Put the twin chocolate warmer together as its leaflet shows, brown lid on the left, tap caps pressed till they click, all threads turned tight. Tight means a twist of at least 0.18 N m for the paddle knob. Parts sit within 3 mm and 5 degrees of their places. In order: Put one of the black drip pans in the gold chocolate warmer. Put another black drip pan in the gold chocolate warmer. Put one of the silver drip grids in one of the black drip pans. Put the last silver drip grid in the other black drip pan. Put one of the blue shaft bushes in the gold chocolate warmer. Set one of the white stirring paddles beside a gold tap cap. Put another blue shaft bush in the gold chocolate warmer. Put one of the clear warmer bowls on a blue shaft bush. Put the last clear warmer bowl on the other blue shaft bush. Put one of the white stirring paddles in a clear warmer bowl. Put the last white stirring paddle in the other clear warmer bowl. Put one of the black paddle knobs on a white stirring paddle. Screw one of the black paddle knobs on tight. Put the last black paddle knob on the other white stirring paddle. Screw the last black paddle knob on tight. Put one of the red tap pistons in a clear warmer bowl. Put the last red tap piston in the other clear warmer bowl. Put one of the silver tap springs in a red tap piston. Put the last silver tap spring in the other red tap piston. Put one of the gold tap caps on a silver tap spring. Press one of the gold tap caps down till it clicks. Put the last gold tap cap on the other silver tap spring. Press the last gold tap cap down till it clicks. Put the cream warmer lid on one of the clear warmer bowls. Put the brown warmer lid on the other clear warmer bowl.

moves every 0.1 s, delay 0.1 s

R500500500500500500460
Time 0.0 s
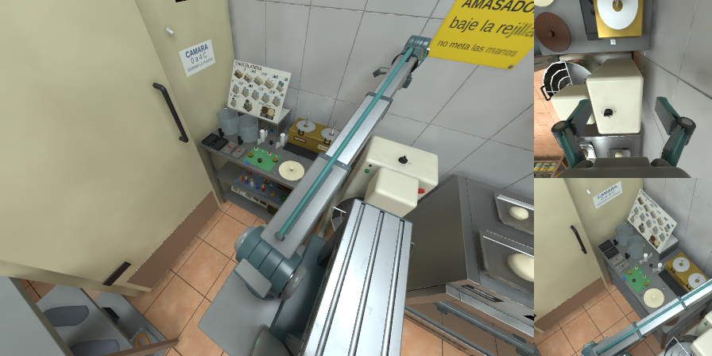C551 R643610452500600500551500586096e628560434

R490503501500500500460
R475508502500500501460
R457514503501500501500
R442518505501500501460
R433521505501500501460
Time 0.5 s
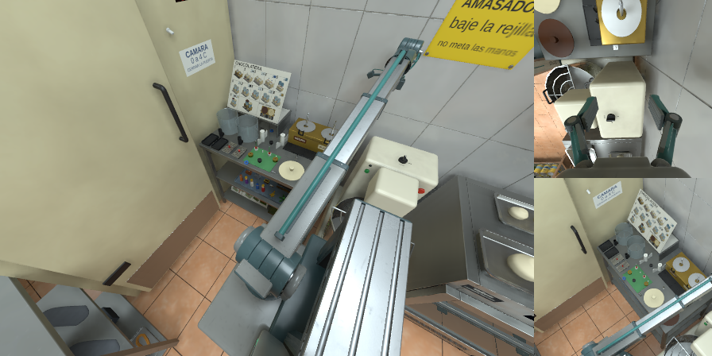C551 R633613453499600501551500586066e619563434

R429522506501500502460
R428523506501500502467
R428523506501500502500
R428522505501500502500
R427522505501500502500
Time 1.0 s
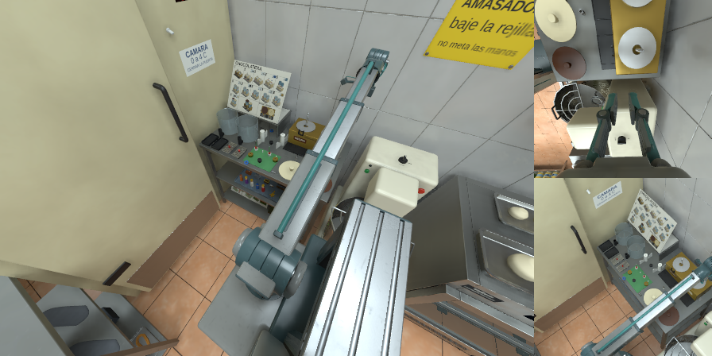C551 R607622455497600502551500586018e599570434

R427522506501500502500
R427523506501500502500
R428523506501500502500
R428523505501500502500
R428523505501500502500
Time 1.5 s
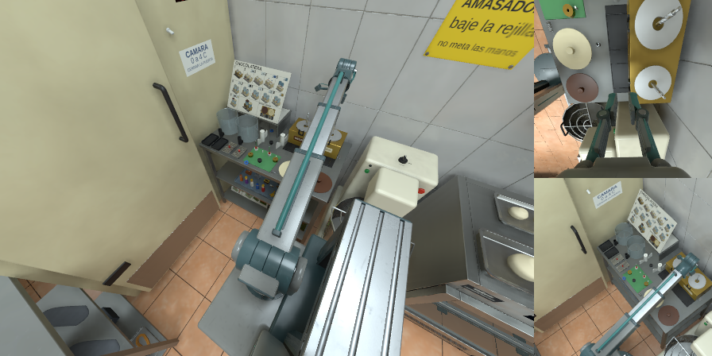C551 R579630458495600503551500586018e574579434

R427523506501500502500
R427523506501500502500
R427523506501500502500
R428522505501500502500
R428522505501500502500
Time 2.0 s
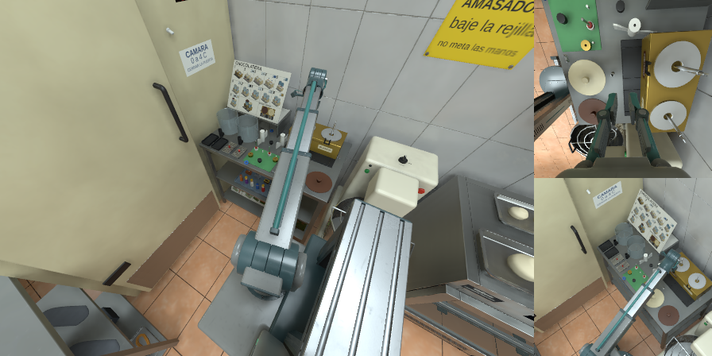C551 R547640460493600504551500586018e545588434

R428523505501500502500
R427523506501500502500
R427522506501500502500
R427522506502500503500
R427523505
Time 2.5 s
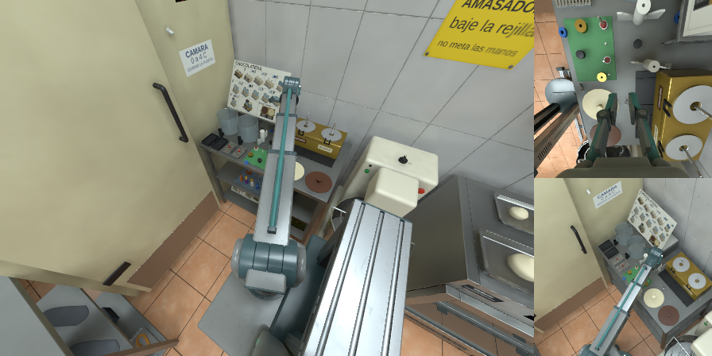C551 R521648462491599505551500586018e526595435

R427523505
R427522505501499502500
R428523505501499502500
R428523505501500502500
R428522506501500502500
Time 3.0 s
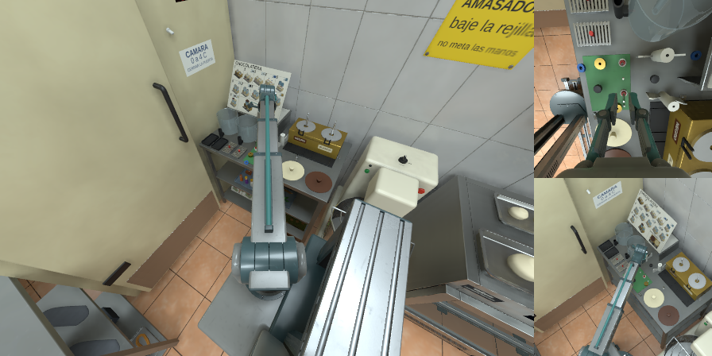C551 R490659465488599507551500586018e497604436

R427522506501500502500
R427523506501500503500
R427523505
R427523505501500502500
R427523505501500502500
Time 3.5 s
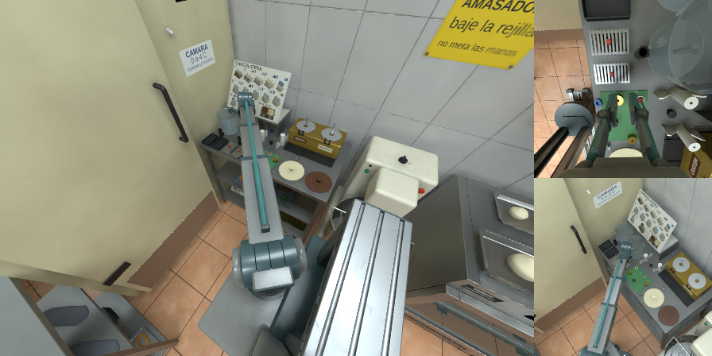C551 R464667467486599508551500586018e478611438

R427522506502500502500
R428523505
R428523506501500502500
R431521505501500502500
R435520505501500503500
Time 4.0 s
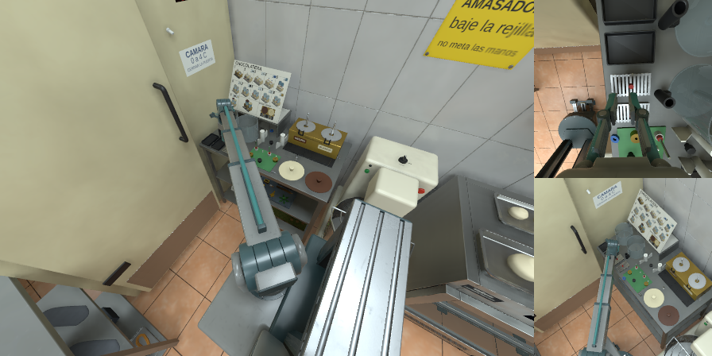C551 R435676469484598510551500586018e454619440

R447516504
R462512503
R477507502
hold
hold
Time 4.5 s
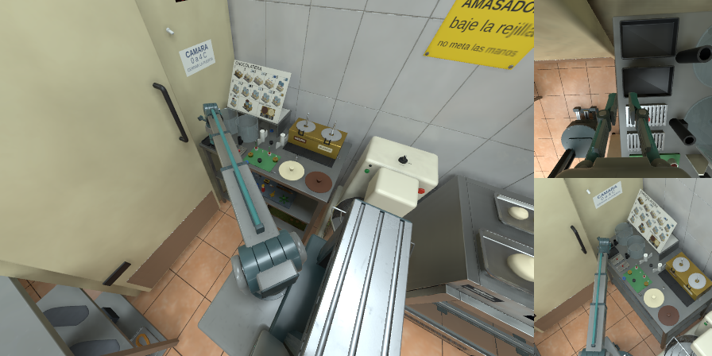C551 R418681471482598510551500586018e438624442

hold
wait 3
R498513502
R495525504500499500500
R494536506
R494538506
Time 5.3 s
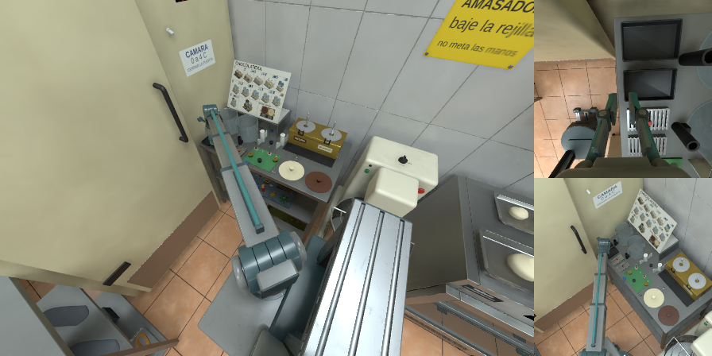C551 R417684471482598510551500586018e436628442

R496532504
R498523502
R499513501
hold
hold
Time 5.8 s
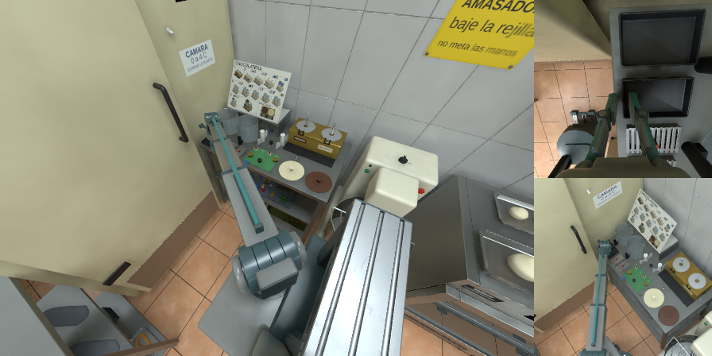C551 R415696473482598510550500586018e435638444

R500500500500500500482
hold
hold
hold
hold
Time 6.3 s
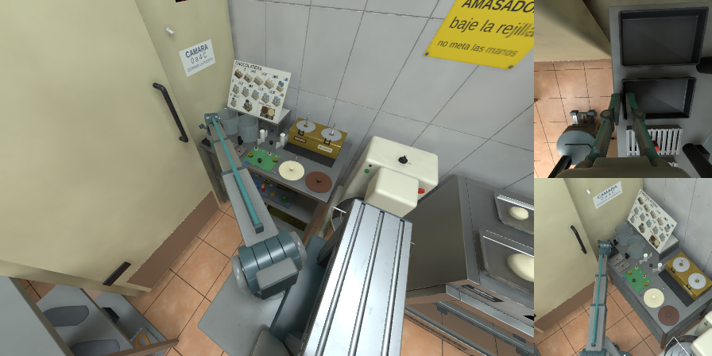C551 R415696473482598510550500586003e435638444

hold
hold
hold
R501487499
R504473496500502500500
R513462488500505499500
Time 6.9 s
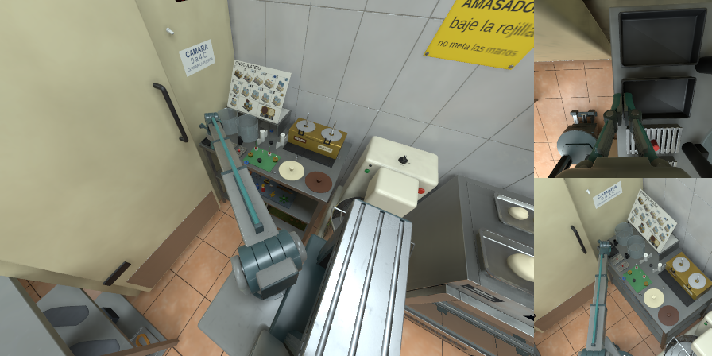C551 R415695473482598510550500586002e435638444

R524459480499509499500
R537460475499512499500
R545464475498514499500
R546471479499514499500
R544480483499513499500
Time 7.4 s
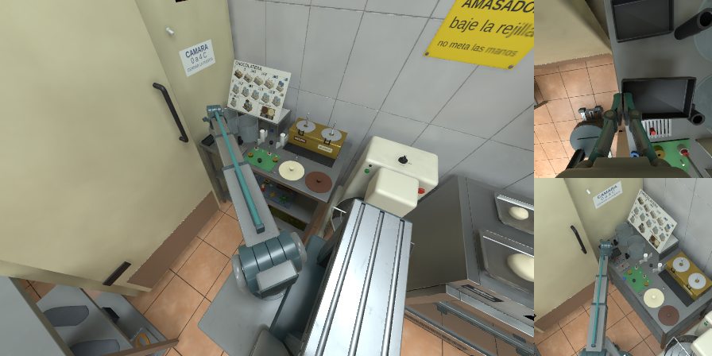C551 R427679465484598511562501579002e443624436

R548486485499514499500
R556489485498516499500
R565491485498519499500
R570491486499520499500
R573491488499521498500
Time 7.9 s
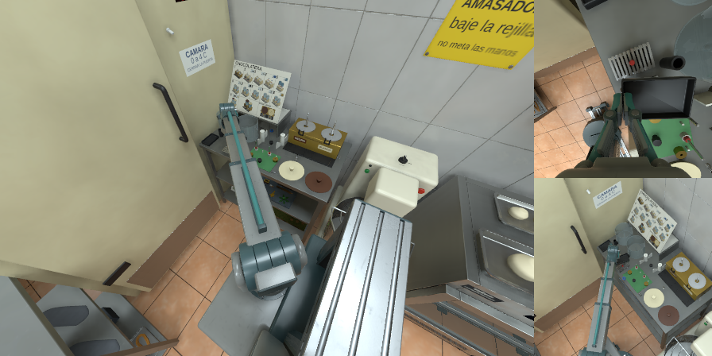C551 R448674459488598512577502564002e460618428

R574491489499521498500
R574491490499521498500
R574493491499521499500
R575495492500521499500
R575498494500521499500
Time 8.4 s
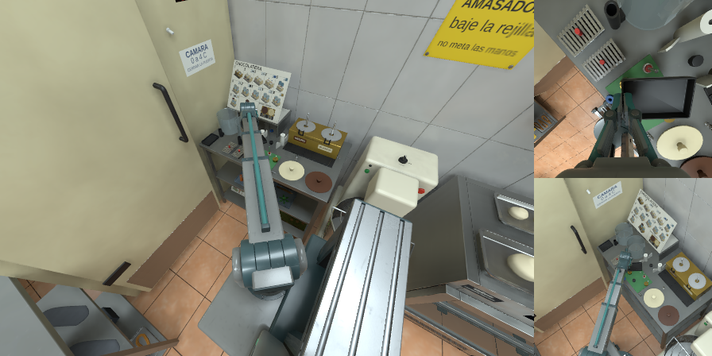C551 R480670454493599514593501536002e487615422

R575499494500521498500
R574500495500521498500
R569502496500519499500
R565504497501518499500
R565507497501518499500
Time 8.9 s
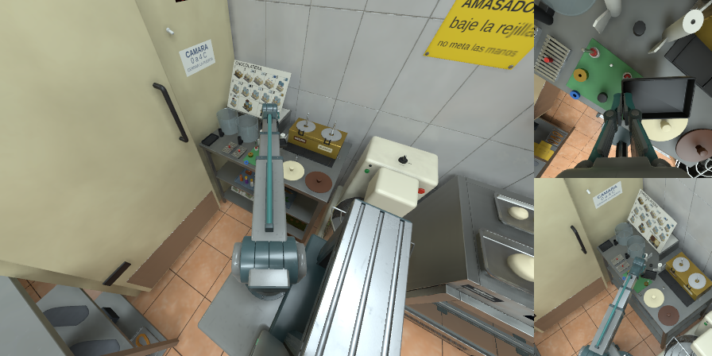C551 R509671453498599515600500510002e509615419

R568510497501519499500
R571512497501520499500
R573514498501520499500
R574514499502520499500
R574514499502521499500
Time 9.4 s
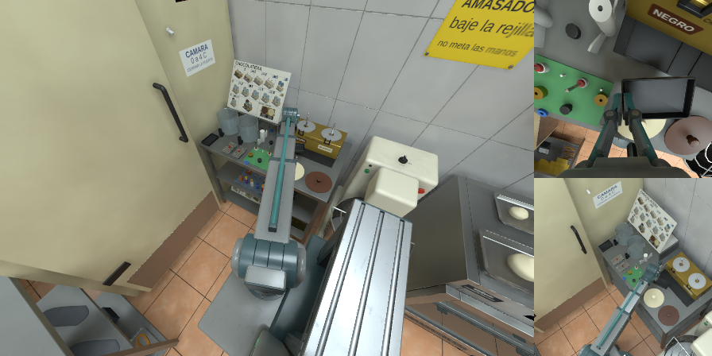C551 R534675452503599516599500486002e525618418

R574514499502521499500
R573514499502521499500
R569513499502519499500
R562511499502517499500
R548509499502513499500
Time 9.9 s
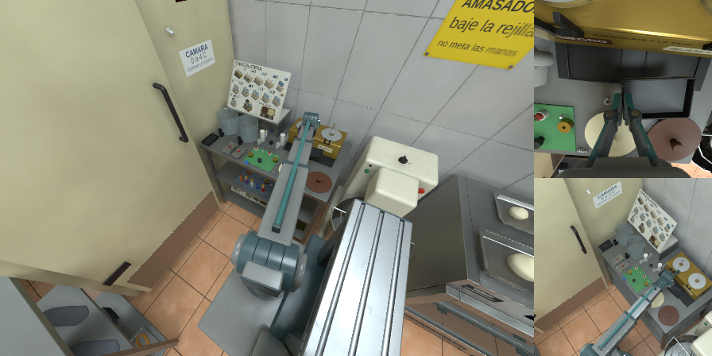C551 R564681451508598518590500457002e551624418

R533506499501509500500
R518503500501505500500
R509501500
hold
hold
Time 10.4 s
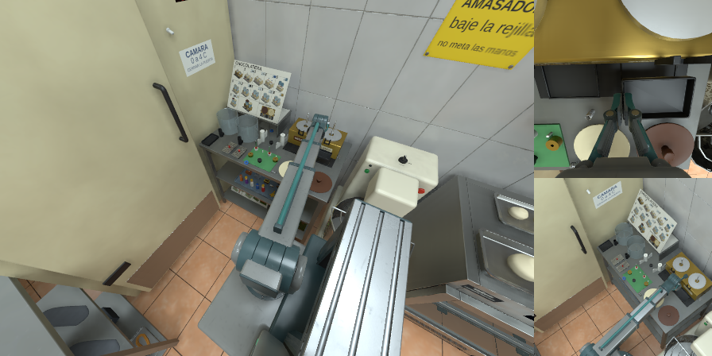C551 R573682451510598518587501450002e558626418

hold
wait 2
R504506507
R507513513
R509521515
R508525513
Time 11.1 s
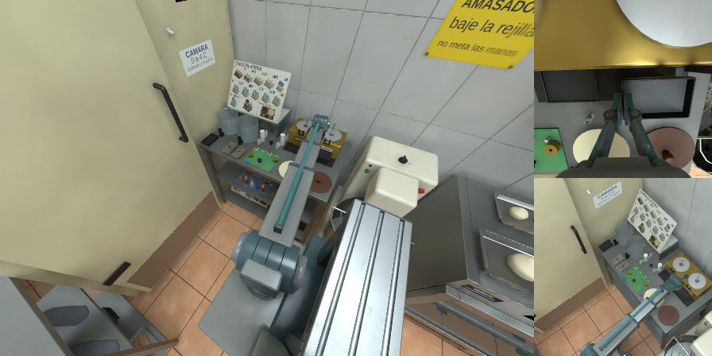C551 R574685454510598518587501450002e559627419

R505525508
R503522504
R501517501
R500513500
R500508500
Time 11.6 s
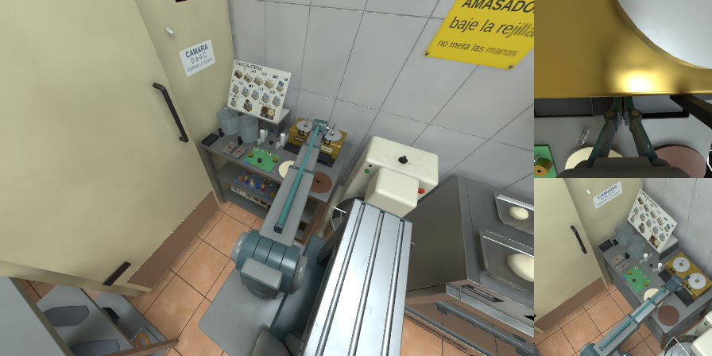C551 R576694456510598518587501450002e561636423

hold
hold
hold
R500501500500501500510
hold
hold
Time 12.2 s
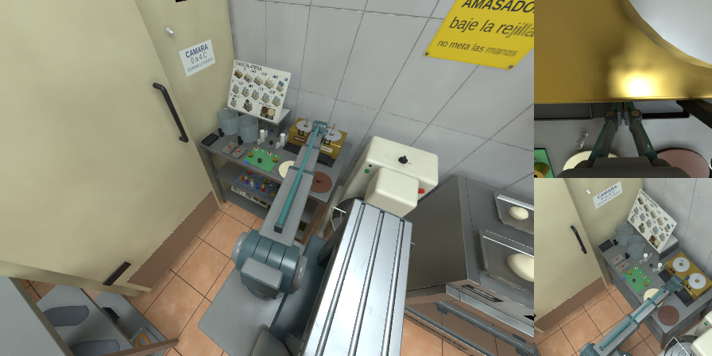C551 R576695456510598518586500450009e561637423

R500500500500500500500
hold
hold
R499484500
R495470501500499500500
R483463502499496500503
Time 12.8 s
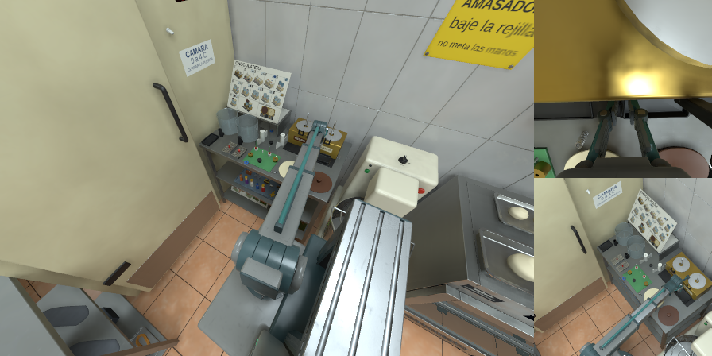C551 R576693456510598518586500450016e561636423

R468467504499492500500
R450475507498487500500
R437483509498484500500
R428488510498482500500
R425491511498481500500
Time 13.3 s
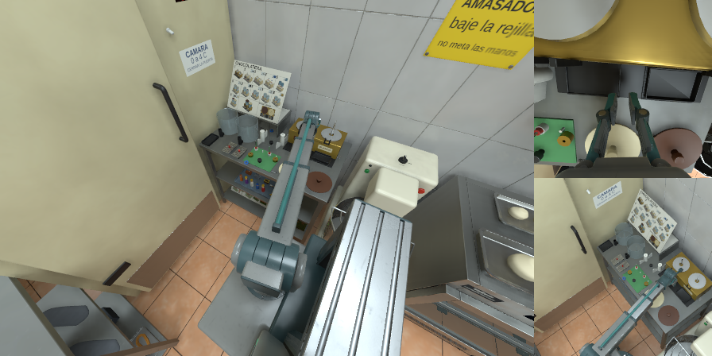C551 R560682459508598518593499462019e550625424

R424492511498480500500
R424491511498480501500
R424491511498480501500
R424491510498481501500
R424491511499481501500
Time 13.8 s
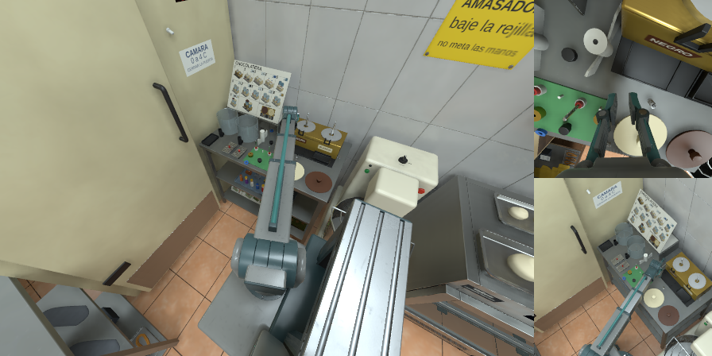C551 R527678463503599516600499491019e522621429

R423491511499481501500
R423492510499480501500
R423492510499480501500
R424492510499480501500
R424492511500481501500
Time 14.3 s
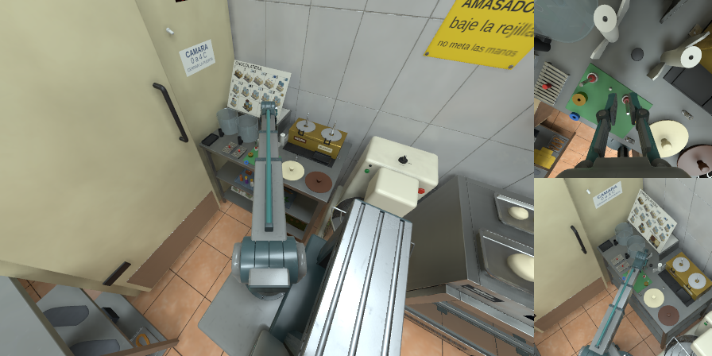C551 R500675467499599515599499515019e503619433

R424493511500481501500
R423495511500481501500
R423499511500480501500
R423503511500480502500
R424507511500480502500
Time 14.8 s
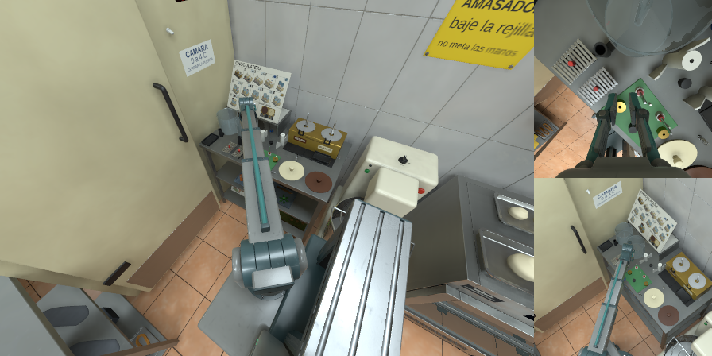C551 R466673472493599513590500543019e475617440

R424509511501481502500
R424509510501481501500
R424509510501481501500
R424510510501480502500
R424510511502480502500
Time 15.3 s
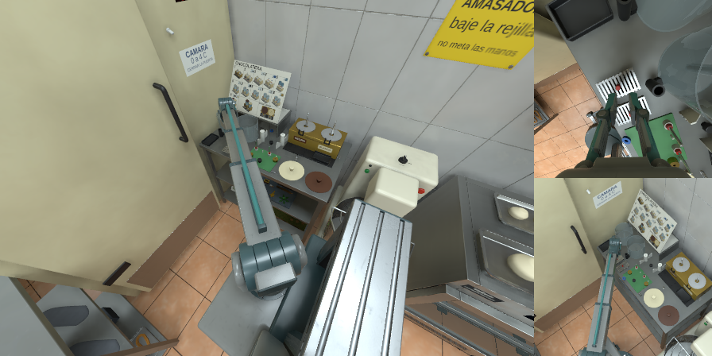C551 R440676476489599512578501563019e455620444

R424510511502481502500
R424509511502481502500
R428509510502482502500
R435508509502484501500
R451506507502487501500
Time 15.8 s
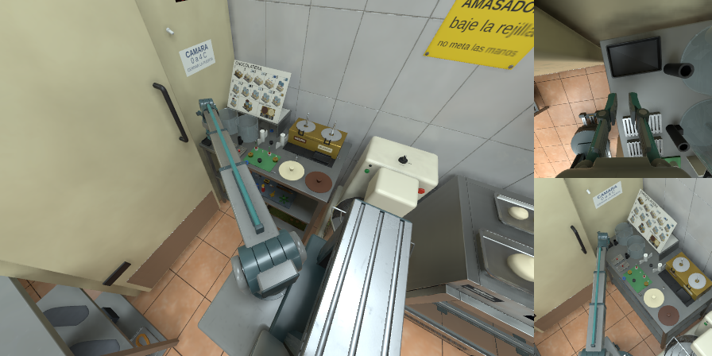C551 R410680480484598511559501581019e431623450

R466504504501491501500
R481502502
hold
hold
hold
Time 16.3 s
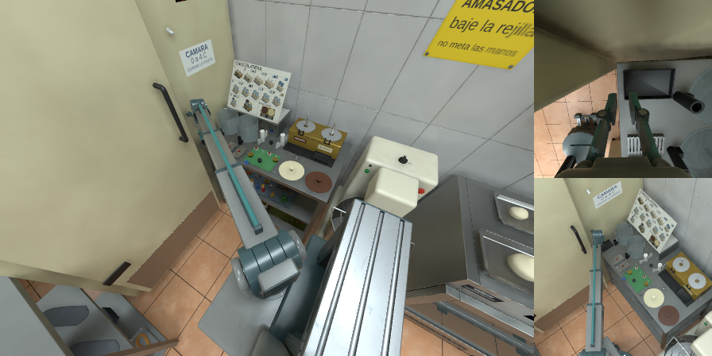C551 R399681482482598510550500586019e420625453

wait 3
R498513502
R496525504
R495536506
R495538506
R496531504
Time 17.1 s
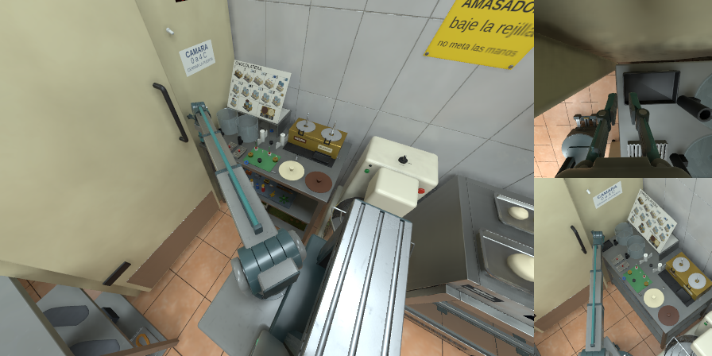C551 R398687483482598510550500586019e419630454

R498523502
R499513501
hold
hold
R500501500500500500481
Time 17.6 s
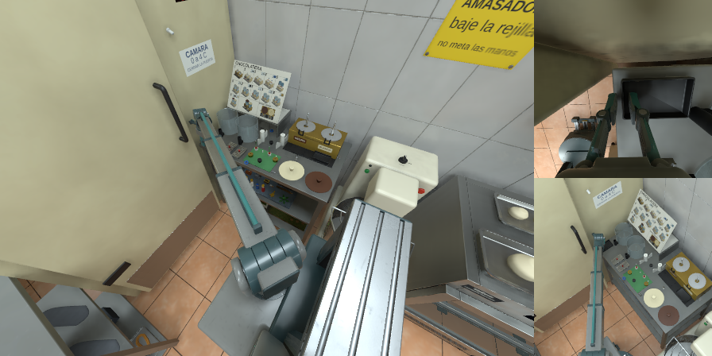C551 R397696484482598510550500586019e418638455

hold
hold
hold
hold
hold
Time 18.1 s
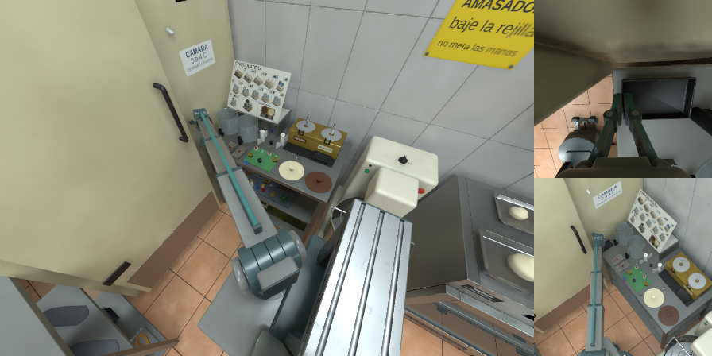C551 R397696484482598510550500586002e418638455

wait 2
R500484500
R500468499
R502448499
R506437499500502500500
R518435499500506499500
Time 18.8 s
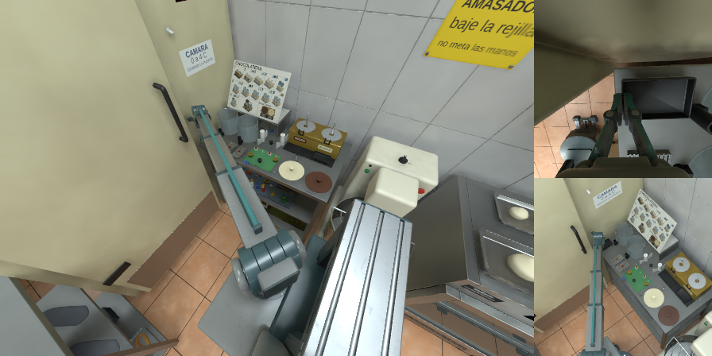C551 R397689483482598510550500586002e418631455

R531437498499510499500
R544445497498514499500
R553453496498517499500
R561466495498520499500
R567477495498521498500
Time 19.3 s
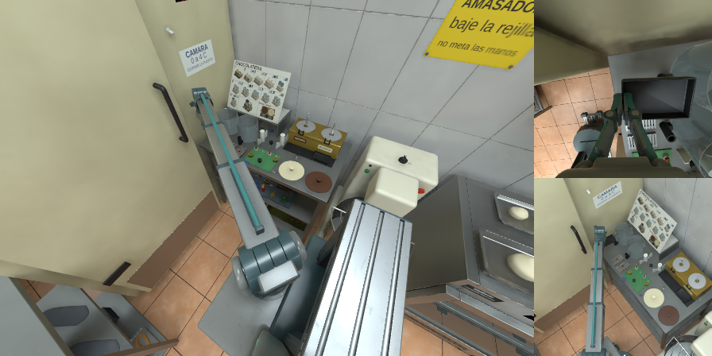C551 R409665483484598511562501579002e428610453

R571488494498523498500
R573494494498523498500
R574498494499524498500
R574499494499524499500
R574500494499524499500
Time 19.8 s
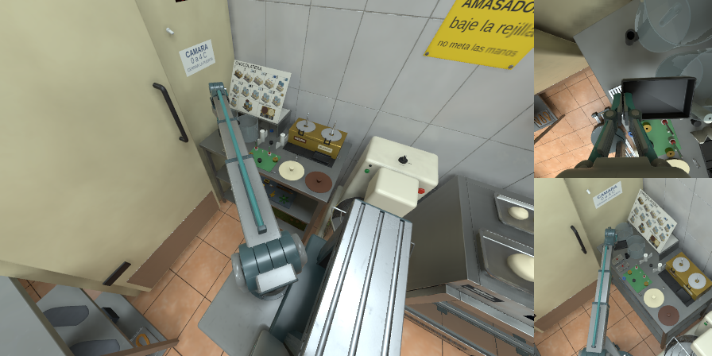C551 R439659480490599513584501554002e454605449

R575500494499524498500
R575501494500524498500
R574503494500524498500
R574506494501524499500
R574509495501524499500
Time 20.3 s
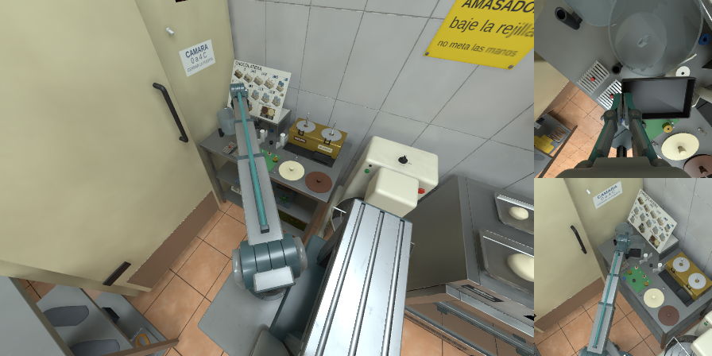C551 R469660478496599514597500523002e477606445

R573511495501524499500
R573512494501524499500
R573513494501524499500
R573514494502523499500
R573515494502523499500
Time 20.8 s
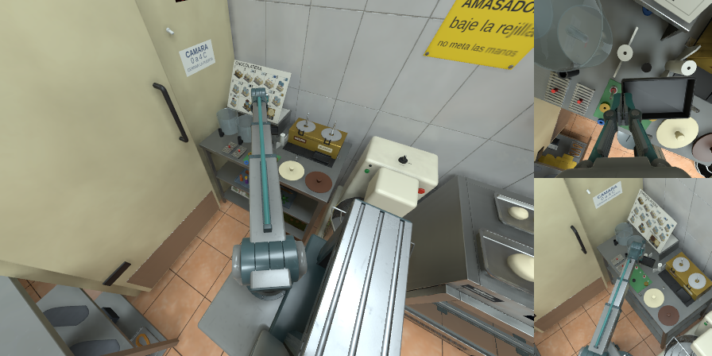C551 R498664476502599516600500490002e500610441

R572515494502523499500
R570519494502523499500
R567525495502522499500
R558532495502519499500
R547536496502515499500
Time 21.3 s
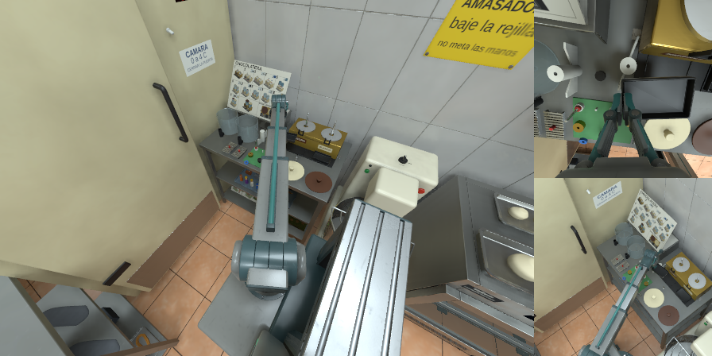C551 R523671474507598517593500463002e517615439

R531531497502510500500
R520524498501506500500
hold
hold
hold
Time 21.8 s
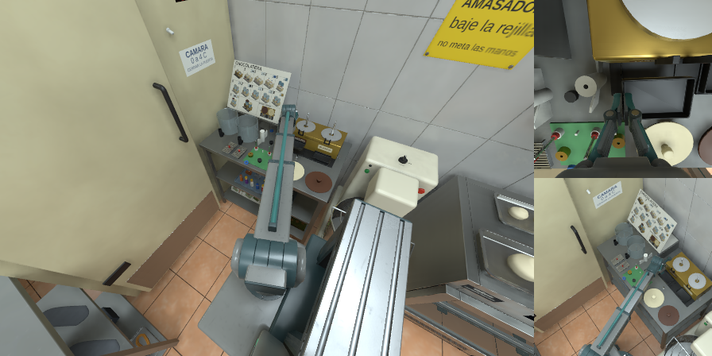C551 R536682473510598518587500450002e527625438

hold
hold
R500500500
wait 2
R504507507
R507514513
R509521515
R508525514
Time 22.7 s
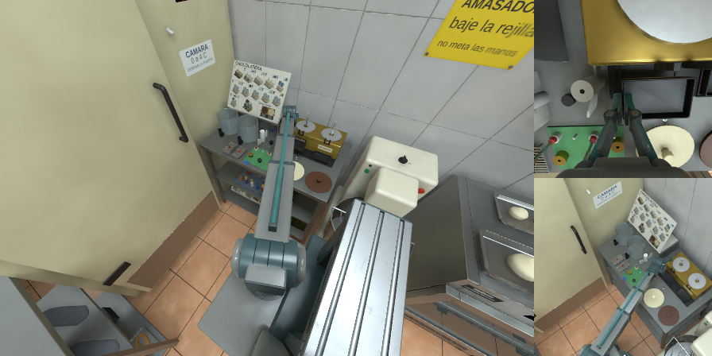C551 R537684474510598518587500450002e528627439

R505524508501500499500
R502522504
R500517501
R500513501
R500509500
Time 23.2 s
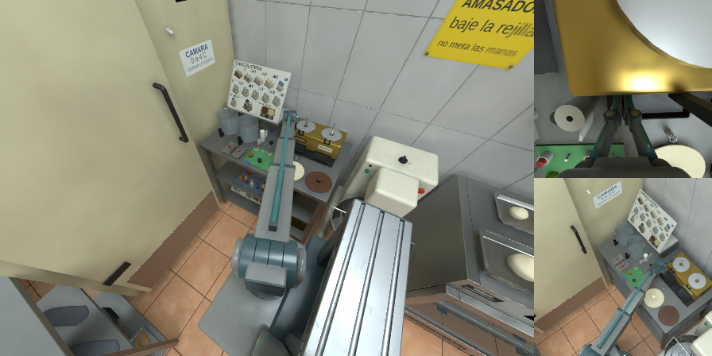C551 R539693478511598519587500450002e529636443

hold
hold
hold
R500501500500500500510
hold
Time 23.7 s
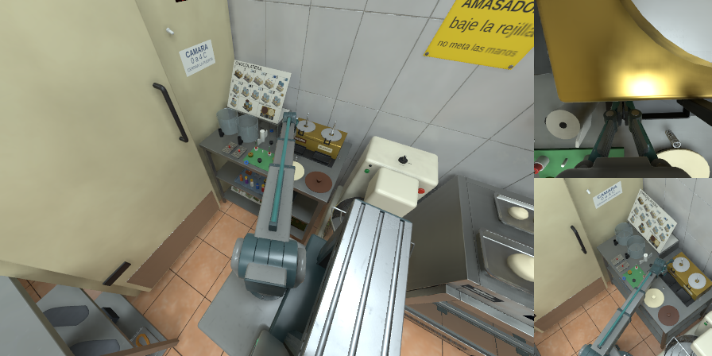C551 R539695478511598518587500450002e529637443

hold
hold
hold
hold
R500484500
R500468500
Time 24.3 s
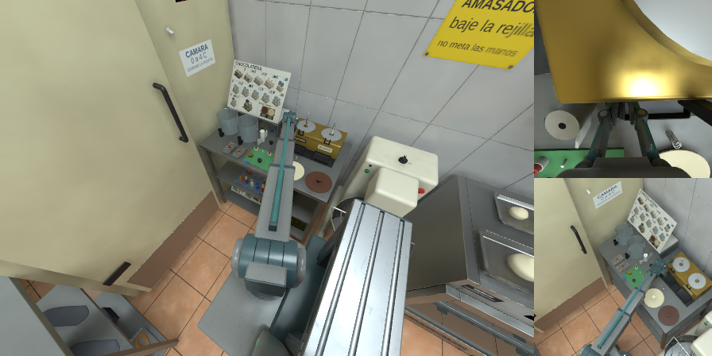C551 R539694478511598518587500450016e529636443

R500450500
R498443499500501501512
R491447499499505501500
R481458498499510501500
R470474496498516501500
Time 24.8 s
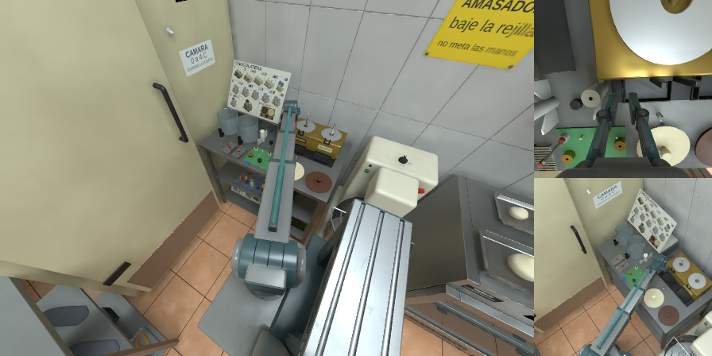C551 R538676477510598518585501448023e529622443

R461487494498520501500
R455495494498523502500
R453499494498524502500
R452500493498525501500
R452500493498525501500
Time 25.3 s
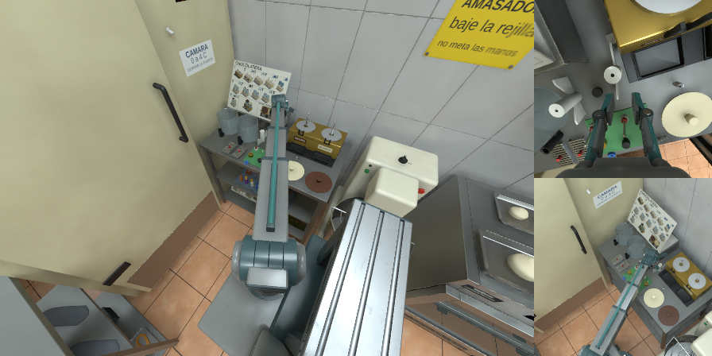C551 R521672475513598511565500424028e512616444

R451500493499525500500
R451500494499525500500
R452501494499525500500
R452501494499525500500
R452501493499525500500
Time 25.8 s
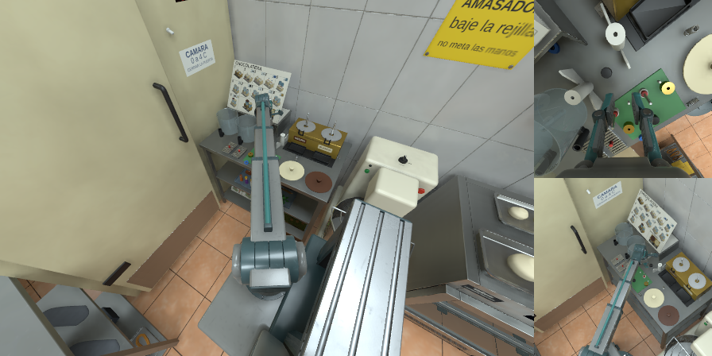C551 R501672473516599505535499406028e494616445

R452501493499525499500
R452501493499525499500
R452502493499525498500
R452505493499525498500
R452508493500525497500
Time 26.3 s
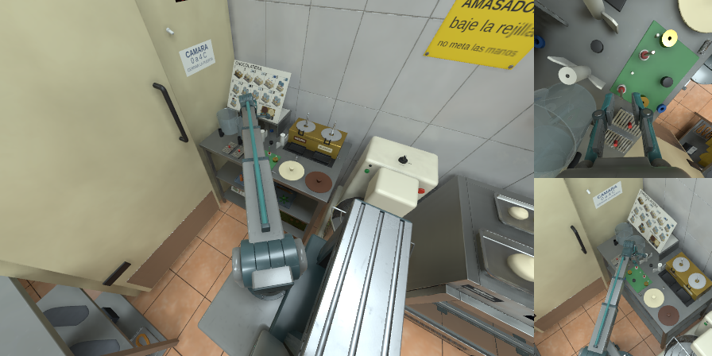C551 R484672470518598499505498400028e479617446

R451511494500525497500
R451513494500525497500
R452515493500525497500
R452516493500524497500
R457515494500522497500
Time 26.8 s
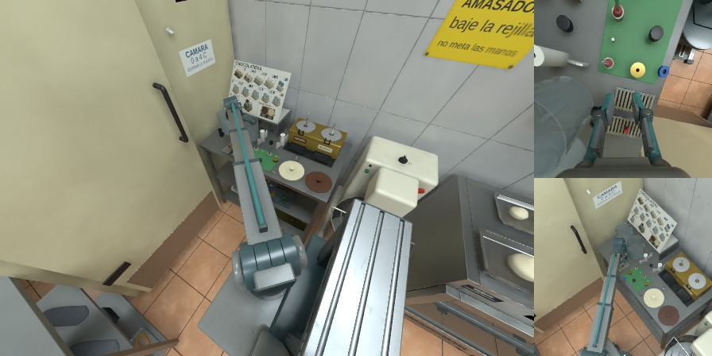C551 R463678467521597491468498405028e458622448

R462513495500519497500
R472510496500514497500
R482507497500509498500
hold
hold
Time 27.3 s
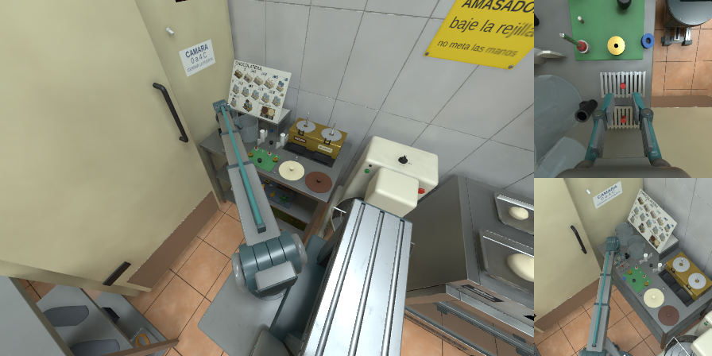C551 R452681466523597487450500413028e447626449

R499500500
hold
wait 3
R505510498
R509520496
R512529495
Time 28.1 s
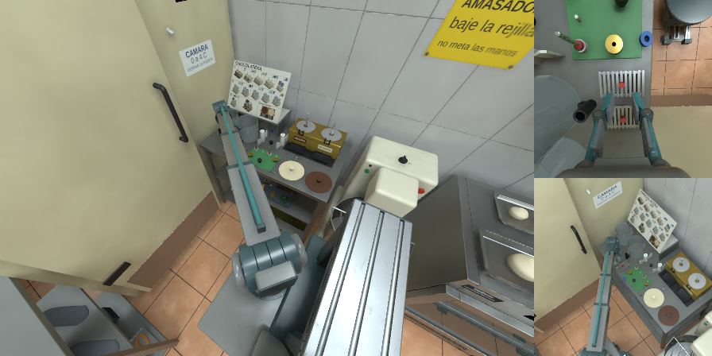C551 R453683466522597487450500413028e447626449

R511530496
R507526497
R503519499
hold
R500505500
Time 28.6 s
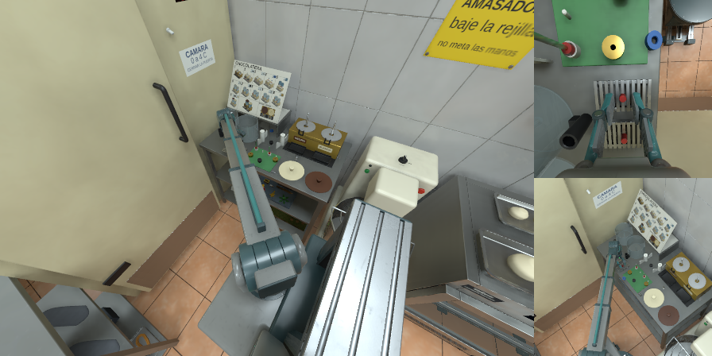C551 R456693464523597487450500413028e451636448

hold
R500501500500501500472
hold
hold
hold
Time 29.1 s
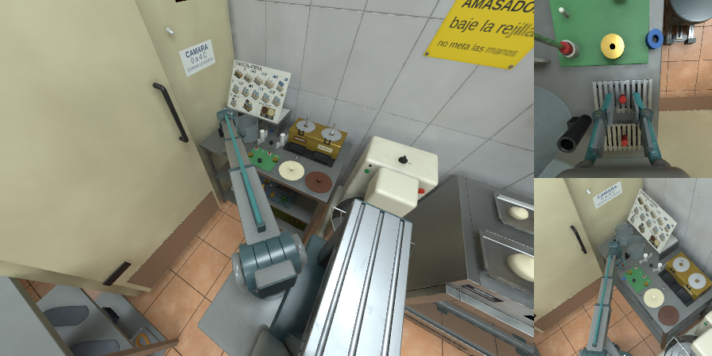C551 R456694464522597487450500414025e451636448

hold
hold
hold
hold
R503486496500498500500
R508472492500496501500
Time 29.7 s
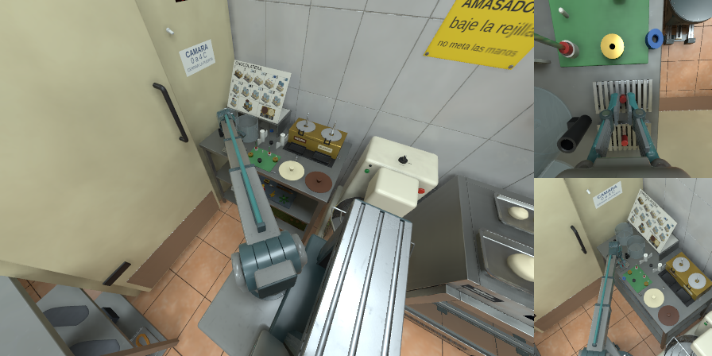C551 R456694464522597487449500414011e451636448

R520462482500491502500
R532460474500486503500
R546463470500481503500
R555466471501479503500
R562469475501477503500
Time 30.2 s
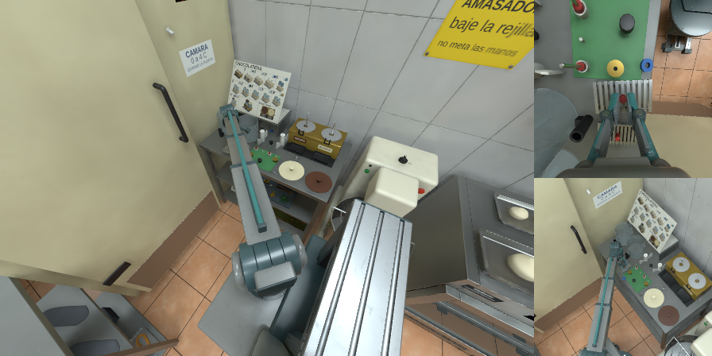C551 R464681458521597490461499408011e459625439

R565470479500477502500
R562473484500478502500
R558477487500480501500
R553484490501482501500
R552492492501482501500
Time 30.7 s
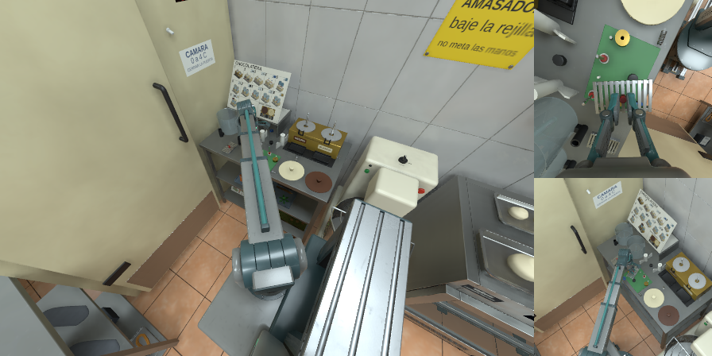C551 R491669449519598497493499400011e485613425

R557498493501480500500
R565502493501478500500
R571504493501476500500
R574507494501475500500
R575509495501474500500
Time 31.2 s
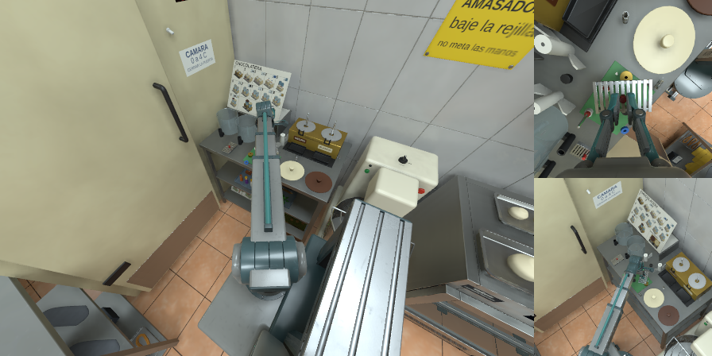C551 R515669446518598504522500402011e507614418

R575511495501474499500
R575512496502475499500
R575512497502475498500
R575512498502475498500
R576512498502474497500
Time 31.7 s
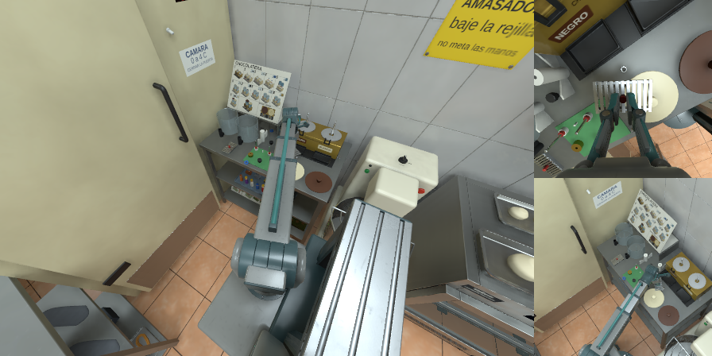C551 R542673445516598511551502414011e528617414

R575512499502474497500
R575512499502475496500
R570512500502477496500
R563510500502479496500
R548508500501484497500
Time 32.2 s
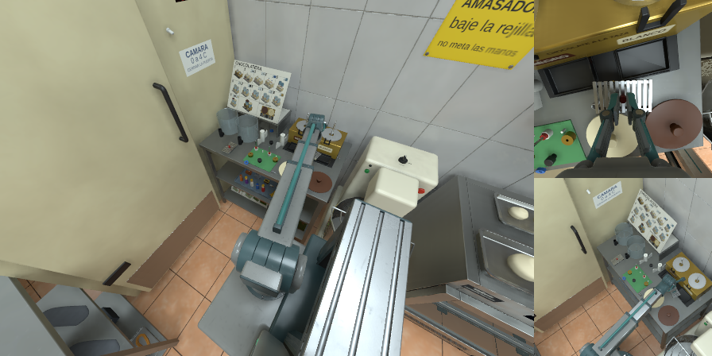C551 R574678444514597520579501439011e559623410

R532505499501489498500
R517503500
R508501500
hold
hold
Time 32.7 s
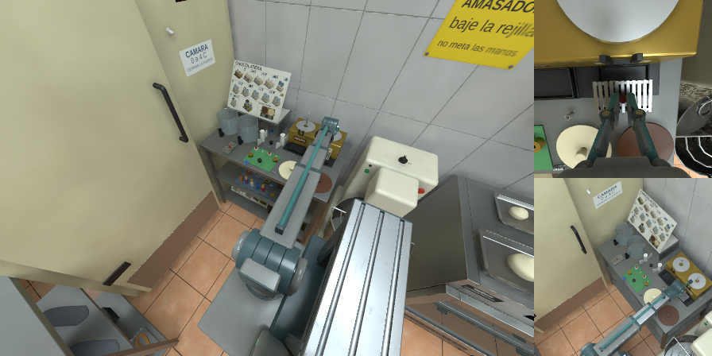C551 R584680444513597523586500449011e566624409

hold
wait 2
R504505507
R508512513
R509518515
R507522512
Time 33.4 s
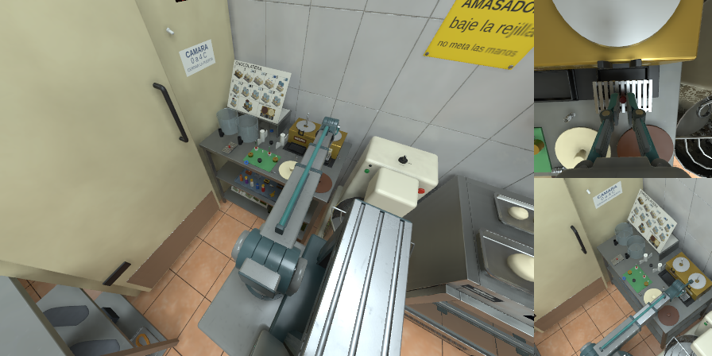C551 R585681446513597522586500449011e567625411

R504521507
R501520503
R500517501
R500512500
R500507500
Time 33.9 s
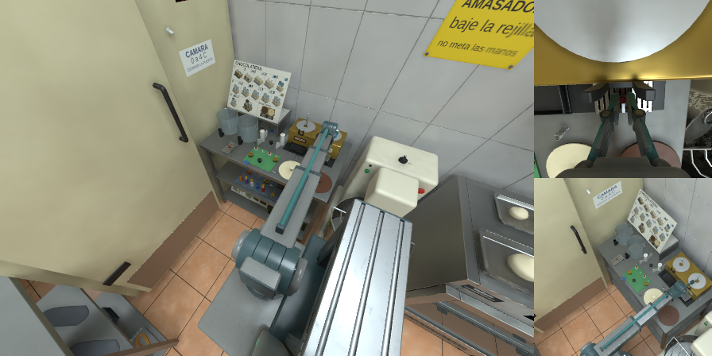C551 R587689449513597522586500449011e569632414

R500504500
hold
hold
hold
R500500500500499500515
hold
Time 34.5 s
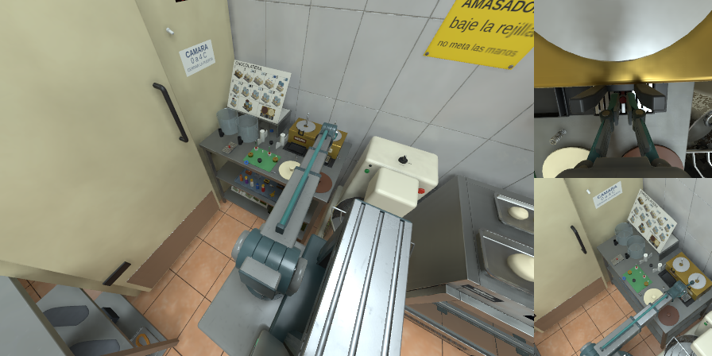C551 R587691449513597522586500449011e569634414

hold
hold
hold
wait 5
R497486500500501500500
R492474501500503500503
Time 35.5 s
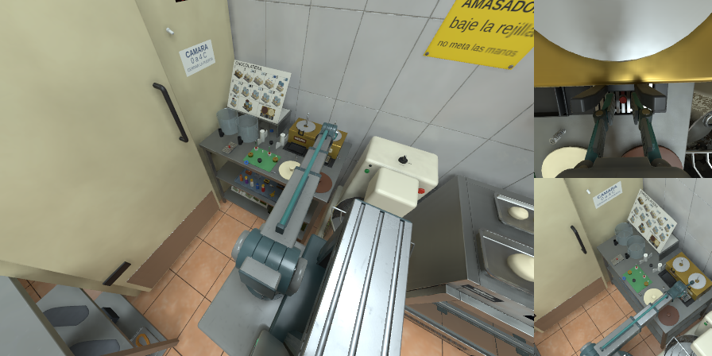C551 R587691449513597523587500450026e569634414

R477469504499507501503
R460473507499512501503
R443481510498516502500
R433486512498519502500
R428489512498521503500
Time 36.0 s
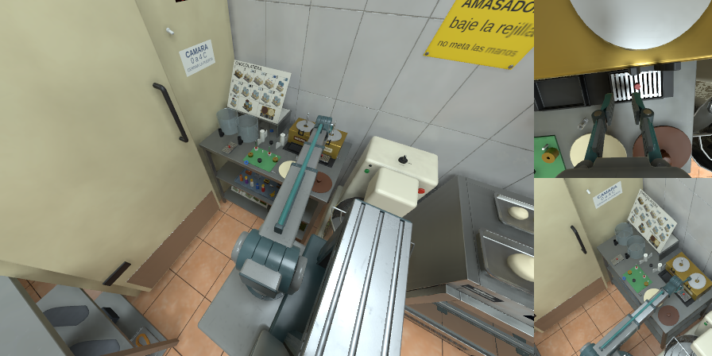C551 R574681451515597519579500439029e554624418

R426491513499522503500
R426491513499522503500
R425491513499522502500
R425491513499522502500
R425491513499522502500
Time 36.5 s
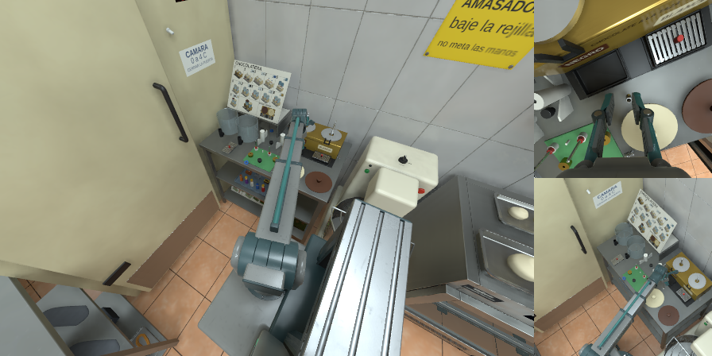C551 R548678456516598514560501420029e534622424

R425491513498522501500
R425491513498522501500
R425492513499522501500
R425492513499523501500
R425493513499523500500
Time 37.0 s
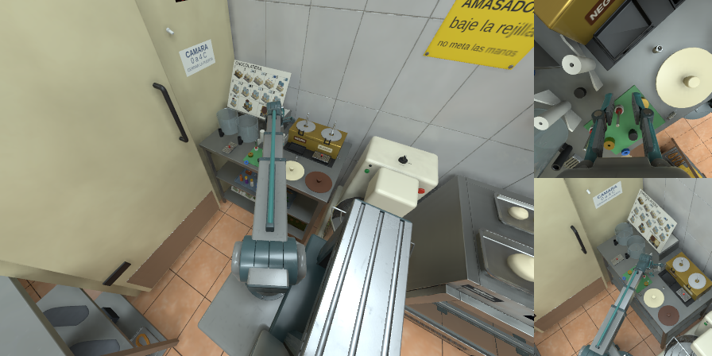C551 R516674462518598506531500405029e502618434

R425495513499522500500
R425498513499522499500
R425501513500522499500
R425505513499522499500
R425509513500522499500
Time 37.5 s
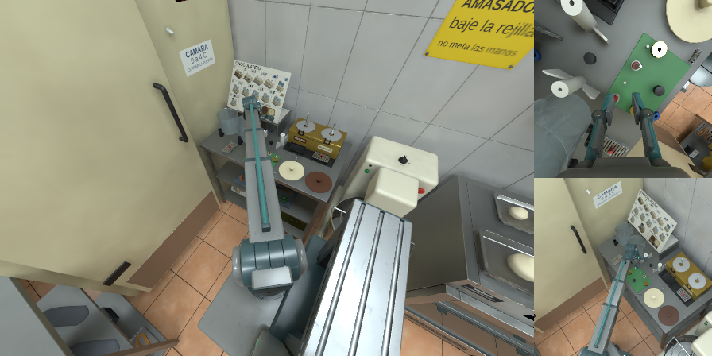C551 R489672466520598500503499400029e481617442

R425512513499522499500
R425513513500522498500
R426514513500522498500
R427514512500522497500
R431514511500520497500
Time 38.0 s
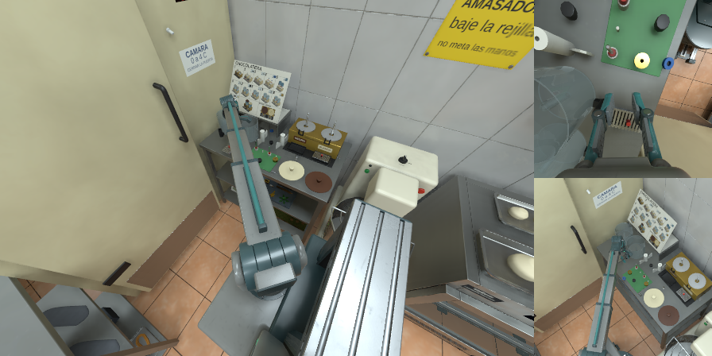C551 R459677472521597493473499404029e454621452

R438512511500518498500
R452509508500514498500
R467507506500510499500
R482504503
hold
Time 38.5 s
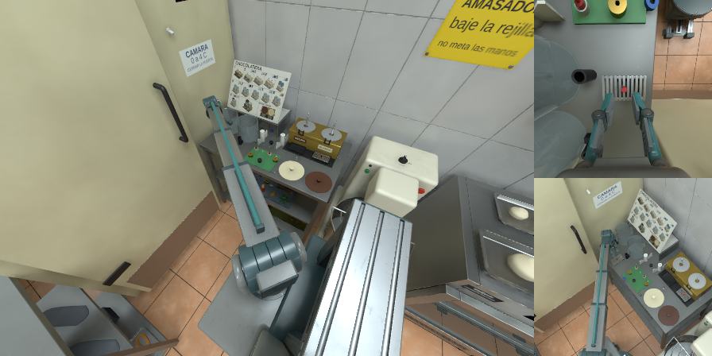C551 R436681476523597488451500413029e432626460

hold
R499500500
hold
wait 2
R505510498
R510520496
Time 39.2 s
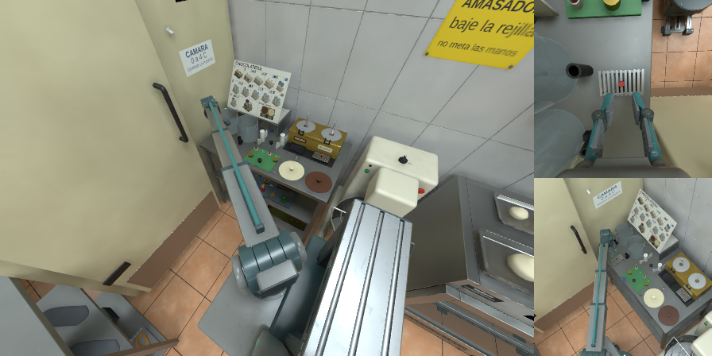C551 R435682476522597487450500413029e431626460

R513529495
R511530496
R507525497
R503519499
hold
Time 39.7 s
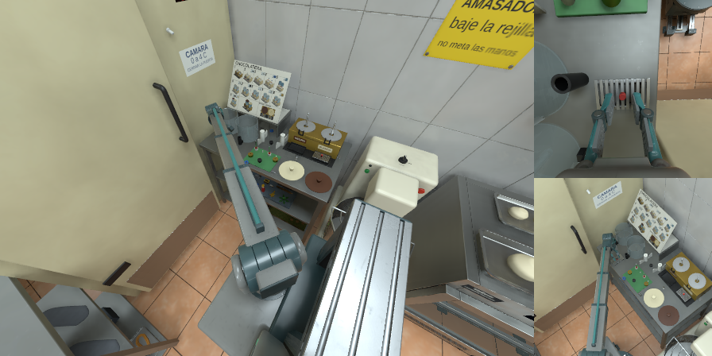C551 R438692474522597487450500413029e434634458

R501505500
hold
R500501500500500500471
R500500500
hold
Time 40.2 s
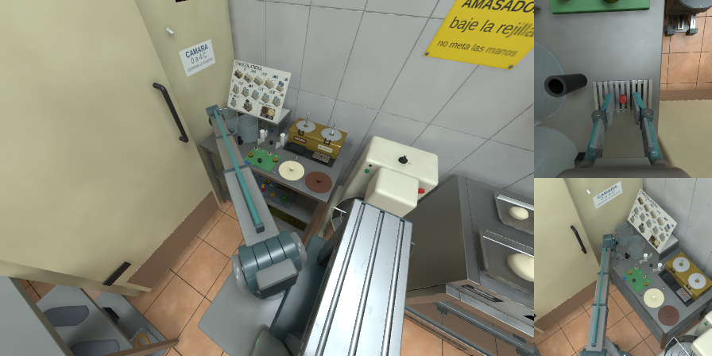C551 R439694474522597487450500413029e435636458

hold
hold
hold
hold
hold
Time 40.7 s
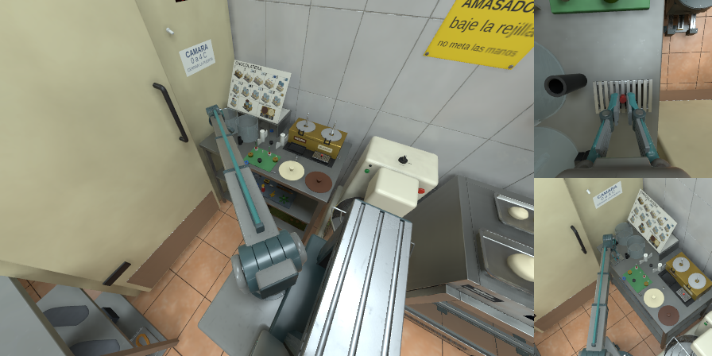C551 R439694474522597487450500413011e435636458

R500485500
R500469500
R501451500
R504443500500499500500
R514449499499494501500
R526460498500489502500
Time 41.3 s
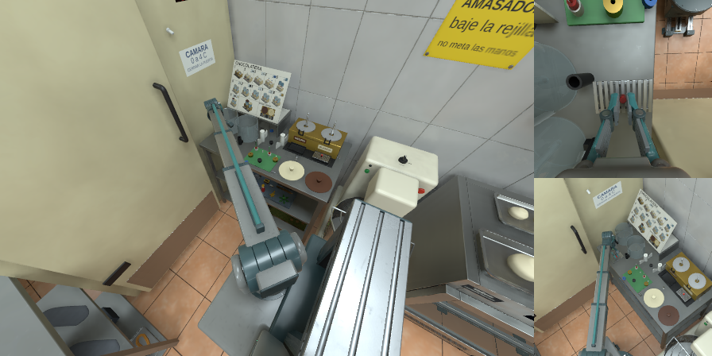C551 R439681474522597487450500413011e435626458

R540474496500484503500
R551484496500480503500
R556490495500477503500
R559493495500476503500
R559494495501475503500
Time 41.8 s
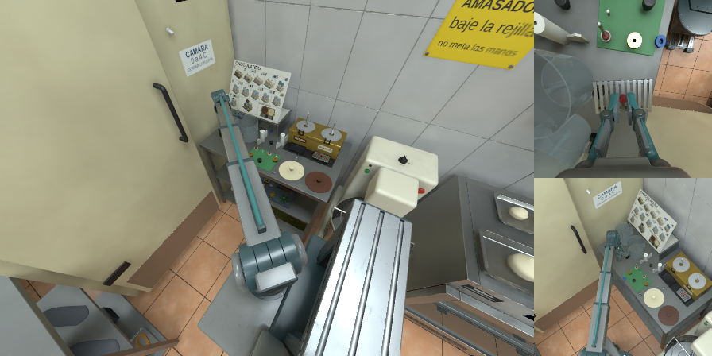C551 R454670473521597492469498405011e449615454

R560494495501475502500
R560495496501475501500
R560496495501475501500
R560497495501476501500
R560497495501476501500
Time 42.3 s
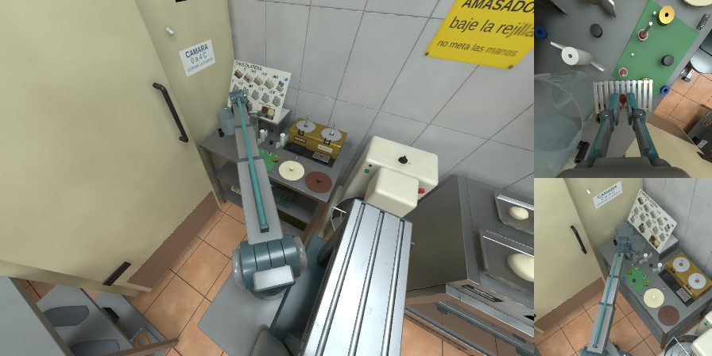C551 R480668471519598500507499400011e476613446

R560498495501475500500
R560499496501475500500
R560500495501475499500
R560500495502475499500
R560500495502475499500
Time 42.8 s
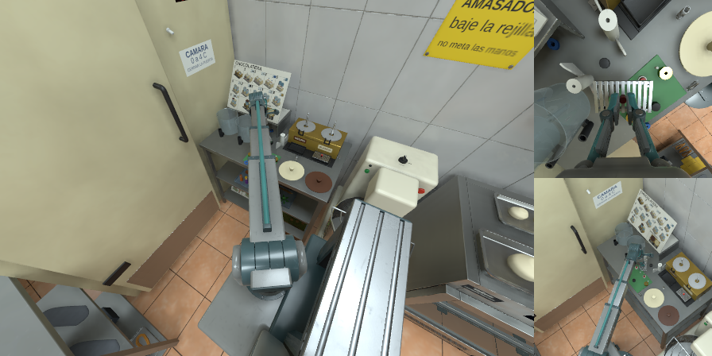C551 R501668470517598507536501407011e493613441

R560500495502475498500
R560501495502476498500
R560503495502476498500
R560509495502476497500
R559516496502476497500
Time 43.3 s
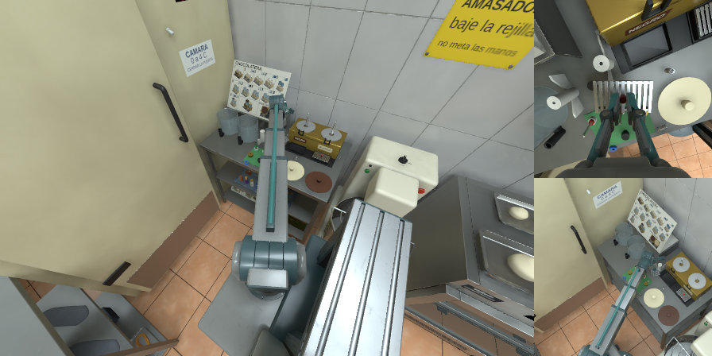C551 R527668467514598516568502426011e519614433

R553524496502478497500
R545529496501481497500
R533526497501486497500
R522520498501491498500
R512511499
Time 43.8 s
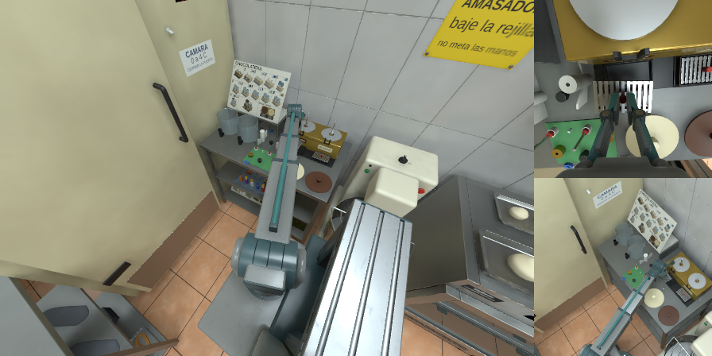C551 R545677466513597521584501446011e533621430

hold
hold
hold
hold
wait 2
R504506507499498500500
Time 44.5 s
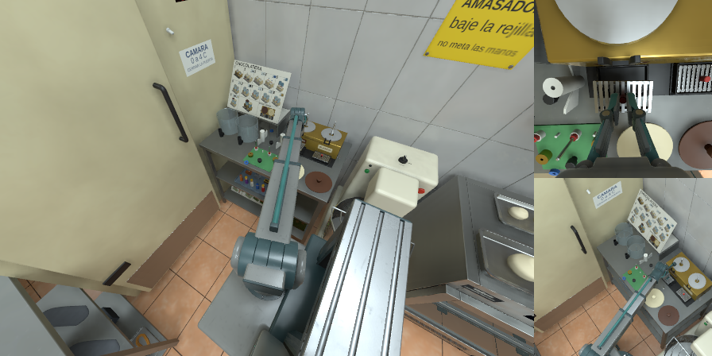C551 R548679466513597522586500449011e535624429

R508512513498497500500
R509519515
R507522512
R503521507
R501519503
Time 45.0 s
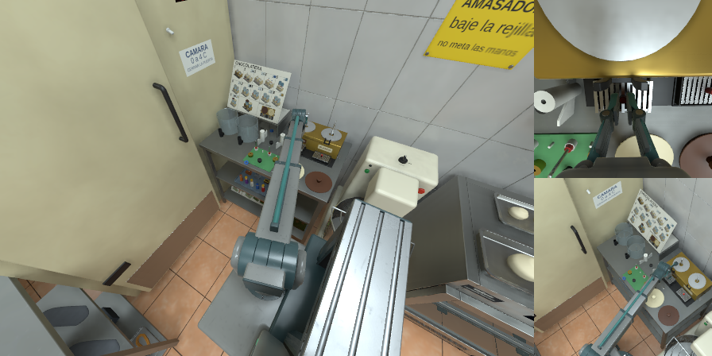C552 R546691469512597521588499452011e534633432

R500516501
R500513500
R500508500
hold
hold
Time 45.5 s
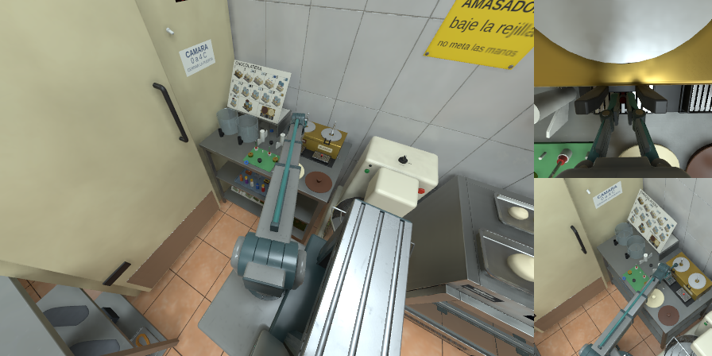C551 R551691470512597521587499452011e538633434

hold
R500500500500500501515
hold
hold
R500500500
hold
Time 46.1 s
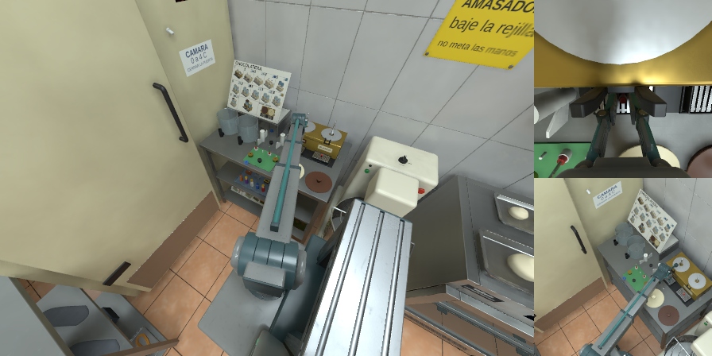C551 R551691470511597521587500451025e539633434

hold
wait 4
R497487499
R493474497500500500516
R479467492
R464468486501501500500
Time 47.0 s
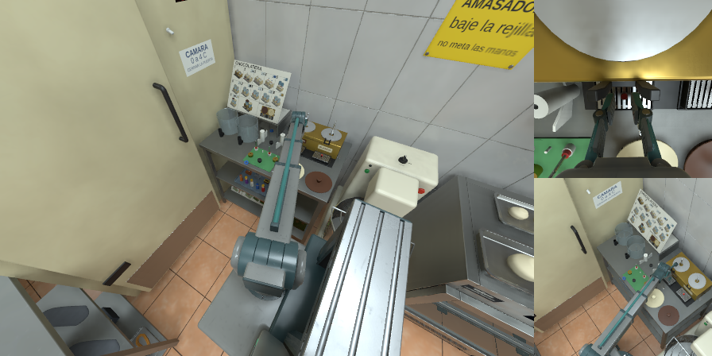C552 R545692469511597521588500452028e534636433

R449473481501502500500
R441477478501503500500
R437479476501503500500
R435481475502503500500
R435483475502503500500
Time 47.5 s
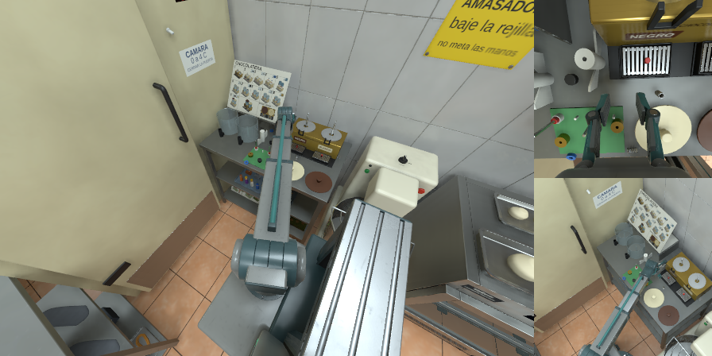C551 R529676462512597522586501449042e522622426

R435487475502503501500
R436496476501503501500
R435505476501503501500
R435512475502503501500
R434516475502503501500
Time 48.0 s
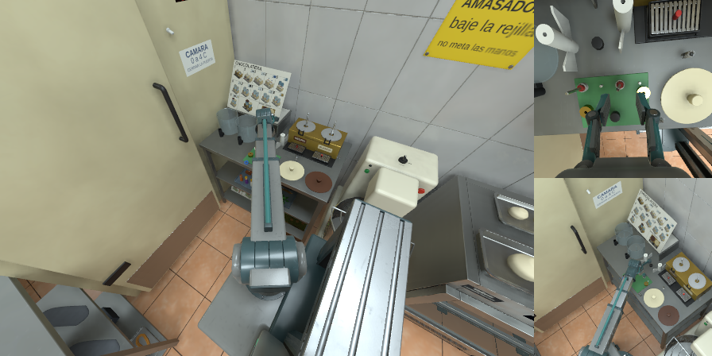C551 R503674453513596524584502445042e499618415

R434518475502503501500
R435518475502503501500
R440517477501503501500
R446515479501503501500
R459512484
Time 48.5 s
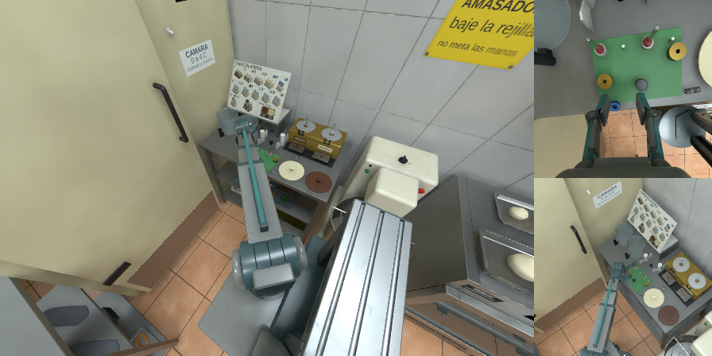C551 R478680443514596526581504442042e478624405

R472508489
R485504494
hold
hold
hold
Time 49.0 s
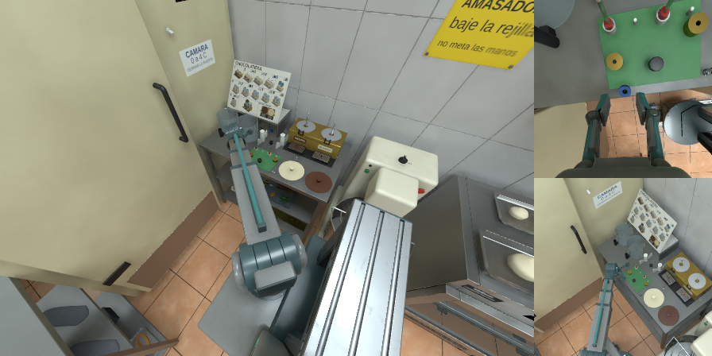C551 R469683440513596526580505441042e468627401

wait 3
R500512501500503501500
R501523501500507502500
R502533501500509502500
R502535501500509502500
R501529500500506502500
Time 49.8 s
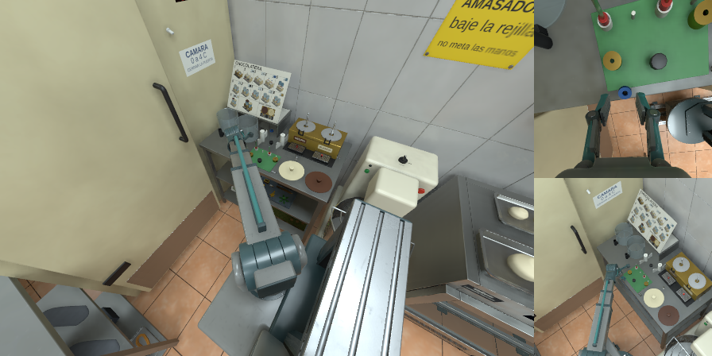C551 R469690440513596525576506436042e468634402

R500521500
R500512500500502501500
R500506500
hold
R500501500500500500460
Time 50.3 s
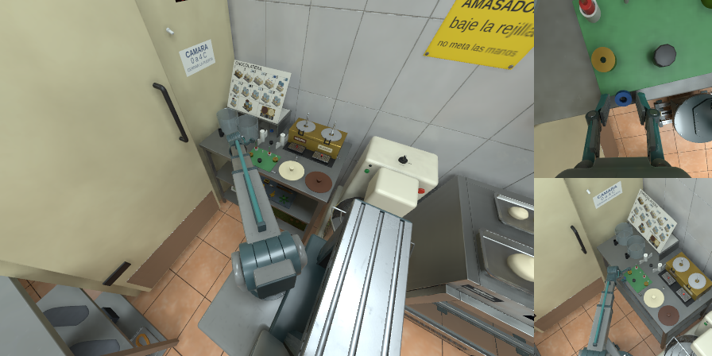C551 R469697440513596525573508432042e469638402

R500500500500500500460
R500500500500500500460
R500500500500500500462
hold
hold
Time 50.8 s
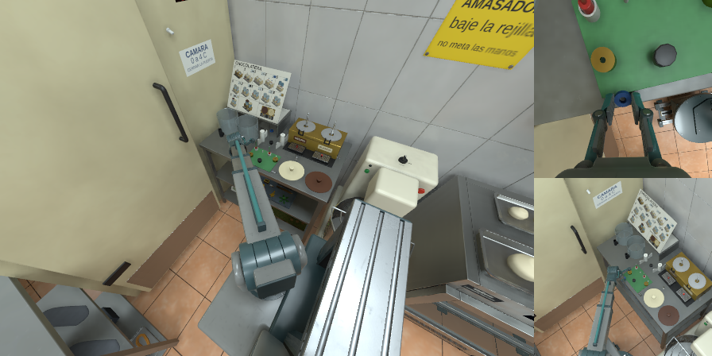C551 R469697440513596525573508432027e469638402

hold
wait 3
R505486501
R513473503
R529464508499500501500
R545464512497500501500
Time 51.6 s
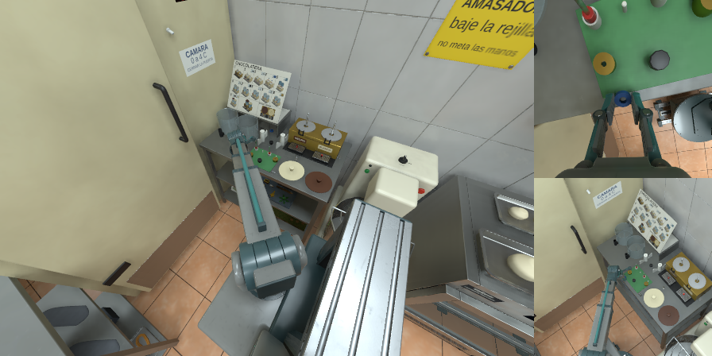C551 R471692440513596525573508432027e470636402

R558466515497500502500
R565468517496500502500
R567468517496500502500
R568469518
R568470518496501501500
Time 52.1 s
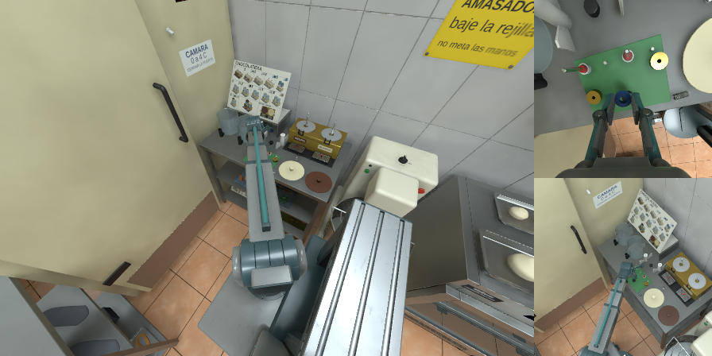C551 R494679447510598520573507432027e489624409

R569470518497500501500
R569471518496500501500
R569472517496500502500
R570472518496501502500
R570472518496501502500
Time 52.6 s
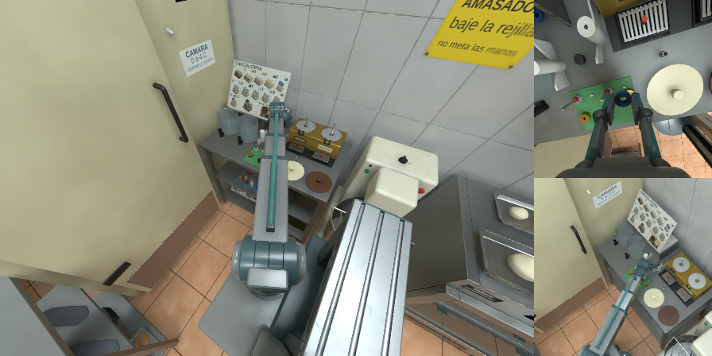C551 R524666454507599514572505431027e517611421

R570472518
R569473518496500501500
R569472518496500501500
R569473518496500502500
R570472518496500502500
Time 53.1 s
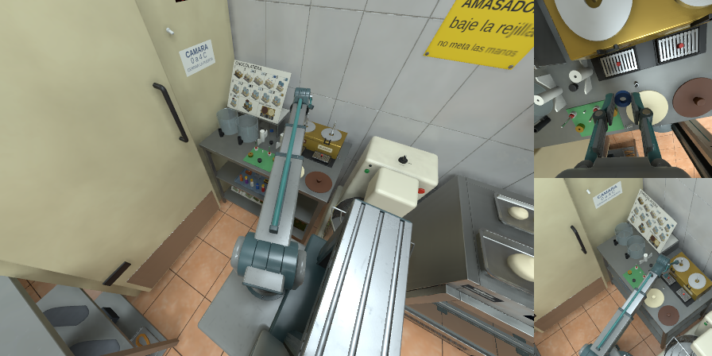C551 R549656461505599510572503431027e537603430

R570472518
R570472517496500501500
R569473517496500501500
R569472518496500502500
R568473518496500502500
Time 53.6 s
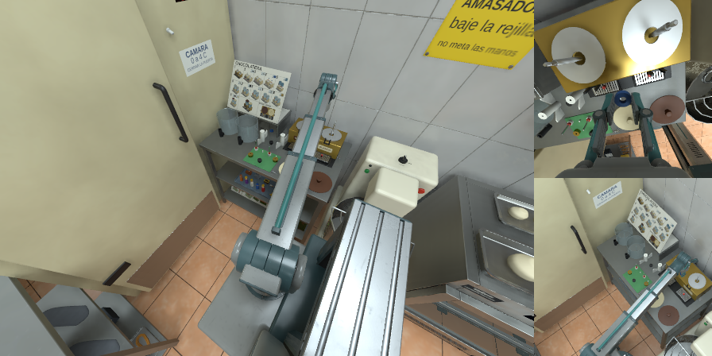C551 R576645468502600505572502431027e563593441

R565474517
R559477515497501501500
R545482511
R531488508498500501500
R517493504
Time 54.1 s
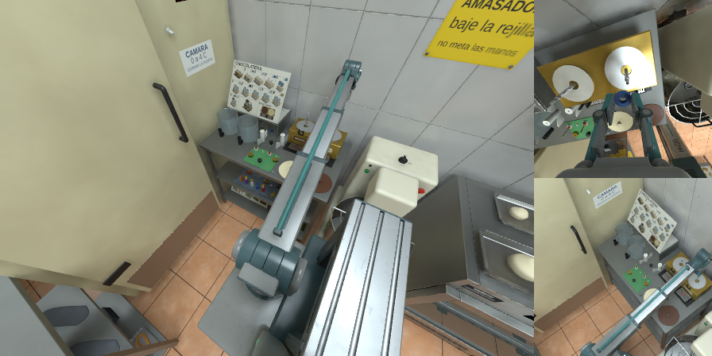C551 R600636474500600500572500430027e589583452

R508497502499500500500
hold
hold
hold
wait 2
R499512500
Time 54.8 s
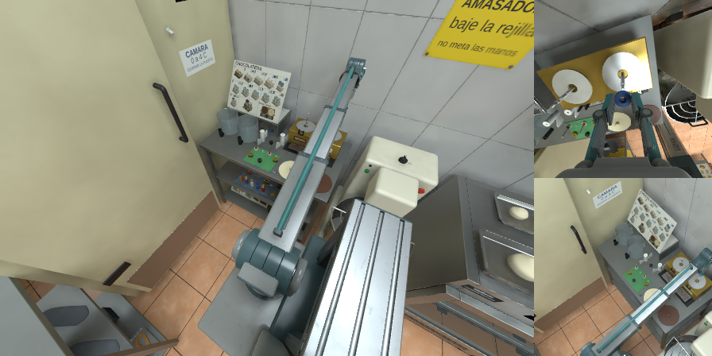C551 R602635474500600500572500430027e591583453

R499523500
R499531500
R500530500
R500526499
R500523499
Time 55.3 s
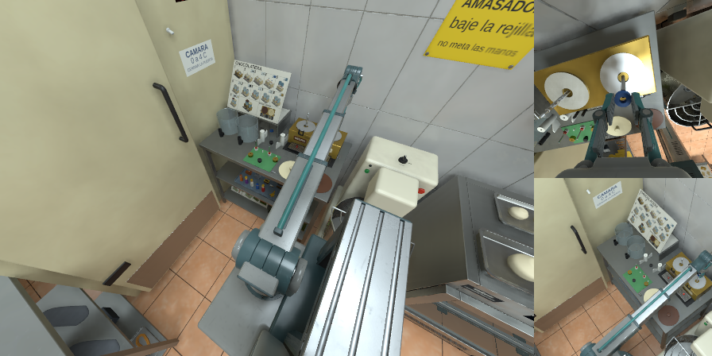C551 R602644474500600500572500430027e591589453

R500521499
R500521500
R500529500
R500537500
R500541500
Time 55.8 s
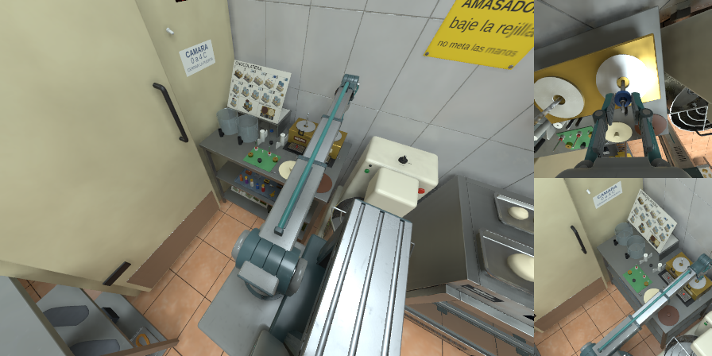C551 R602655474500600499572500430027e591600452

R500538500
R500531500
R500523500
R500514500
hold
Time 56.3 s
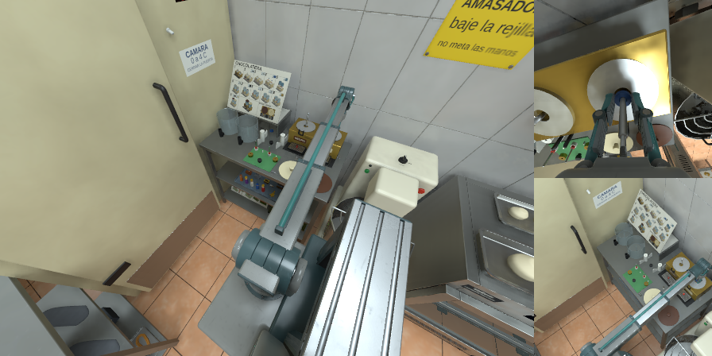C551 R602667474500600500572500430027e591611452

hold
hold
R500500500500500500513
hold
hold
hold
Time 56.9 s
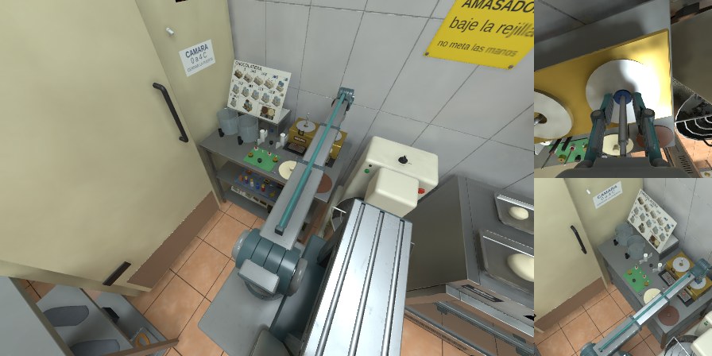C551 R602667474500600500572500430040e591612452

hold
hold
R500485500
R500468500
R500448500
R499437500
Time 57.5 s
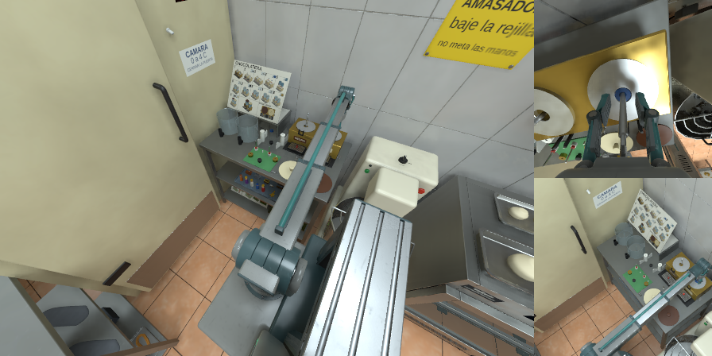C552 R598669474500600500572500431040e587614451

R496436501500498500500
R490442502500495500508
R479458504500489500500
R469475506500483500500
R460491508500479500500
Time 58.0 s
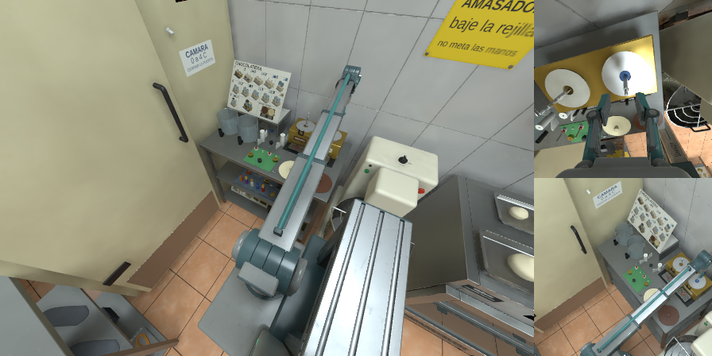C551 R599641475500600500575500434044e588588453

R455500509500476500500
R452506509500475500500
R451509509500475500500
R451512509500475500500
R451514510500474500500
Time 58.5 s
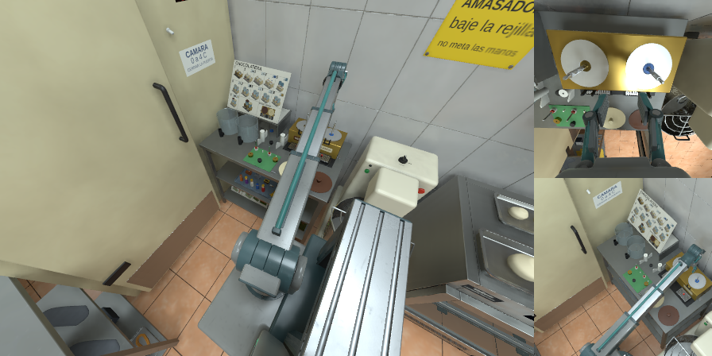C551 R582640478500600500592500460048e573587455

R452515509500474500500
R451516510500474501500
R451516509500474501500
R451516509500474501500
R451516509500474500500
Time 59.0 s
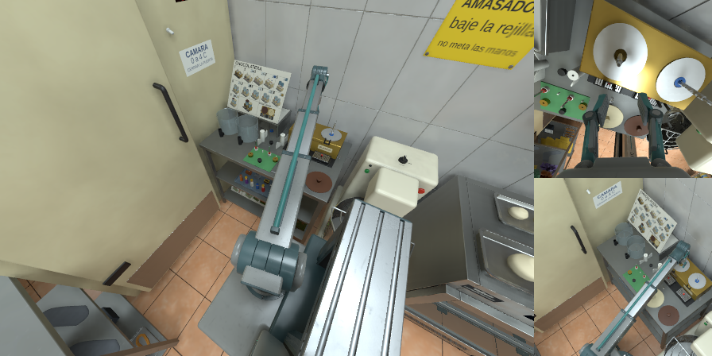C551 R561646482500600500600500498048e553594459

R451515509500475500500
R451516510500475500500
R452516510500475500500
R451516510500474500500
R451515509500474500500
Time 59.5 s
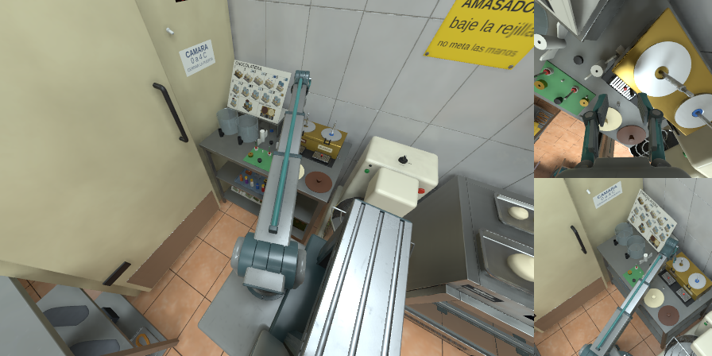C551 R544652486500600500596500529048e539598462

R451515509500474501500
R451515509500474501500
R452516510500475501500
R451516510500475500500
R451516509500474500500
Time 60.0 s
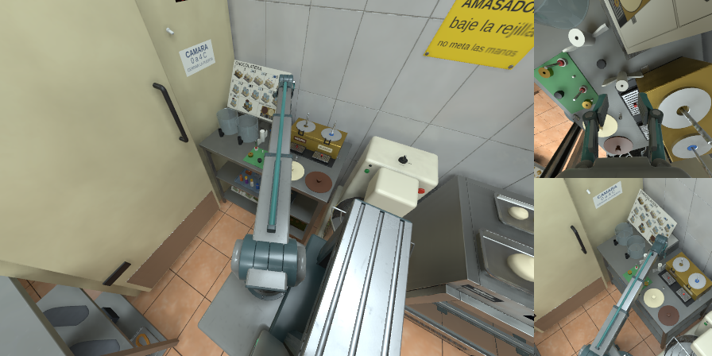C551 R524658490500600500579500561048e522603465

R451515509500474500500
R451515509500474500500
R452515509500475500500
R455515509500477500500
R461513508500480501500
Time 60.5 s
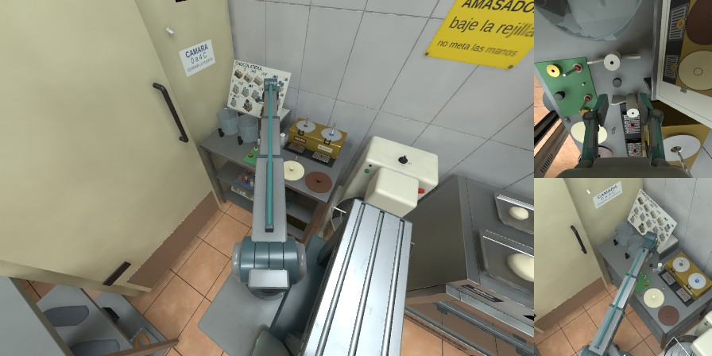C551 R505664493501600500553500585048e505609469

R472509506500485501500
R482506503500490501500
R490503501
hold
hold
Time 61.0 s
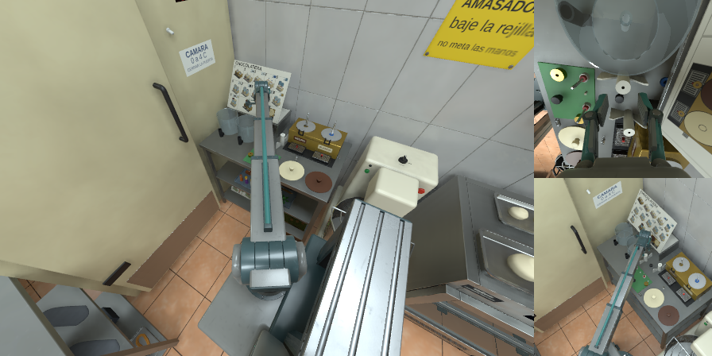C551 R494668495500600500535500594048e495612471

hold
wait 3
R501513501
R502526501
R502536501
R501538500
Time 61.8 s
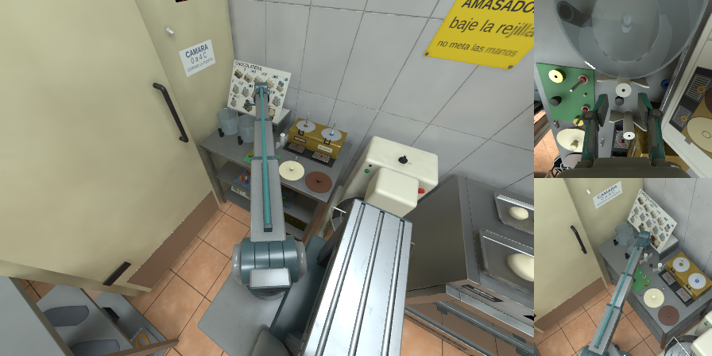C551 R494671496500600500535500594048e495615471

R501531500
R500523500
R500513500
R500507500
hold
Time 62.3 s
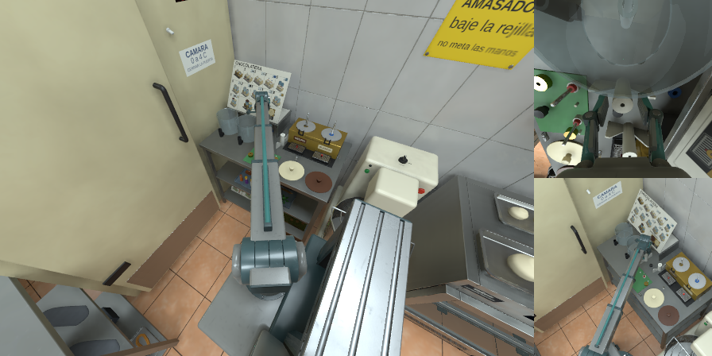C551 R494683496500600499535501594048e495625471

R500501500501500500460
R500500500501500500460
R500500500500500500460
R500500500500500500460
R500500500500500500469
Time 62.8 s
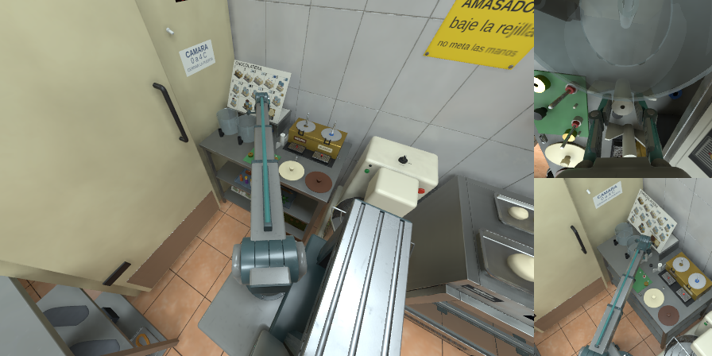C551 R494683496500600500535500594031e495626471

hold
hold
hold
R499487499
R497475496
R489471486
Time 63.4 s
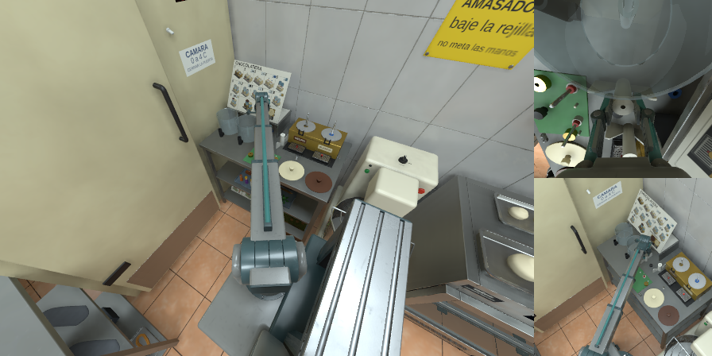C551 R494681495500600500535500594031e495623470

R479476474
R466486462
R456495454
R448502452
R444506454
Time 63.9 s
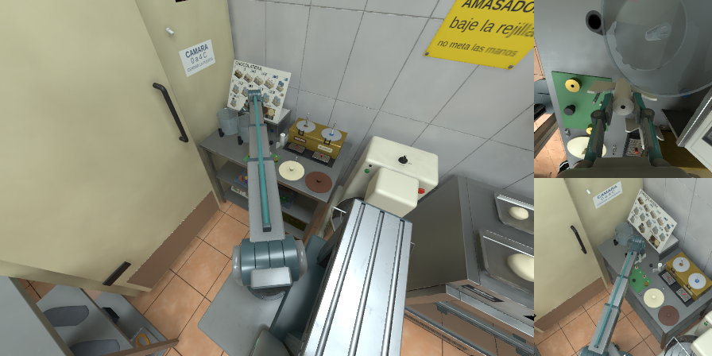C551 R483675484500600500535500594031e487618460

R445509459
R450509464
R461508473
R473505482
R485503490
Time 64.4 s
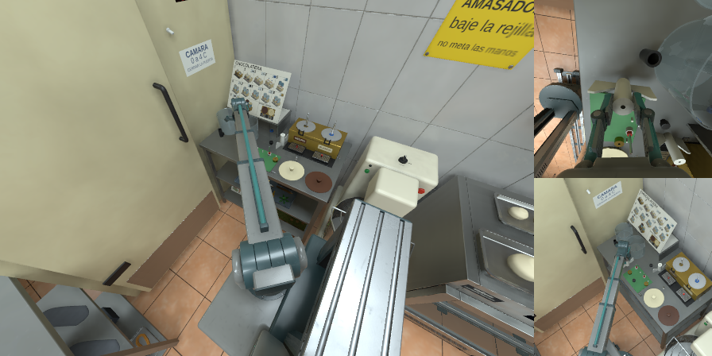C551 R464678469500600500535500594031e470620445

hold
hold
hold
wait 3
R500506500
R500512500
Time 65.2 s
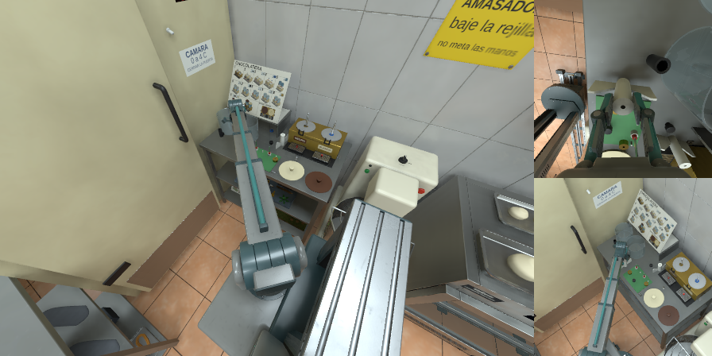C551 R461678467500600500535500594031e467621443

R500515500
R500513500500500500517
R500509500
hold
hold
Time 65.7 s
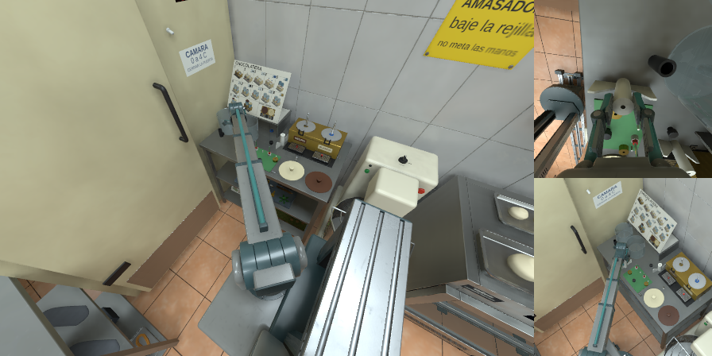C551 R461683467500600500535500594035e467625443

hold
hold
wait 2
R500485500
R502472501501498499500
R508465502503495498500
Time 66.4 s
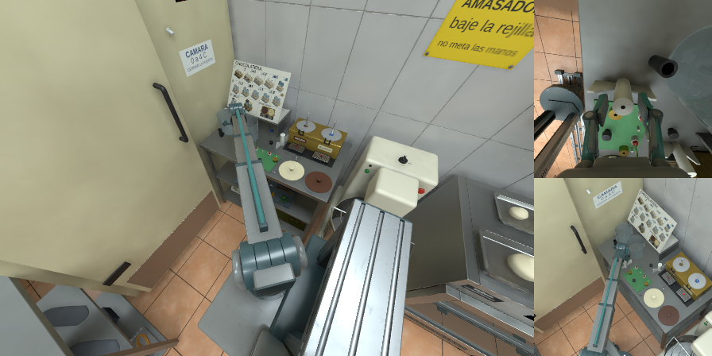C551 R461683467500600500535500594048e467625443

R514469505506490497500
R522478507508485495500
R527487509510481494500
R531493511512479492500
R532496511512479491500
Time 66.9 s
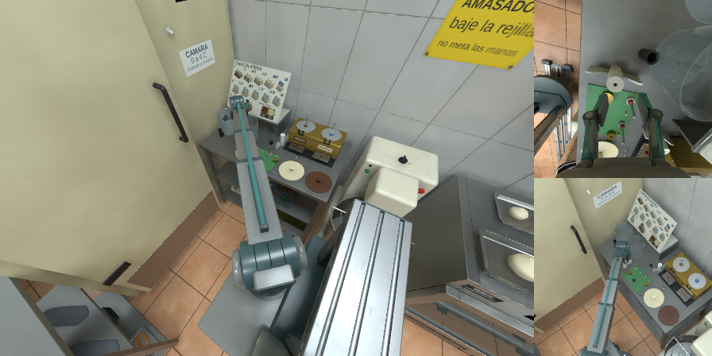C551 R468672469504599510518490598048e471616439

R533497511512479490500
R532497511512479490500
R531498512512479489500
R530500513511479488500
R528502514511479487500
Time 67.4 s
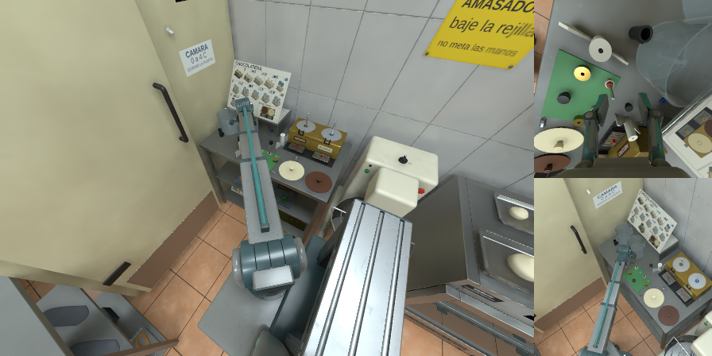C551 R481671474512595528487473596048e479617433

R527503515510480486494
R524505516510480485500
R523506517510480484500
R521508519510481484500
R520510520509481483500
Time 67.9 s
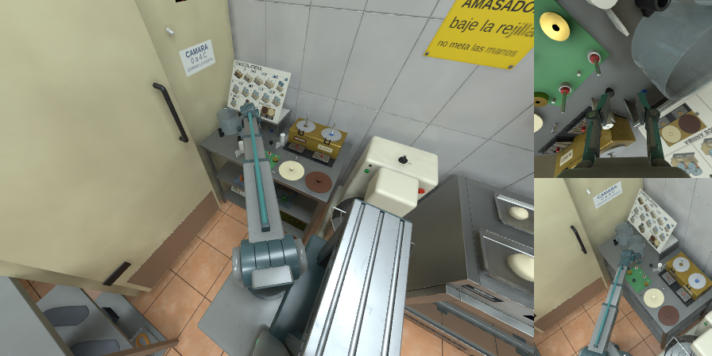C551 R490672480519588543459467585042e483621430

R517512522509482483500
R515514523508482482500
R513515524508483482500
R512517525508483481500
R511518525508484480500
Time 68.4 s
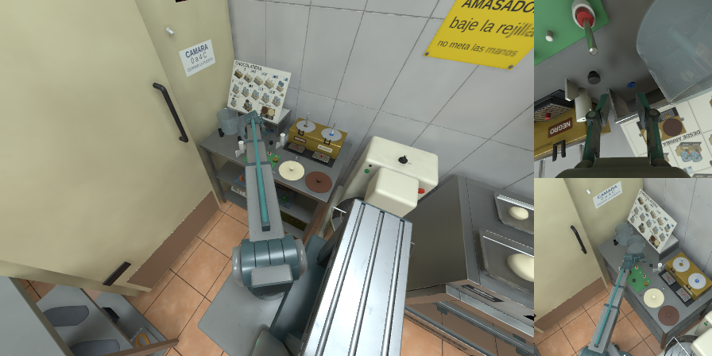C551 R497677488525577559432471567042e485631430

R511518526508485480500
R511517526507485479500
R511517525507486479500
R509516523506488481500
R508514519505490483500
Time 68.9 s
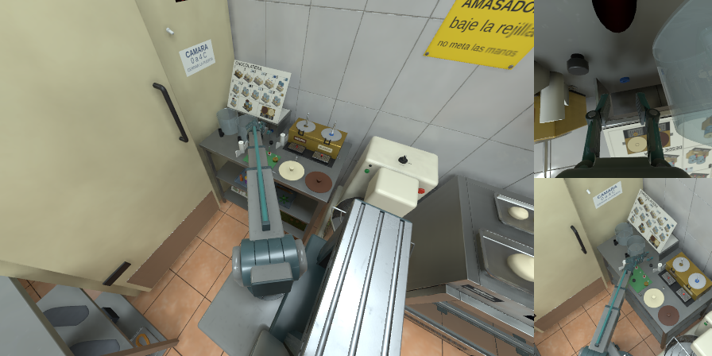C551 R502684499531561573412489547042e487647434

R505510514504493488500
R504506509503496492500
hold
hold
hold
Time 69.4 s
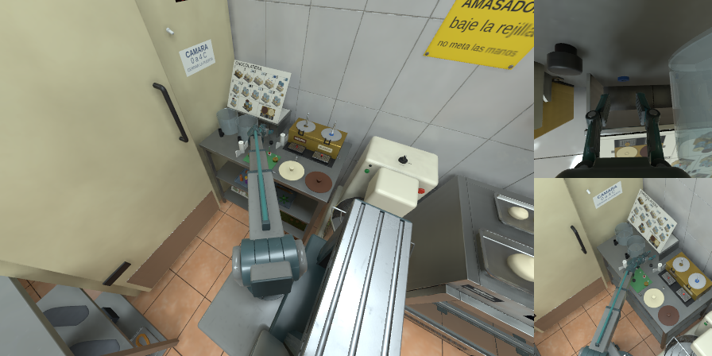C551 R504688504534553578408500540042e487652435

hold
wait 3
R504507511
R509514522
R512520531
R513521534
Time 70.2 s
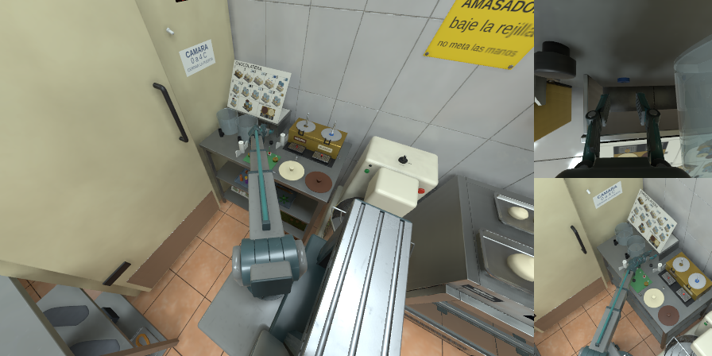C551 R506691509534553578408500540042e489655441

R511519530
R510515525
R509511520
R507508515
R504505510
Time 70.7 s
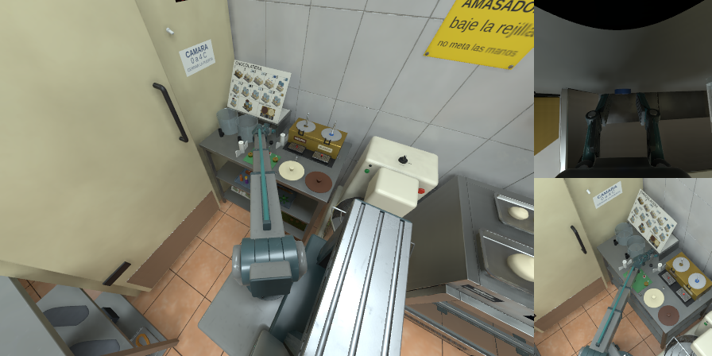C551 R510696519534553578408500540042e492660449

hold
hold
R500500500500499500460
R500500500500500500460
R500500500500500500460
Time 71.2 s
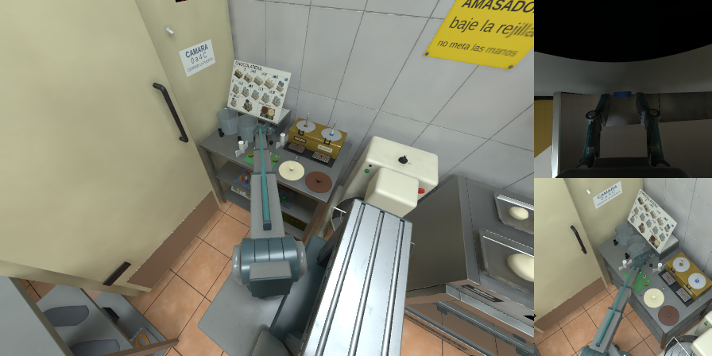C551 R510697521533553578408500539040e493661452

R500500500500500500464
hold
hold
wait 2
R496494491
R492487481
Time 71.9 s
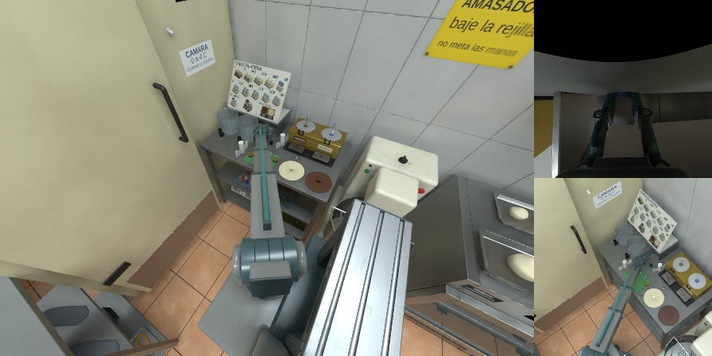C551 R510697520533553578408500539026e493661451

R488479469
R486475461
R485473457
R486470457
R493461461499502500500
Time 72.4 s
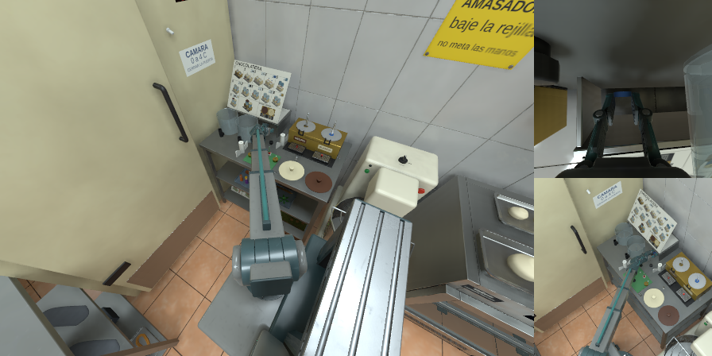C551 R506690509533553578408500539026e489655441

R502452467499503500500
R513444473499505500500
R520440478500505500500
R529439483500506500500
R537441487500506500500
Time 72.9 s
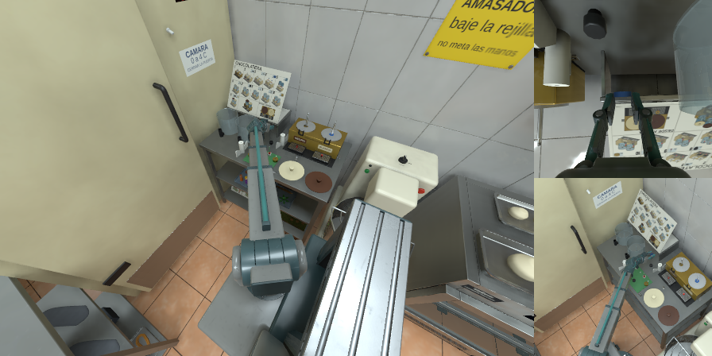C551 R507671496536554576410500543026e489638428

R545445491500506500500
R550448494500506500500
R553450497500506500500
R555453498500507500500
R558457500501507499500
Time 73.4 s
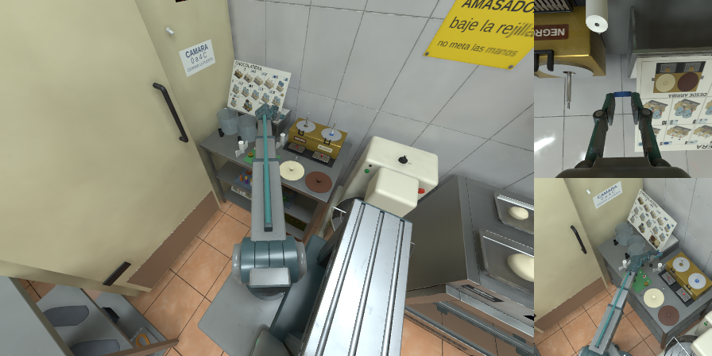C551 R524649492542554573413500550026e501619426

R562463502501507499500
R566472505501506499500
R567482508501506499500
R564490510501506499500
R558495510501505500500
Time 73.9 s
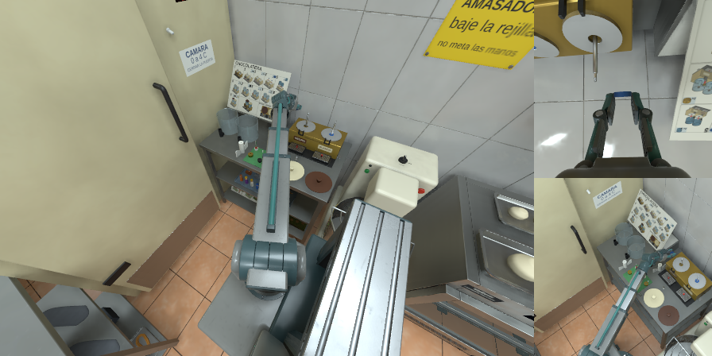C551 R548636494548553569418500557026e518607429

R544497508500504500500
R531498505500503500500
R516499503
R508500501
hold
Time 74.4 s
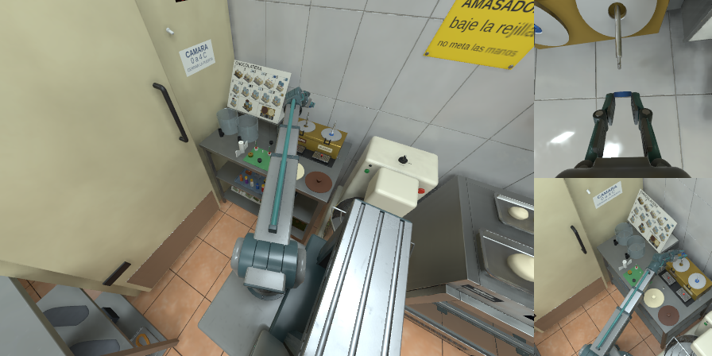C551 R565634496552553567421500562026e531606434

hold
hold
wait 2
R498510497
R496520495
R495527494
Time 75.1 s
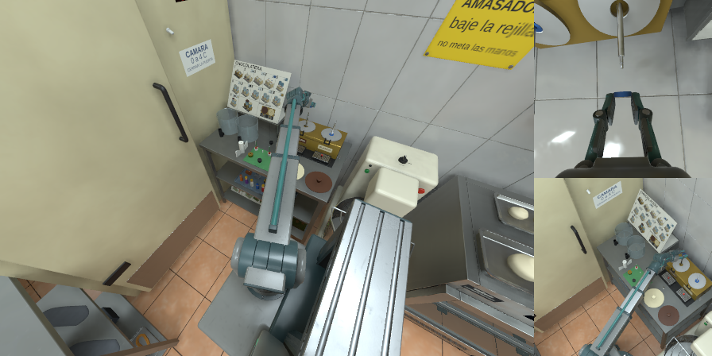C551 R566635496552553567421500562026e532607434

R496528495
R498526497
R499522499
R500519500
R500518500
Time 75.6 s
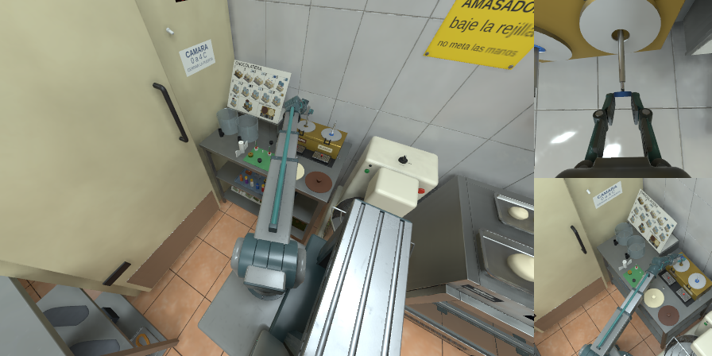C551 R565645495552553567421500562026e530615432

R500521500
R500527500
R500534500
R500539500
R500536500
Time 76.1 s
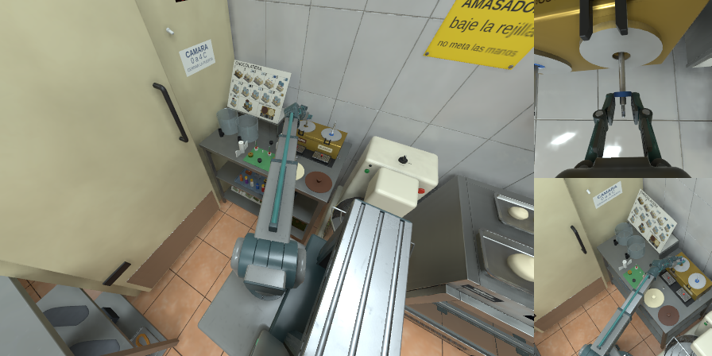C551 R565656495552553567421500562026e530626432

R500530500
R500522500
R500516500
R500510500
hold
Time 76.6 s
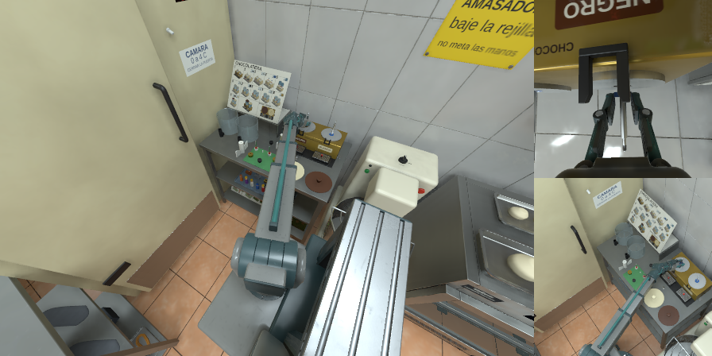C551 R565666495552553567421500562026e531634432

hold
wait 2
R500500499500500500514
hold
hold
R500500500
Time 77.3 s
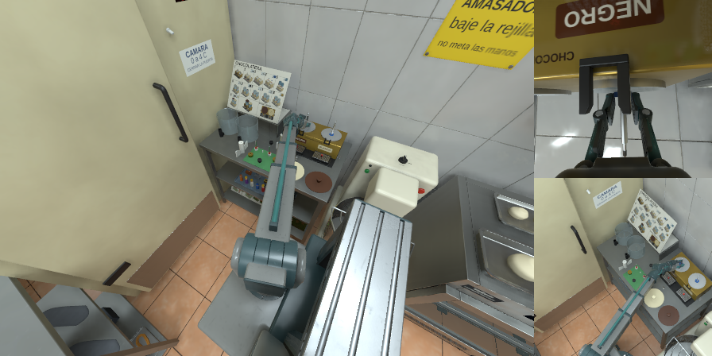C551 R565667495552553567421500562026e531634432

hold
hold
hold
hold
hold
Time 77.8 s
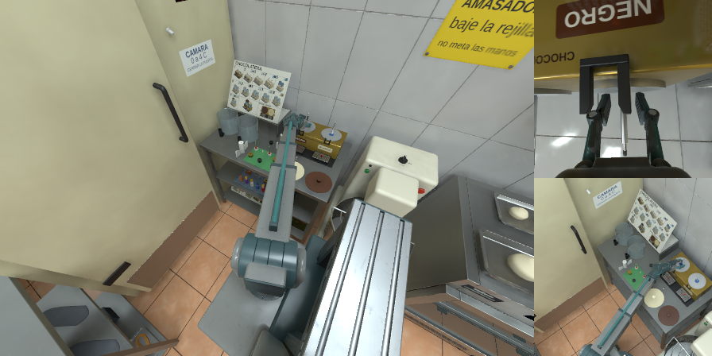C551 R565667495552553567421500562040e531634432

hold
R495489497500501503500
R488478493500503506500
R477473487500506512500
R466474483499509516500
R458480484499511520500
R452484487498513521500
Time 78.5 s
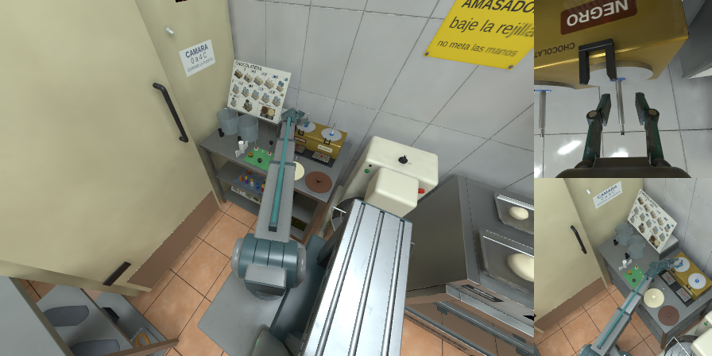C551 R559660492550558564425492566040e527626430

R450491493498514522500
R448496498497515522500
R448501503497515521500
R448503505497516521500
R448504507496516520500
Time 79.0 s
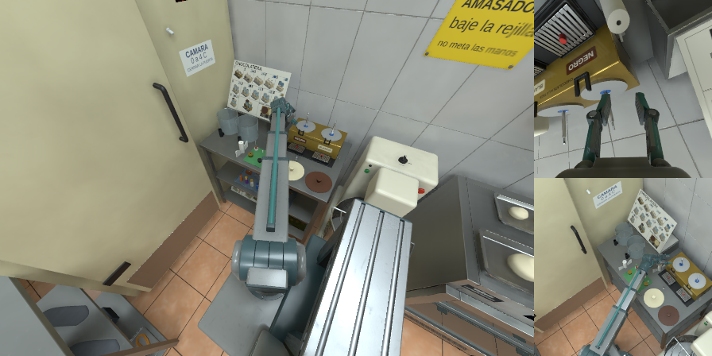C551 R540656489542573553444475579040e514615433

R448505508496517520500
R448504510495517519500
R449504511495518518500
R449503513494519518500
R449504513494519517500
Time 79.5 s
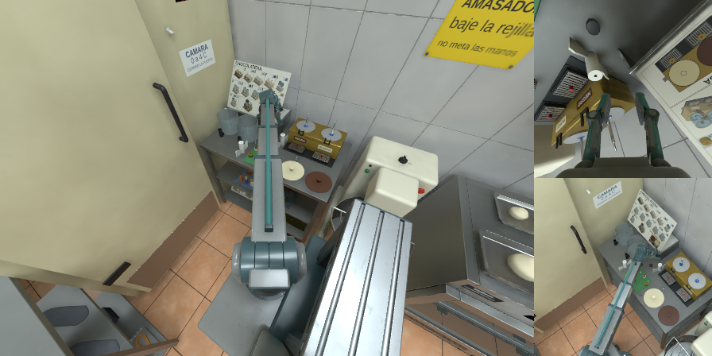C551 R519658492532586541472468590040e501611444

R449504514493519517500
R449504514493519516500
R450504515492520515500
R450504516492520514500
R450503516491521514500
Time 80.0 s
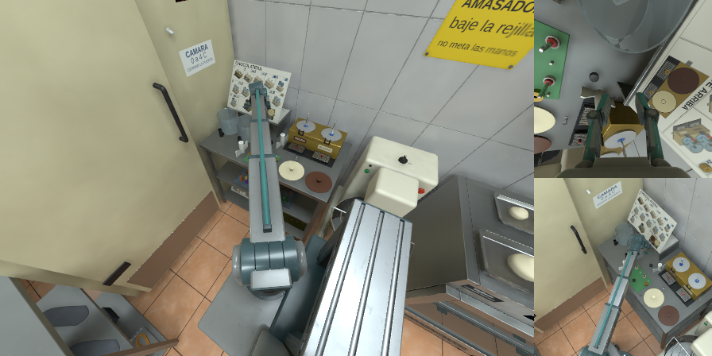C551 R497660498519595524507474596040e487607461

R450503516491521513500
R450504517490521513500
R451505517490520512500
R455505516491519511500
R461505514492516509500
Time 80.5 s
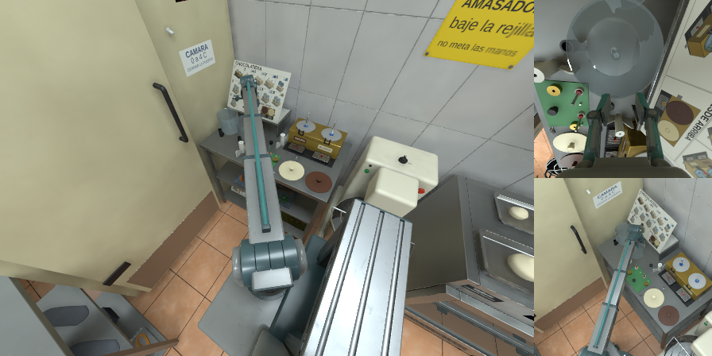C551 R477661505507599508537490592040e476606477

R472503510493512506500
R482502506495508504500
R490501503
hold
hold
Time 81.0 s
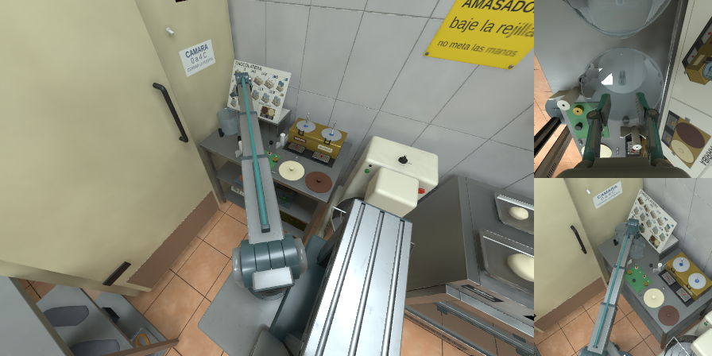C551 R468662508500600500550500586040e472607483

hold
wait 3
R500514501
R500528500
R500540500
R500543500
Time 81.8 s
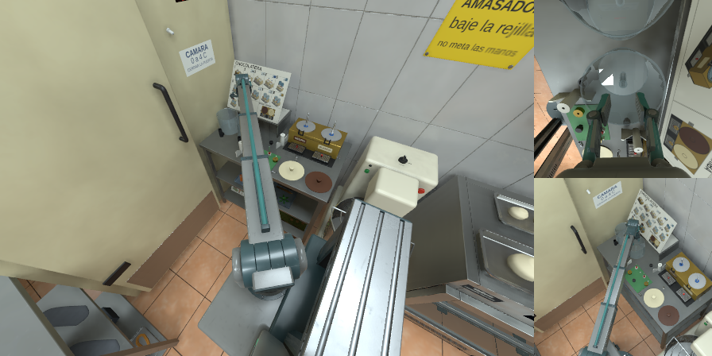C551 R468666508500600500550500586040e472610484

R500542500
R500539500
R500532500
R500523500
R500513500
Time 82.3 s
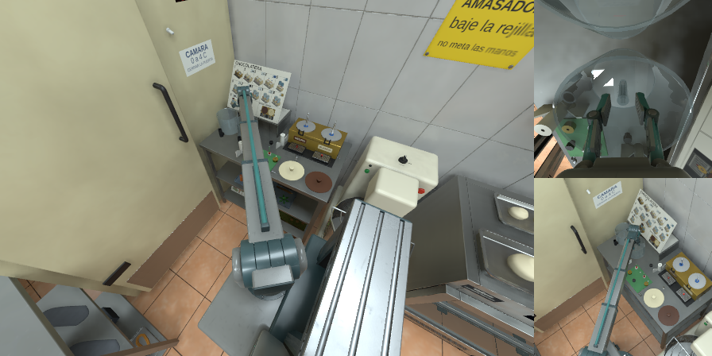C551 R468682508500600500550500586040e472624483

hold
hold
R500501500500500500460
hold
hold
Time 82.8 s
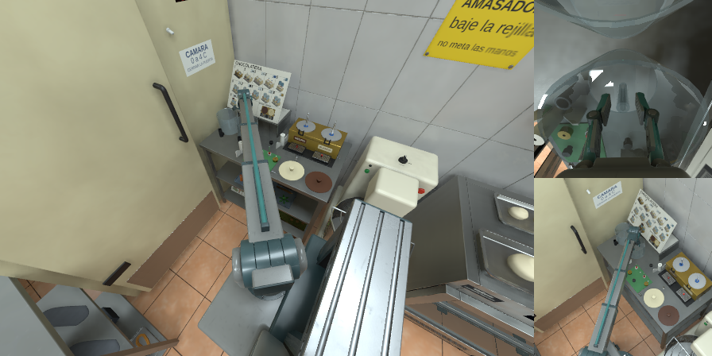C551 R468685508500600500550500586040e472627483

hold
hold
hold
hold
hold
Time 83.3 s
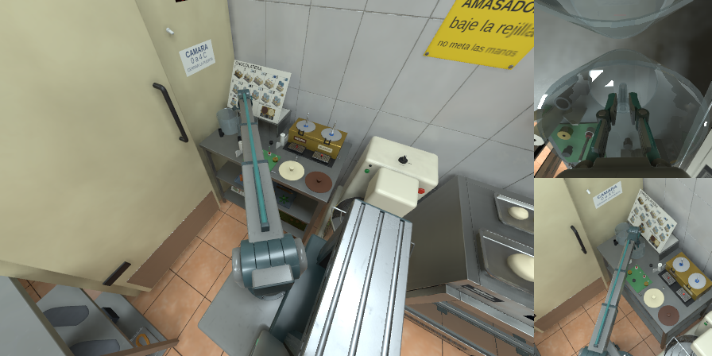C551 R468685508500600500550500586019e472627483

R500485500
R500468500
R500448500
R500435499
R500428500
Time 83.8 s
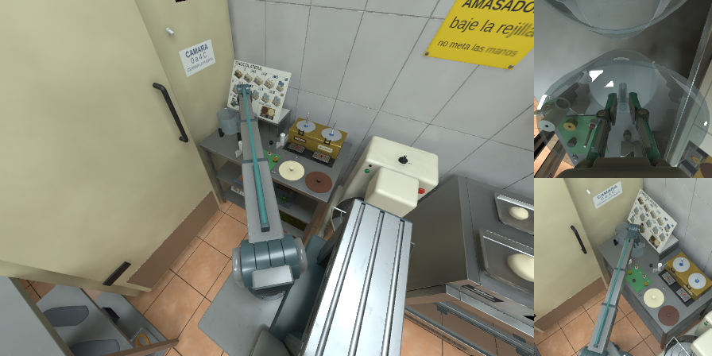C552 R468673508500600500550500586019e472616483

R502427499
R511431497
R523438494
R538447491
R549454488
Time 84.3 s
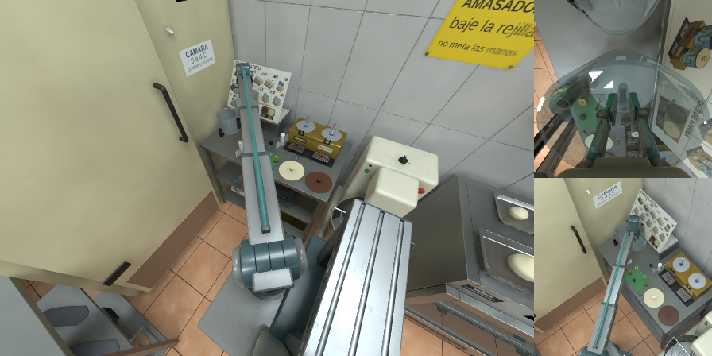C551 R474647507500600500550500586019e477593482

R557459486
R559460485
R561462484
R561462484
R563467484
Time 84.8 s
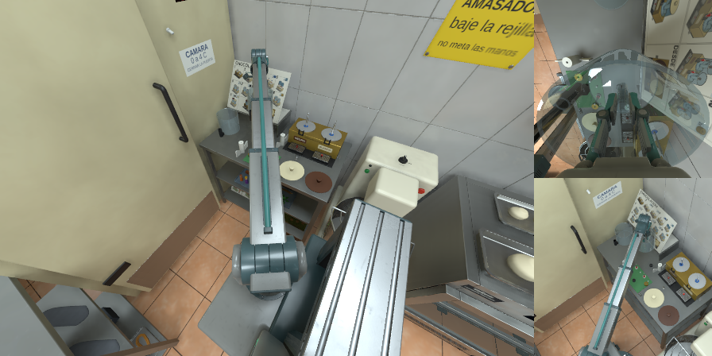C552 R494633501500600500550500586019e493582478

R565471484
R567480483
R568488483
R570494482
R571497482
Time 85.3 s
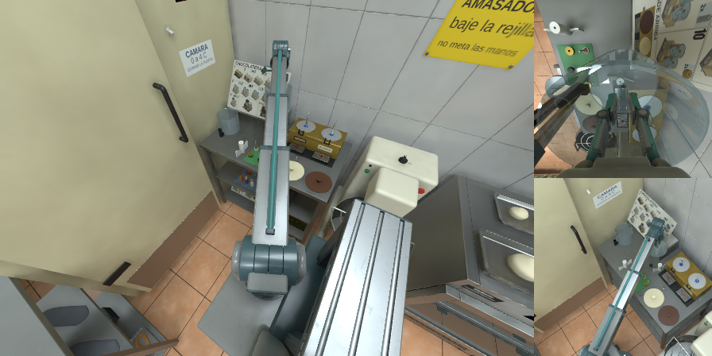C551 R520624495500600500550500586019e516573471

R571499482
R571500482
R570501482
R570501482
R570501482
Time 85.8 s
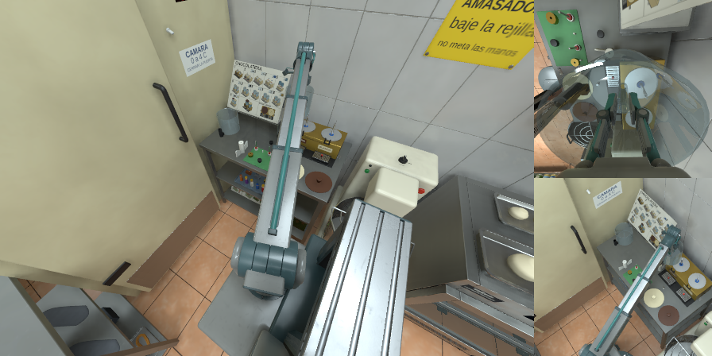C552 R548624488500600500550500586019e541573465

R571500482
R571500482
R571500482
R571501482
R570501483
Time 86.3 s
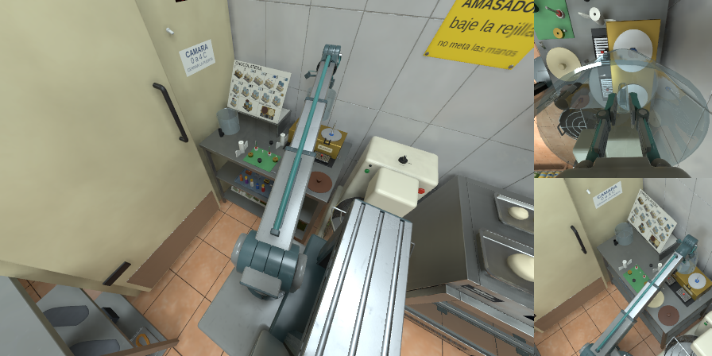C551 R579625480500600500550500586019e570574458

R565501484
R558500486
R544500489
R530499492
R516499495
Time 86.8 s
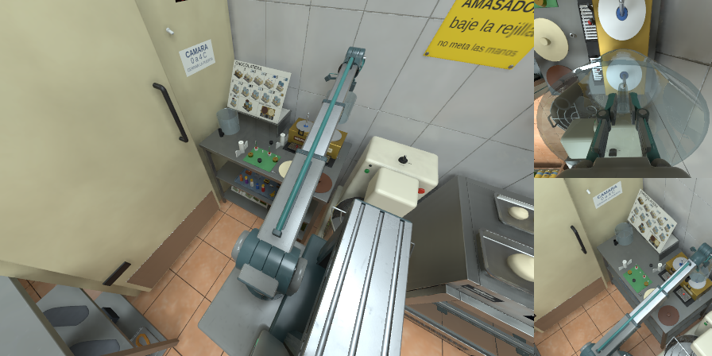C552 R596631475500600500550500587019e585579453

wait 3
R500499500
hold
hold
R499508500
R499518500500500499500
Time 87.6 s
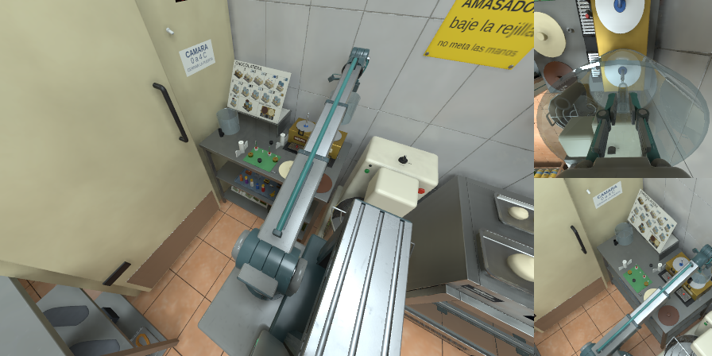C551 R602625475500600500550500586019e591574453

R499524500
R500525500
R500522499
R500519499
R500520499
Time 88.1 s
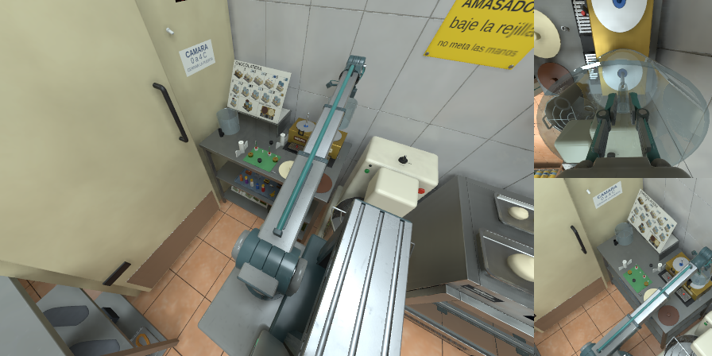C552 R597639474501600500550500587019e586587452

R500524500
R500530500
R500533500
R500530500
R500526500
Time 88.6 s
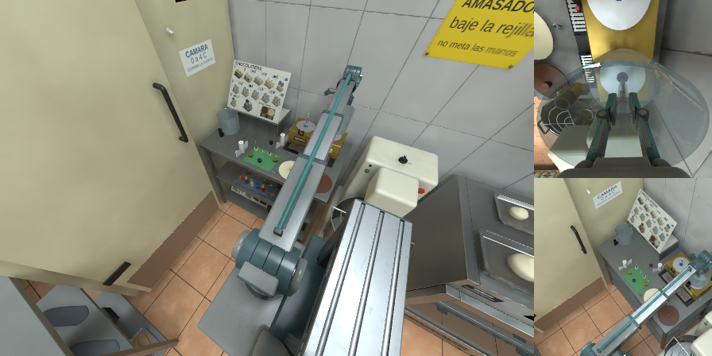C552 R597651474501600500550500587019e586599452

R500520500
R500517500
R500515500
R500512500
R500508500
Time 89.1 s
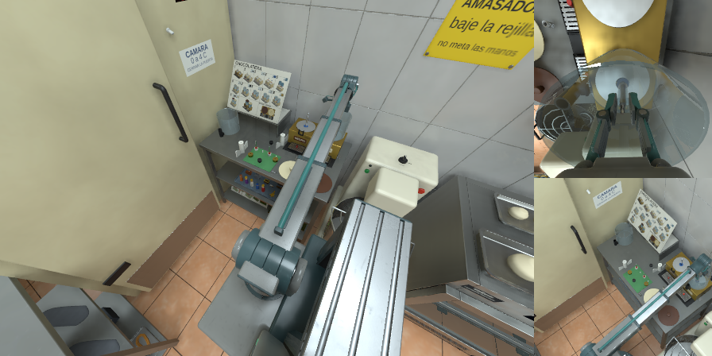C552 R597659474501600500550500587019e586605452

hold
hold
hold
R500501500500500500517
R500500500
hold
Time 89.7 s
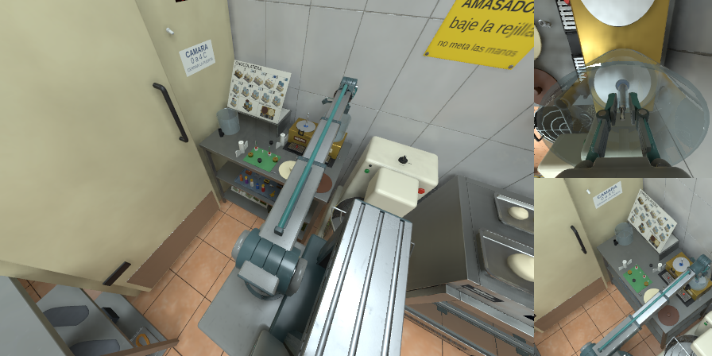C551 R602655475501600500550500586019e590601453

hold
hold
hold
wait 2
R500484500
R500468500
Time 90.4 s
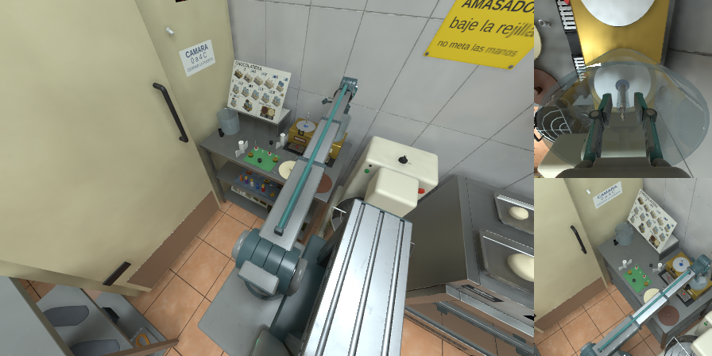C551 R602655475501600500550500586036e590601453

R500450500
R497441500500500500504
R488447504
R475458508
R458475513
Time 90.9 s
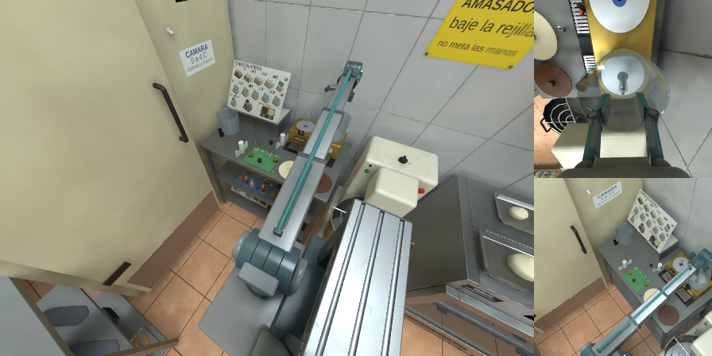C551 R599635476501600500550499586040e588583454

R444489517
R435498521
R431504522
R430508522
R430511522
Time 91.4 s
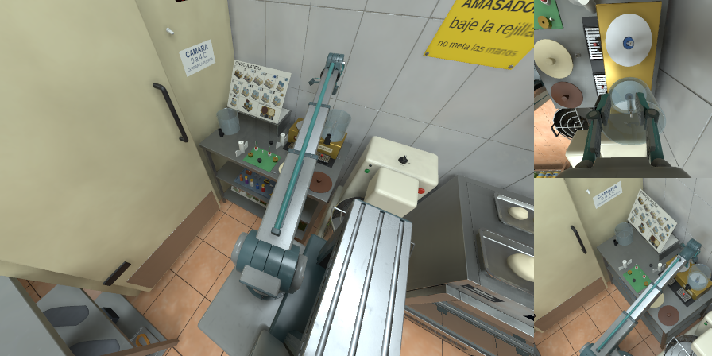C551 R575633483501600500550500586040e566581460

R430513522
R430514522
R431514522
R431514522
R431514522
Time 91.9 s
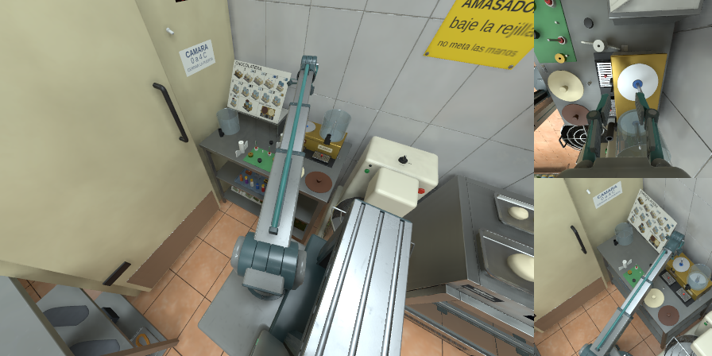C551 R550638491501600500550500586040e547585467

R430514522
R430514522
R430515522
R431515522
R431515522500499501500
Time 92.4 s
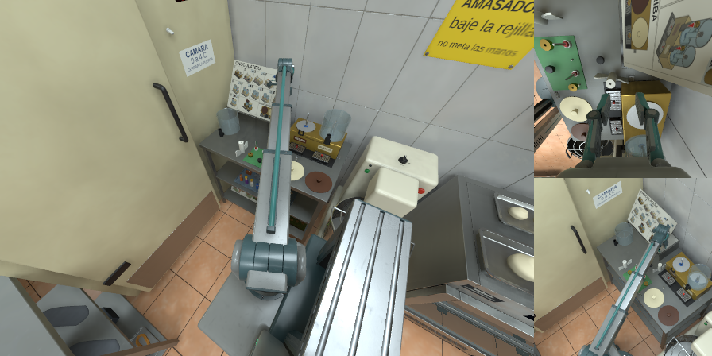C551 R523643500501600500550500586040e522590475

R431514522
R431514522
R430514522
R430515522
R430515522
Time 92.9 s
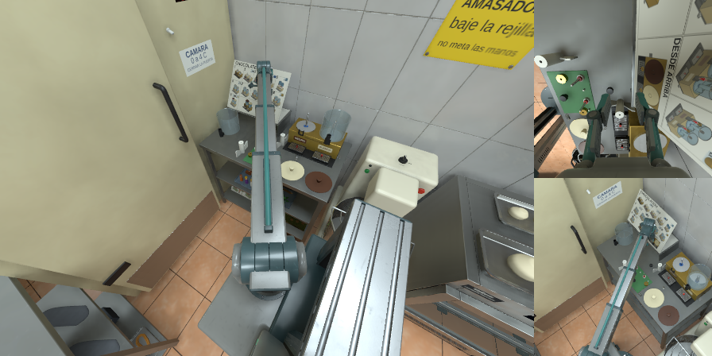C551 R495649509501600500550500587040e498595483

R431514522
R431514522
R431514522
R431515522
R430515522
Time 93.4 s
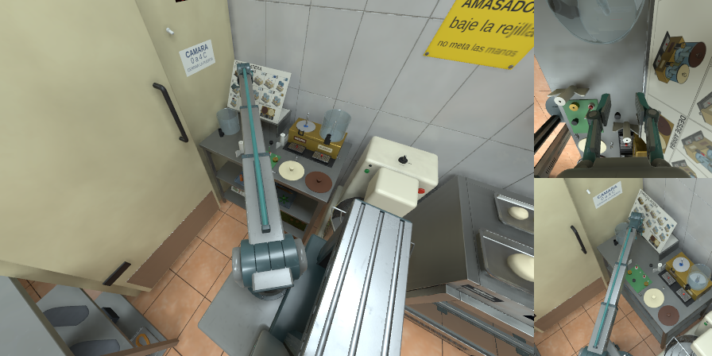C551 R468655518501600500550500587040e474600492

R430515522
R431514521
R436513520
R443512518
R457509514
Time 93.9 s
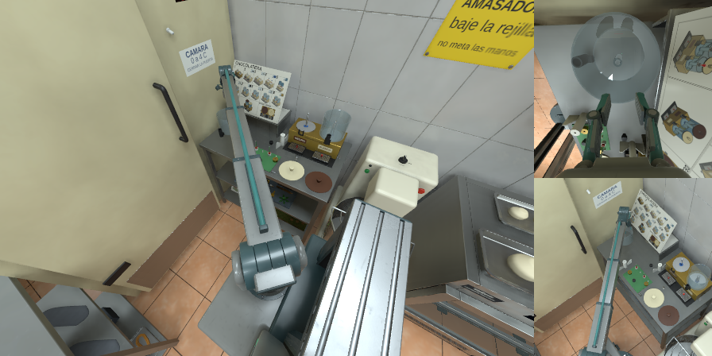C551 R439661527501600500550500587040e445605503

R470506509
R483503505
hold
hold
hold
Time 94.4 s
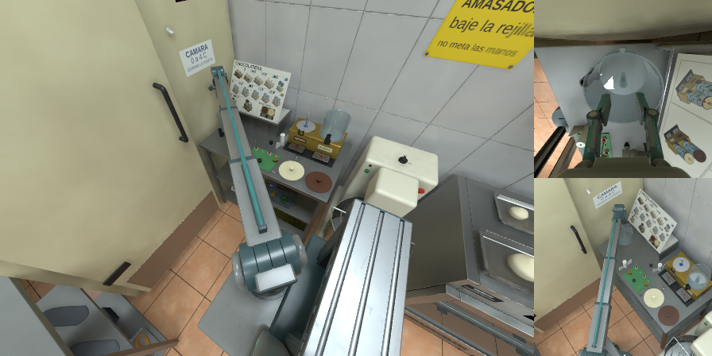C551 R431663529501600500550500587040e438607505

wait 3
R502514499
R503528499
R504540499500501500500
R504542499
R503542499
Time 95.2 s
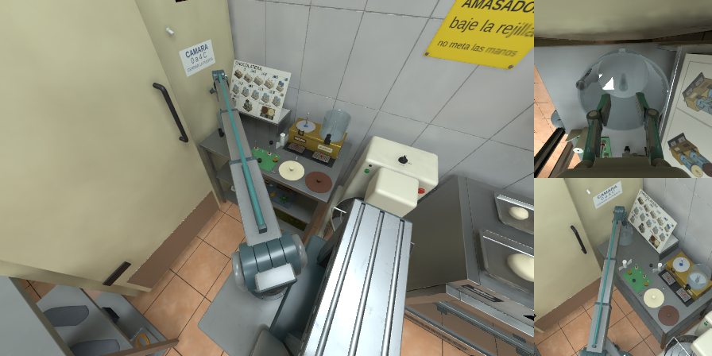C551 R432669529500600500550500587040e439613505

R501538499
R500532500
R500524500
R500514500
hold
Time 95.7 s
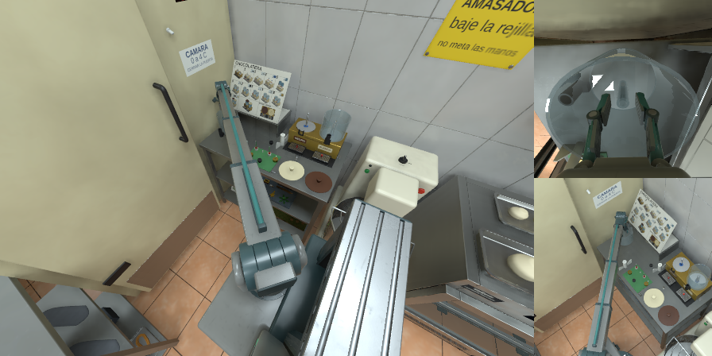C551 R433684529500600500550500586040e439627505

hold
R500501500500500500460
hold
hold
hold
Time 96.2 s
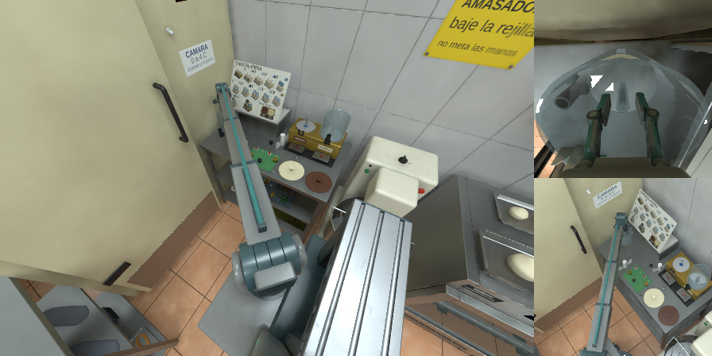C551 R433685529500600500550500586039e439627505

hold
hold
hold
hold
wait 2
R500484500
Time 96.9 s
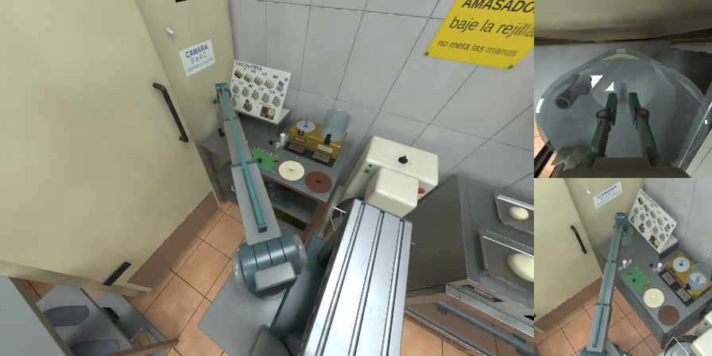C551 R433685529500600500550500586019e439627505

R500467500
R500446500
R500433499
R500427499
R501427498
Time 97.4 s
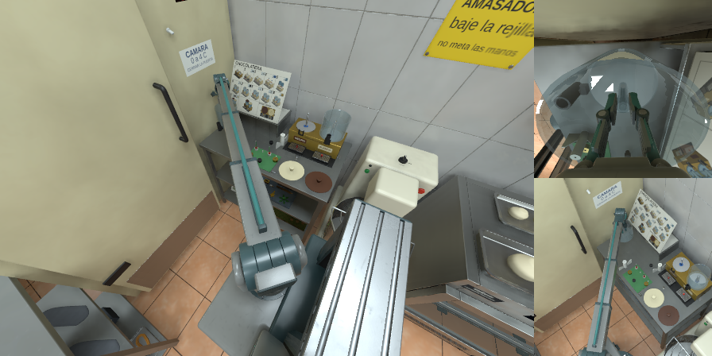C551 R433670529500600500550500586019e439616505

R508436492
R517448484
R532463473
R543474464
R553481458
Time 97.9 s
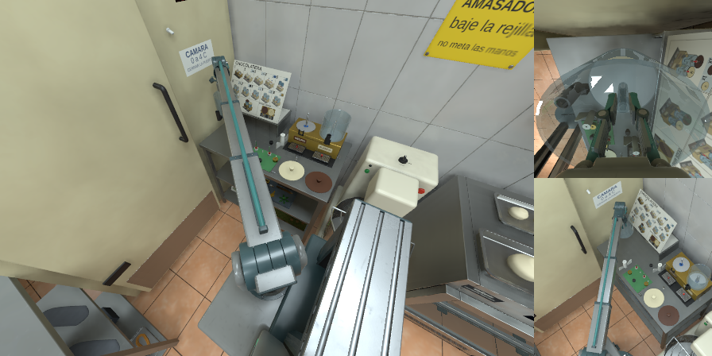C552 R440647522500600500550500586019e447593498

R557484457
R559485458
R561485460
R563485463
R565485465
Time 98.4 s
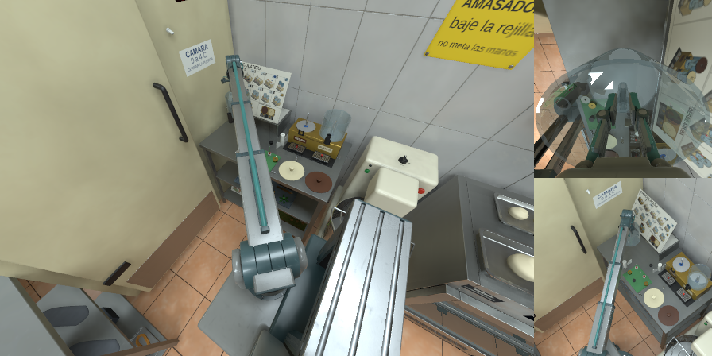C552 R464641506500600500550500586019e468588481

R566485468
R567485472
R569485475
R569485478
R571485481
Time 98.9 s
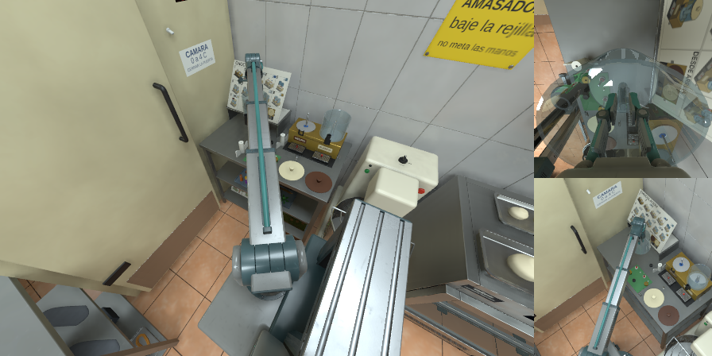C551 R488636495500600500550500586019e487584472

R571485485
R572485489
R572485492
R573485495
R573485498
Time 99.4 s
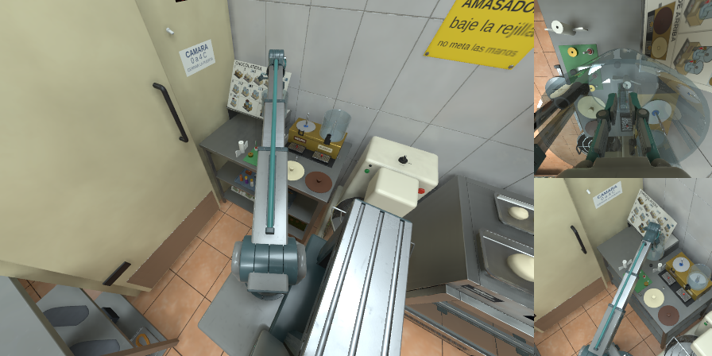C551 R516631490500600500550500586019e512579466

R573486502
R573487505
R573489508
R573492510
R568495512
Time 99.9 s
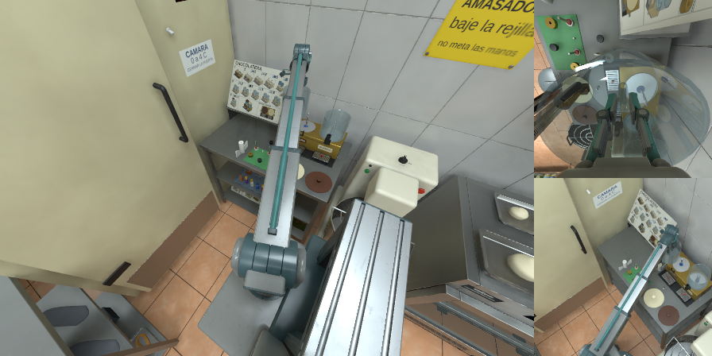C551 R545626492500600500550500586019e537575467

R560497512
R545498510
R530498507
R516498504
hold
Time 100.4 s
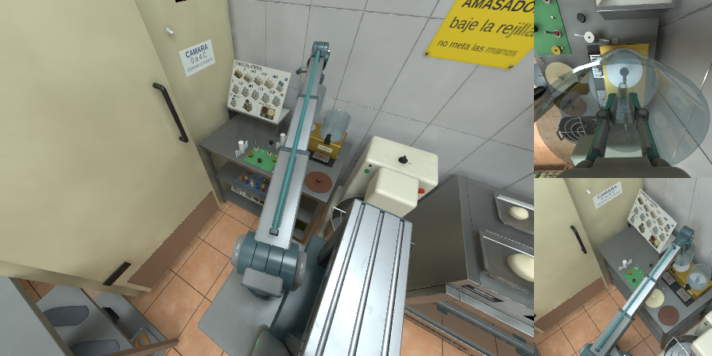C552 R560631495500600500550500587019e554579471

hold
hold
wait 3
R500509499
R500518499500500499500
R499525499
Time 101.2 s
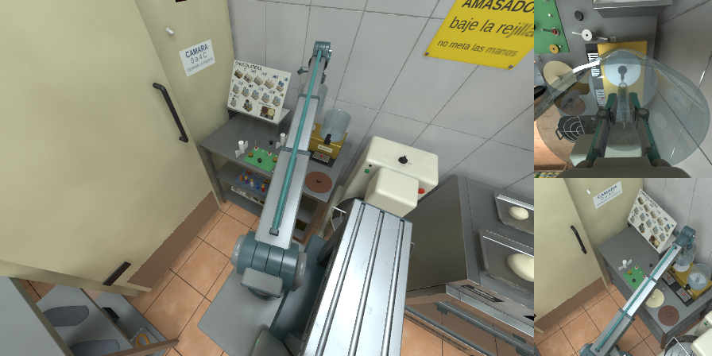C551 R566625496500600500550500586019e559574472

R499525500
R499521500
R500519500
R500520499
R500524499
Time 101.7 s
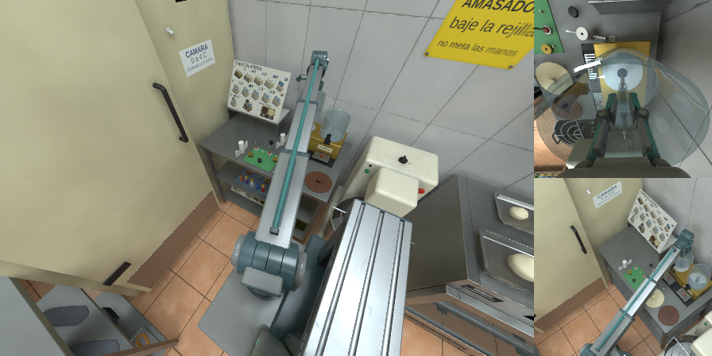C551 R566635496501600500550499586019e558582472

R501529500
R501532500
R500530500
R500526500
R500521500
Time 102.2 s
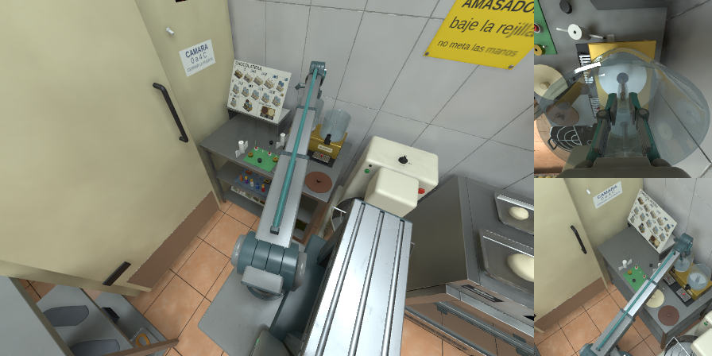C551 R566647496501600500550500586019e558594472

R500518500
R500515499
R500512499
hold
R500504500
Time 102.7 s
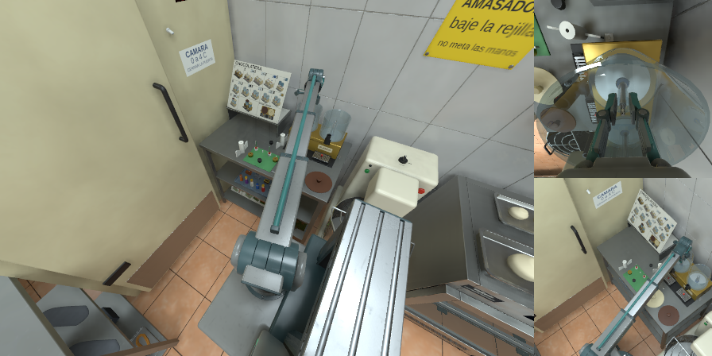C552 R561660495501600500550499587019e554606471

hold
hold
hold
R500500500500500500517
hold
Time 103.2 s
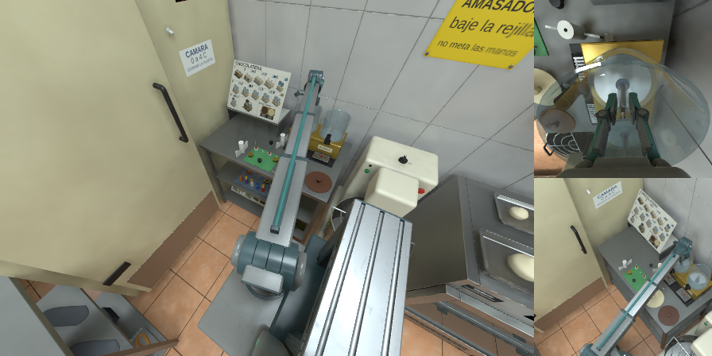C551 R566655496501600500550500586019e558601472

hold
hold
hold
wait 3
R500485500
R500468500
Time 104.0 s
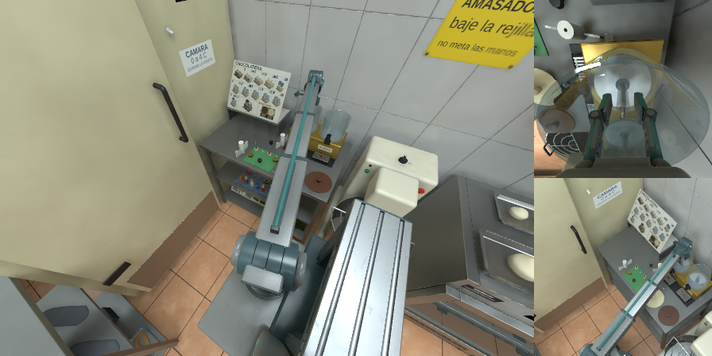C551 R566655496501600500550499586036e558601472

R500450500
R498441499500501500512
R491447497500505500500
R481458495500509500500
R468474491500515500500
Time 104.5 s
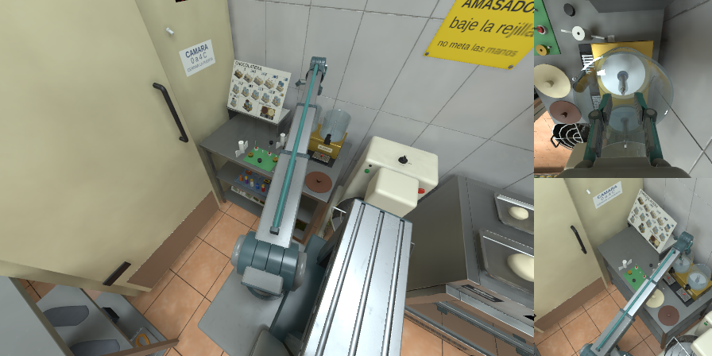C551 R564636495501600500553499585040e556583472

R459487489500520501500
R452496487500523501500
R450500486500525501500
R450507486500525500500
R451516486500524500500
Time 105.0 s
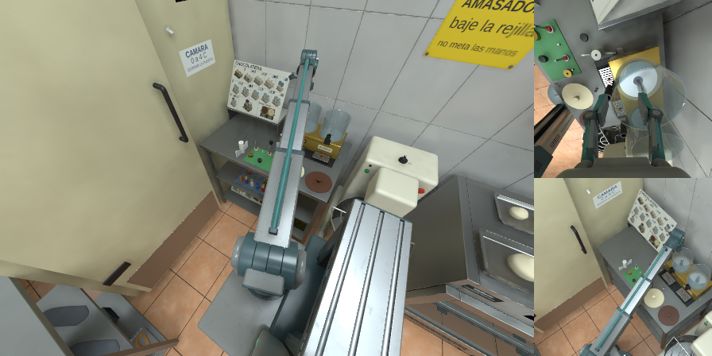C551 R548632491501600500574500567048e540580466

R456533488500521501500
R463548490500518501500
R471561493500515501500
R476566494500512500500
R482564495500509500500
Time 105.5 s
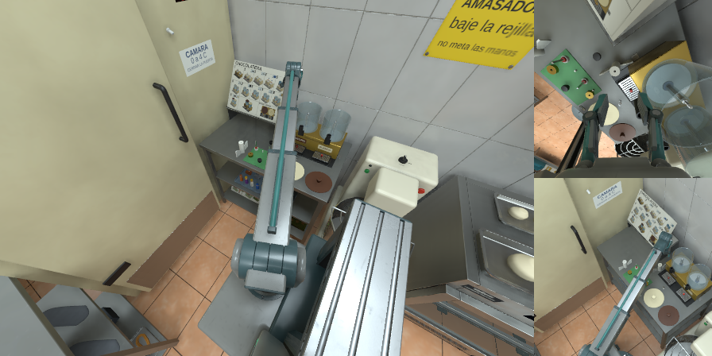C551 R533645487500600500589500547048e529592463

R486557496500506500500
R491544497
R496530498500502500500
R499517499
hold
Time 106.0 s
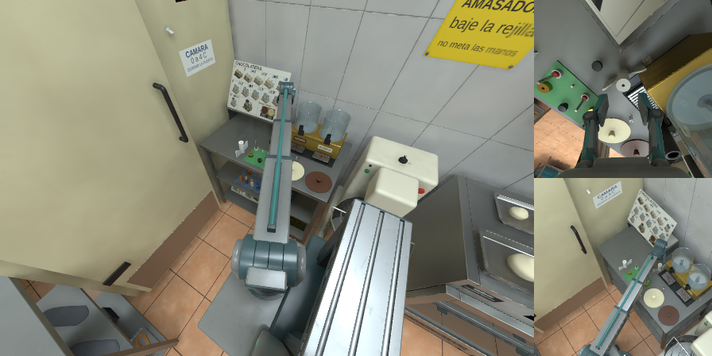C551 R528666485500600500592500539048e525610461

hold
hold
hold
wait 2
R500513501
R501526501
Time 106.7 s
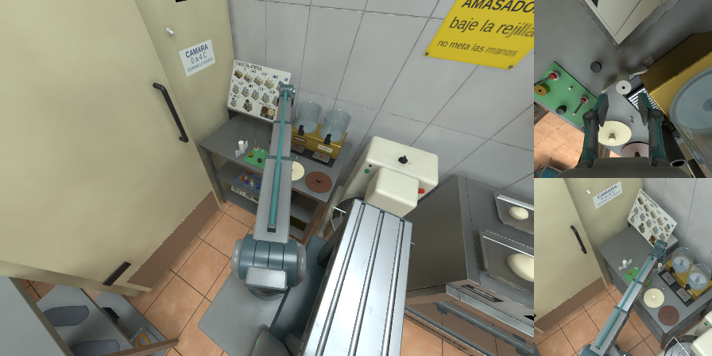C551 R528668485500600500592500538048e525612461

R501537501
R501538500
R500531500
R500523500
R500514500
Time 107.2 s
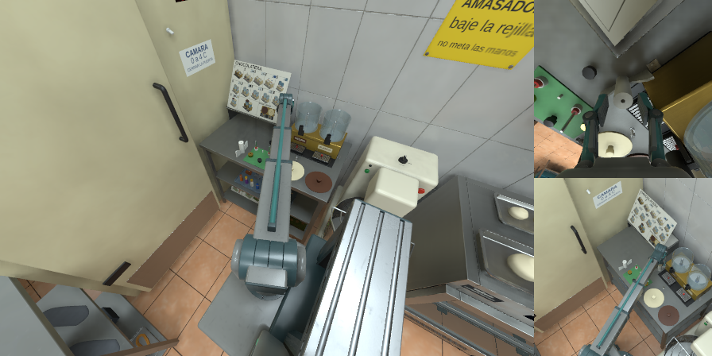C551 R528681486500600499592500538048e525622461

hold
hold
R501502501500500501460
R501501501500500501460
R501501500500500501460
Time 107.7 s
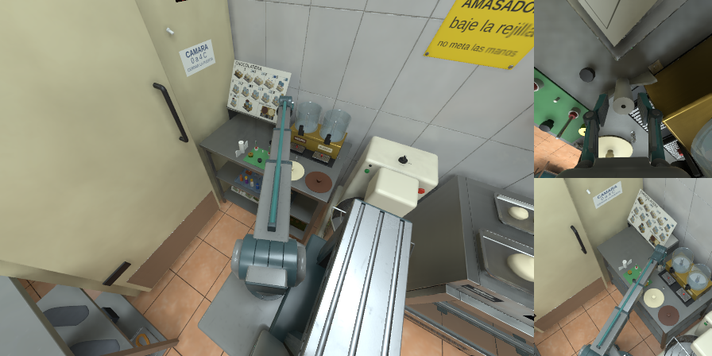C551 R528683486500600500592500538039e525626461

R500500500500500500461
hold
hold
hold
hold
R499484500
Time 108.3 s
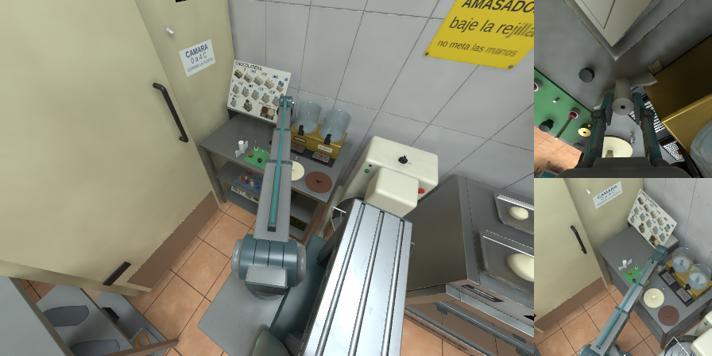C551 R528683486500600500592500538031e525626461

R499467500
R500448500
R500437499
R500430499
R500427500
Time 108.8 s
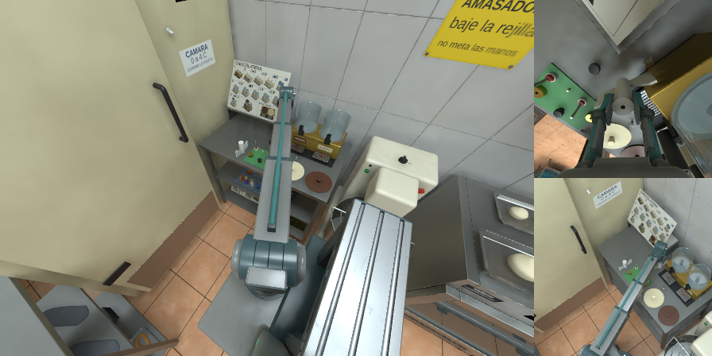C551 R528668486500600500592500538031e525614461

R500426500
R500427500
R500427500
R500427500
R501428500
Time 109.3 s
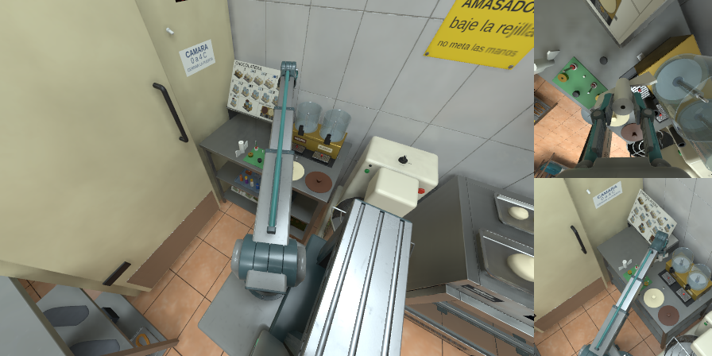C551 R528639486500600500592500538031e525589461

R504432499500501500500
R514445497500505500500
R528460496500510500500
R544478494500516500500
R557489492500521500500
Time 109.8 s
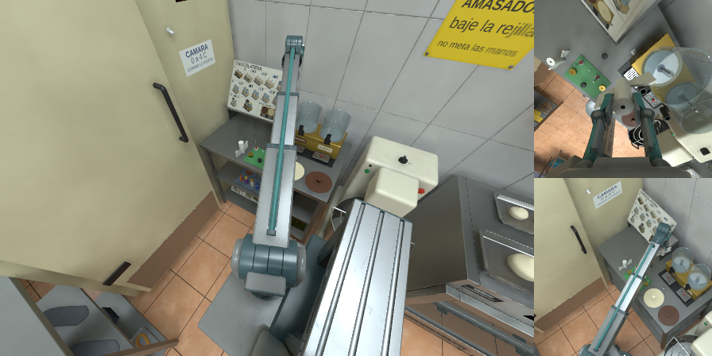C551 R533616485500600500595500532031e528567461

R566496490500524500500
R569499489500525500500
R570500489500525500500
R571500489500525500500
R571500490500525500500
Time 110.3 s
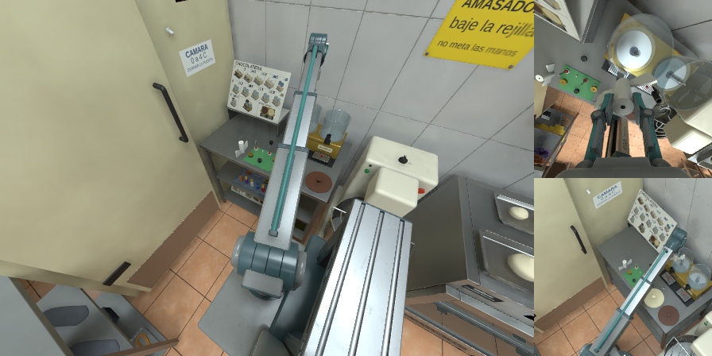C551 R561614481500600500600500497031e555565458

R571500490500525500500
R571500490500525500500
R570500489500525499500
R566501490499524499500
R560503491499522499500
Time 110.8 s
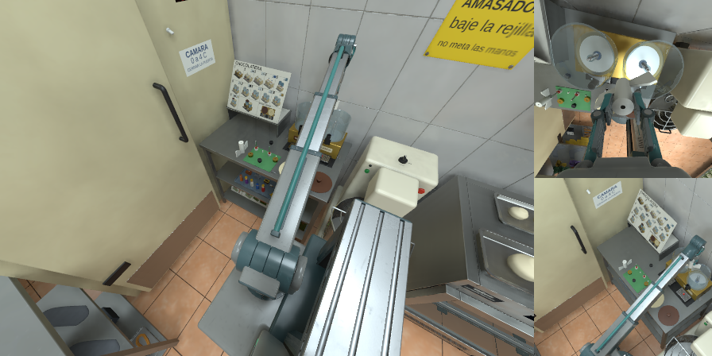C551 R589614477500600500593500463031e580564455

R546506493500517500500
R532507495500511500500
R517505497500506500500
hold
hold
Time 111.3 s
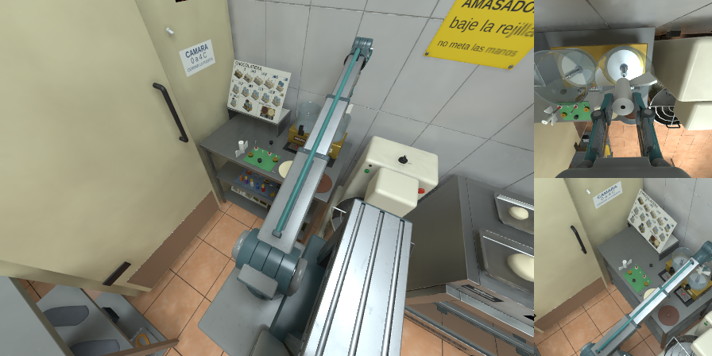C551 R602617475500600500586500449031e591566453

hold
hold
R500500500
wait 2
R500514500
R500527500
R500539500
R500542500
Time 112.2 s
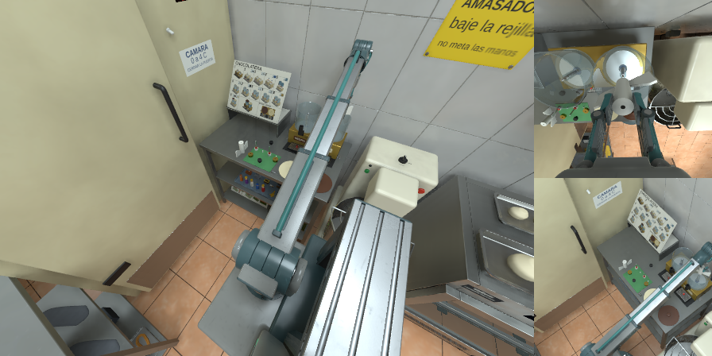C551 R602620475500600499586500449031e591569453

R500539500
R500534500
R500530500
R500527500
R500529500
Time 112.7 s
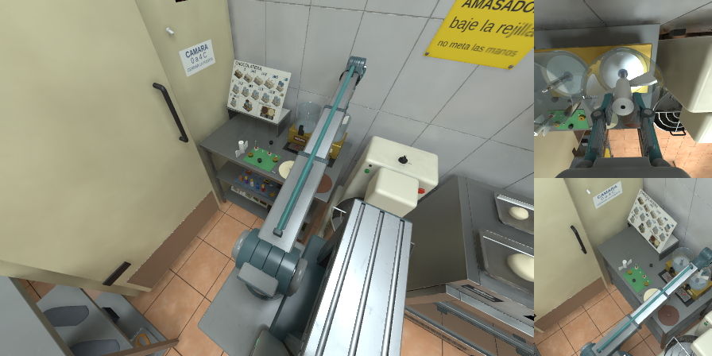C551 R602636475500600499586500449031e591584453

R500531500
R500529500
R500525500
R500520500
R500517499
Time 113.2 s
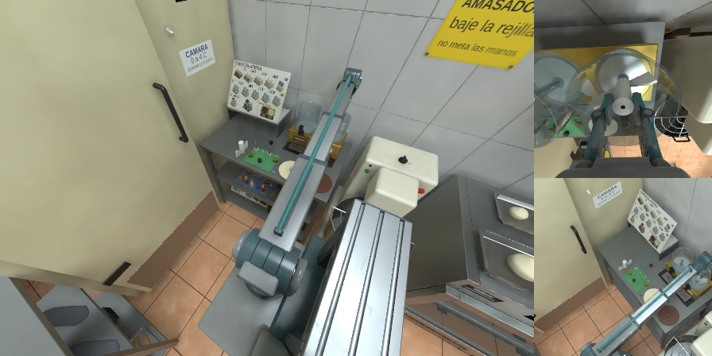C551 R602646475500600499586500449031e591593453

R500516500
R500514500500503500500
R500509500500521500500
R500504500500538500500
R500503500500537500500
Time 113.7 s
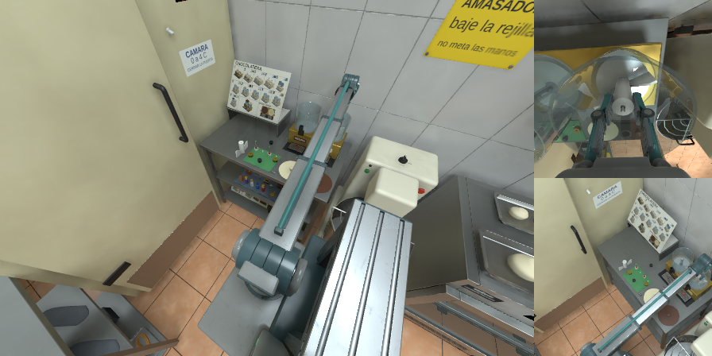C551 R602652474500600500580500440031e591598453

R500503501500525500500
hold
hold
hold
hold
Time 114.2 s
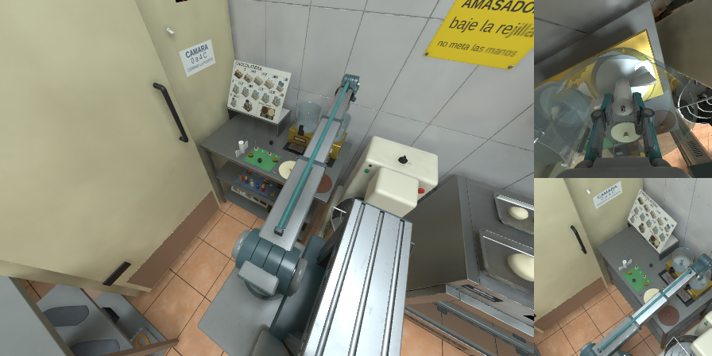C551 R602652475500600500561500421031e591598453

R500502501500500500515
R500501501
hold
R500498500
hold
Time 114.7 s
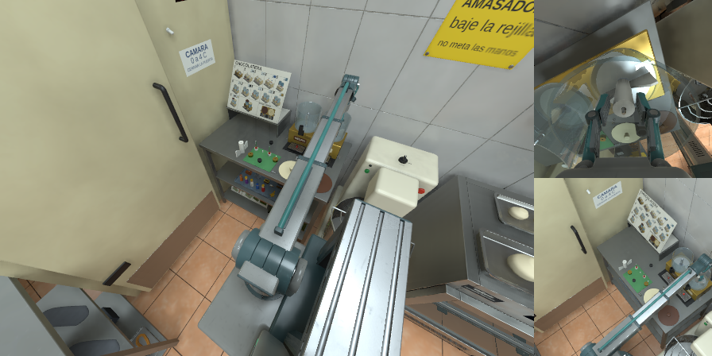C552 R598658474500600500561500421046e587603452

hold
hold
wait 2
R500485500
R500469500
R498453500
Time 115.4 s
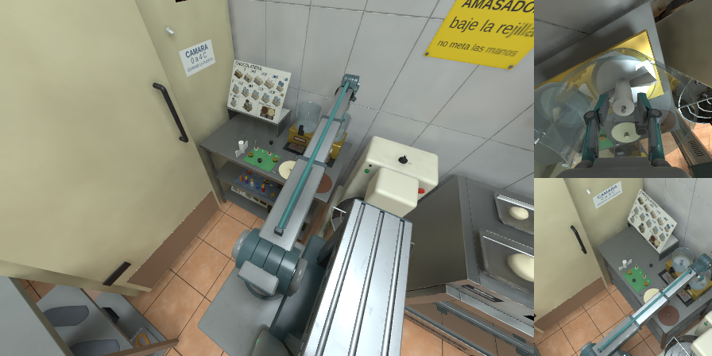C551 R602651475500600500561500420046e591597453

R494447499500500500503
R480455499500498500500
R465469498500496500500
R448483497500494500500
R437492496500493500500
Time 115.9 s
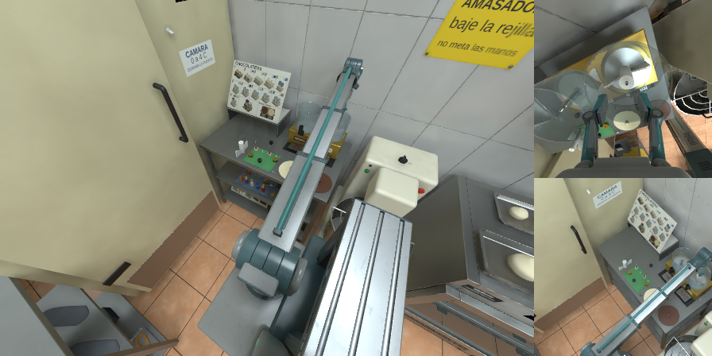C551 R597634474500600500562500421049e587582453

R430497496500493500500
R428499496500493500500
R427501496500492500500
R427503496500492500500
R428507495500492500500
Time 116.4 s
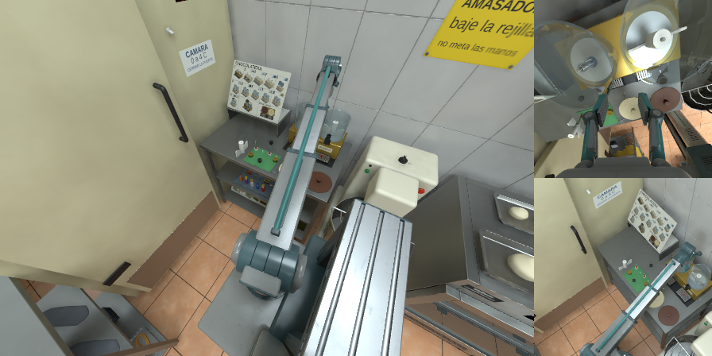C551 R571632473500600500569500428049e563580450

R429512495500492501500
R430518496500493501500
R431522496500493501500
R431524496500493500500
R432525496500493500500
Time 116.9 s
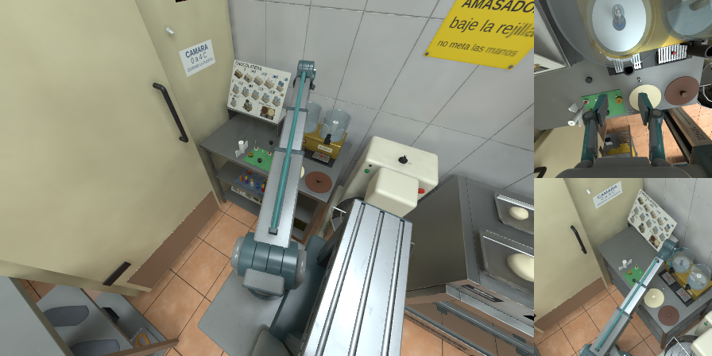C551 R540638471500600500577500436049e533587447

R432526496500492500500
R432526496500492501500
R432526496500493501500
R432526496500493501500
R432527496500493500500
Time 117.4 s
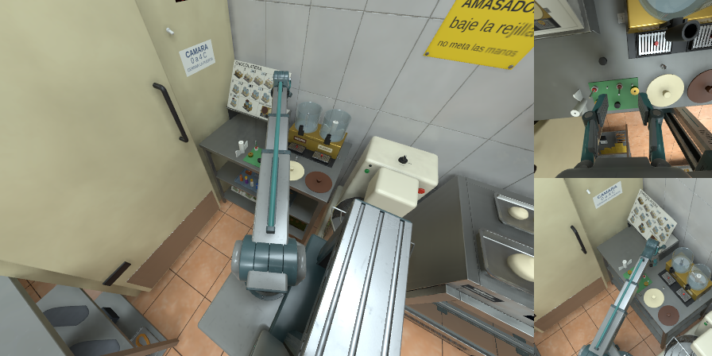C551 R513648470500600500583500444049e510596445

R432526496500492500500
R432526496500493500500
R432526496500493501500
R432526496500493501500
R432526496500493501500
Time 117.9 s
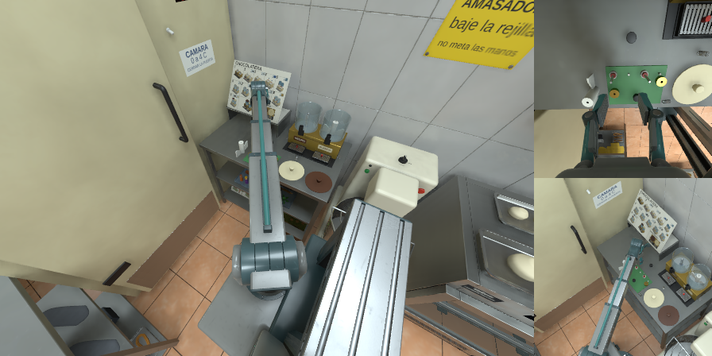C551 R486658468500600500588500453049e486605444

R437524496500493500500
R444521497500494500500
R458516498500495500500
R471511498
R484506499
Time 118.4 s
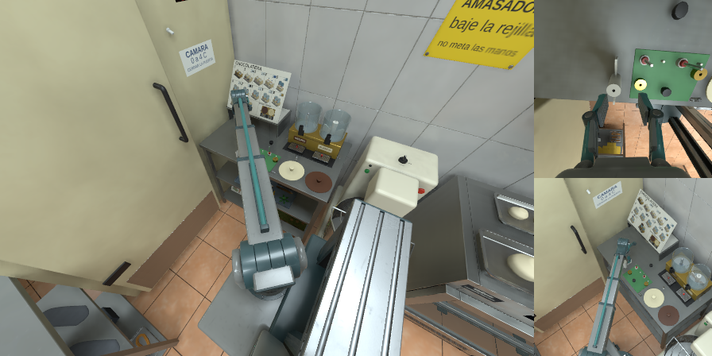C551 R465667467501600500592499460049e470611443

hold
hold
hold
hold
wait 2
R500513500
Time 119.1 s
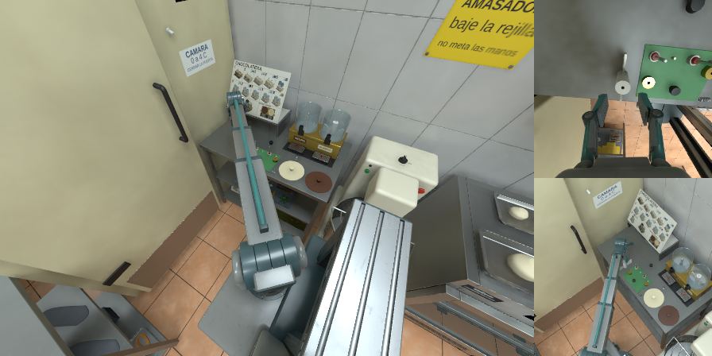C551 R461668467500600500592500461049e467612443

R500526500
R500536501
R500538501
R500531500
R500523500
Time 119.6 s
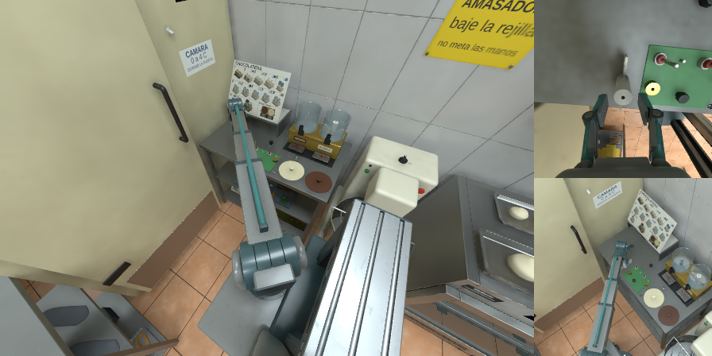C551 R461679467500600500592500461049e467620443

R500513500
R500507500
hold
R500501500501500500460
R500500500501500500460
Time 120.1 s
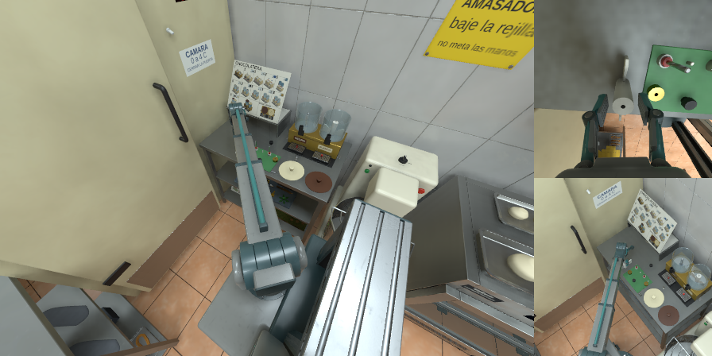C551 R461683467500600500592500461048e467625443

R500500500500500500460
R500500500500500500460
hold
hold
hold
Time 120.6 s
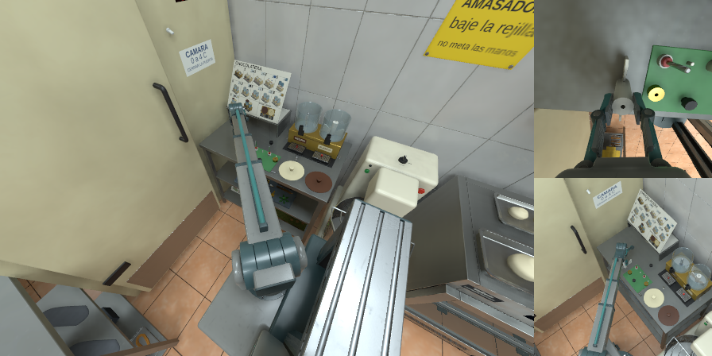C551 R461683467500600500592500461031e467625443

hold
R504485501500501500500
R509470502500502500500
R519454505500506500500
R529446508500509500500
R538444511500512500500
R545444512500513500500
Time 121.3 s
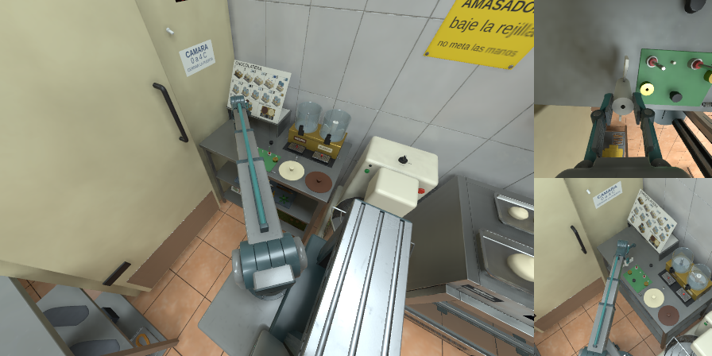C551 R466672468500600500590500457031e471616444

R549447513500515500500
R552450514500516500500
R554453515500517500500
R556454516500517500500
R557455516500517499500
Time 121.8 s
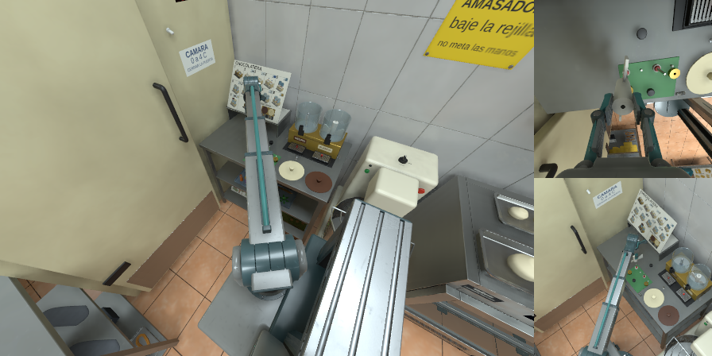C551 R485651474500600500580500439031e487597449

R557455516500517499500
R557456515500518500500
R557456515500518500500
R558457515500518500500
R558457516500518499500
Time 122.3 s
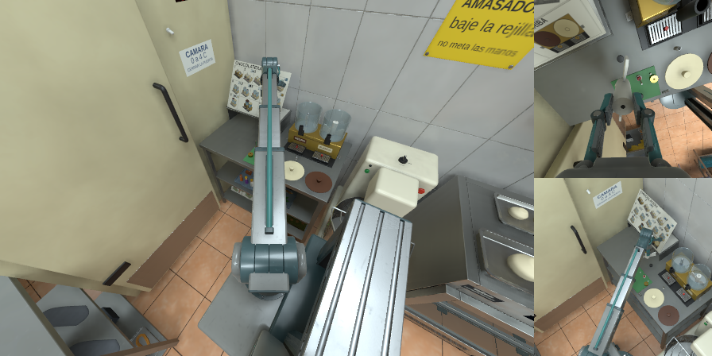C551 R510632480500600500561500421031e511579456

R559461517500518499500
R562465517500519500500
R565475518500520500500
R568483519500521500500
R570491519500521500500
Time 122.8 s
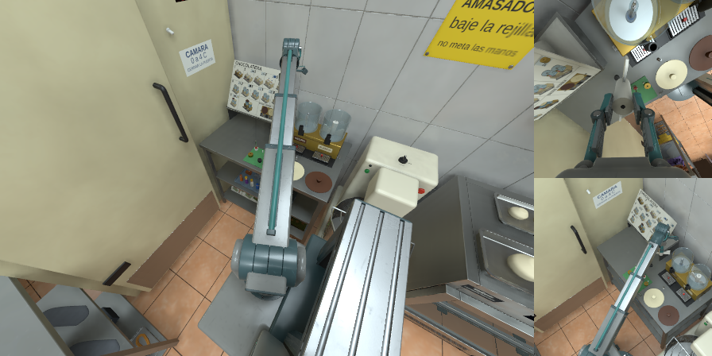C551 R534618487500600500538500408031e533567464

R570496519500521499500
R566499518500520499500
R559499516500518499500
R545499512500514500500
R531499508500510500500
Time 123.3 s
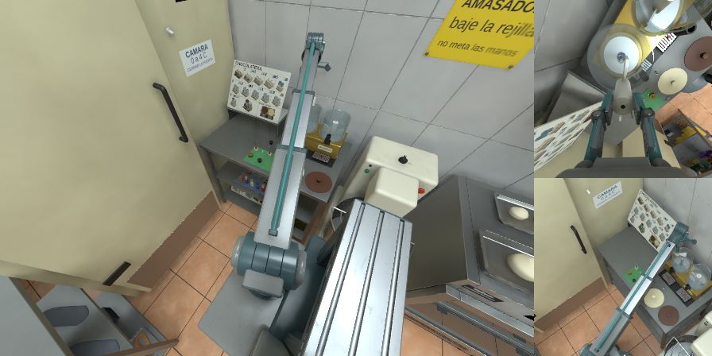C551 R557616494500600500514500401031e551566470

R517500504
R508500502
hold
hold
hold
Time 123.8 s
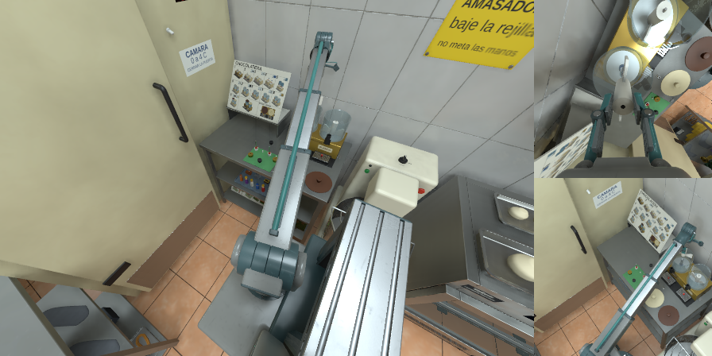C551 R566616496500600500505500400031e559566473

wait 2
R499513500
R499527500
R499539500
R500543500
R500539500
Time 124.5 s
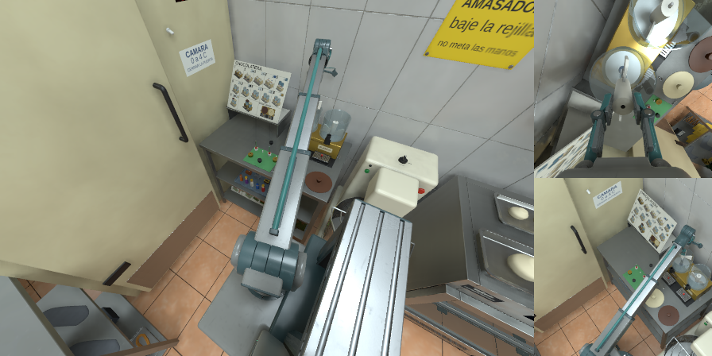C551 R565625496500600500505500400031e559572473

R500534500
R500529500
R500527500
R500530500
R500531500
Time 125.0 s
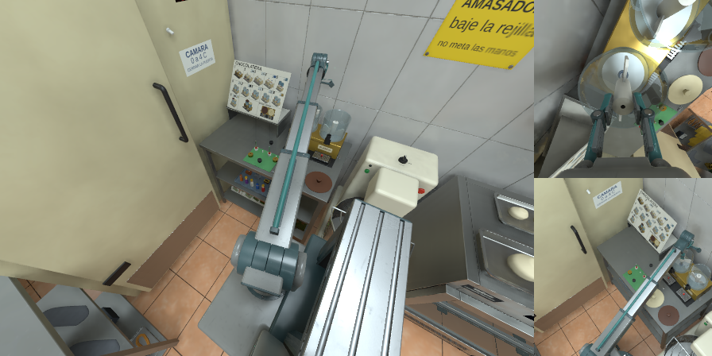C551 R565639496500600500505500400031e559586472

R500529500
R500524500
R500520499
R500517500
R500516500
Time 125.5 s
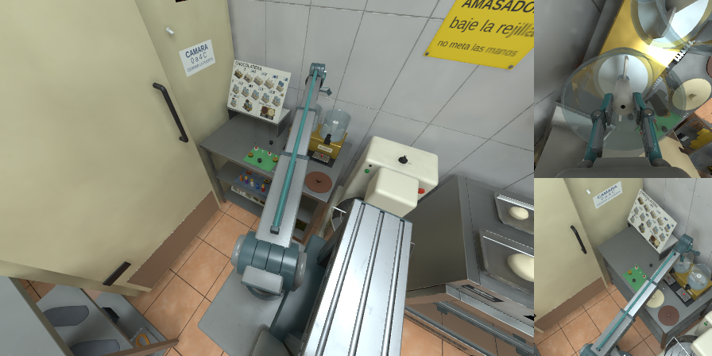C551 R565649496500600500505500400031e558595472

R500514500500504500500
R500509500500522500500
R500504500500539500500
R500502500500537500500
R500502500500524500500
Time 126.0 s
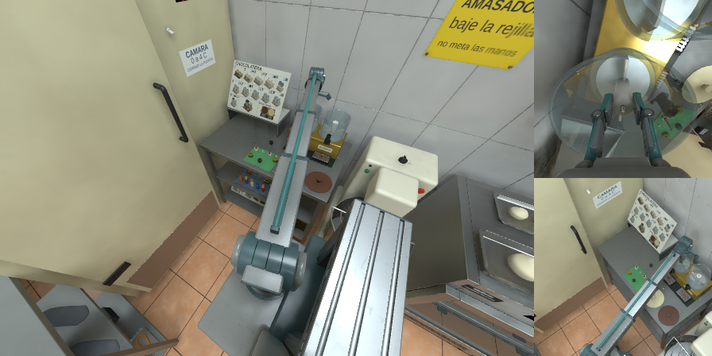C551 R566652496500600500481500402031e559598472

hold
hold
hold
hold
R500501500500500500515
hold
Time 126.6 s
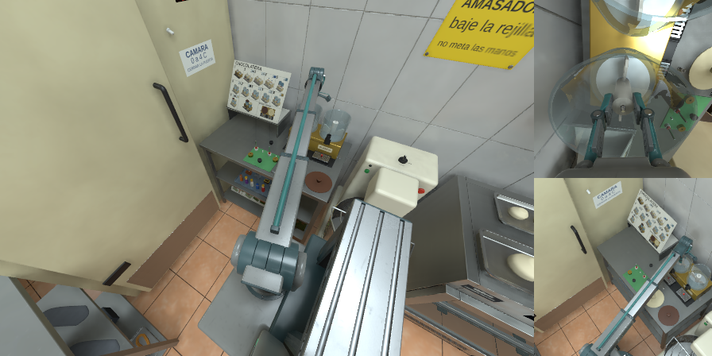C551 R565652496500600500467500405031e558598472

R500500500
hold
hold
hold
hold
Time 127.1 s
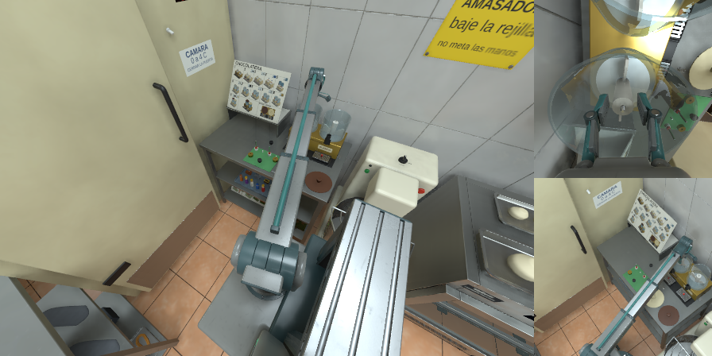C551 R565652496500600500467500405046e558598472

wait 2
R500484500
R500468500
R499453500500499500500
R496449499500497500496
R489457498500492500500
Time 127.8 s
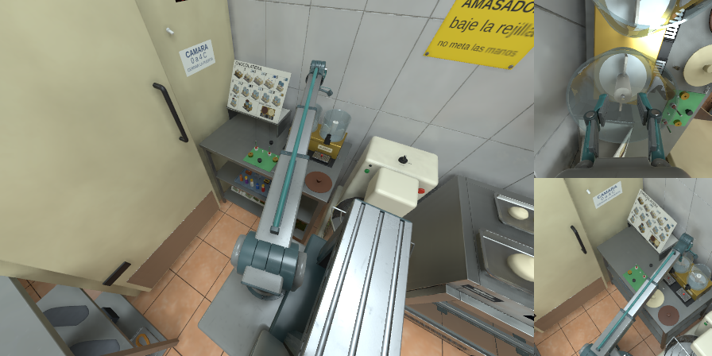C551 R565640496500600500468500405046e558587472

R482469497500486500500
R475482496500481500500
R471491495500477500500
R468497495500475500500
R467500494500474500500
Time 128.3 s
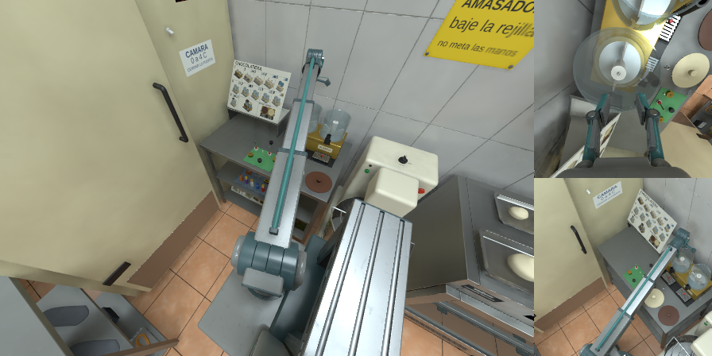C551 R557632494500600500489500401042e552580471

R467503494500474500500
R467505494500474500500
R467510494499474500500
R467515494499474500500
R467524494500474501500
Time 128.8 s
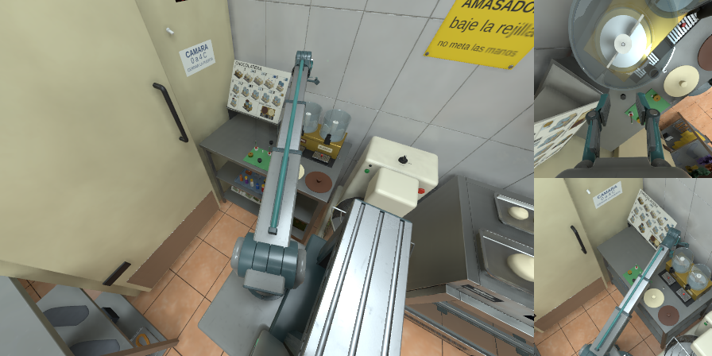C551 R544634492501600500525500403042e540581468

R467532494500474501500
R467540494500474500500
R467545494500474500500
R467548494500474500500
R467549494500474500500
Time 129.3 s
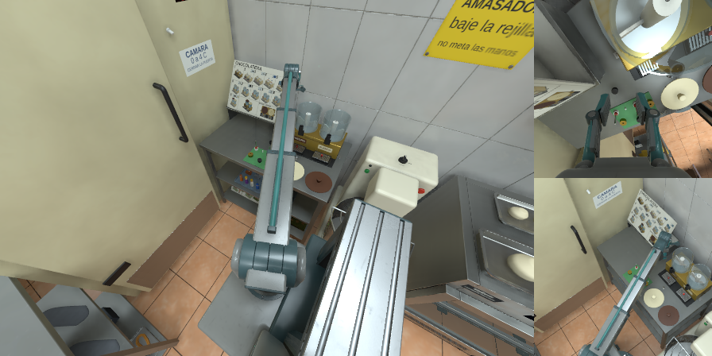C551 R531648490500600500557500418042e529592466

R467549494500474500500
R467549494500474500500
R467550494500474500500
R467549494500475501500
R470546494500477501500
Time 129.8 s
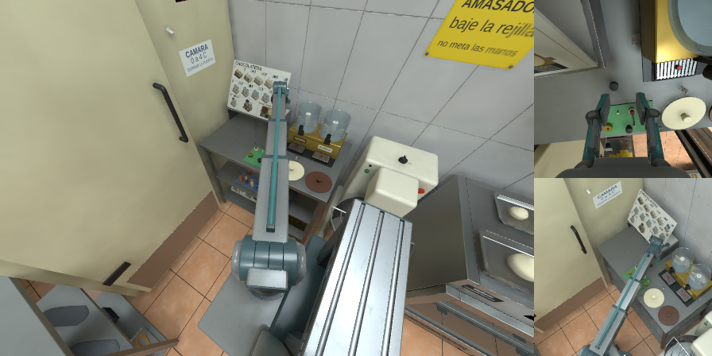C551 R518667488501600500582500443042e517610463

R473540495500479500500
R480530496500484500500
R486520498500489500500
hold
hold
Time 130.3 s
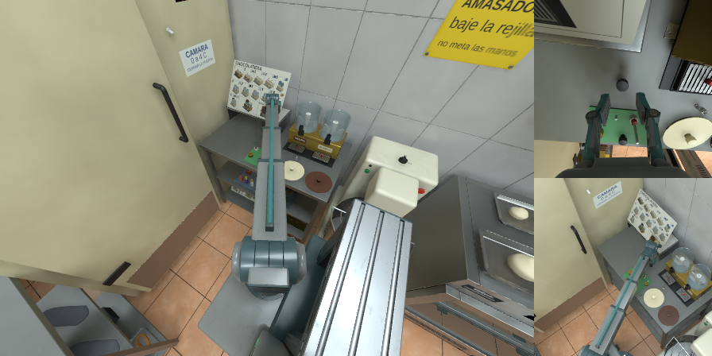C551 R509681486500600500594500465042e509623461

R499502500
hold
hold
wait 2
R501513500500498500500
R501526500500497500500
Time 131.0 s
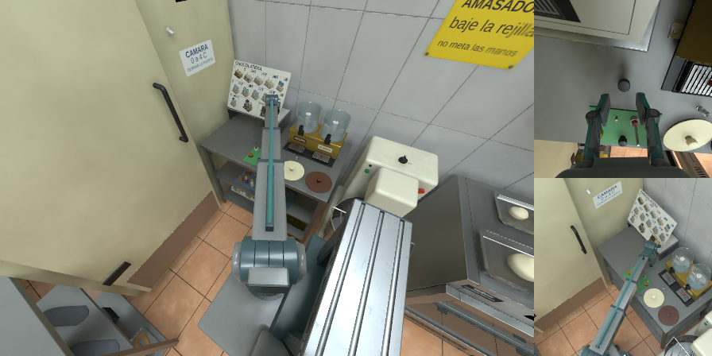C551 R509681486500600500594500466042e508624461

R502536500500497500500
R501537500500497500500
R501530500
R500523499
hold
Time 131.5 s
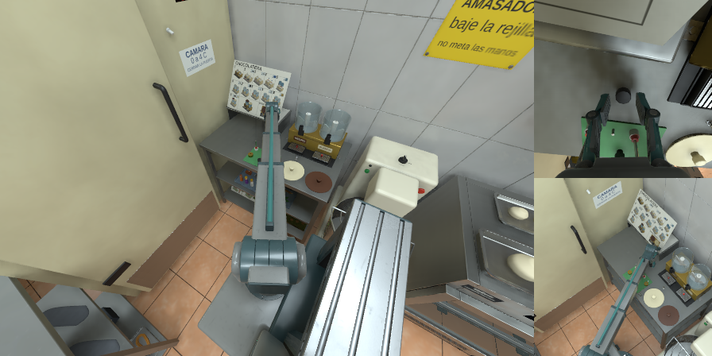C551 R509693486500600500595500469042e508634461

hold
R500502500
R500501500500500500460
R500501500500500500460
R500500500500500500460
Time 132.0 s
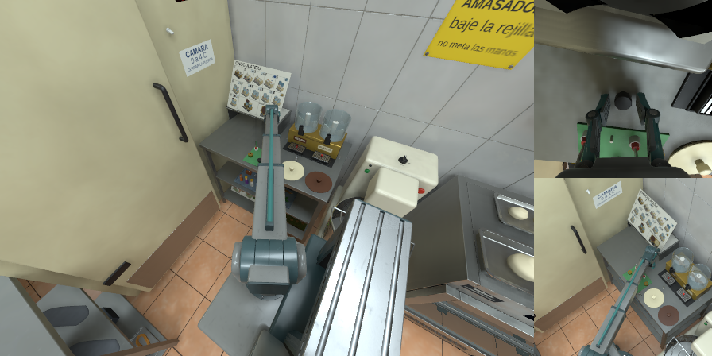C551 R509696486500600500595500470040e508637461

R500500500500500500463
hold
hold
hold
hold
R503485500500499500500
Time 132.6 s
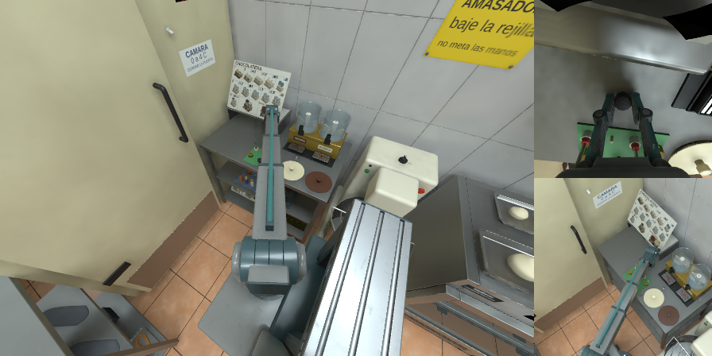C551 R509696486500600500595500470026e508637461

R507470499500498500500
R515453498500494500500
R522443497500490500500
R528438496500487500500
R532436496500486500500
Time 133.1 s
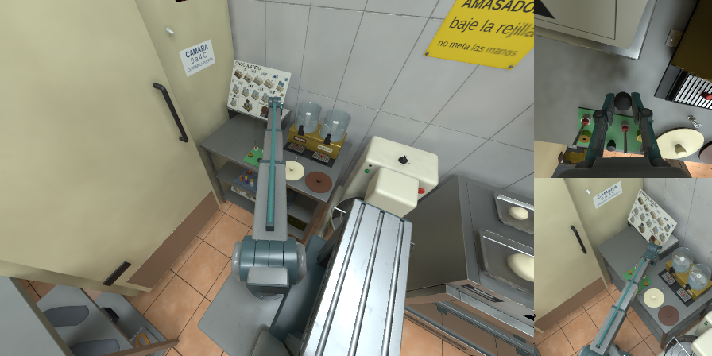C551 R515679485500600500598500478026e514622460

R534436496500486500500
R534436496500486500500
R534436496500485500500
R534436496500485500500
R534436496500485499500
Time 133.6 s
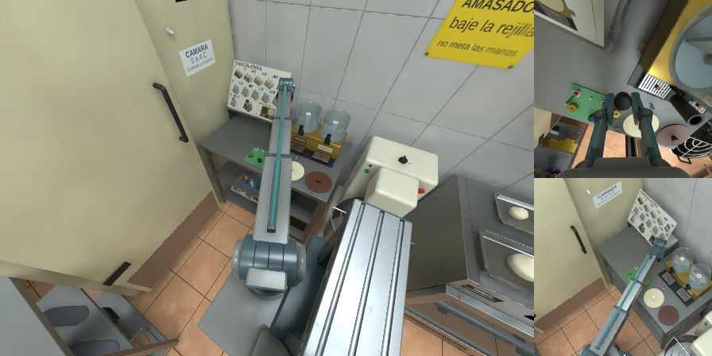C551 R527656484500600501600500496026e523604459

R534437496500486499500
R533443496499486500500
R533450495499486500500
R535465496499485500500
R538479495500483500500
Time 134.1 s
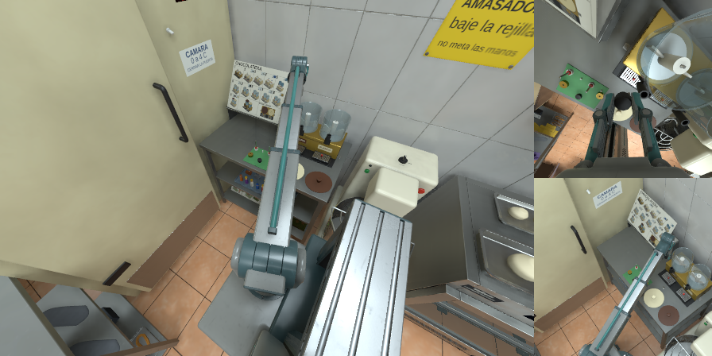C551 R540634482500600500599500516027e535583458

R545490494500480500500
R551496494500478500500
R555499493500476499500
R557501493500476499500
R557502493500475499500
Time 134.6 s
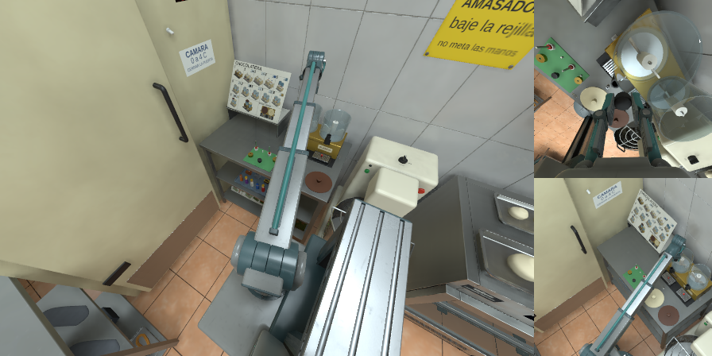C551 R559630480500600500590500543026e551578456

R558502493500475500500
R558501493500475500500
R558501493500475500500
R558501493500475500500
R557502493500476500500
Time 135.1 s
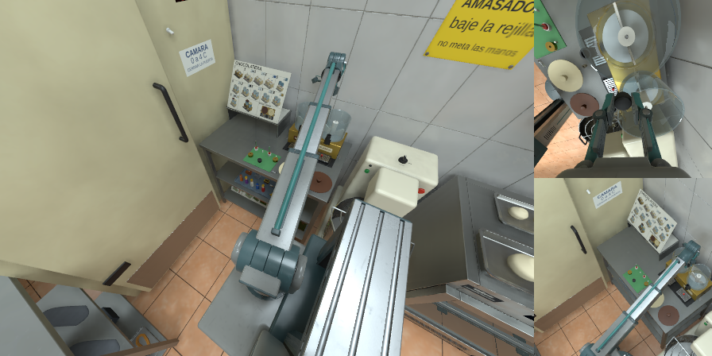C551 R582630477500600500571500571026e571579454

R552501494500477500500
R545501494500480499500
R534500496500485499500
R522501497500490499500
R512500498
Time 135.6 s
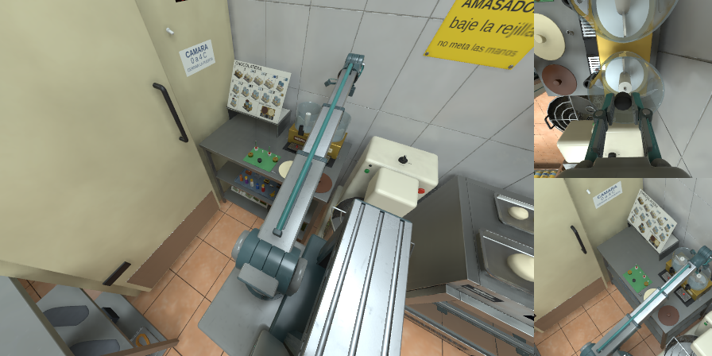C551 R601631475500600500548500588026e590579453

R506500499
hold
hold
hold
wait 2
R500511500
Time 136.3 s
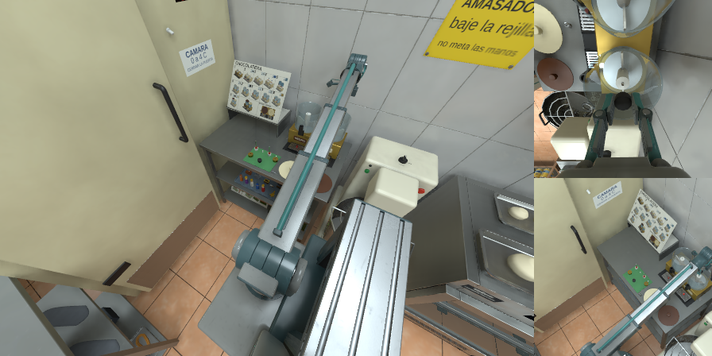C551 R602631474500600500546500589026e591579453

R500521500
R500527500
R500526500
R500522500
R499518500
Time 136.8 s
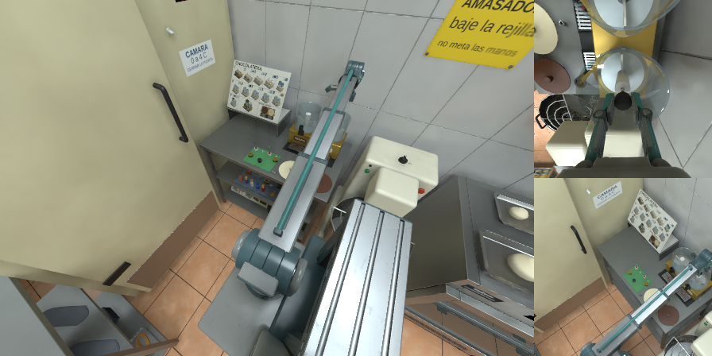C551 R602639474500600500546500589026e591585453

R500514500
R500512500
R500508500
R500505500
hold
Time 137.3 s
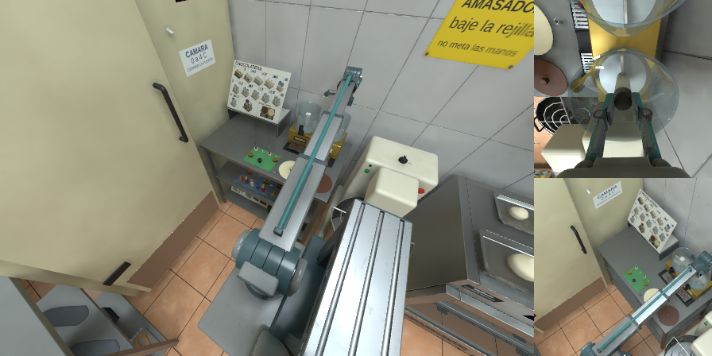C551 R602644474500600500546500589026e591590452

hold
R500502500500522500500
R500502500500545500500
R500502500500564500500
R500502501500572500500
R500502501500575500500
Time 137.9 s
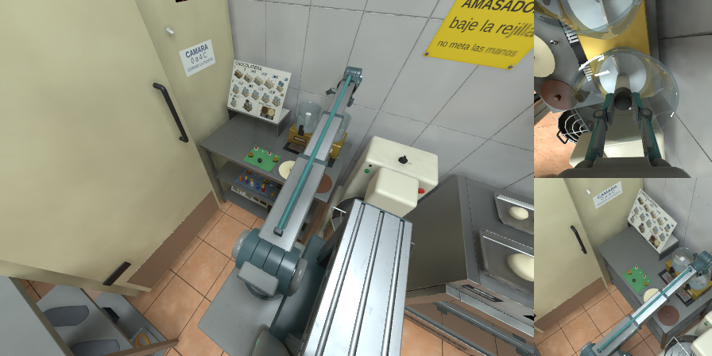C551 R602644474500600500574500567026e591590453

R500502501500575500500
R500502501501576500500
R500502501501576500500
R500502501501576500500
R501502501500576500500
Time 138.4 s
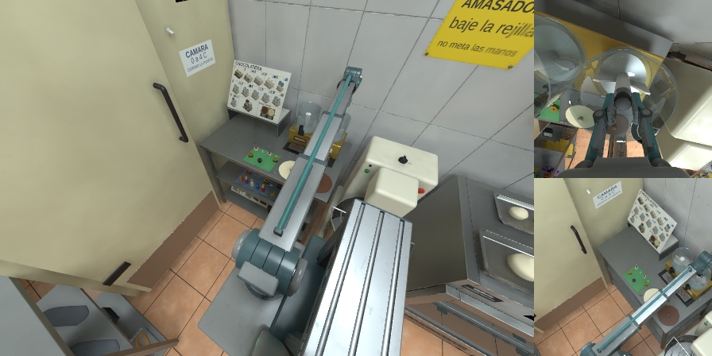C551 R602644474500600500593500463026e591590452

R501502501500576500500
R501502501500576500500
R501502501500576500500
R501502501500576500500
R501502501500576500500
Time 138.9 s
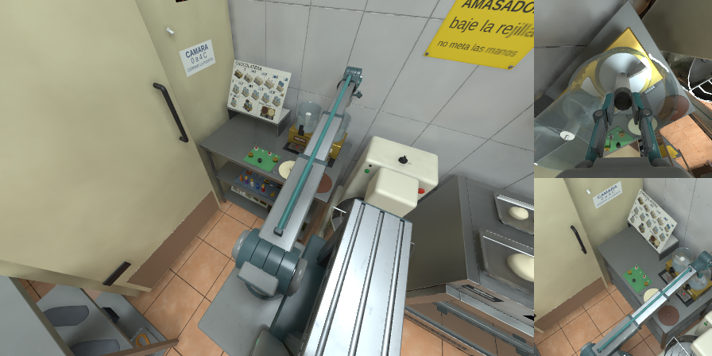C551 R602644474500600500527500404026e591590453

R501502500500576500500
R501502500500576500500
R501501500500576500500
R501501500500576500500
R501501500500576500500
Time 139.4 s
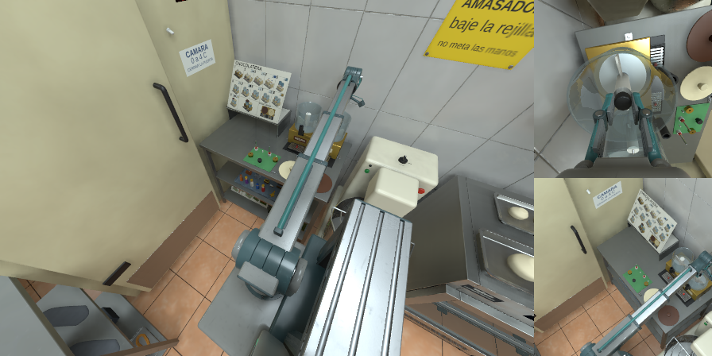C551 R602644475500600500425500434026e591591453

R501501500500576500500
R501501500500572500500
R501501500500552500500
R500501500500530500500
hold
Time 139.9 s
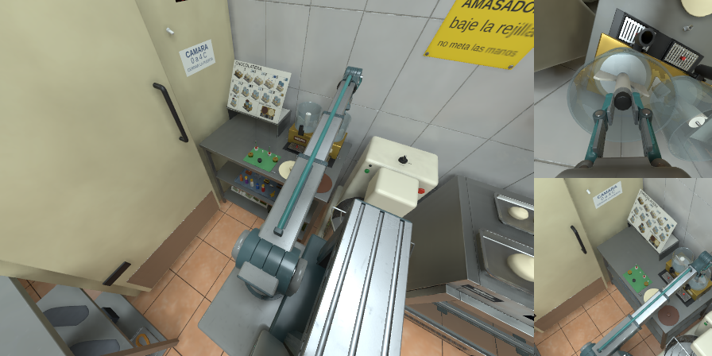C551 R602644475500600500402500519026e591591452

hold
hold
hold
R500501500500500500511
hold
hold
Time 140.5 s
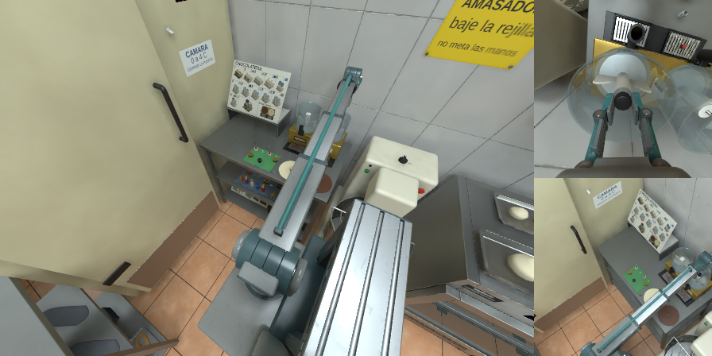C551 R602644475500600500403500526026e591591452

hold
hold
R500500500
R500500500500496500500
R500500500500477500500
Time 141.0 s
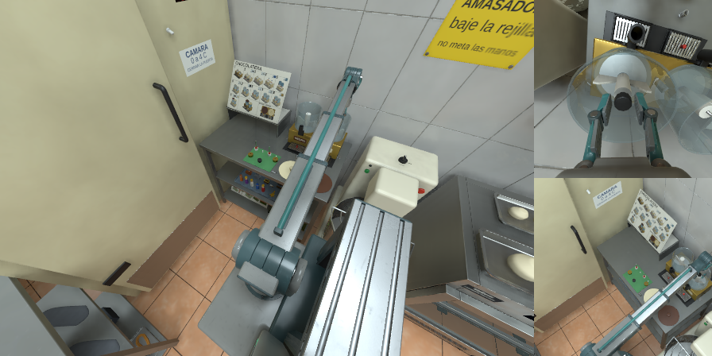C551 R602644475500600500403500526038e591591452

R500500500500454500500
R500500500500436500500
R500500500500428500500
R500500500500425500500
R500500500500424500500
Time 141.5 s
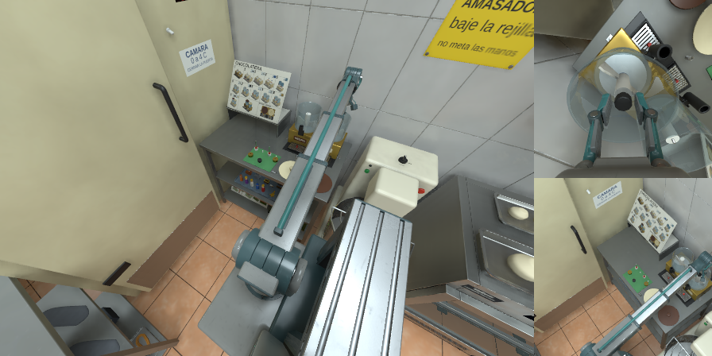C551 R602644474500600500409500460038e591591452

R500500500500423500500
R500500500500423500500
R500500500500423500500
R500500500500423500500
R500500500500423500500
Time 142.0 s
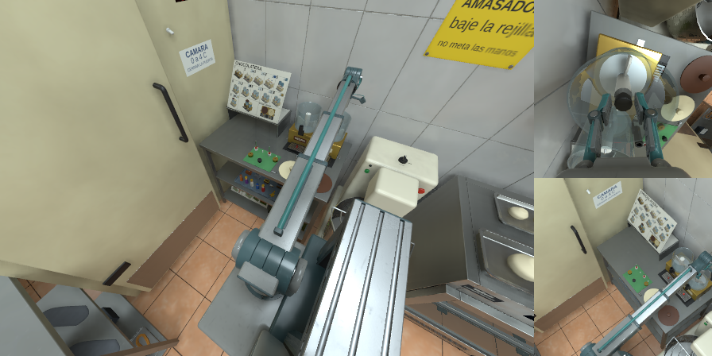C551 R602644474500600500489500401038e591591452

R500500500500423500500
R500500500500423500500
R500500500500423500500
R500500500500423500500
R500500500500423500500
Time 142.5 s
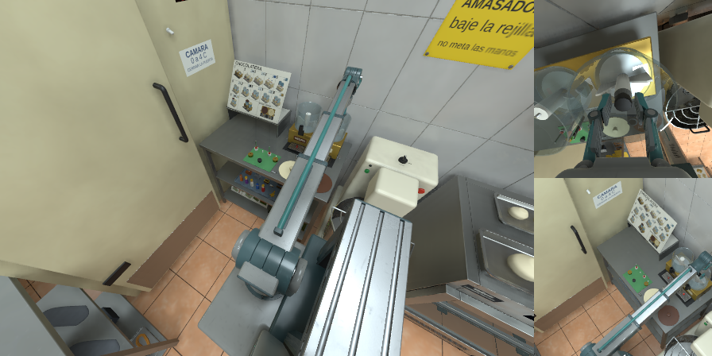C551 R602644474500600500586500450038e591591452

R500500500500423500500
R500500500500423500500
R500500500500424500500
R500500500500424500500
R500500500500423500500
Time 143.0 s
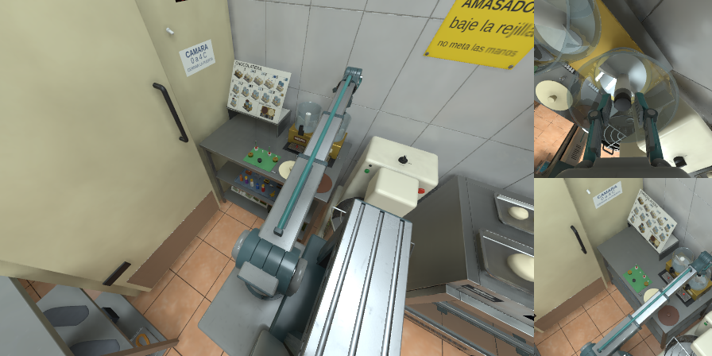C551 R602644474500600500592500540038e591591452

R500500500500423500500
R500500500500423500500
R500500500500423500500
R500500500500423500500
R500500500500423500500
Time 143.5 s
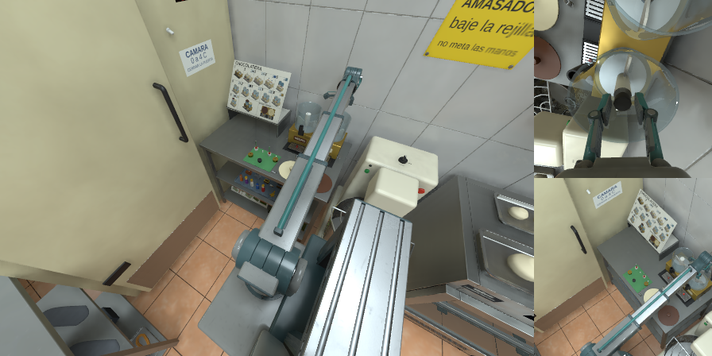C551 R602644474500600500501500600038e591591453

R500500500500423500500
R500500500500427500500
R500500500500446500500
hold
hold
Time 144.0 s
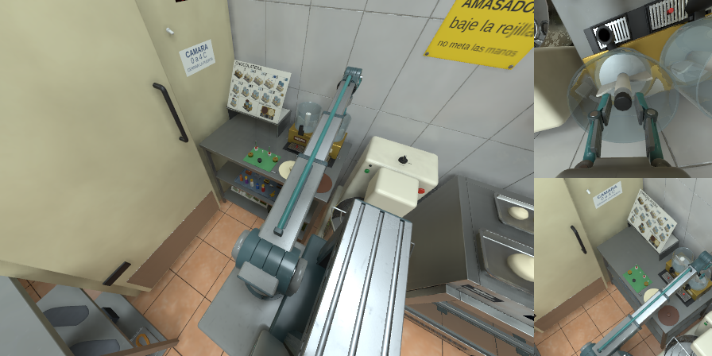C551 R602644474500600500427500568038e591591453

R500500500500496500463
hold
hold
hold
hold
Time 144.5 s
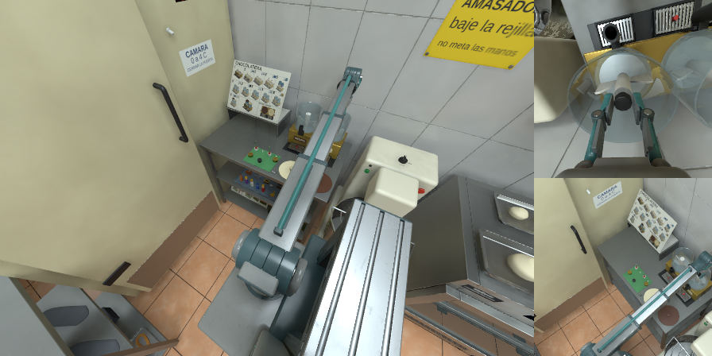C551 R602644475500600500422500563027e591591453

hold
hold
hold
R500500500500523500500
R500500500500546500500
R500500500500565500500
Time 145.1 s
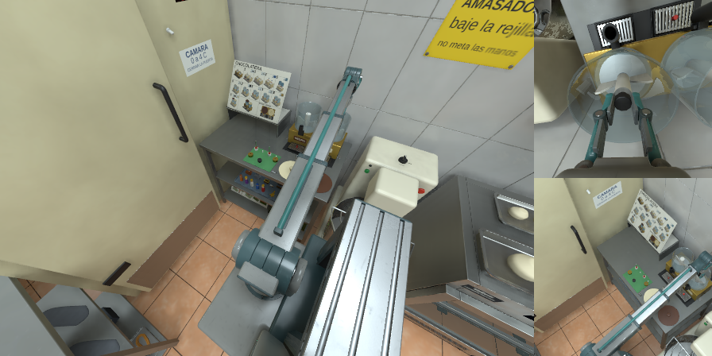C551 R602644474500600500430500571026e591591453

R500500500500573500500
R500500500500576500500
R500500500500577500500
R500500500500577500500
R500500500500577500500
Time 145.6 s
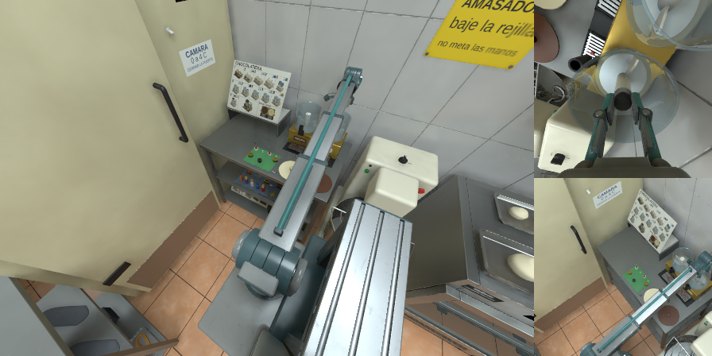C551 R602644474500600500521500598026e591591452

R500500500500577500500
R500500501500577500500
R500500501500577500500
R500500501500577500500
R500500501500577500500
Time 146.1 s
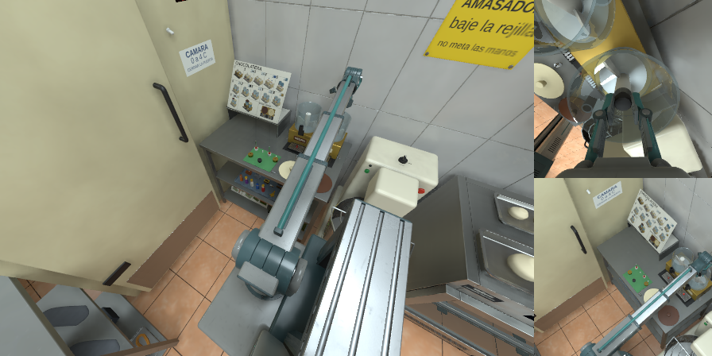C551 R602644474500600500595500531026e591591452

R500500501500577500500
R500500501500577500500
R500500501500577500500
R501500501500577500500
R501500501500577500500
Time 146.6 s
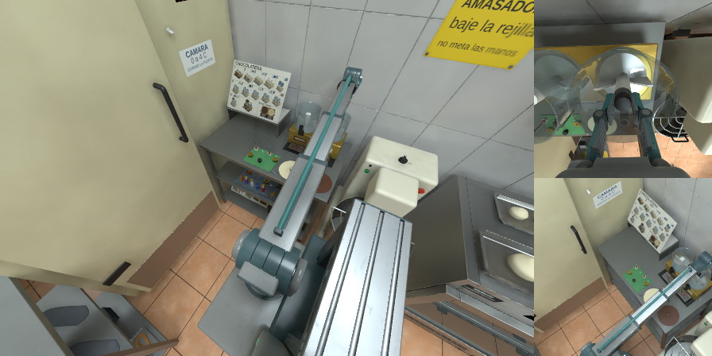C551 R602644474500600500581500441026e591591452

R501500501500577500500
R501500501500577500500
R501500501500577500500
R501500500500577500500
R501500500500577500500
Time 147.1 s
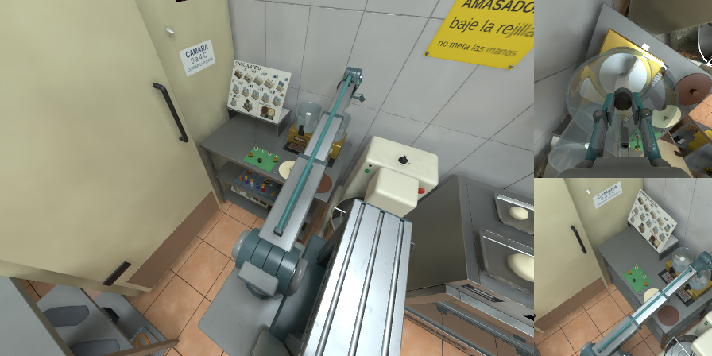C551 R602644474500600500479500402026e591591452

R501500500500577500500
R501500500500577500500
R501500500500577500500
R501499500500577500500
R501499500500573500500
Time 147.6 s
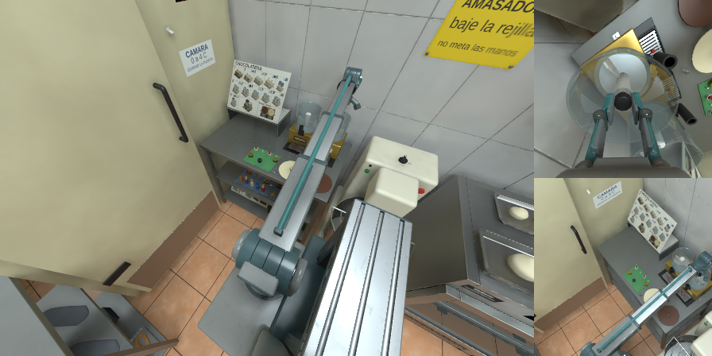C551 R602644474500600500409500459026e591591452

R500499500500554500500
hold
hold
hold
hold
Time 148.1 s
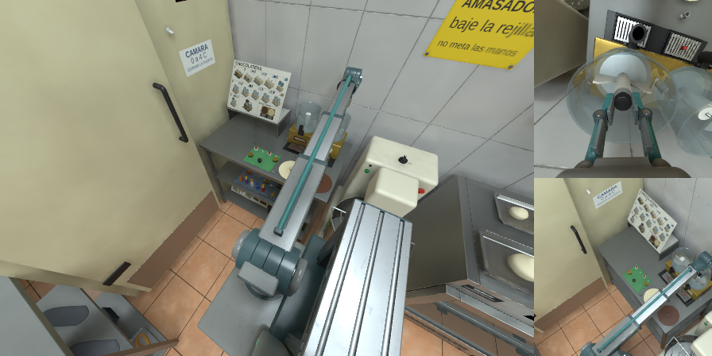C551 R602644474500600500403500525026e591591452

hold
R500499500500500500511
hold
hold
R500500499
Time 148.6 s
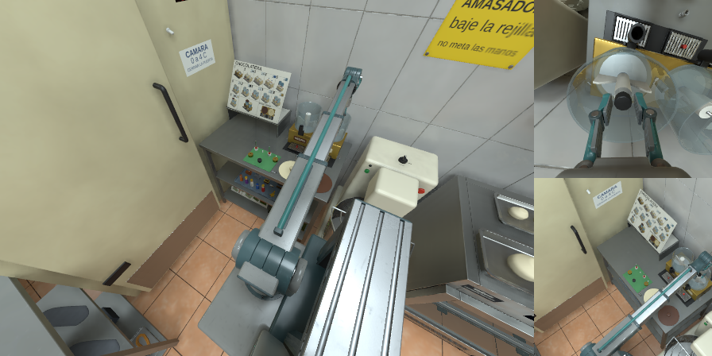C551 R602644474500600500403500526037e591591452

R500501500500496500500
R500501500500477500500
R500500500500455500500
R500500500500437500500
R500500500500428500500
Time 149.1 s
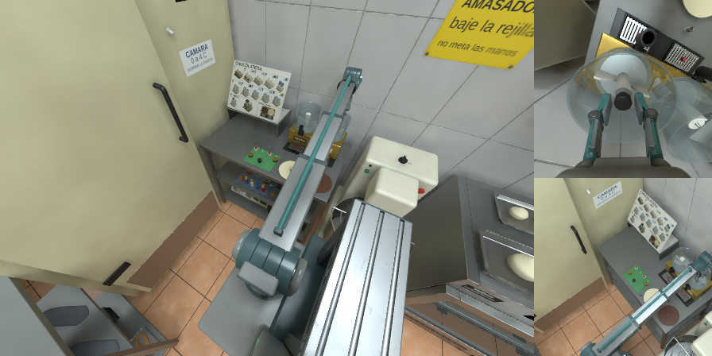C551 R602644475500600500401500489037e591591452

R500500500500425500500
R500500500500423500500
R500500500500423500500
R500500500500423500500
R500500500500423500500
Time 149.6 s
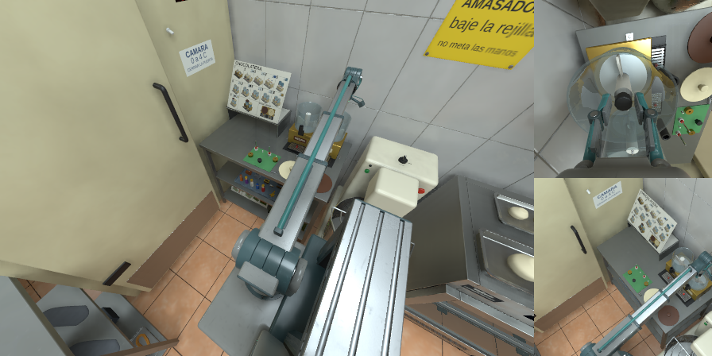C551 R602644474500600500459500409037e591591452

R500500500500423500500
R500500500500423500500
R500500500500423499500
R500500500500423499500
R500500500500423500500
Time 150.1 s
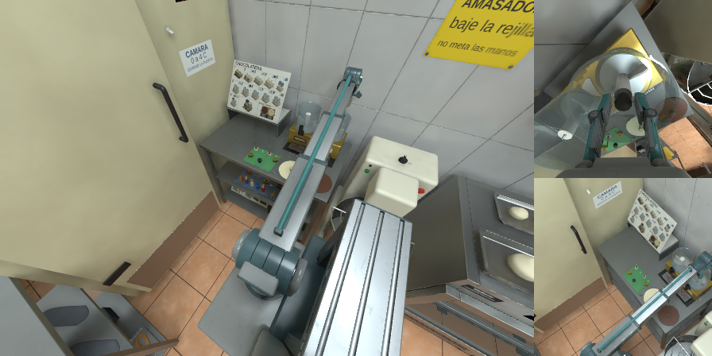C551 R602644474500600500559500419037e591591452

R500500500500424500500
R500500500500424500500
R500500500500423500500
R500500500500423500500
R500500500500423500500
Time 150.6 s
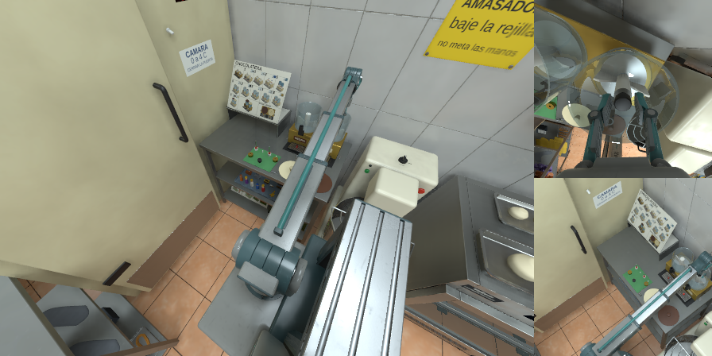C551 R602644474500600500600500499037e591591452

R500500500500423500500
R500500500500423500500
R500500500500423499500
R500500500500423499500
R500500500500423500500
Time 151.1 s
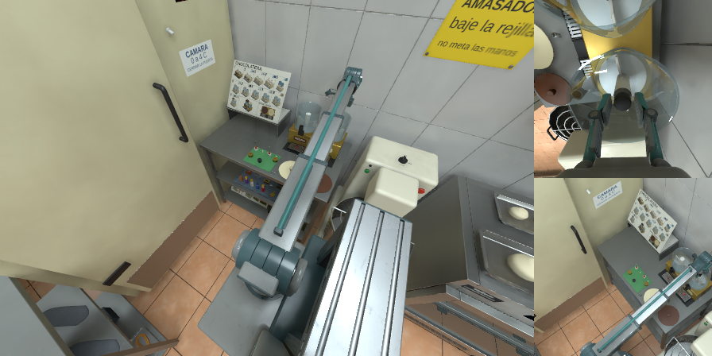C551 R602644474500600500541500591037e591591452

R500500500500423500500
R500500500500423500500
R500500500500423500500
R500500500500427500500
R500500500500447500500
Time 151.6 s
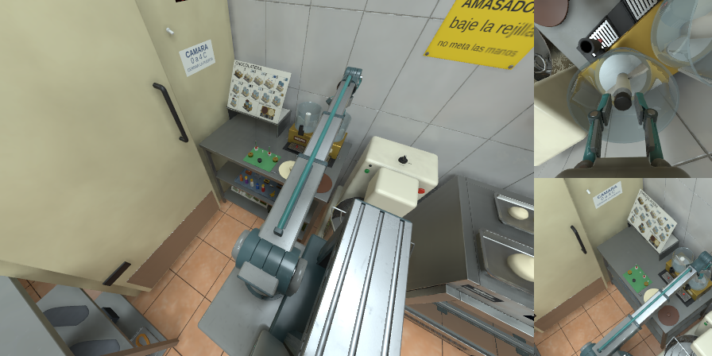C551 R602644474500600500442500582037e591591452

R500500500500469500500
hold
R500500500500496500463
R500500500500499500500
hold
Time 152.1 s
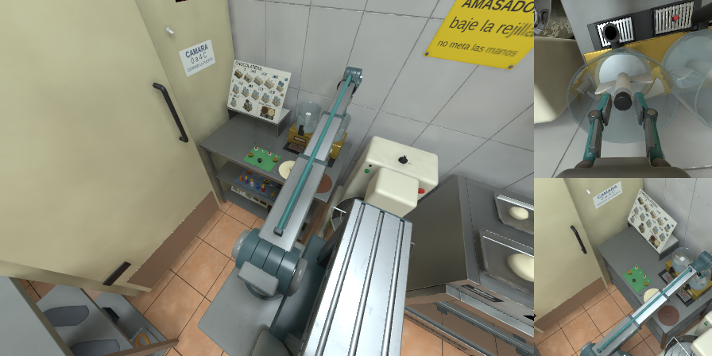C551 R602644474500600500422500563037e591591452

hold
hold
hold
hold
hold
R500500500500523500500
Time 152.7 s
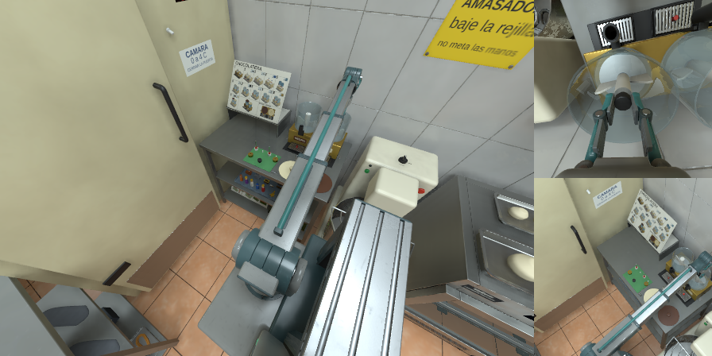C551 R602644474500600500422500563026e591591452

R500500500500547500500
R500500500500566500500
R500500500500573500500
R500500500500575500500
R500500500500576500500
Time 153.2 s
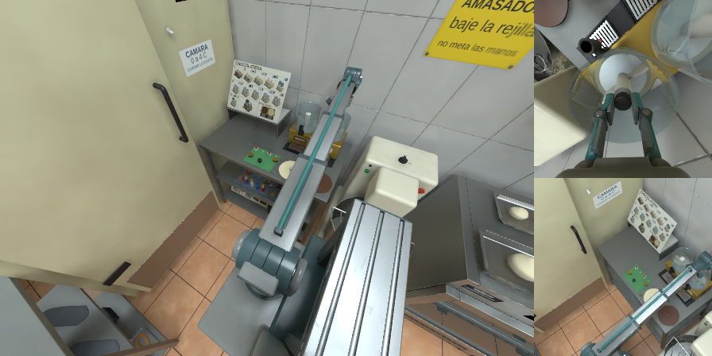C551 R602644474500600500470500595026e591591452

R500500500500577500500
R500500500500577500500
R500500500500577500500
R500500501500577500500
R500500501500577500500
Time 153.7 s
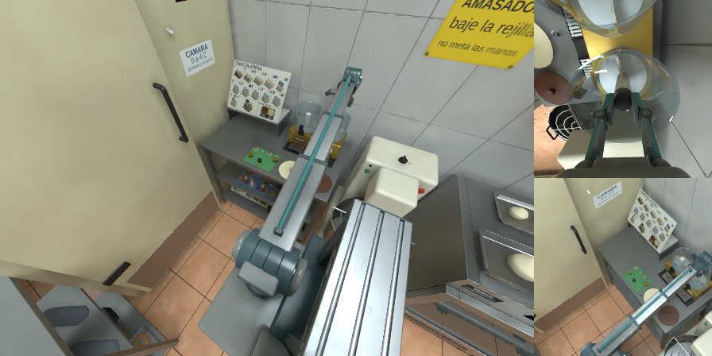C551 R602644474500600500574500567026e591591452

R500500501500577500500
R500500501500577500500
R500500501500577500500
R500499501500577500500
R501499501500577500500
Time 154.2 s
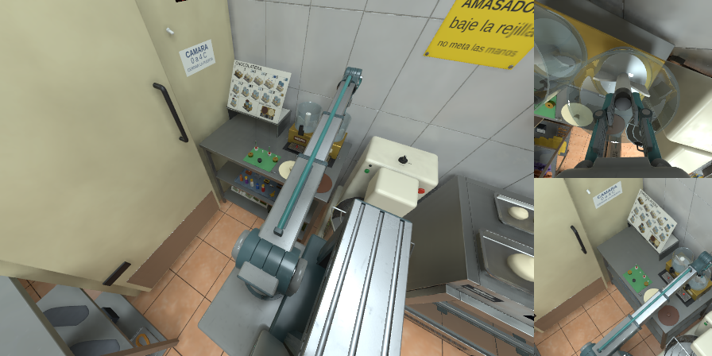C551 R602644474500600500598500479026e591591452

R501499501500577500500
R501499501500577500500
R501499501500577500500
R501499501500577500500
R501499501500577500500
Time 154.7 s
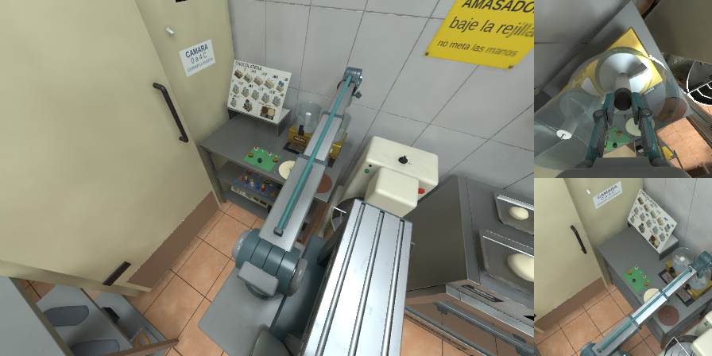C551 R602644474500600500521500402026e591591452

R501499500500577500500
R501499500500577500500
R501499500500577500500
R501499500500577500500
R501499500500577500500
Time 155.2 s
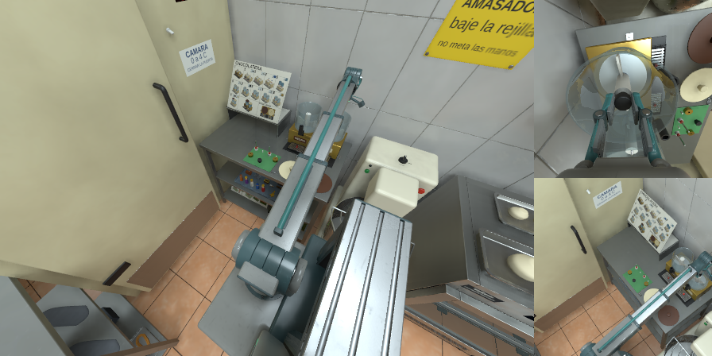C551 R602644474500600500433500425026e591591452

R501499500500577500500
R501499500500573500500
R500499500500554500500
hold
hold
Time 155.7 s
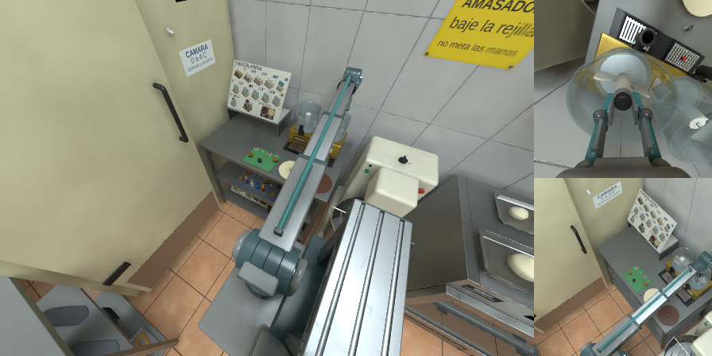C551 R602644474500600500401500515026e591591452

hold
hold
hold
R500499500500500500511
hold
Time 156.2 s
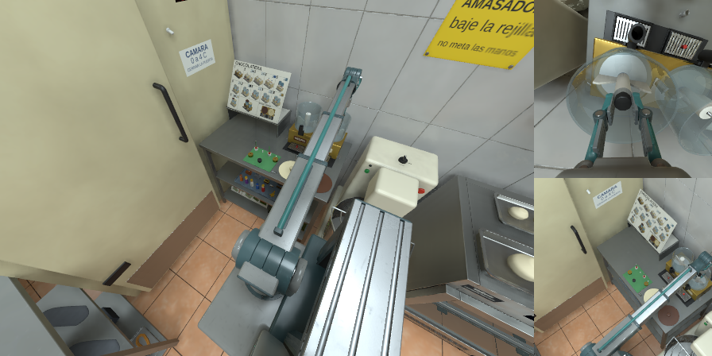C551 R602644474500600500403500526026e591591452

hold
hold
R500500499500497500500
R500500500500477500500
R500500500500455500500
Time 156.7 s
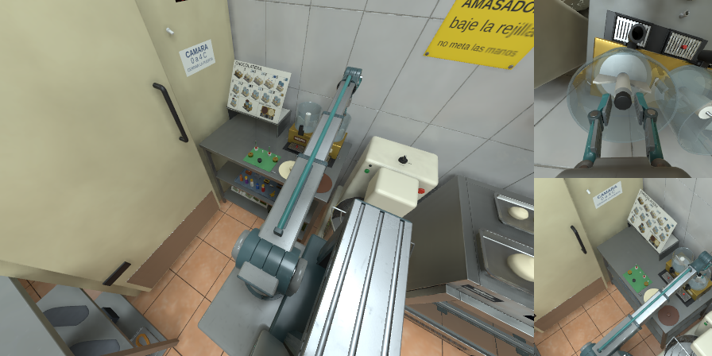C551 R602644474500600500403500524037e591591452

R500500500500436500500
R500500500499428500500
R500500500499425500500
R500500500500424500500
R500500500500423500500
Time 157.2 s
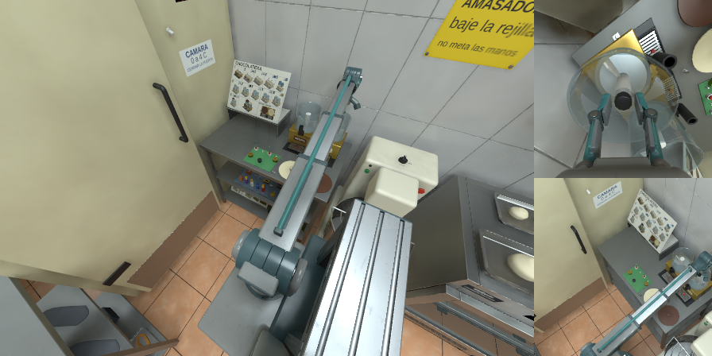C551 R602644475500600500425500434037e591591453

R500500500500423500500
R500500500500423500500
R500500500500423500500
R500500500500423500500
R500500500500423500500
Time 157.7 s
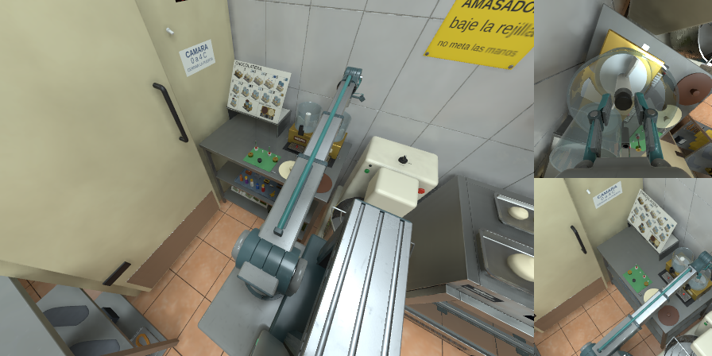C551 R602644474500600500510500400037e591591452

R500500500500423500500
R500500500500423500500
R500500500500423500500
R500500500500424500500
R500500500500424500500
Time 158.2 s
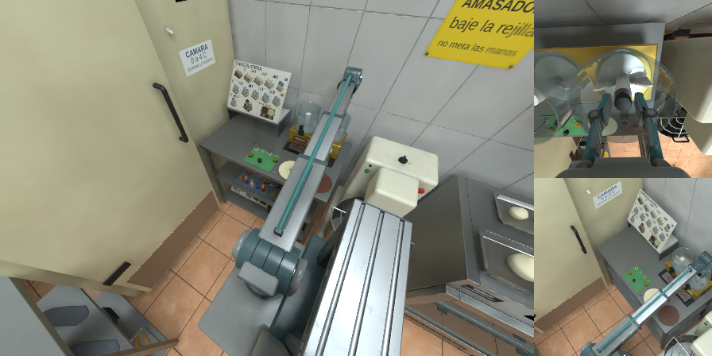C551 R602644474500600500595500469037e591591452

R500500500500423500500
R500500500500423499500
R500500500500423499500
R500500500500423500500
R500500500500423500500
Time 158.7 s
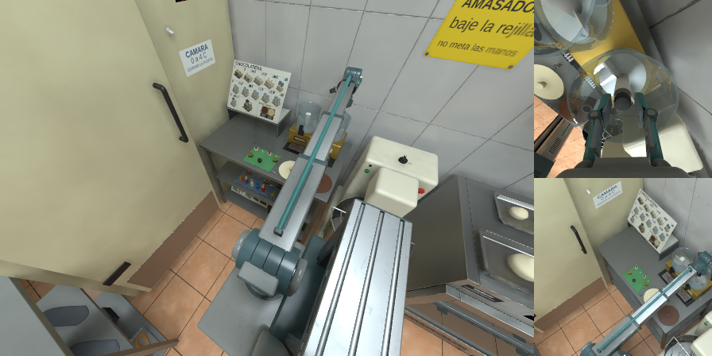C551 R602644474500600500575500566037e591591452

R500500500500423500500
R500500500500423500500
R500500500500423500500
R500500500500423500500
R500500500500424500500
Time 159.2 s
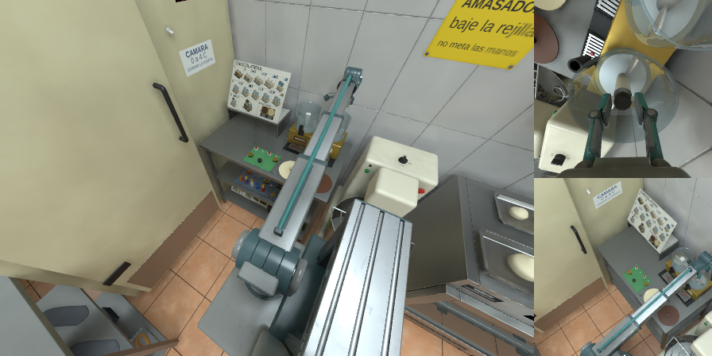C551 R602644474500600500480500598037e591591452

R500500500500427500500
R500500500500447500500
R500500500500469500500
hold
R500500500500495500463
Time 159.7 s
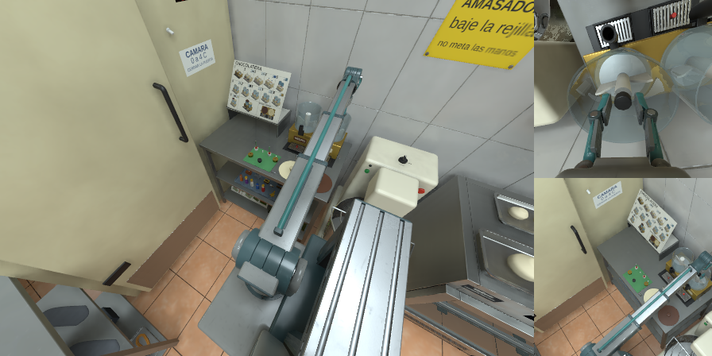C551 R602644474500600500424500565037e591591453

hold
hold
hold
hold
hold
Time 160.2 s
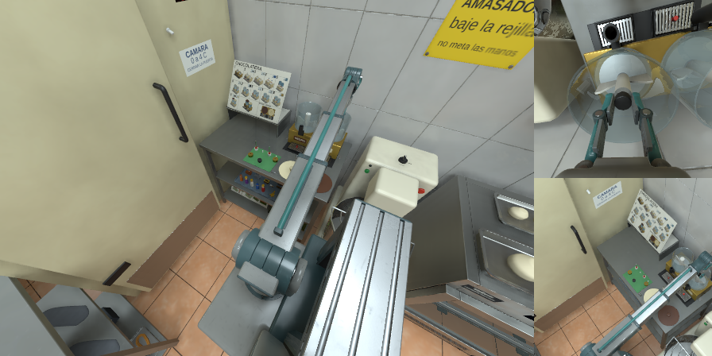C551 R602644474500600500422500563027e591591453

hold
hold
R500500500500522500500
R500500500500544500500
R500500500500562500500
R500500500500568500500
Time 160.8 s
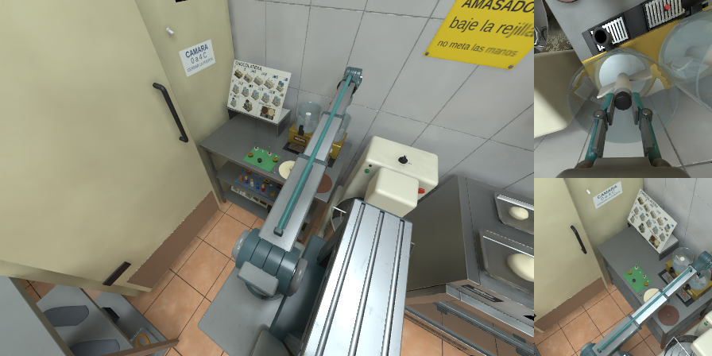C551 R602644474500600500441500581027e591591453

R500500500500570500500
R500500500500571500500
R500500500500572500500
R500500500500572500500
R500500500500572500500
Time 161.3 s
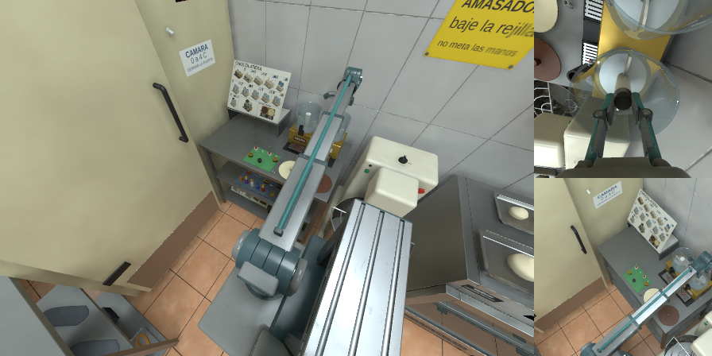C551 R602644474500600500533500595027e591591452

R500500500500572500500
R500500501500572500500
R500500501500572500500
R500500501500572500500
R500500501500572500500
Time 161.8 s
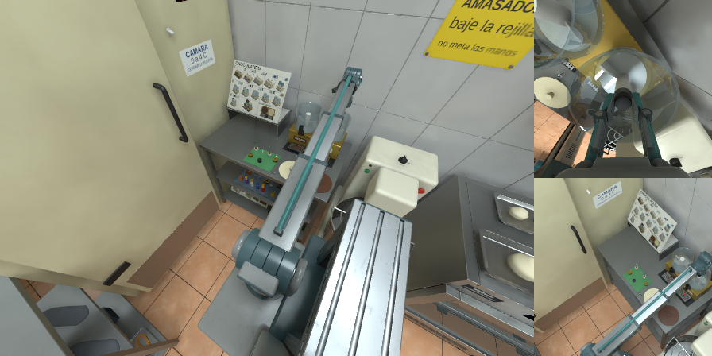C551 R602644474500600500599500516027e591591452

R500500501500572500500
R500500501500572500500
R501500501500572500500
R501500501500572500500
R501500501500572500500
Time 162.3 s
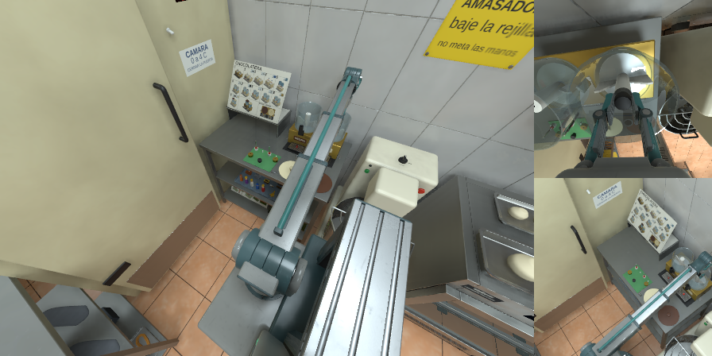C551 R602644474500600500575500434027e591591452

R501500501500572500500
R501500501500572500500
R501500501500572500500
R501500500500572500500
R501499500500572500500
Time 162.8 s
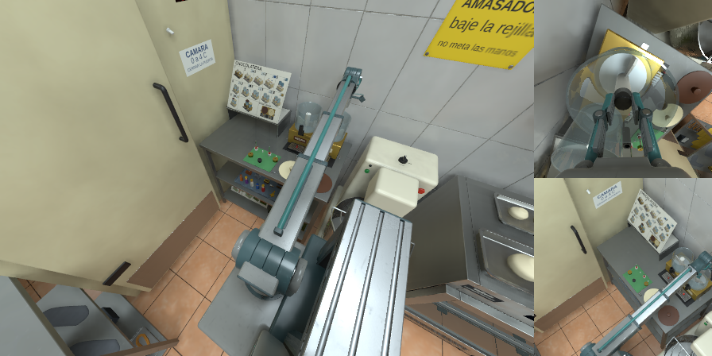C551 R602644474500600500478500403027e591591452

R501499500500572500500
R501499500500571500500
R501499500500571500500
R501499500500572500500
R501499500500572500500
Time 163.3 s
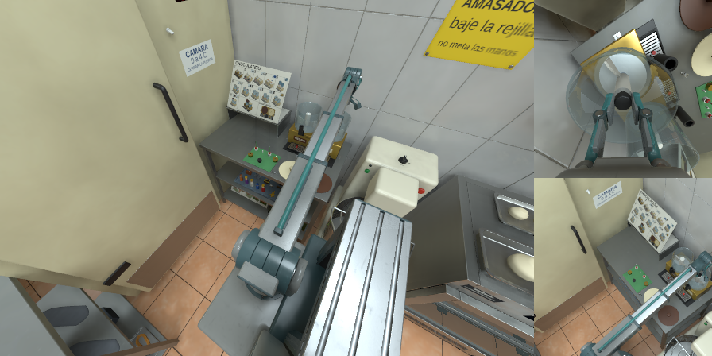C551 R602644474500600500411500455027e591591452

R501499500500569500500
R500499500500550500500
R500499500500529500500
hold
hold
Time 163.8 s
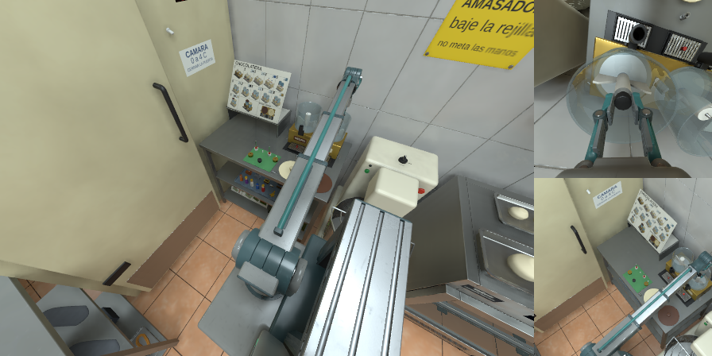C551 R602644474500600500403500525027e591591452

hold
hold
R500499500500500500510
hold
hold
hold
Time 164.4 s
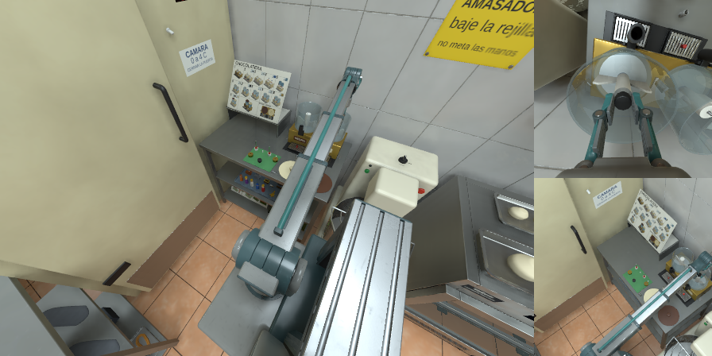C551 R602644474500600500404500527034e591591452

R500501500500497500500
R500501500500479500500
R500500499500457500500
R500500499500440500500
R500500500500432500500
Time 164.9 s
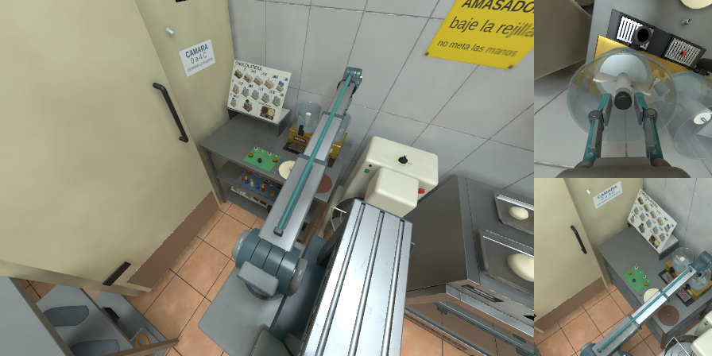C551 R602644474500600500400500501037e591591452

R500500500500430500500
R500500500500429500500
R500500500500429500500
R500500500500428500500
R500500500500428500500
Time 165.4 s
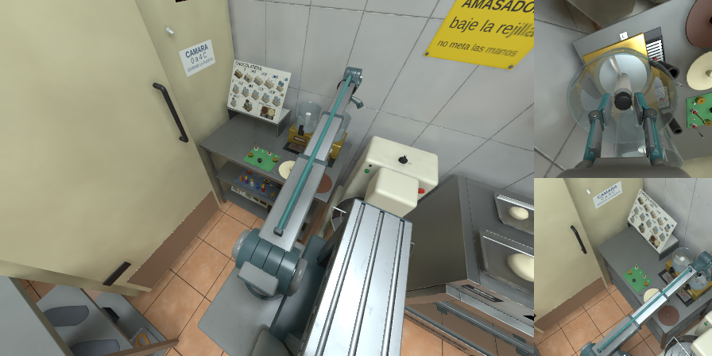C551 R602644474500600500442500419037e591591452

R500500500500428500500
R500500500500428500500
R500500500500428500500
R500500500500428500500
R500500500500428500500
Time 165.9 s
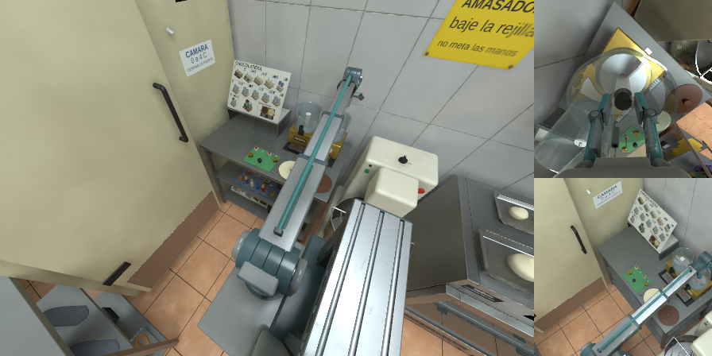C551 R602644474500600500535500406037e591591452

R500500500500428500500
R500500500500429500500
R500500500500429500500
R500500500500428500500
R500500500500428500500
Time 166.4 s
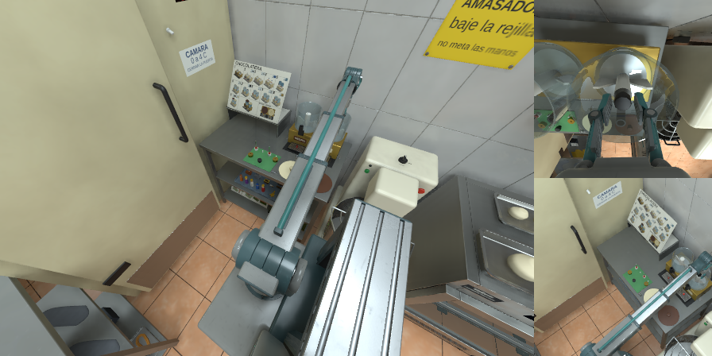C551 R602644474500600500594500467037e591591452

R500500500500428500500
R500500500500428500500
R500500500500428500500
R500500500500428500500
R500500500500428500500
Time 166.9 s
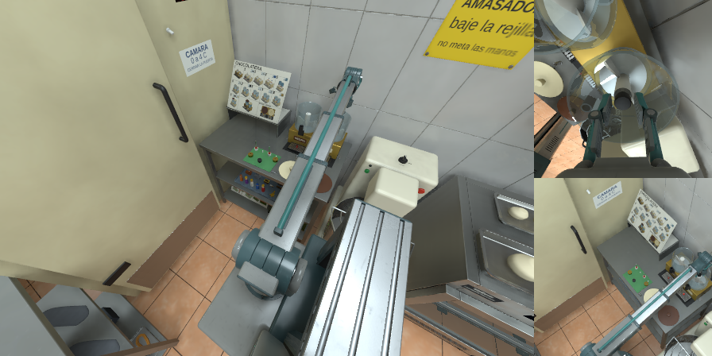C551 R602644474500600500574500568037e591591452

R500500500500428500500
R500500500500429500500
R500500500501429500500
R500500500501428500500
R500500500500428500500
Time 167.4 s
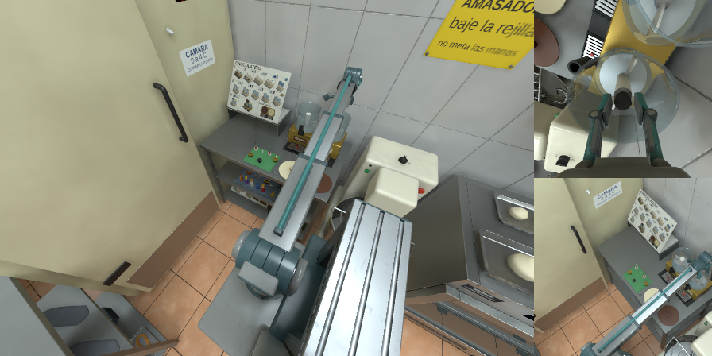C551 R602644474500600500495500600037e591591453

R500500500500432500500
R500500500500450500500
R500500500500471500500
hold
R500500500500496500463
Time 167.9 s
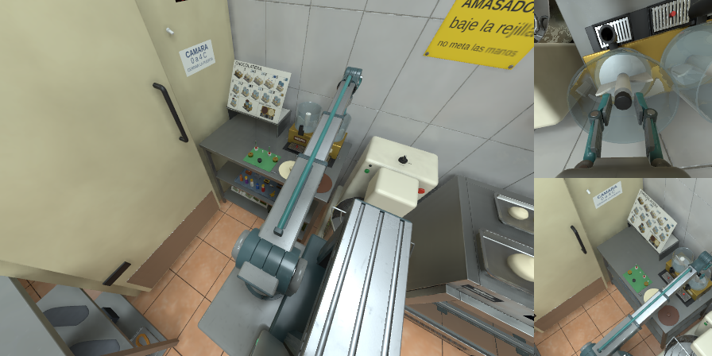C551 R602644474500600500425500566037e591591452

hold
hold
hold
hold
hold
hold
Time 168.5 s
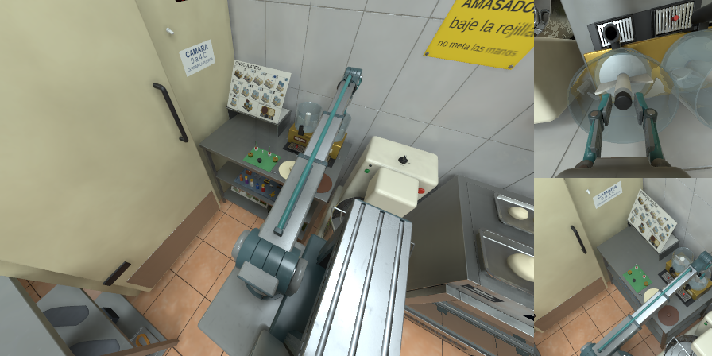C551 R602644474500600500422500563034e591591452

hold
hold
hold
hold
hold
R500500500500523500500
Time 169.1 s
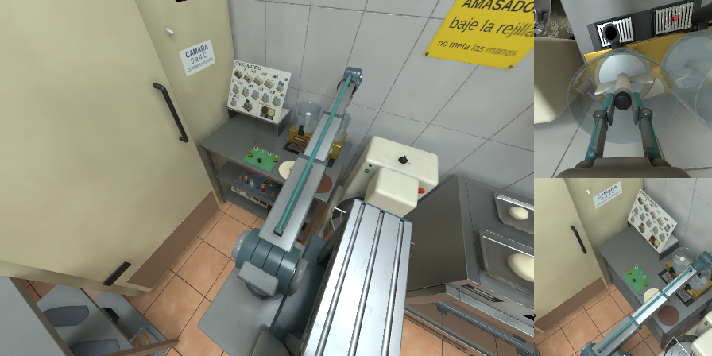C551 R602644474500600500422500563026e591591452

R500500500500546500500
R500500500500564500500
R500500500500571500500
R500500500500574500500
R500500500500575500500
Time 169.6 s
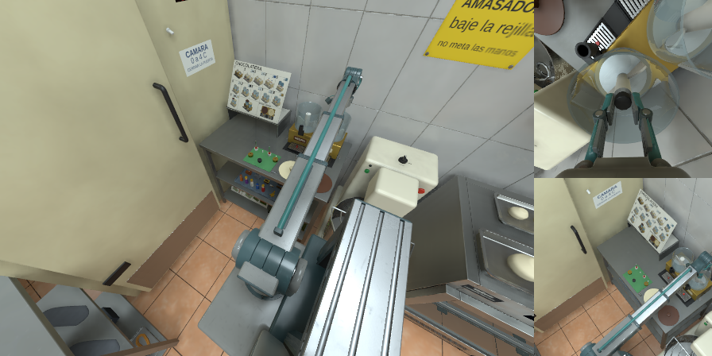C551 R602644474500600500478500598026e591591452

R500500500500575500500
R500500500500575500500
R500500500500575500500
R500499500500576500500
R500499500500576500500
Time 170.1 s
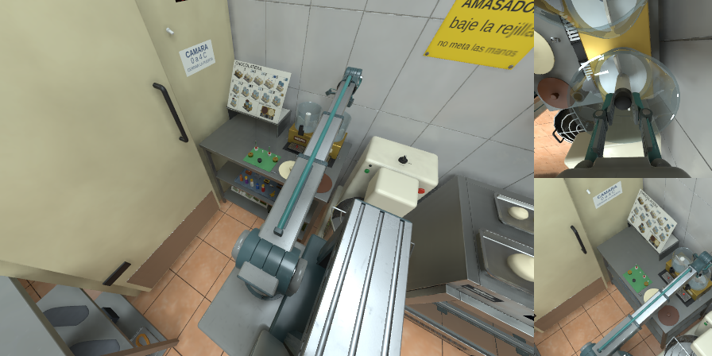C551 R602644474500600500578500562026e591591452

R500499501500576500500
R500499501500575500500
R500499501500575500500
R500499501500575500500
R500499501500576500500
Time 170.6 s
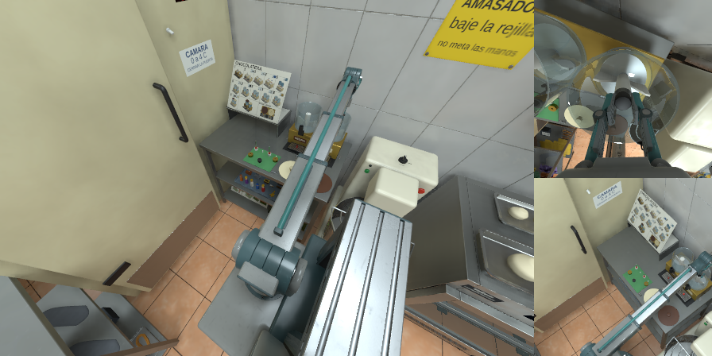C551 R602644474500600500594500465026e591591452

R501499501500576500500
R501499501500576500500
R501499500500576500500
R501499500500576500500
R501499500500576500500
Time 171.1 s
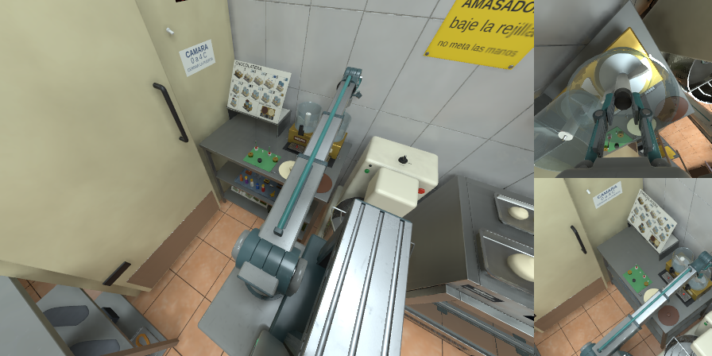C551 R602644474500600500529500404026e591591452

R501499500500576500500
R501499500500577500500
R500499500500573500500
R500499500500554500500
R499499501500532500500
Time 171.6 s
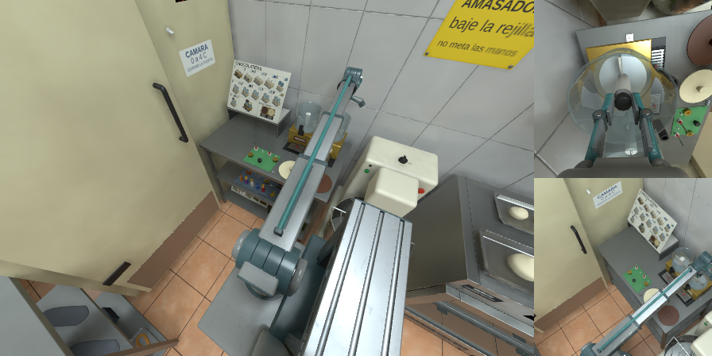C551 R602644474500600500435500424027e591591452

hold
R500500501
hold
hold
R500500501500501500516
hold
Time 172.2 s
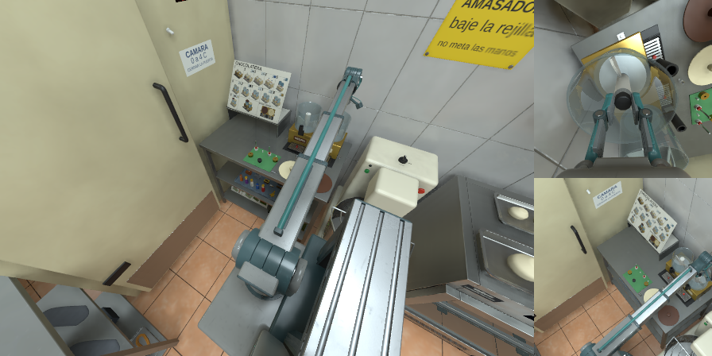C551 R602644474500600500423500437026e591591453

hold
hold
hold
hold
hold
hold
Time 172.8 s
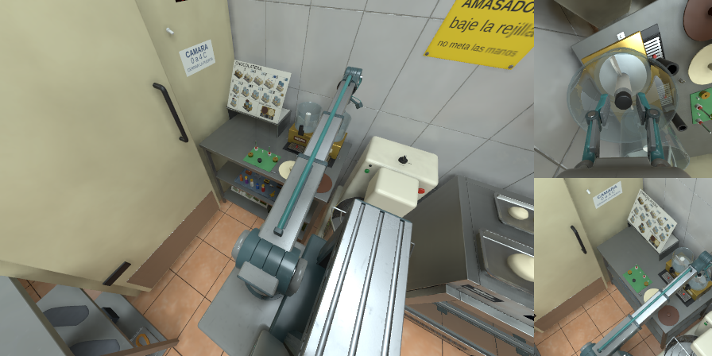C551 R602644475500600500422500437043e591591453

R500485499
R498471499500499500500
R490463497501495500500
R480467494500489500500
R470478491500483500500
R462489489500479500500
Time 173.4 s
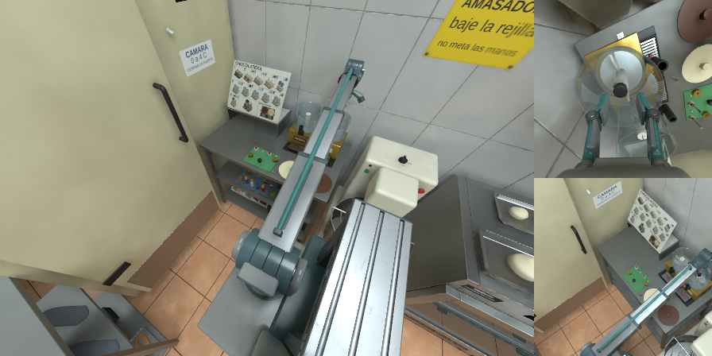C551 R600635474500600500425500434043e589582452

R458495488500476500500
R455498487500474500500
R455500487500474500500
R455501487500474500500
R455504487500474500500
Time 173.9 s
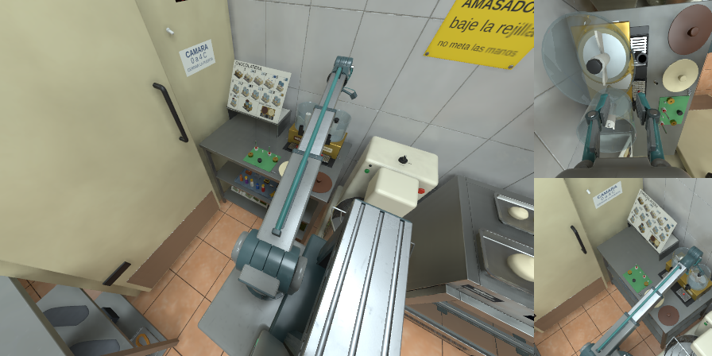C551 R582632469500600500453500412042e571580445

R455507487500474500500
R454512487500474500500
R455517487500474500500
R454521487500474500500
R455524486500474500500
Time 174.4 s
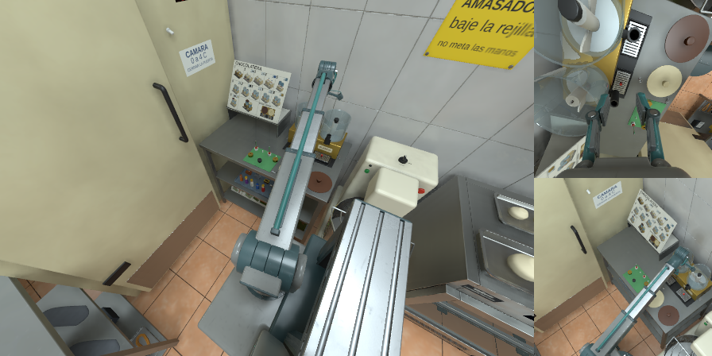C551 R564636464500600500487500401042e555585440

R454526487500474500500
R455527487500474500500
R454527487500474501500
R455527486500474501500
R455527486500474500500
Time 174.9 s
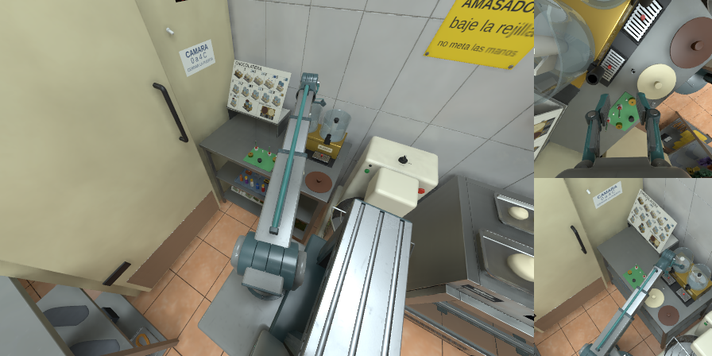C551 R548645459501600500519500402042e542592435

R455527487500474500500
R454527487500474500500
R454527487500475500500
R455527486500475500500
R455527487499474500500
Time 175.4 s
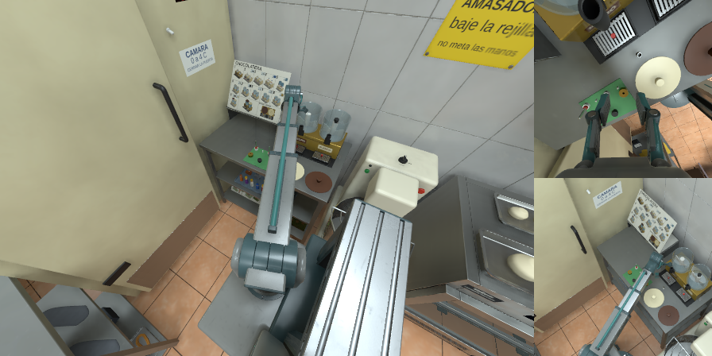C551 R530656454500600500552500415042e526602429

R455527487500474501500
R455527487500474501500
R454527486500474501500
R454527487500474500500
R454527487500474500500
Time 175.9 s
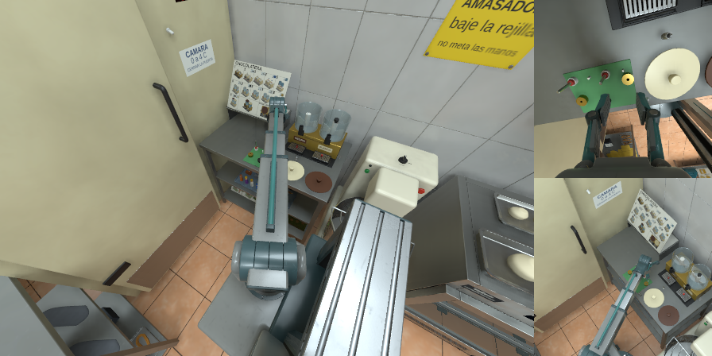C551 R512667448500600500578500438042e511611423

R455526487500475500500
R459525488500477500500
R464522489500479500500
R473516492500484500500
R482511494500489501500
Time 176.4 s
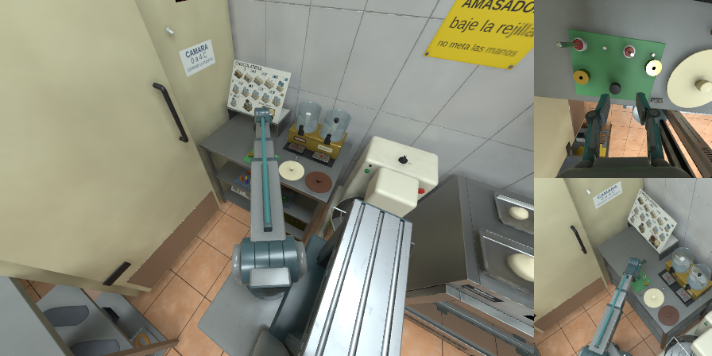C551 R494678443501600500595500470043e494621418

hold
hold
hold
hold
hold
hold
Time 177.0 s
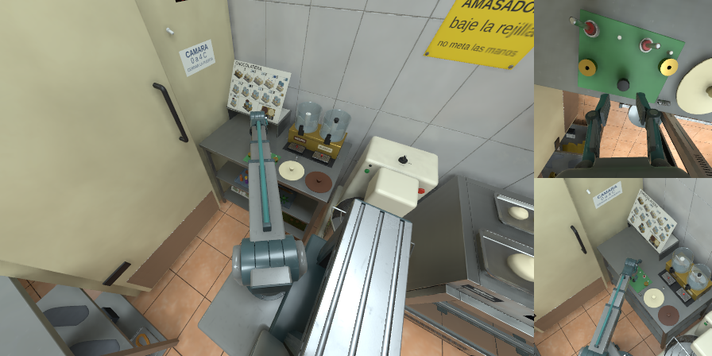C551 R490680442500600500597500477043e492622417

hold
R500513501500501500500
R501526501500502500500
R501536501
R501538500500502500500
R500531500
R500523500
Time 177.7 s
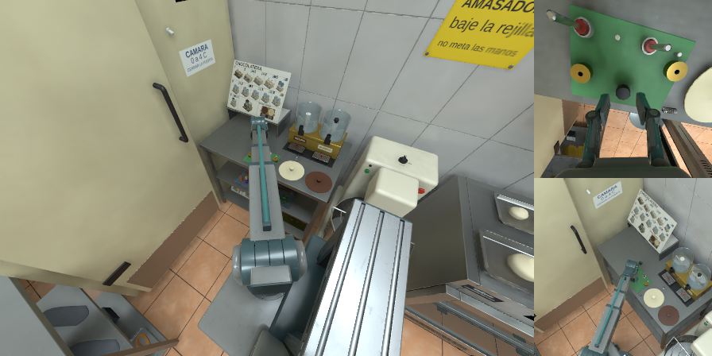C551 R491690442500600500597500475043e493632417

R500513500
hold
R500502500
R500501500500500500460
R500500500500500500460
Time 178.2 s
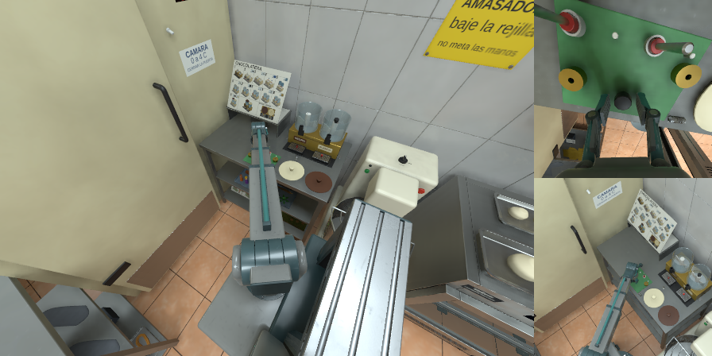C551 R491695442500600500597500474043e493635417

R500500500500500500460
R500500500500500500465
hold
hold
hold
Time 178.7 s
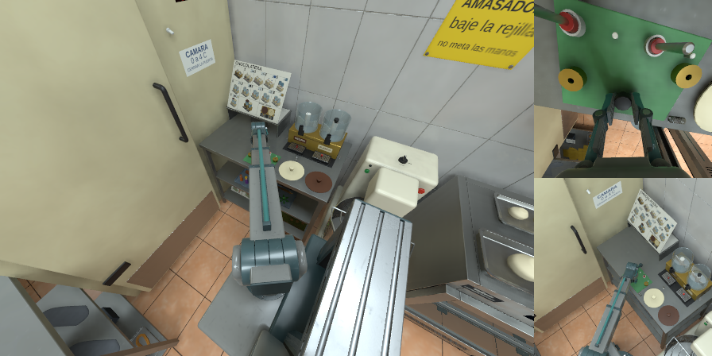C551 R491695442500600500597500474027e493635417

hold
R503485503500498500500
R508469506500496500500
R518454513500491500500
R528448519499486500500
R535446525499482500500
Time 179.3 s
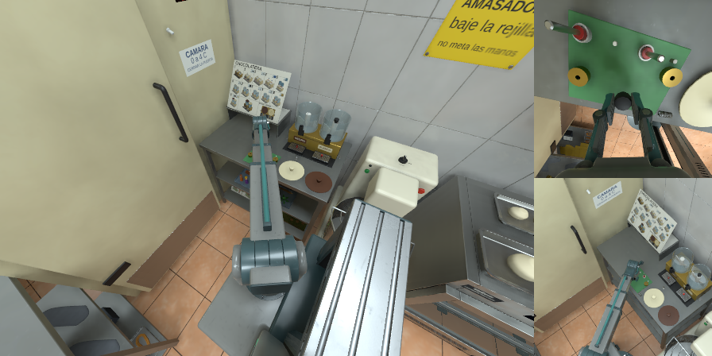C551 R495683446500600500598501482026e497625421

R539446529500479499500
R543447530500478499500
R545449532500477499500
R547451533500476500500
R547453534500475500500
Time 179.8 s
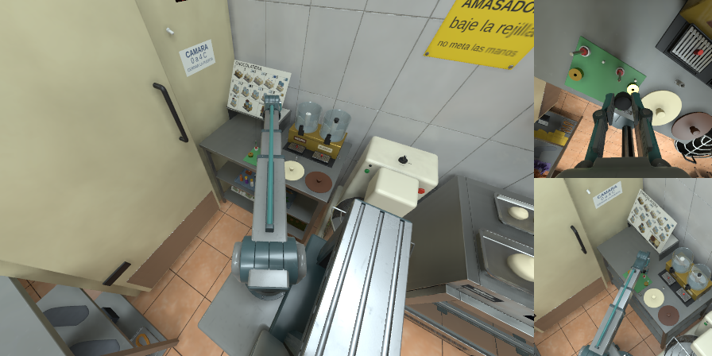C551 R510664456500600500600500508027e507611430

R547454534500475500500
R548454534500475500500
R548453534500475500500
R548454534500475500500
R548455534500475499500
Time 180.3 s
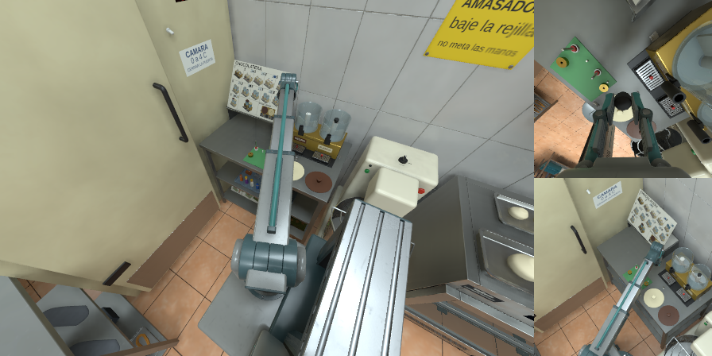C551 R530644471499600500590501545027e527591447

R548458534500475499500
R549465534500475500500
R549474535500475500500
R550484535500474500500
R549492535500475500500
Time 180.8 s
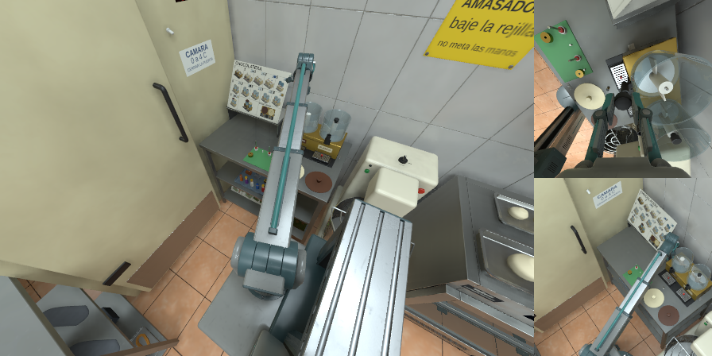C551 R550631485499600499569501572026e544579461

R545498532501476500500
R540501528501479500500
R530501521501484500500
R520501514500490499500
R511500508500494499500
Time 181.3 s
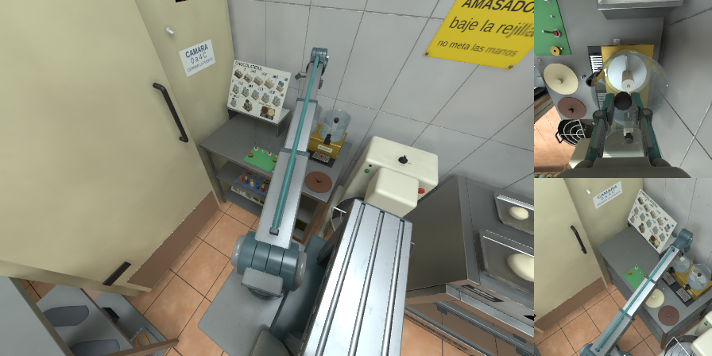C551 R564631495499600500548500588027e558579471

hold
R502500501500499500500
hold
hold
hold
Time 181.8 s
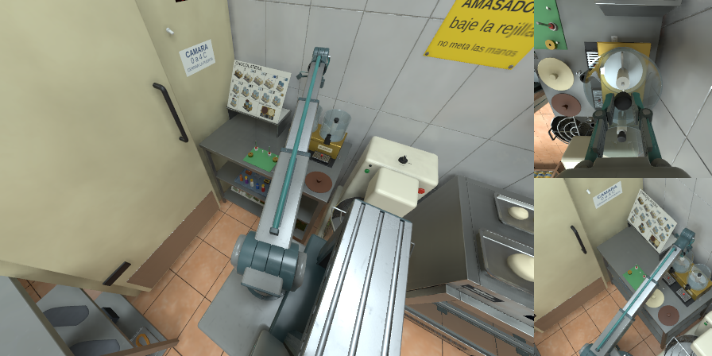C551 R566631496500600500545500589027e559579472

hold
R499511500
R499521500
R500527500
R500526500
R500522500
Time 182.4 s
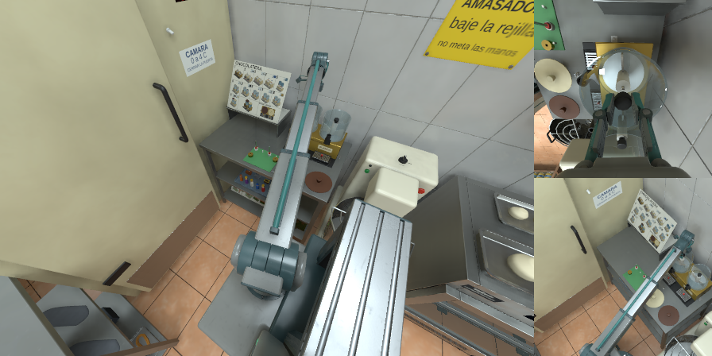C551 R565637496500600500545500589027e559583472

R500517500
R500515500
R500512500
R500509500
hold
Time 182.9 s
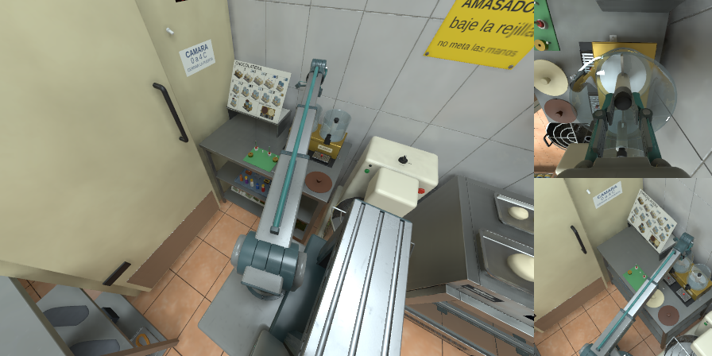C551 R566643496500600500546500589027e559590472

hold
R500501500500522500500
R500501500500544500500
R500501500500561500500
R500501500500568500500
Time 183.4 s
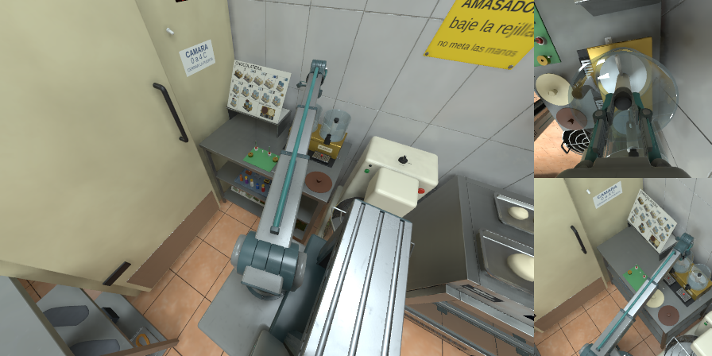C551 R566644496500600500573501568027e559590472

R500501500500571500500
R500501501500573500500
R500501501500573500500
R500501501500573500500
R500501501500572500500
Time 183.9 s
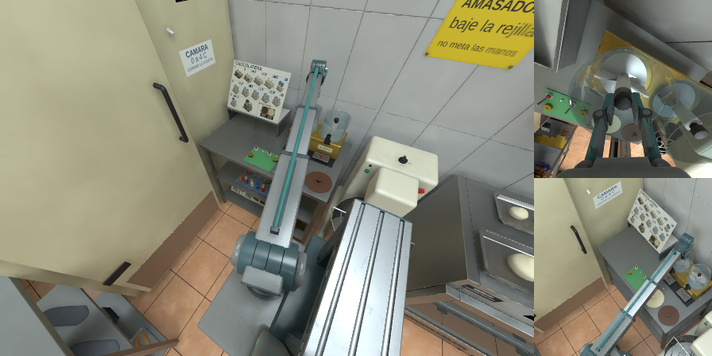C551 R566644496499600500599501488027e559590472

R500501501500572500500
R500501501499572500500
R501501501499572500500
R501501500499572500500
R501501500499572500500
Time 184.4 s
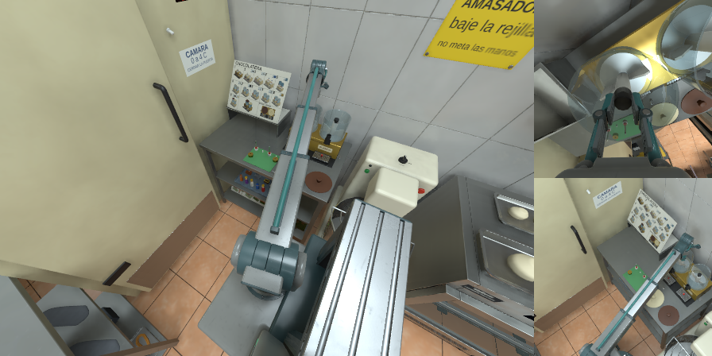C551 R565644496499600500536500407026e559590472

R501501500499572499500
R501501500499572500500
R501501500499572500500
R501501500499572500500
R501501500499572500500
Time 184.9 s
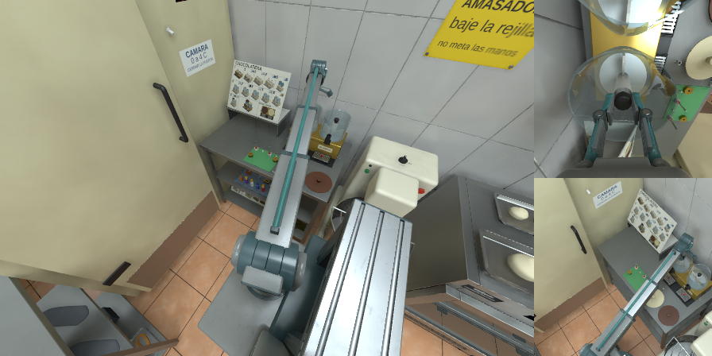C551 R565644496500600501451500413027e559590472

R501501500499572500500
R501501499499572500500
R501501499499569500500
R500501499499550500500
R500501499499529500500
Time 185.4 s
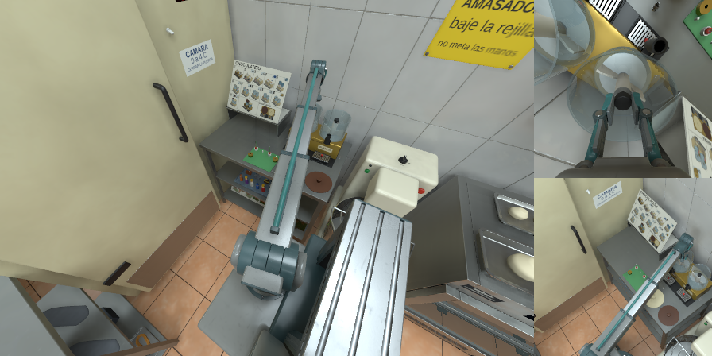C551 R566644496500600500400500496027e559590472

hold
hold
hold
hold
R500501499500500500510
hold
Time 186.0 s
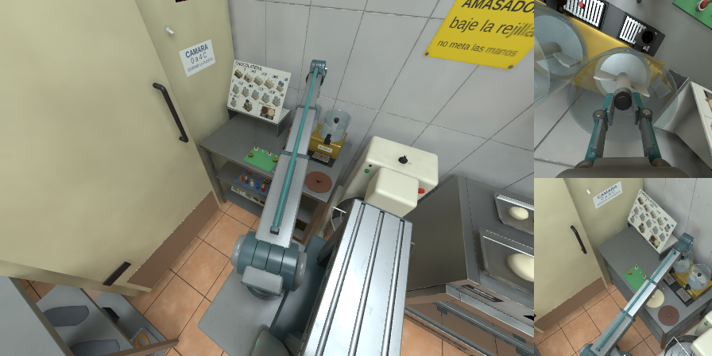C551 R565644496500600500400500507027e559590472

hold
hold
R500499500500496501500
R500499500500477501500
R500499500500454500500
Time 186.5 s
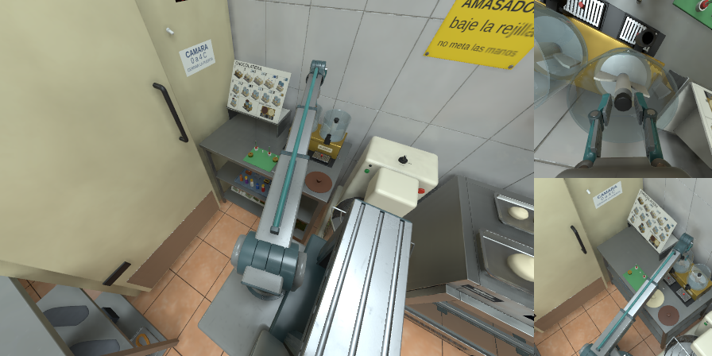C551 R565644496500600500400500507037e559591472

R500500500500436500500
R500500500500428500500
R500500500500425500500
R500500500500424500500
R500500500500423500500
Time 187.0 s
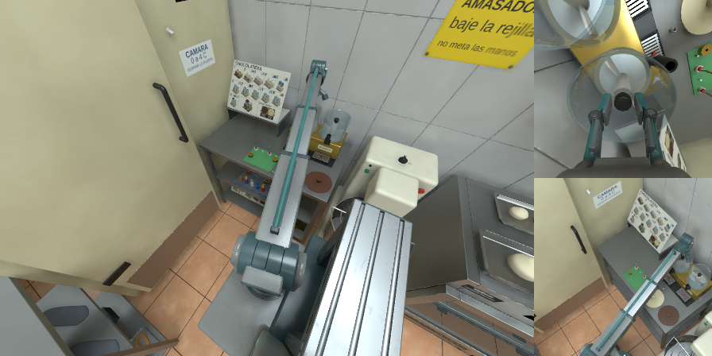C551 R566644496500600500424500435037e559590472

R500500500500423500500
R500500500500423500500
R500500500500423500500
R500500500500423500500
R500500500500423500500
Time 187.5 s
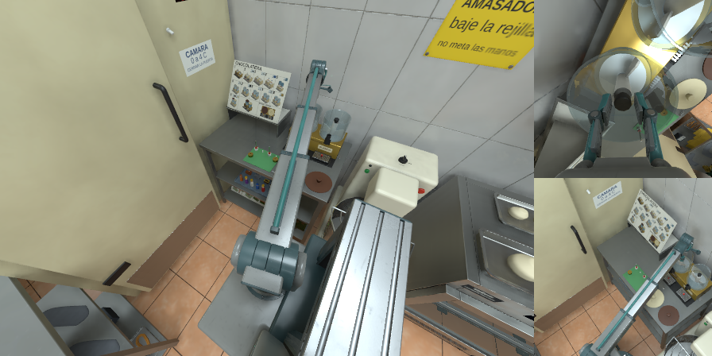C551 R566644496500600500518500402037e559590472

R500500500500423500500
R500500500500423500500
R500500500500423500500
R500500500500423500500
R500500500500423500500
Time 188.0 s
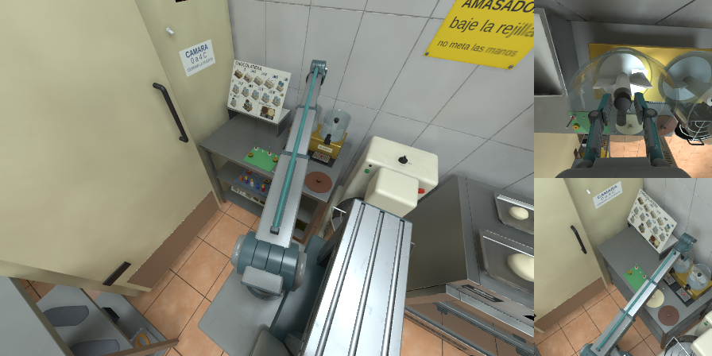C551 R566644496500600500597500477037e559590472

R500500500500423500500
R500500500500423500500
R500500500500423500500
R500500500500423500500
R500500500500423500500
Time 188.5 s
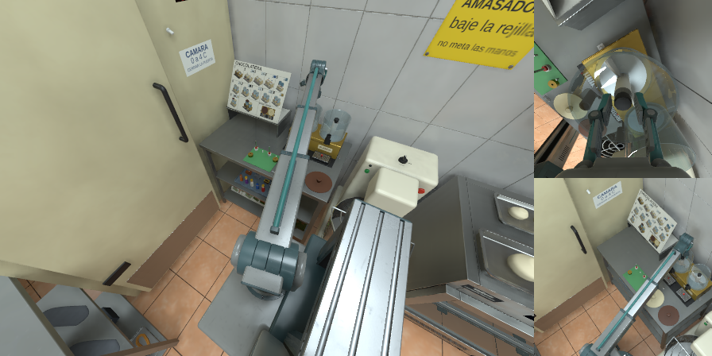C551 R566644496500600500576500565037e559590472

R500500500500424500500
R500500500500424500500
R500500500500423500500
R500500500500423500500
R500500500500423500500
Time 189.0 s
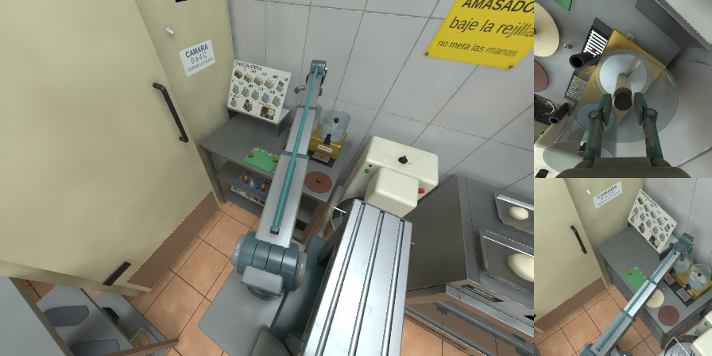C551 R566644496500600500482500598037e559590472

R500500500500427500500
R500500500500446500500
hold
hold
R500500500500496500463
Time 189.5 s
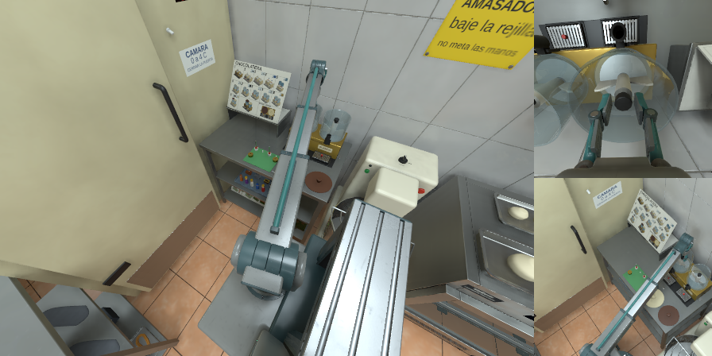C551 R566644496500600500414500551037e559590472

hold
hold
hold
hold
hold
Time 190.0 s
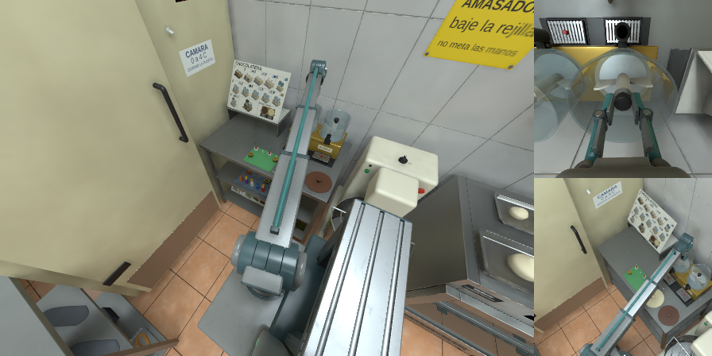C551 R565644496500600500412500547027e559590472

hold
hold
R500500500500523500500
R500500500500546500500
R500500500500565500500
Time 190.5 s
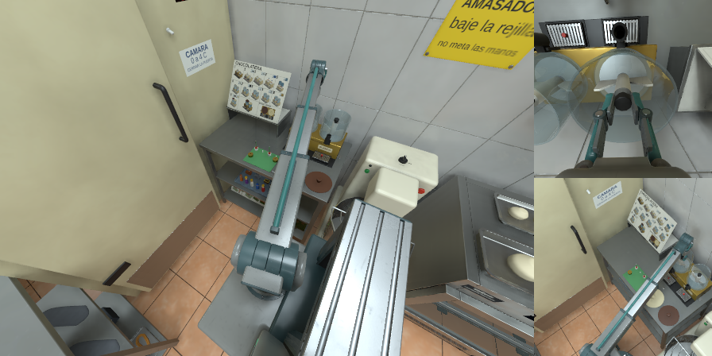C551 R565644496500600500422500563026e559590472

R500500500500573500500
R500500500500576500500
R500500500500577500500
R500500500500577500500
R500500500500577500500
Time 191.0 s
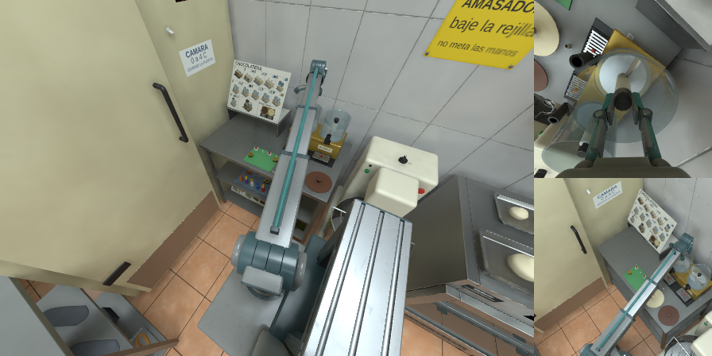C551 R565644496500600500512500599026e559590472

R500500500500577500500
R500500500500577500500
R500500500500577500500
R500500500500577500500
R500500500500577500500
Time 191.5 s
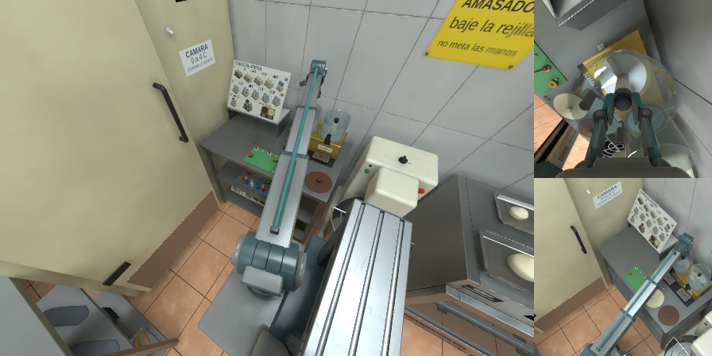C551 R565644496500600500592500539026e559590472

R500500500500577500500
R500500500500577500500
R500500500500577500500
R500500500500577500500
R500500500500577500500
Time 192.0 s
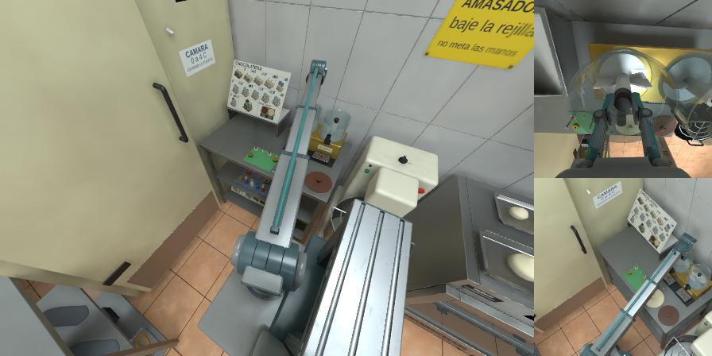C551 R565644496500600500580500440026e559591472

R500500500500577500500
R500500500500577500500
R500500500500577500500
R500500500500577500500
R500500500500577500500
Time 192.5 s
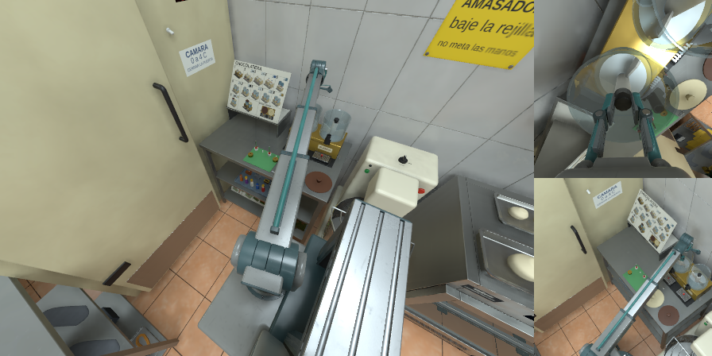C551 R565644496500600500498500400026e559591472

R500500500500577500500
R500500500500577500500
R500500500500577500500
R500500500500577500500
R500499500500573500500
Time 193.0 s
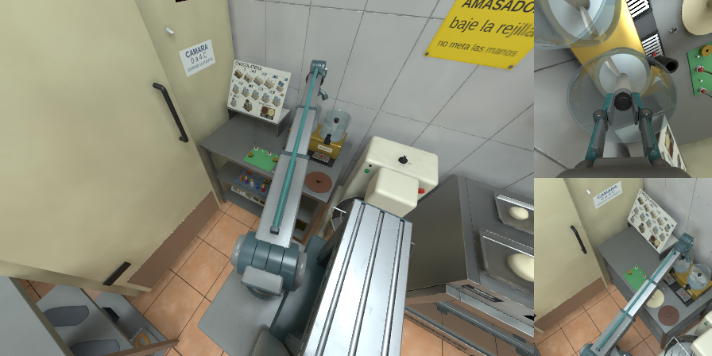C551 R565644496500600500412500452026e559591472

R500499500500553500500
R500499500500531500500
hold
hold
hold
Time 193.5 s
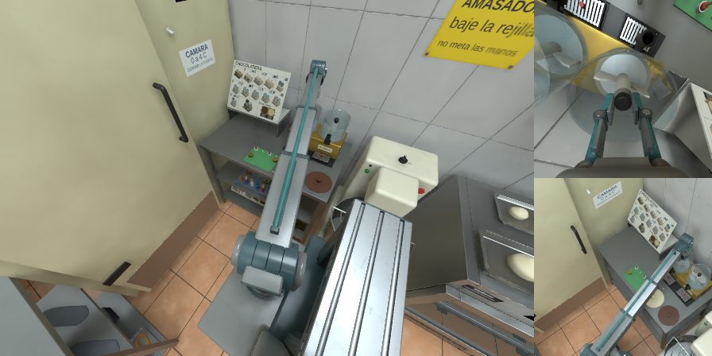C551 R565644496500600500400500507026e559591472

hold
R500499500500500500511
hold
hold
R500499500
R500500500500496500500
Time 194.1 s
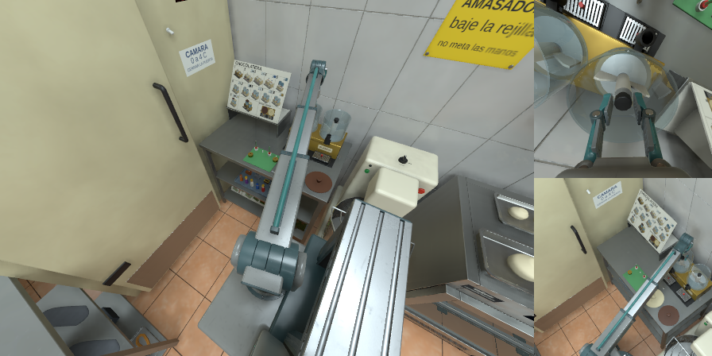C552 R561649495500600500400500507037e554596471

R500501500500477500500
R500500500500454500500
R500500500500436500500
R500500500500428500500
R500500500500425500500
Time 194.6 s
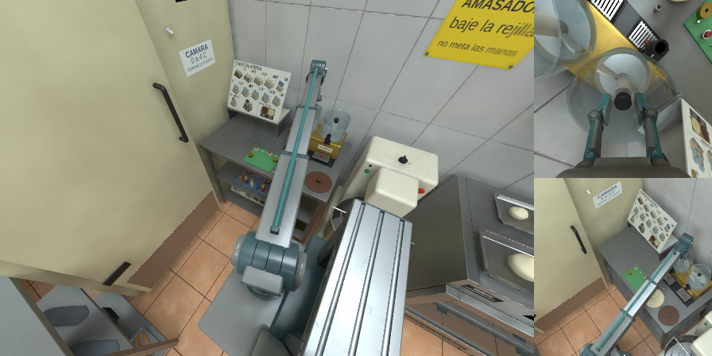C551 R565644496500600500405500470037e559590472

R500500500500424501500
R500500500500423501500
R500500500500423500500
R500500500500423500500
R500500500500423500500
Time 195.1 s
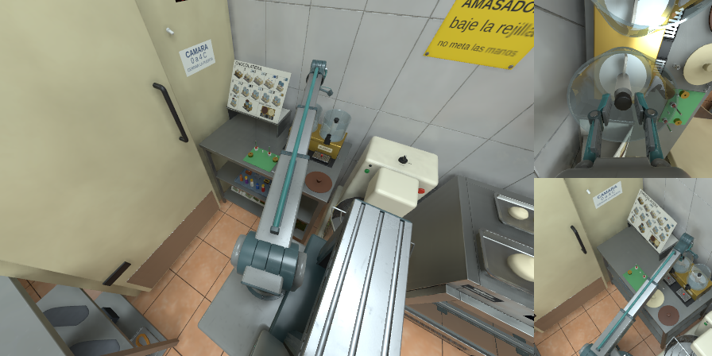C551 R565644496499600500477500403037e559590472

R500500500500423500500
R500500500500423500500
R500500500500423500500
R500500500500423500500
R500500500500423500500
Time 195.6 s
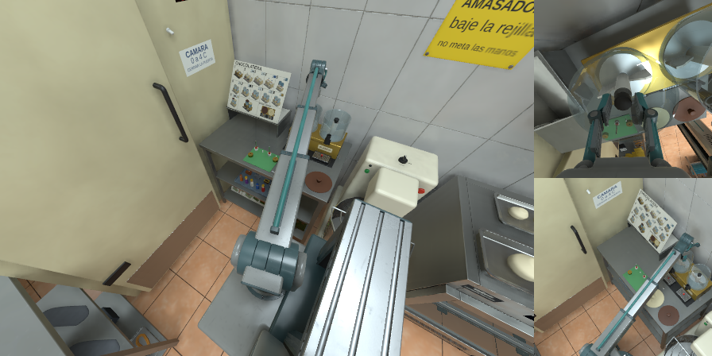C551 R565644496500600500573500431037e559590472

R500500500500423500500
R500500500500423500500
R500500500500423500500
R500500500500423500500
R500500500500423500500
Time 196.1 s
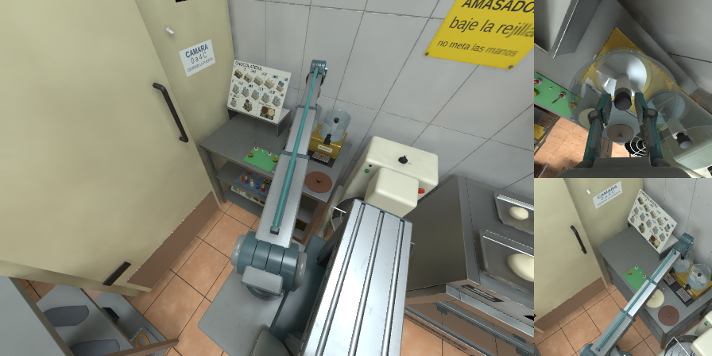C551 R565644496500600500592500539037e559590472

R500500500500424500500
R500500500500424500500
R500500500500423500500
R500500500500423500500
R500500500500423501500
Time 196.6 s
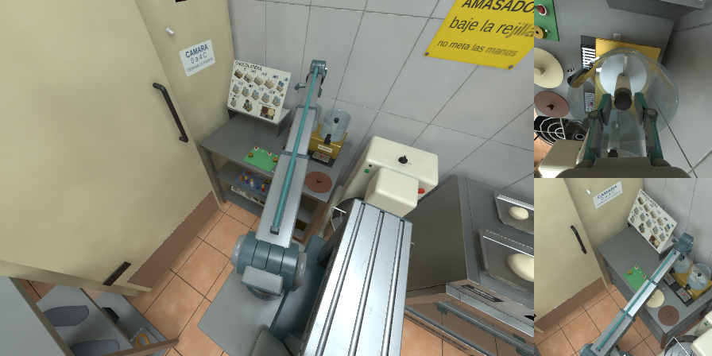C551 R565644496500600500513500599037e559590472

R500500500500423501500
R500500500500423500500
R500500500501427500500
R500500500501446500500
R500500500500469500500
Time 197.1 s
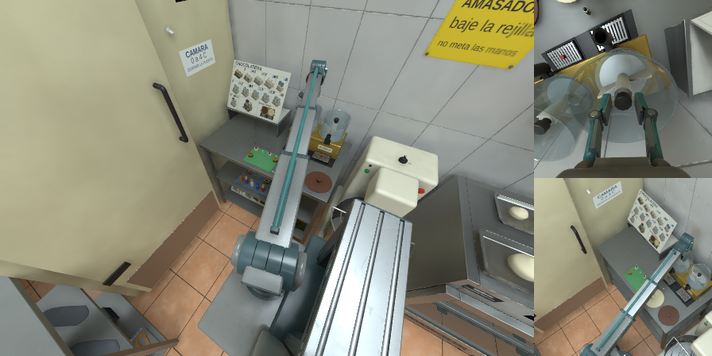C551 R565644496500600500422500562037e559591472

hold
R500500500500496500463
hold
hold
hold
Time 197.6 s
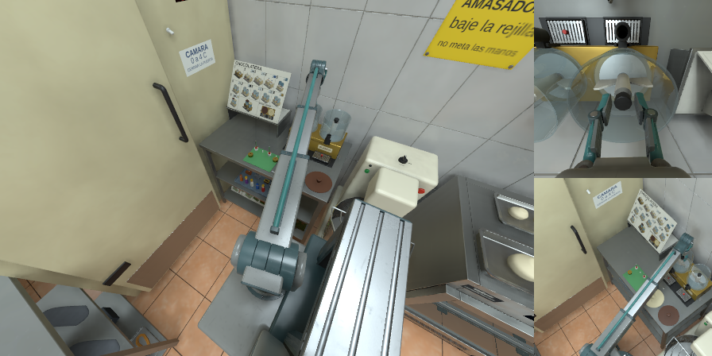C551 R566644496500600500412500547033e559591472

hold
hold
hold
hold
R500500500500523500500
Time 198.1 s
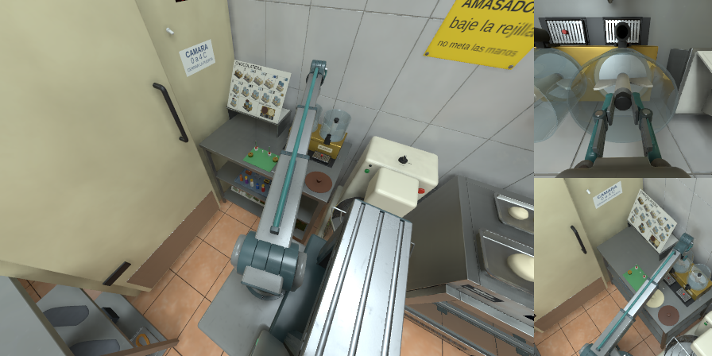C551 R565644496500600500412500547027e559590472

R500500500500546500500
R500500500500565500500
R500500500500573500500
R500500500499576500500
R500500500499577500500
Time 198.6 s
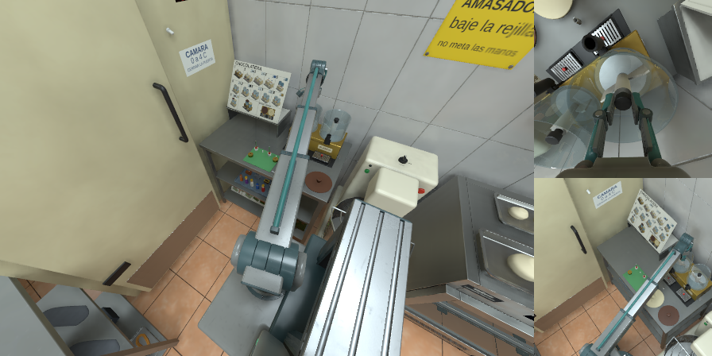C551 R565644496500600500461500592027e559591472

R500500500499577500500
R500500500499577500500
R500500500500577500500
R500500500500577500500
R500500500500577500500
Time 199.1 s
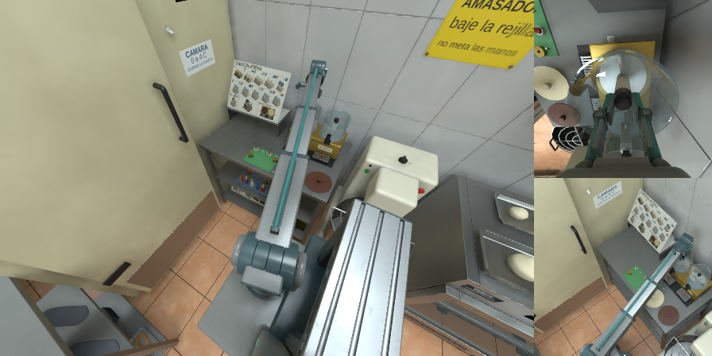C551 R565644496500600500568500573027e559591472

R500500500500577500500
R500500500500577500500
R500500500500577500500
R500500500500577500500
R500500500500577500500
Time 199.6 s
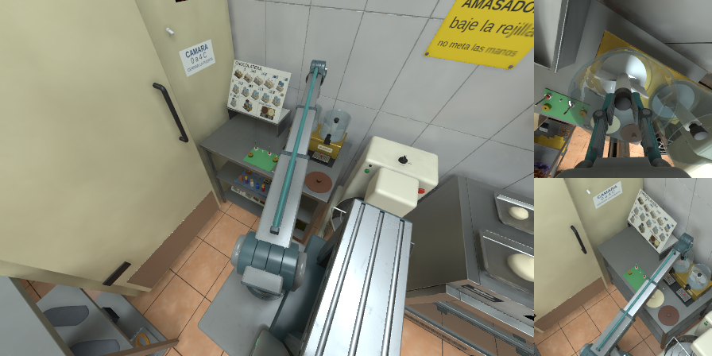C551 R565644496500600500599500488027e559591472

R500500500500577500500
R500500500500577500500
R500499500500577500500
R500499500500577500500
R500499500500577500500
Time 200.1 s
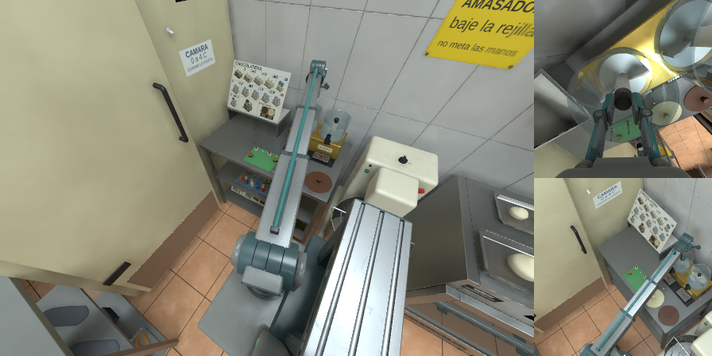C551 R565644496500600500539500408027e558591472

R500499500500577500500
R500499500500577500500
R500499500500577500500
R500499500500577500500
R500499500500577500500
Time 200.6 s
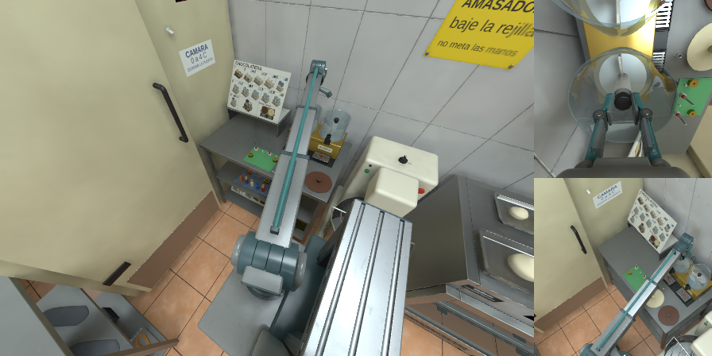C551 R565644496500600500432500427027e559591472

R500499500500577500500
R500499500500573500500
R500499500500554500500
hold
hold
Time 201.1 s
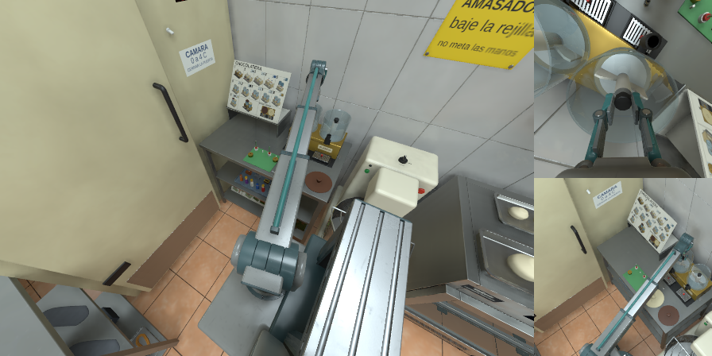C551 R565644496500600500400500500027e559591472

hold
hold
hold
R500499500500500500510
hold
hold
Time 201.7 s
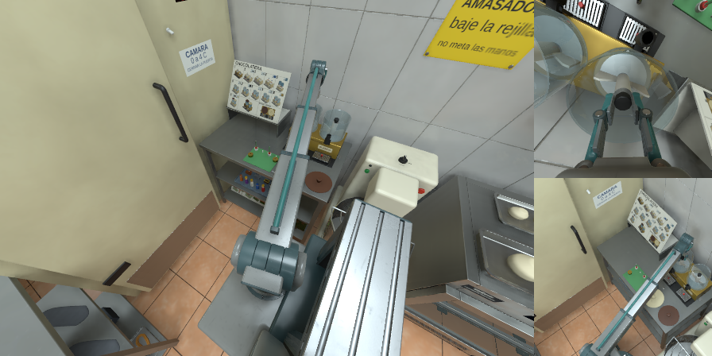C551 R565644496500600500400500507027e559591472

hold
hold
hold
R500500500500497500500
R500500500500477500500
R500500500500455500500
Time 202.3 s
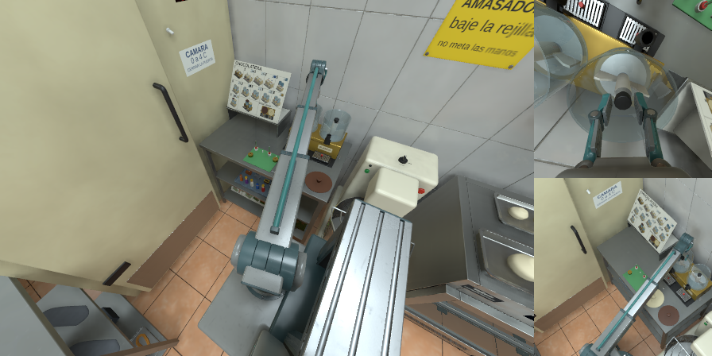C551 R565644496500600500400500505037e559590472

R500500500500436500500
R500500500500428500500
R500500500500425500500
R500500500500424500500
R500500500500423500500
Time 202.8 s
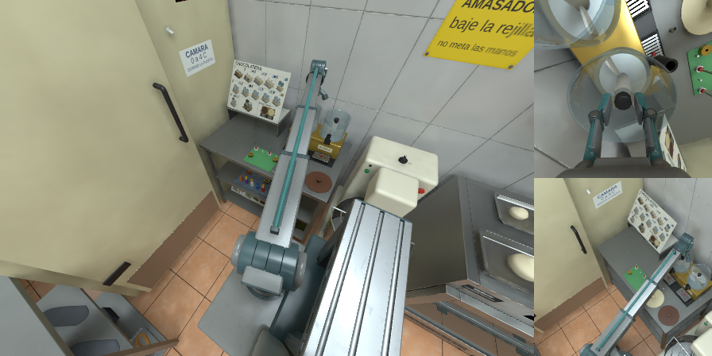C551 R565644496500600500431500427037e559590472

R500500500500423500500
R500500500500423500500
R500500500500423500500
R500500500500423500500
R500500500500423501500
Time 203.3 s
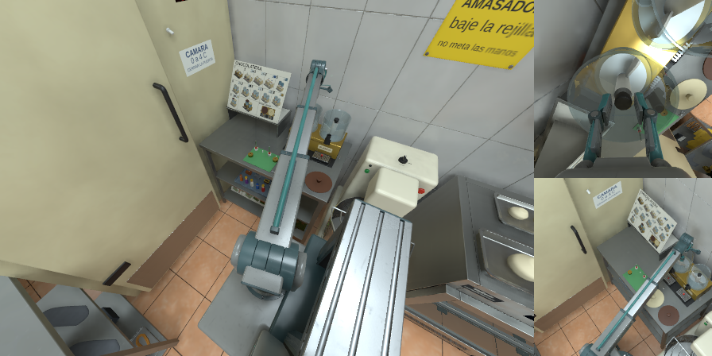C551 R565644496500600500518500402037e559590472

R500500500500423500500
R500500500500423500500
R500500500500423500500
R500500500500424500500
R500500500500424500500
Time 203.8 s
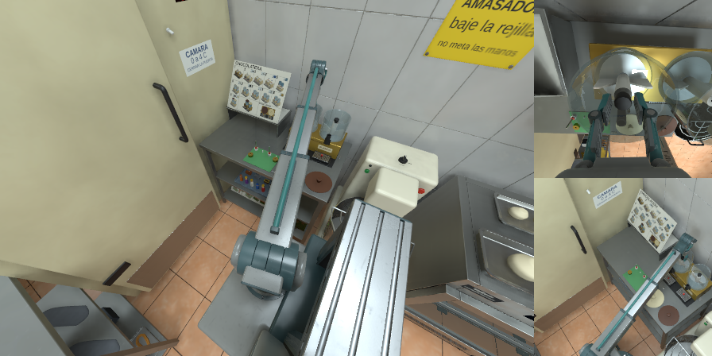C551 R565644496500600500597500477037e559590472

R500500500500423500500
R500500500500423500500
R500500500500423500500
R500500500500423500500
R500500500500423500500
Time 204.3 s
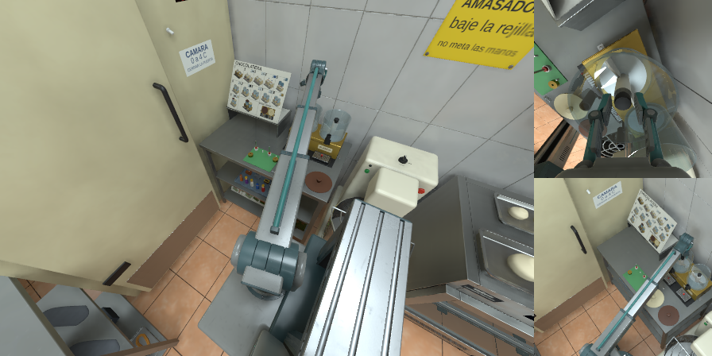C551 R565644496500600500576500565037e559590472

R500500500500423500500
R500500500500423500500
R500500500500423500500
R500500500500423500500
R500500500500424500500
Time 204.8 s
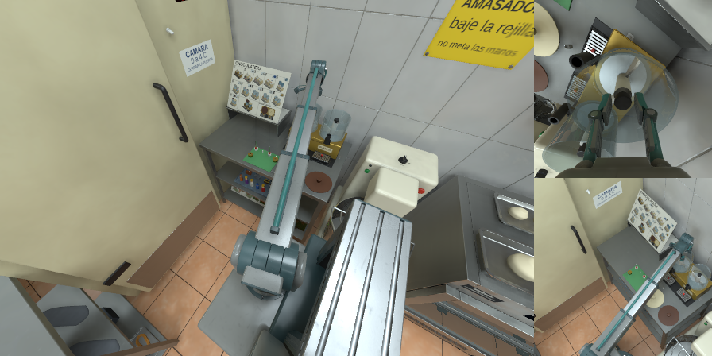C551 R565644496500600500482500598037e559590472

R500500500500427500500
R500500500500447500500
R500500500500469500500
hold
R500500500500495501463
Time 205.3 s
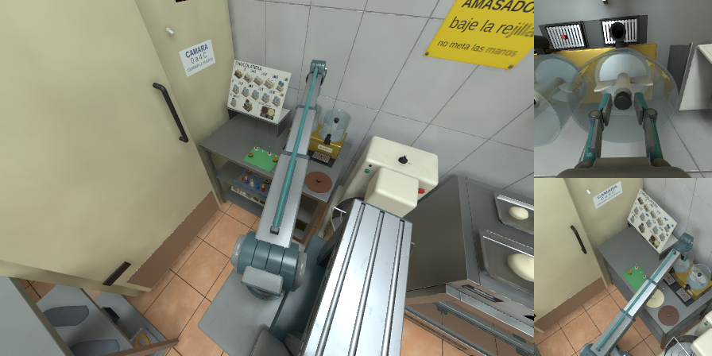C551 R565644496500600500414500551037e559591472

hold
hold
hold
hold
hold
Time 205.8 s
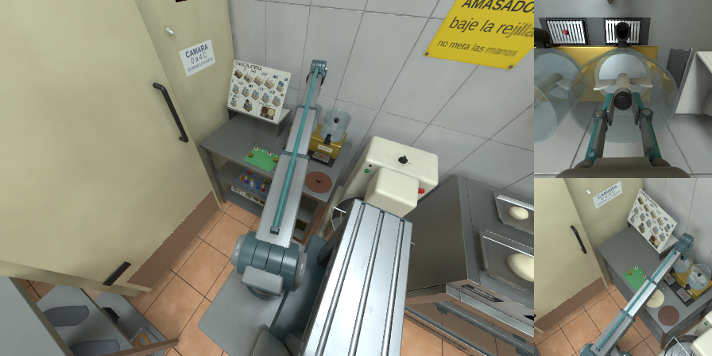C551 R565644496499600500412500547027e559591472

hold
hold
R500500500500522500500
R500500500500544500500
R500500500500562499500
R500500500500568499500
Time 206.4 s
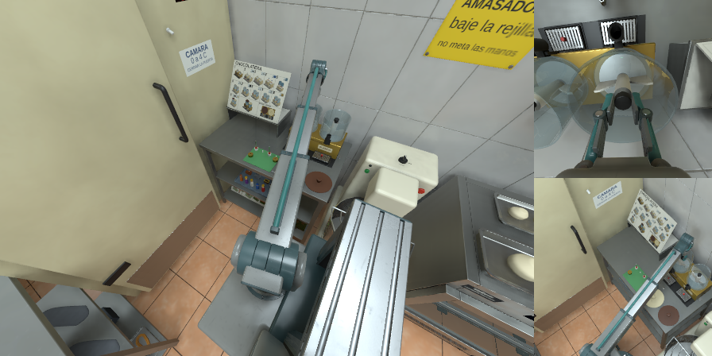C551 R566644496499600500427500569026e559591472

R500500500500571499500
R500500500500571500500
R500500500499572500500
R500500500499572500500
R500500500499572500500
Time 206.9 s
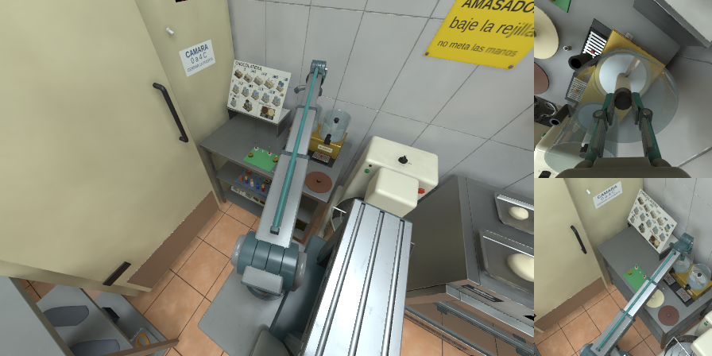C551 R566644496500600500505500600026e559591472

R500500500499572500500
R500500500499572500500
R500500500500572500500
R500500500500572500500
R500500500500572500500
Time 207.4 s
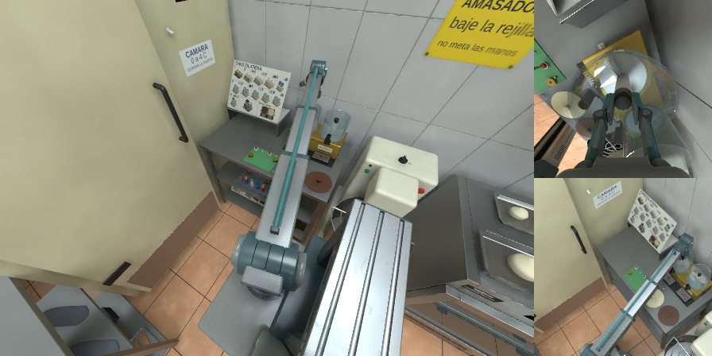C551 R565644496500600500590500543026e559591472

R500500500500572500500
R500500500500571500500
R500500500500571500500
R500500500500572500500
R500499500500572500500
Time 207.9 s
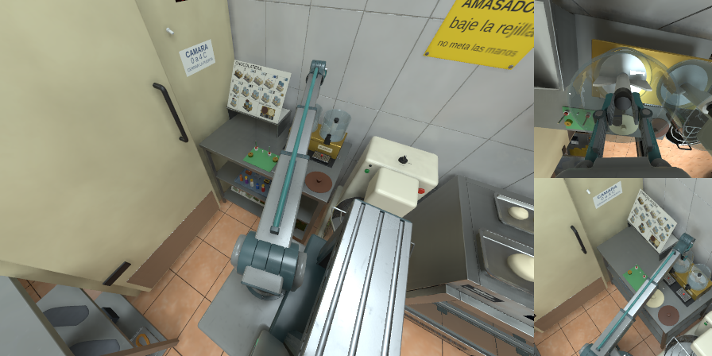C551 R565644496500600500591500458026e559591472

R500499500500572500500
R500499500500572500500
R500499500500572500500
R500499500500572500500
R500499500500572500500
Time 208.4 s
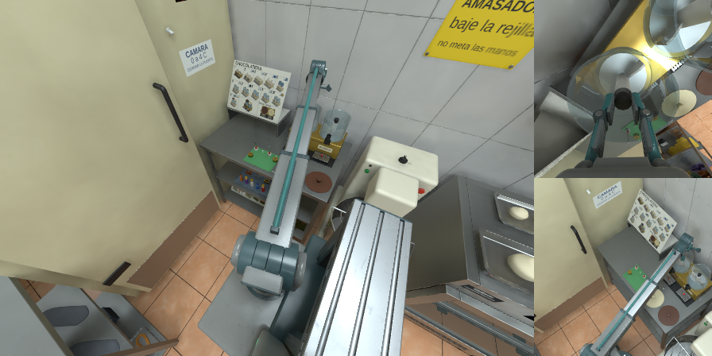C551 R565644496500600500516500401026e559591472

R501499500500572500500
R500499500500572500500
R500499500500572500500
R500499500500572500500
R500499500500572500500
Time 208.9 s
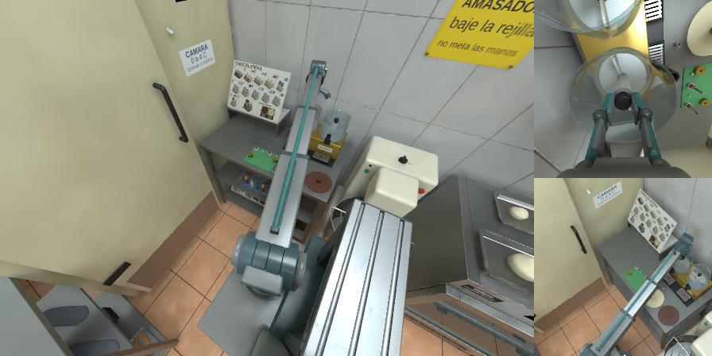C551 R565644496500600500427500432026e559591472

R500499500500568500500
R500499500500550500500
R500499500500529500500
hold
hold
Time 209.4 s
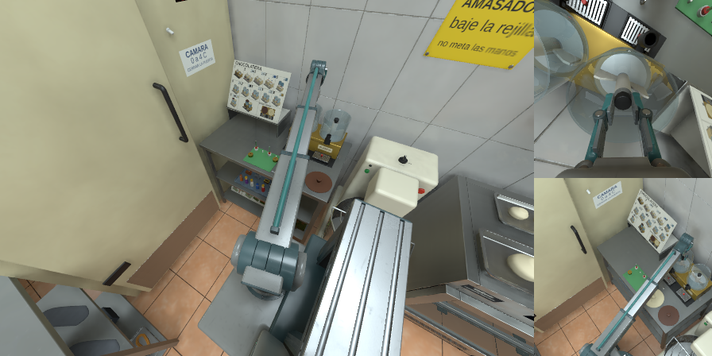C551 R565644496500600500400500506026e559591472

hold
hold
R500499500500500500511
hold
hold
hold
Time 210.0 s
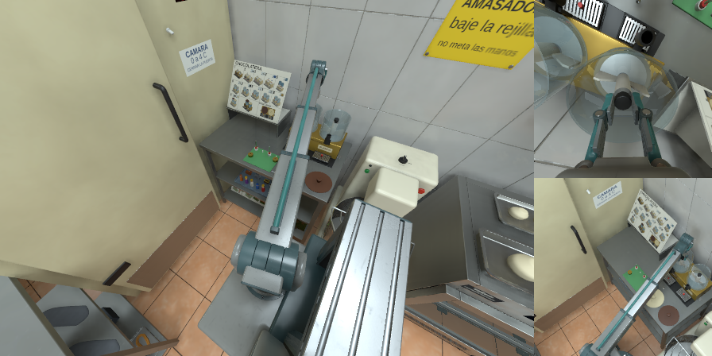C551 R565644496500600500400500508027e559591472

hold
hold
R500500499500496500500
R500500499500478500500
R500500500500457500500
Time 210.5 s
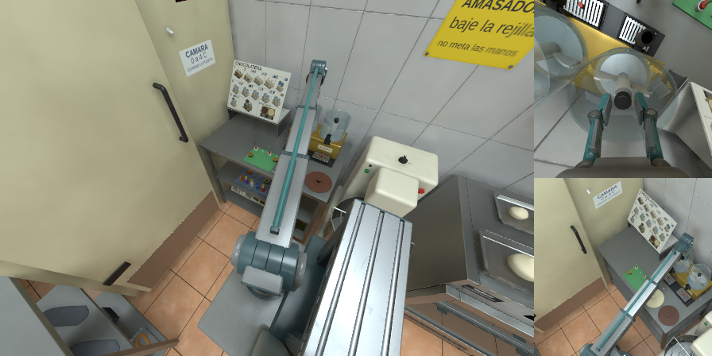C551 R565644496500600500400500502038e559590472

R500500500500441500500
R500500500500433500500
R500500500500430500500
R500500500500429500500
R500500500500428500500
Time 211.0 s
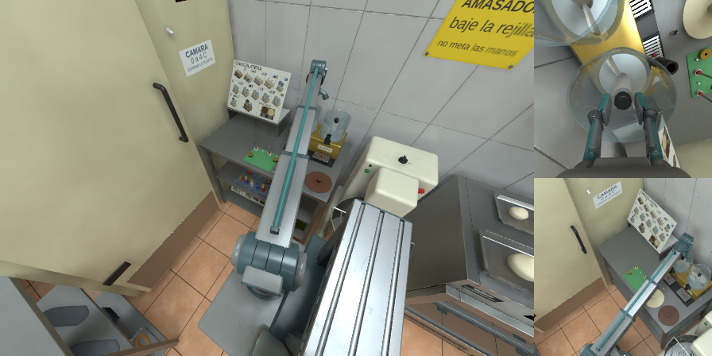C551 R565644496500600500434500425038e559590472

R500500500500428500500
R500500500500428500500
R500500500500428500500
R500500500500428500500
R500500500500428500500
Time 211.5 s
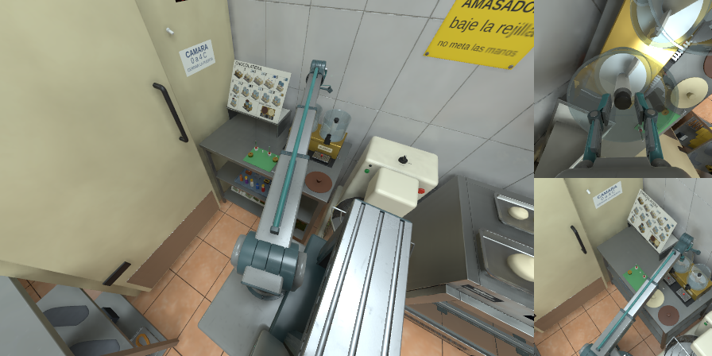C551 R565644496500600500525500403038e559590472

R500500500500428500500
R500500500500428500500
R500500500500428500500
R500500500500428500500
R500500500500429500500
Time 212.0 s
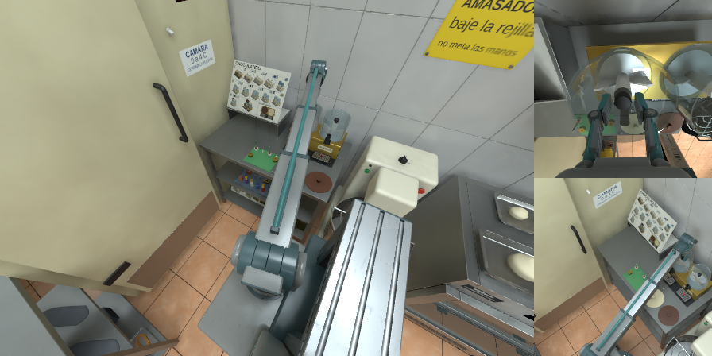C551 R565644496500600500594500467038e559590472

R500500500500429500500
R500500500500428500500
R500500500500428500500
R500500500500428500500
R500500500500428500500
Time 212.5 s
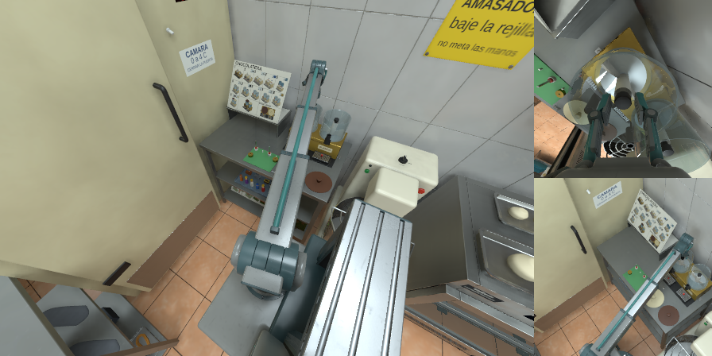C551 R565644496500600500586500552038e559590472

R500500500500428500500
R500500500500428500500
R500500500500428500500
R500500500500428500500
R500500500500428500500
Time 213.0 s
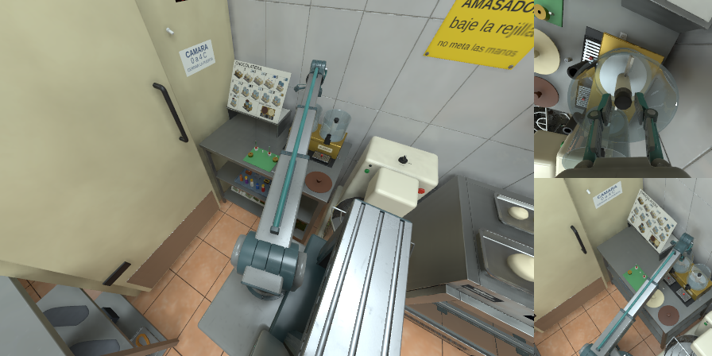C551 R565644496500600500505500600038e559591472

R500500500500429500500
R500500500500429500500
R500500500500432500500
R500500500500450500500
R500500500500471500500
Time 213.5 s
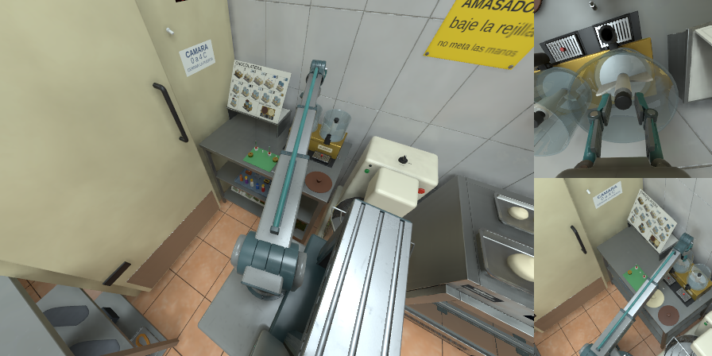C551 R565644496500600500421500562038e559591472

hold
R500500500500496500463
hold
hold
hold
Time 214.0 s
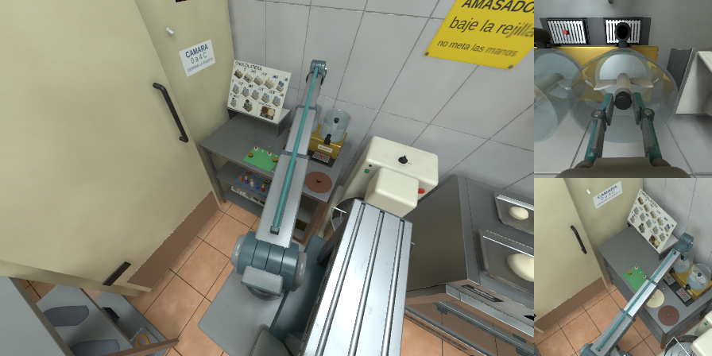C551 R565644496500600500412500547027e559591472

hold
hold
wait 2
R500500500500522500500
R500500500500544500500
R500500500500561500500
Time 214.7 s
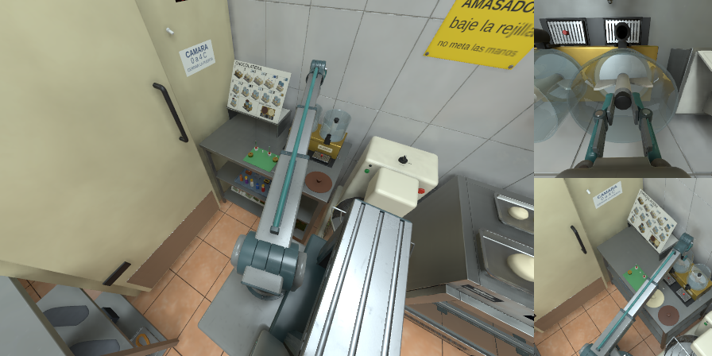C551 R565644496500600500414500551026e559591472

R500500500500568500500
R500500500500571500500
R500500500500572500500
R500500500500572500500
R500500500500572500500
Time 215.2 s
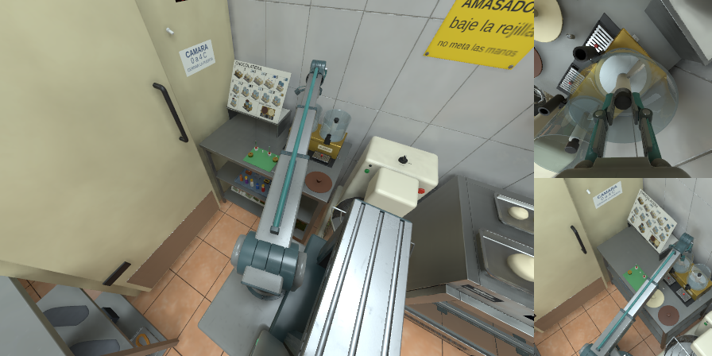C551 R565644496500600500485500599026e559591472

R500500500500572500500
R500500500500572500500
R500500500500572500500
R500500500500572500500
R500500500500573500500
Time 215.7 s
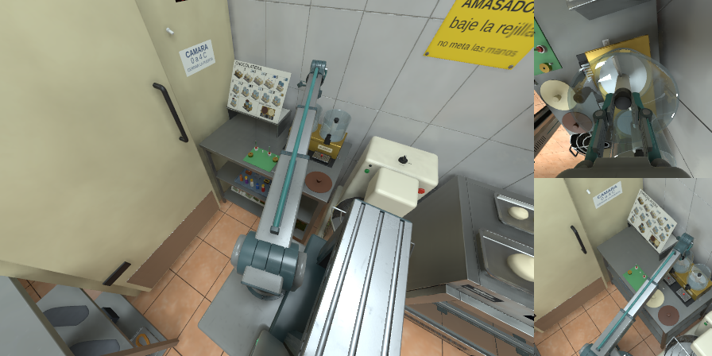C551 R565644496500600500580500560026e559591472

R500500500500573500500
R500500500500572500500
R500500500499572500500
R500499500499572500500
R500499500499573500500
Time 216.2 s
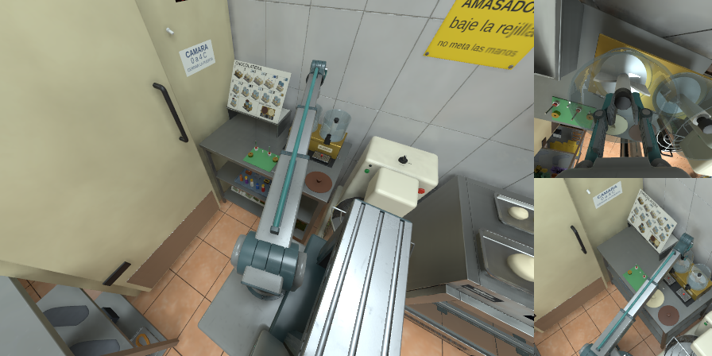C551 R565644496500600500594500467026e559591472

R500499500500573500500
R500499500500573500500
R500499500500573500500
R500499500500573500500
R500499500500573500500
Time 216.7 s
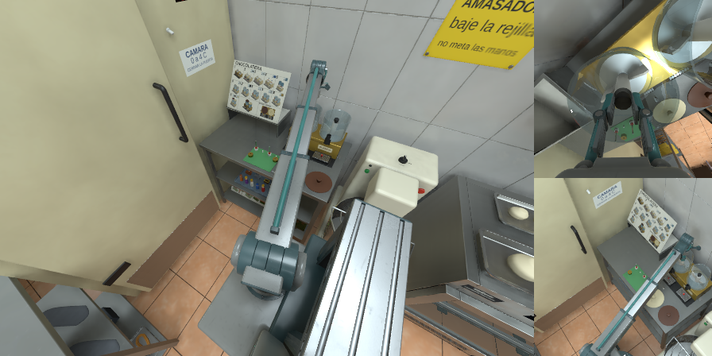C551 R565644496500600500525500403026e559591472

R500499500499573500500
R500499500499573500500
R500499500500570500500
R500500500500552500500
R500500500500531500500
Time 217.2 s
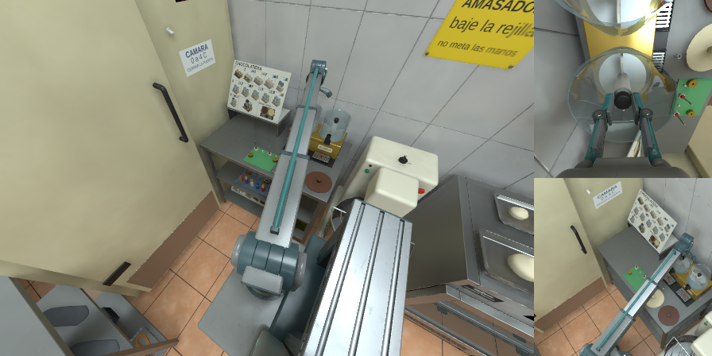C551 R565644496499600500442499419027e559591472

hold
hold
hold
hold
R500500500500501500516
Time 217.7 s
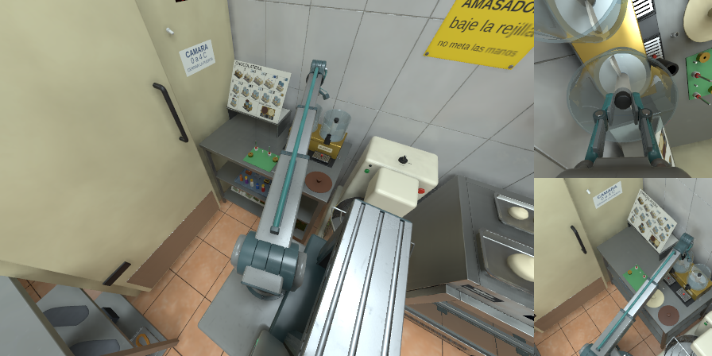C551 R565644496499600500423499436026e559590472

hold
hold
hold
hold
hold
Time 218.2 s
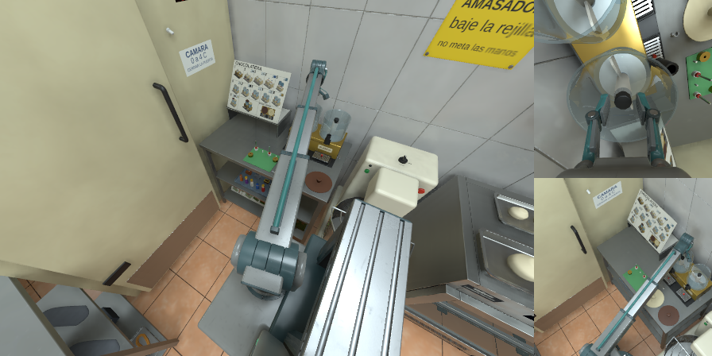C551 R565644496499600500422499437042e559590472

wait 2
R500485500
R498472499500500500480
R491464494500497500500
R480467487500493500500
R465477478500487500500
R453488470500483500500
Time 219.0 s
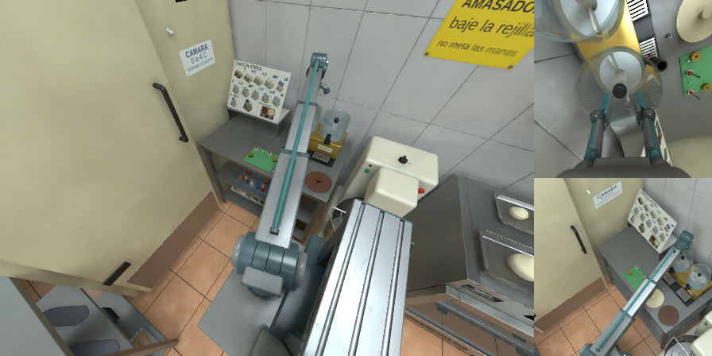C551 R563635495499600500424499435027e557582471

R444499464500480500500
R441508462500479500500
R443520463500479500500
R446530466500480500500
R450540469500482500500
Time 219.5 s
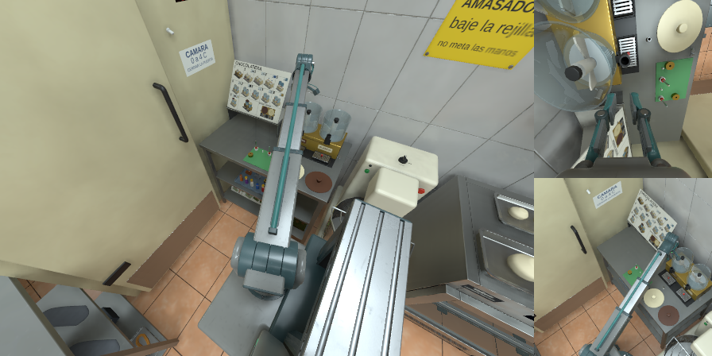C551 R543634481500600500443500418022e538582457

R453546470500483500500
R454549471500484500500
R455549471500484500500
R455550471500484500500
R456549472500484500500
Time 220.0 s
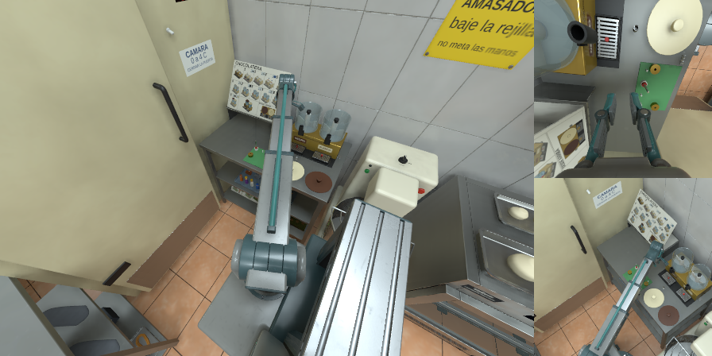C551 R522653468500600500466500406022e518601442

R459546474500485500500
R463541477500486501500
R472531482500490501500
R481522487500493501500
R489511493500496500500
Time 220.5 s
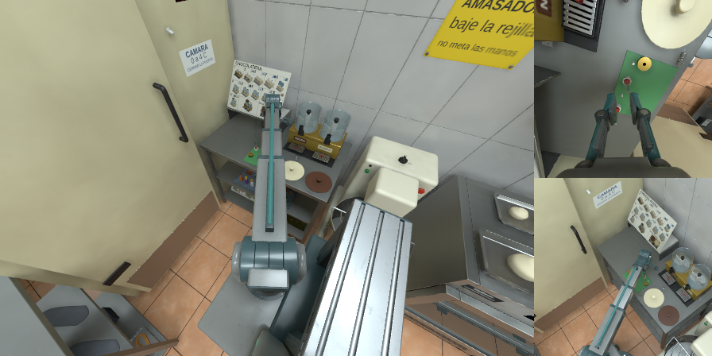C551 R507670459500600500484500401022e506614434

hold
R498502499
hold
hold
hold
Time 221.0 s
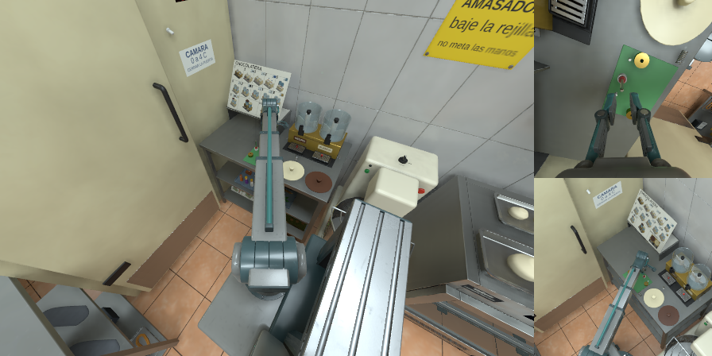C551 R505672458500600500487500401022e505616433

hold
R501509501
R501518501
R501525501
R501526501
R501521501
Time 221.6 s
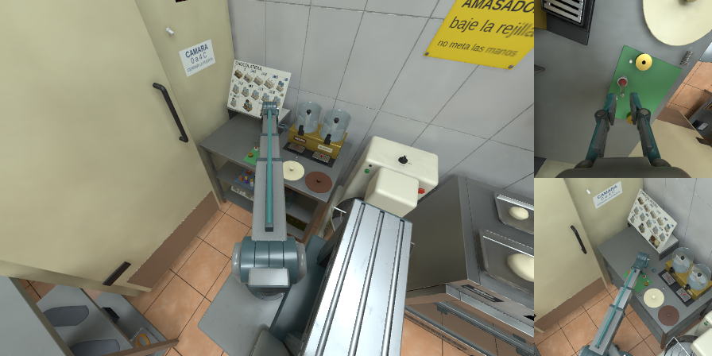C551 R505677458500600500487500401022e505619433

R501515500
R500508500
hold
R500502500
R500501500500500500478
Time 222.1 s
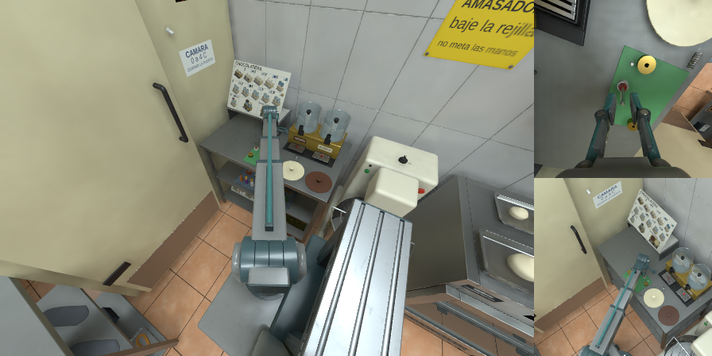C551 R506682458500600500487500401022e505624433

hold
hold
hold
hold
hold
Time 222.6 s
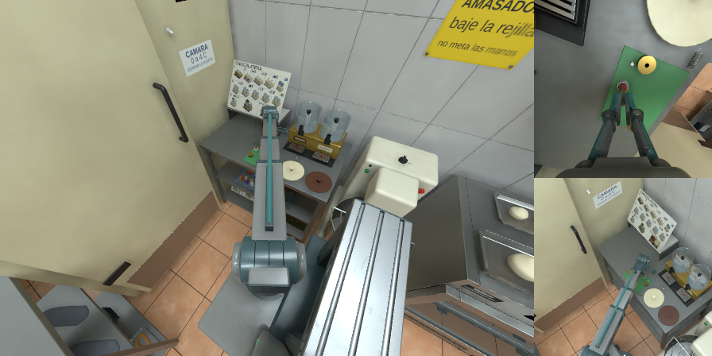C551 R506682458500600500487500401006e505625433

hold
hold
R500485500
R503470500500499500500
R514458499500495500500
R527454498500489500500
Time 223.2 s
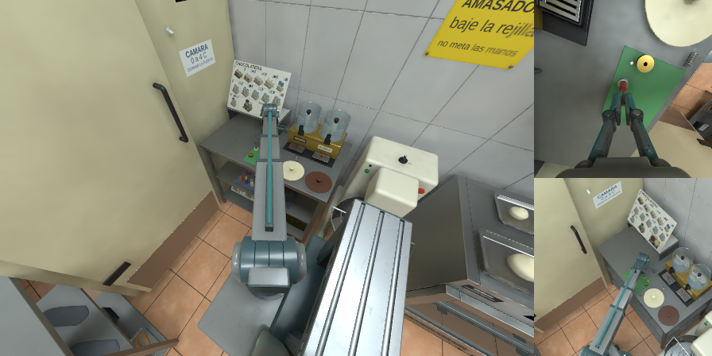C551 R507675458500600500488500401006e506618433

R542458498500483500500
R552462497500479500500
R558465497500477500500
R561467496500476500500
R562467496500475500500
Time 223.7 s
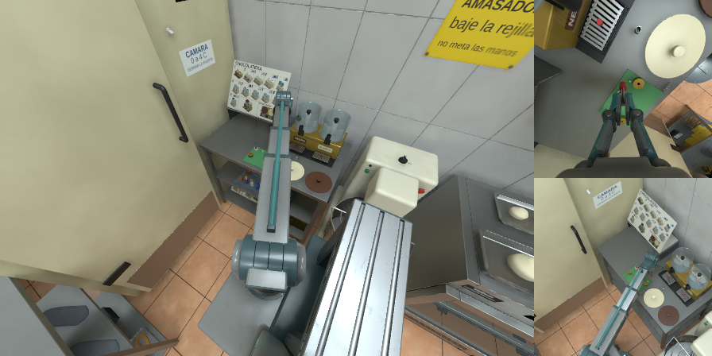C551 R524661457500600500512500401006e519608432

R562467496500475499500
R562467497500475499500
R561467497500475499500
R561468497500475499500
R561467496500476500500
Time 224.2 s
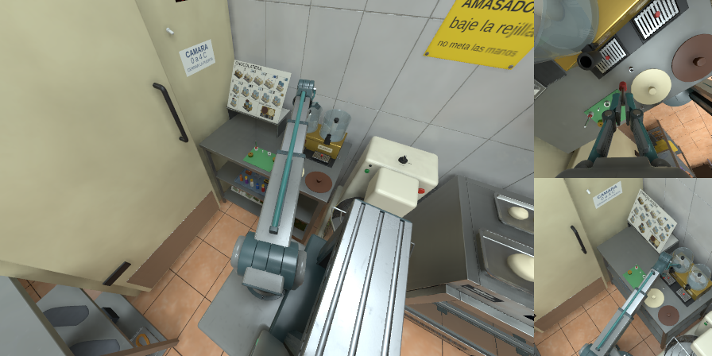C551 R548648456500600501545501410006e540596432

R562467496499476500500
R562467496499475499500
R562467496500475499500
R561468496500475499500
R556470497500477500500
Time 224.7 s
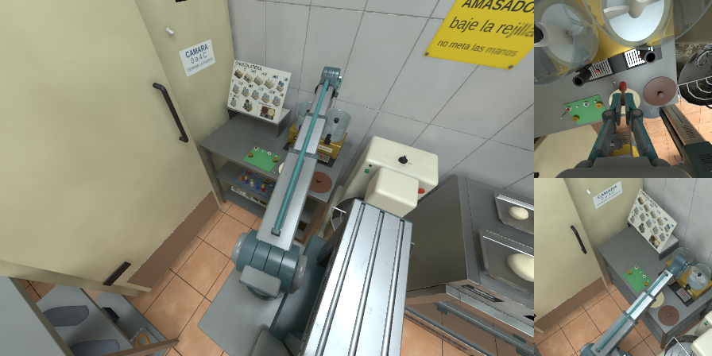C551 R572635454500600500572500430006e561585432

R550474497500480500500
R538480498500485500500
R526486498500490499500
hold
R506497500
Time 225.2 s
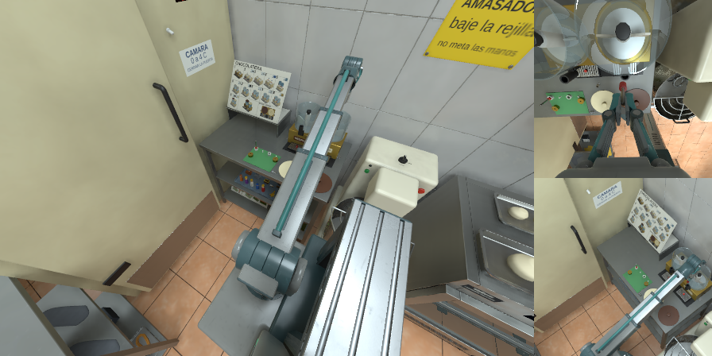C551 R589626453500600500586500449006e578576432

hold
hold
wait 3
R500511500
R500523500
R500531500
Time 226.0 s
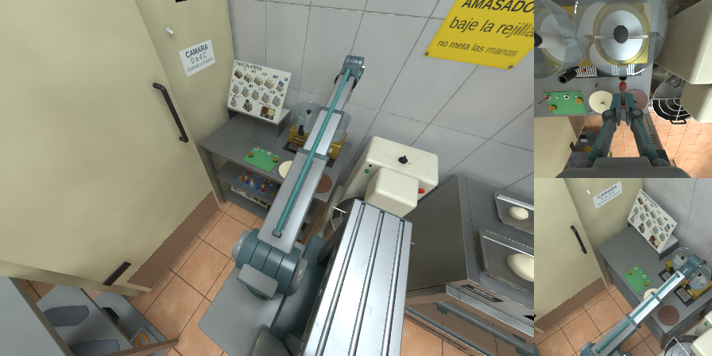C551 R590626453500600500586500450006e579576432

R500531500
R500526500
R500522500
R500518500
R500518500
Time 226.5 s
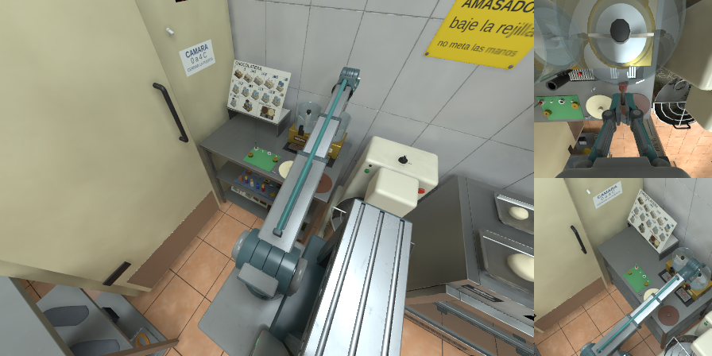C551 R590638453500600500586500449006e579587431

R500523500
R500528500
R500529500
R500525500
R500521500
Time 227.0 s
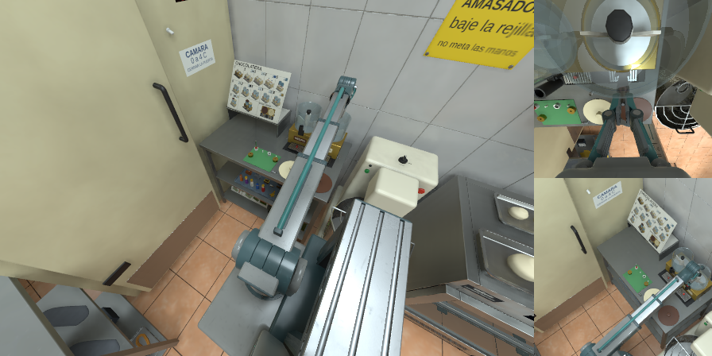C551 R590648453500600500586500449006e579595431

R500515500
R500510500
hold
hold
hold
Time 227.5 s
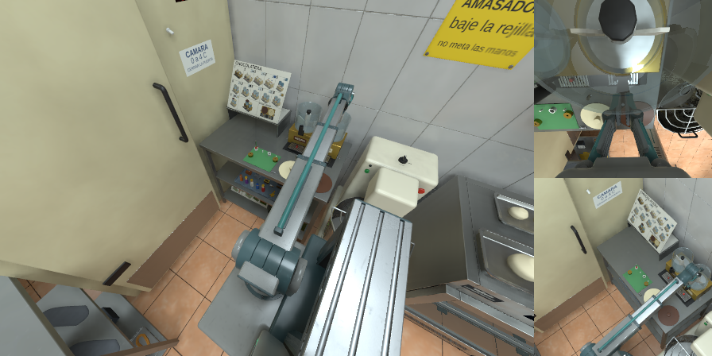C551 R590653453500600500586500449006e579599431

R500501500500500499514
hold
R500500500
hold
hold
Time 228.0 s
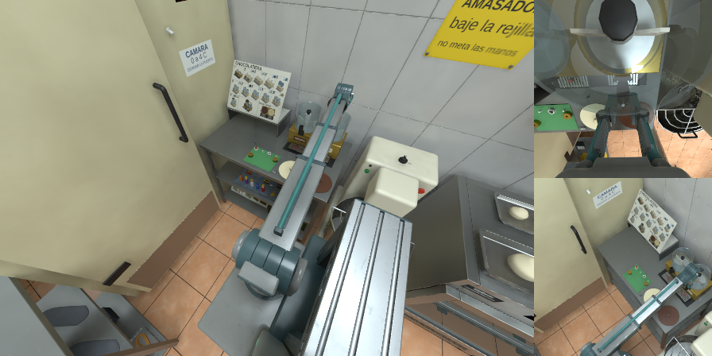C551 R590653453501600500586499449020e578599431

hold
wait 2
R500485500
R500469500
R500452500
R499446500500500500503
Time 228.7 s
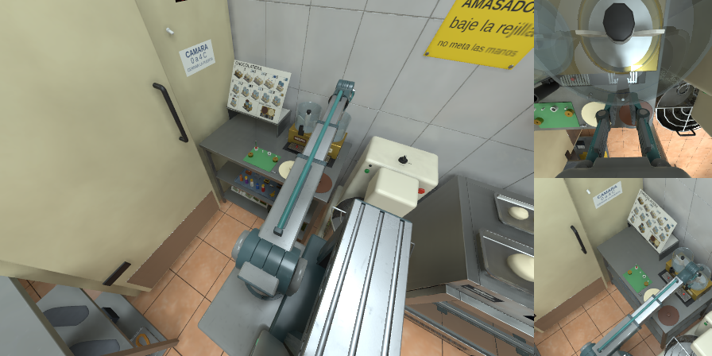C551 R590645453501600501586499449020e578592431

R497454500
R492467501
R479486503
R465502506
R450514508
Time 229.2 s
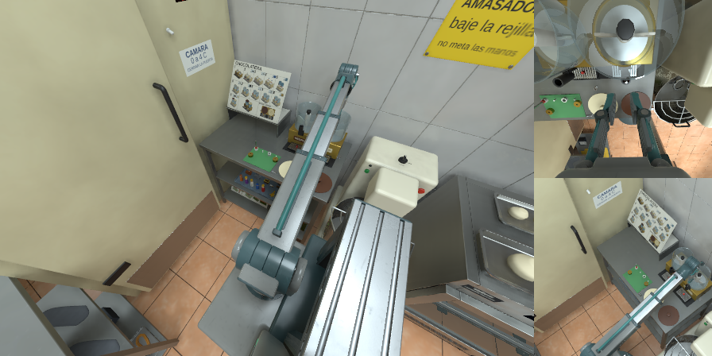C551 R585633454501600501586499449023e574582432

R440521510
R435525510500500501500
R433526511
R432526511
R432526511
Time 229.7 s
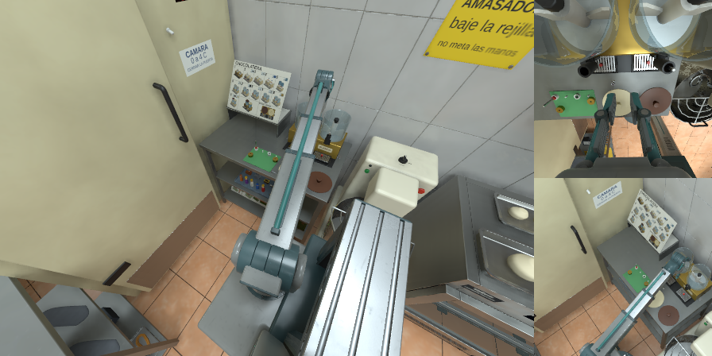C551 R563641458501600500586499449023e557588434

R432526510
R432526510
R432526510
R431526511
R432526511
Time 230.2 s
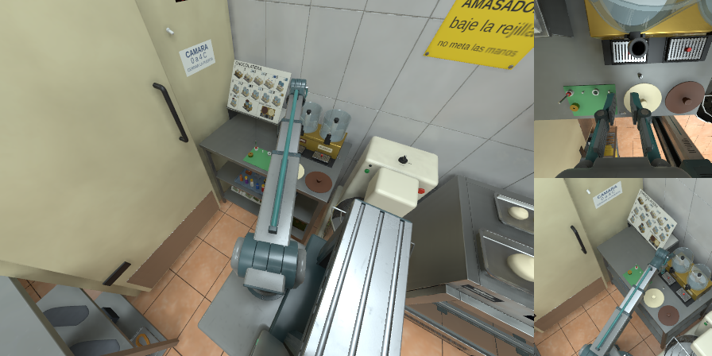C551 R536652462501600500586499449023e533597437

R432526511
R432526511
R432526511
R432526510
R433526510
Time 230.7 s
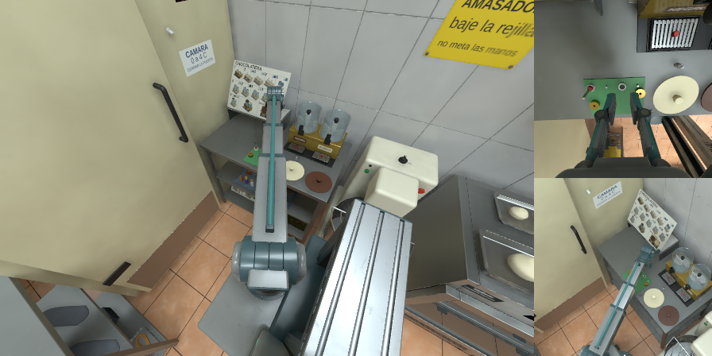C551 R509662467501600500586499449023e510606441

R437524510500499501500
R444522509
R457516507
R470511504
R484506502
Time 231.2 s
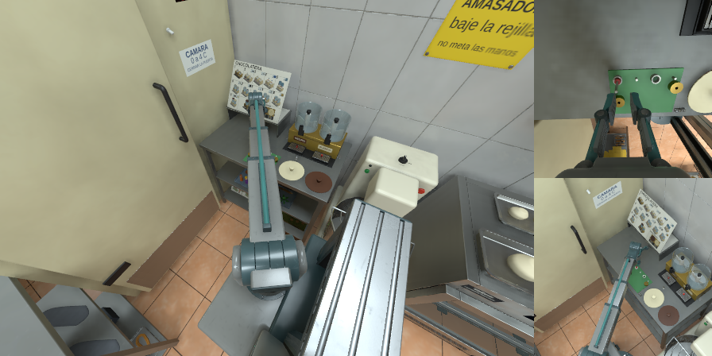C551 R487671470501600500587500450023e490614445

hold
hold
hold
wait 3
R501509501
R501518501
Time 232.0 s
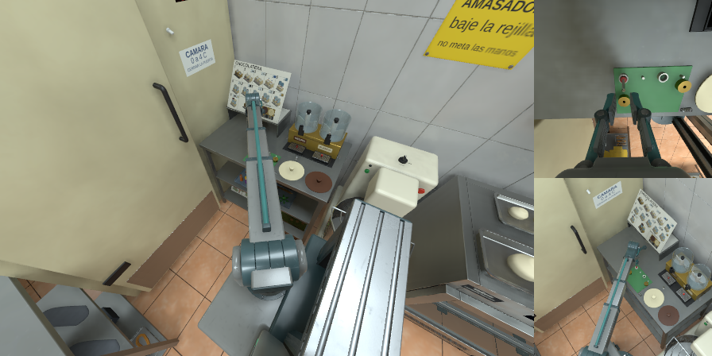C551 R484672470500600500587500450023e486616446

R502525501
R501526501
R501521500
R500515500
R500508500
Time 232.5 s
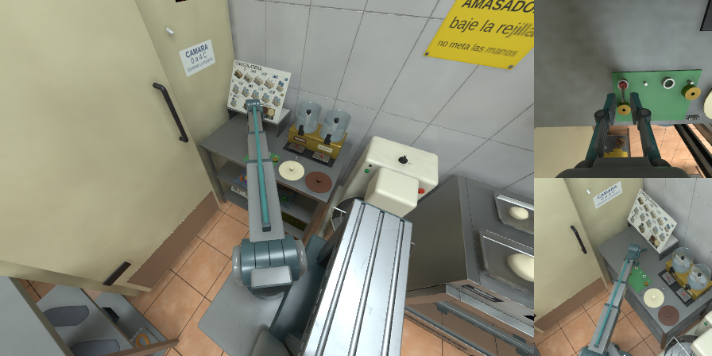C551 R484681471500600500587500450023e487624446

hold
R500502500
R500501500500501500477
hold
hold
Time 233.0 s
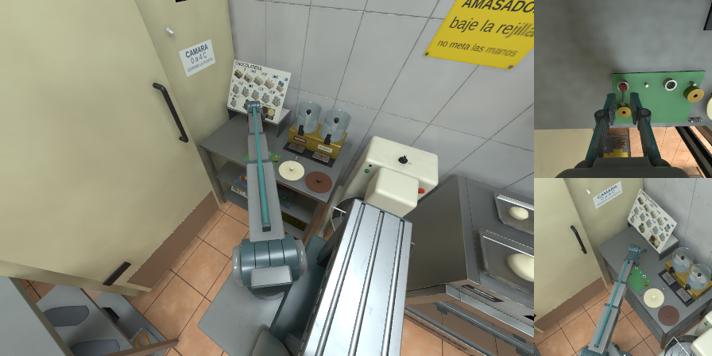C551 R484682471500600500586500450023e487624446

hold
hold
hold
hold
hold
R501484500
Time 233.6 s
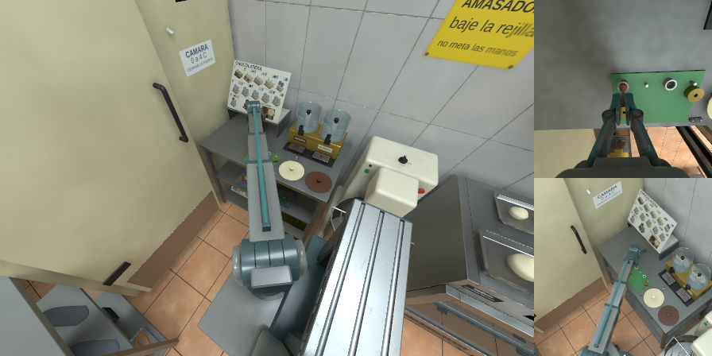C551 R484682471500600500586500449006e487625446

R504468500
R516454501
R531449502
R546451503
R556454503
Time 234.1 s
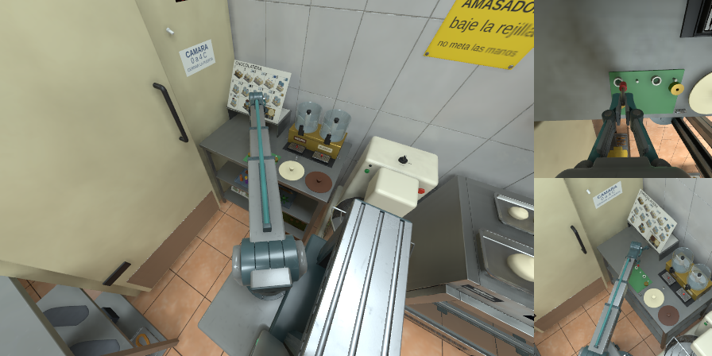C551 R492667471500600500586500449006e493611446

R561456503
R563458503
R564458503
R564458504
R564458504
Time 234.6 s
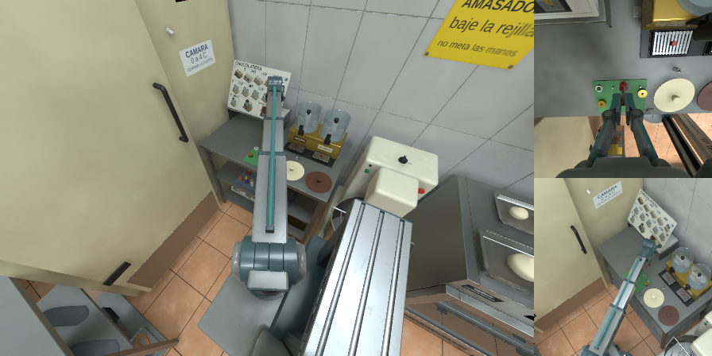C551 R516650473500600500586500449006e515596448

R564458504
R564458503
R564459503
R560461503
R554465503
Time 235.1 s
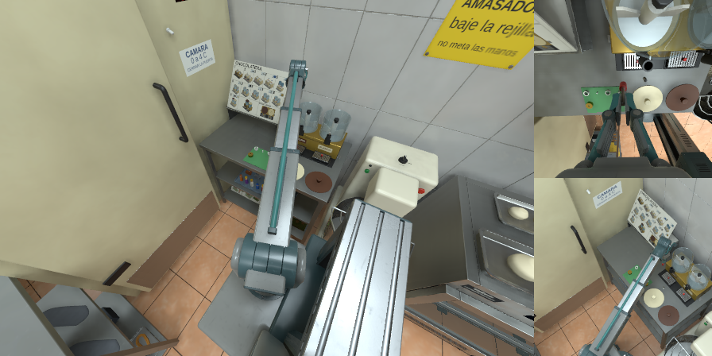C551 R539635474500600500586500449006e533584450

R541473502
R529482501
R515490501
hold
hold
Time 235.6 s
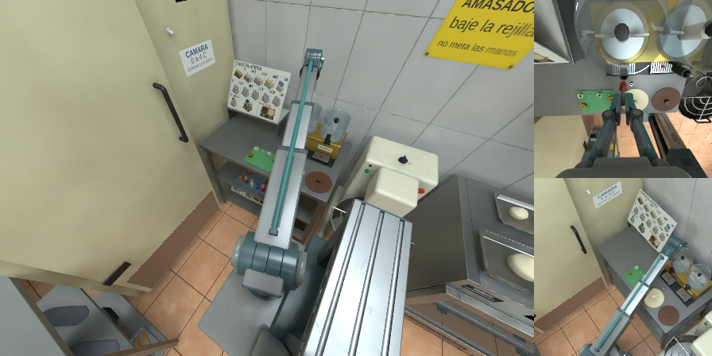C551 R553626475500600500586500449006e547575451

R501500500
hold
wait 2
R500511500
R500522500
R500530500
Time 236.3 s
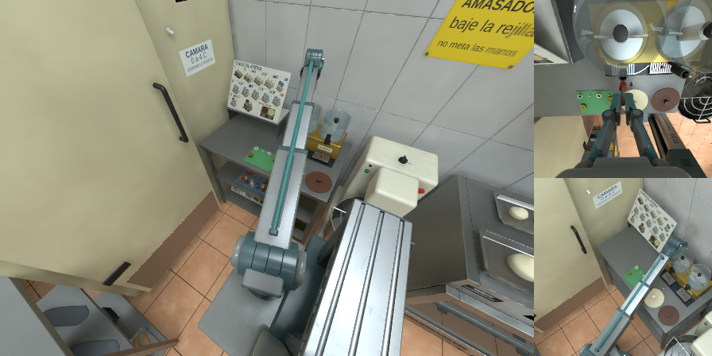C551 R553628475500600500586500449006e547577451

R500530500
R500526500501500500500
R500522500
R501518500
R500518500
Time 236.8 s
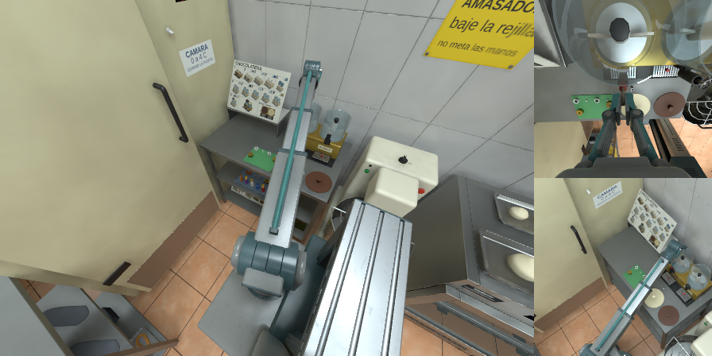C551 R553638475500600501586500449006e547585451

R500523500
R500528500
R500528500
R500526500
R500521500
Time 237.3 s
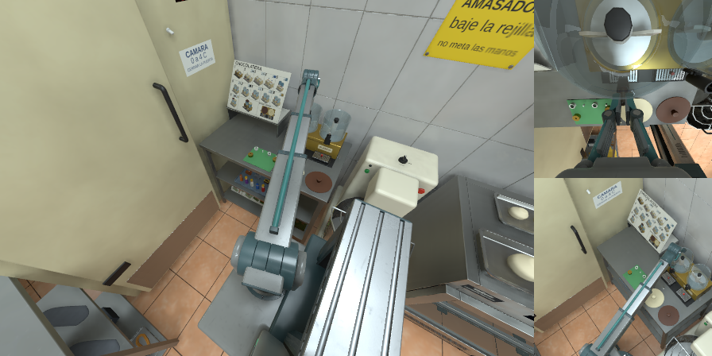C551 R553647475500600501586500449006e547593450

R500515500
R500510500
hold
hold
hold
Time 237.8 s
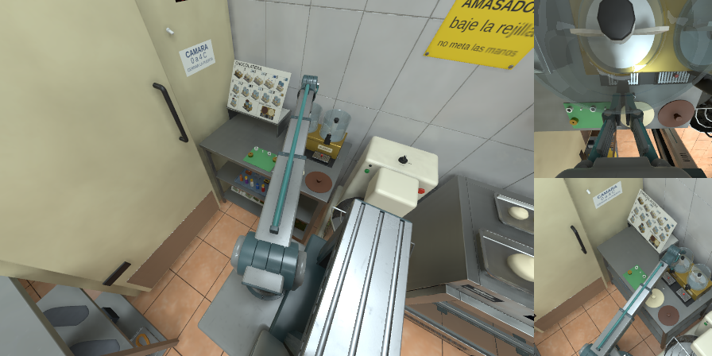C551 R553652475500600501586500449006e547599450

R500500500500500500514
hold
hold
hold
hold
hold
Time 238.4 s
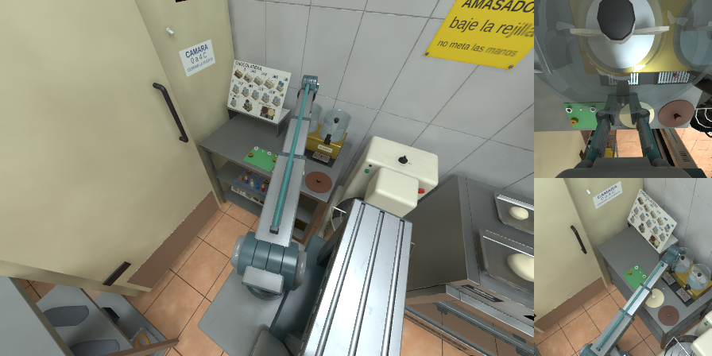C551 R553652475500600501586500449020e547599450

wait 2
R500484500
R500467500
R500453499
R500451498500500500508
R499466494
R498486489
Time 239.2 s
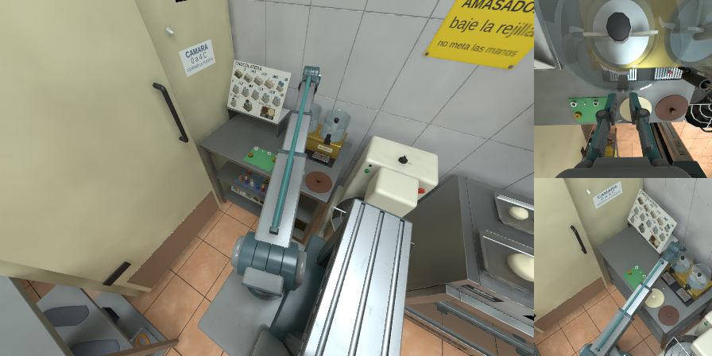C551 R553641474500600501586500449020e547588450

R496515481
R495538474
R494555469
R494564466
R494567466
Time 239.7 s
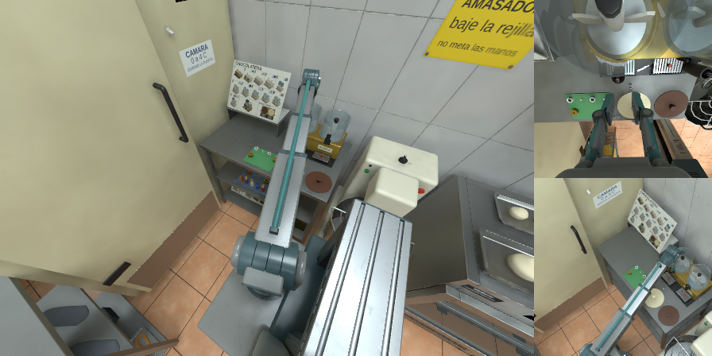C551 R552648466500600501586500449028e545597440

R494567466
R494563468499500500500
R494557470
R496544477
R497530484
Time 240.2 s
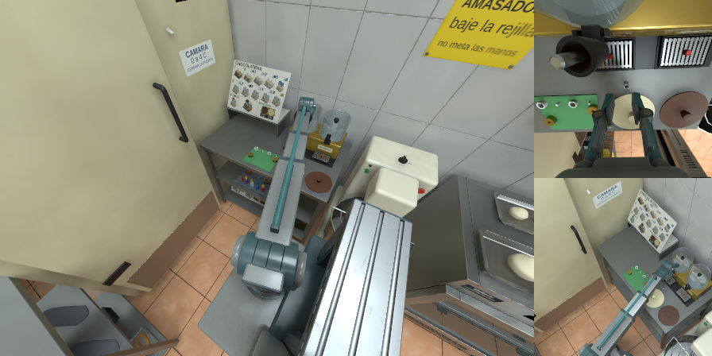C551 R549673453500600500586500449028e543618428

R499516492
hold
hold
hold
hold
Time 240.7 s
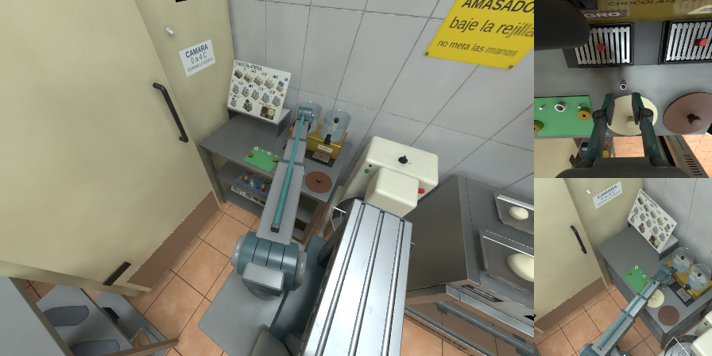C551 R549679450500600500586500449028e542622426

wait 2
R500512499
R500524499
R500534499
R500536500
R500529500
R500521500
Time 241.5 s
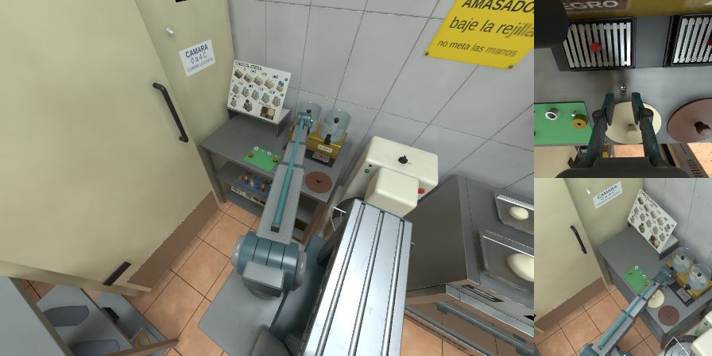C551 R549688450500600500586500449028e542629426

R500512500
hold
hold
R500501500500500500472
hold
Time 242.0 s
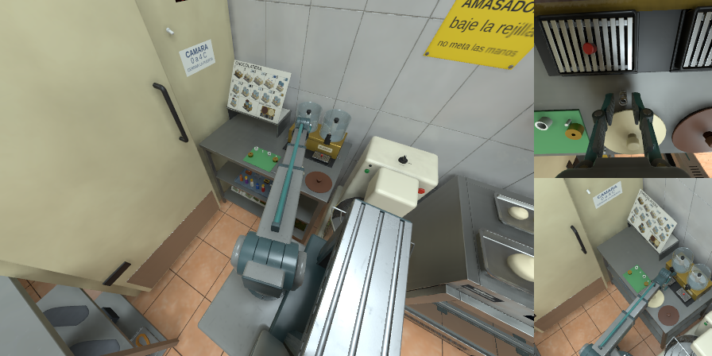C551 R549693450500600500586500449028e542634426

hold
hold
hold
hold
hold
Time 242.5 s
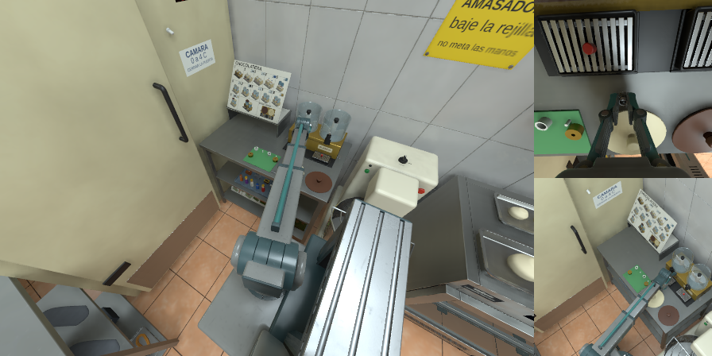C551 R549693450500600500586500449013e542634426

hold
R500485500
R502470500
R510453501
R520445501
R532443502
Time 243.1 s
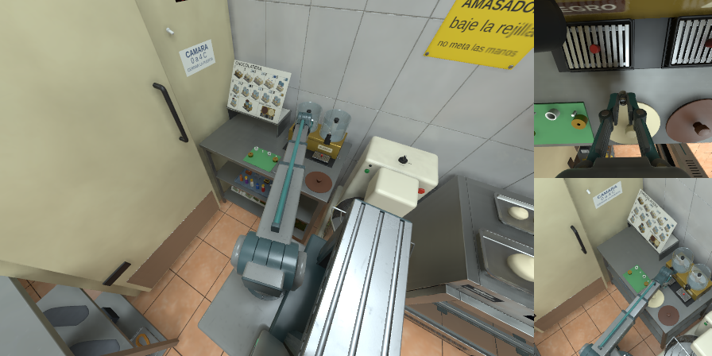C551 R551682450500600500586500449013e545624426

R539444503
R544445504
R546446504
R546446504
R546446504
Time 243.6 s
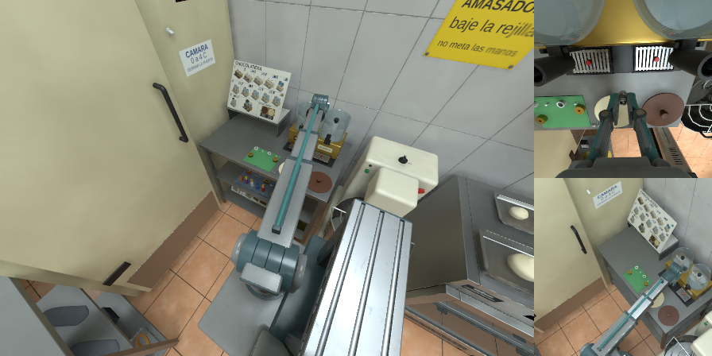C551 R568660452500600500586500449013e559605428

R546446504
R546447504
R542451504
R537456503
R528467502
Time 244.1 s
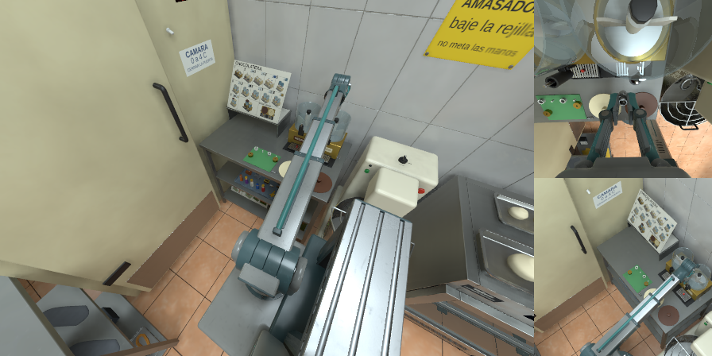C551 R584641453500600500586500449013e572590430

R519478501
R510488501
hold
R502498500
hold
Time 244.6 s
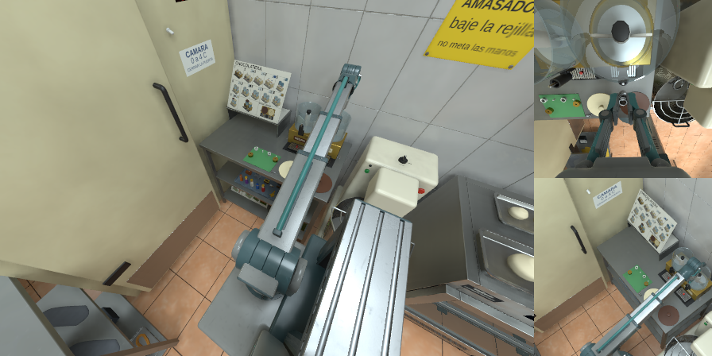C551 R590634453500600500586500449013e579582432

hold
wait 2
R500513501
R500524501
R500530501
R500528500
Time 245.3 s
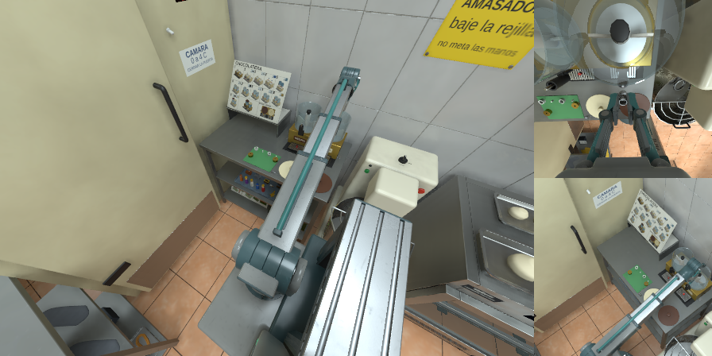C551 R590638454500600500586500449013e579585432

R500525500
R500523500
R500522500
R500521500
R500520500
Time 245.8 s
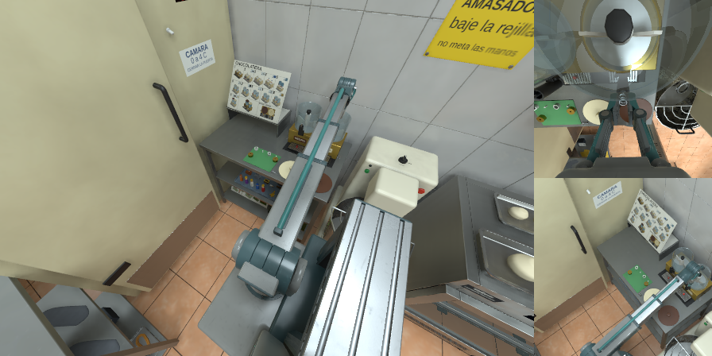C551 R590648454500600500586500449013e579595432

R500518500
R500512500
hold
hold
hold
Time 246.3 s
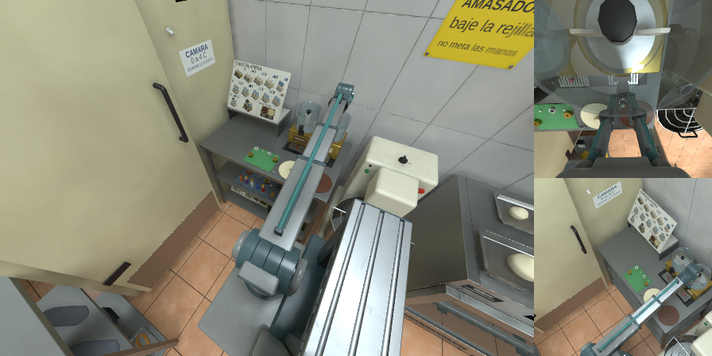C551 R590653454500600500586500449013e579599431

hold
R500500500500500500513
hold
hold
hold
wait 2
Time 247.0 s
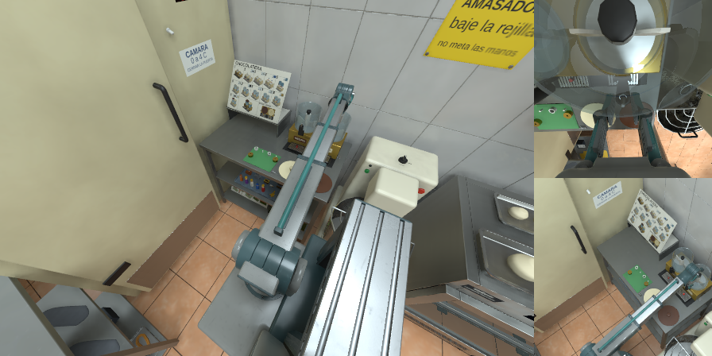C551 R590653454500600500586500449026e579599431

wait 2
R500485500
R500469500
R500454500
R498449499500501500503
R491459497499504498503
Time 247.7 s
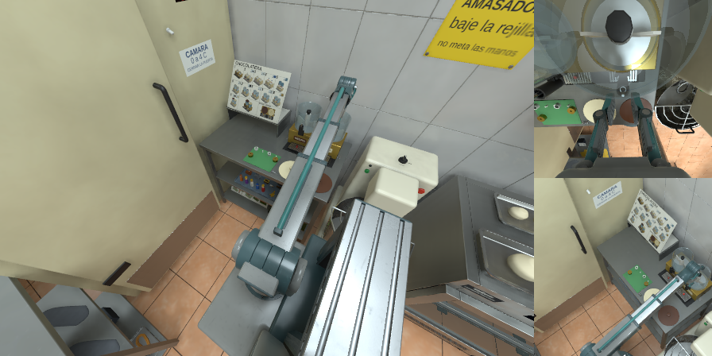C551 R590644454500600500586500449026e579593432

R483474494499508496503
R471496491498513494500
R461512487497517492500
R455524486497521490500
R452528484498522489500
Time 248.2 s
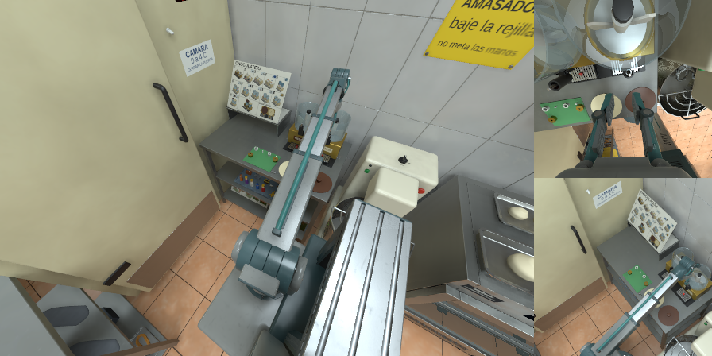C551 R579639450508600496576492435029e565587429

R452530484499523489500
R451530484499522488500
R451530484500522488500
R451530485500522488500
R451531484501522488500
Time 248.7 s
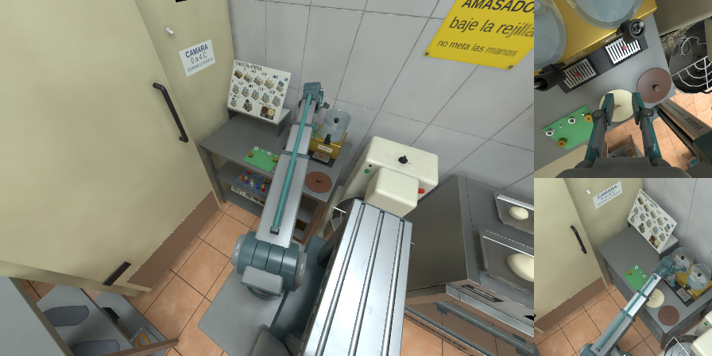C551 R561650444521597491553481417029e545596426

R452530485502522488500
R451530484503522487500
R451530484503522487500
R451530484504521487500
R451530484504521487500
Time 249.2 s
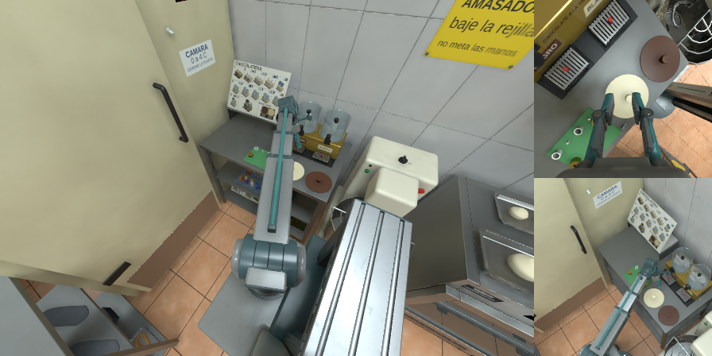C551 R542662438534593486522477405029e522609422

R451530484505521486500
R451530484505520486500
R451530484506520486500
R452530484506520486500
R451529484507520486500
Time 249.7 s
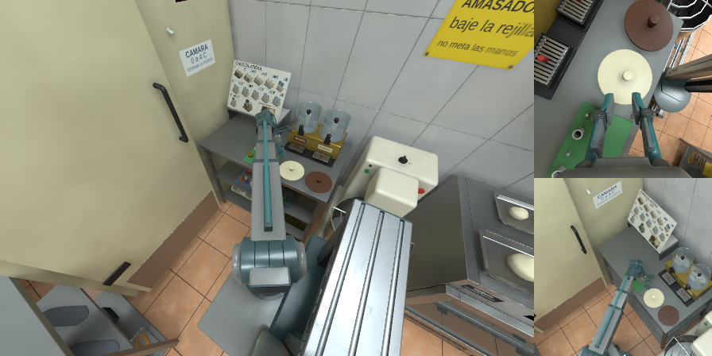C551 R521675431548585480488484402029e495625418

R452529485508519485500
R455527486508517486500
R461524488507515488500
R471518491505511491500
R480512494503507494500
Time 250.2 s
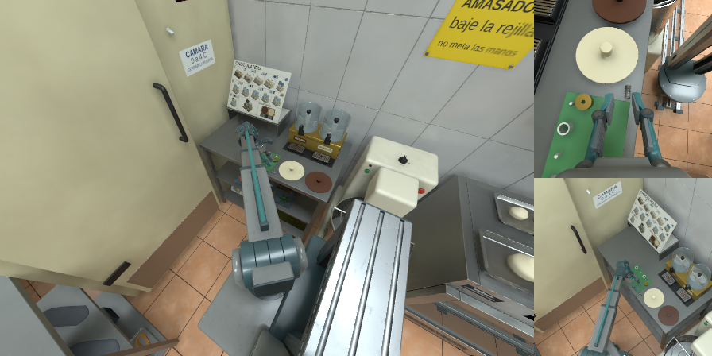C551 R504685426558578476465498407029e476637416

R489507496502504497500
hold
hold
hold
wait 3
R508508498500502500500
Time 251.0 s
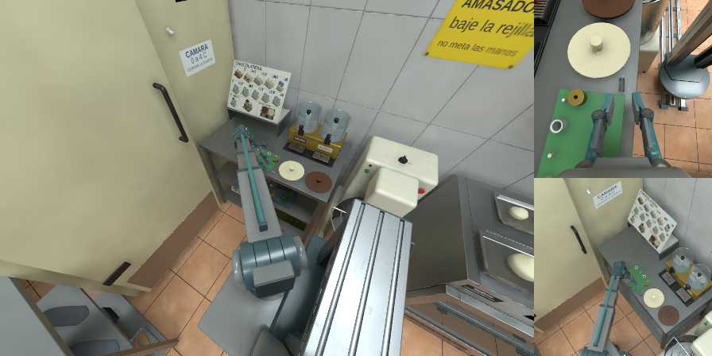C551 R501687425559577475461500408029e473640415

R515516496500504500500
R520523494
R520525494500503500500
R516521494
R511516496
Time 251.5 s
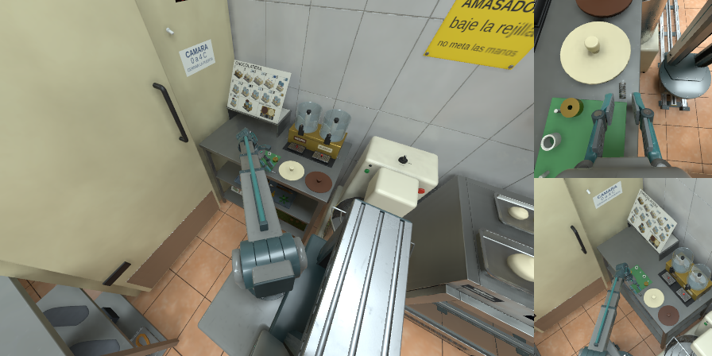C551 R507694423558577473458500409029e479646415

hold
hold
hold
R500500500500500500471
R500500500
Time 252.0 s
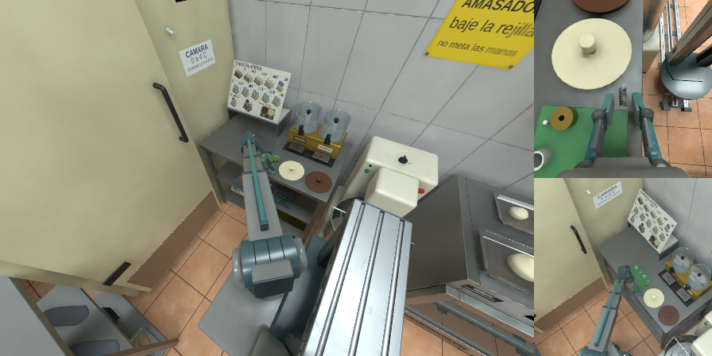C551 R509697423558577473457500410029e480648414

hold
hold
hold
hold
hold
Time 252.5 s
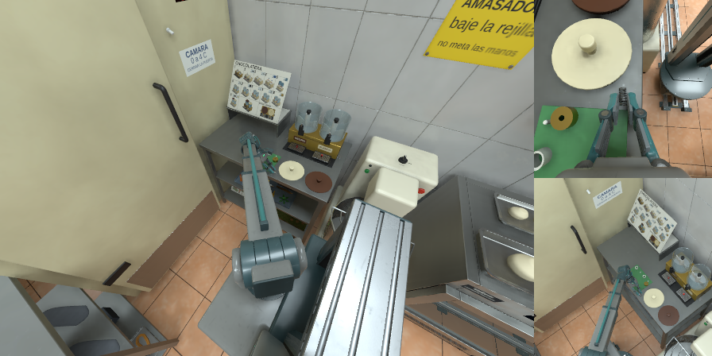C551 R509697423558577473457500410013e480648414

hold
R502486501502501501500
R505472504505502501500
R510463508511504503500
R515464513516506504500
R519468516521508505500
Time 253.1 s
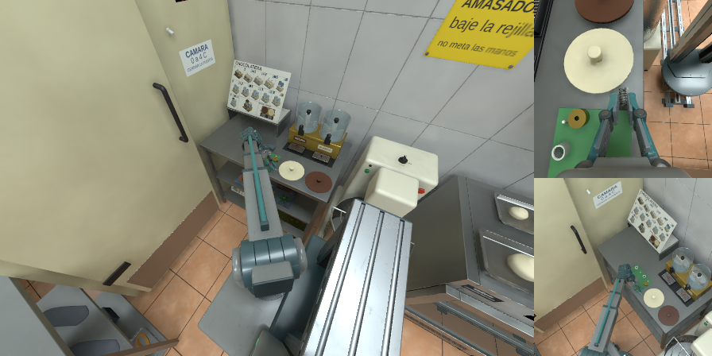C551 R511689424556579477455506411013e482641414

R521471519523509506500
R522473519524510506500
R521474519524510507500
R522474519523510508500
R521475519523510509500
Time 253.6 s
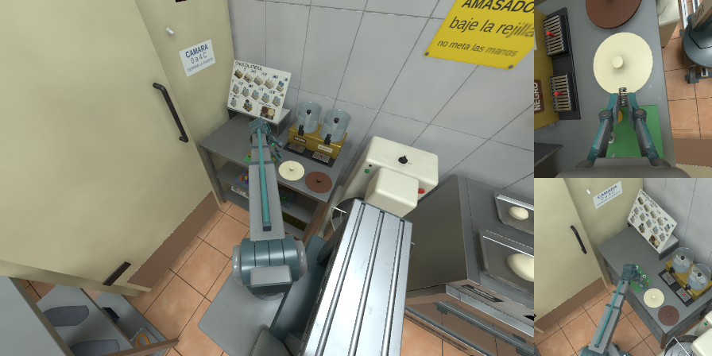C551 R519677431547588496442527423013e493627409

R522474519523510509500
R522474519522510509500
R521474520522510510500
R522474520522511511500
R521474520522511512500
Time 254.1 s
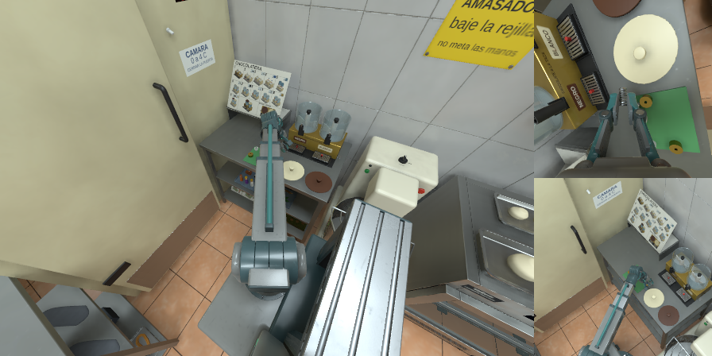C551 R527667439536592518429539442013e505617405

R522474519521511513500
R522474519521510513500
R522474519520510513500
R521473519520510514500
R521473519520510515500
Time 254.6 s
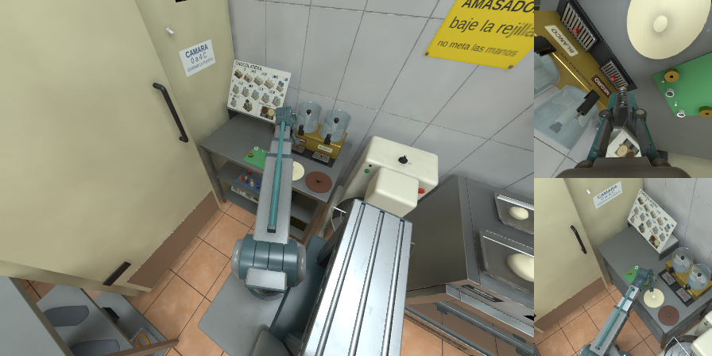C551 R537656448523588541413538467013e520608400

R521473519519510516500
R522473519519509516500
R522473519519509516500
R522473519519509517500
R522473519518509518500
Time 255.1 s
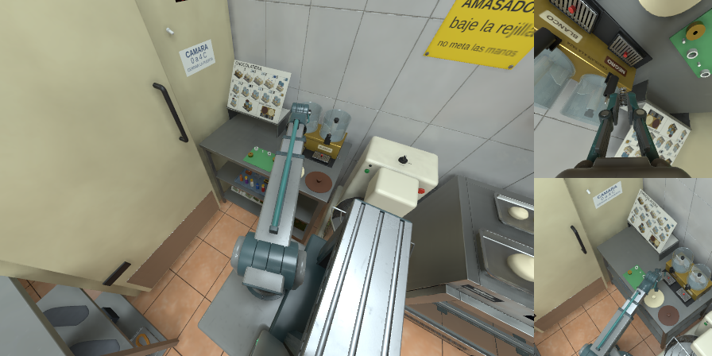C551 R545645455511579561403523487013e533604397

R522473519517508518500
R520476517516507516500
R516479514513506514500
R512485510510504510500
R507490506506502507500
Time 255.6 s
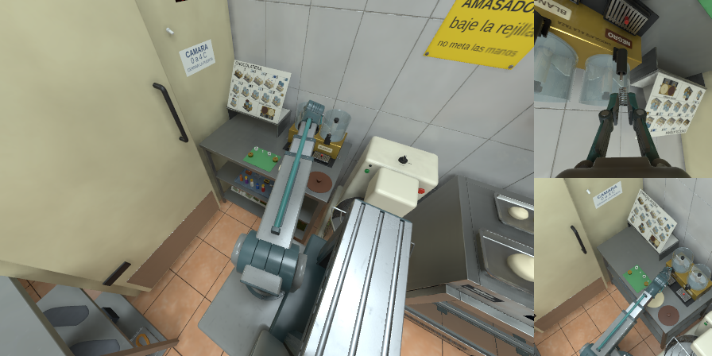C551 R552636461501566575400503499013e543602396

hold
hold
R500500501
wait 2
R500500500
hold
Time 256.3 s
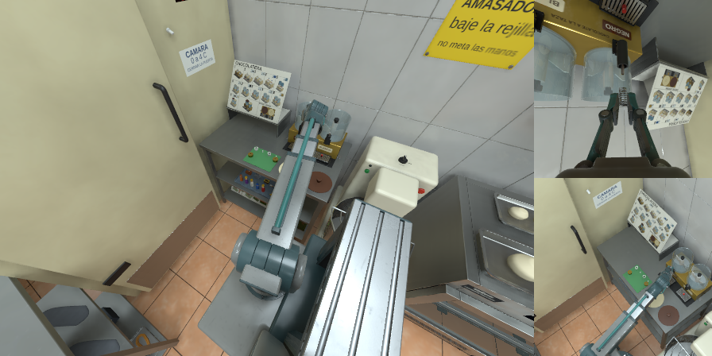C551 R553635462500564577400500500013e545602396

hold
R500507510
R500515519
R500522525
R500524524
R500523516
R500521509
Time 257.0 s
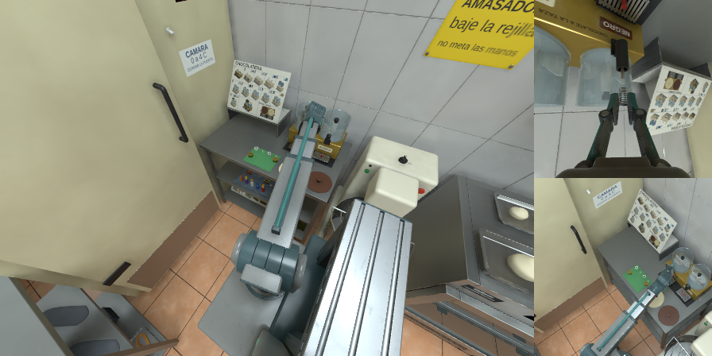C551 R553641469500564576400500500013e545608403

R500521503
R500521501
R500520500
R500518500
R500512500
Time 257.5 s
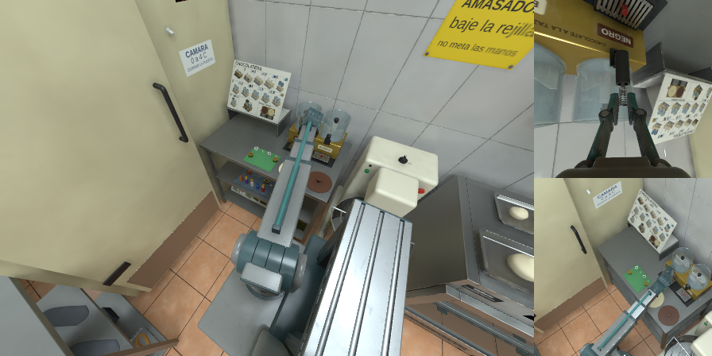C551 R553650471500564577400500500013e545615404

hold
R500503500
hold
hold
hold
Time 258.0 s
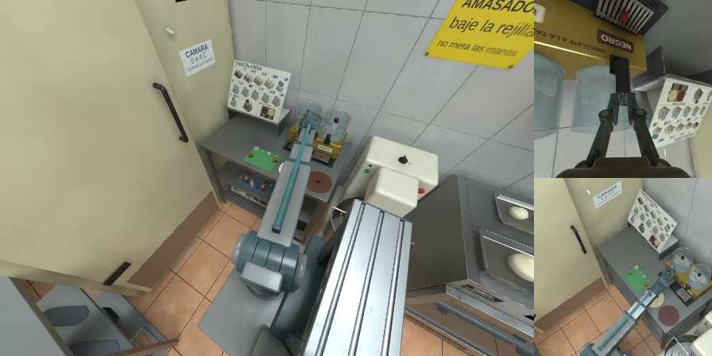C551 R553652471500564577400500500013e545616404

R500500500500500500513
hold
hold
hold
hold
hold
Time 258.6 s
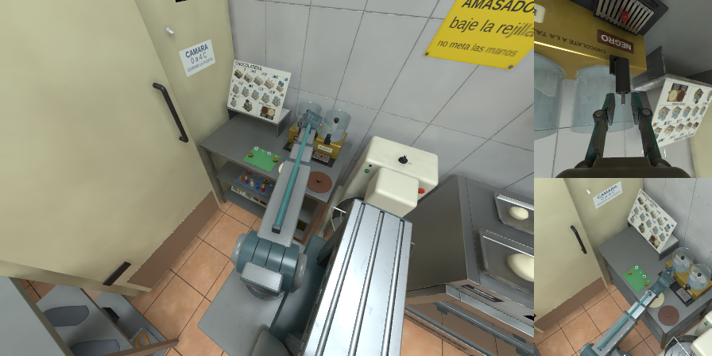C551 R553652471500564577400500500026e545616404

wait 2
R500484500
R500469500
R499455499499500500500
R496454499498499499522
R488466498496497497500
R479484496494495494500
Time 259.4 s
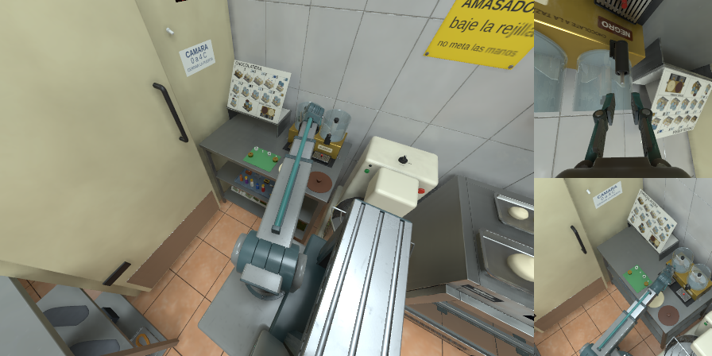C551 R553639471500565576400500500026e545604404

R467503494490492491500
R458518492487489489500
R452526491485486488500
R450530490484485487500
R449532490484484488500
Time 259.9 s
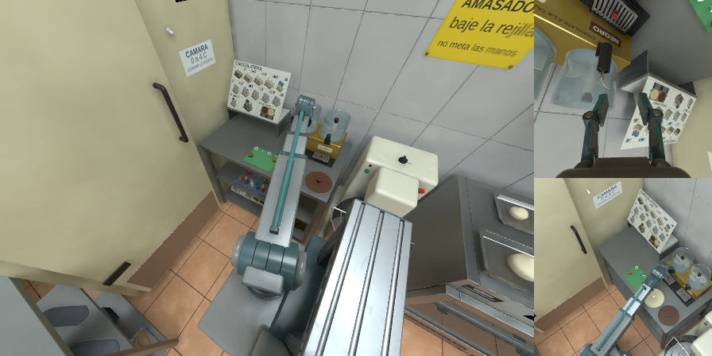C551 R539642468500576565402512485048e531603408

R448532490483484488500
R448532490483483489500
R448532490483483490500
R449532490483482491500
R449532490483482492500
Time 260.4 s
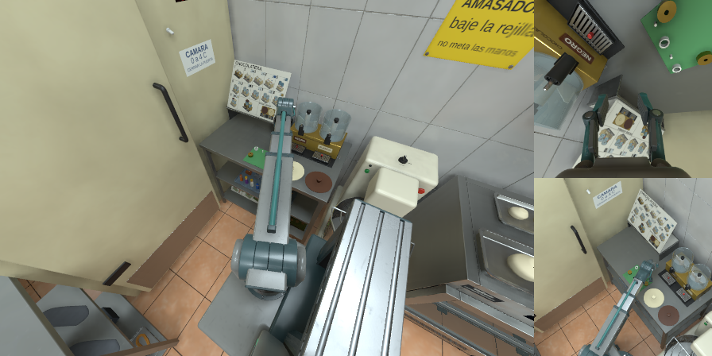C551 R520654465500587548410521463048e517606412

R448532490483482493500
R448531490483481494500
R448531490484481495500
R448532490484481496500
R448532490483481496500
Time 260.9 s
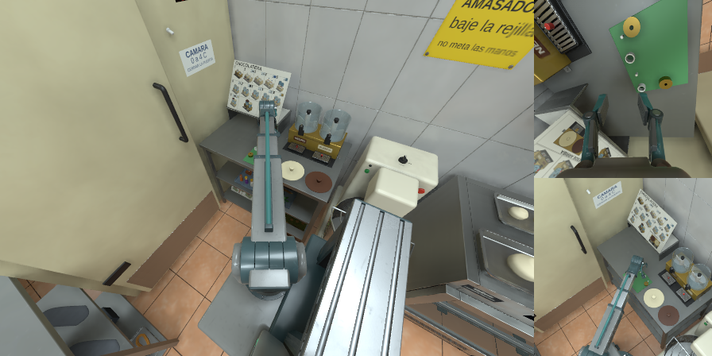C551 R500666461500596527424518437048e500613420

R449531490483481497500
R453529490484482498500
R458525491487484499500
R469519493490488500500
R479512496493492500500
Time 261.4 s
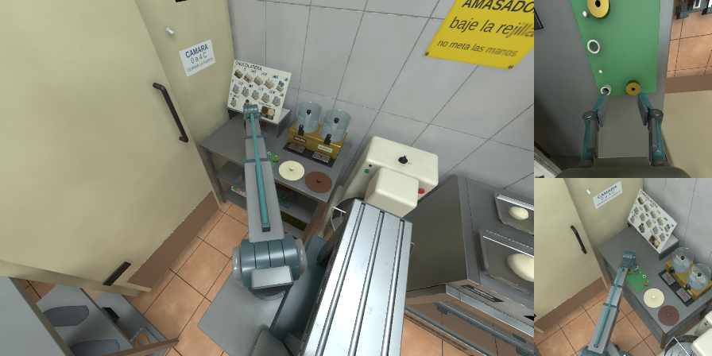C551 R479679457500600505445504417048e481622430

R489506498496495500500
hold
hold
hold
hold
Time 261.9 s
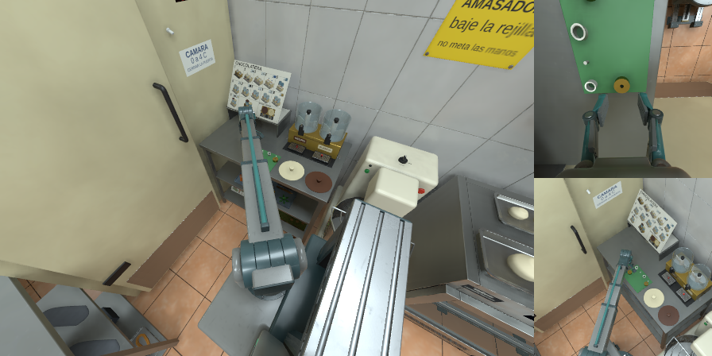C551 R475681456500600500450500413048e479624431

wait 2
R501513501
R501526501
R502536501
R502537501
R501530500
R500522500
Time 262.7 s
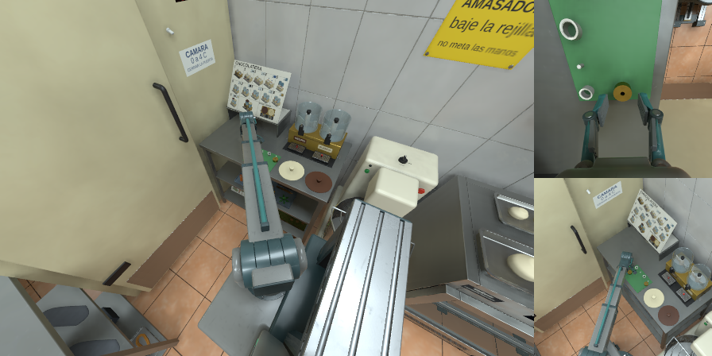C551 R475690456500600500450500413048e479632432

R500513500
hold
hold
R500500500500500500460
R500500500500500500460
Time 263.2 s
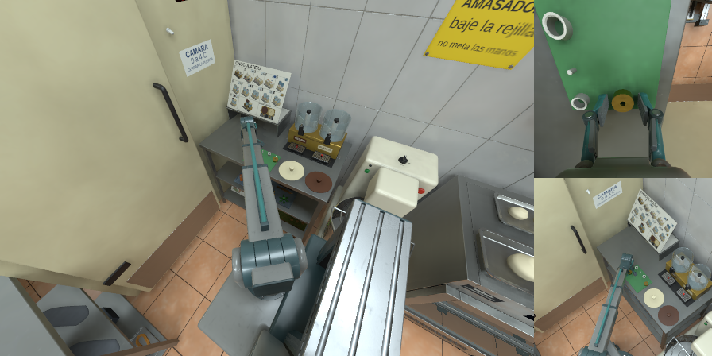C551 R476696456500600500450500413048e479637432

R500500500500500500460
hold
R500500500500500500460
hold
hold
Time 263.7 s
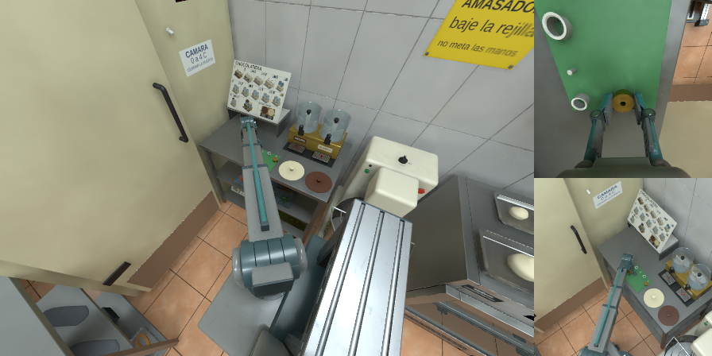C551 R476696456500600500450500413033e479637432

hold
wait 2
R506487500500498500500
R515474500500494500500
R532464499500488500500
R547462498500482500500
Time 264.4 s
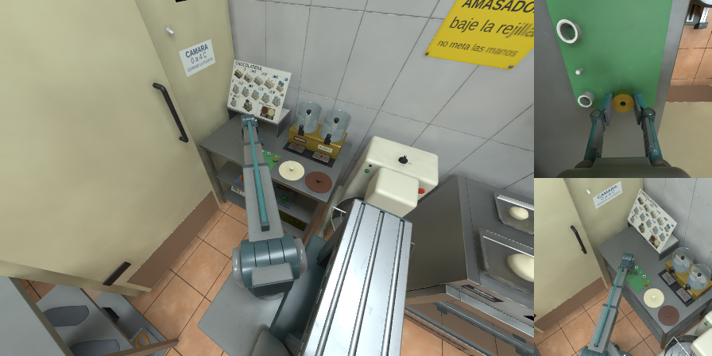C551 R480690456500600500455500411033e483631431

R558463498500477500500
R563464498500475500500
R566465499500474500500
R567466498500474500500
R567465499500474499500
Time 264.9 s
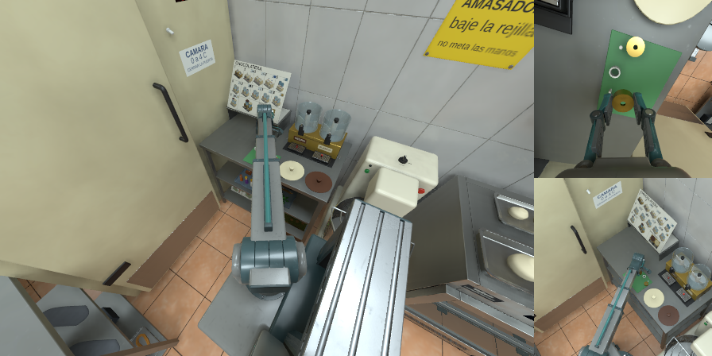C551 R504676456499600501486500401033e504619430

R566465498500474499500
R566465498500474499500
R566466498500474499500
R567465498500474499500
R566466498499474499500
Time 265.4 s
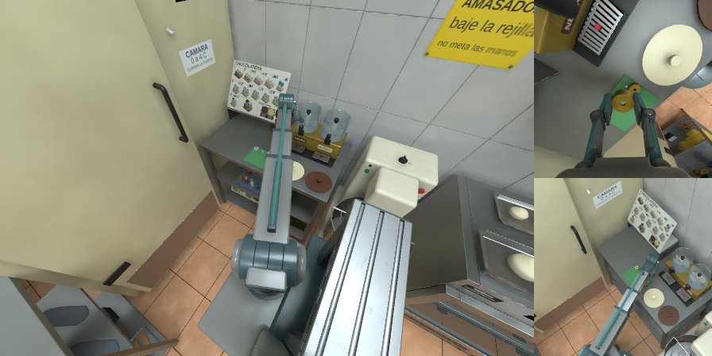C551 R527663455500600501518501402033e522609430

R566465499499474500500
R566466499500474500500
R566465499500474500500
R566465498500474499500
R566465498500474499500
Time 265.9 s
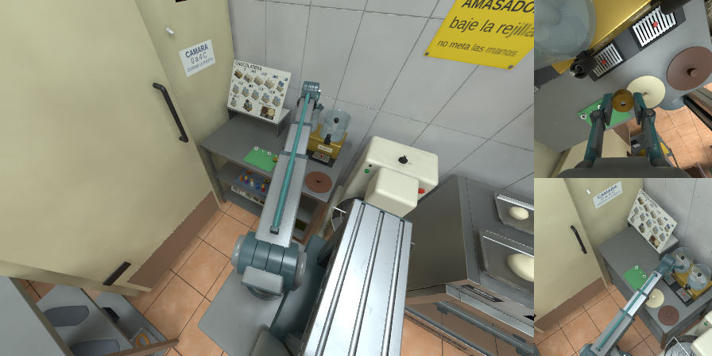C551 R556648454499600500554501416033e549595431

R566465498500474499500
R566466498500474500500
R564467498500474500500
R557472498500477500500
R546479499500482499500
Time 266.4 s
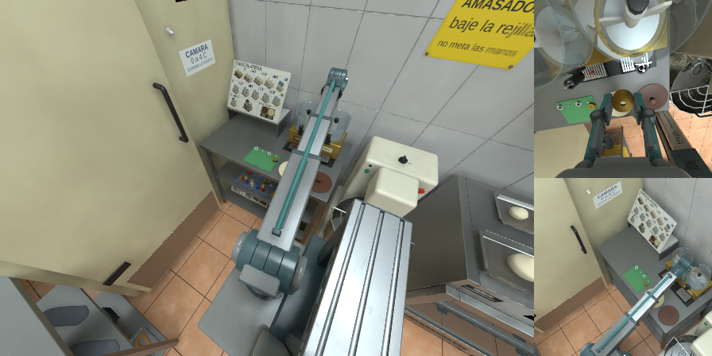C551 R579636454499600501578501437033e568585431

R532495499500487499500
R519509500
R510517500
R505517500
R502512499500499500500
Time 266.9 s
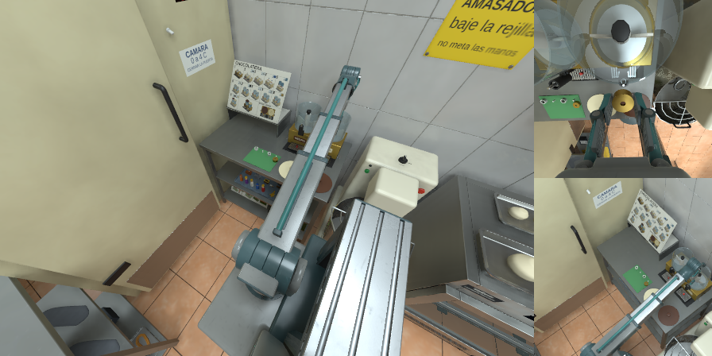C551 R590637453500600500586500449033e579585431

hold
hold
hold
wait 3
R499512501
R499524501
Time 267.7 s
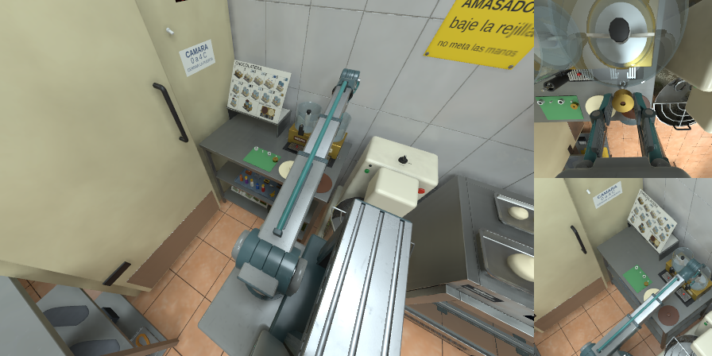C551 R590638453500600500586500450033e579587431

R499531501
R499530500
R500526500
R500524500
R500521500
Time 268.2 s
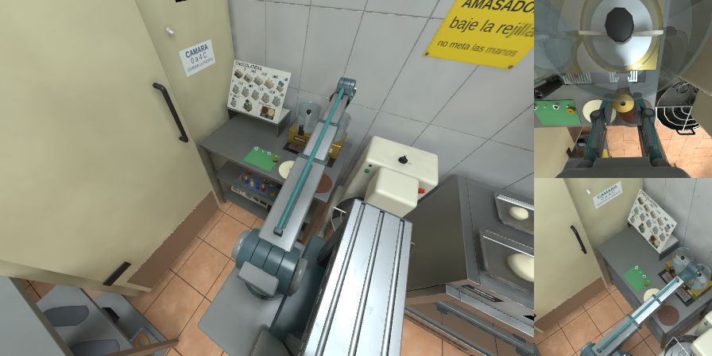C551 R590649453500600500586500450033e579596431

R500518500
R500516500
R500514500
R500515501
R500515501
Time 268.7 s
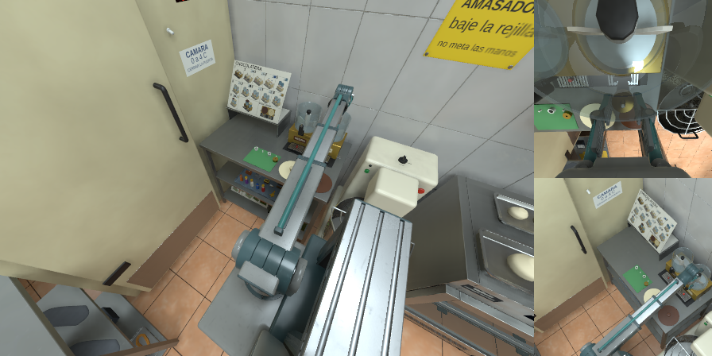C551 R590654454500600500586500450033e579600432

R500515501
hold
hold
hold
R500505501
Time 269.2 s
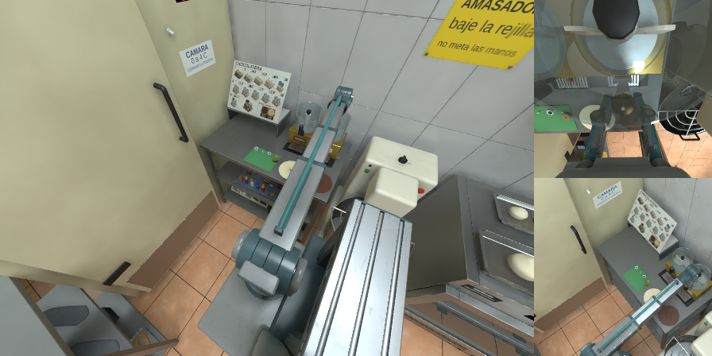C551 R590656454500600501586500450032e579602432

R500501501
R500497501
R500494501
R500493501
hold
hold
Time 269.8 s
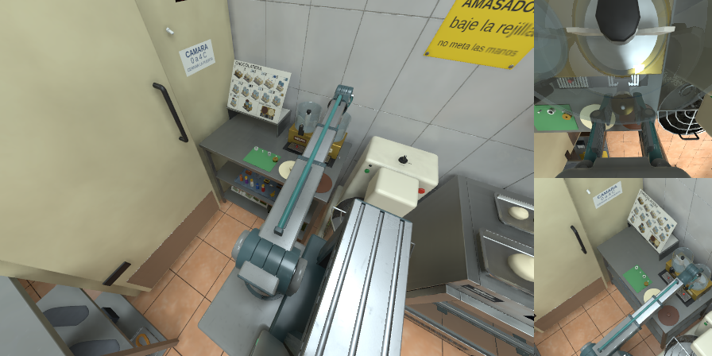C552 R586660453500600500587500450032e575606430

hold
hold
R500503500
R500506500500500500514
R500506500
hold
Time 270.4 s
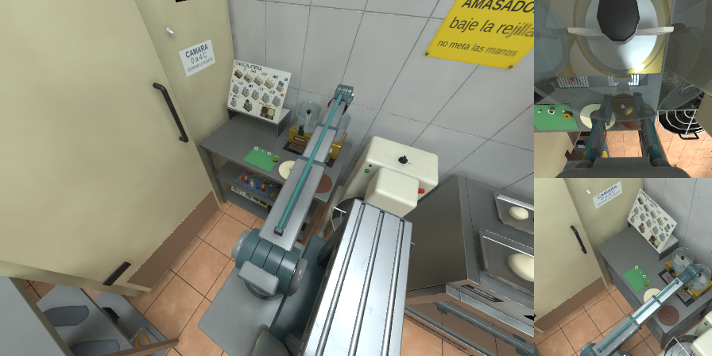C551 R590655454500600500586500450032e579601431

hold
hold
hold
R500499500
R500494500
R500489500
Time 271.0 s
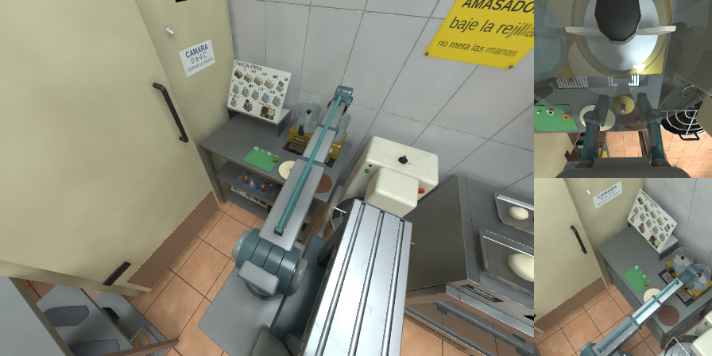C551 R590656454500600500586500450046e579601431

R500487500
R500488500
R500492500
hold
hold
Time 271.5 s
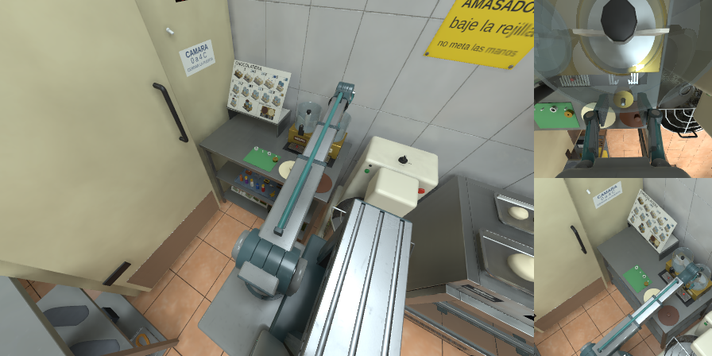C551 R590651454500600500586500450046e579598431

R500500500500500500466
hold
hold
hold
hold
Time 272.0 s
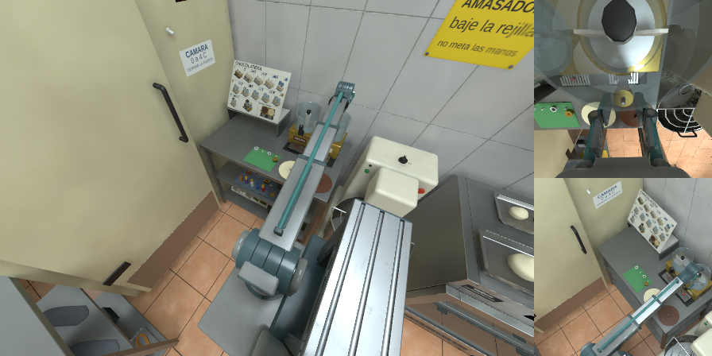C551 R590651454500600500586500450031e579597431

hold
hold
R500503500
R500506500
R500508500
R500510500
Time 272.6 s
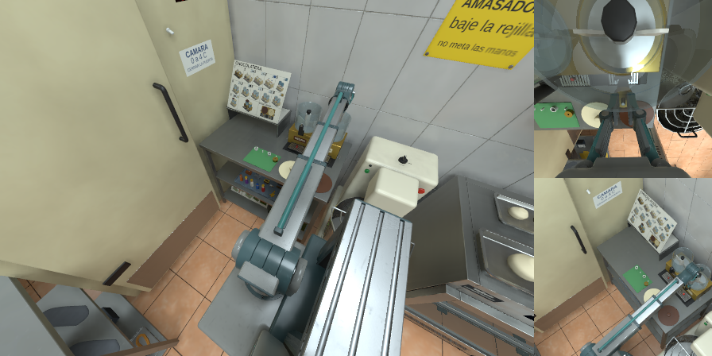C551 R590652454500600500586500450012e579598431

R501512501
R501514501
hold
hold
hold
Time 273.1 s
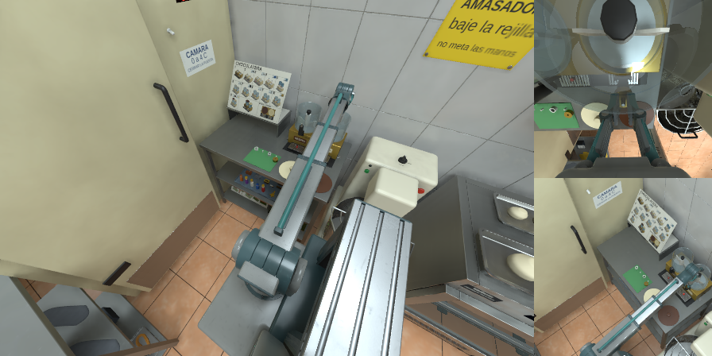C551 R590652454500600501587500450012e579599432

R501508501
R501502501
R501499501
R501497501499500500534
R500497500
R500497500500500500500
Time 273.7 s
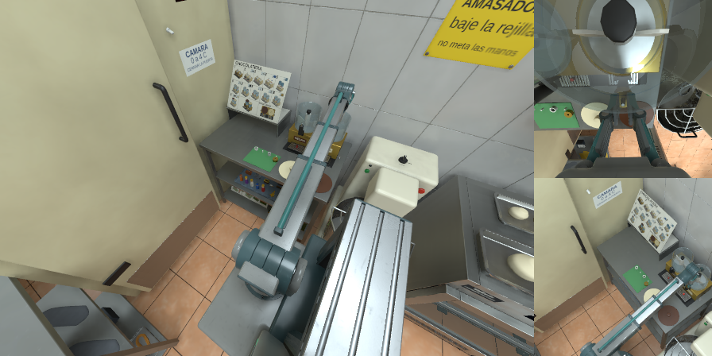C551 R590651454500600500587500450017e579598431

hold
hold
R500500500
R500501500
R500506500
R500511500
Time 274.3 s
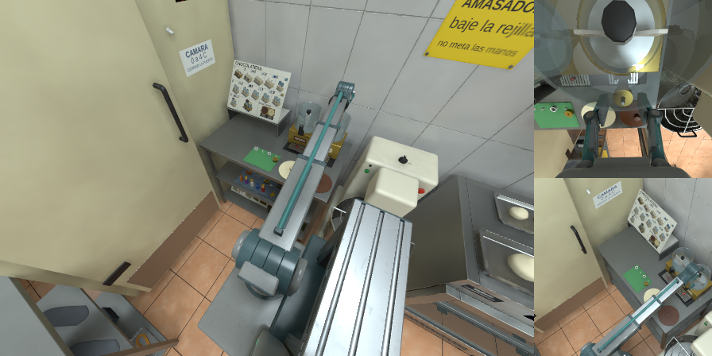C551 R590651454500600500587500450046e579598431

R500513500
R500512500
hold
hold
hold
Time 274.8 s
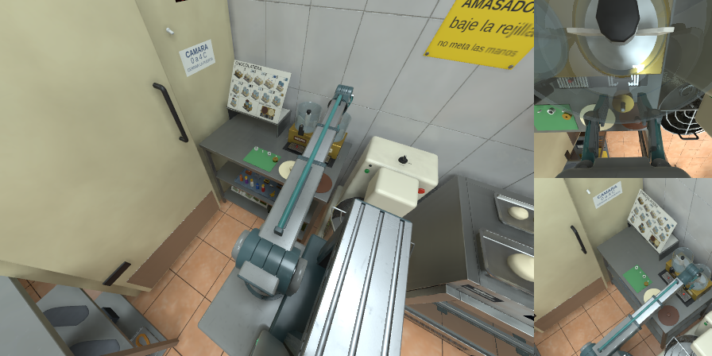C551 R590655454500600500587500450046e579601431

R500500500500500500460
R500500500500500500460
R500500500500500500460
R500500500500500500460
R500500500500500500467
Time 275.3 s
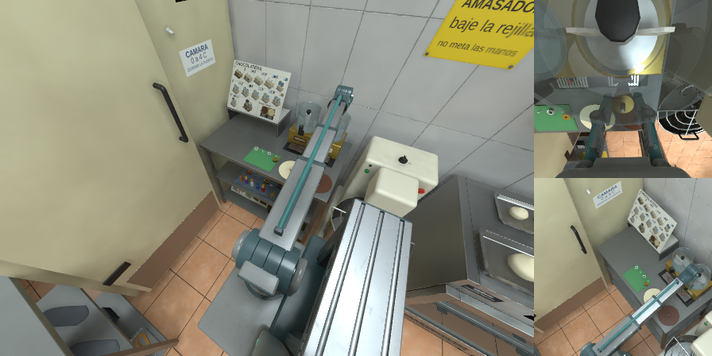C551 R590655454500600500587500450033e579601431

hold
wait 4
R500497500
R500493500
hold
hold
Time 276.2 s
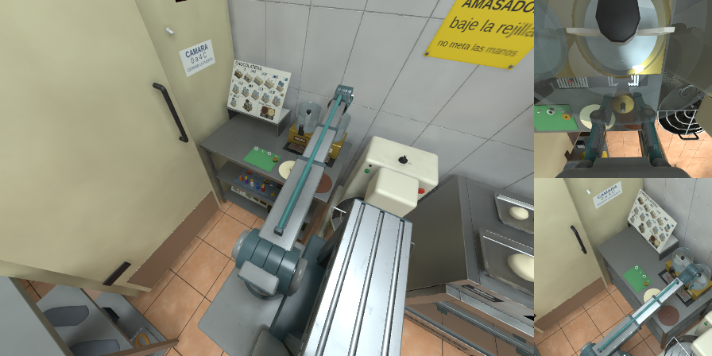C551 R590654454500600500587500450033e579600431

hold
R500500500
R500503500500500500513
R500504500
hold
hold
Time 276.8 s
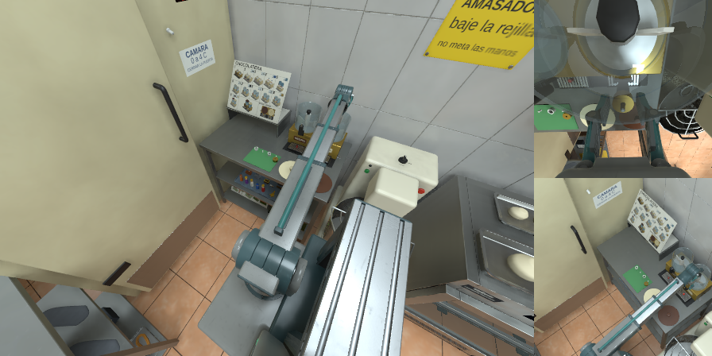C551 R590655454500600500587500450046e579601432

hold
hold
R500484500
R500467500
R499450500
R498445499500500500503
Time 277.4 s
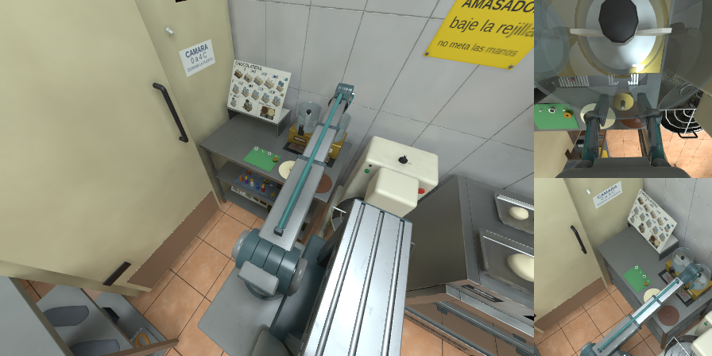C552 R586657453500600500587500450046e575603431

R490455499
R481472497
R465498496
R452519495
R443533494
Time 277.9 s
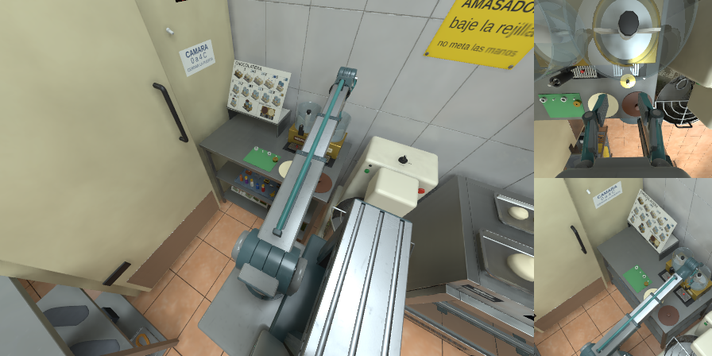C551 R583637453500600500587500450049e571586430

R439539493
R437541492
R436541492
R436542492
R436541492
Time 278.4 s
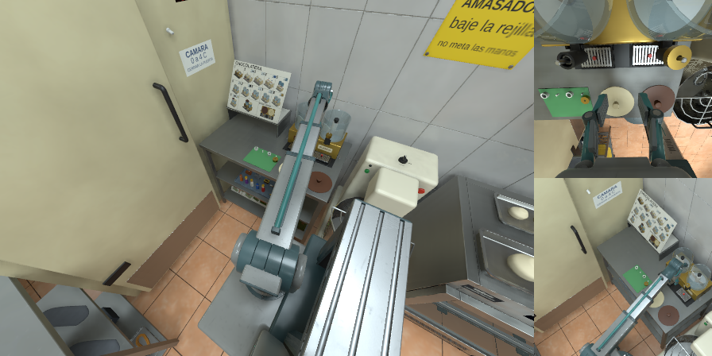C551 R561651450500600500587500450049e553597427

R436542493
R436541493
R436542493
R436541492
R440539492
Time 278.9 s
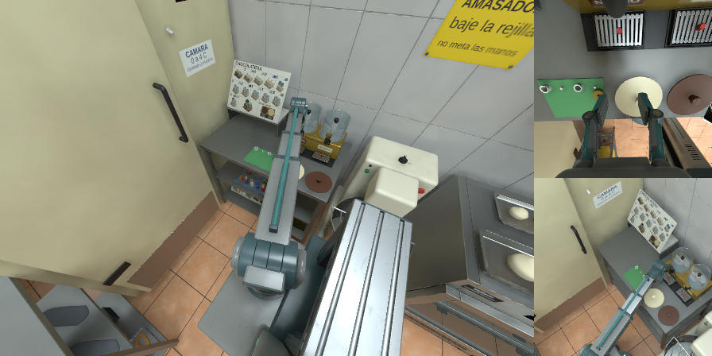C551 R534669447500600500587500450049e527615423

R446535493
R459526495
R472518497
R484510498
hold
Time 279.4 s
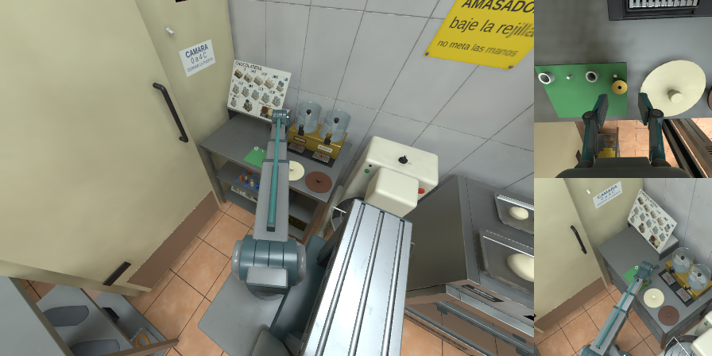C551 R516681445500600500586500450049e513623420

hold
hold
hold
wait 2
R501513501
R501525501
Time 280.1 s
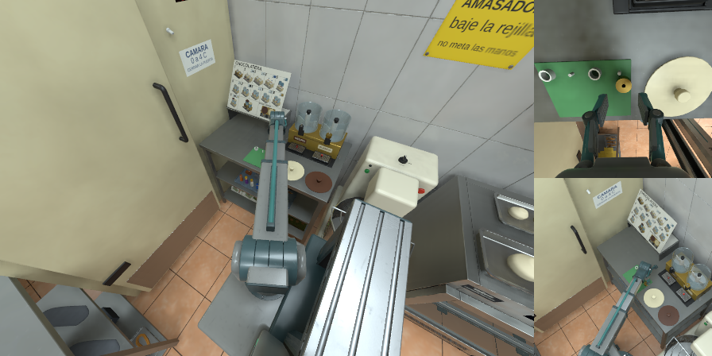C551 R514682445500600500587500450049e513624420

R501535501
R501536501
R501530500
R501522500
R500513500
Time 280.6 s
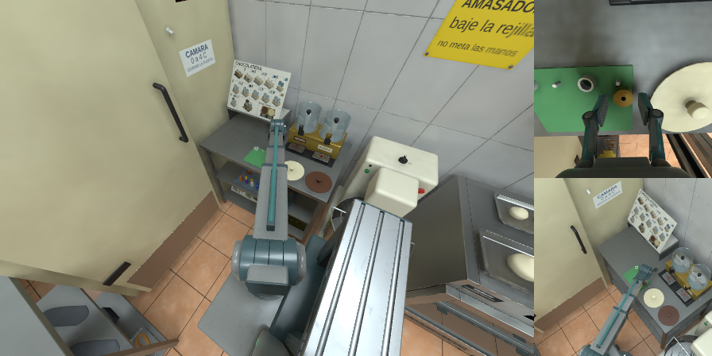C551 R515694445500600500587500450049e513634421

hold
hold
R500500500500500500460
R500500500500500500460
R500500500500500500460
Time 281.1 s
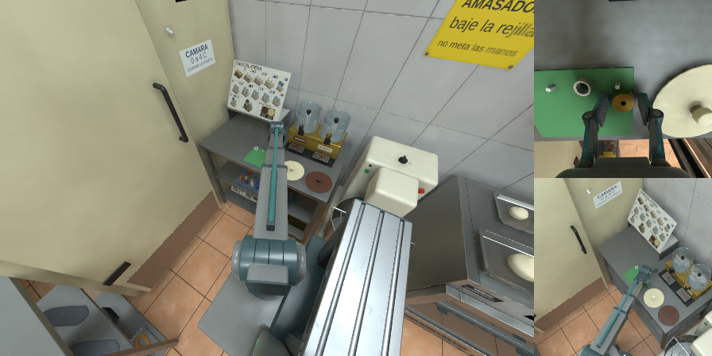C551 R515696445500600500587500450048e513636421

R500500500500500500460
R500500500500500500465
hold
hold
hold
R502485501
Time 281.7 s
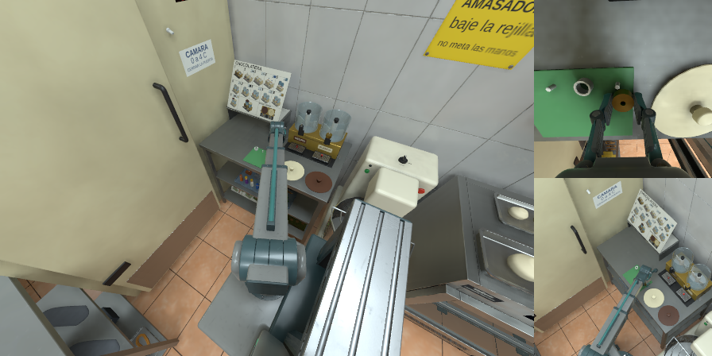C551 R515696445500600500587500450033e513636421

R504469503
R512453509
R521446516
R529443522
R534443526
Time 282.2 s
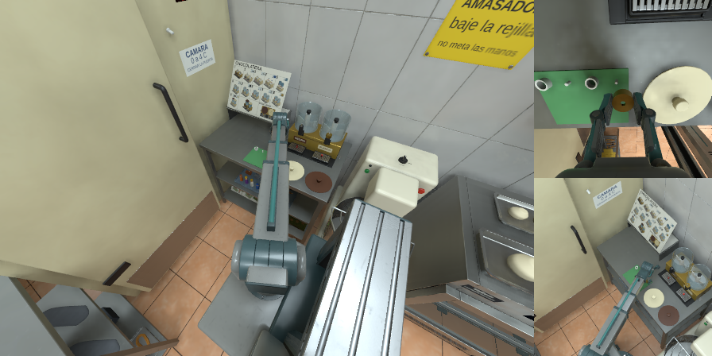C551 R520680449500600500587500450033e518622425

R536443527
R537443528
R537443528
R537443528
R537444528
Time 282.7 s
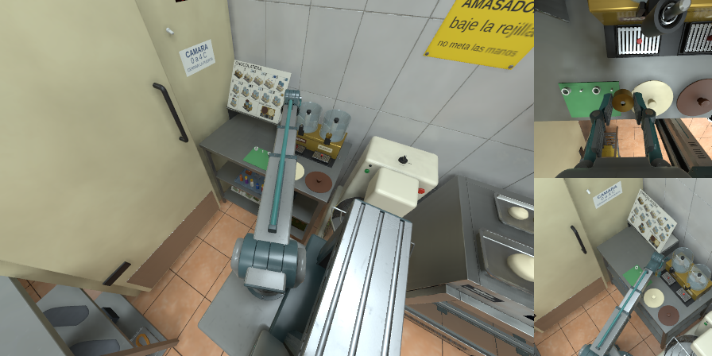C551 R534657460499600500587500450033e530603436

R537444528
R537445528
R535447527
R531456524
R525468519
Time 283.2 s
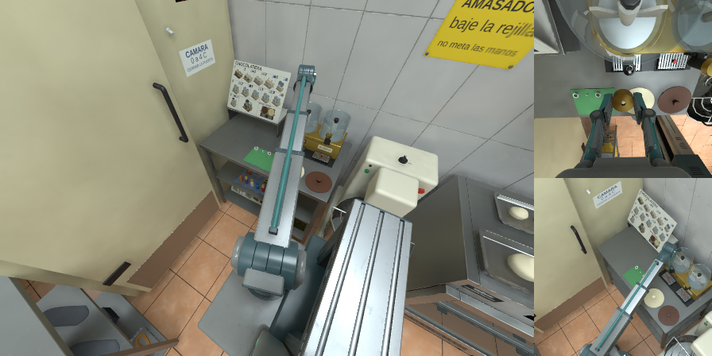C551 R547638470499600500587500450033e541587445

R518489513
R512507508
R506517505
R503517503
R501511501
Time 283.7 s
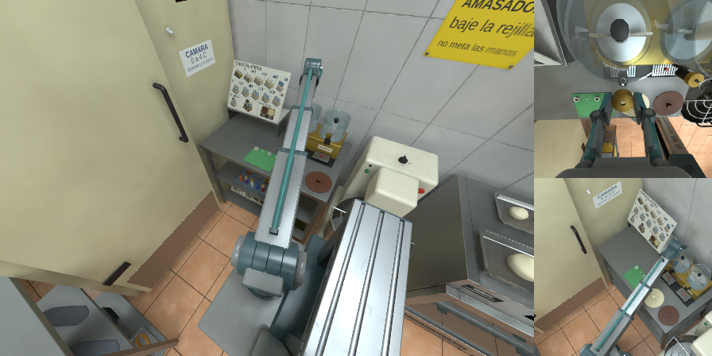C551 R553636475500600500587500450033e547583451

hold
hold
hold
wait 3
R499511500
R499522500
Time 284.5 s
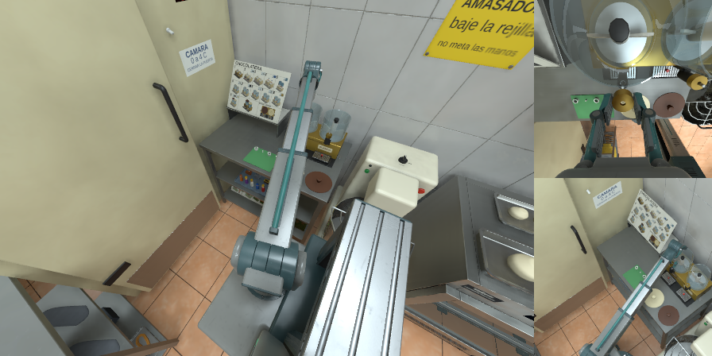C551 R554638475500600500587500450033e548585451

R498529500
R499528500
R499525500
R500522500
R500520500
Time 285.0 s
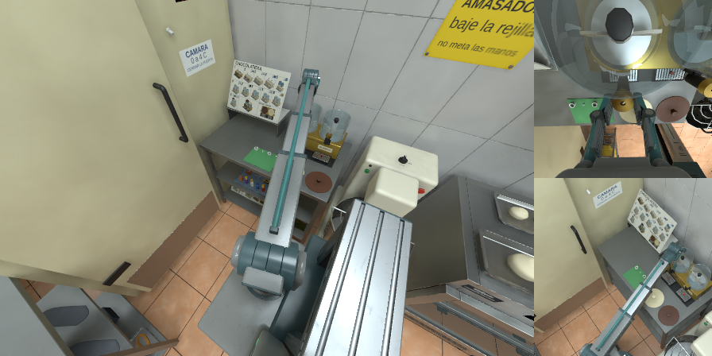C551 R553647475500600500587500450033e547594451

R500518500
R500516499
R500515500
R500513500
R500513501
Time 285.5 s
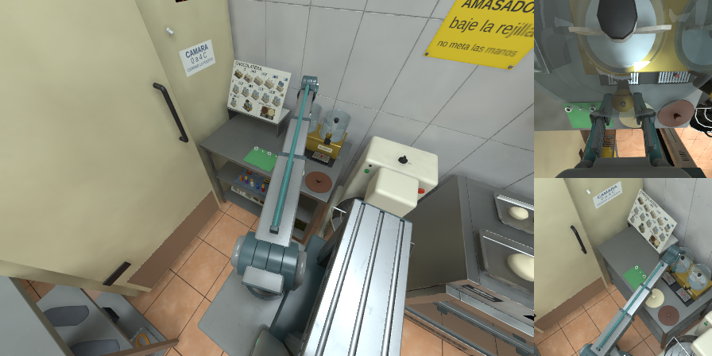C551 R553654475500600500587500450033e547600451

R500511500
R500513501
R500513501
hold
hold
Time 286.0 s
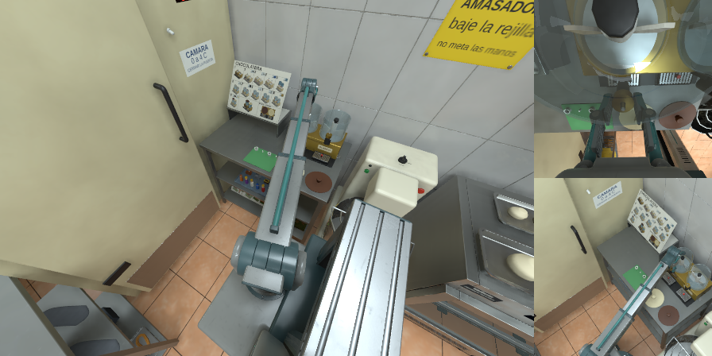C551 R553656475500600500586500450033e547602451

hold
R500506501
R500503501
R500502501
R500500501500500500513
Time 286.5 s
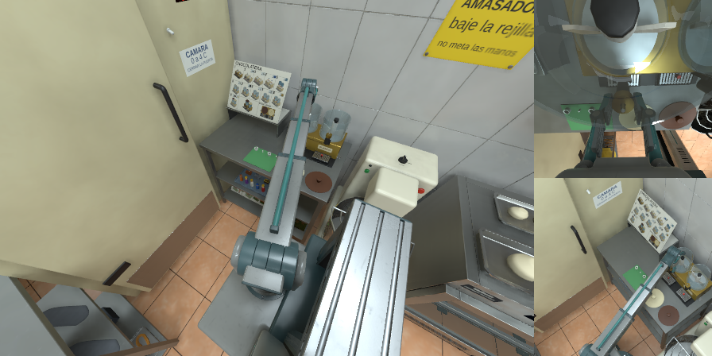C551 R553656475500600500586500450033e547602451

hold
hold
hold
R500498500
R500493500
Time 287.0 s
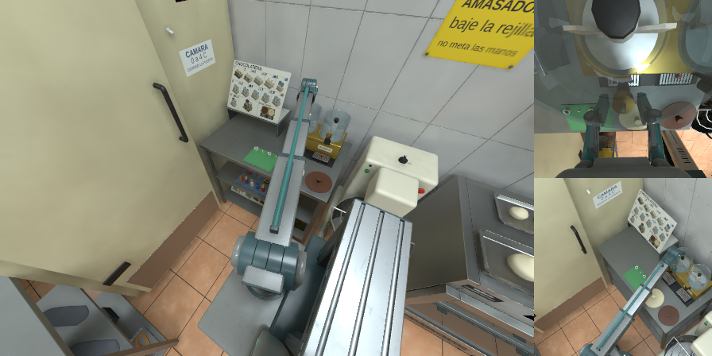C551 R553656475500600500586500450046e547602451

R500487500
R500484500
R500485500
hold
hold
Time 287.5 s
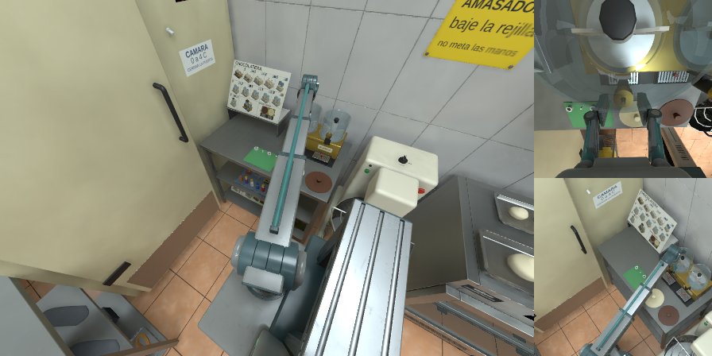C551 R553651475500600500586500450046e547597451

hold
R500500500500500500467
hold
hold
hold
hold
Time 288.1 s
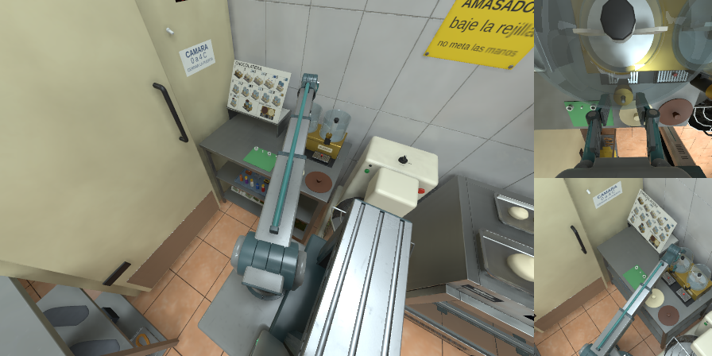C551 R553651475500600500586500450036e547597451

hold
hold
R500503500
R500506500
R500509500
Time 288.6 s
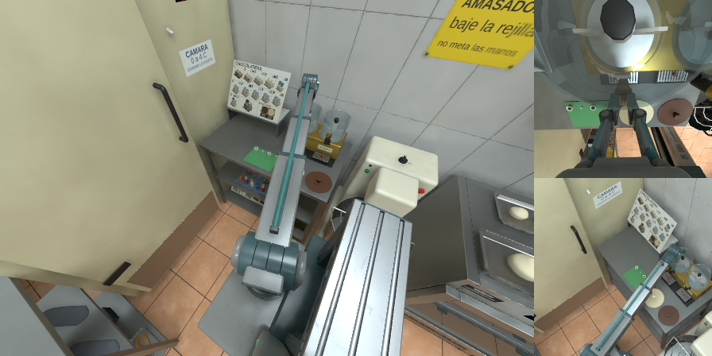C551 R553651475500600500586500450013e547597451

R500510500
R500511501
R500512501
R500513501
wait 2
R500507501
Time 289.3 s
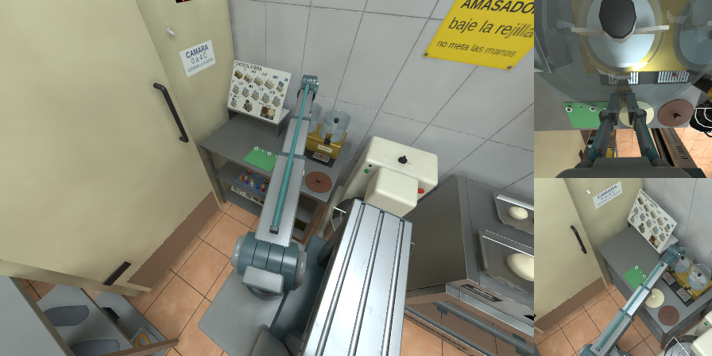C551 R553652475500600501586500450013e547598451

R501502501
R501498501
R501496501499500501533
hold
R500496500
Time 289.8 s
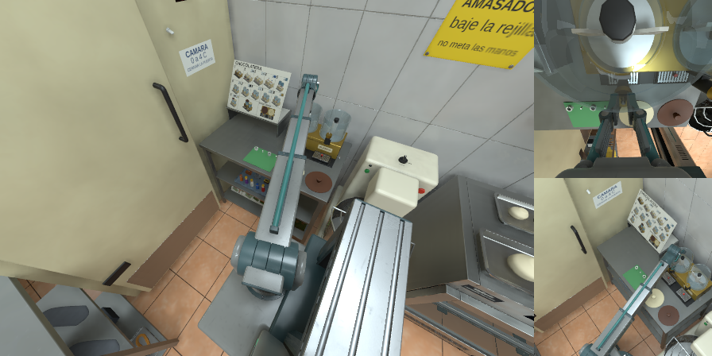C551 R553651475500600500586500450017e547597451

hold
hold
hold
R500501500
R500506500
R500511500
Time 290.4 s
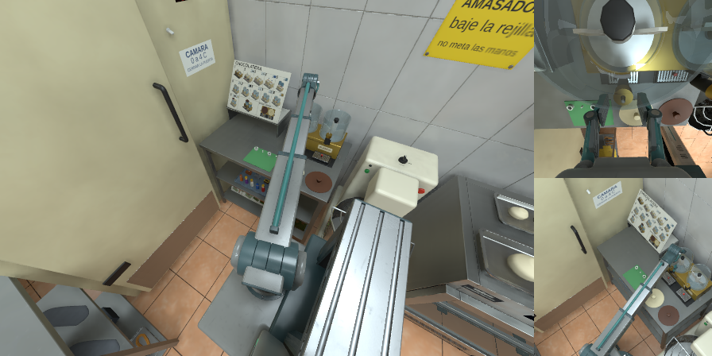C551 R553651475499600500586500450046e547597451

R499513500
R499511500
R500507500
hold
hold
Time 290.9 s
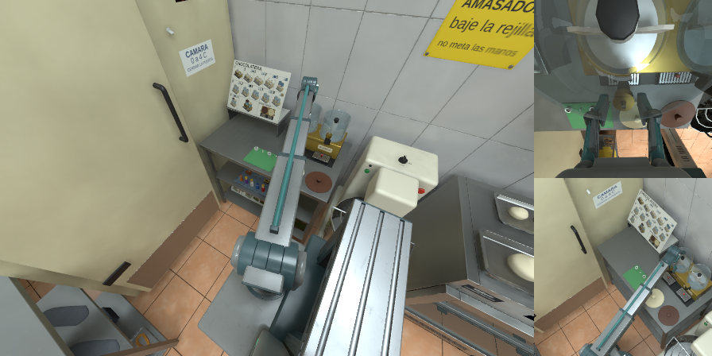C551 R553655475499600500586500450046e547601451

R500501500500500500460
R500500500500500500460
R500500500500500500460
R500500500500500500460
hold
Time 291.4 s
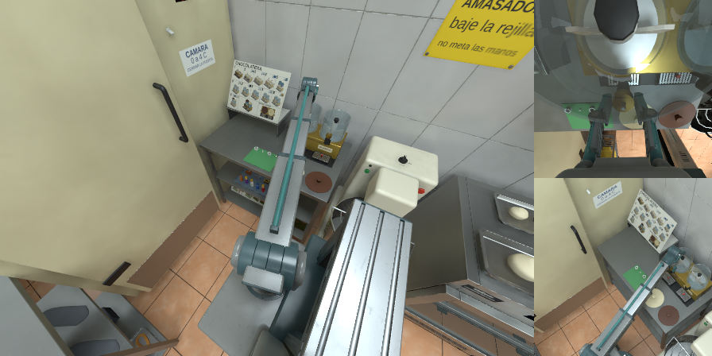C551 R553655475499600500586500450033e547601451

hold
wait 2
R500496500
R500493500
hold
hold
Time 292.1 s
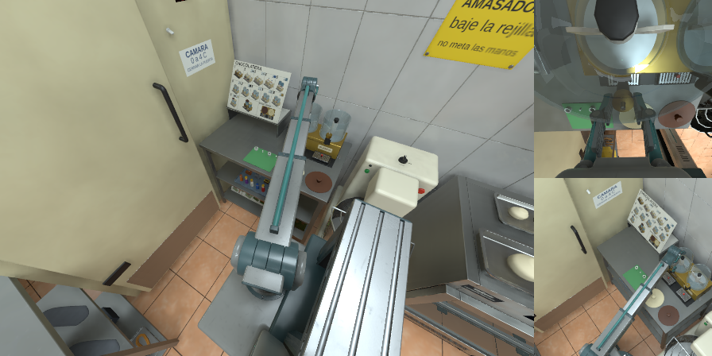C552 R549660474499600499587500450033e543605450

hold
R500500500
R500503500501500500513
R500504500
hold
hold
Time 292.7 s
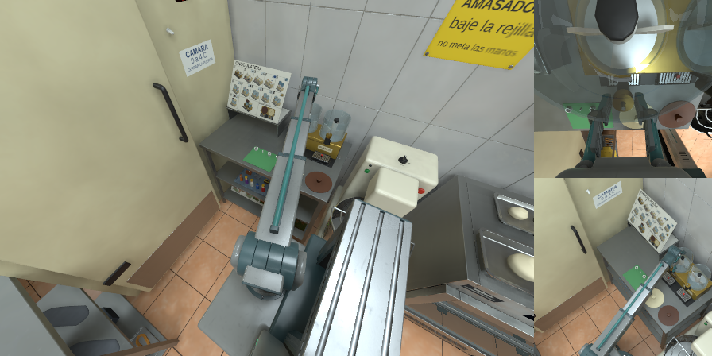C551 R553655475499600500586501450043e547600451

hold
hold
R500485500
R500470500
R500453499
R499447498
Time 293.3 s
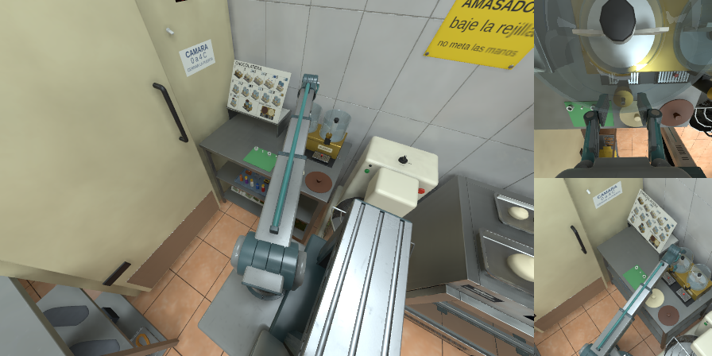C552 R549653474499600500587501450046e543600450

R498454495
R496468489
R493492477
R490514466
R488531457
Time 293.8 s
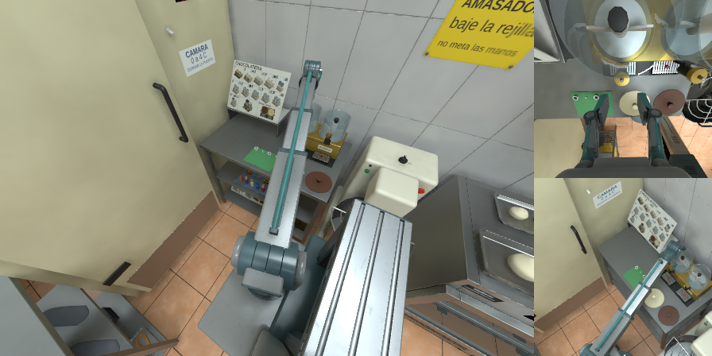C551 R552637471499600500586501450046e547584448

R486540452
R485545449
R485546448
R485546448
R485546448
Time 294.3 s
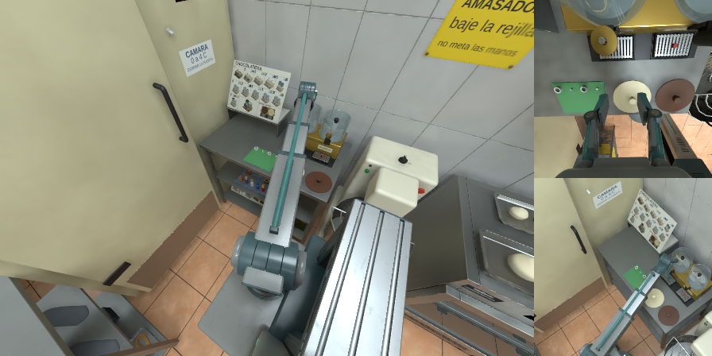C551 R546654449499600500586501450046e540601425

R485546448500500499500
R485545448
R486542451
R487537457
R490528468
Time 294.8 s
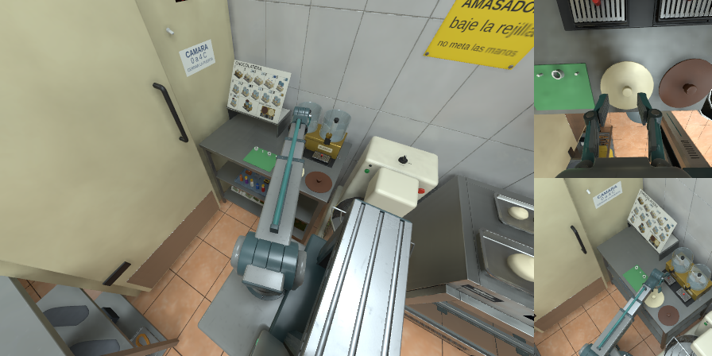C551 R540670431500600500586500450046e535613409

R494519478
R497510488
hold
hold
hold
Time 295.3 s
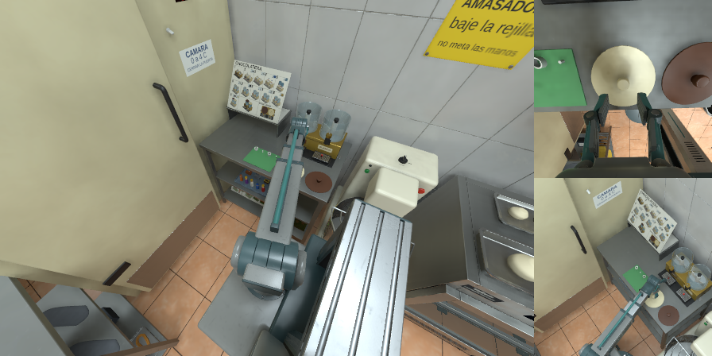C551 R538677424500600500586500450046e532620400

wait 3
R500514501
R501529502
R501540502
R501541502
R501534500
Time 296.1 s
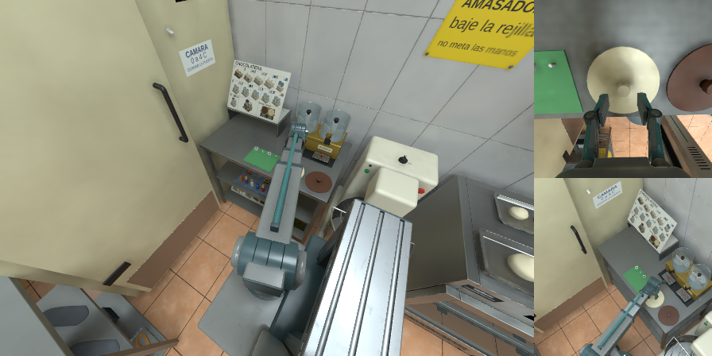C551 R539687425500600500586500450046e533628400

R501525500
R500515500
hold
hold
R500500500500500500460
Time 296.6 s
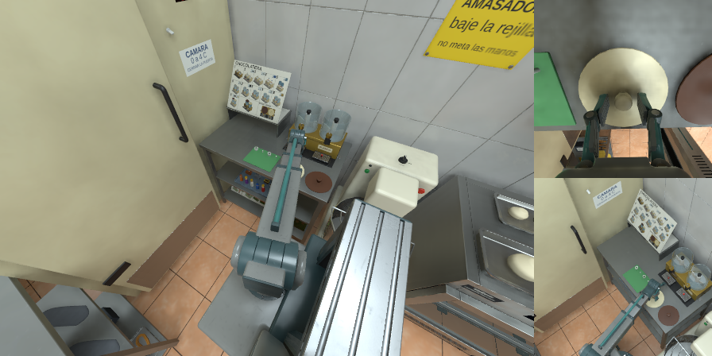C551 R539693425500600500586500450046e533634400

R500500500500500500460
R500500500500500500460
R500500500500500500460
R500500500500500500465
hold
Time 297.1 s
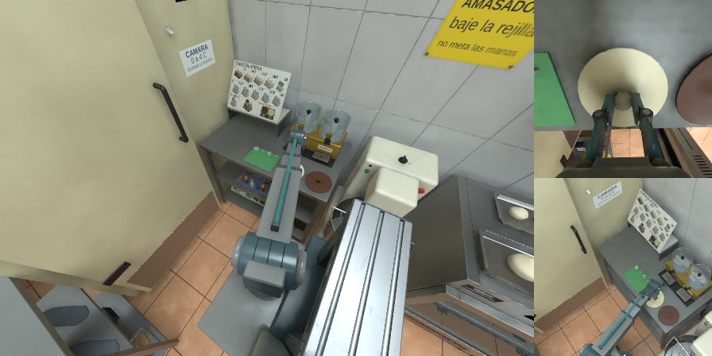C551 R539693425500600500586500450027e533634400

hold
hold
R503484502
R507468505
R515450512
R522441517
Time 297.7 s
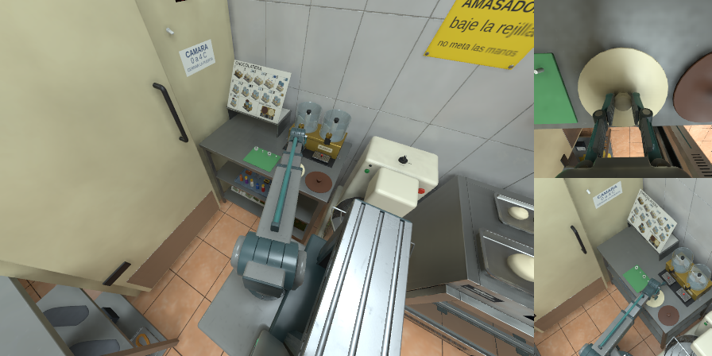C551 R539690425500600500586500450027e533631401

R528436522
R530435524
R532434525
R532434525
R532434525
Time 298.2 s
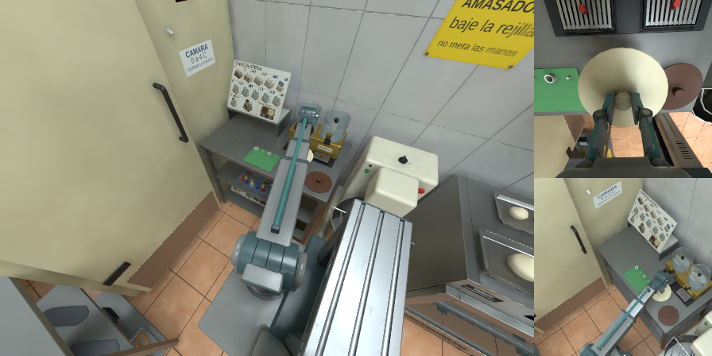C551 R551663434500600500586500450027e545606411

R532435525
R532435525
R533436526
R538442529
R543450534
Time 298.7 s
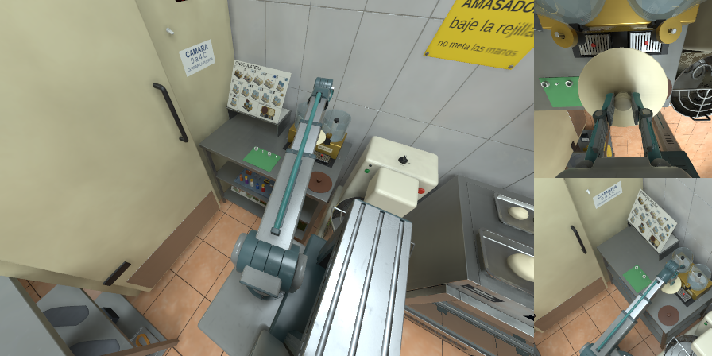C551 R562640443500600500587500450027e554588420

R550466540
R556480544
R559491546
R560496547
R557498545
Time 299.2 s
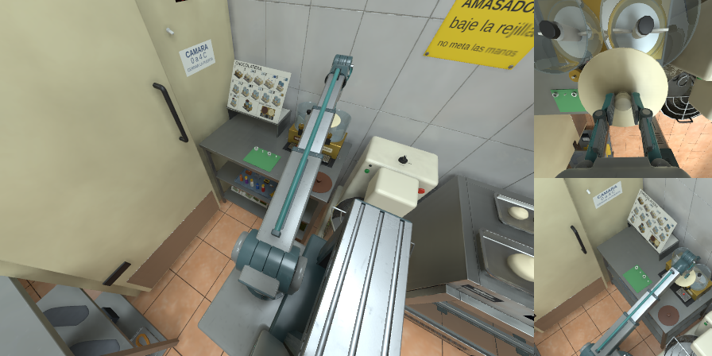C551 R584626460500600500586500450027e576575440

R551499540
R539500531
R527500521
R515499511
R507499505
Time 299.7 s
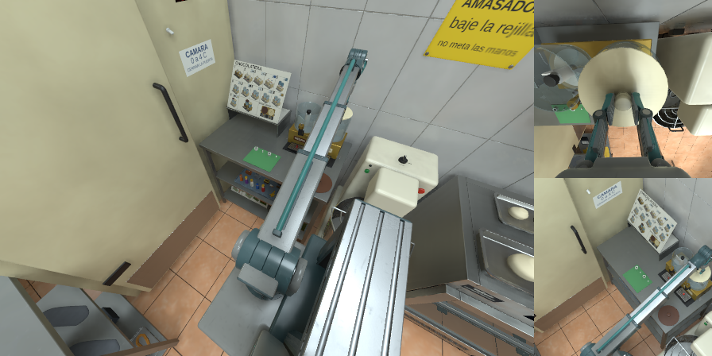C552 R596631472500600500587500450027e585580451

hold
hold
hold
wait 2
R500508500
R500516500
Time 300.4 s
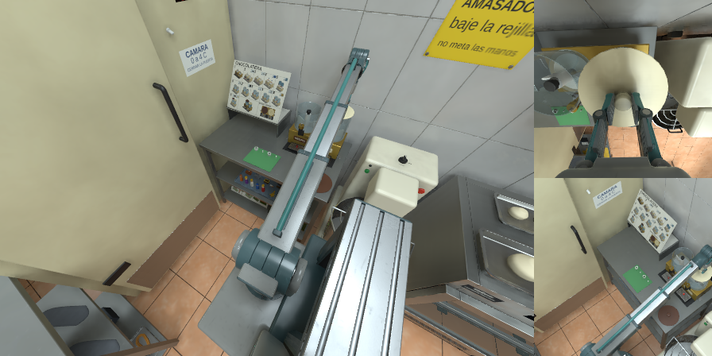C551 R602626474500600500586500450027e591575453

R500519500
R500517500
R500514500
R500512500
R500511500
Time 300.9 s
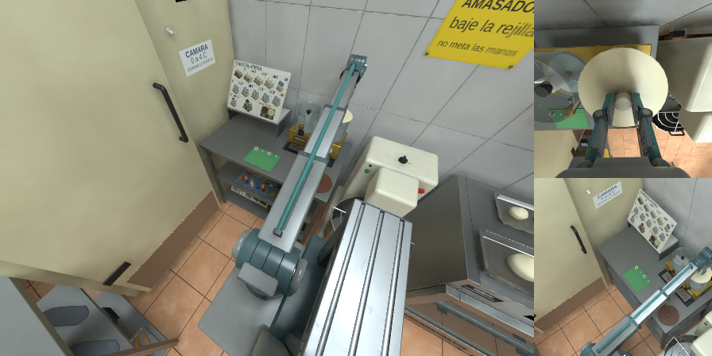C551 R602633475500600500586500450027e591581453

R500509500
hold
hold
R500502500500500500517
R500501500
hold
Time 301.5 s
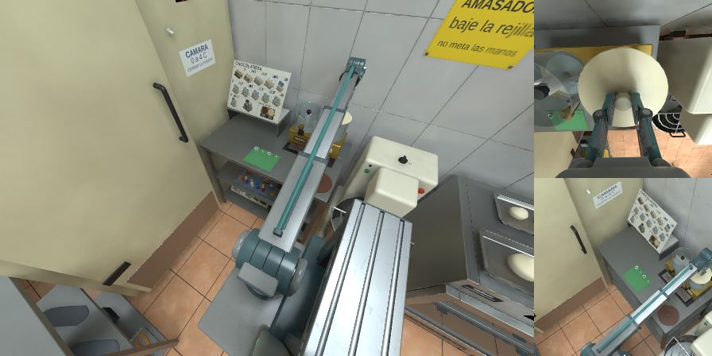C551 R602634475500600500586500450027e591582453

R500500500
hold
hold
hold
hold
hold
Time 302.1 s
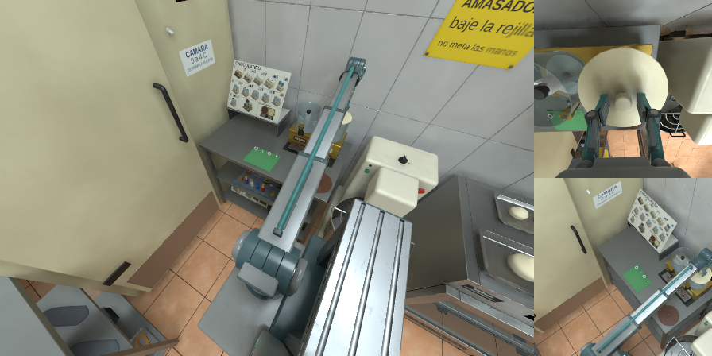C551 R602634475500600500586500450044e591582453

R499487499
R499475497500500500503
R496471489
R492477480
R487492465
R482506453
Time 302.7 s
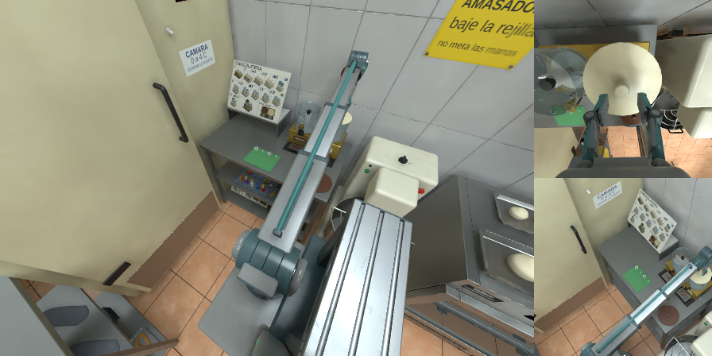C551 R601626471500600500586500450047e589575448

R479517444
R478525442
R479533443
R480539445
R480543447
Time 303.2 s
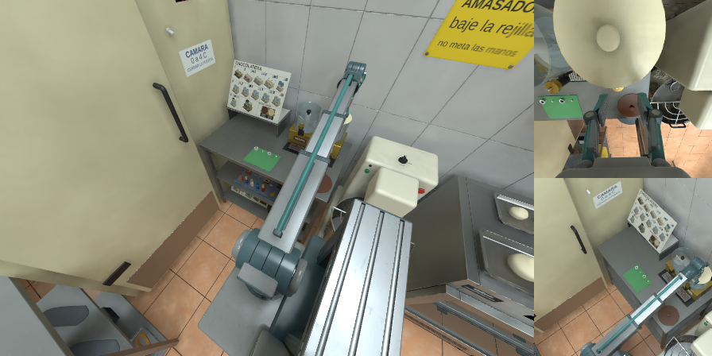C551 R593633452500600501586500450047e582581430

R481545448
R481545449
R481546449
R481546450
R481547450
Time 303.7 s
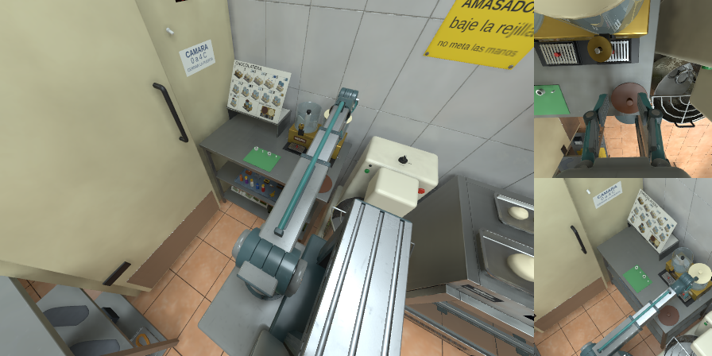C551 R586650431500600500586500450047e574597409

R481546450
R481546451
R483542454
R485537460
R489528469
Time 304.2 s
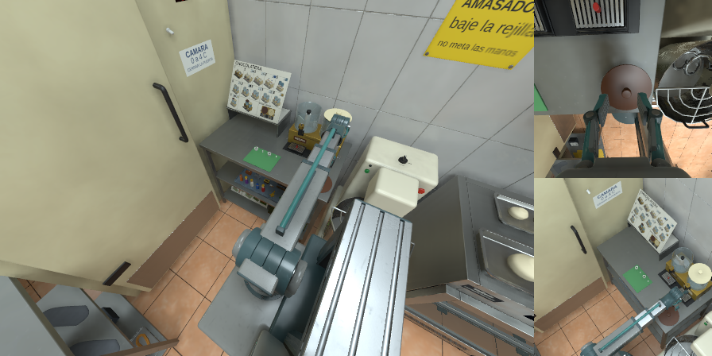C551 R578669412500600500586500450047e566613390

R492519479
R496510488
hold
R499502498
hold
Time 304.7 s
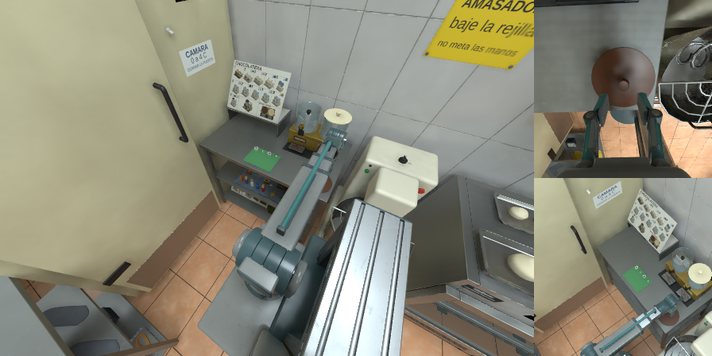C551 R575677403500600500586500450047e563620381

hold
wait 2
R500514500
R500529500
R500540500
R501541501
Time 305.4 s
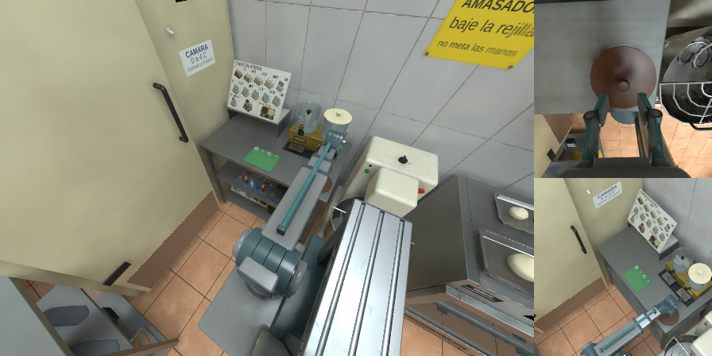C551 R575682403500600500586500450047e563625382

R500534500
R500525500
R500515500
hold
hold
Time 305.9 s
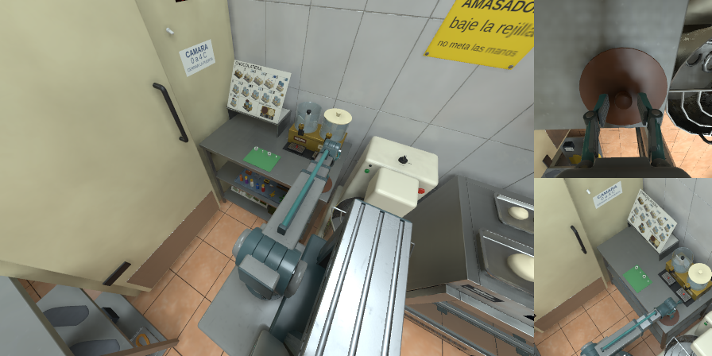C551 R575693403500600500586500450047e563633382

R500501500500500500460
R500500500500500500460
R500500500500500500460
R500500500500500500460
R500500500500500500465
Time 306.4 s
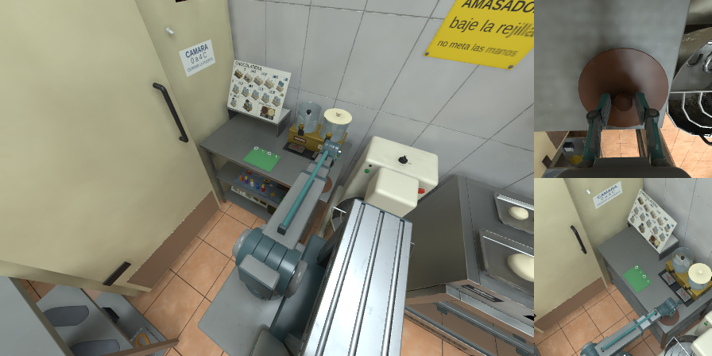C551 R575694403500600500586500450035e563634382

hold
hold
hold
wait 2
R500484504
R499468509
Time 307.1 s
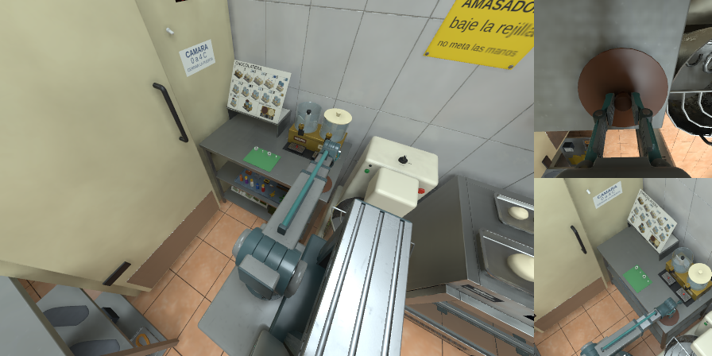C551 R575693403500600500586500450027e563634382

R498451519
R497443529
R496439537
R496437541
R495437542
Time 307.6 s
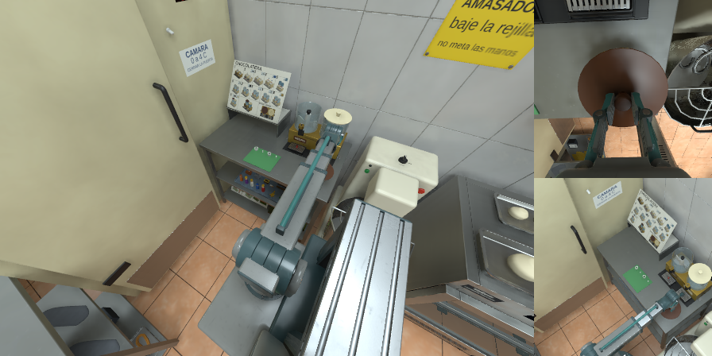C551 R574674413500600500586500450027e562619389

R495437542
R495437542
R495437542
R495438543
R495439546
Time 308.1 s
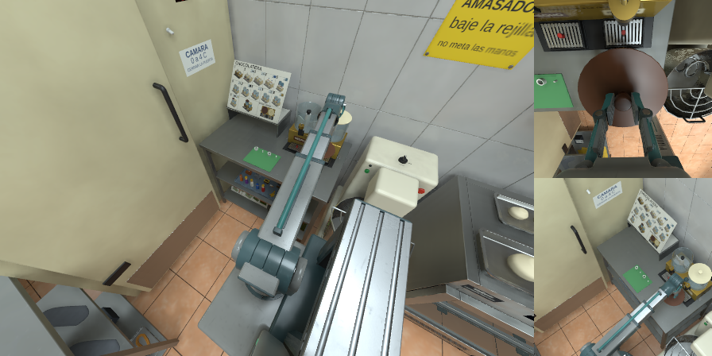C551 R573649429500600500586500450027e562598405

R495443550
R495449554
R493461561
R493473567
R492485572
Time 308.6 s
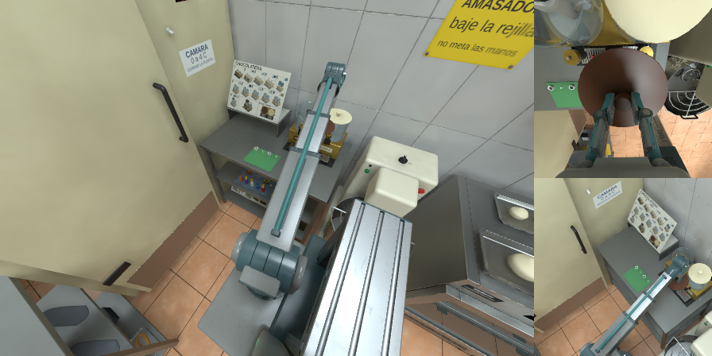C551 R570628453500600500586500450027e561577430

R492492574
R492496575
R492497575
R492498571
R492498564
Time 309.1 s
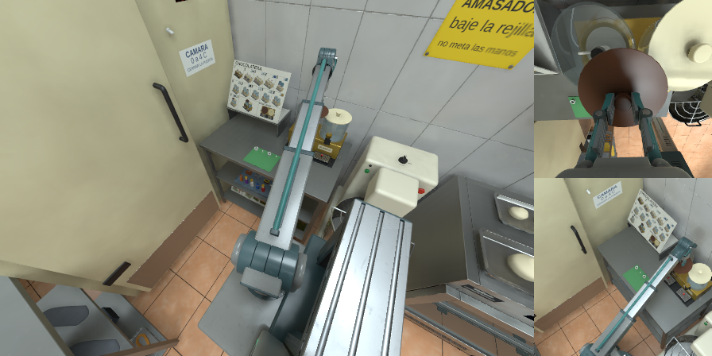C551 R567626479500600500586500450027e560575453

R494499548
R496499533
R498499518
hold
hold
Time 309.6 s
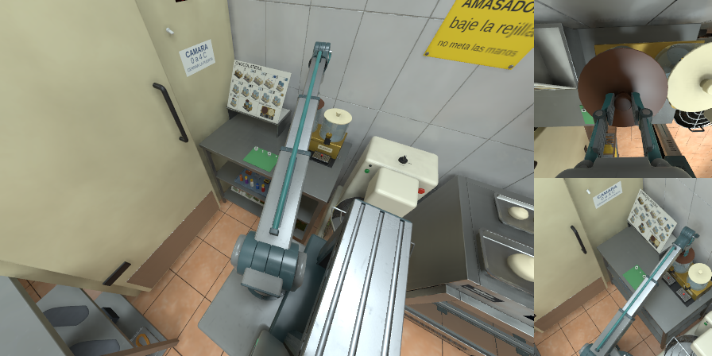C551 R565625495500600500586500450027e559574472

hold
R500500500
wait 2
R500508500
R500516500
R500519500
R500517500
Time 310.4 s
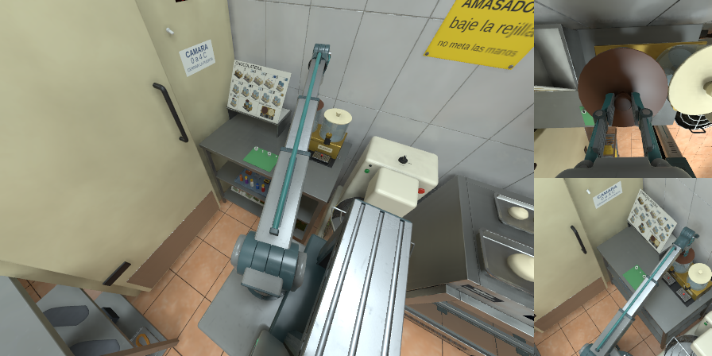C551 R566628496500600500586500450027e559576472

R500514500
R500512500
R500511500
R500509500
R500506500
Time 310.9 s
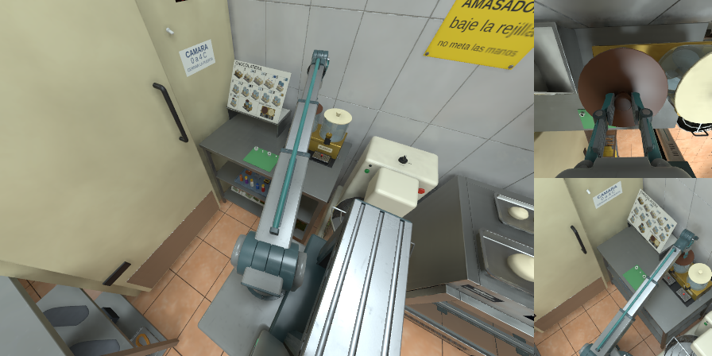C551 R565634496500600500586500450027e559582472

R500503500499500500500
hold
hold
hold
R500502500500500500517
R500501500
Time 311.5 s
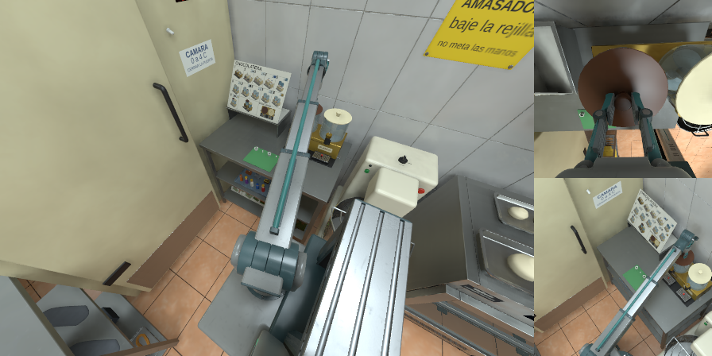C551 R566634496500600500586500450027e559582473

hold
R500500500
hold
hold
hold
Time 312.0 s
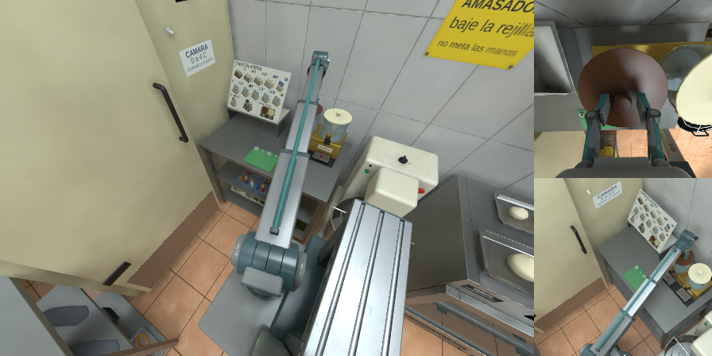C551 R565634496500600500586500450044e559582472

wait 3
R500487499
R499474497500500500540
R496466487500500500540
R493467475500500500540
R488476459500500500540
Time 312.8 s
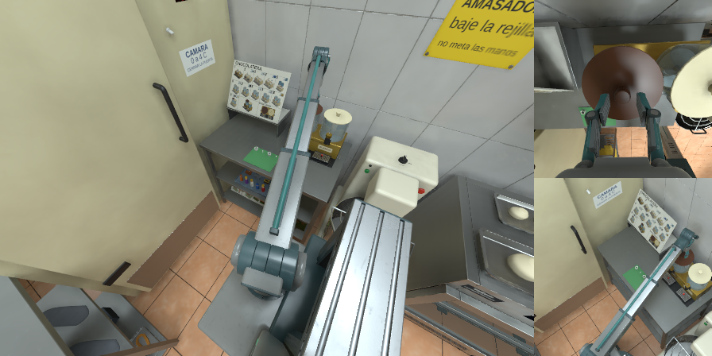C551 R565628495500600500586500450044e558577471

R484485447500500500540
R481491439500500500534
R480494435
R480496435
R481496436
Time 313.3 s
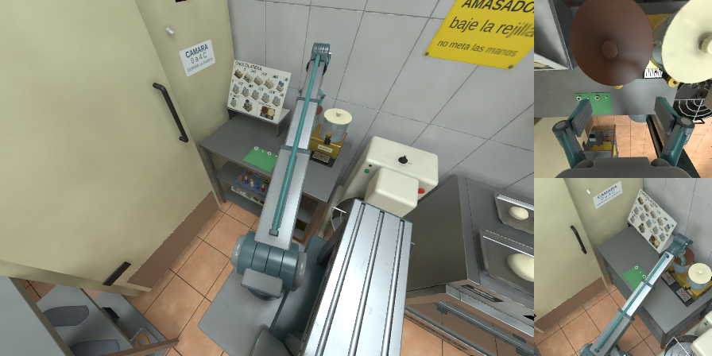C551 R559622475500600500586500450096e553571452

R482496441
R484496448
R488497462
R492498474
R496499486
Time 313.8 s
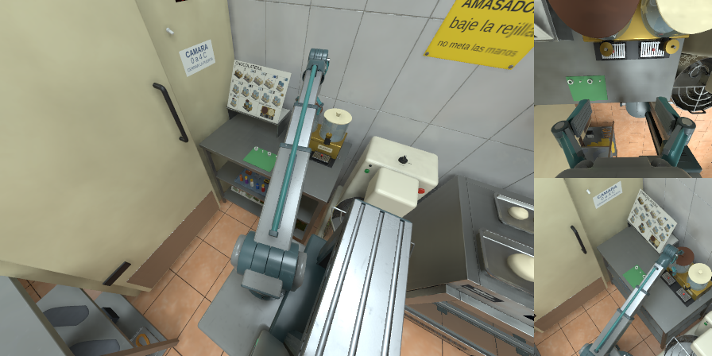C551 R552620452500600500586500450096e545570428

hold
hold
hold
hold
hold
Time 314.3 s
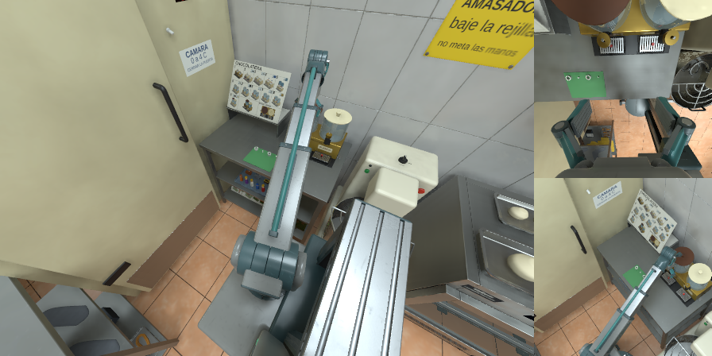C551 R551620449500600500586500450096e545570426

hold
hold
hold
hold
hold
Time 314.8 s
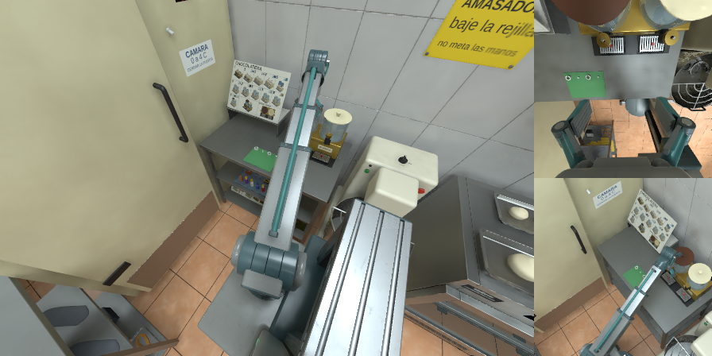C551 R551620449500600500586500450096e545570426

done
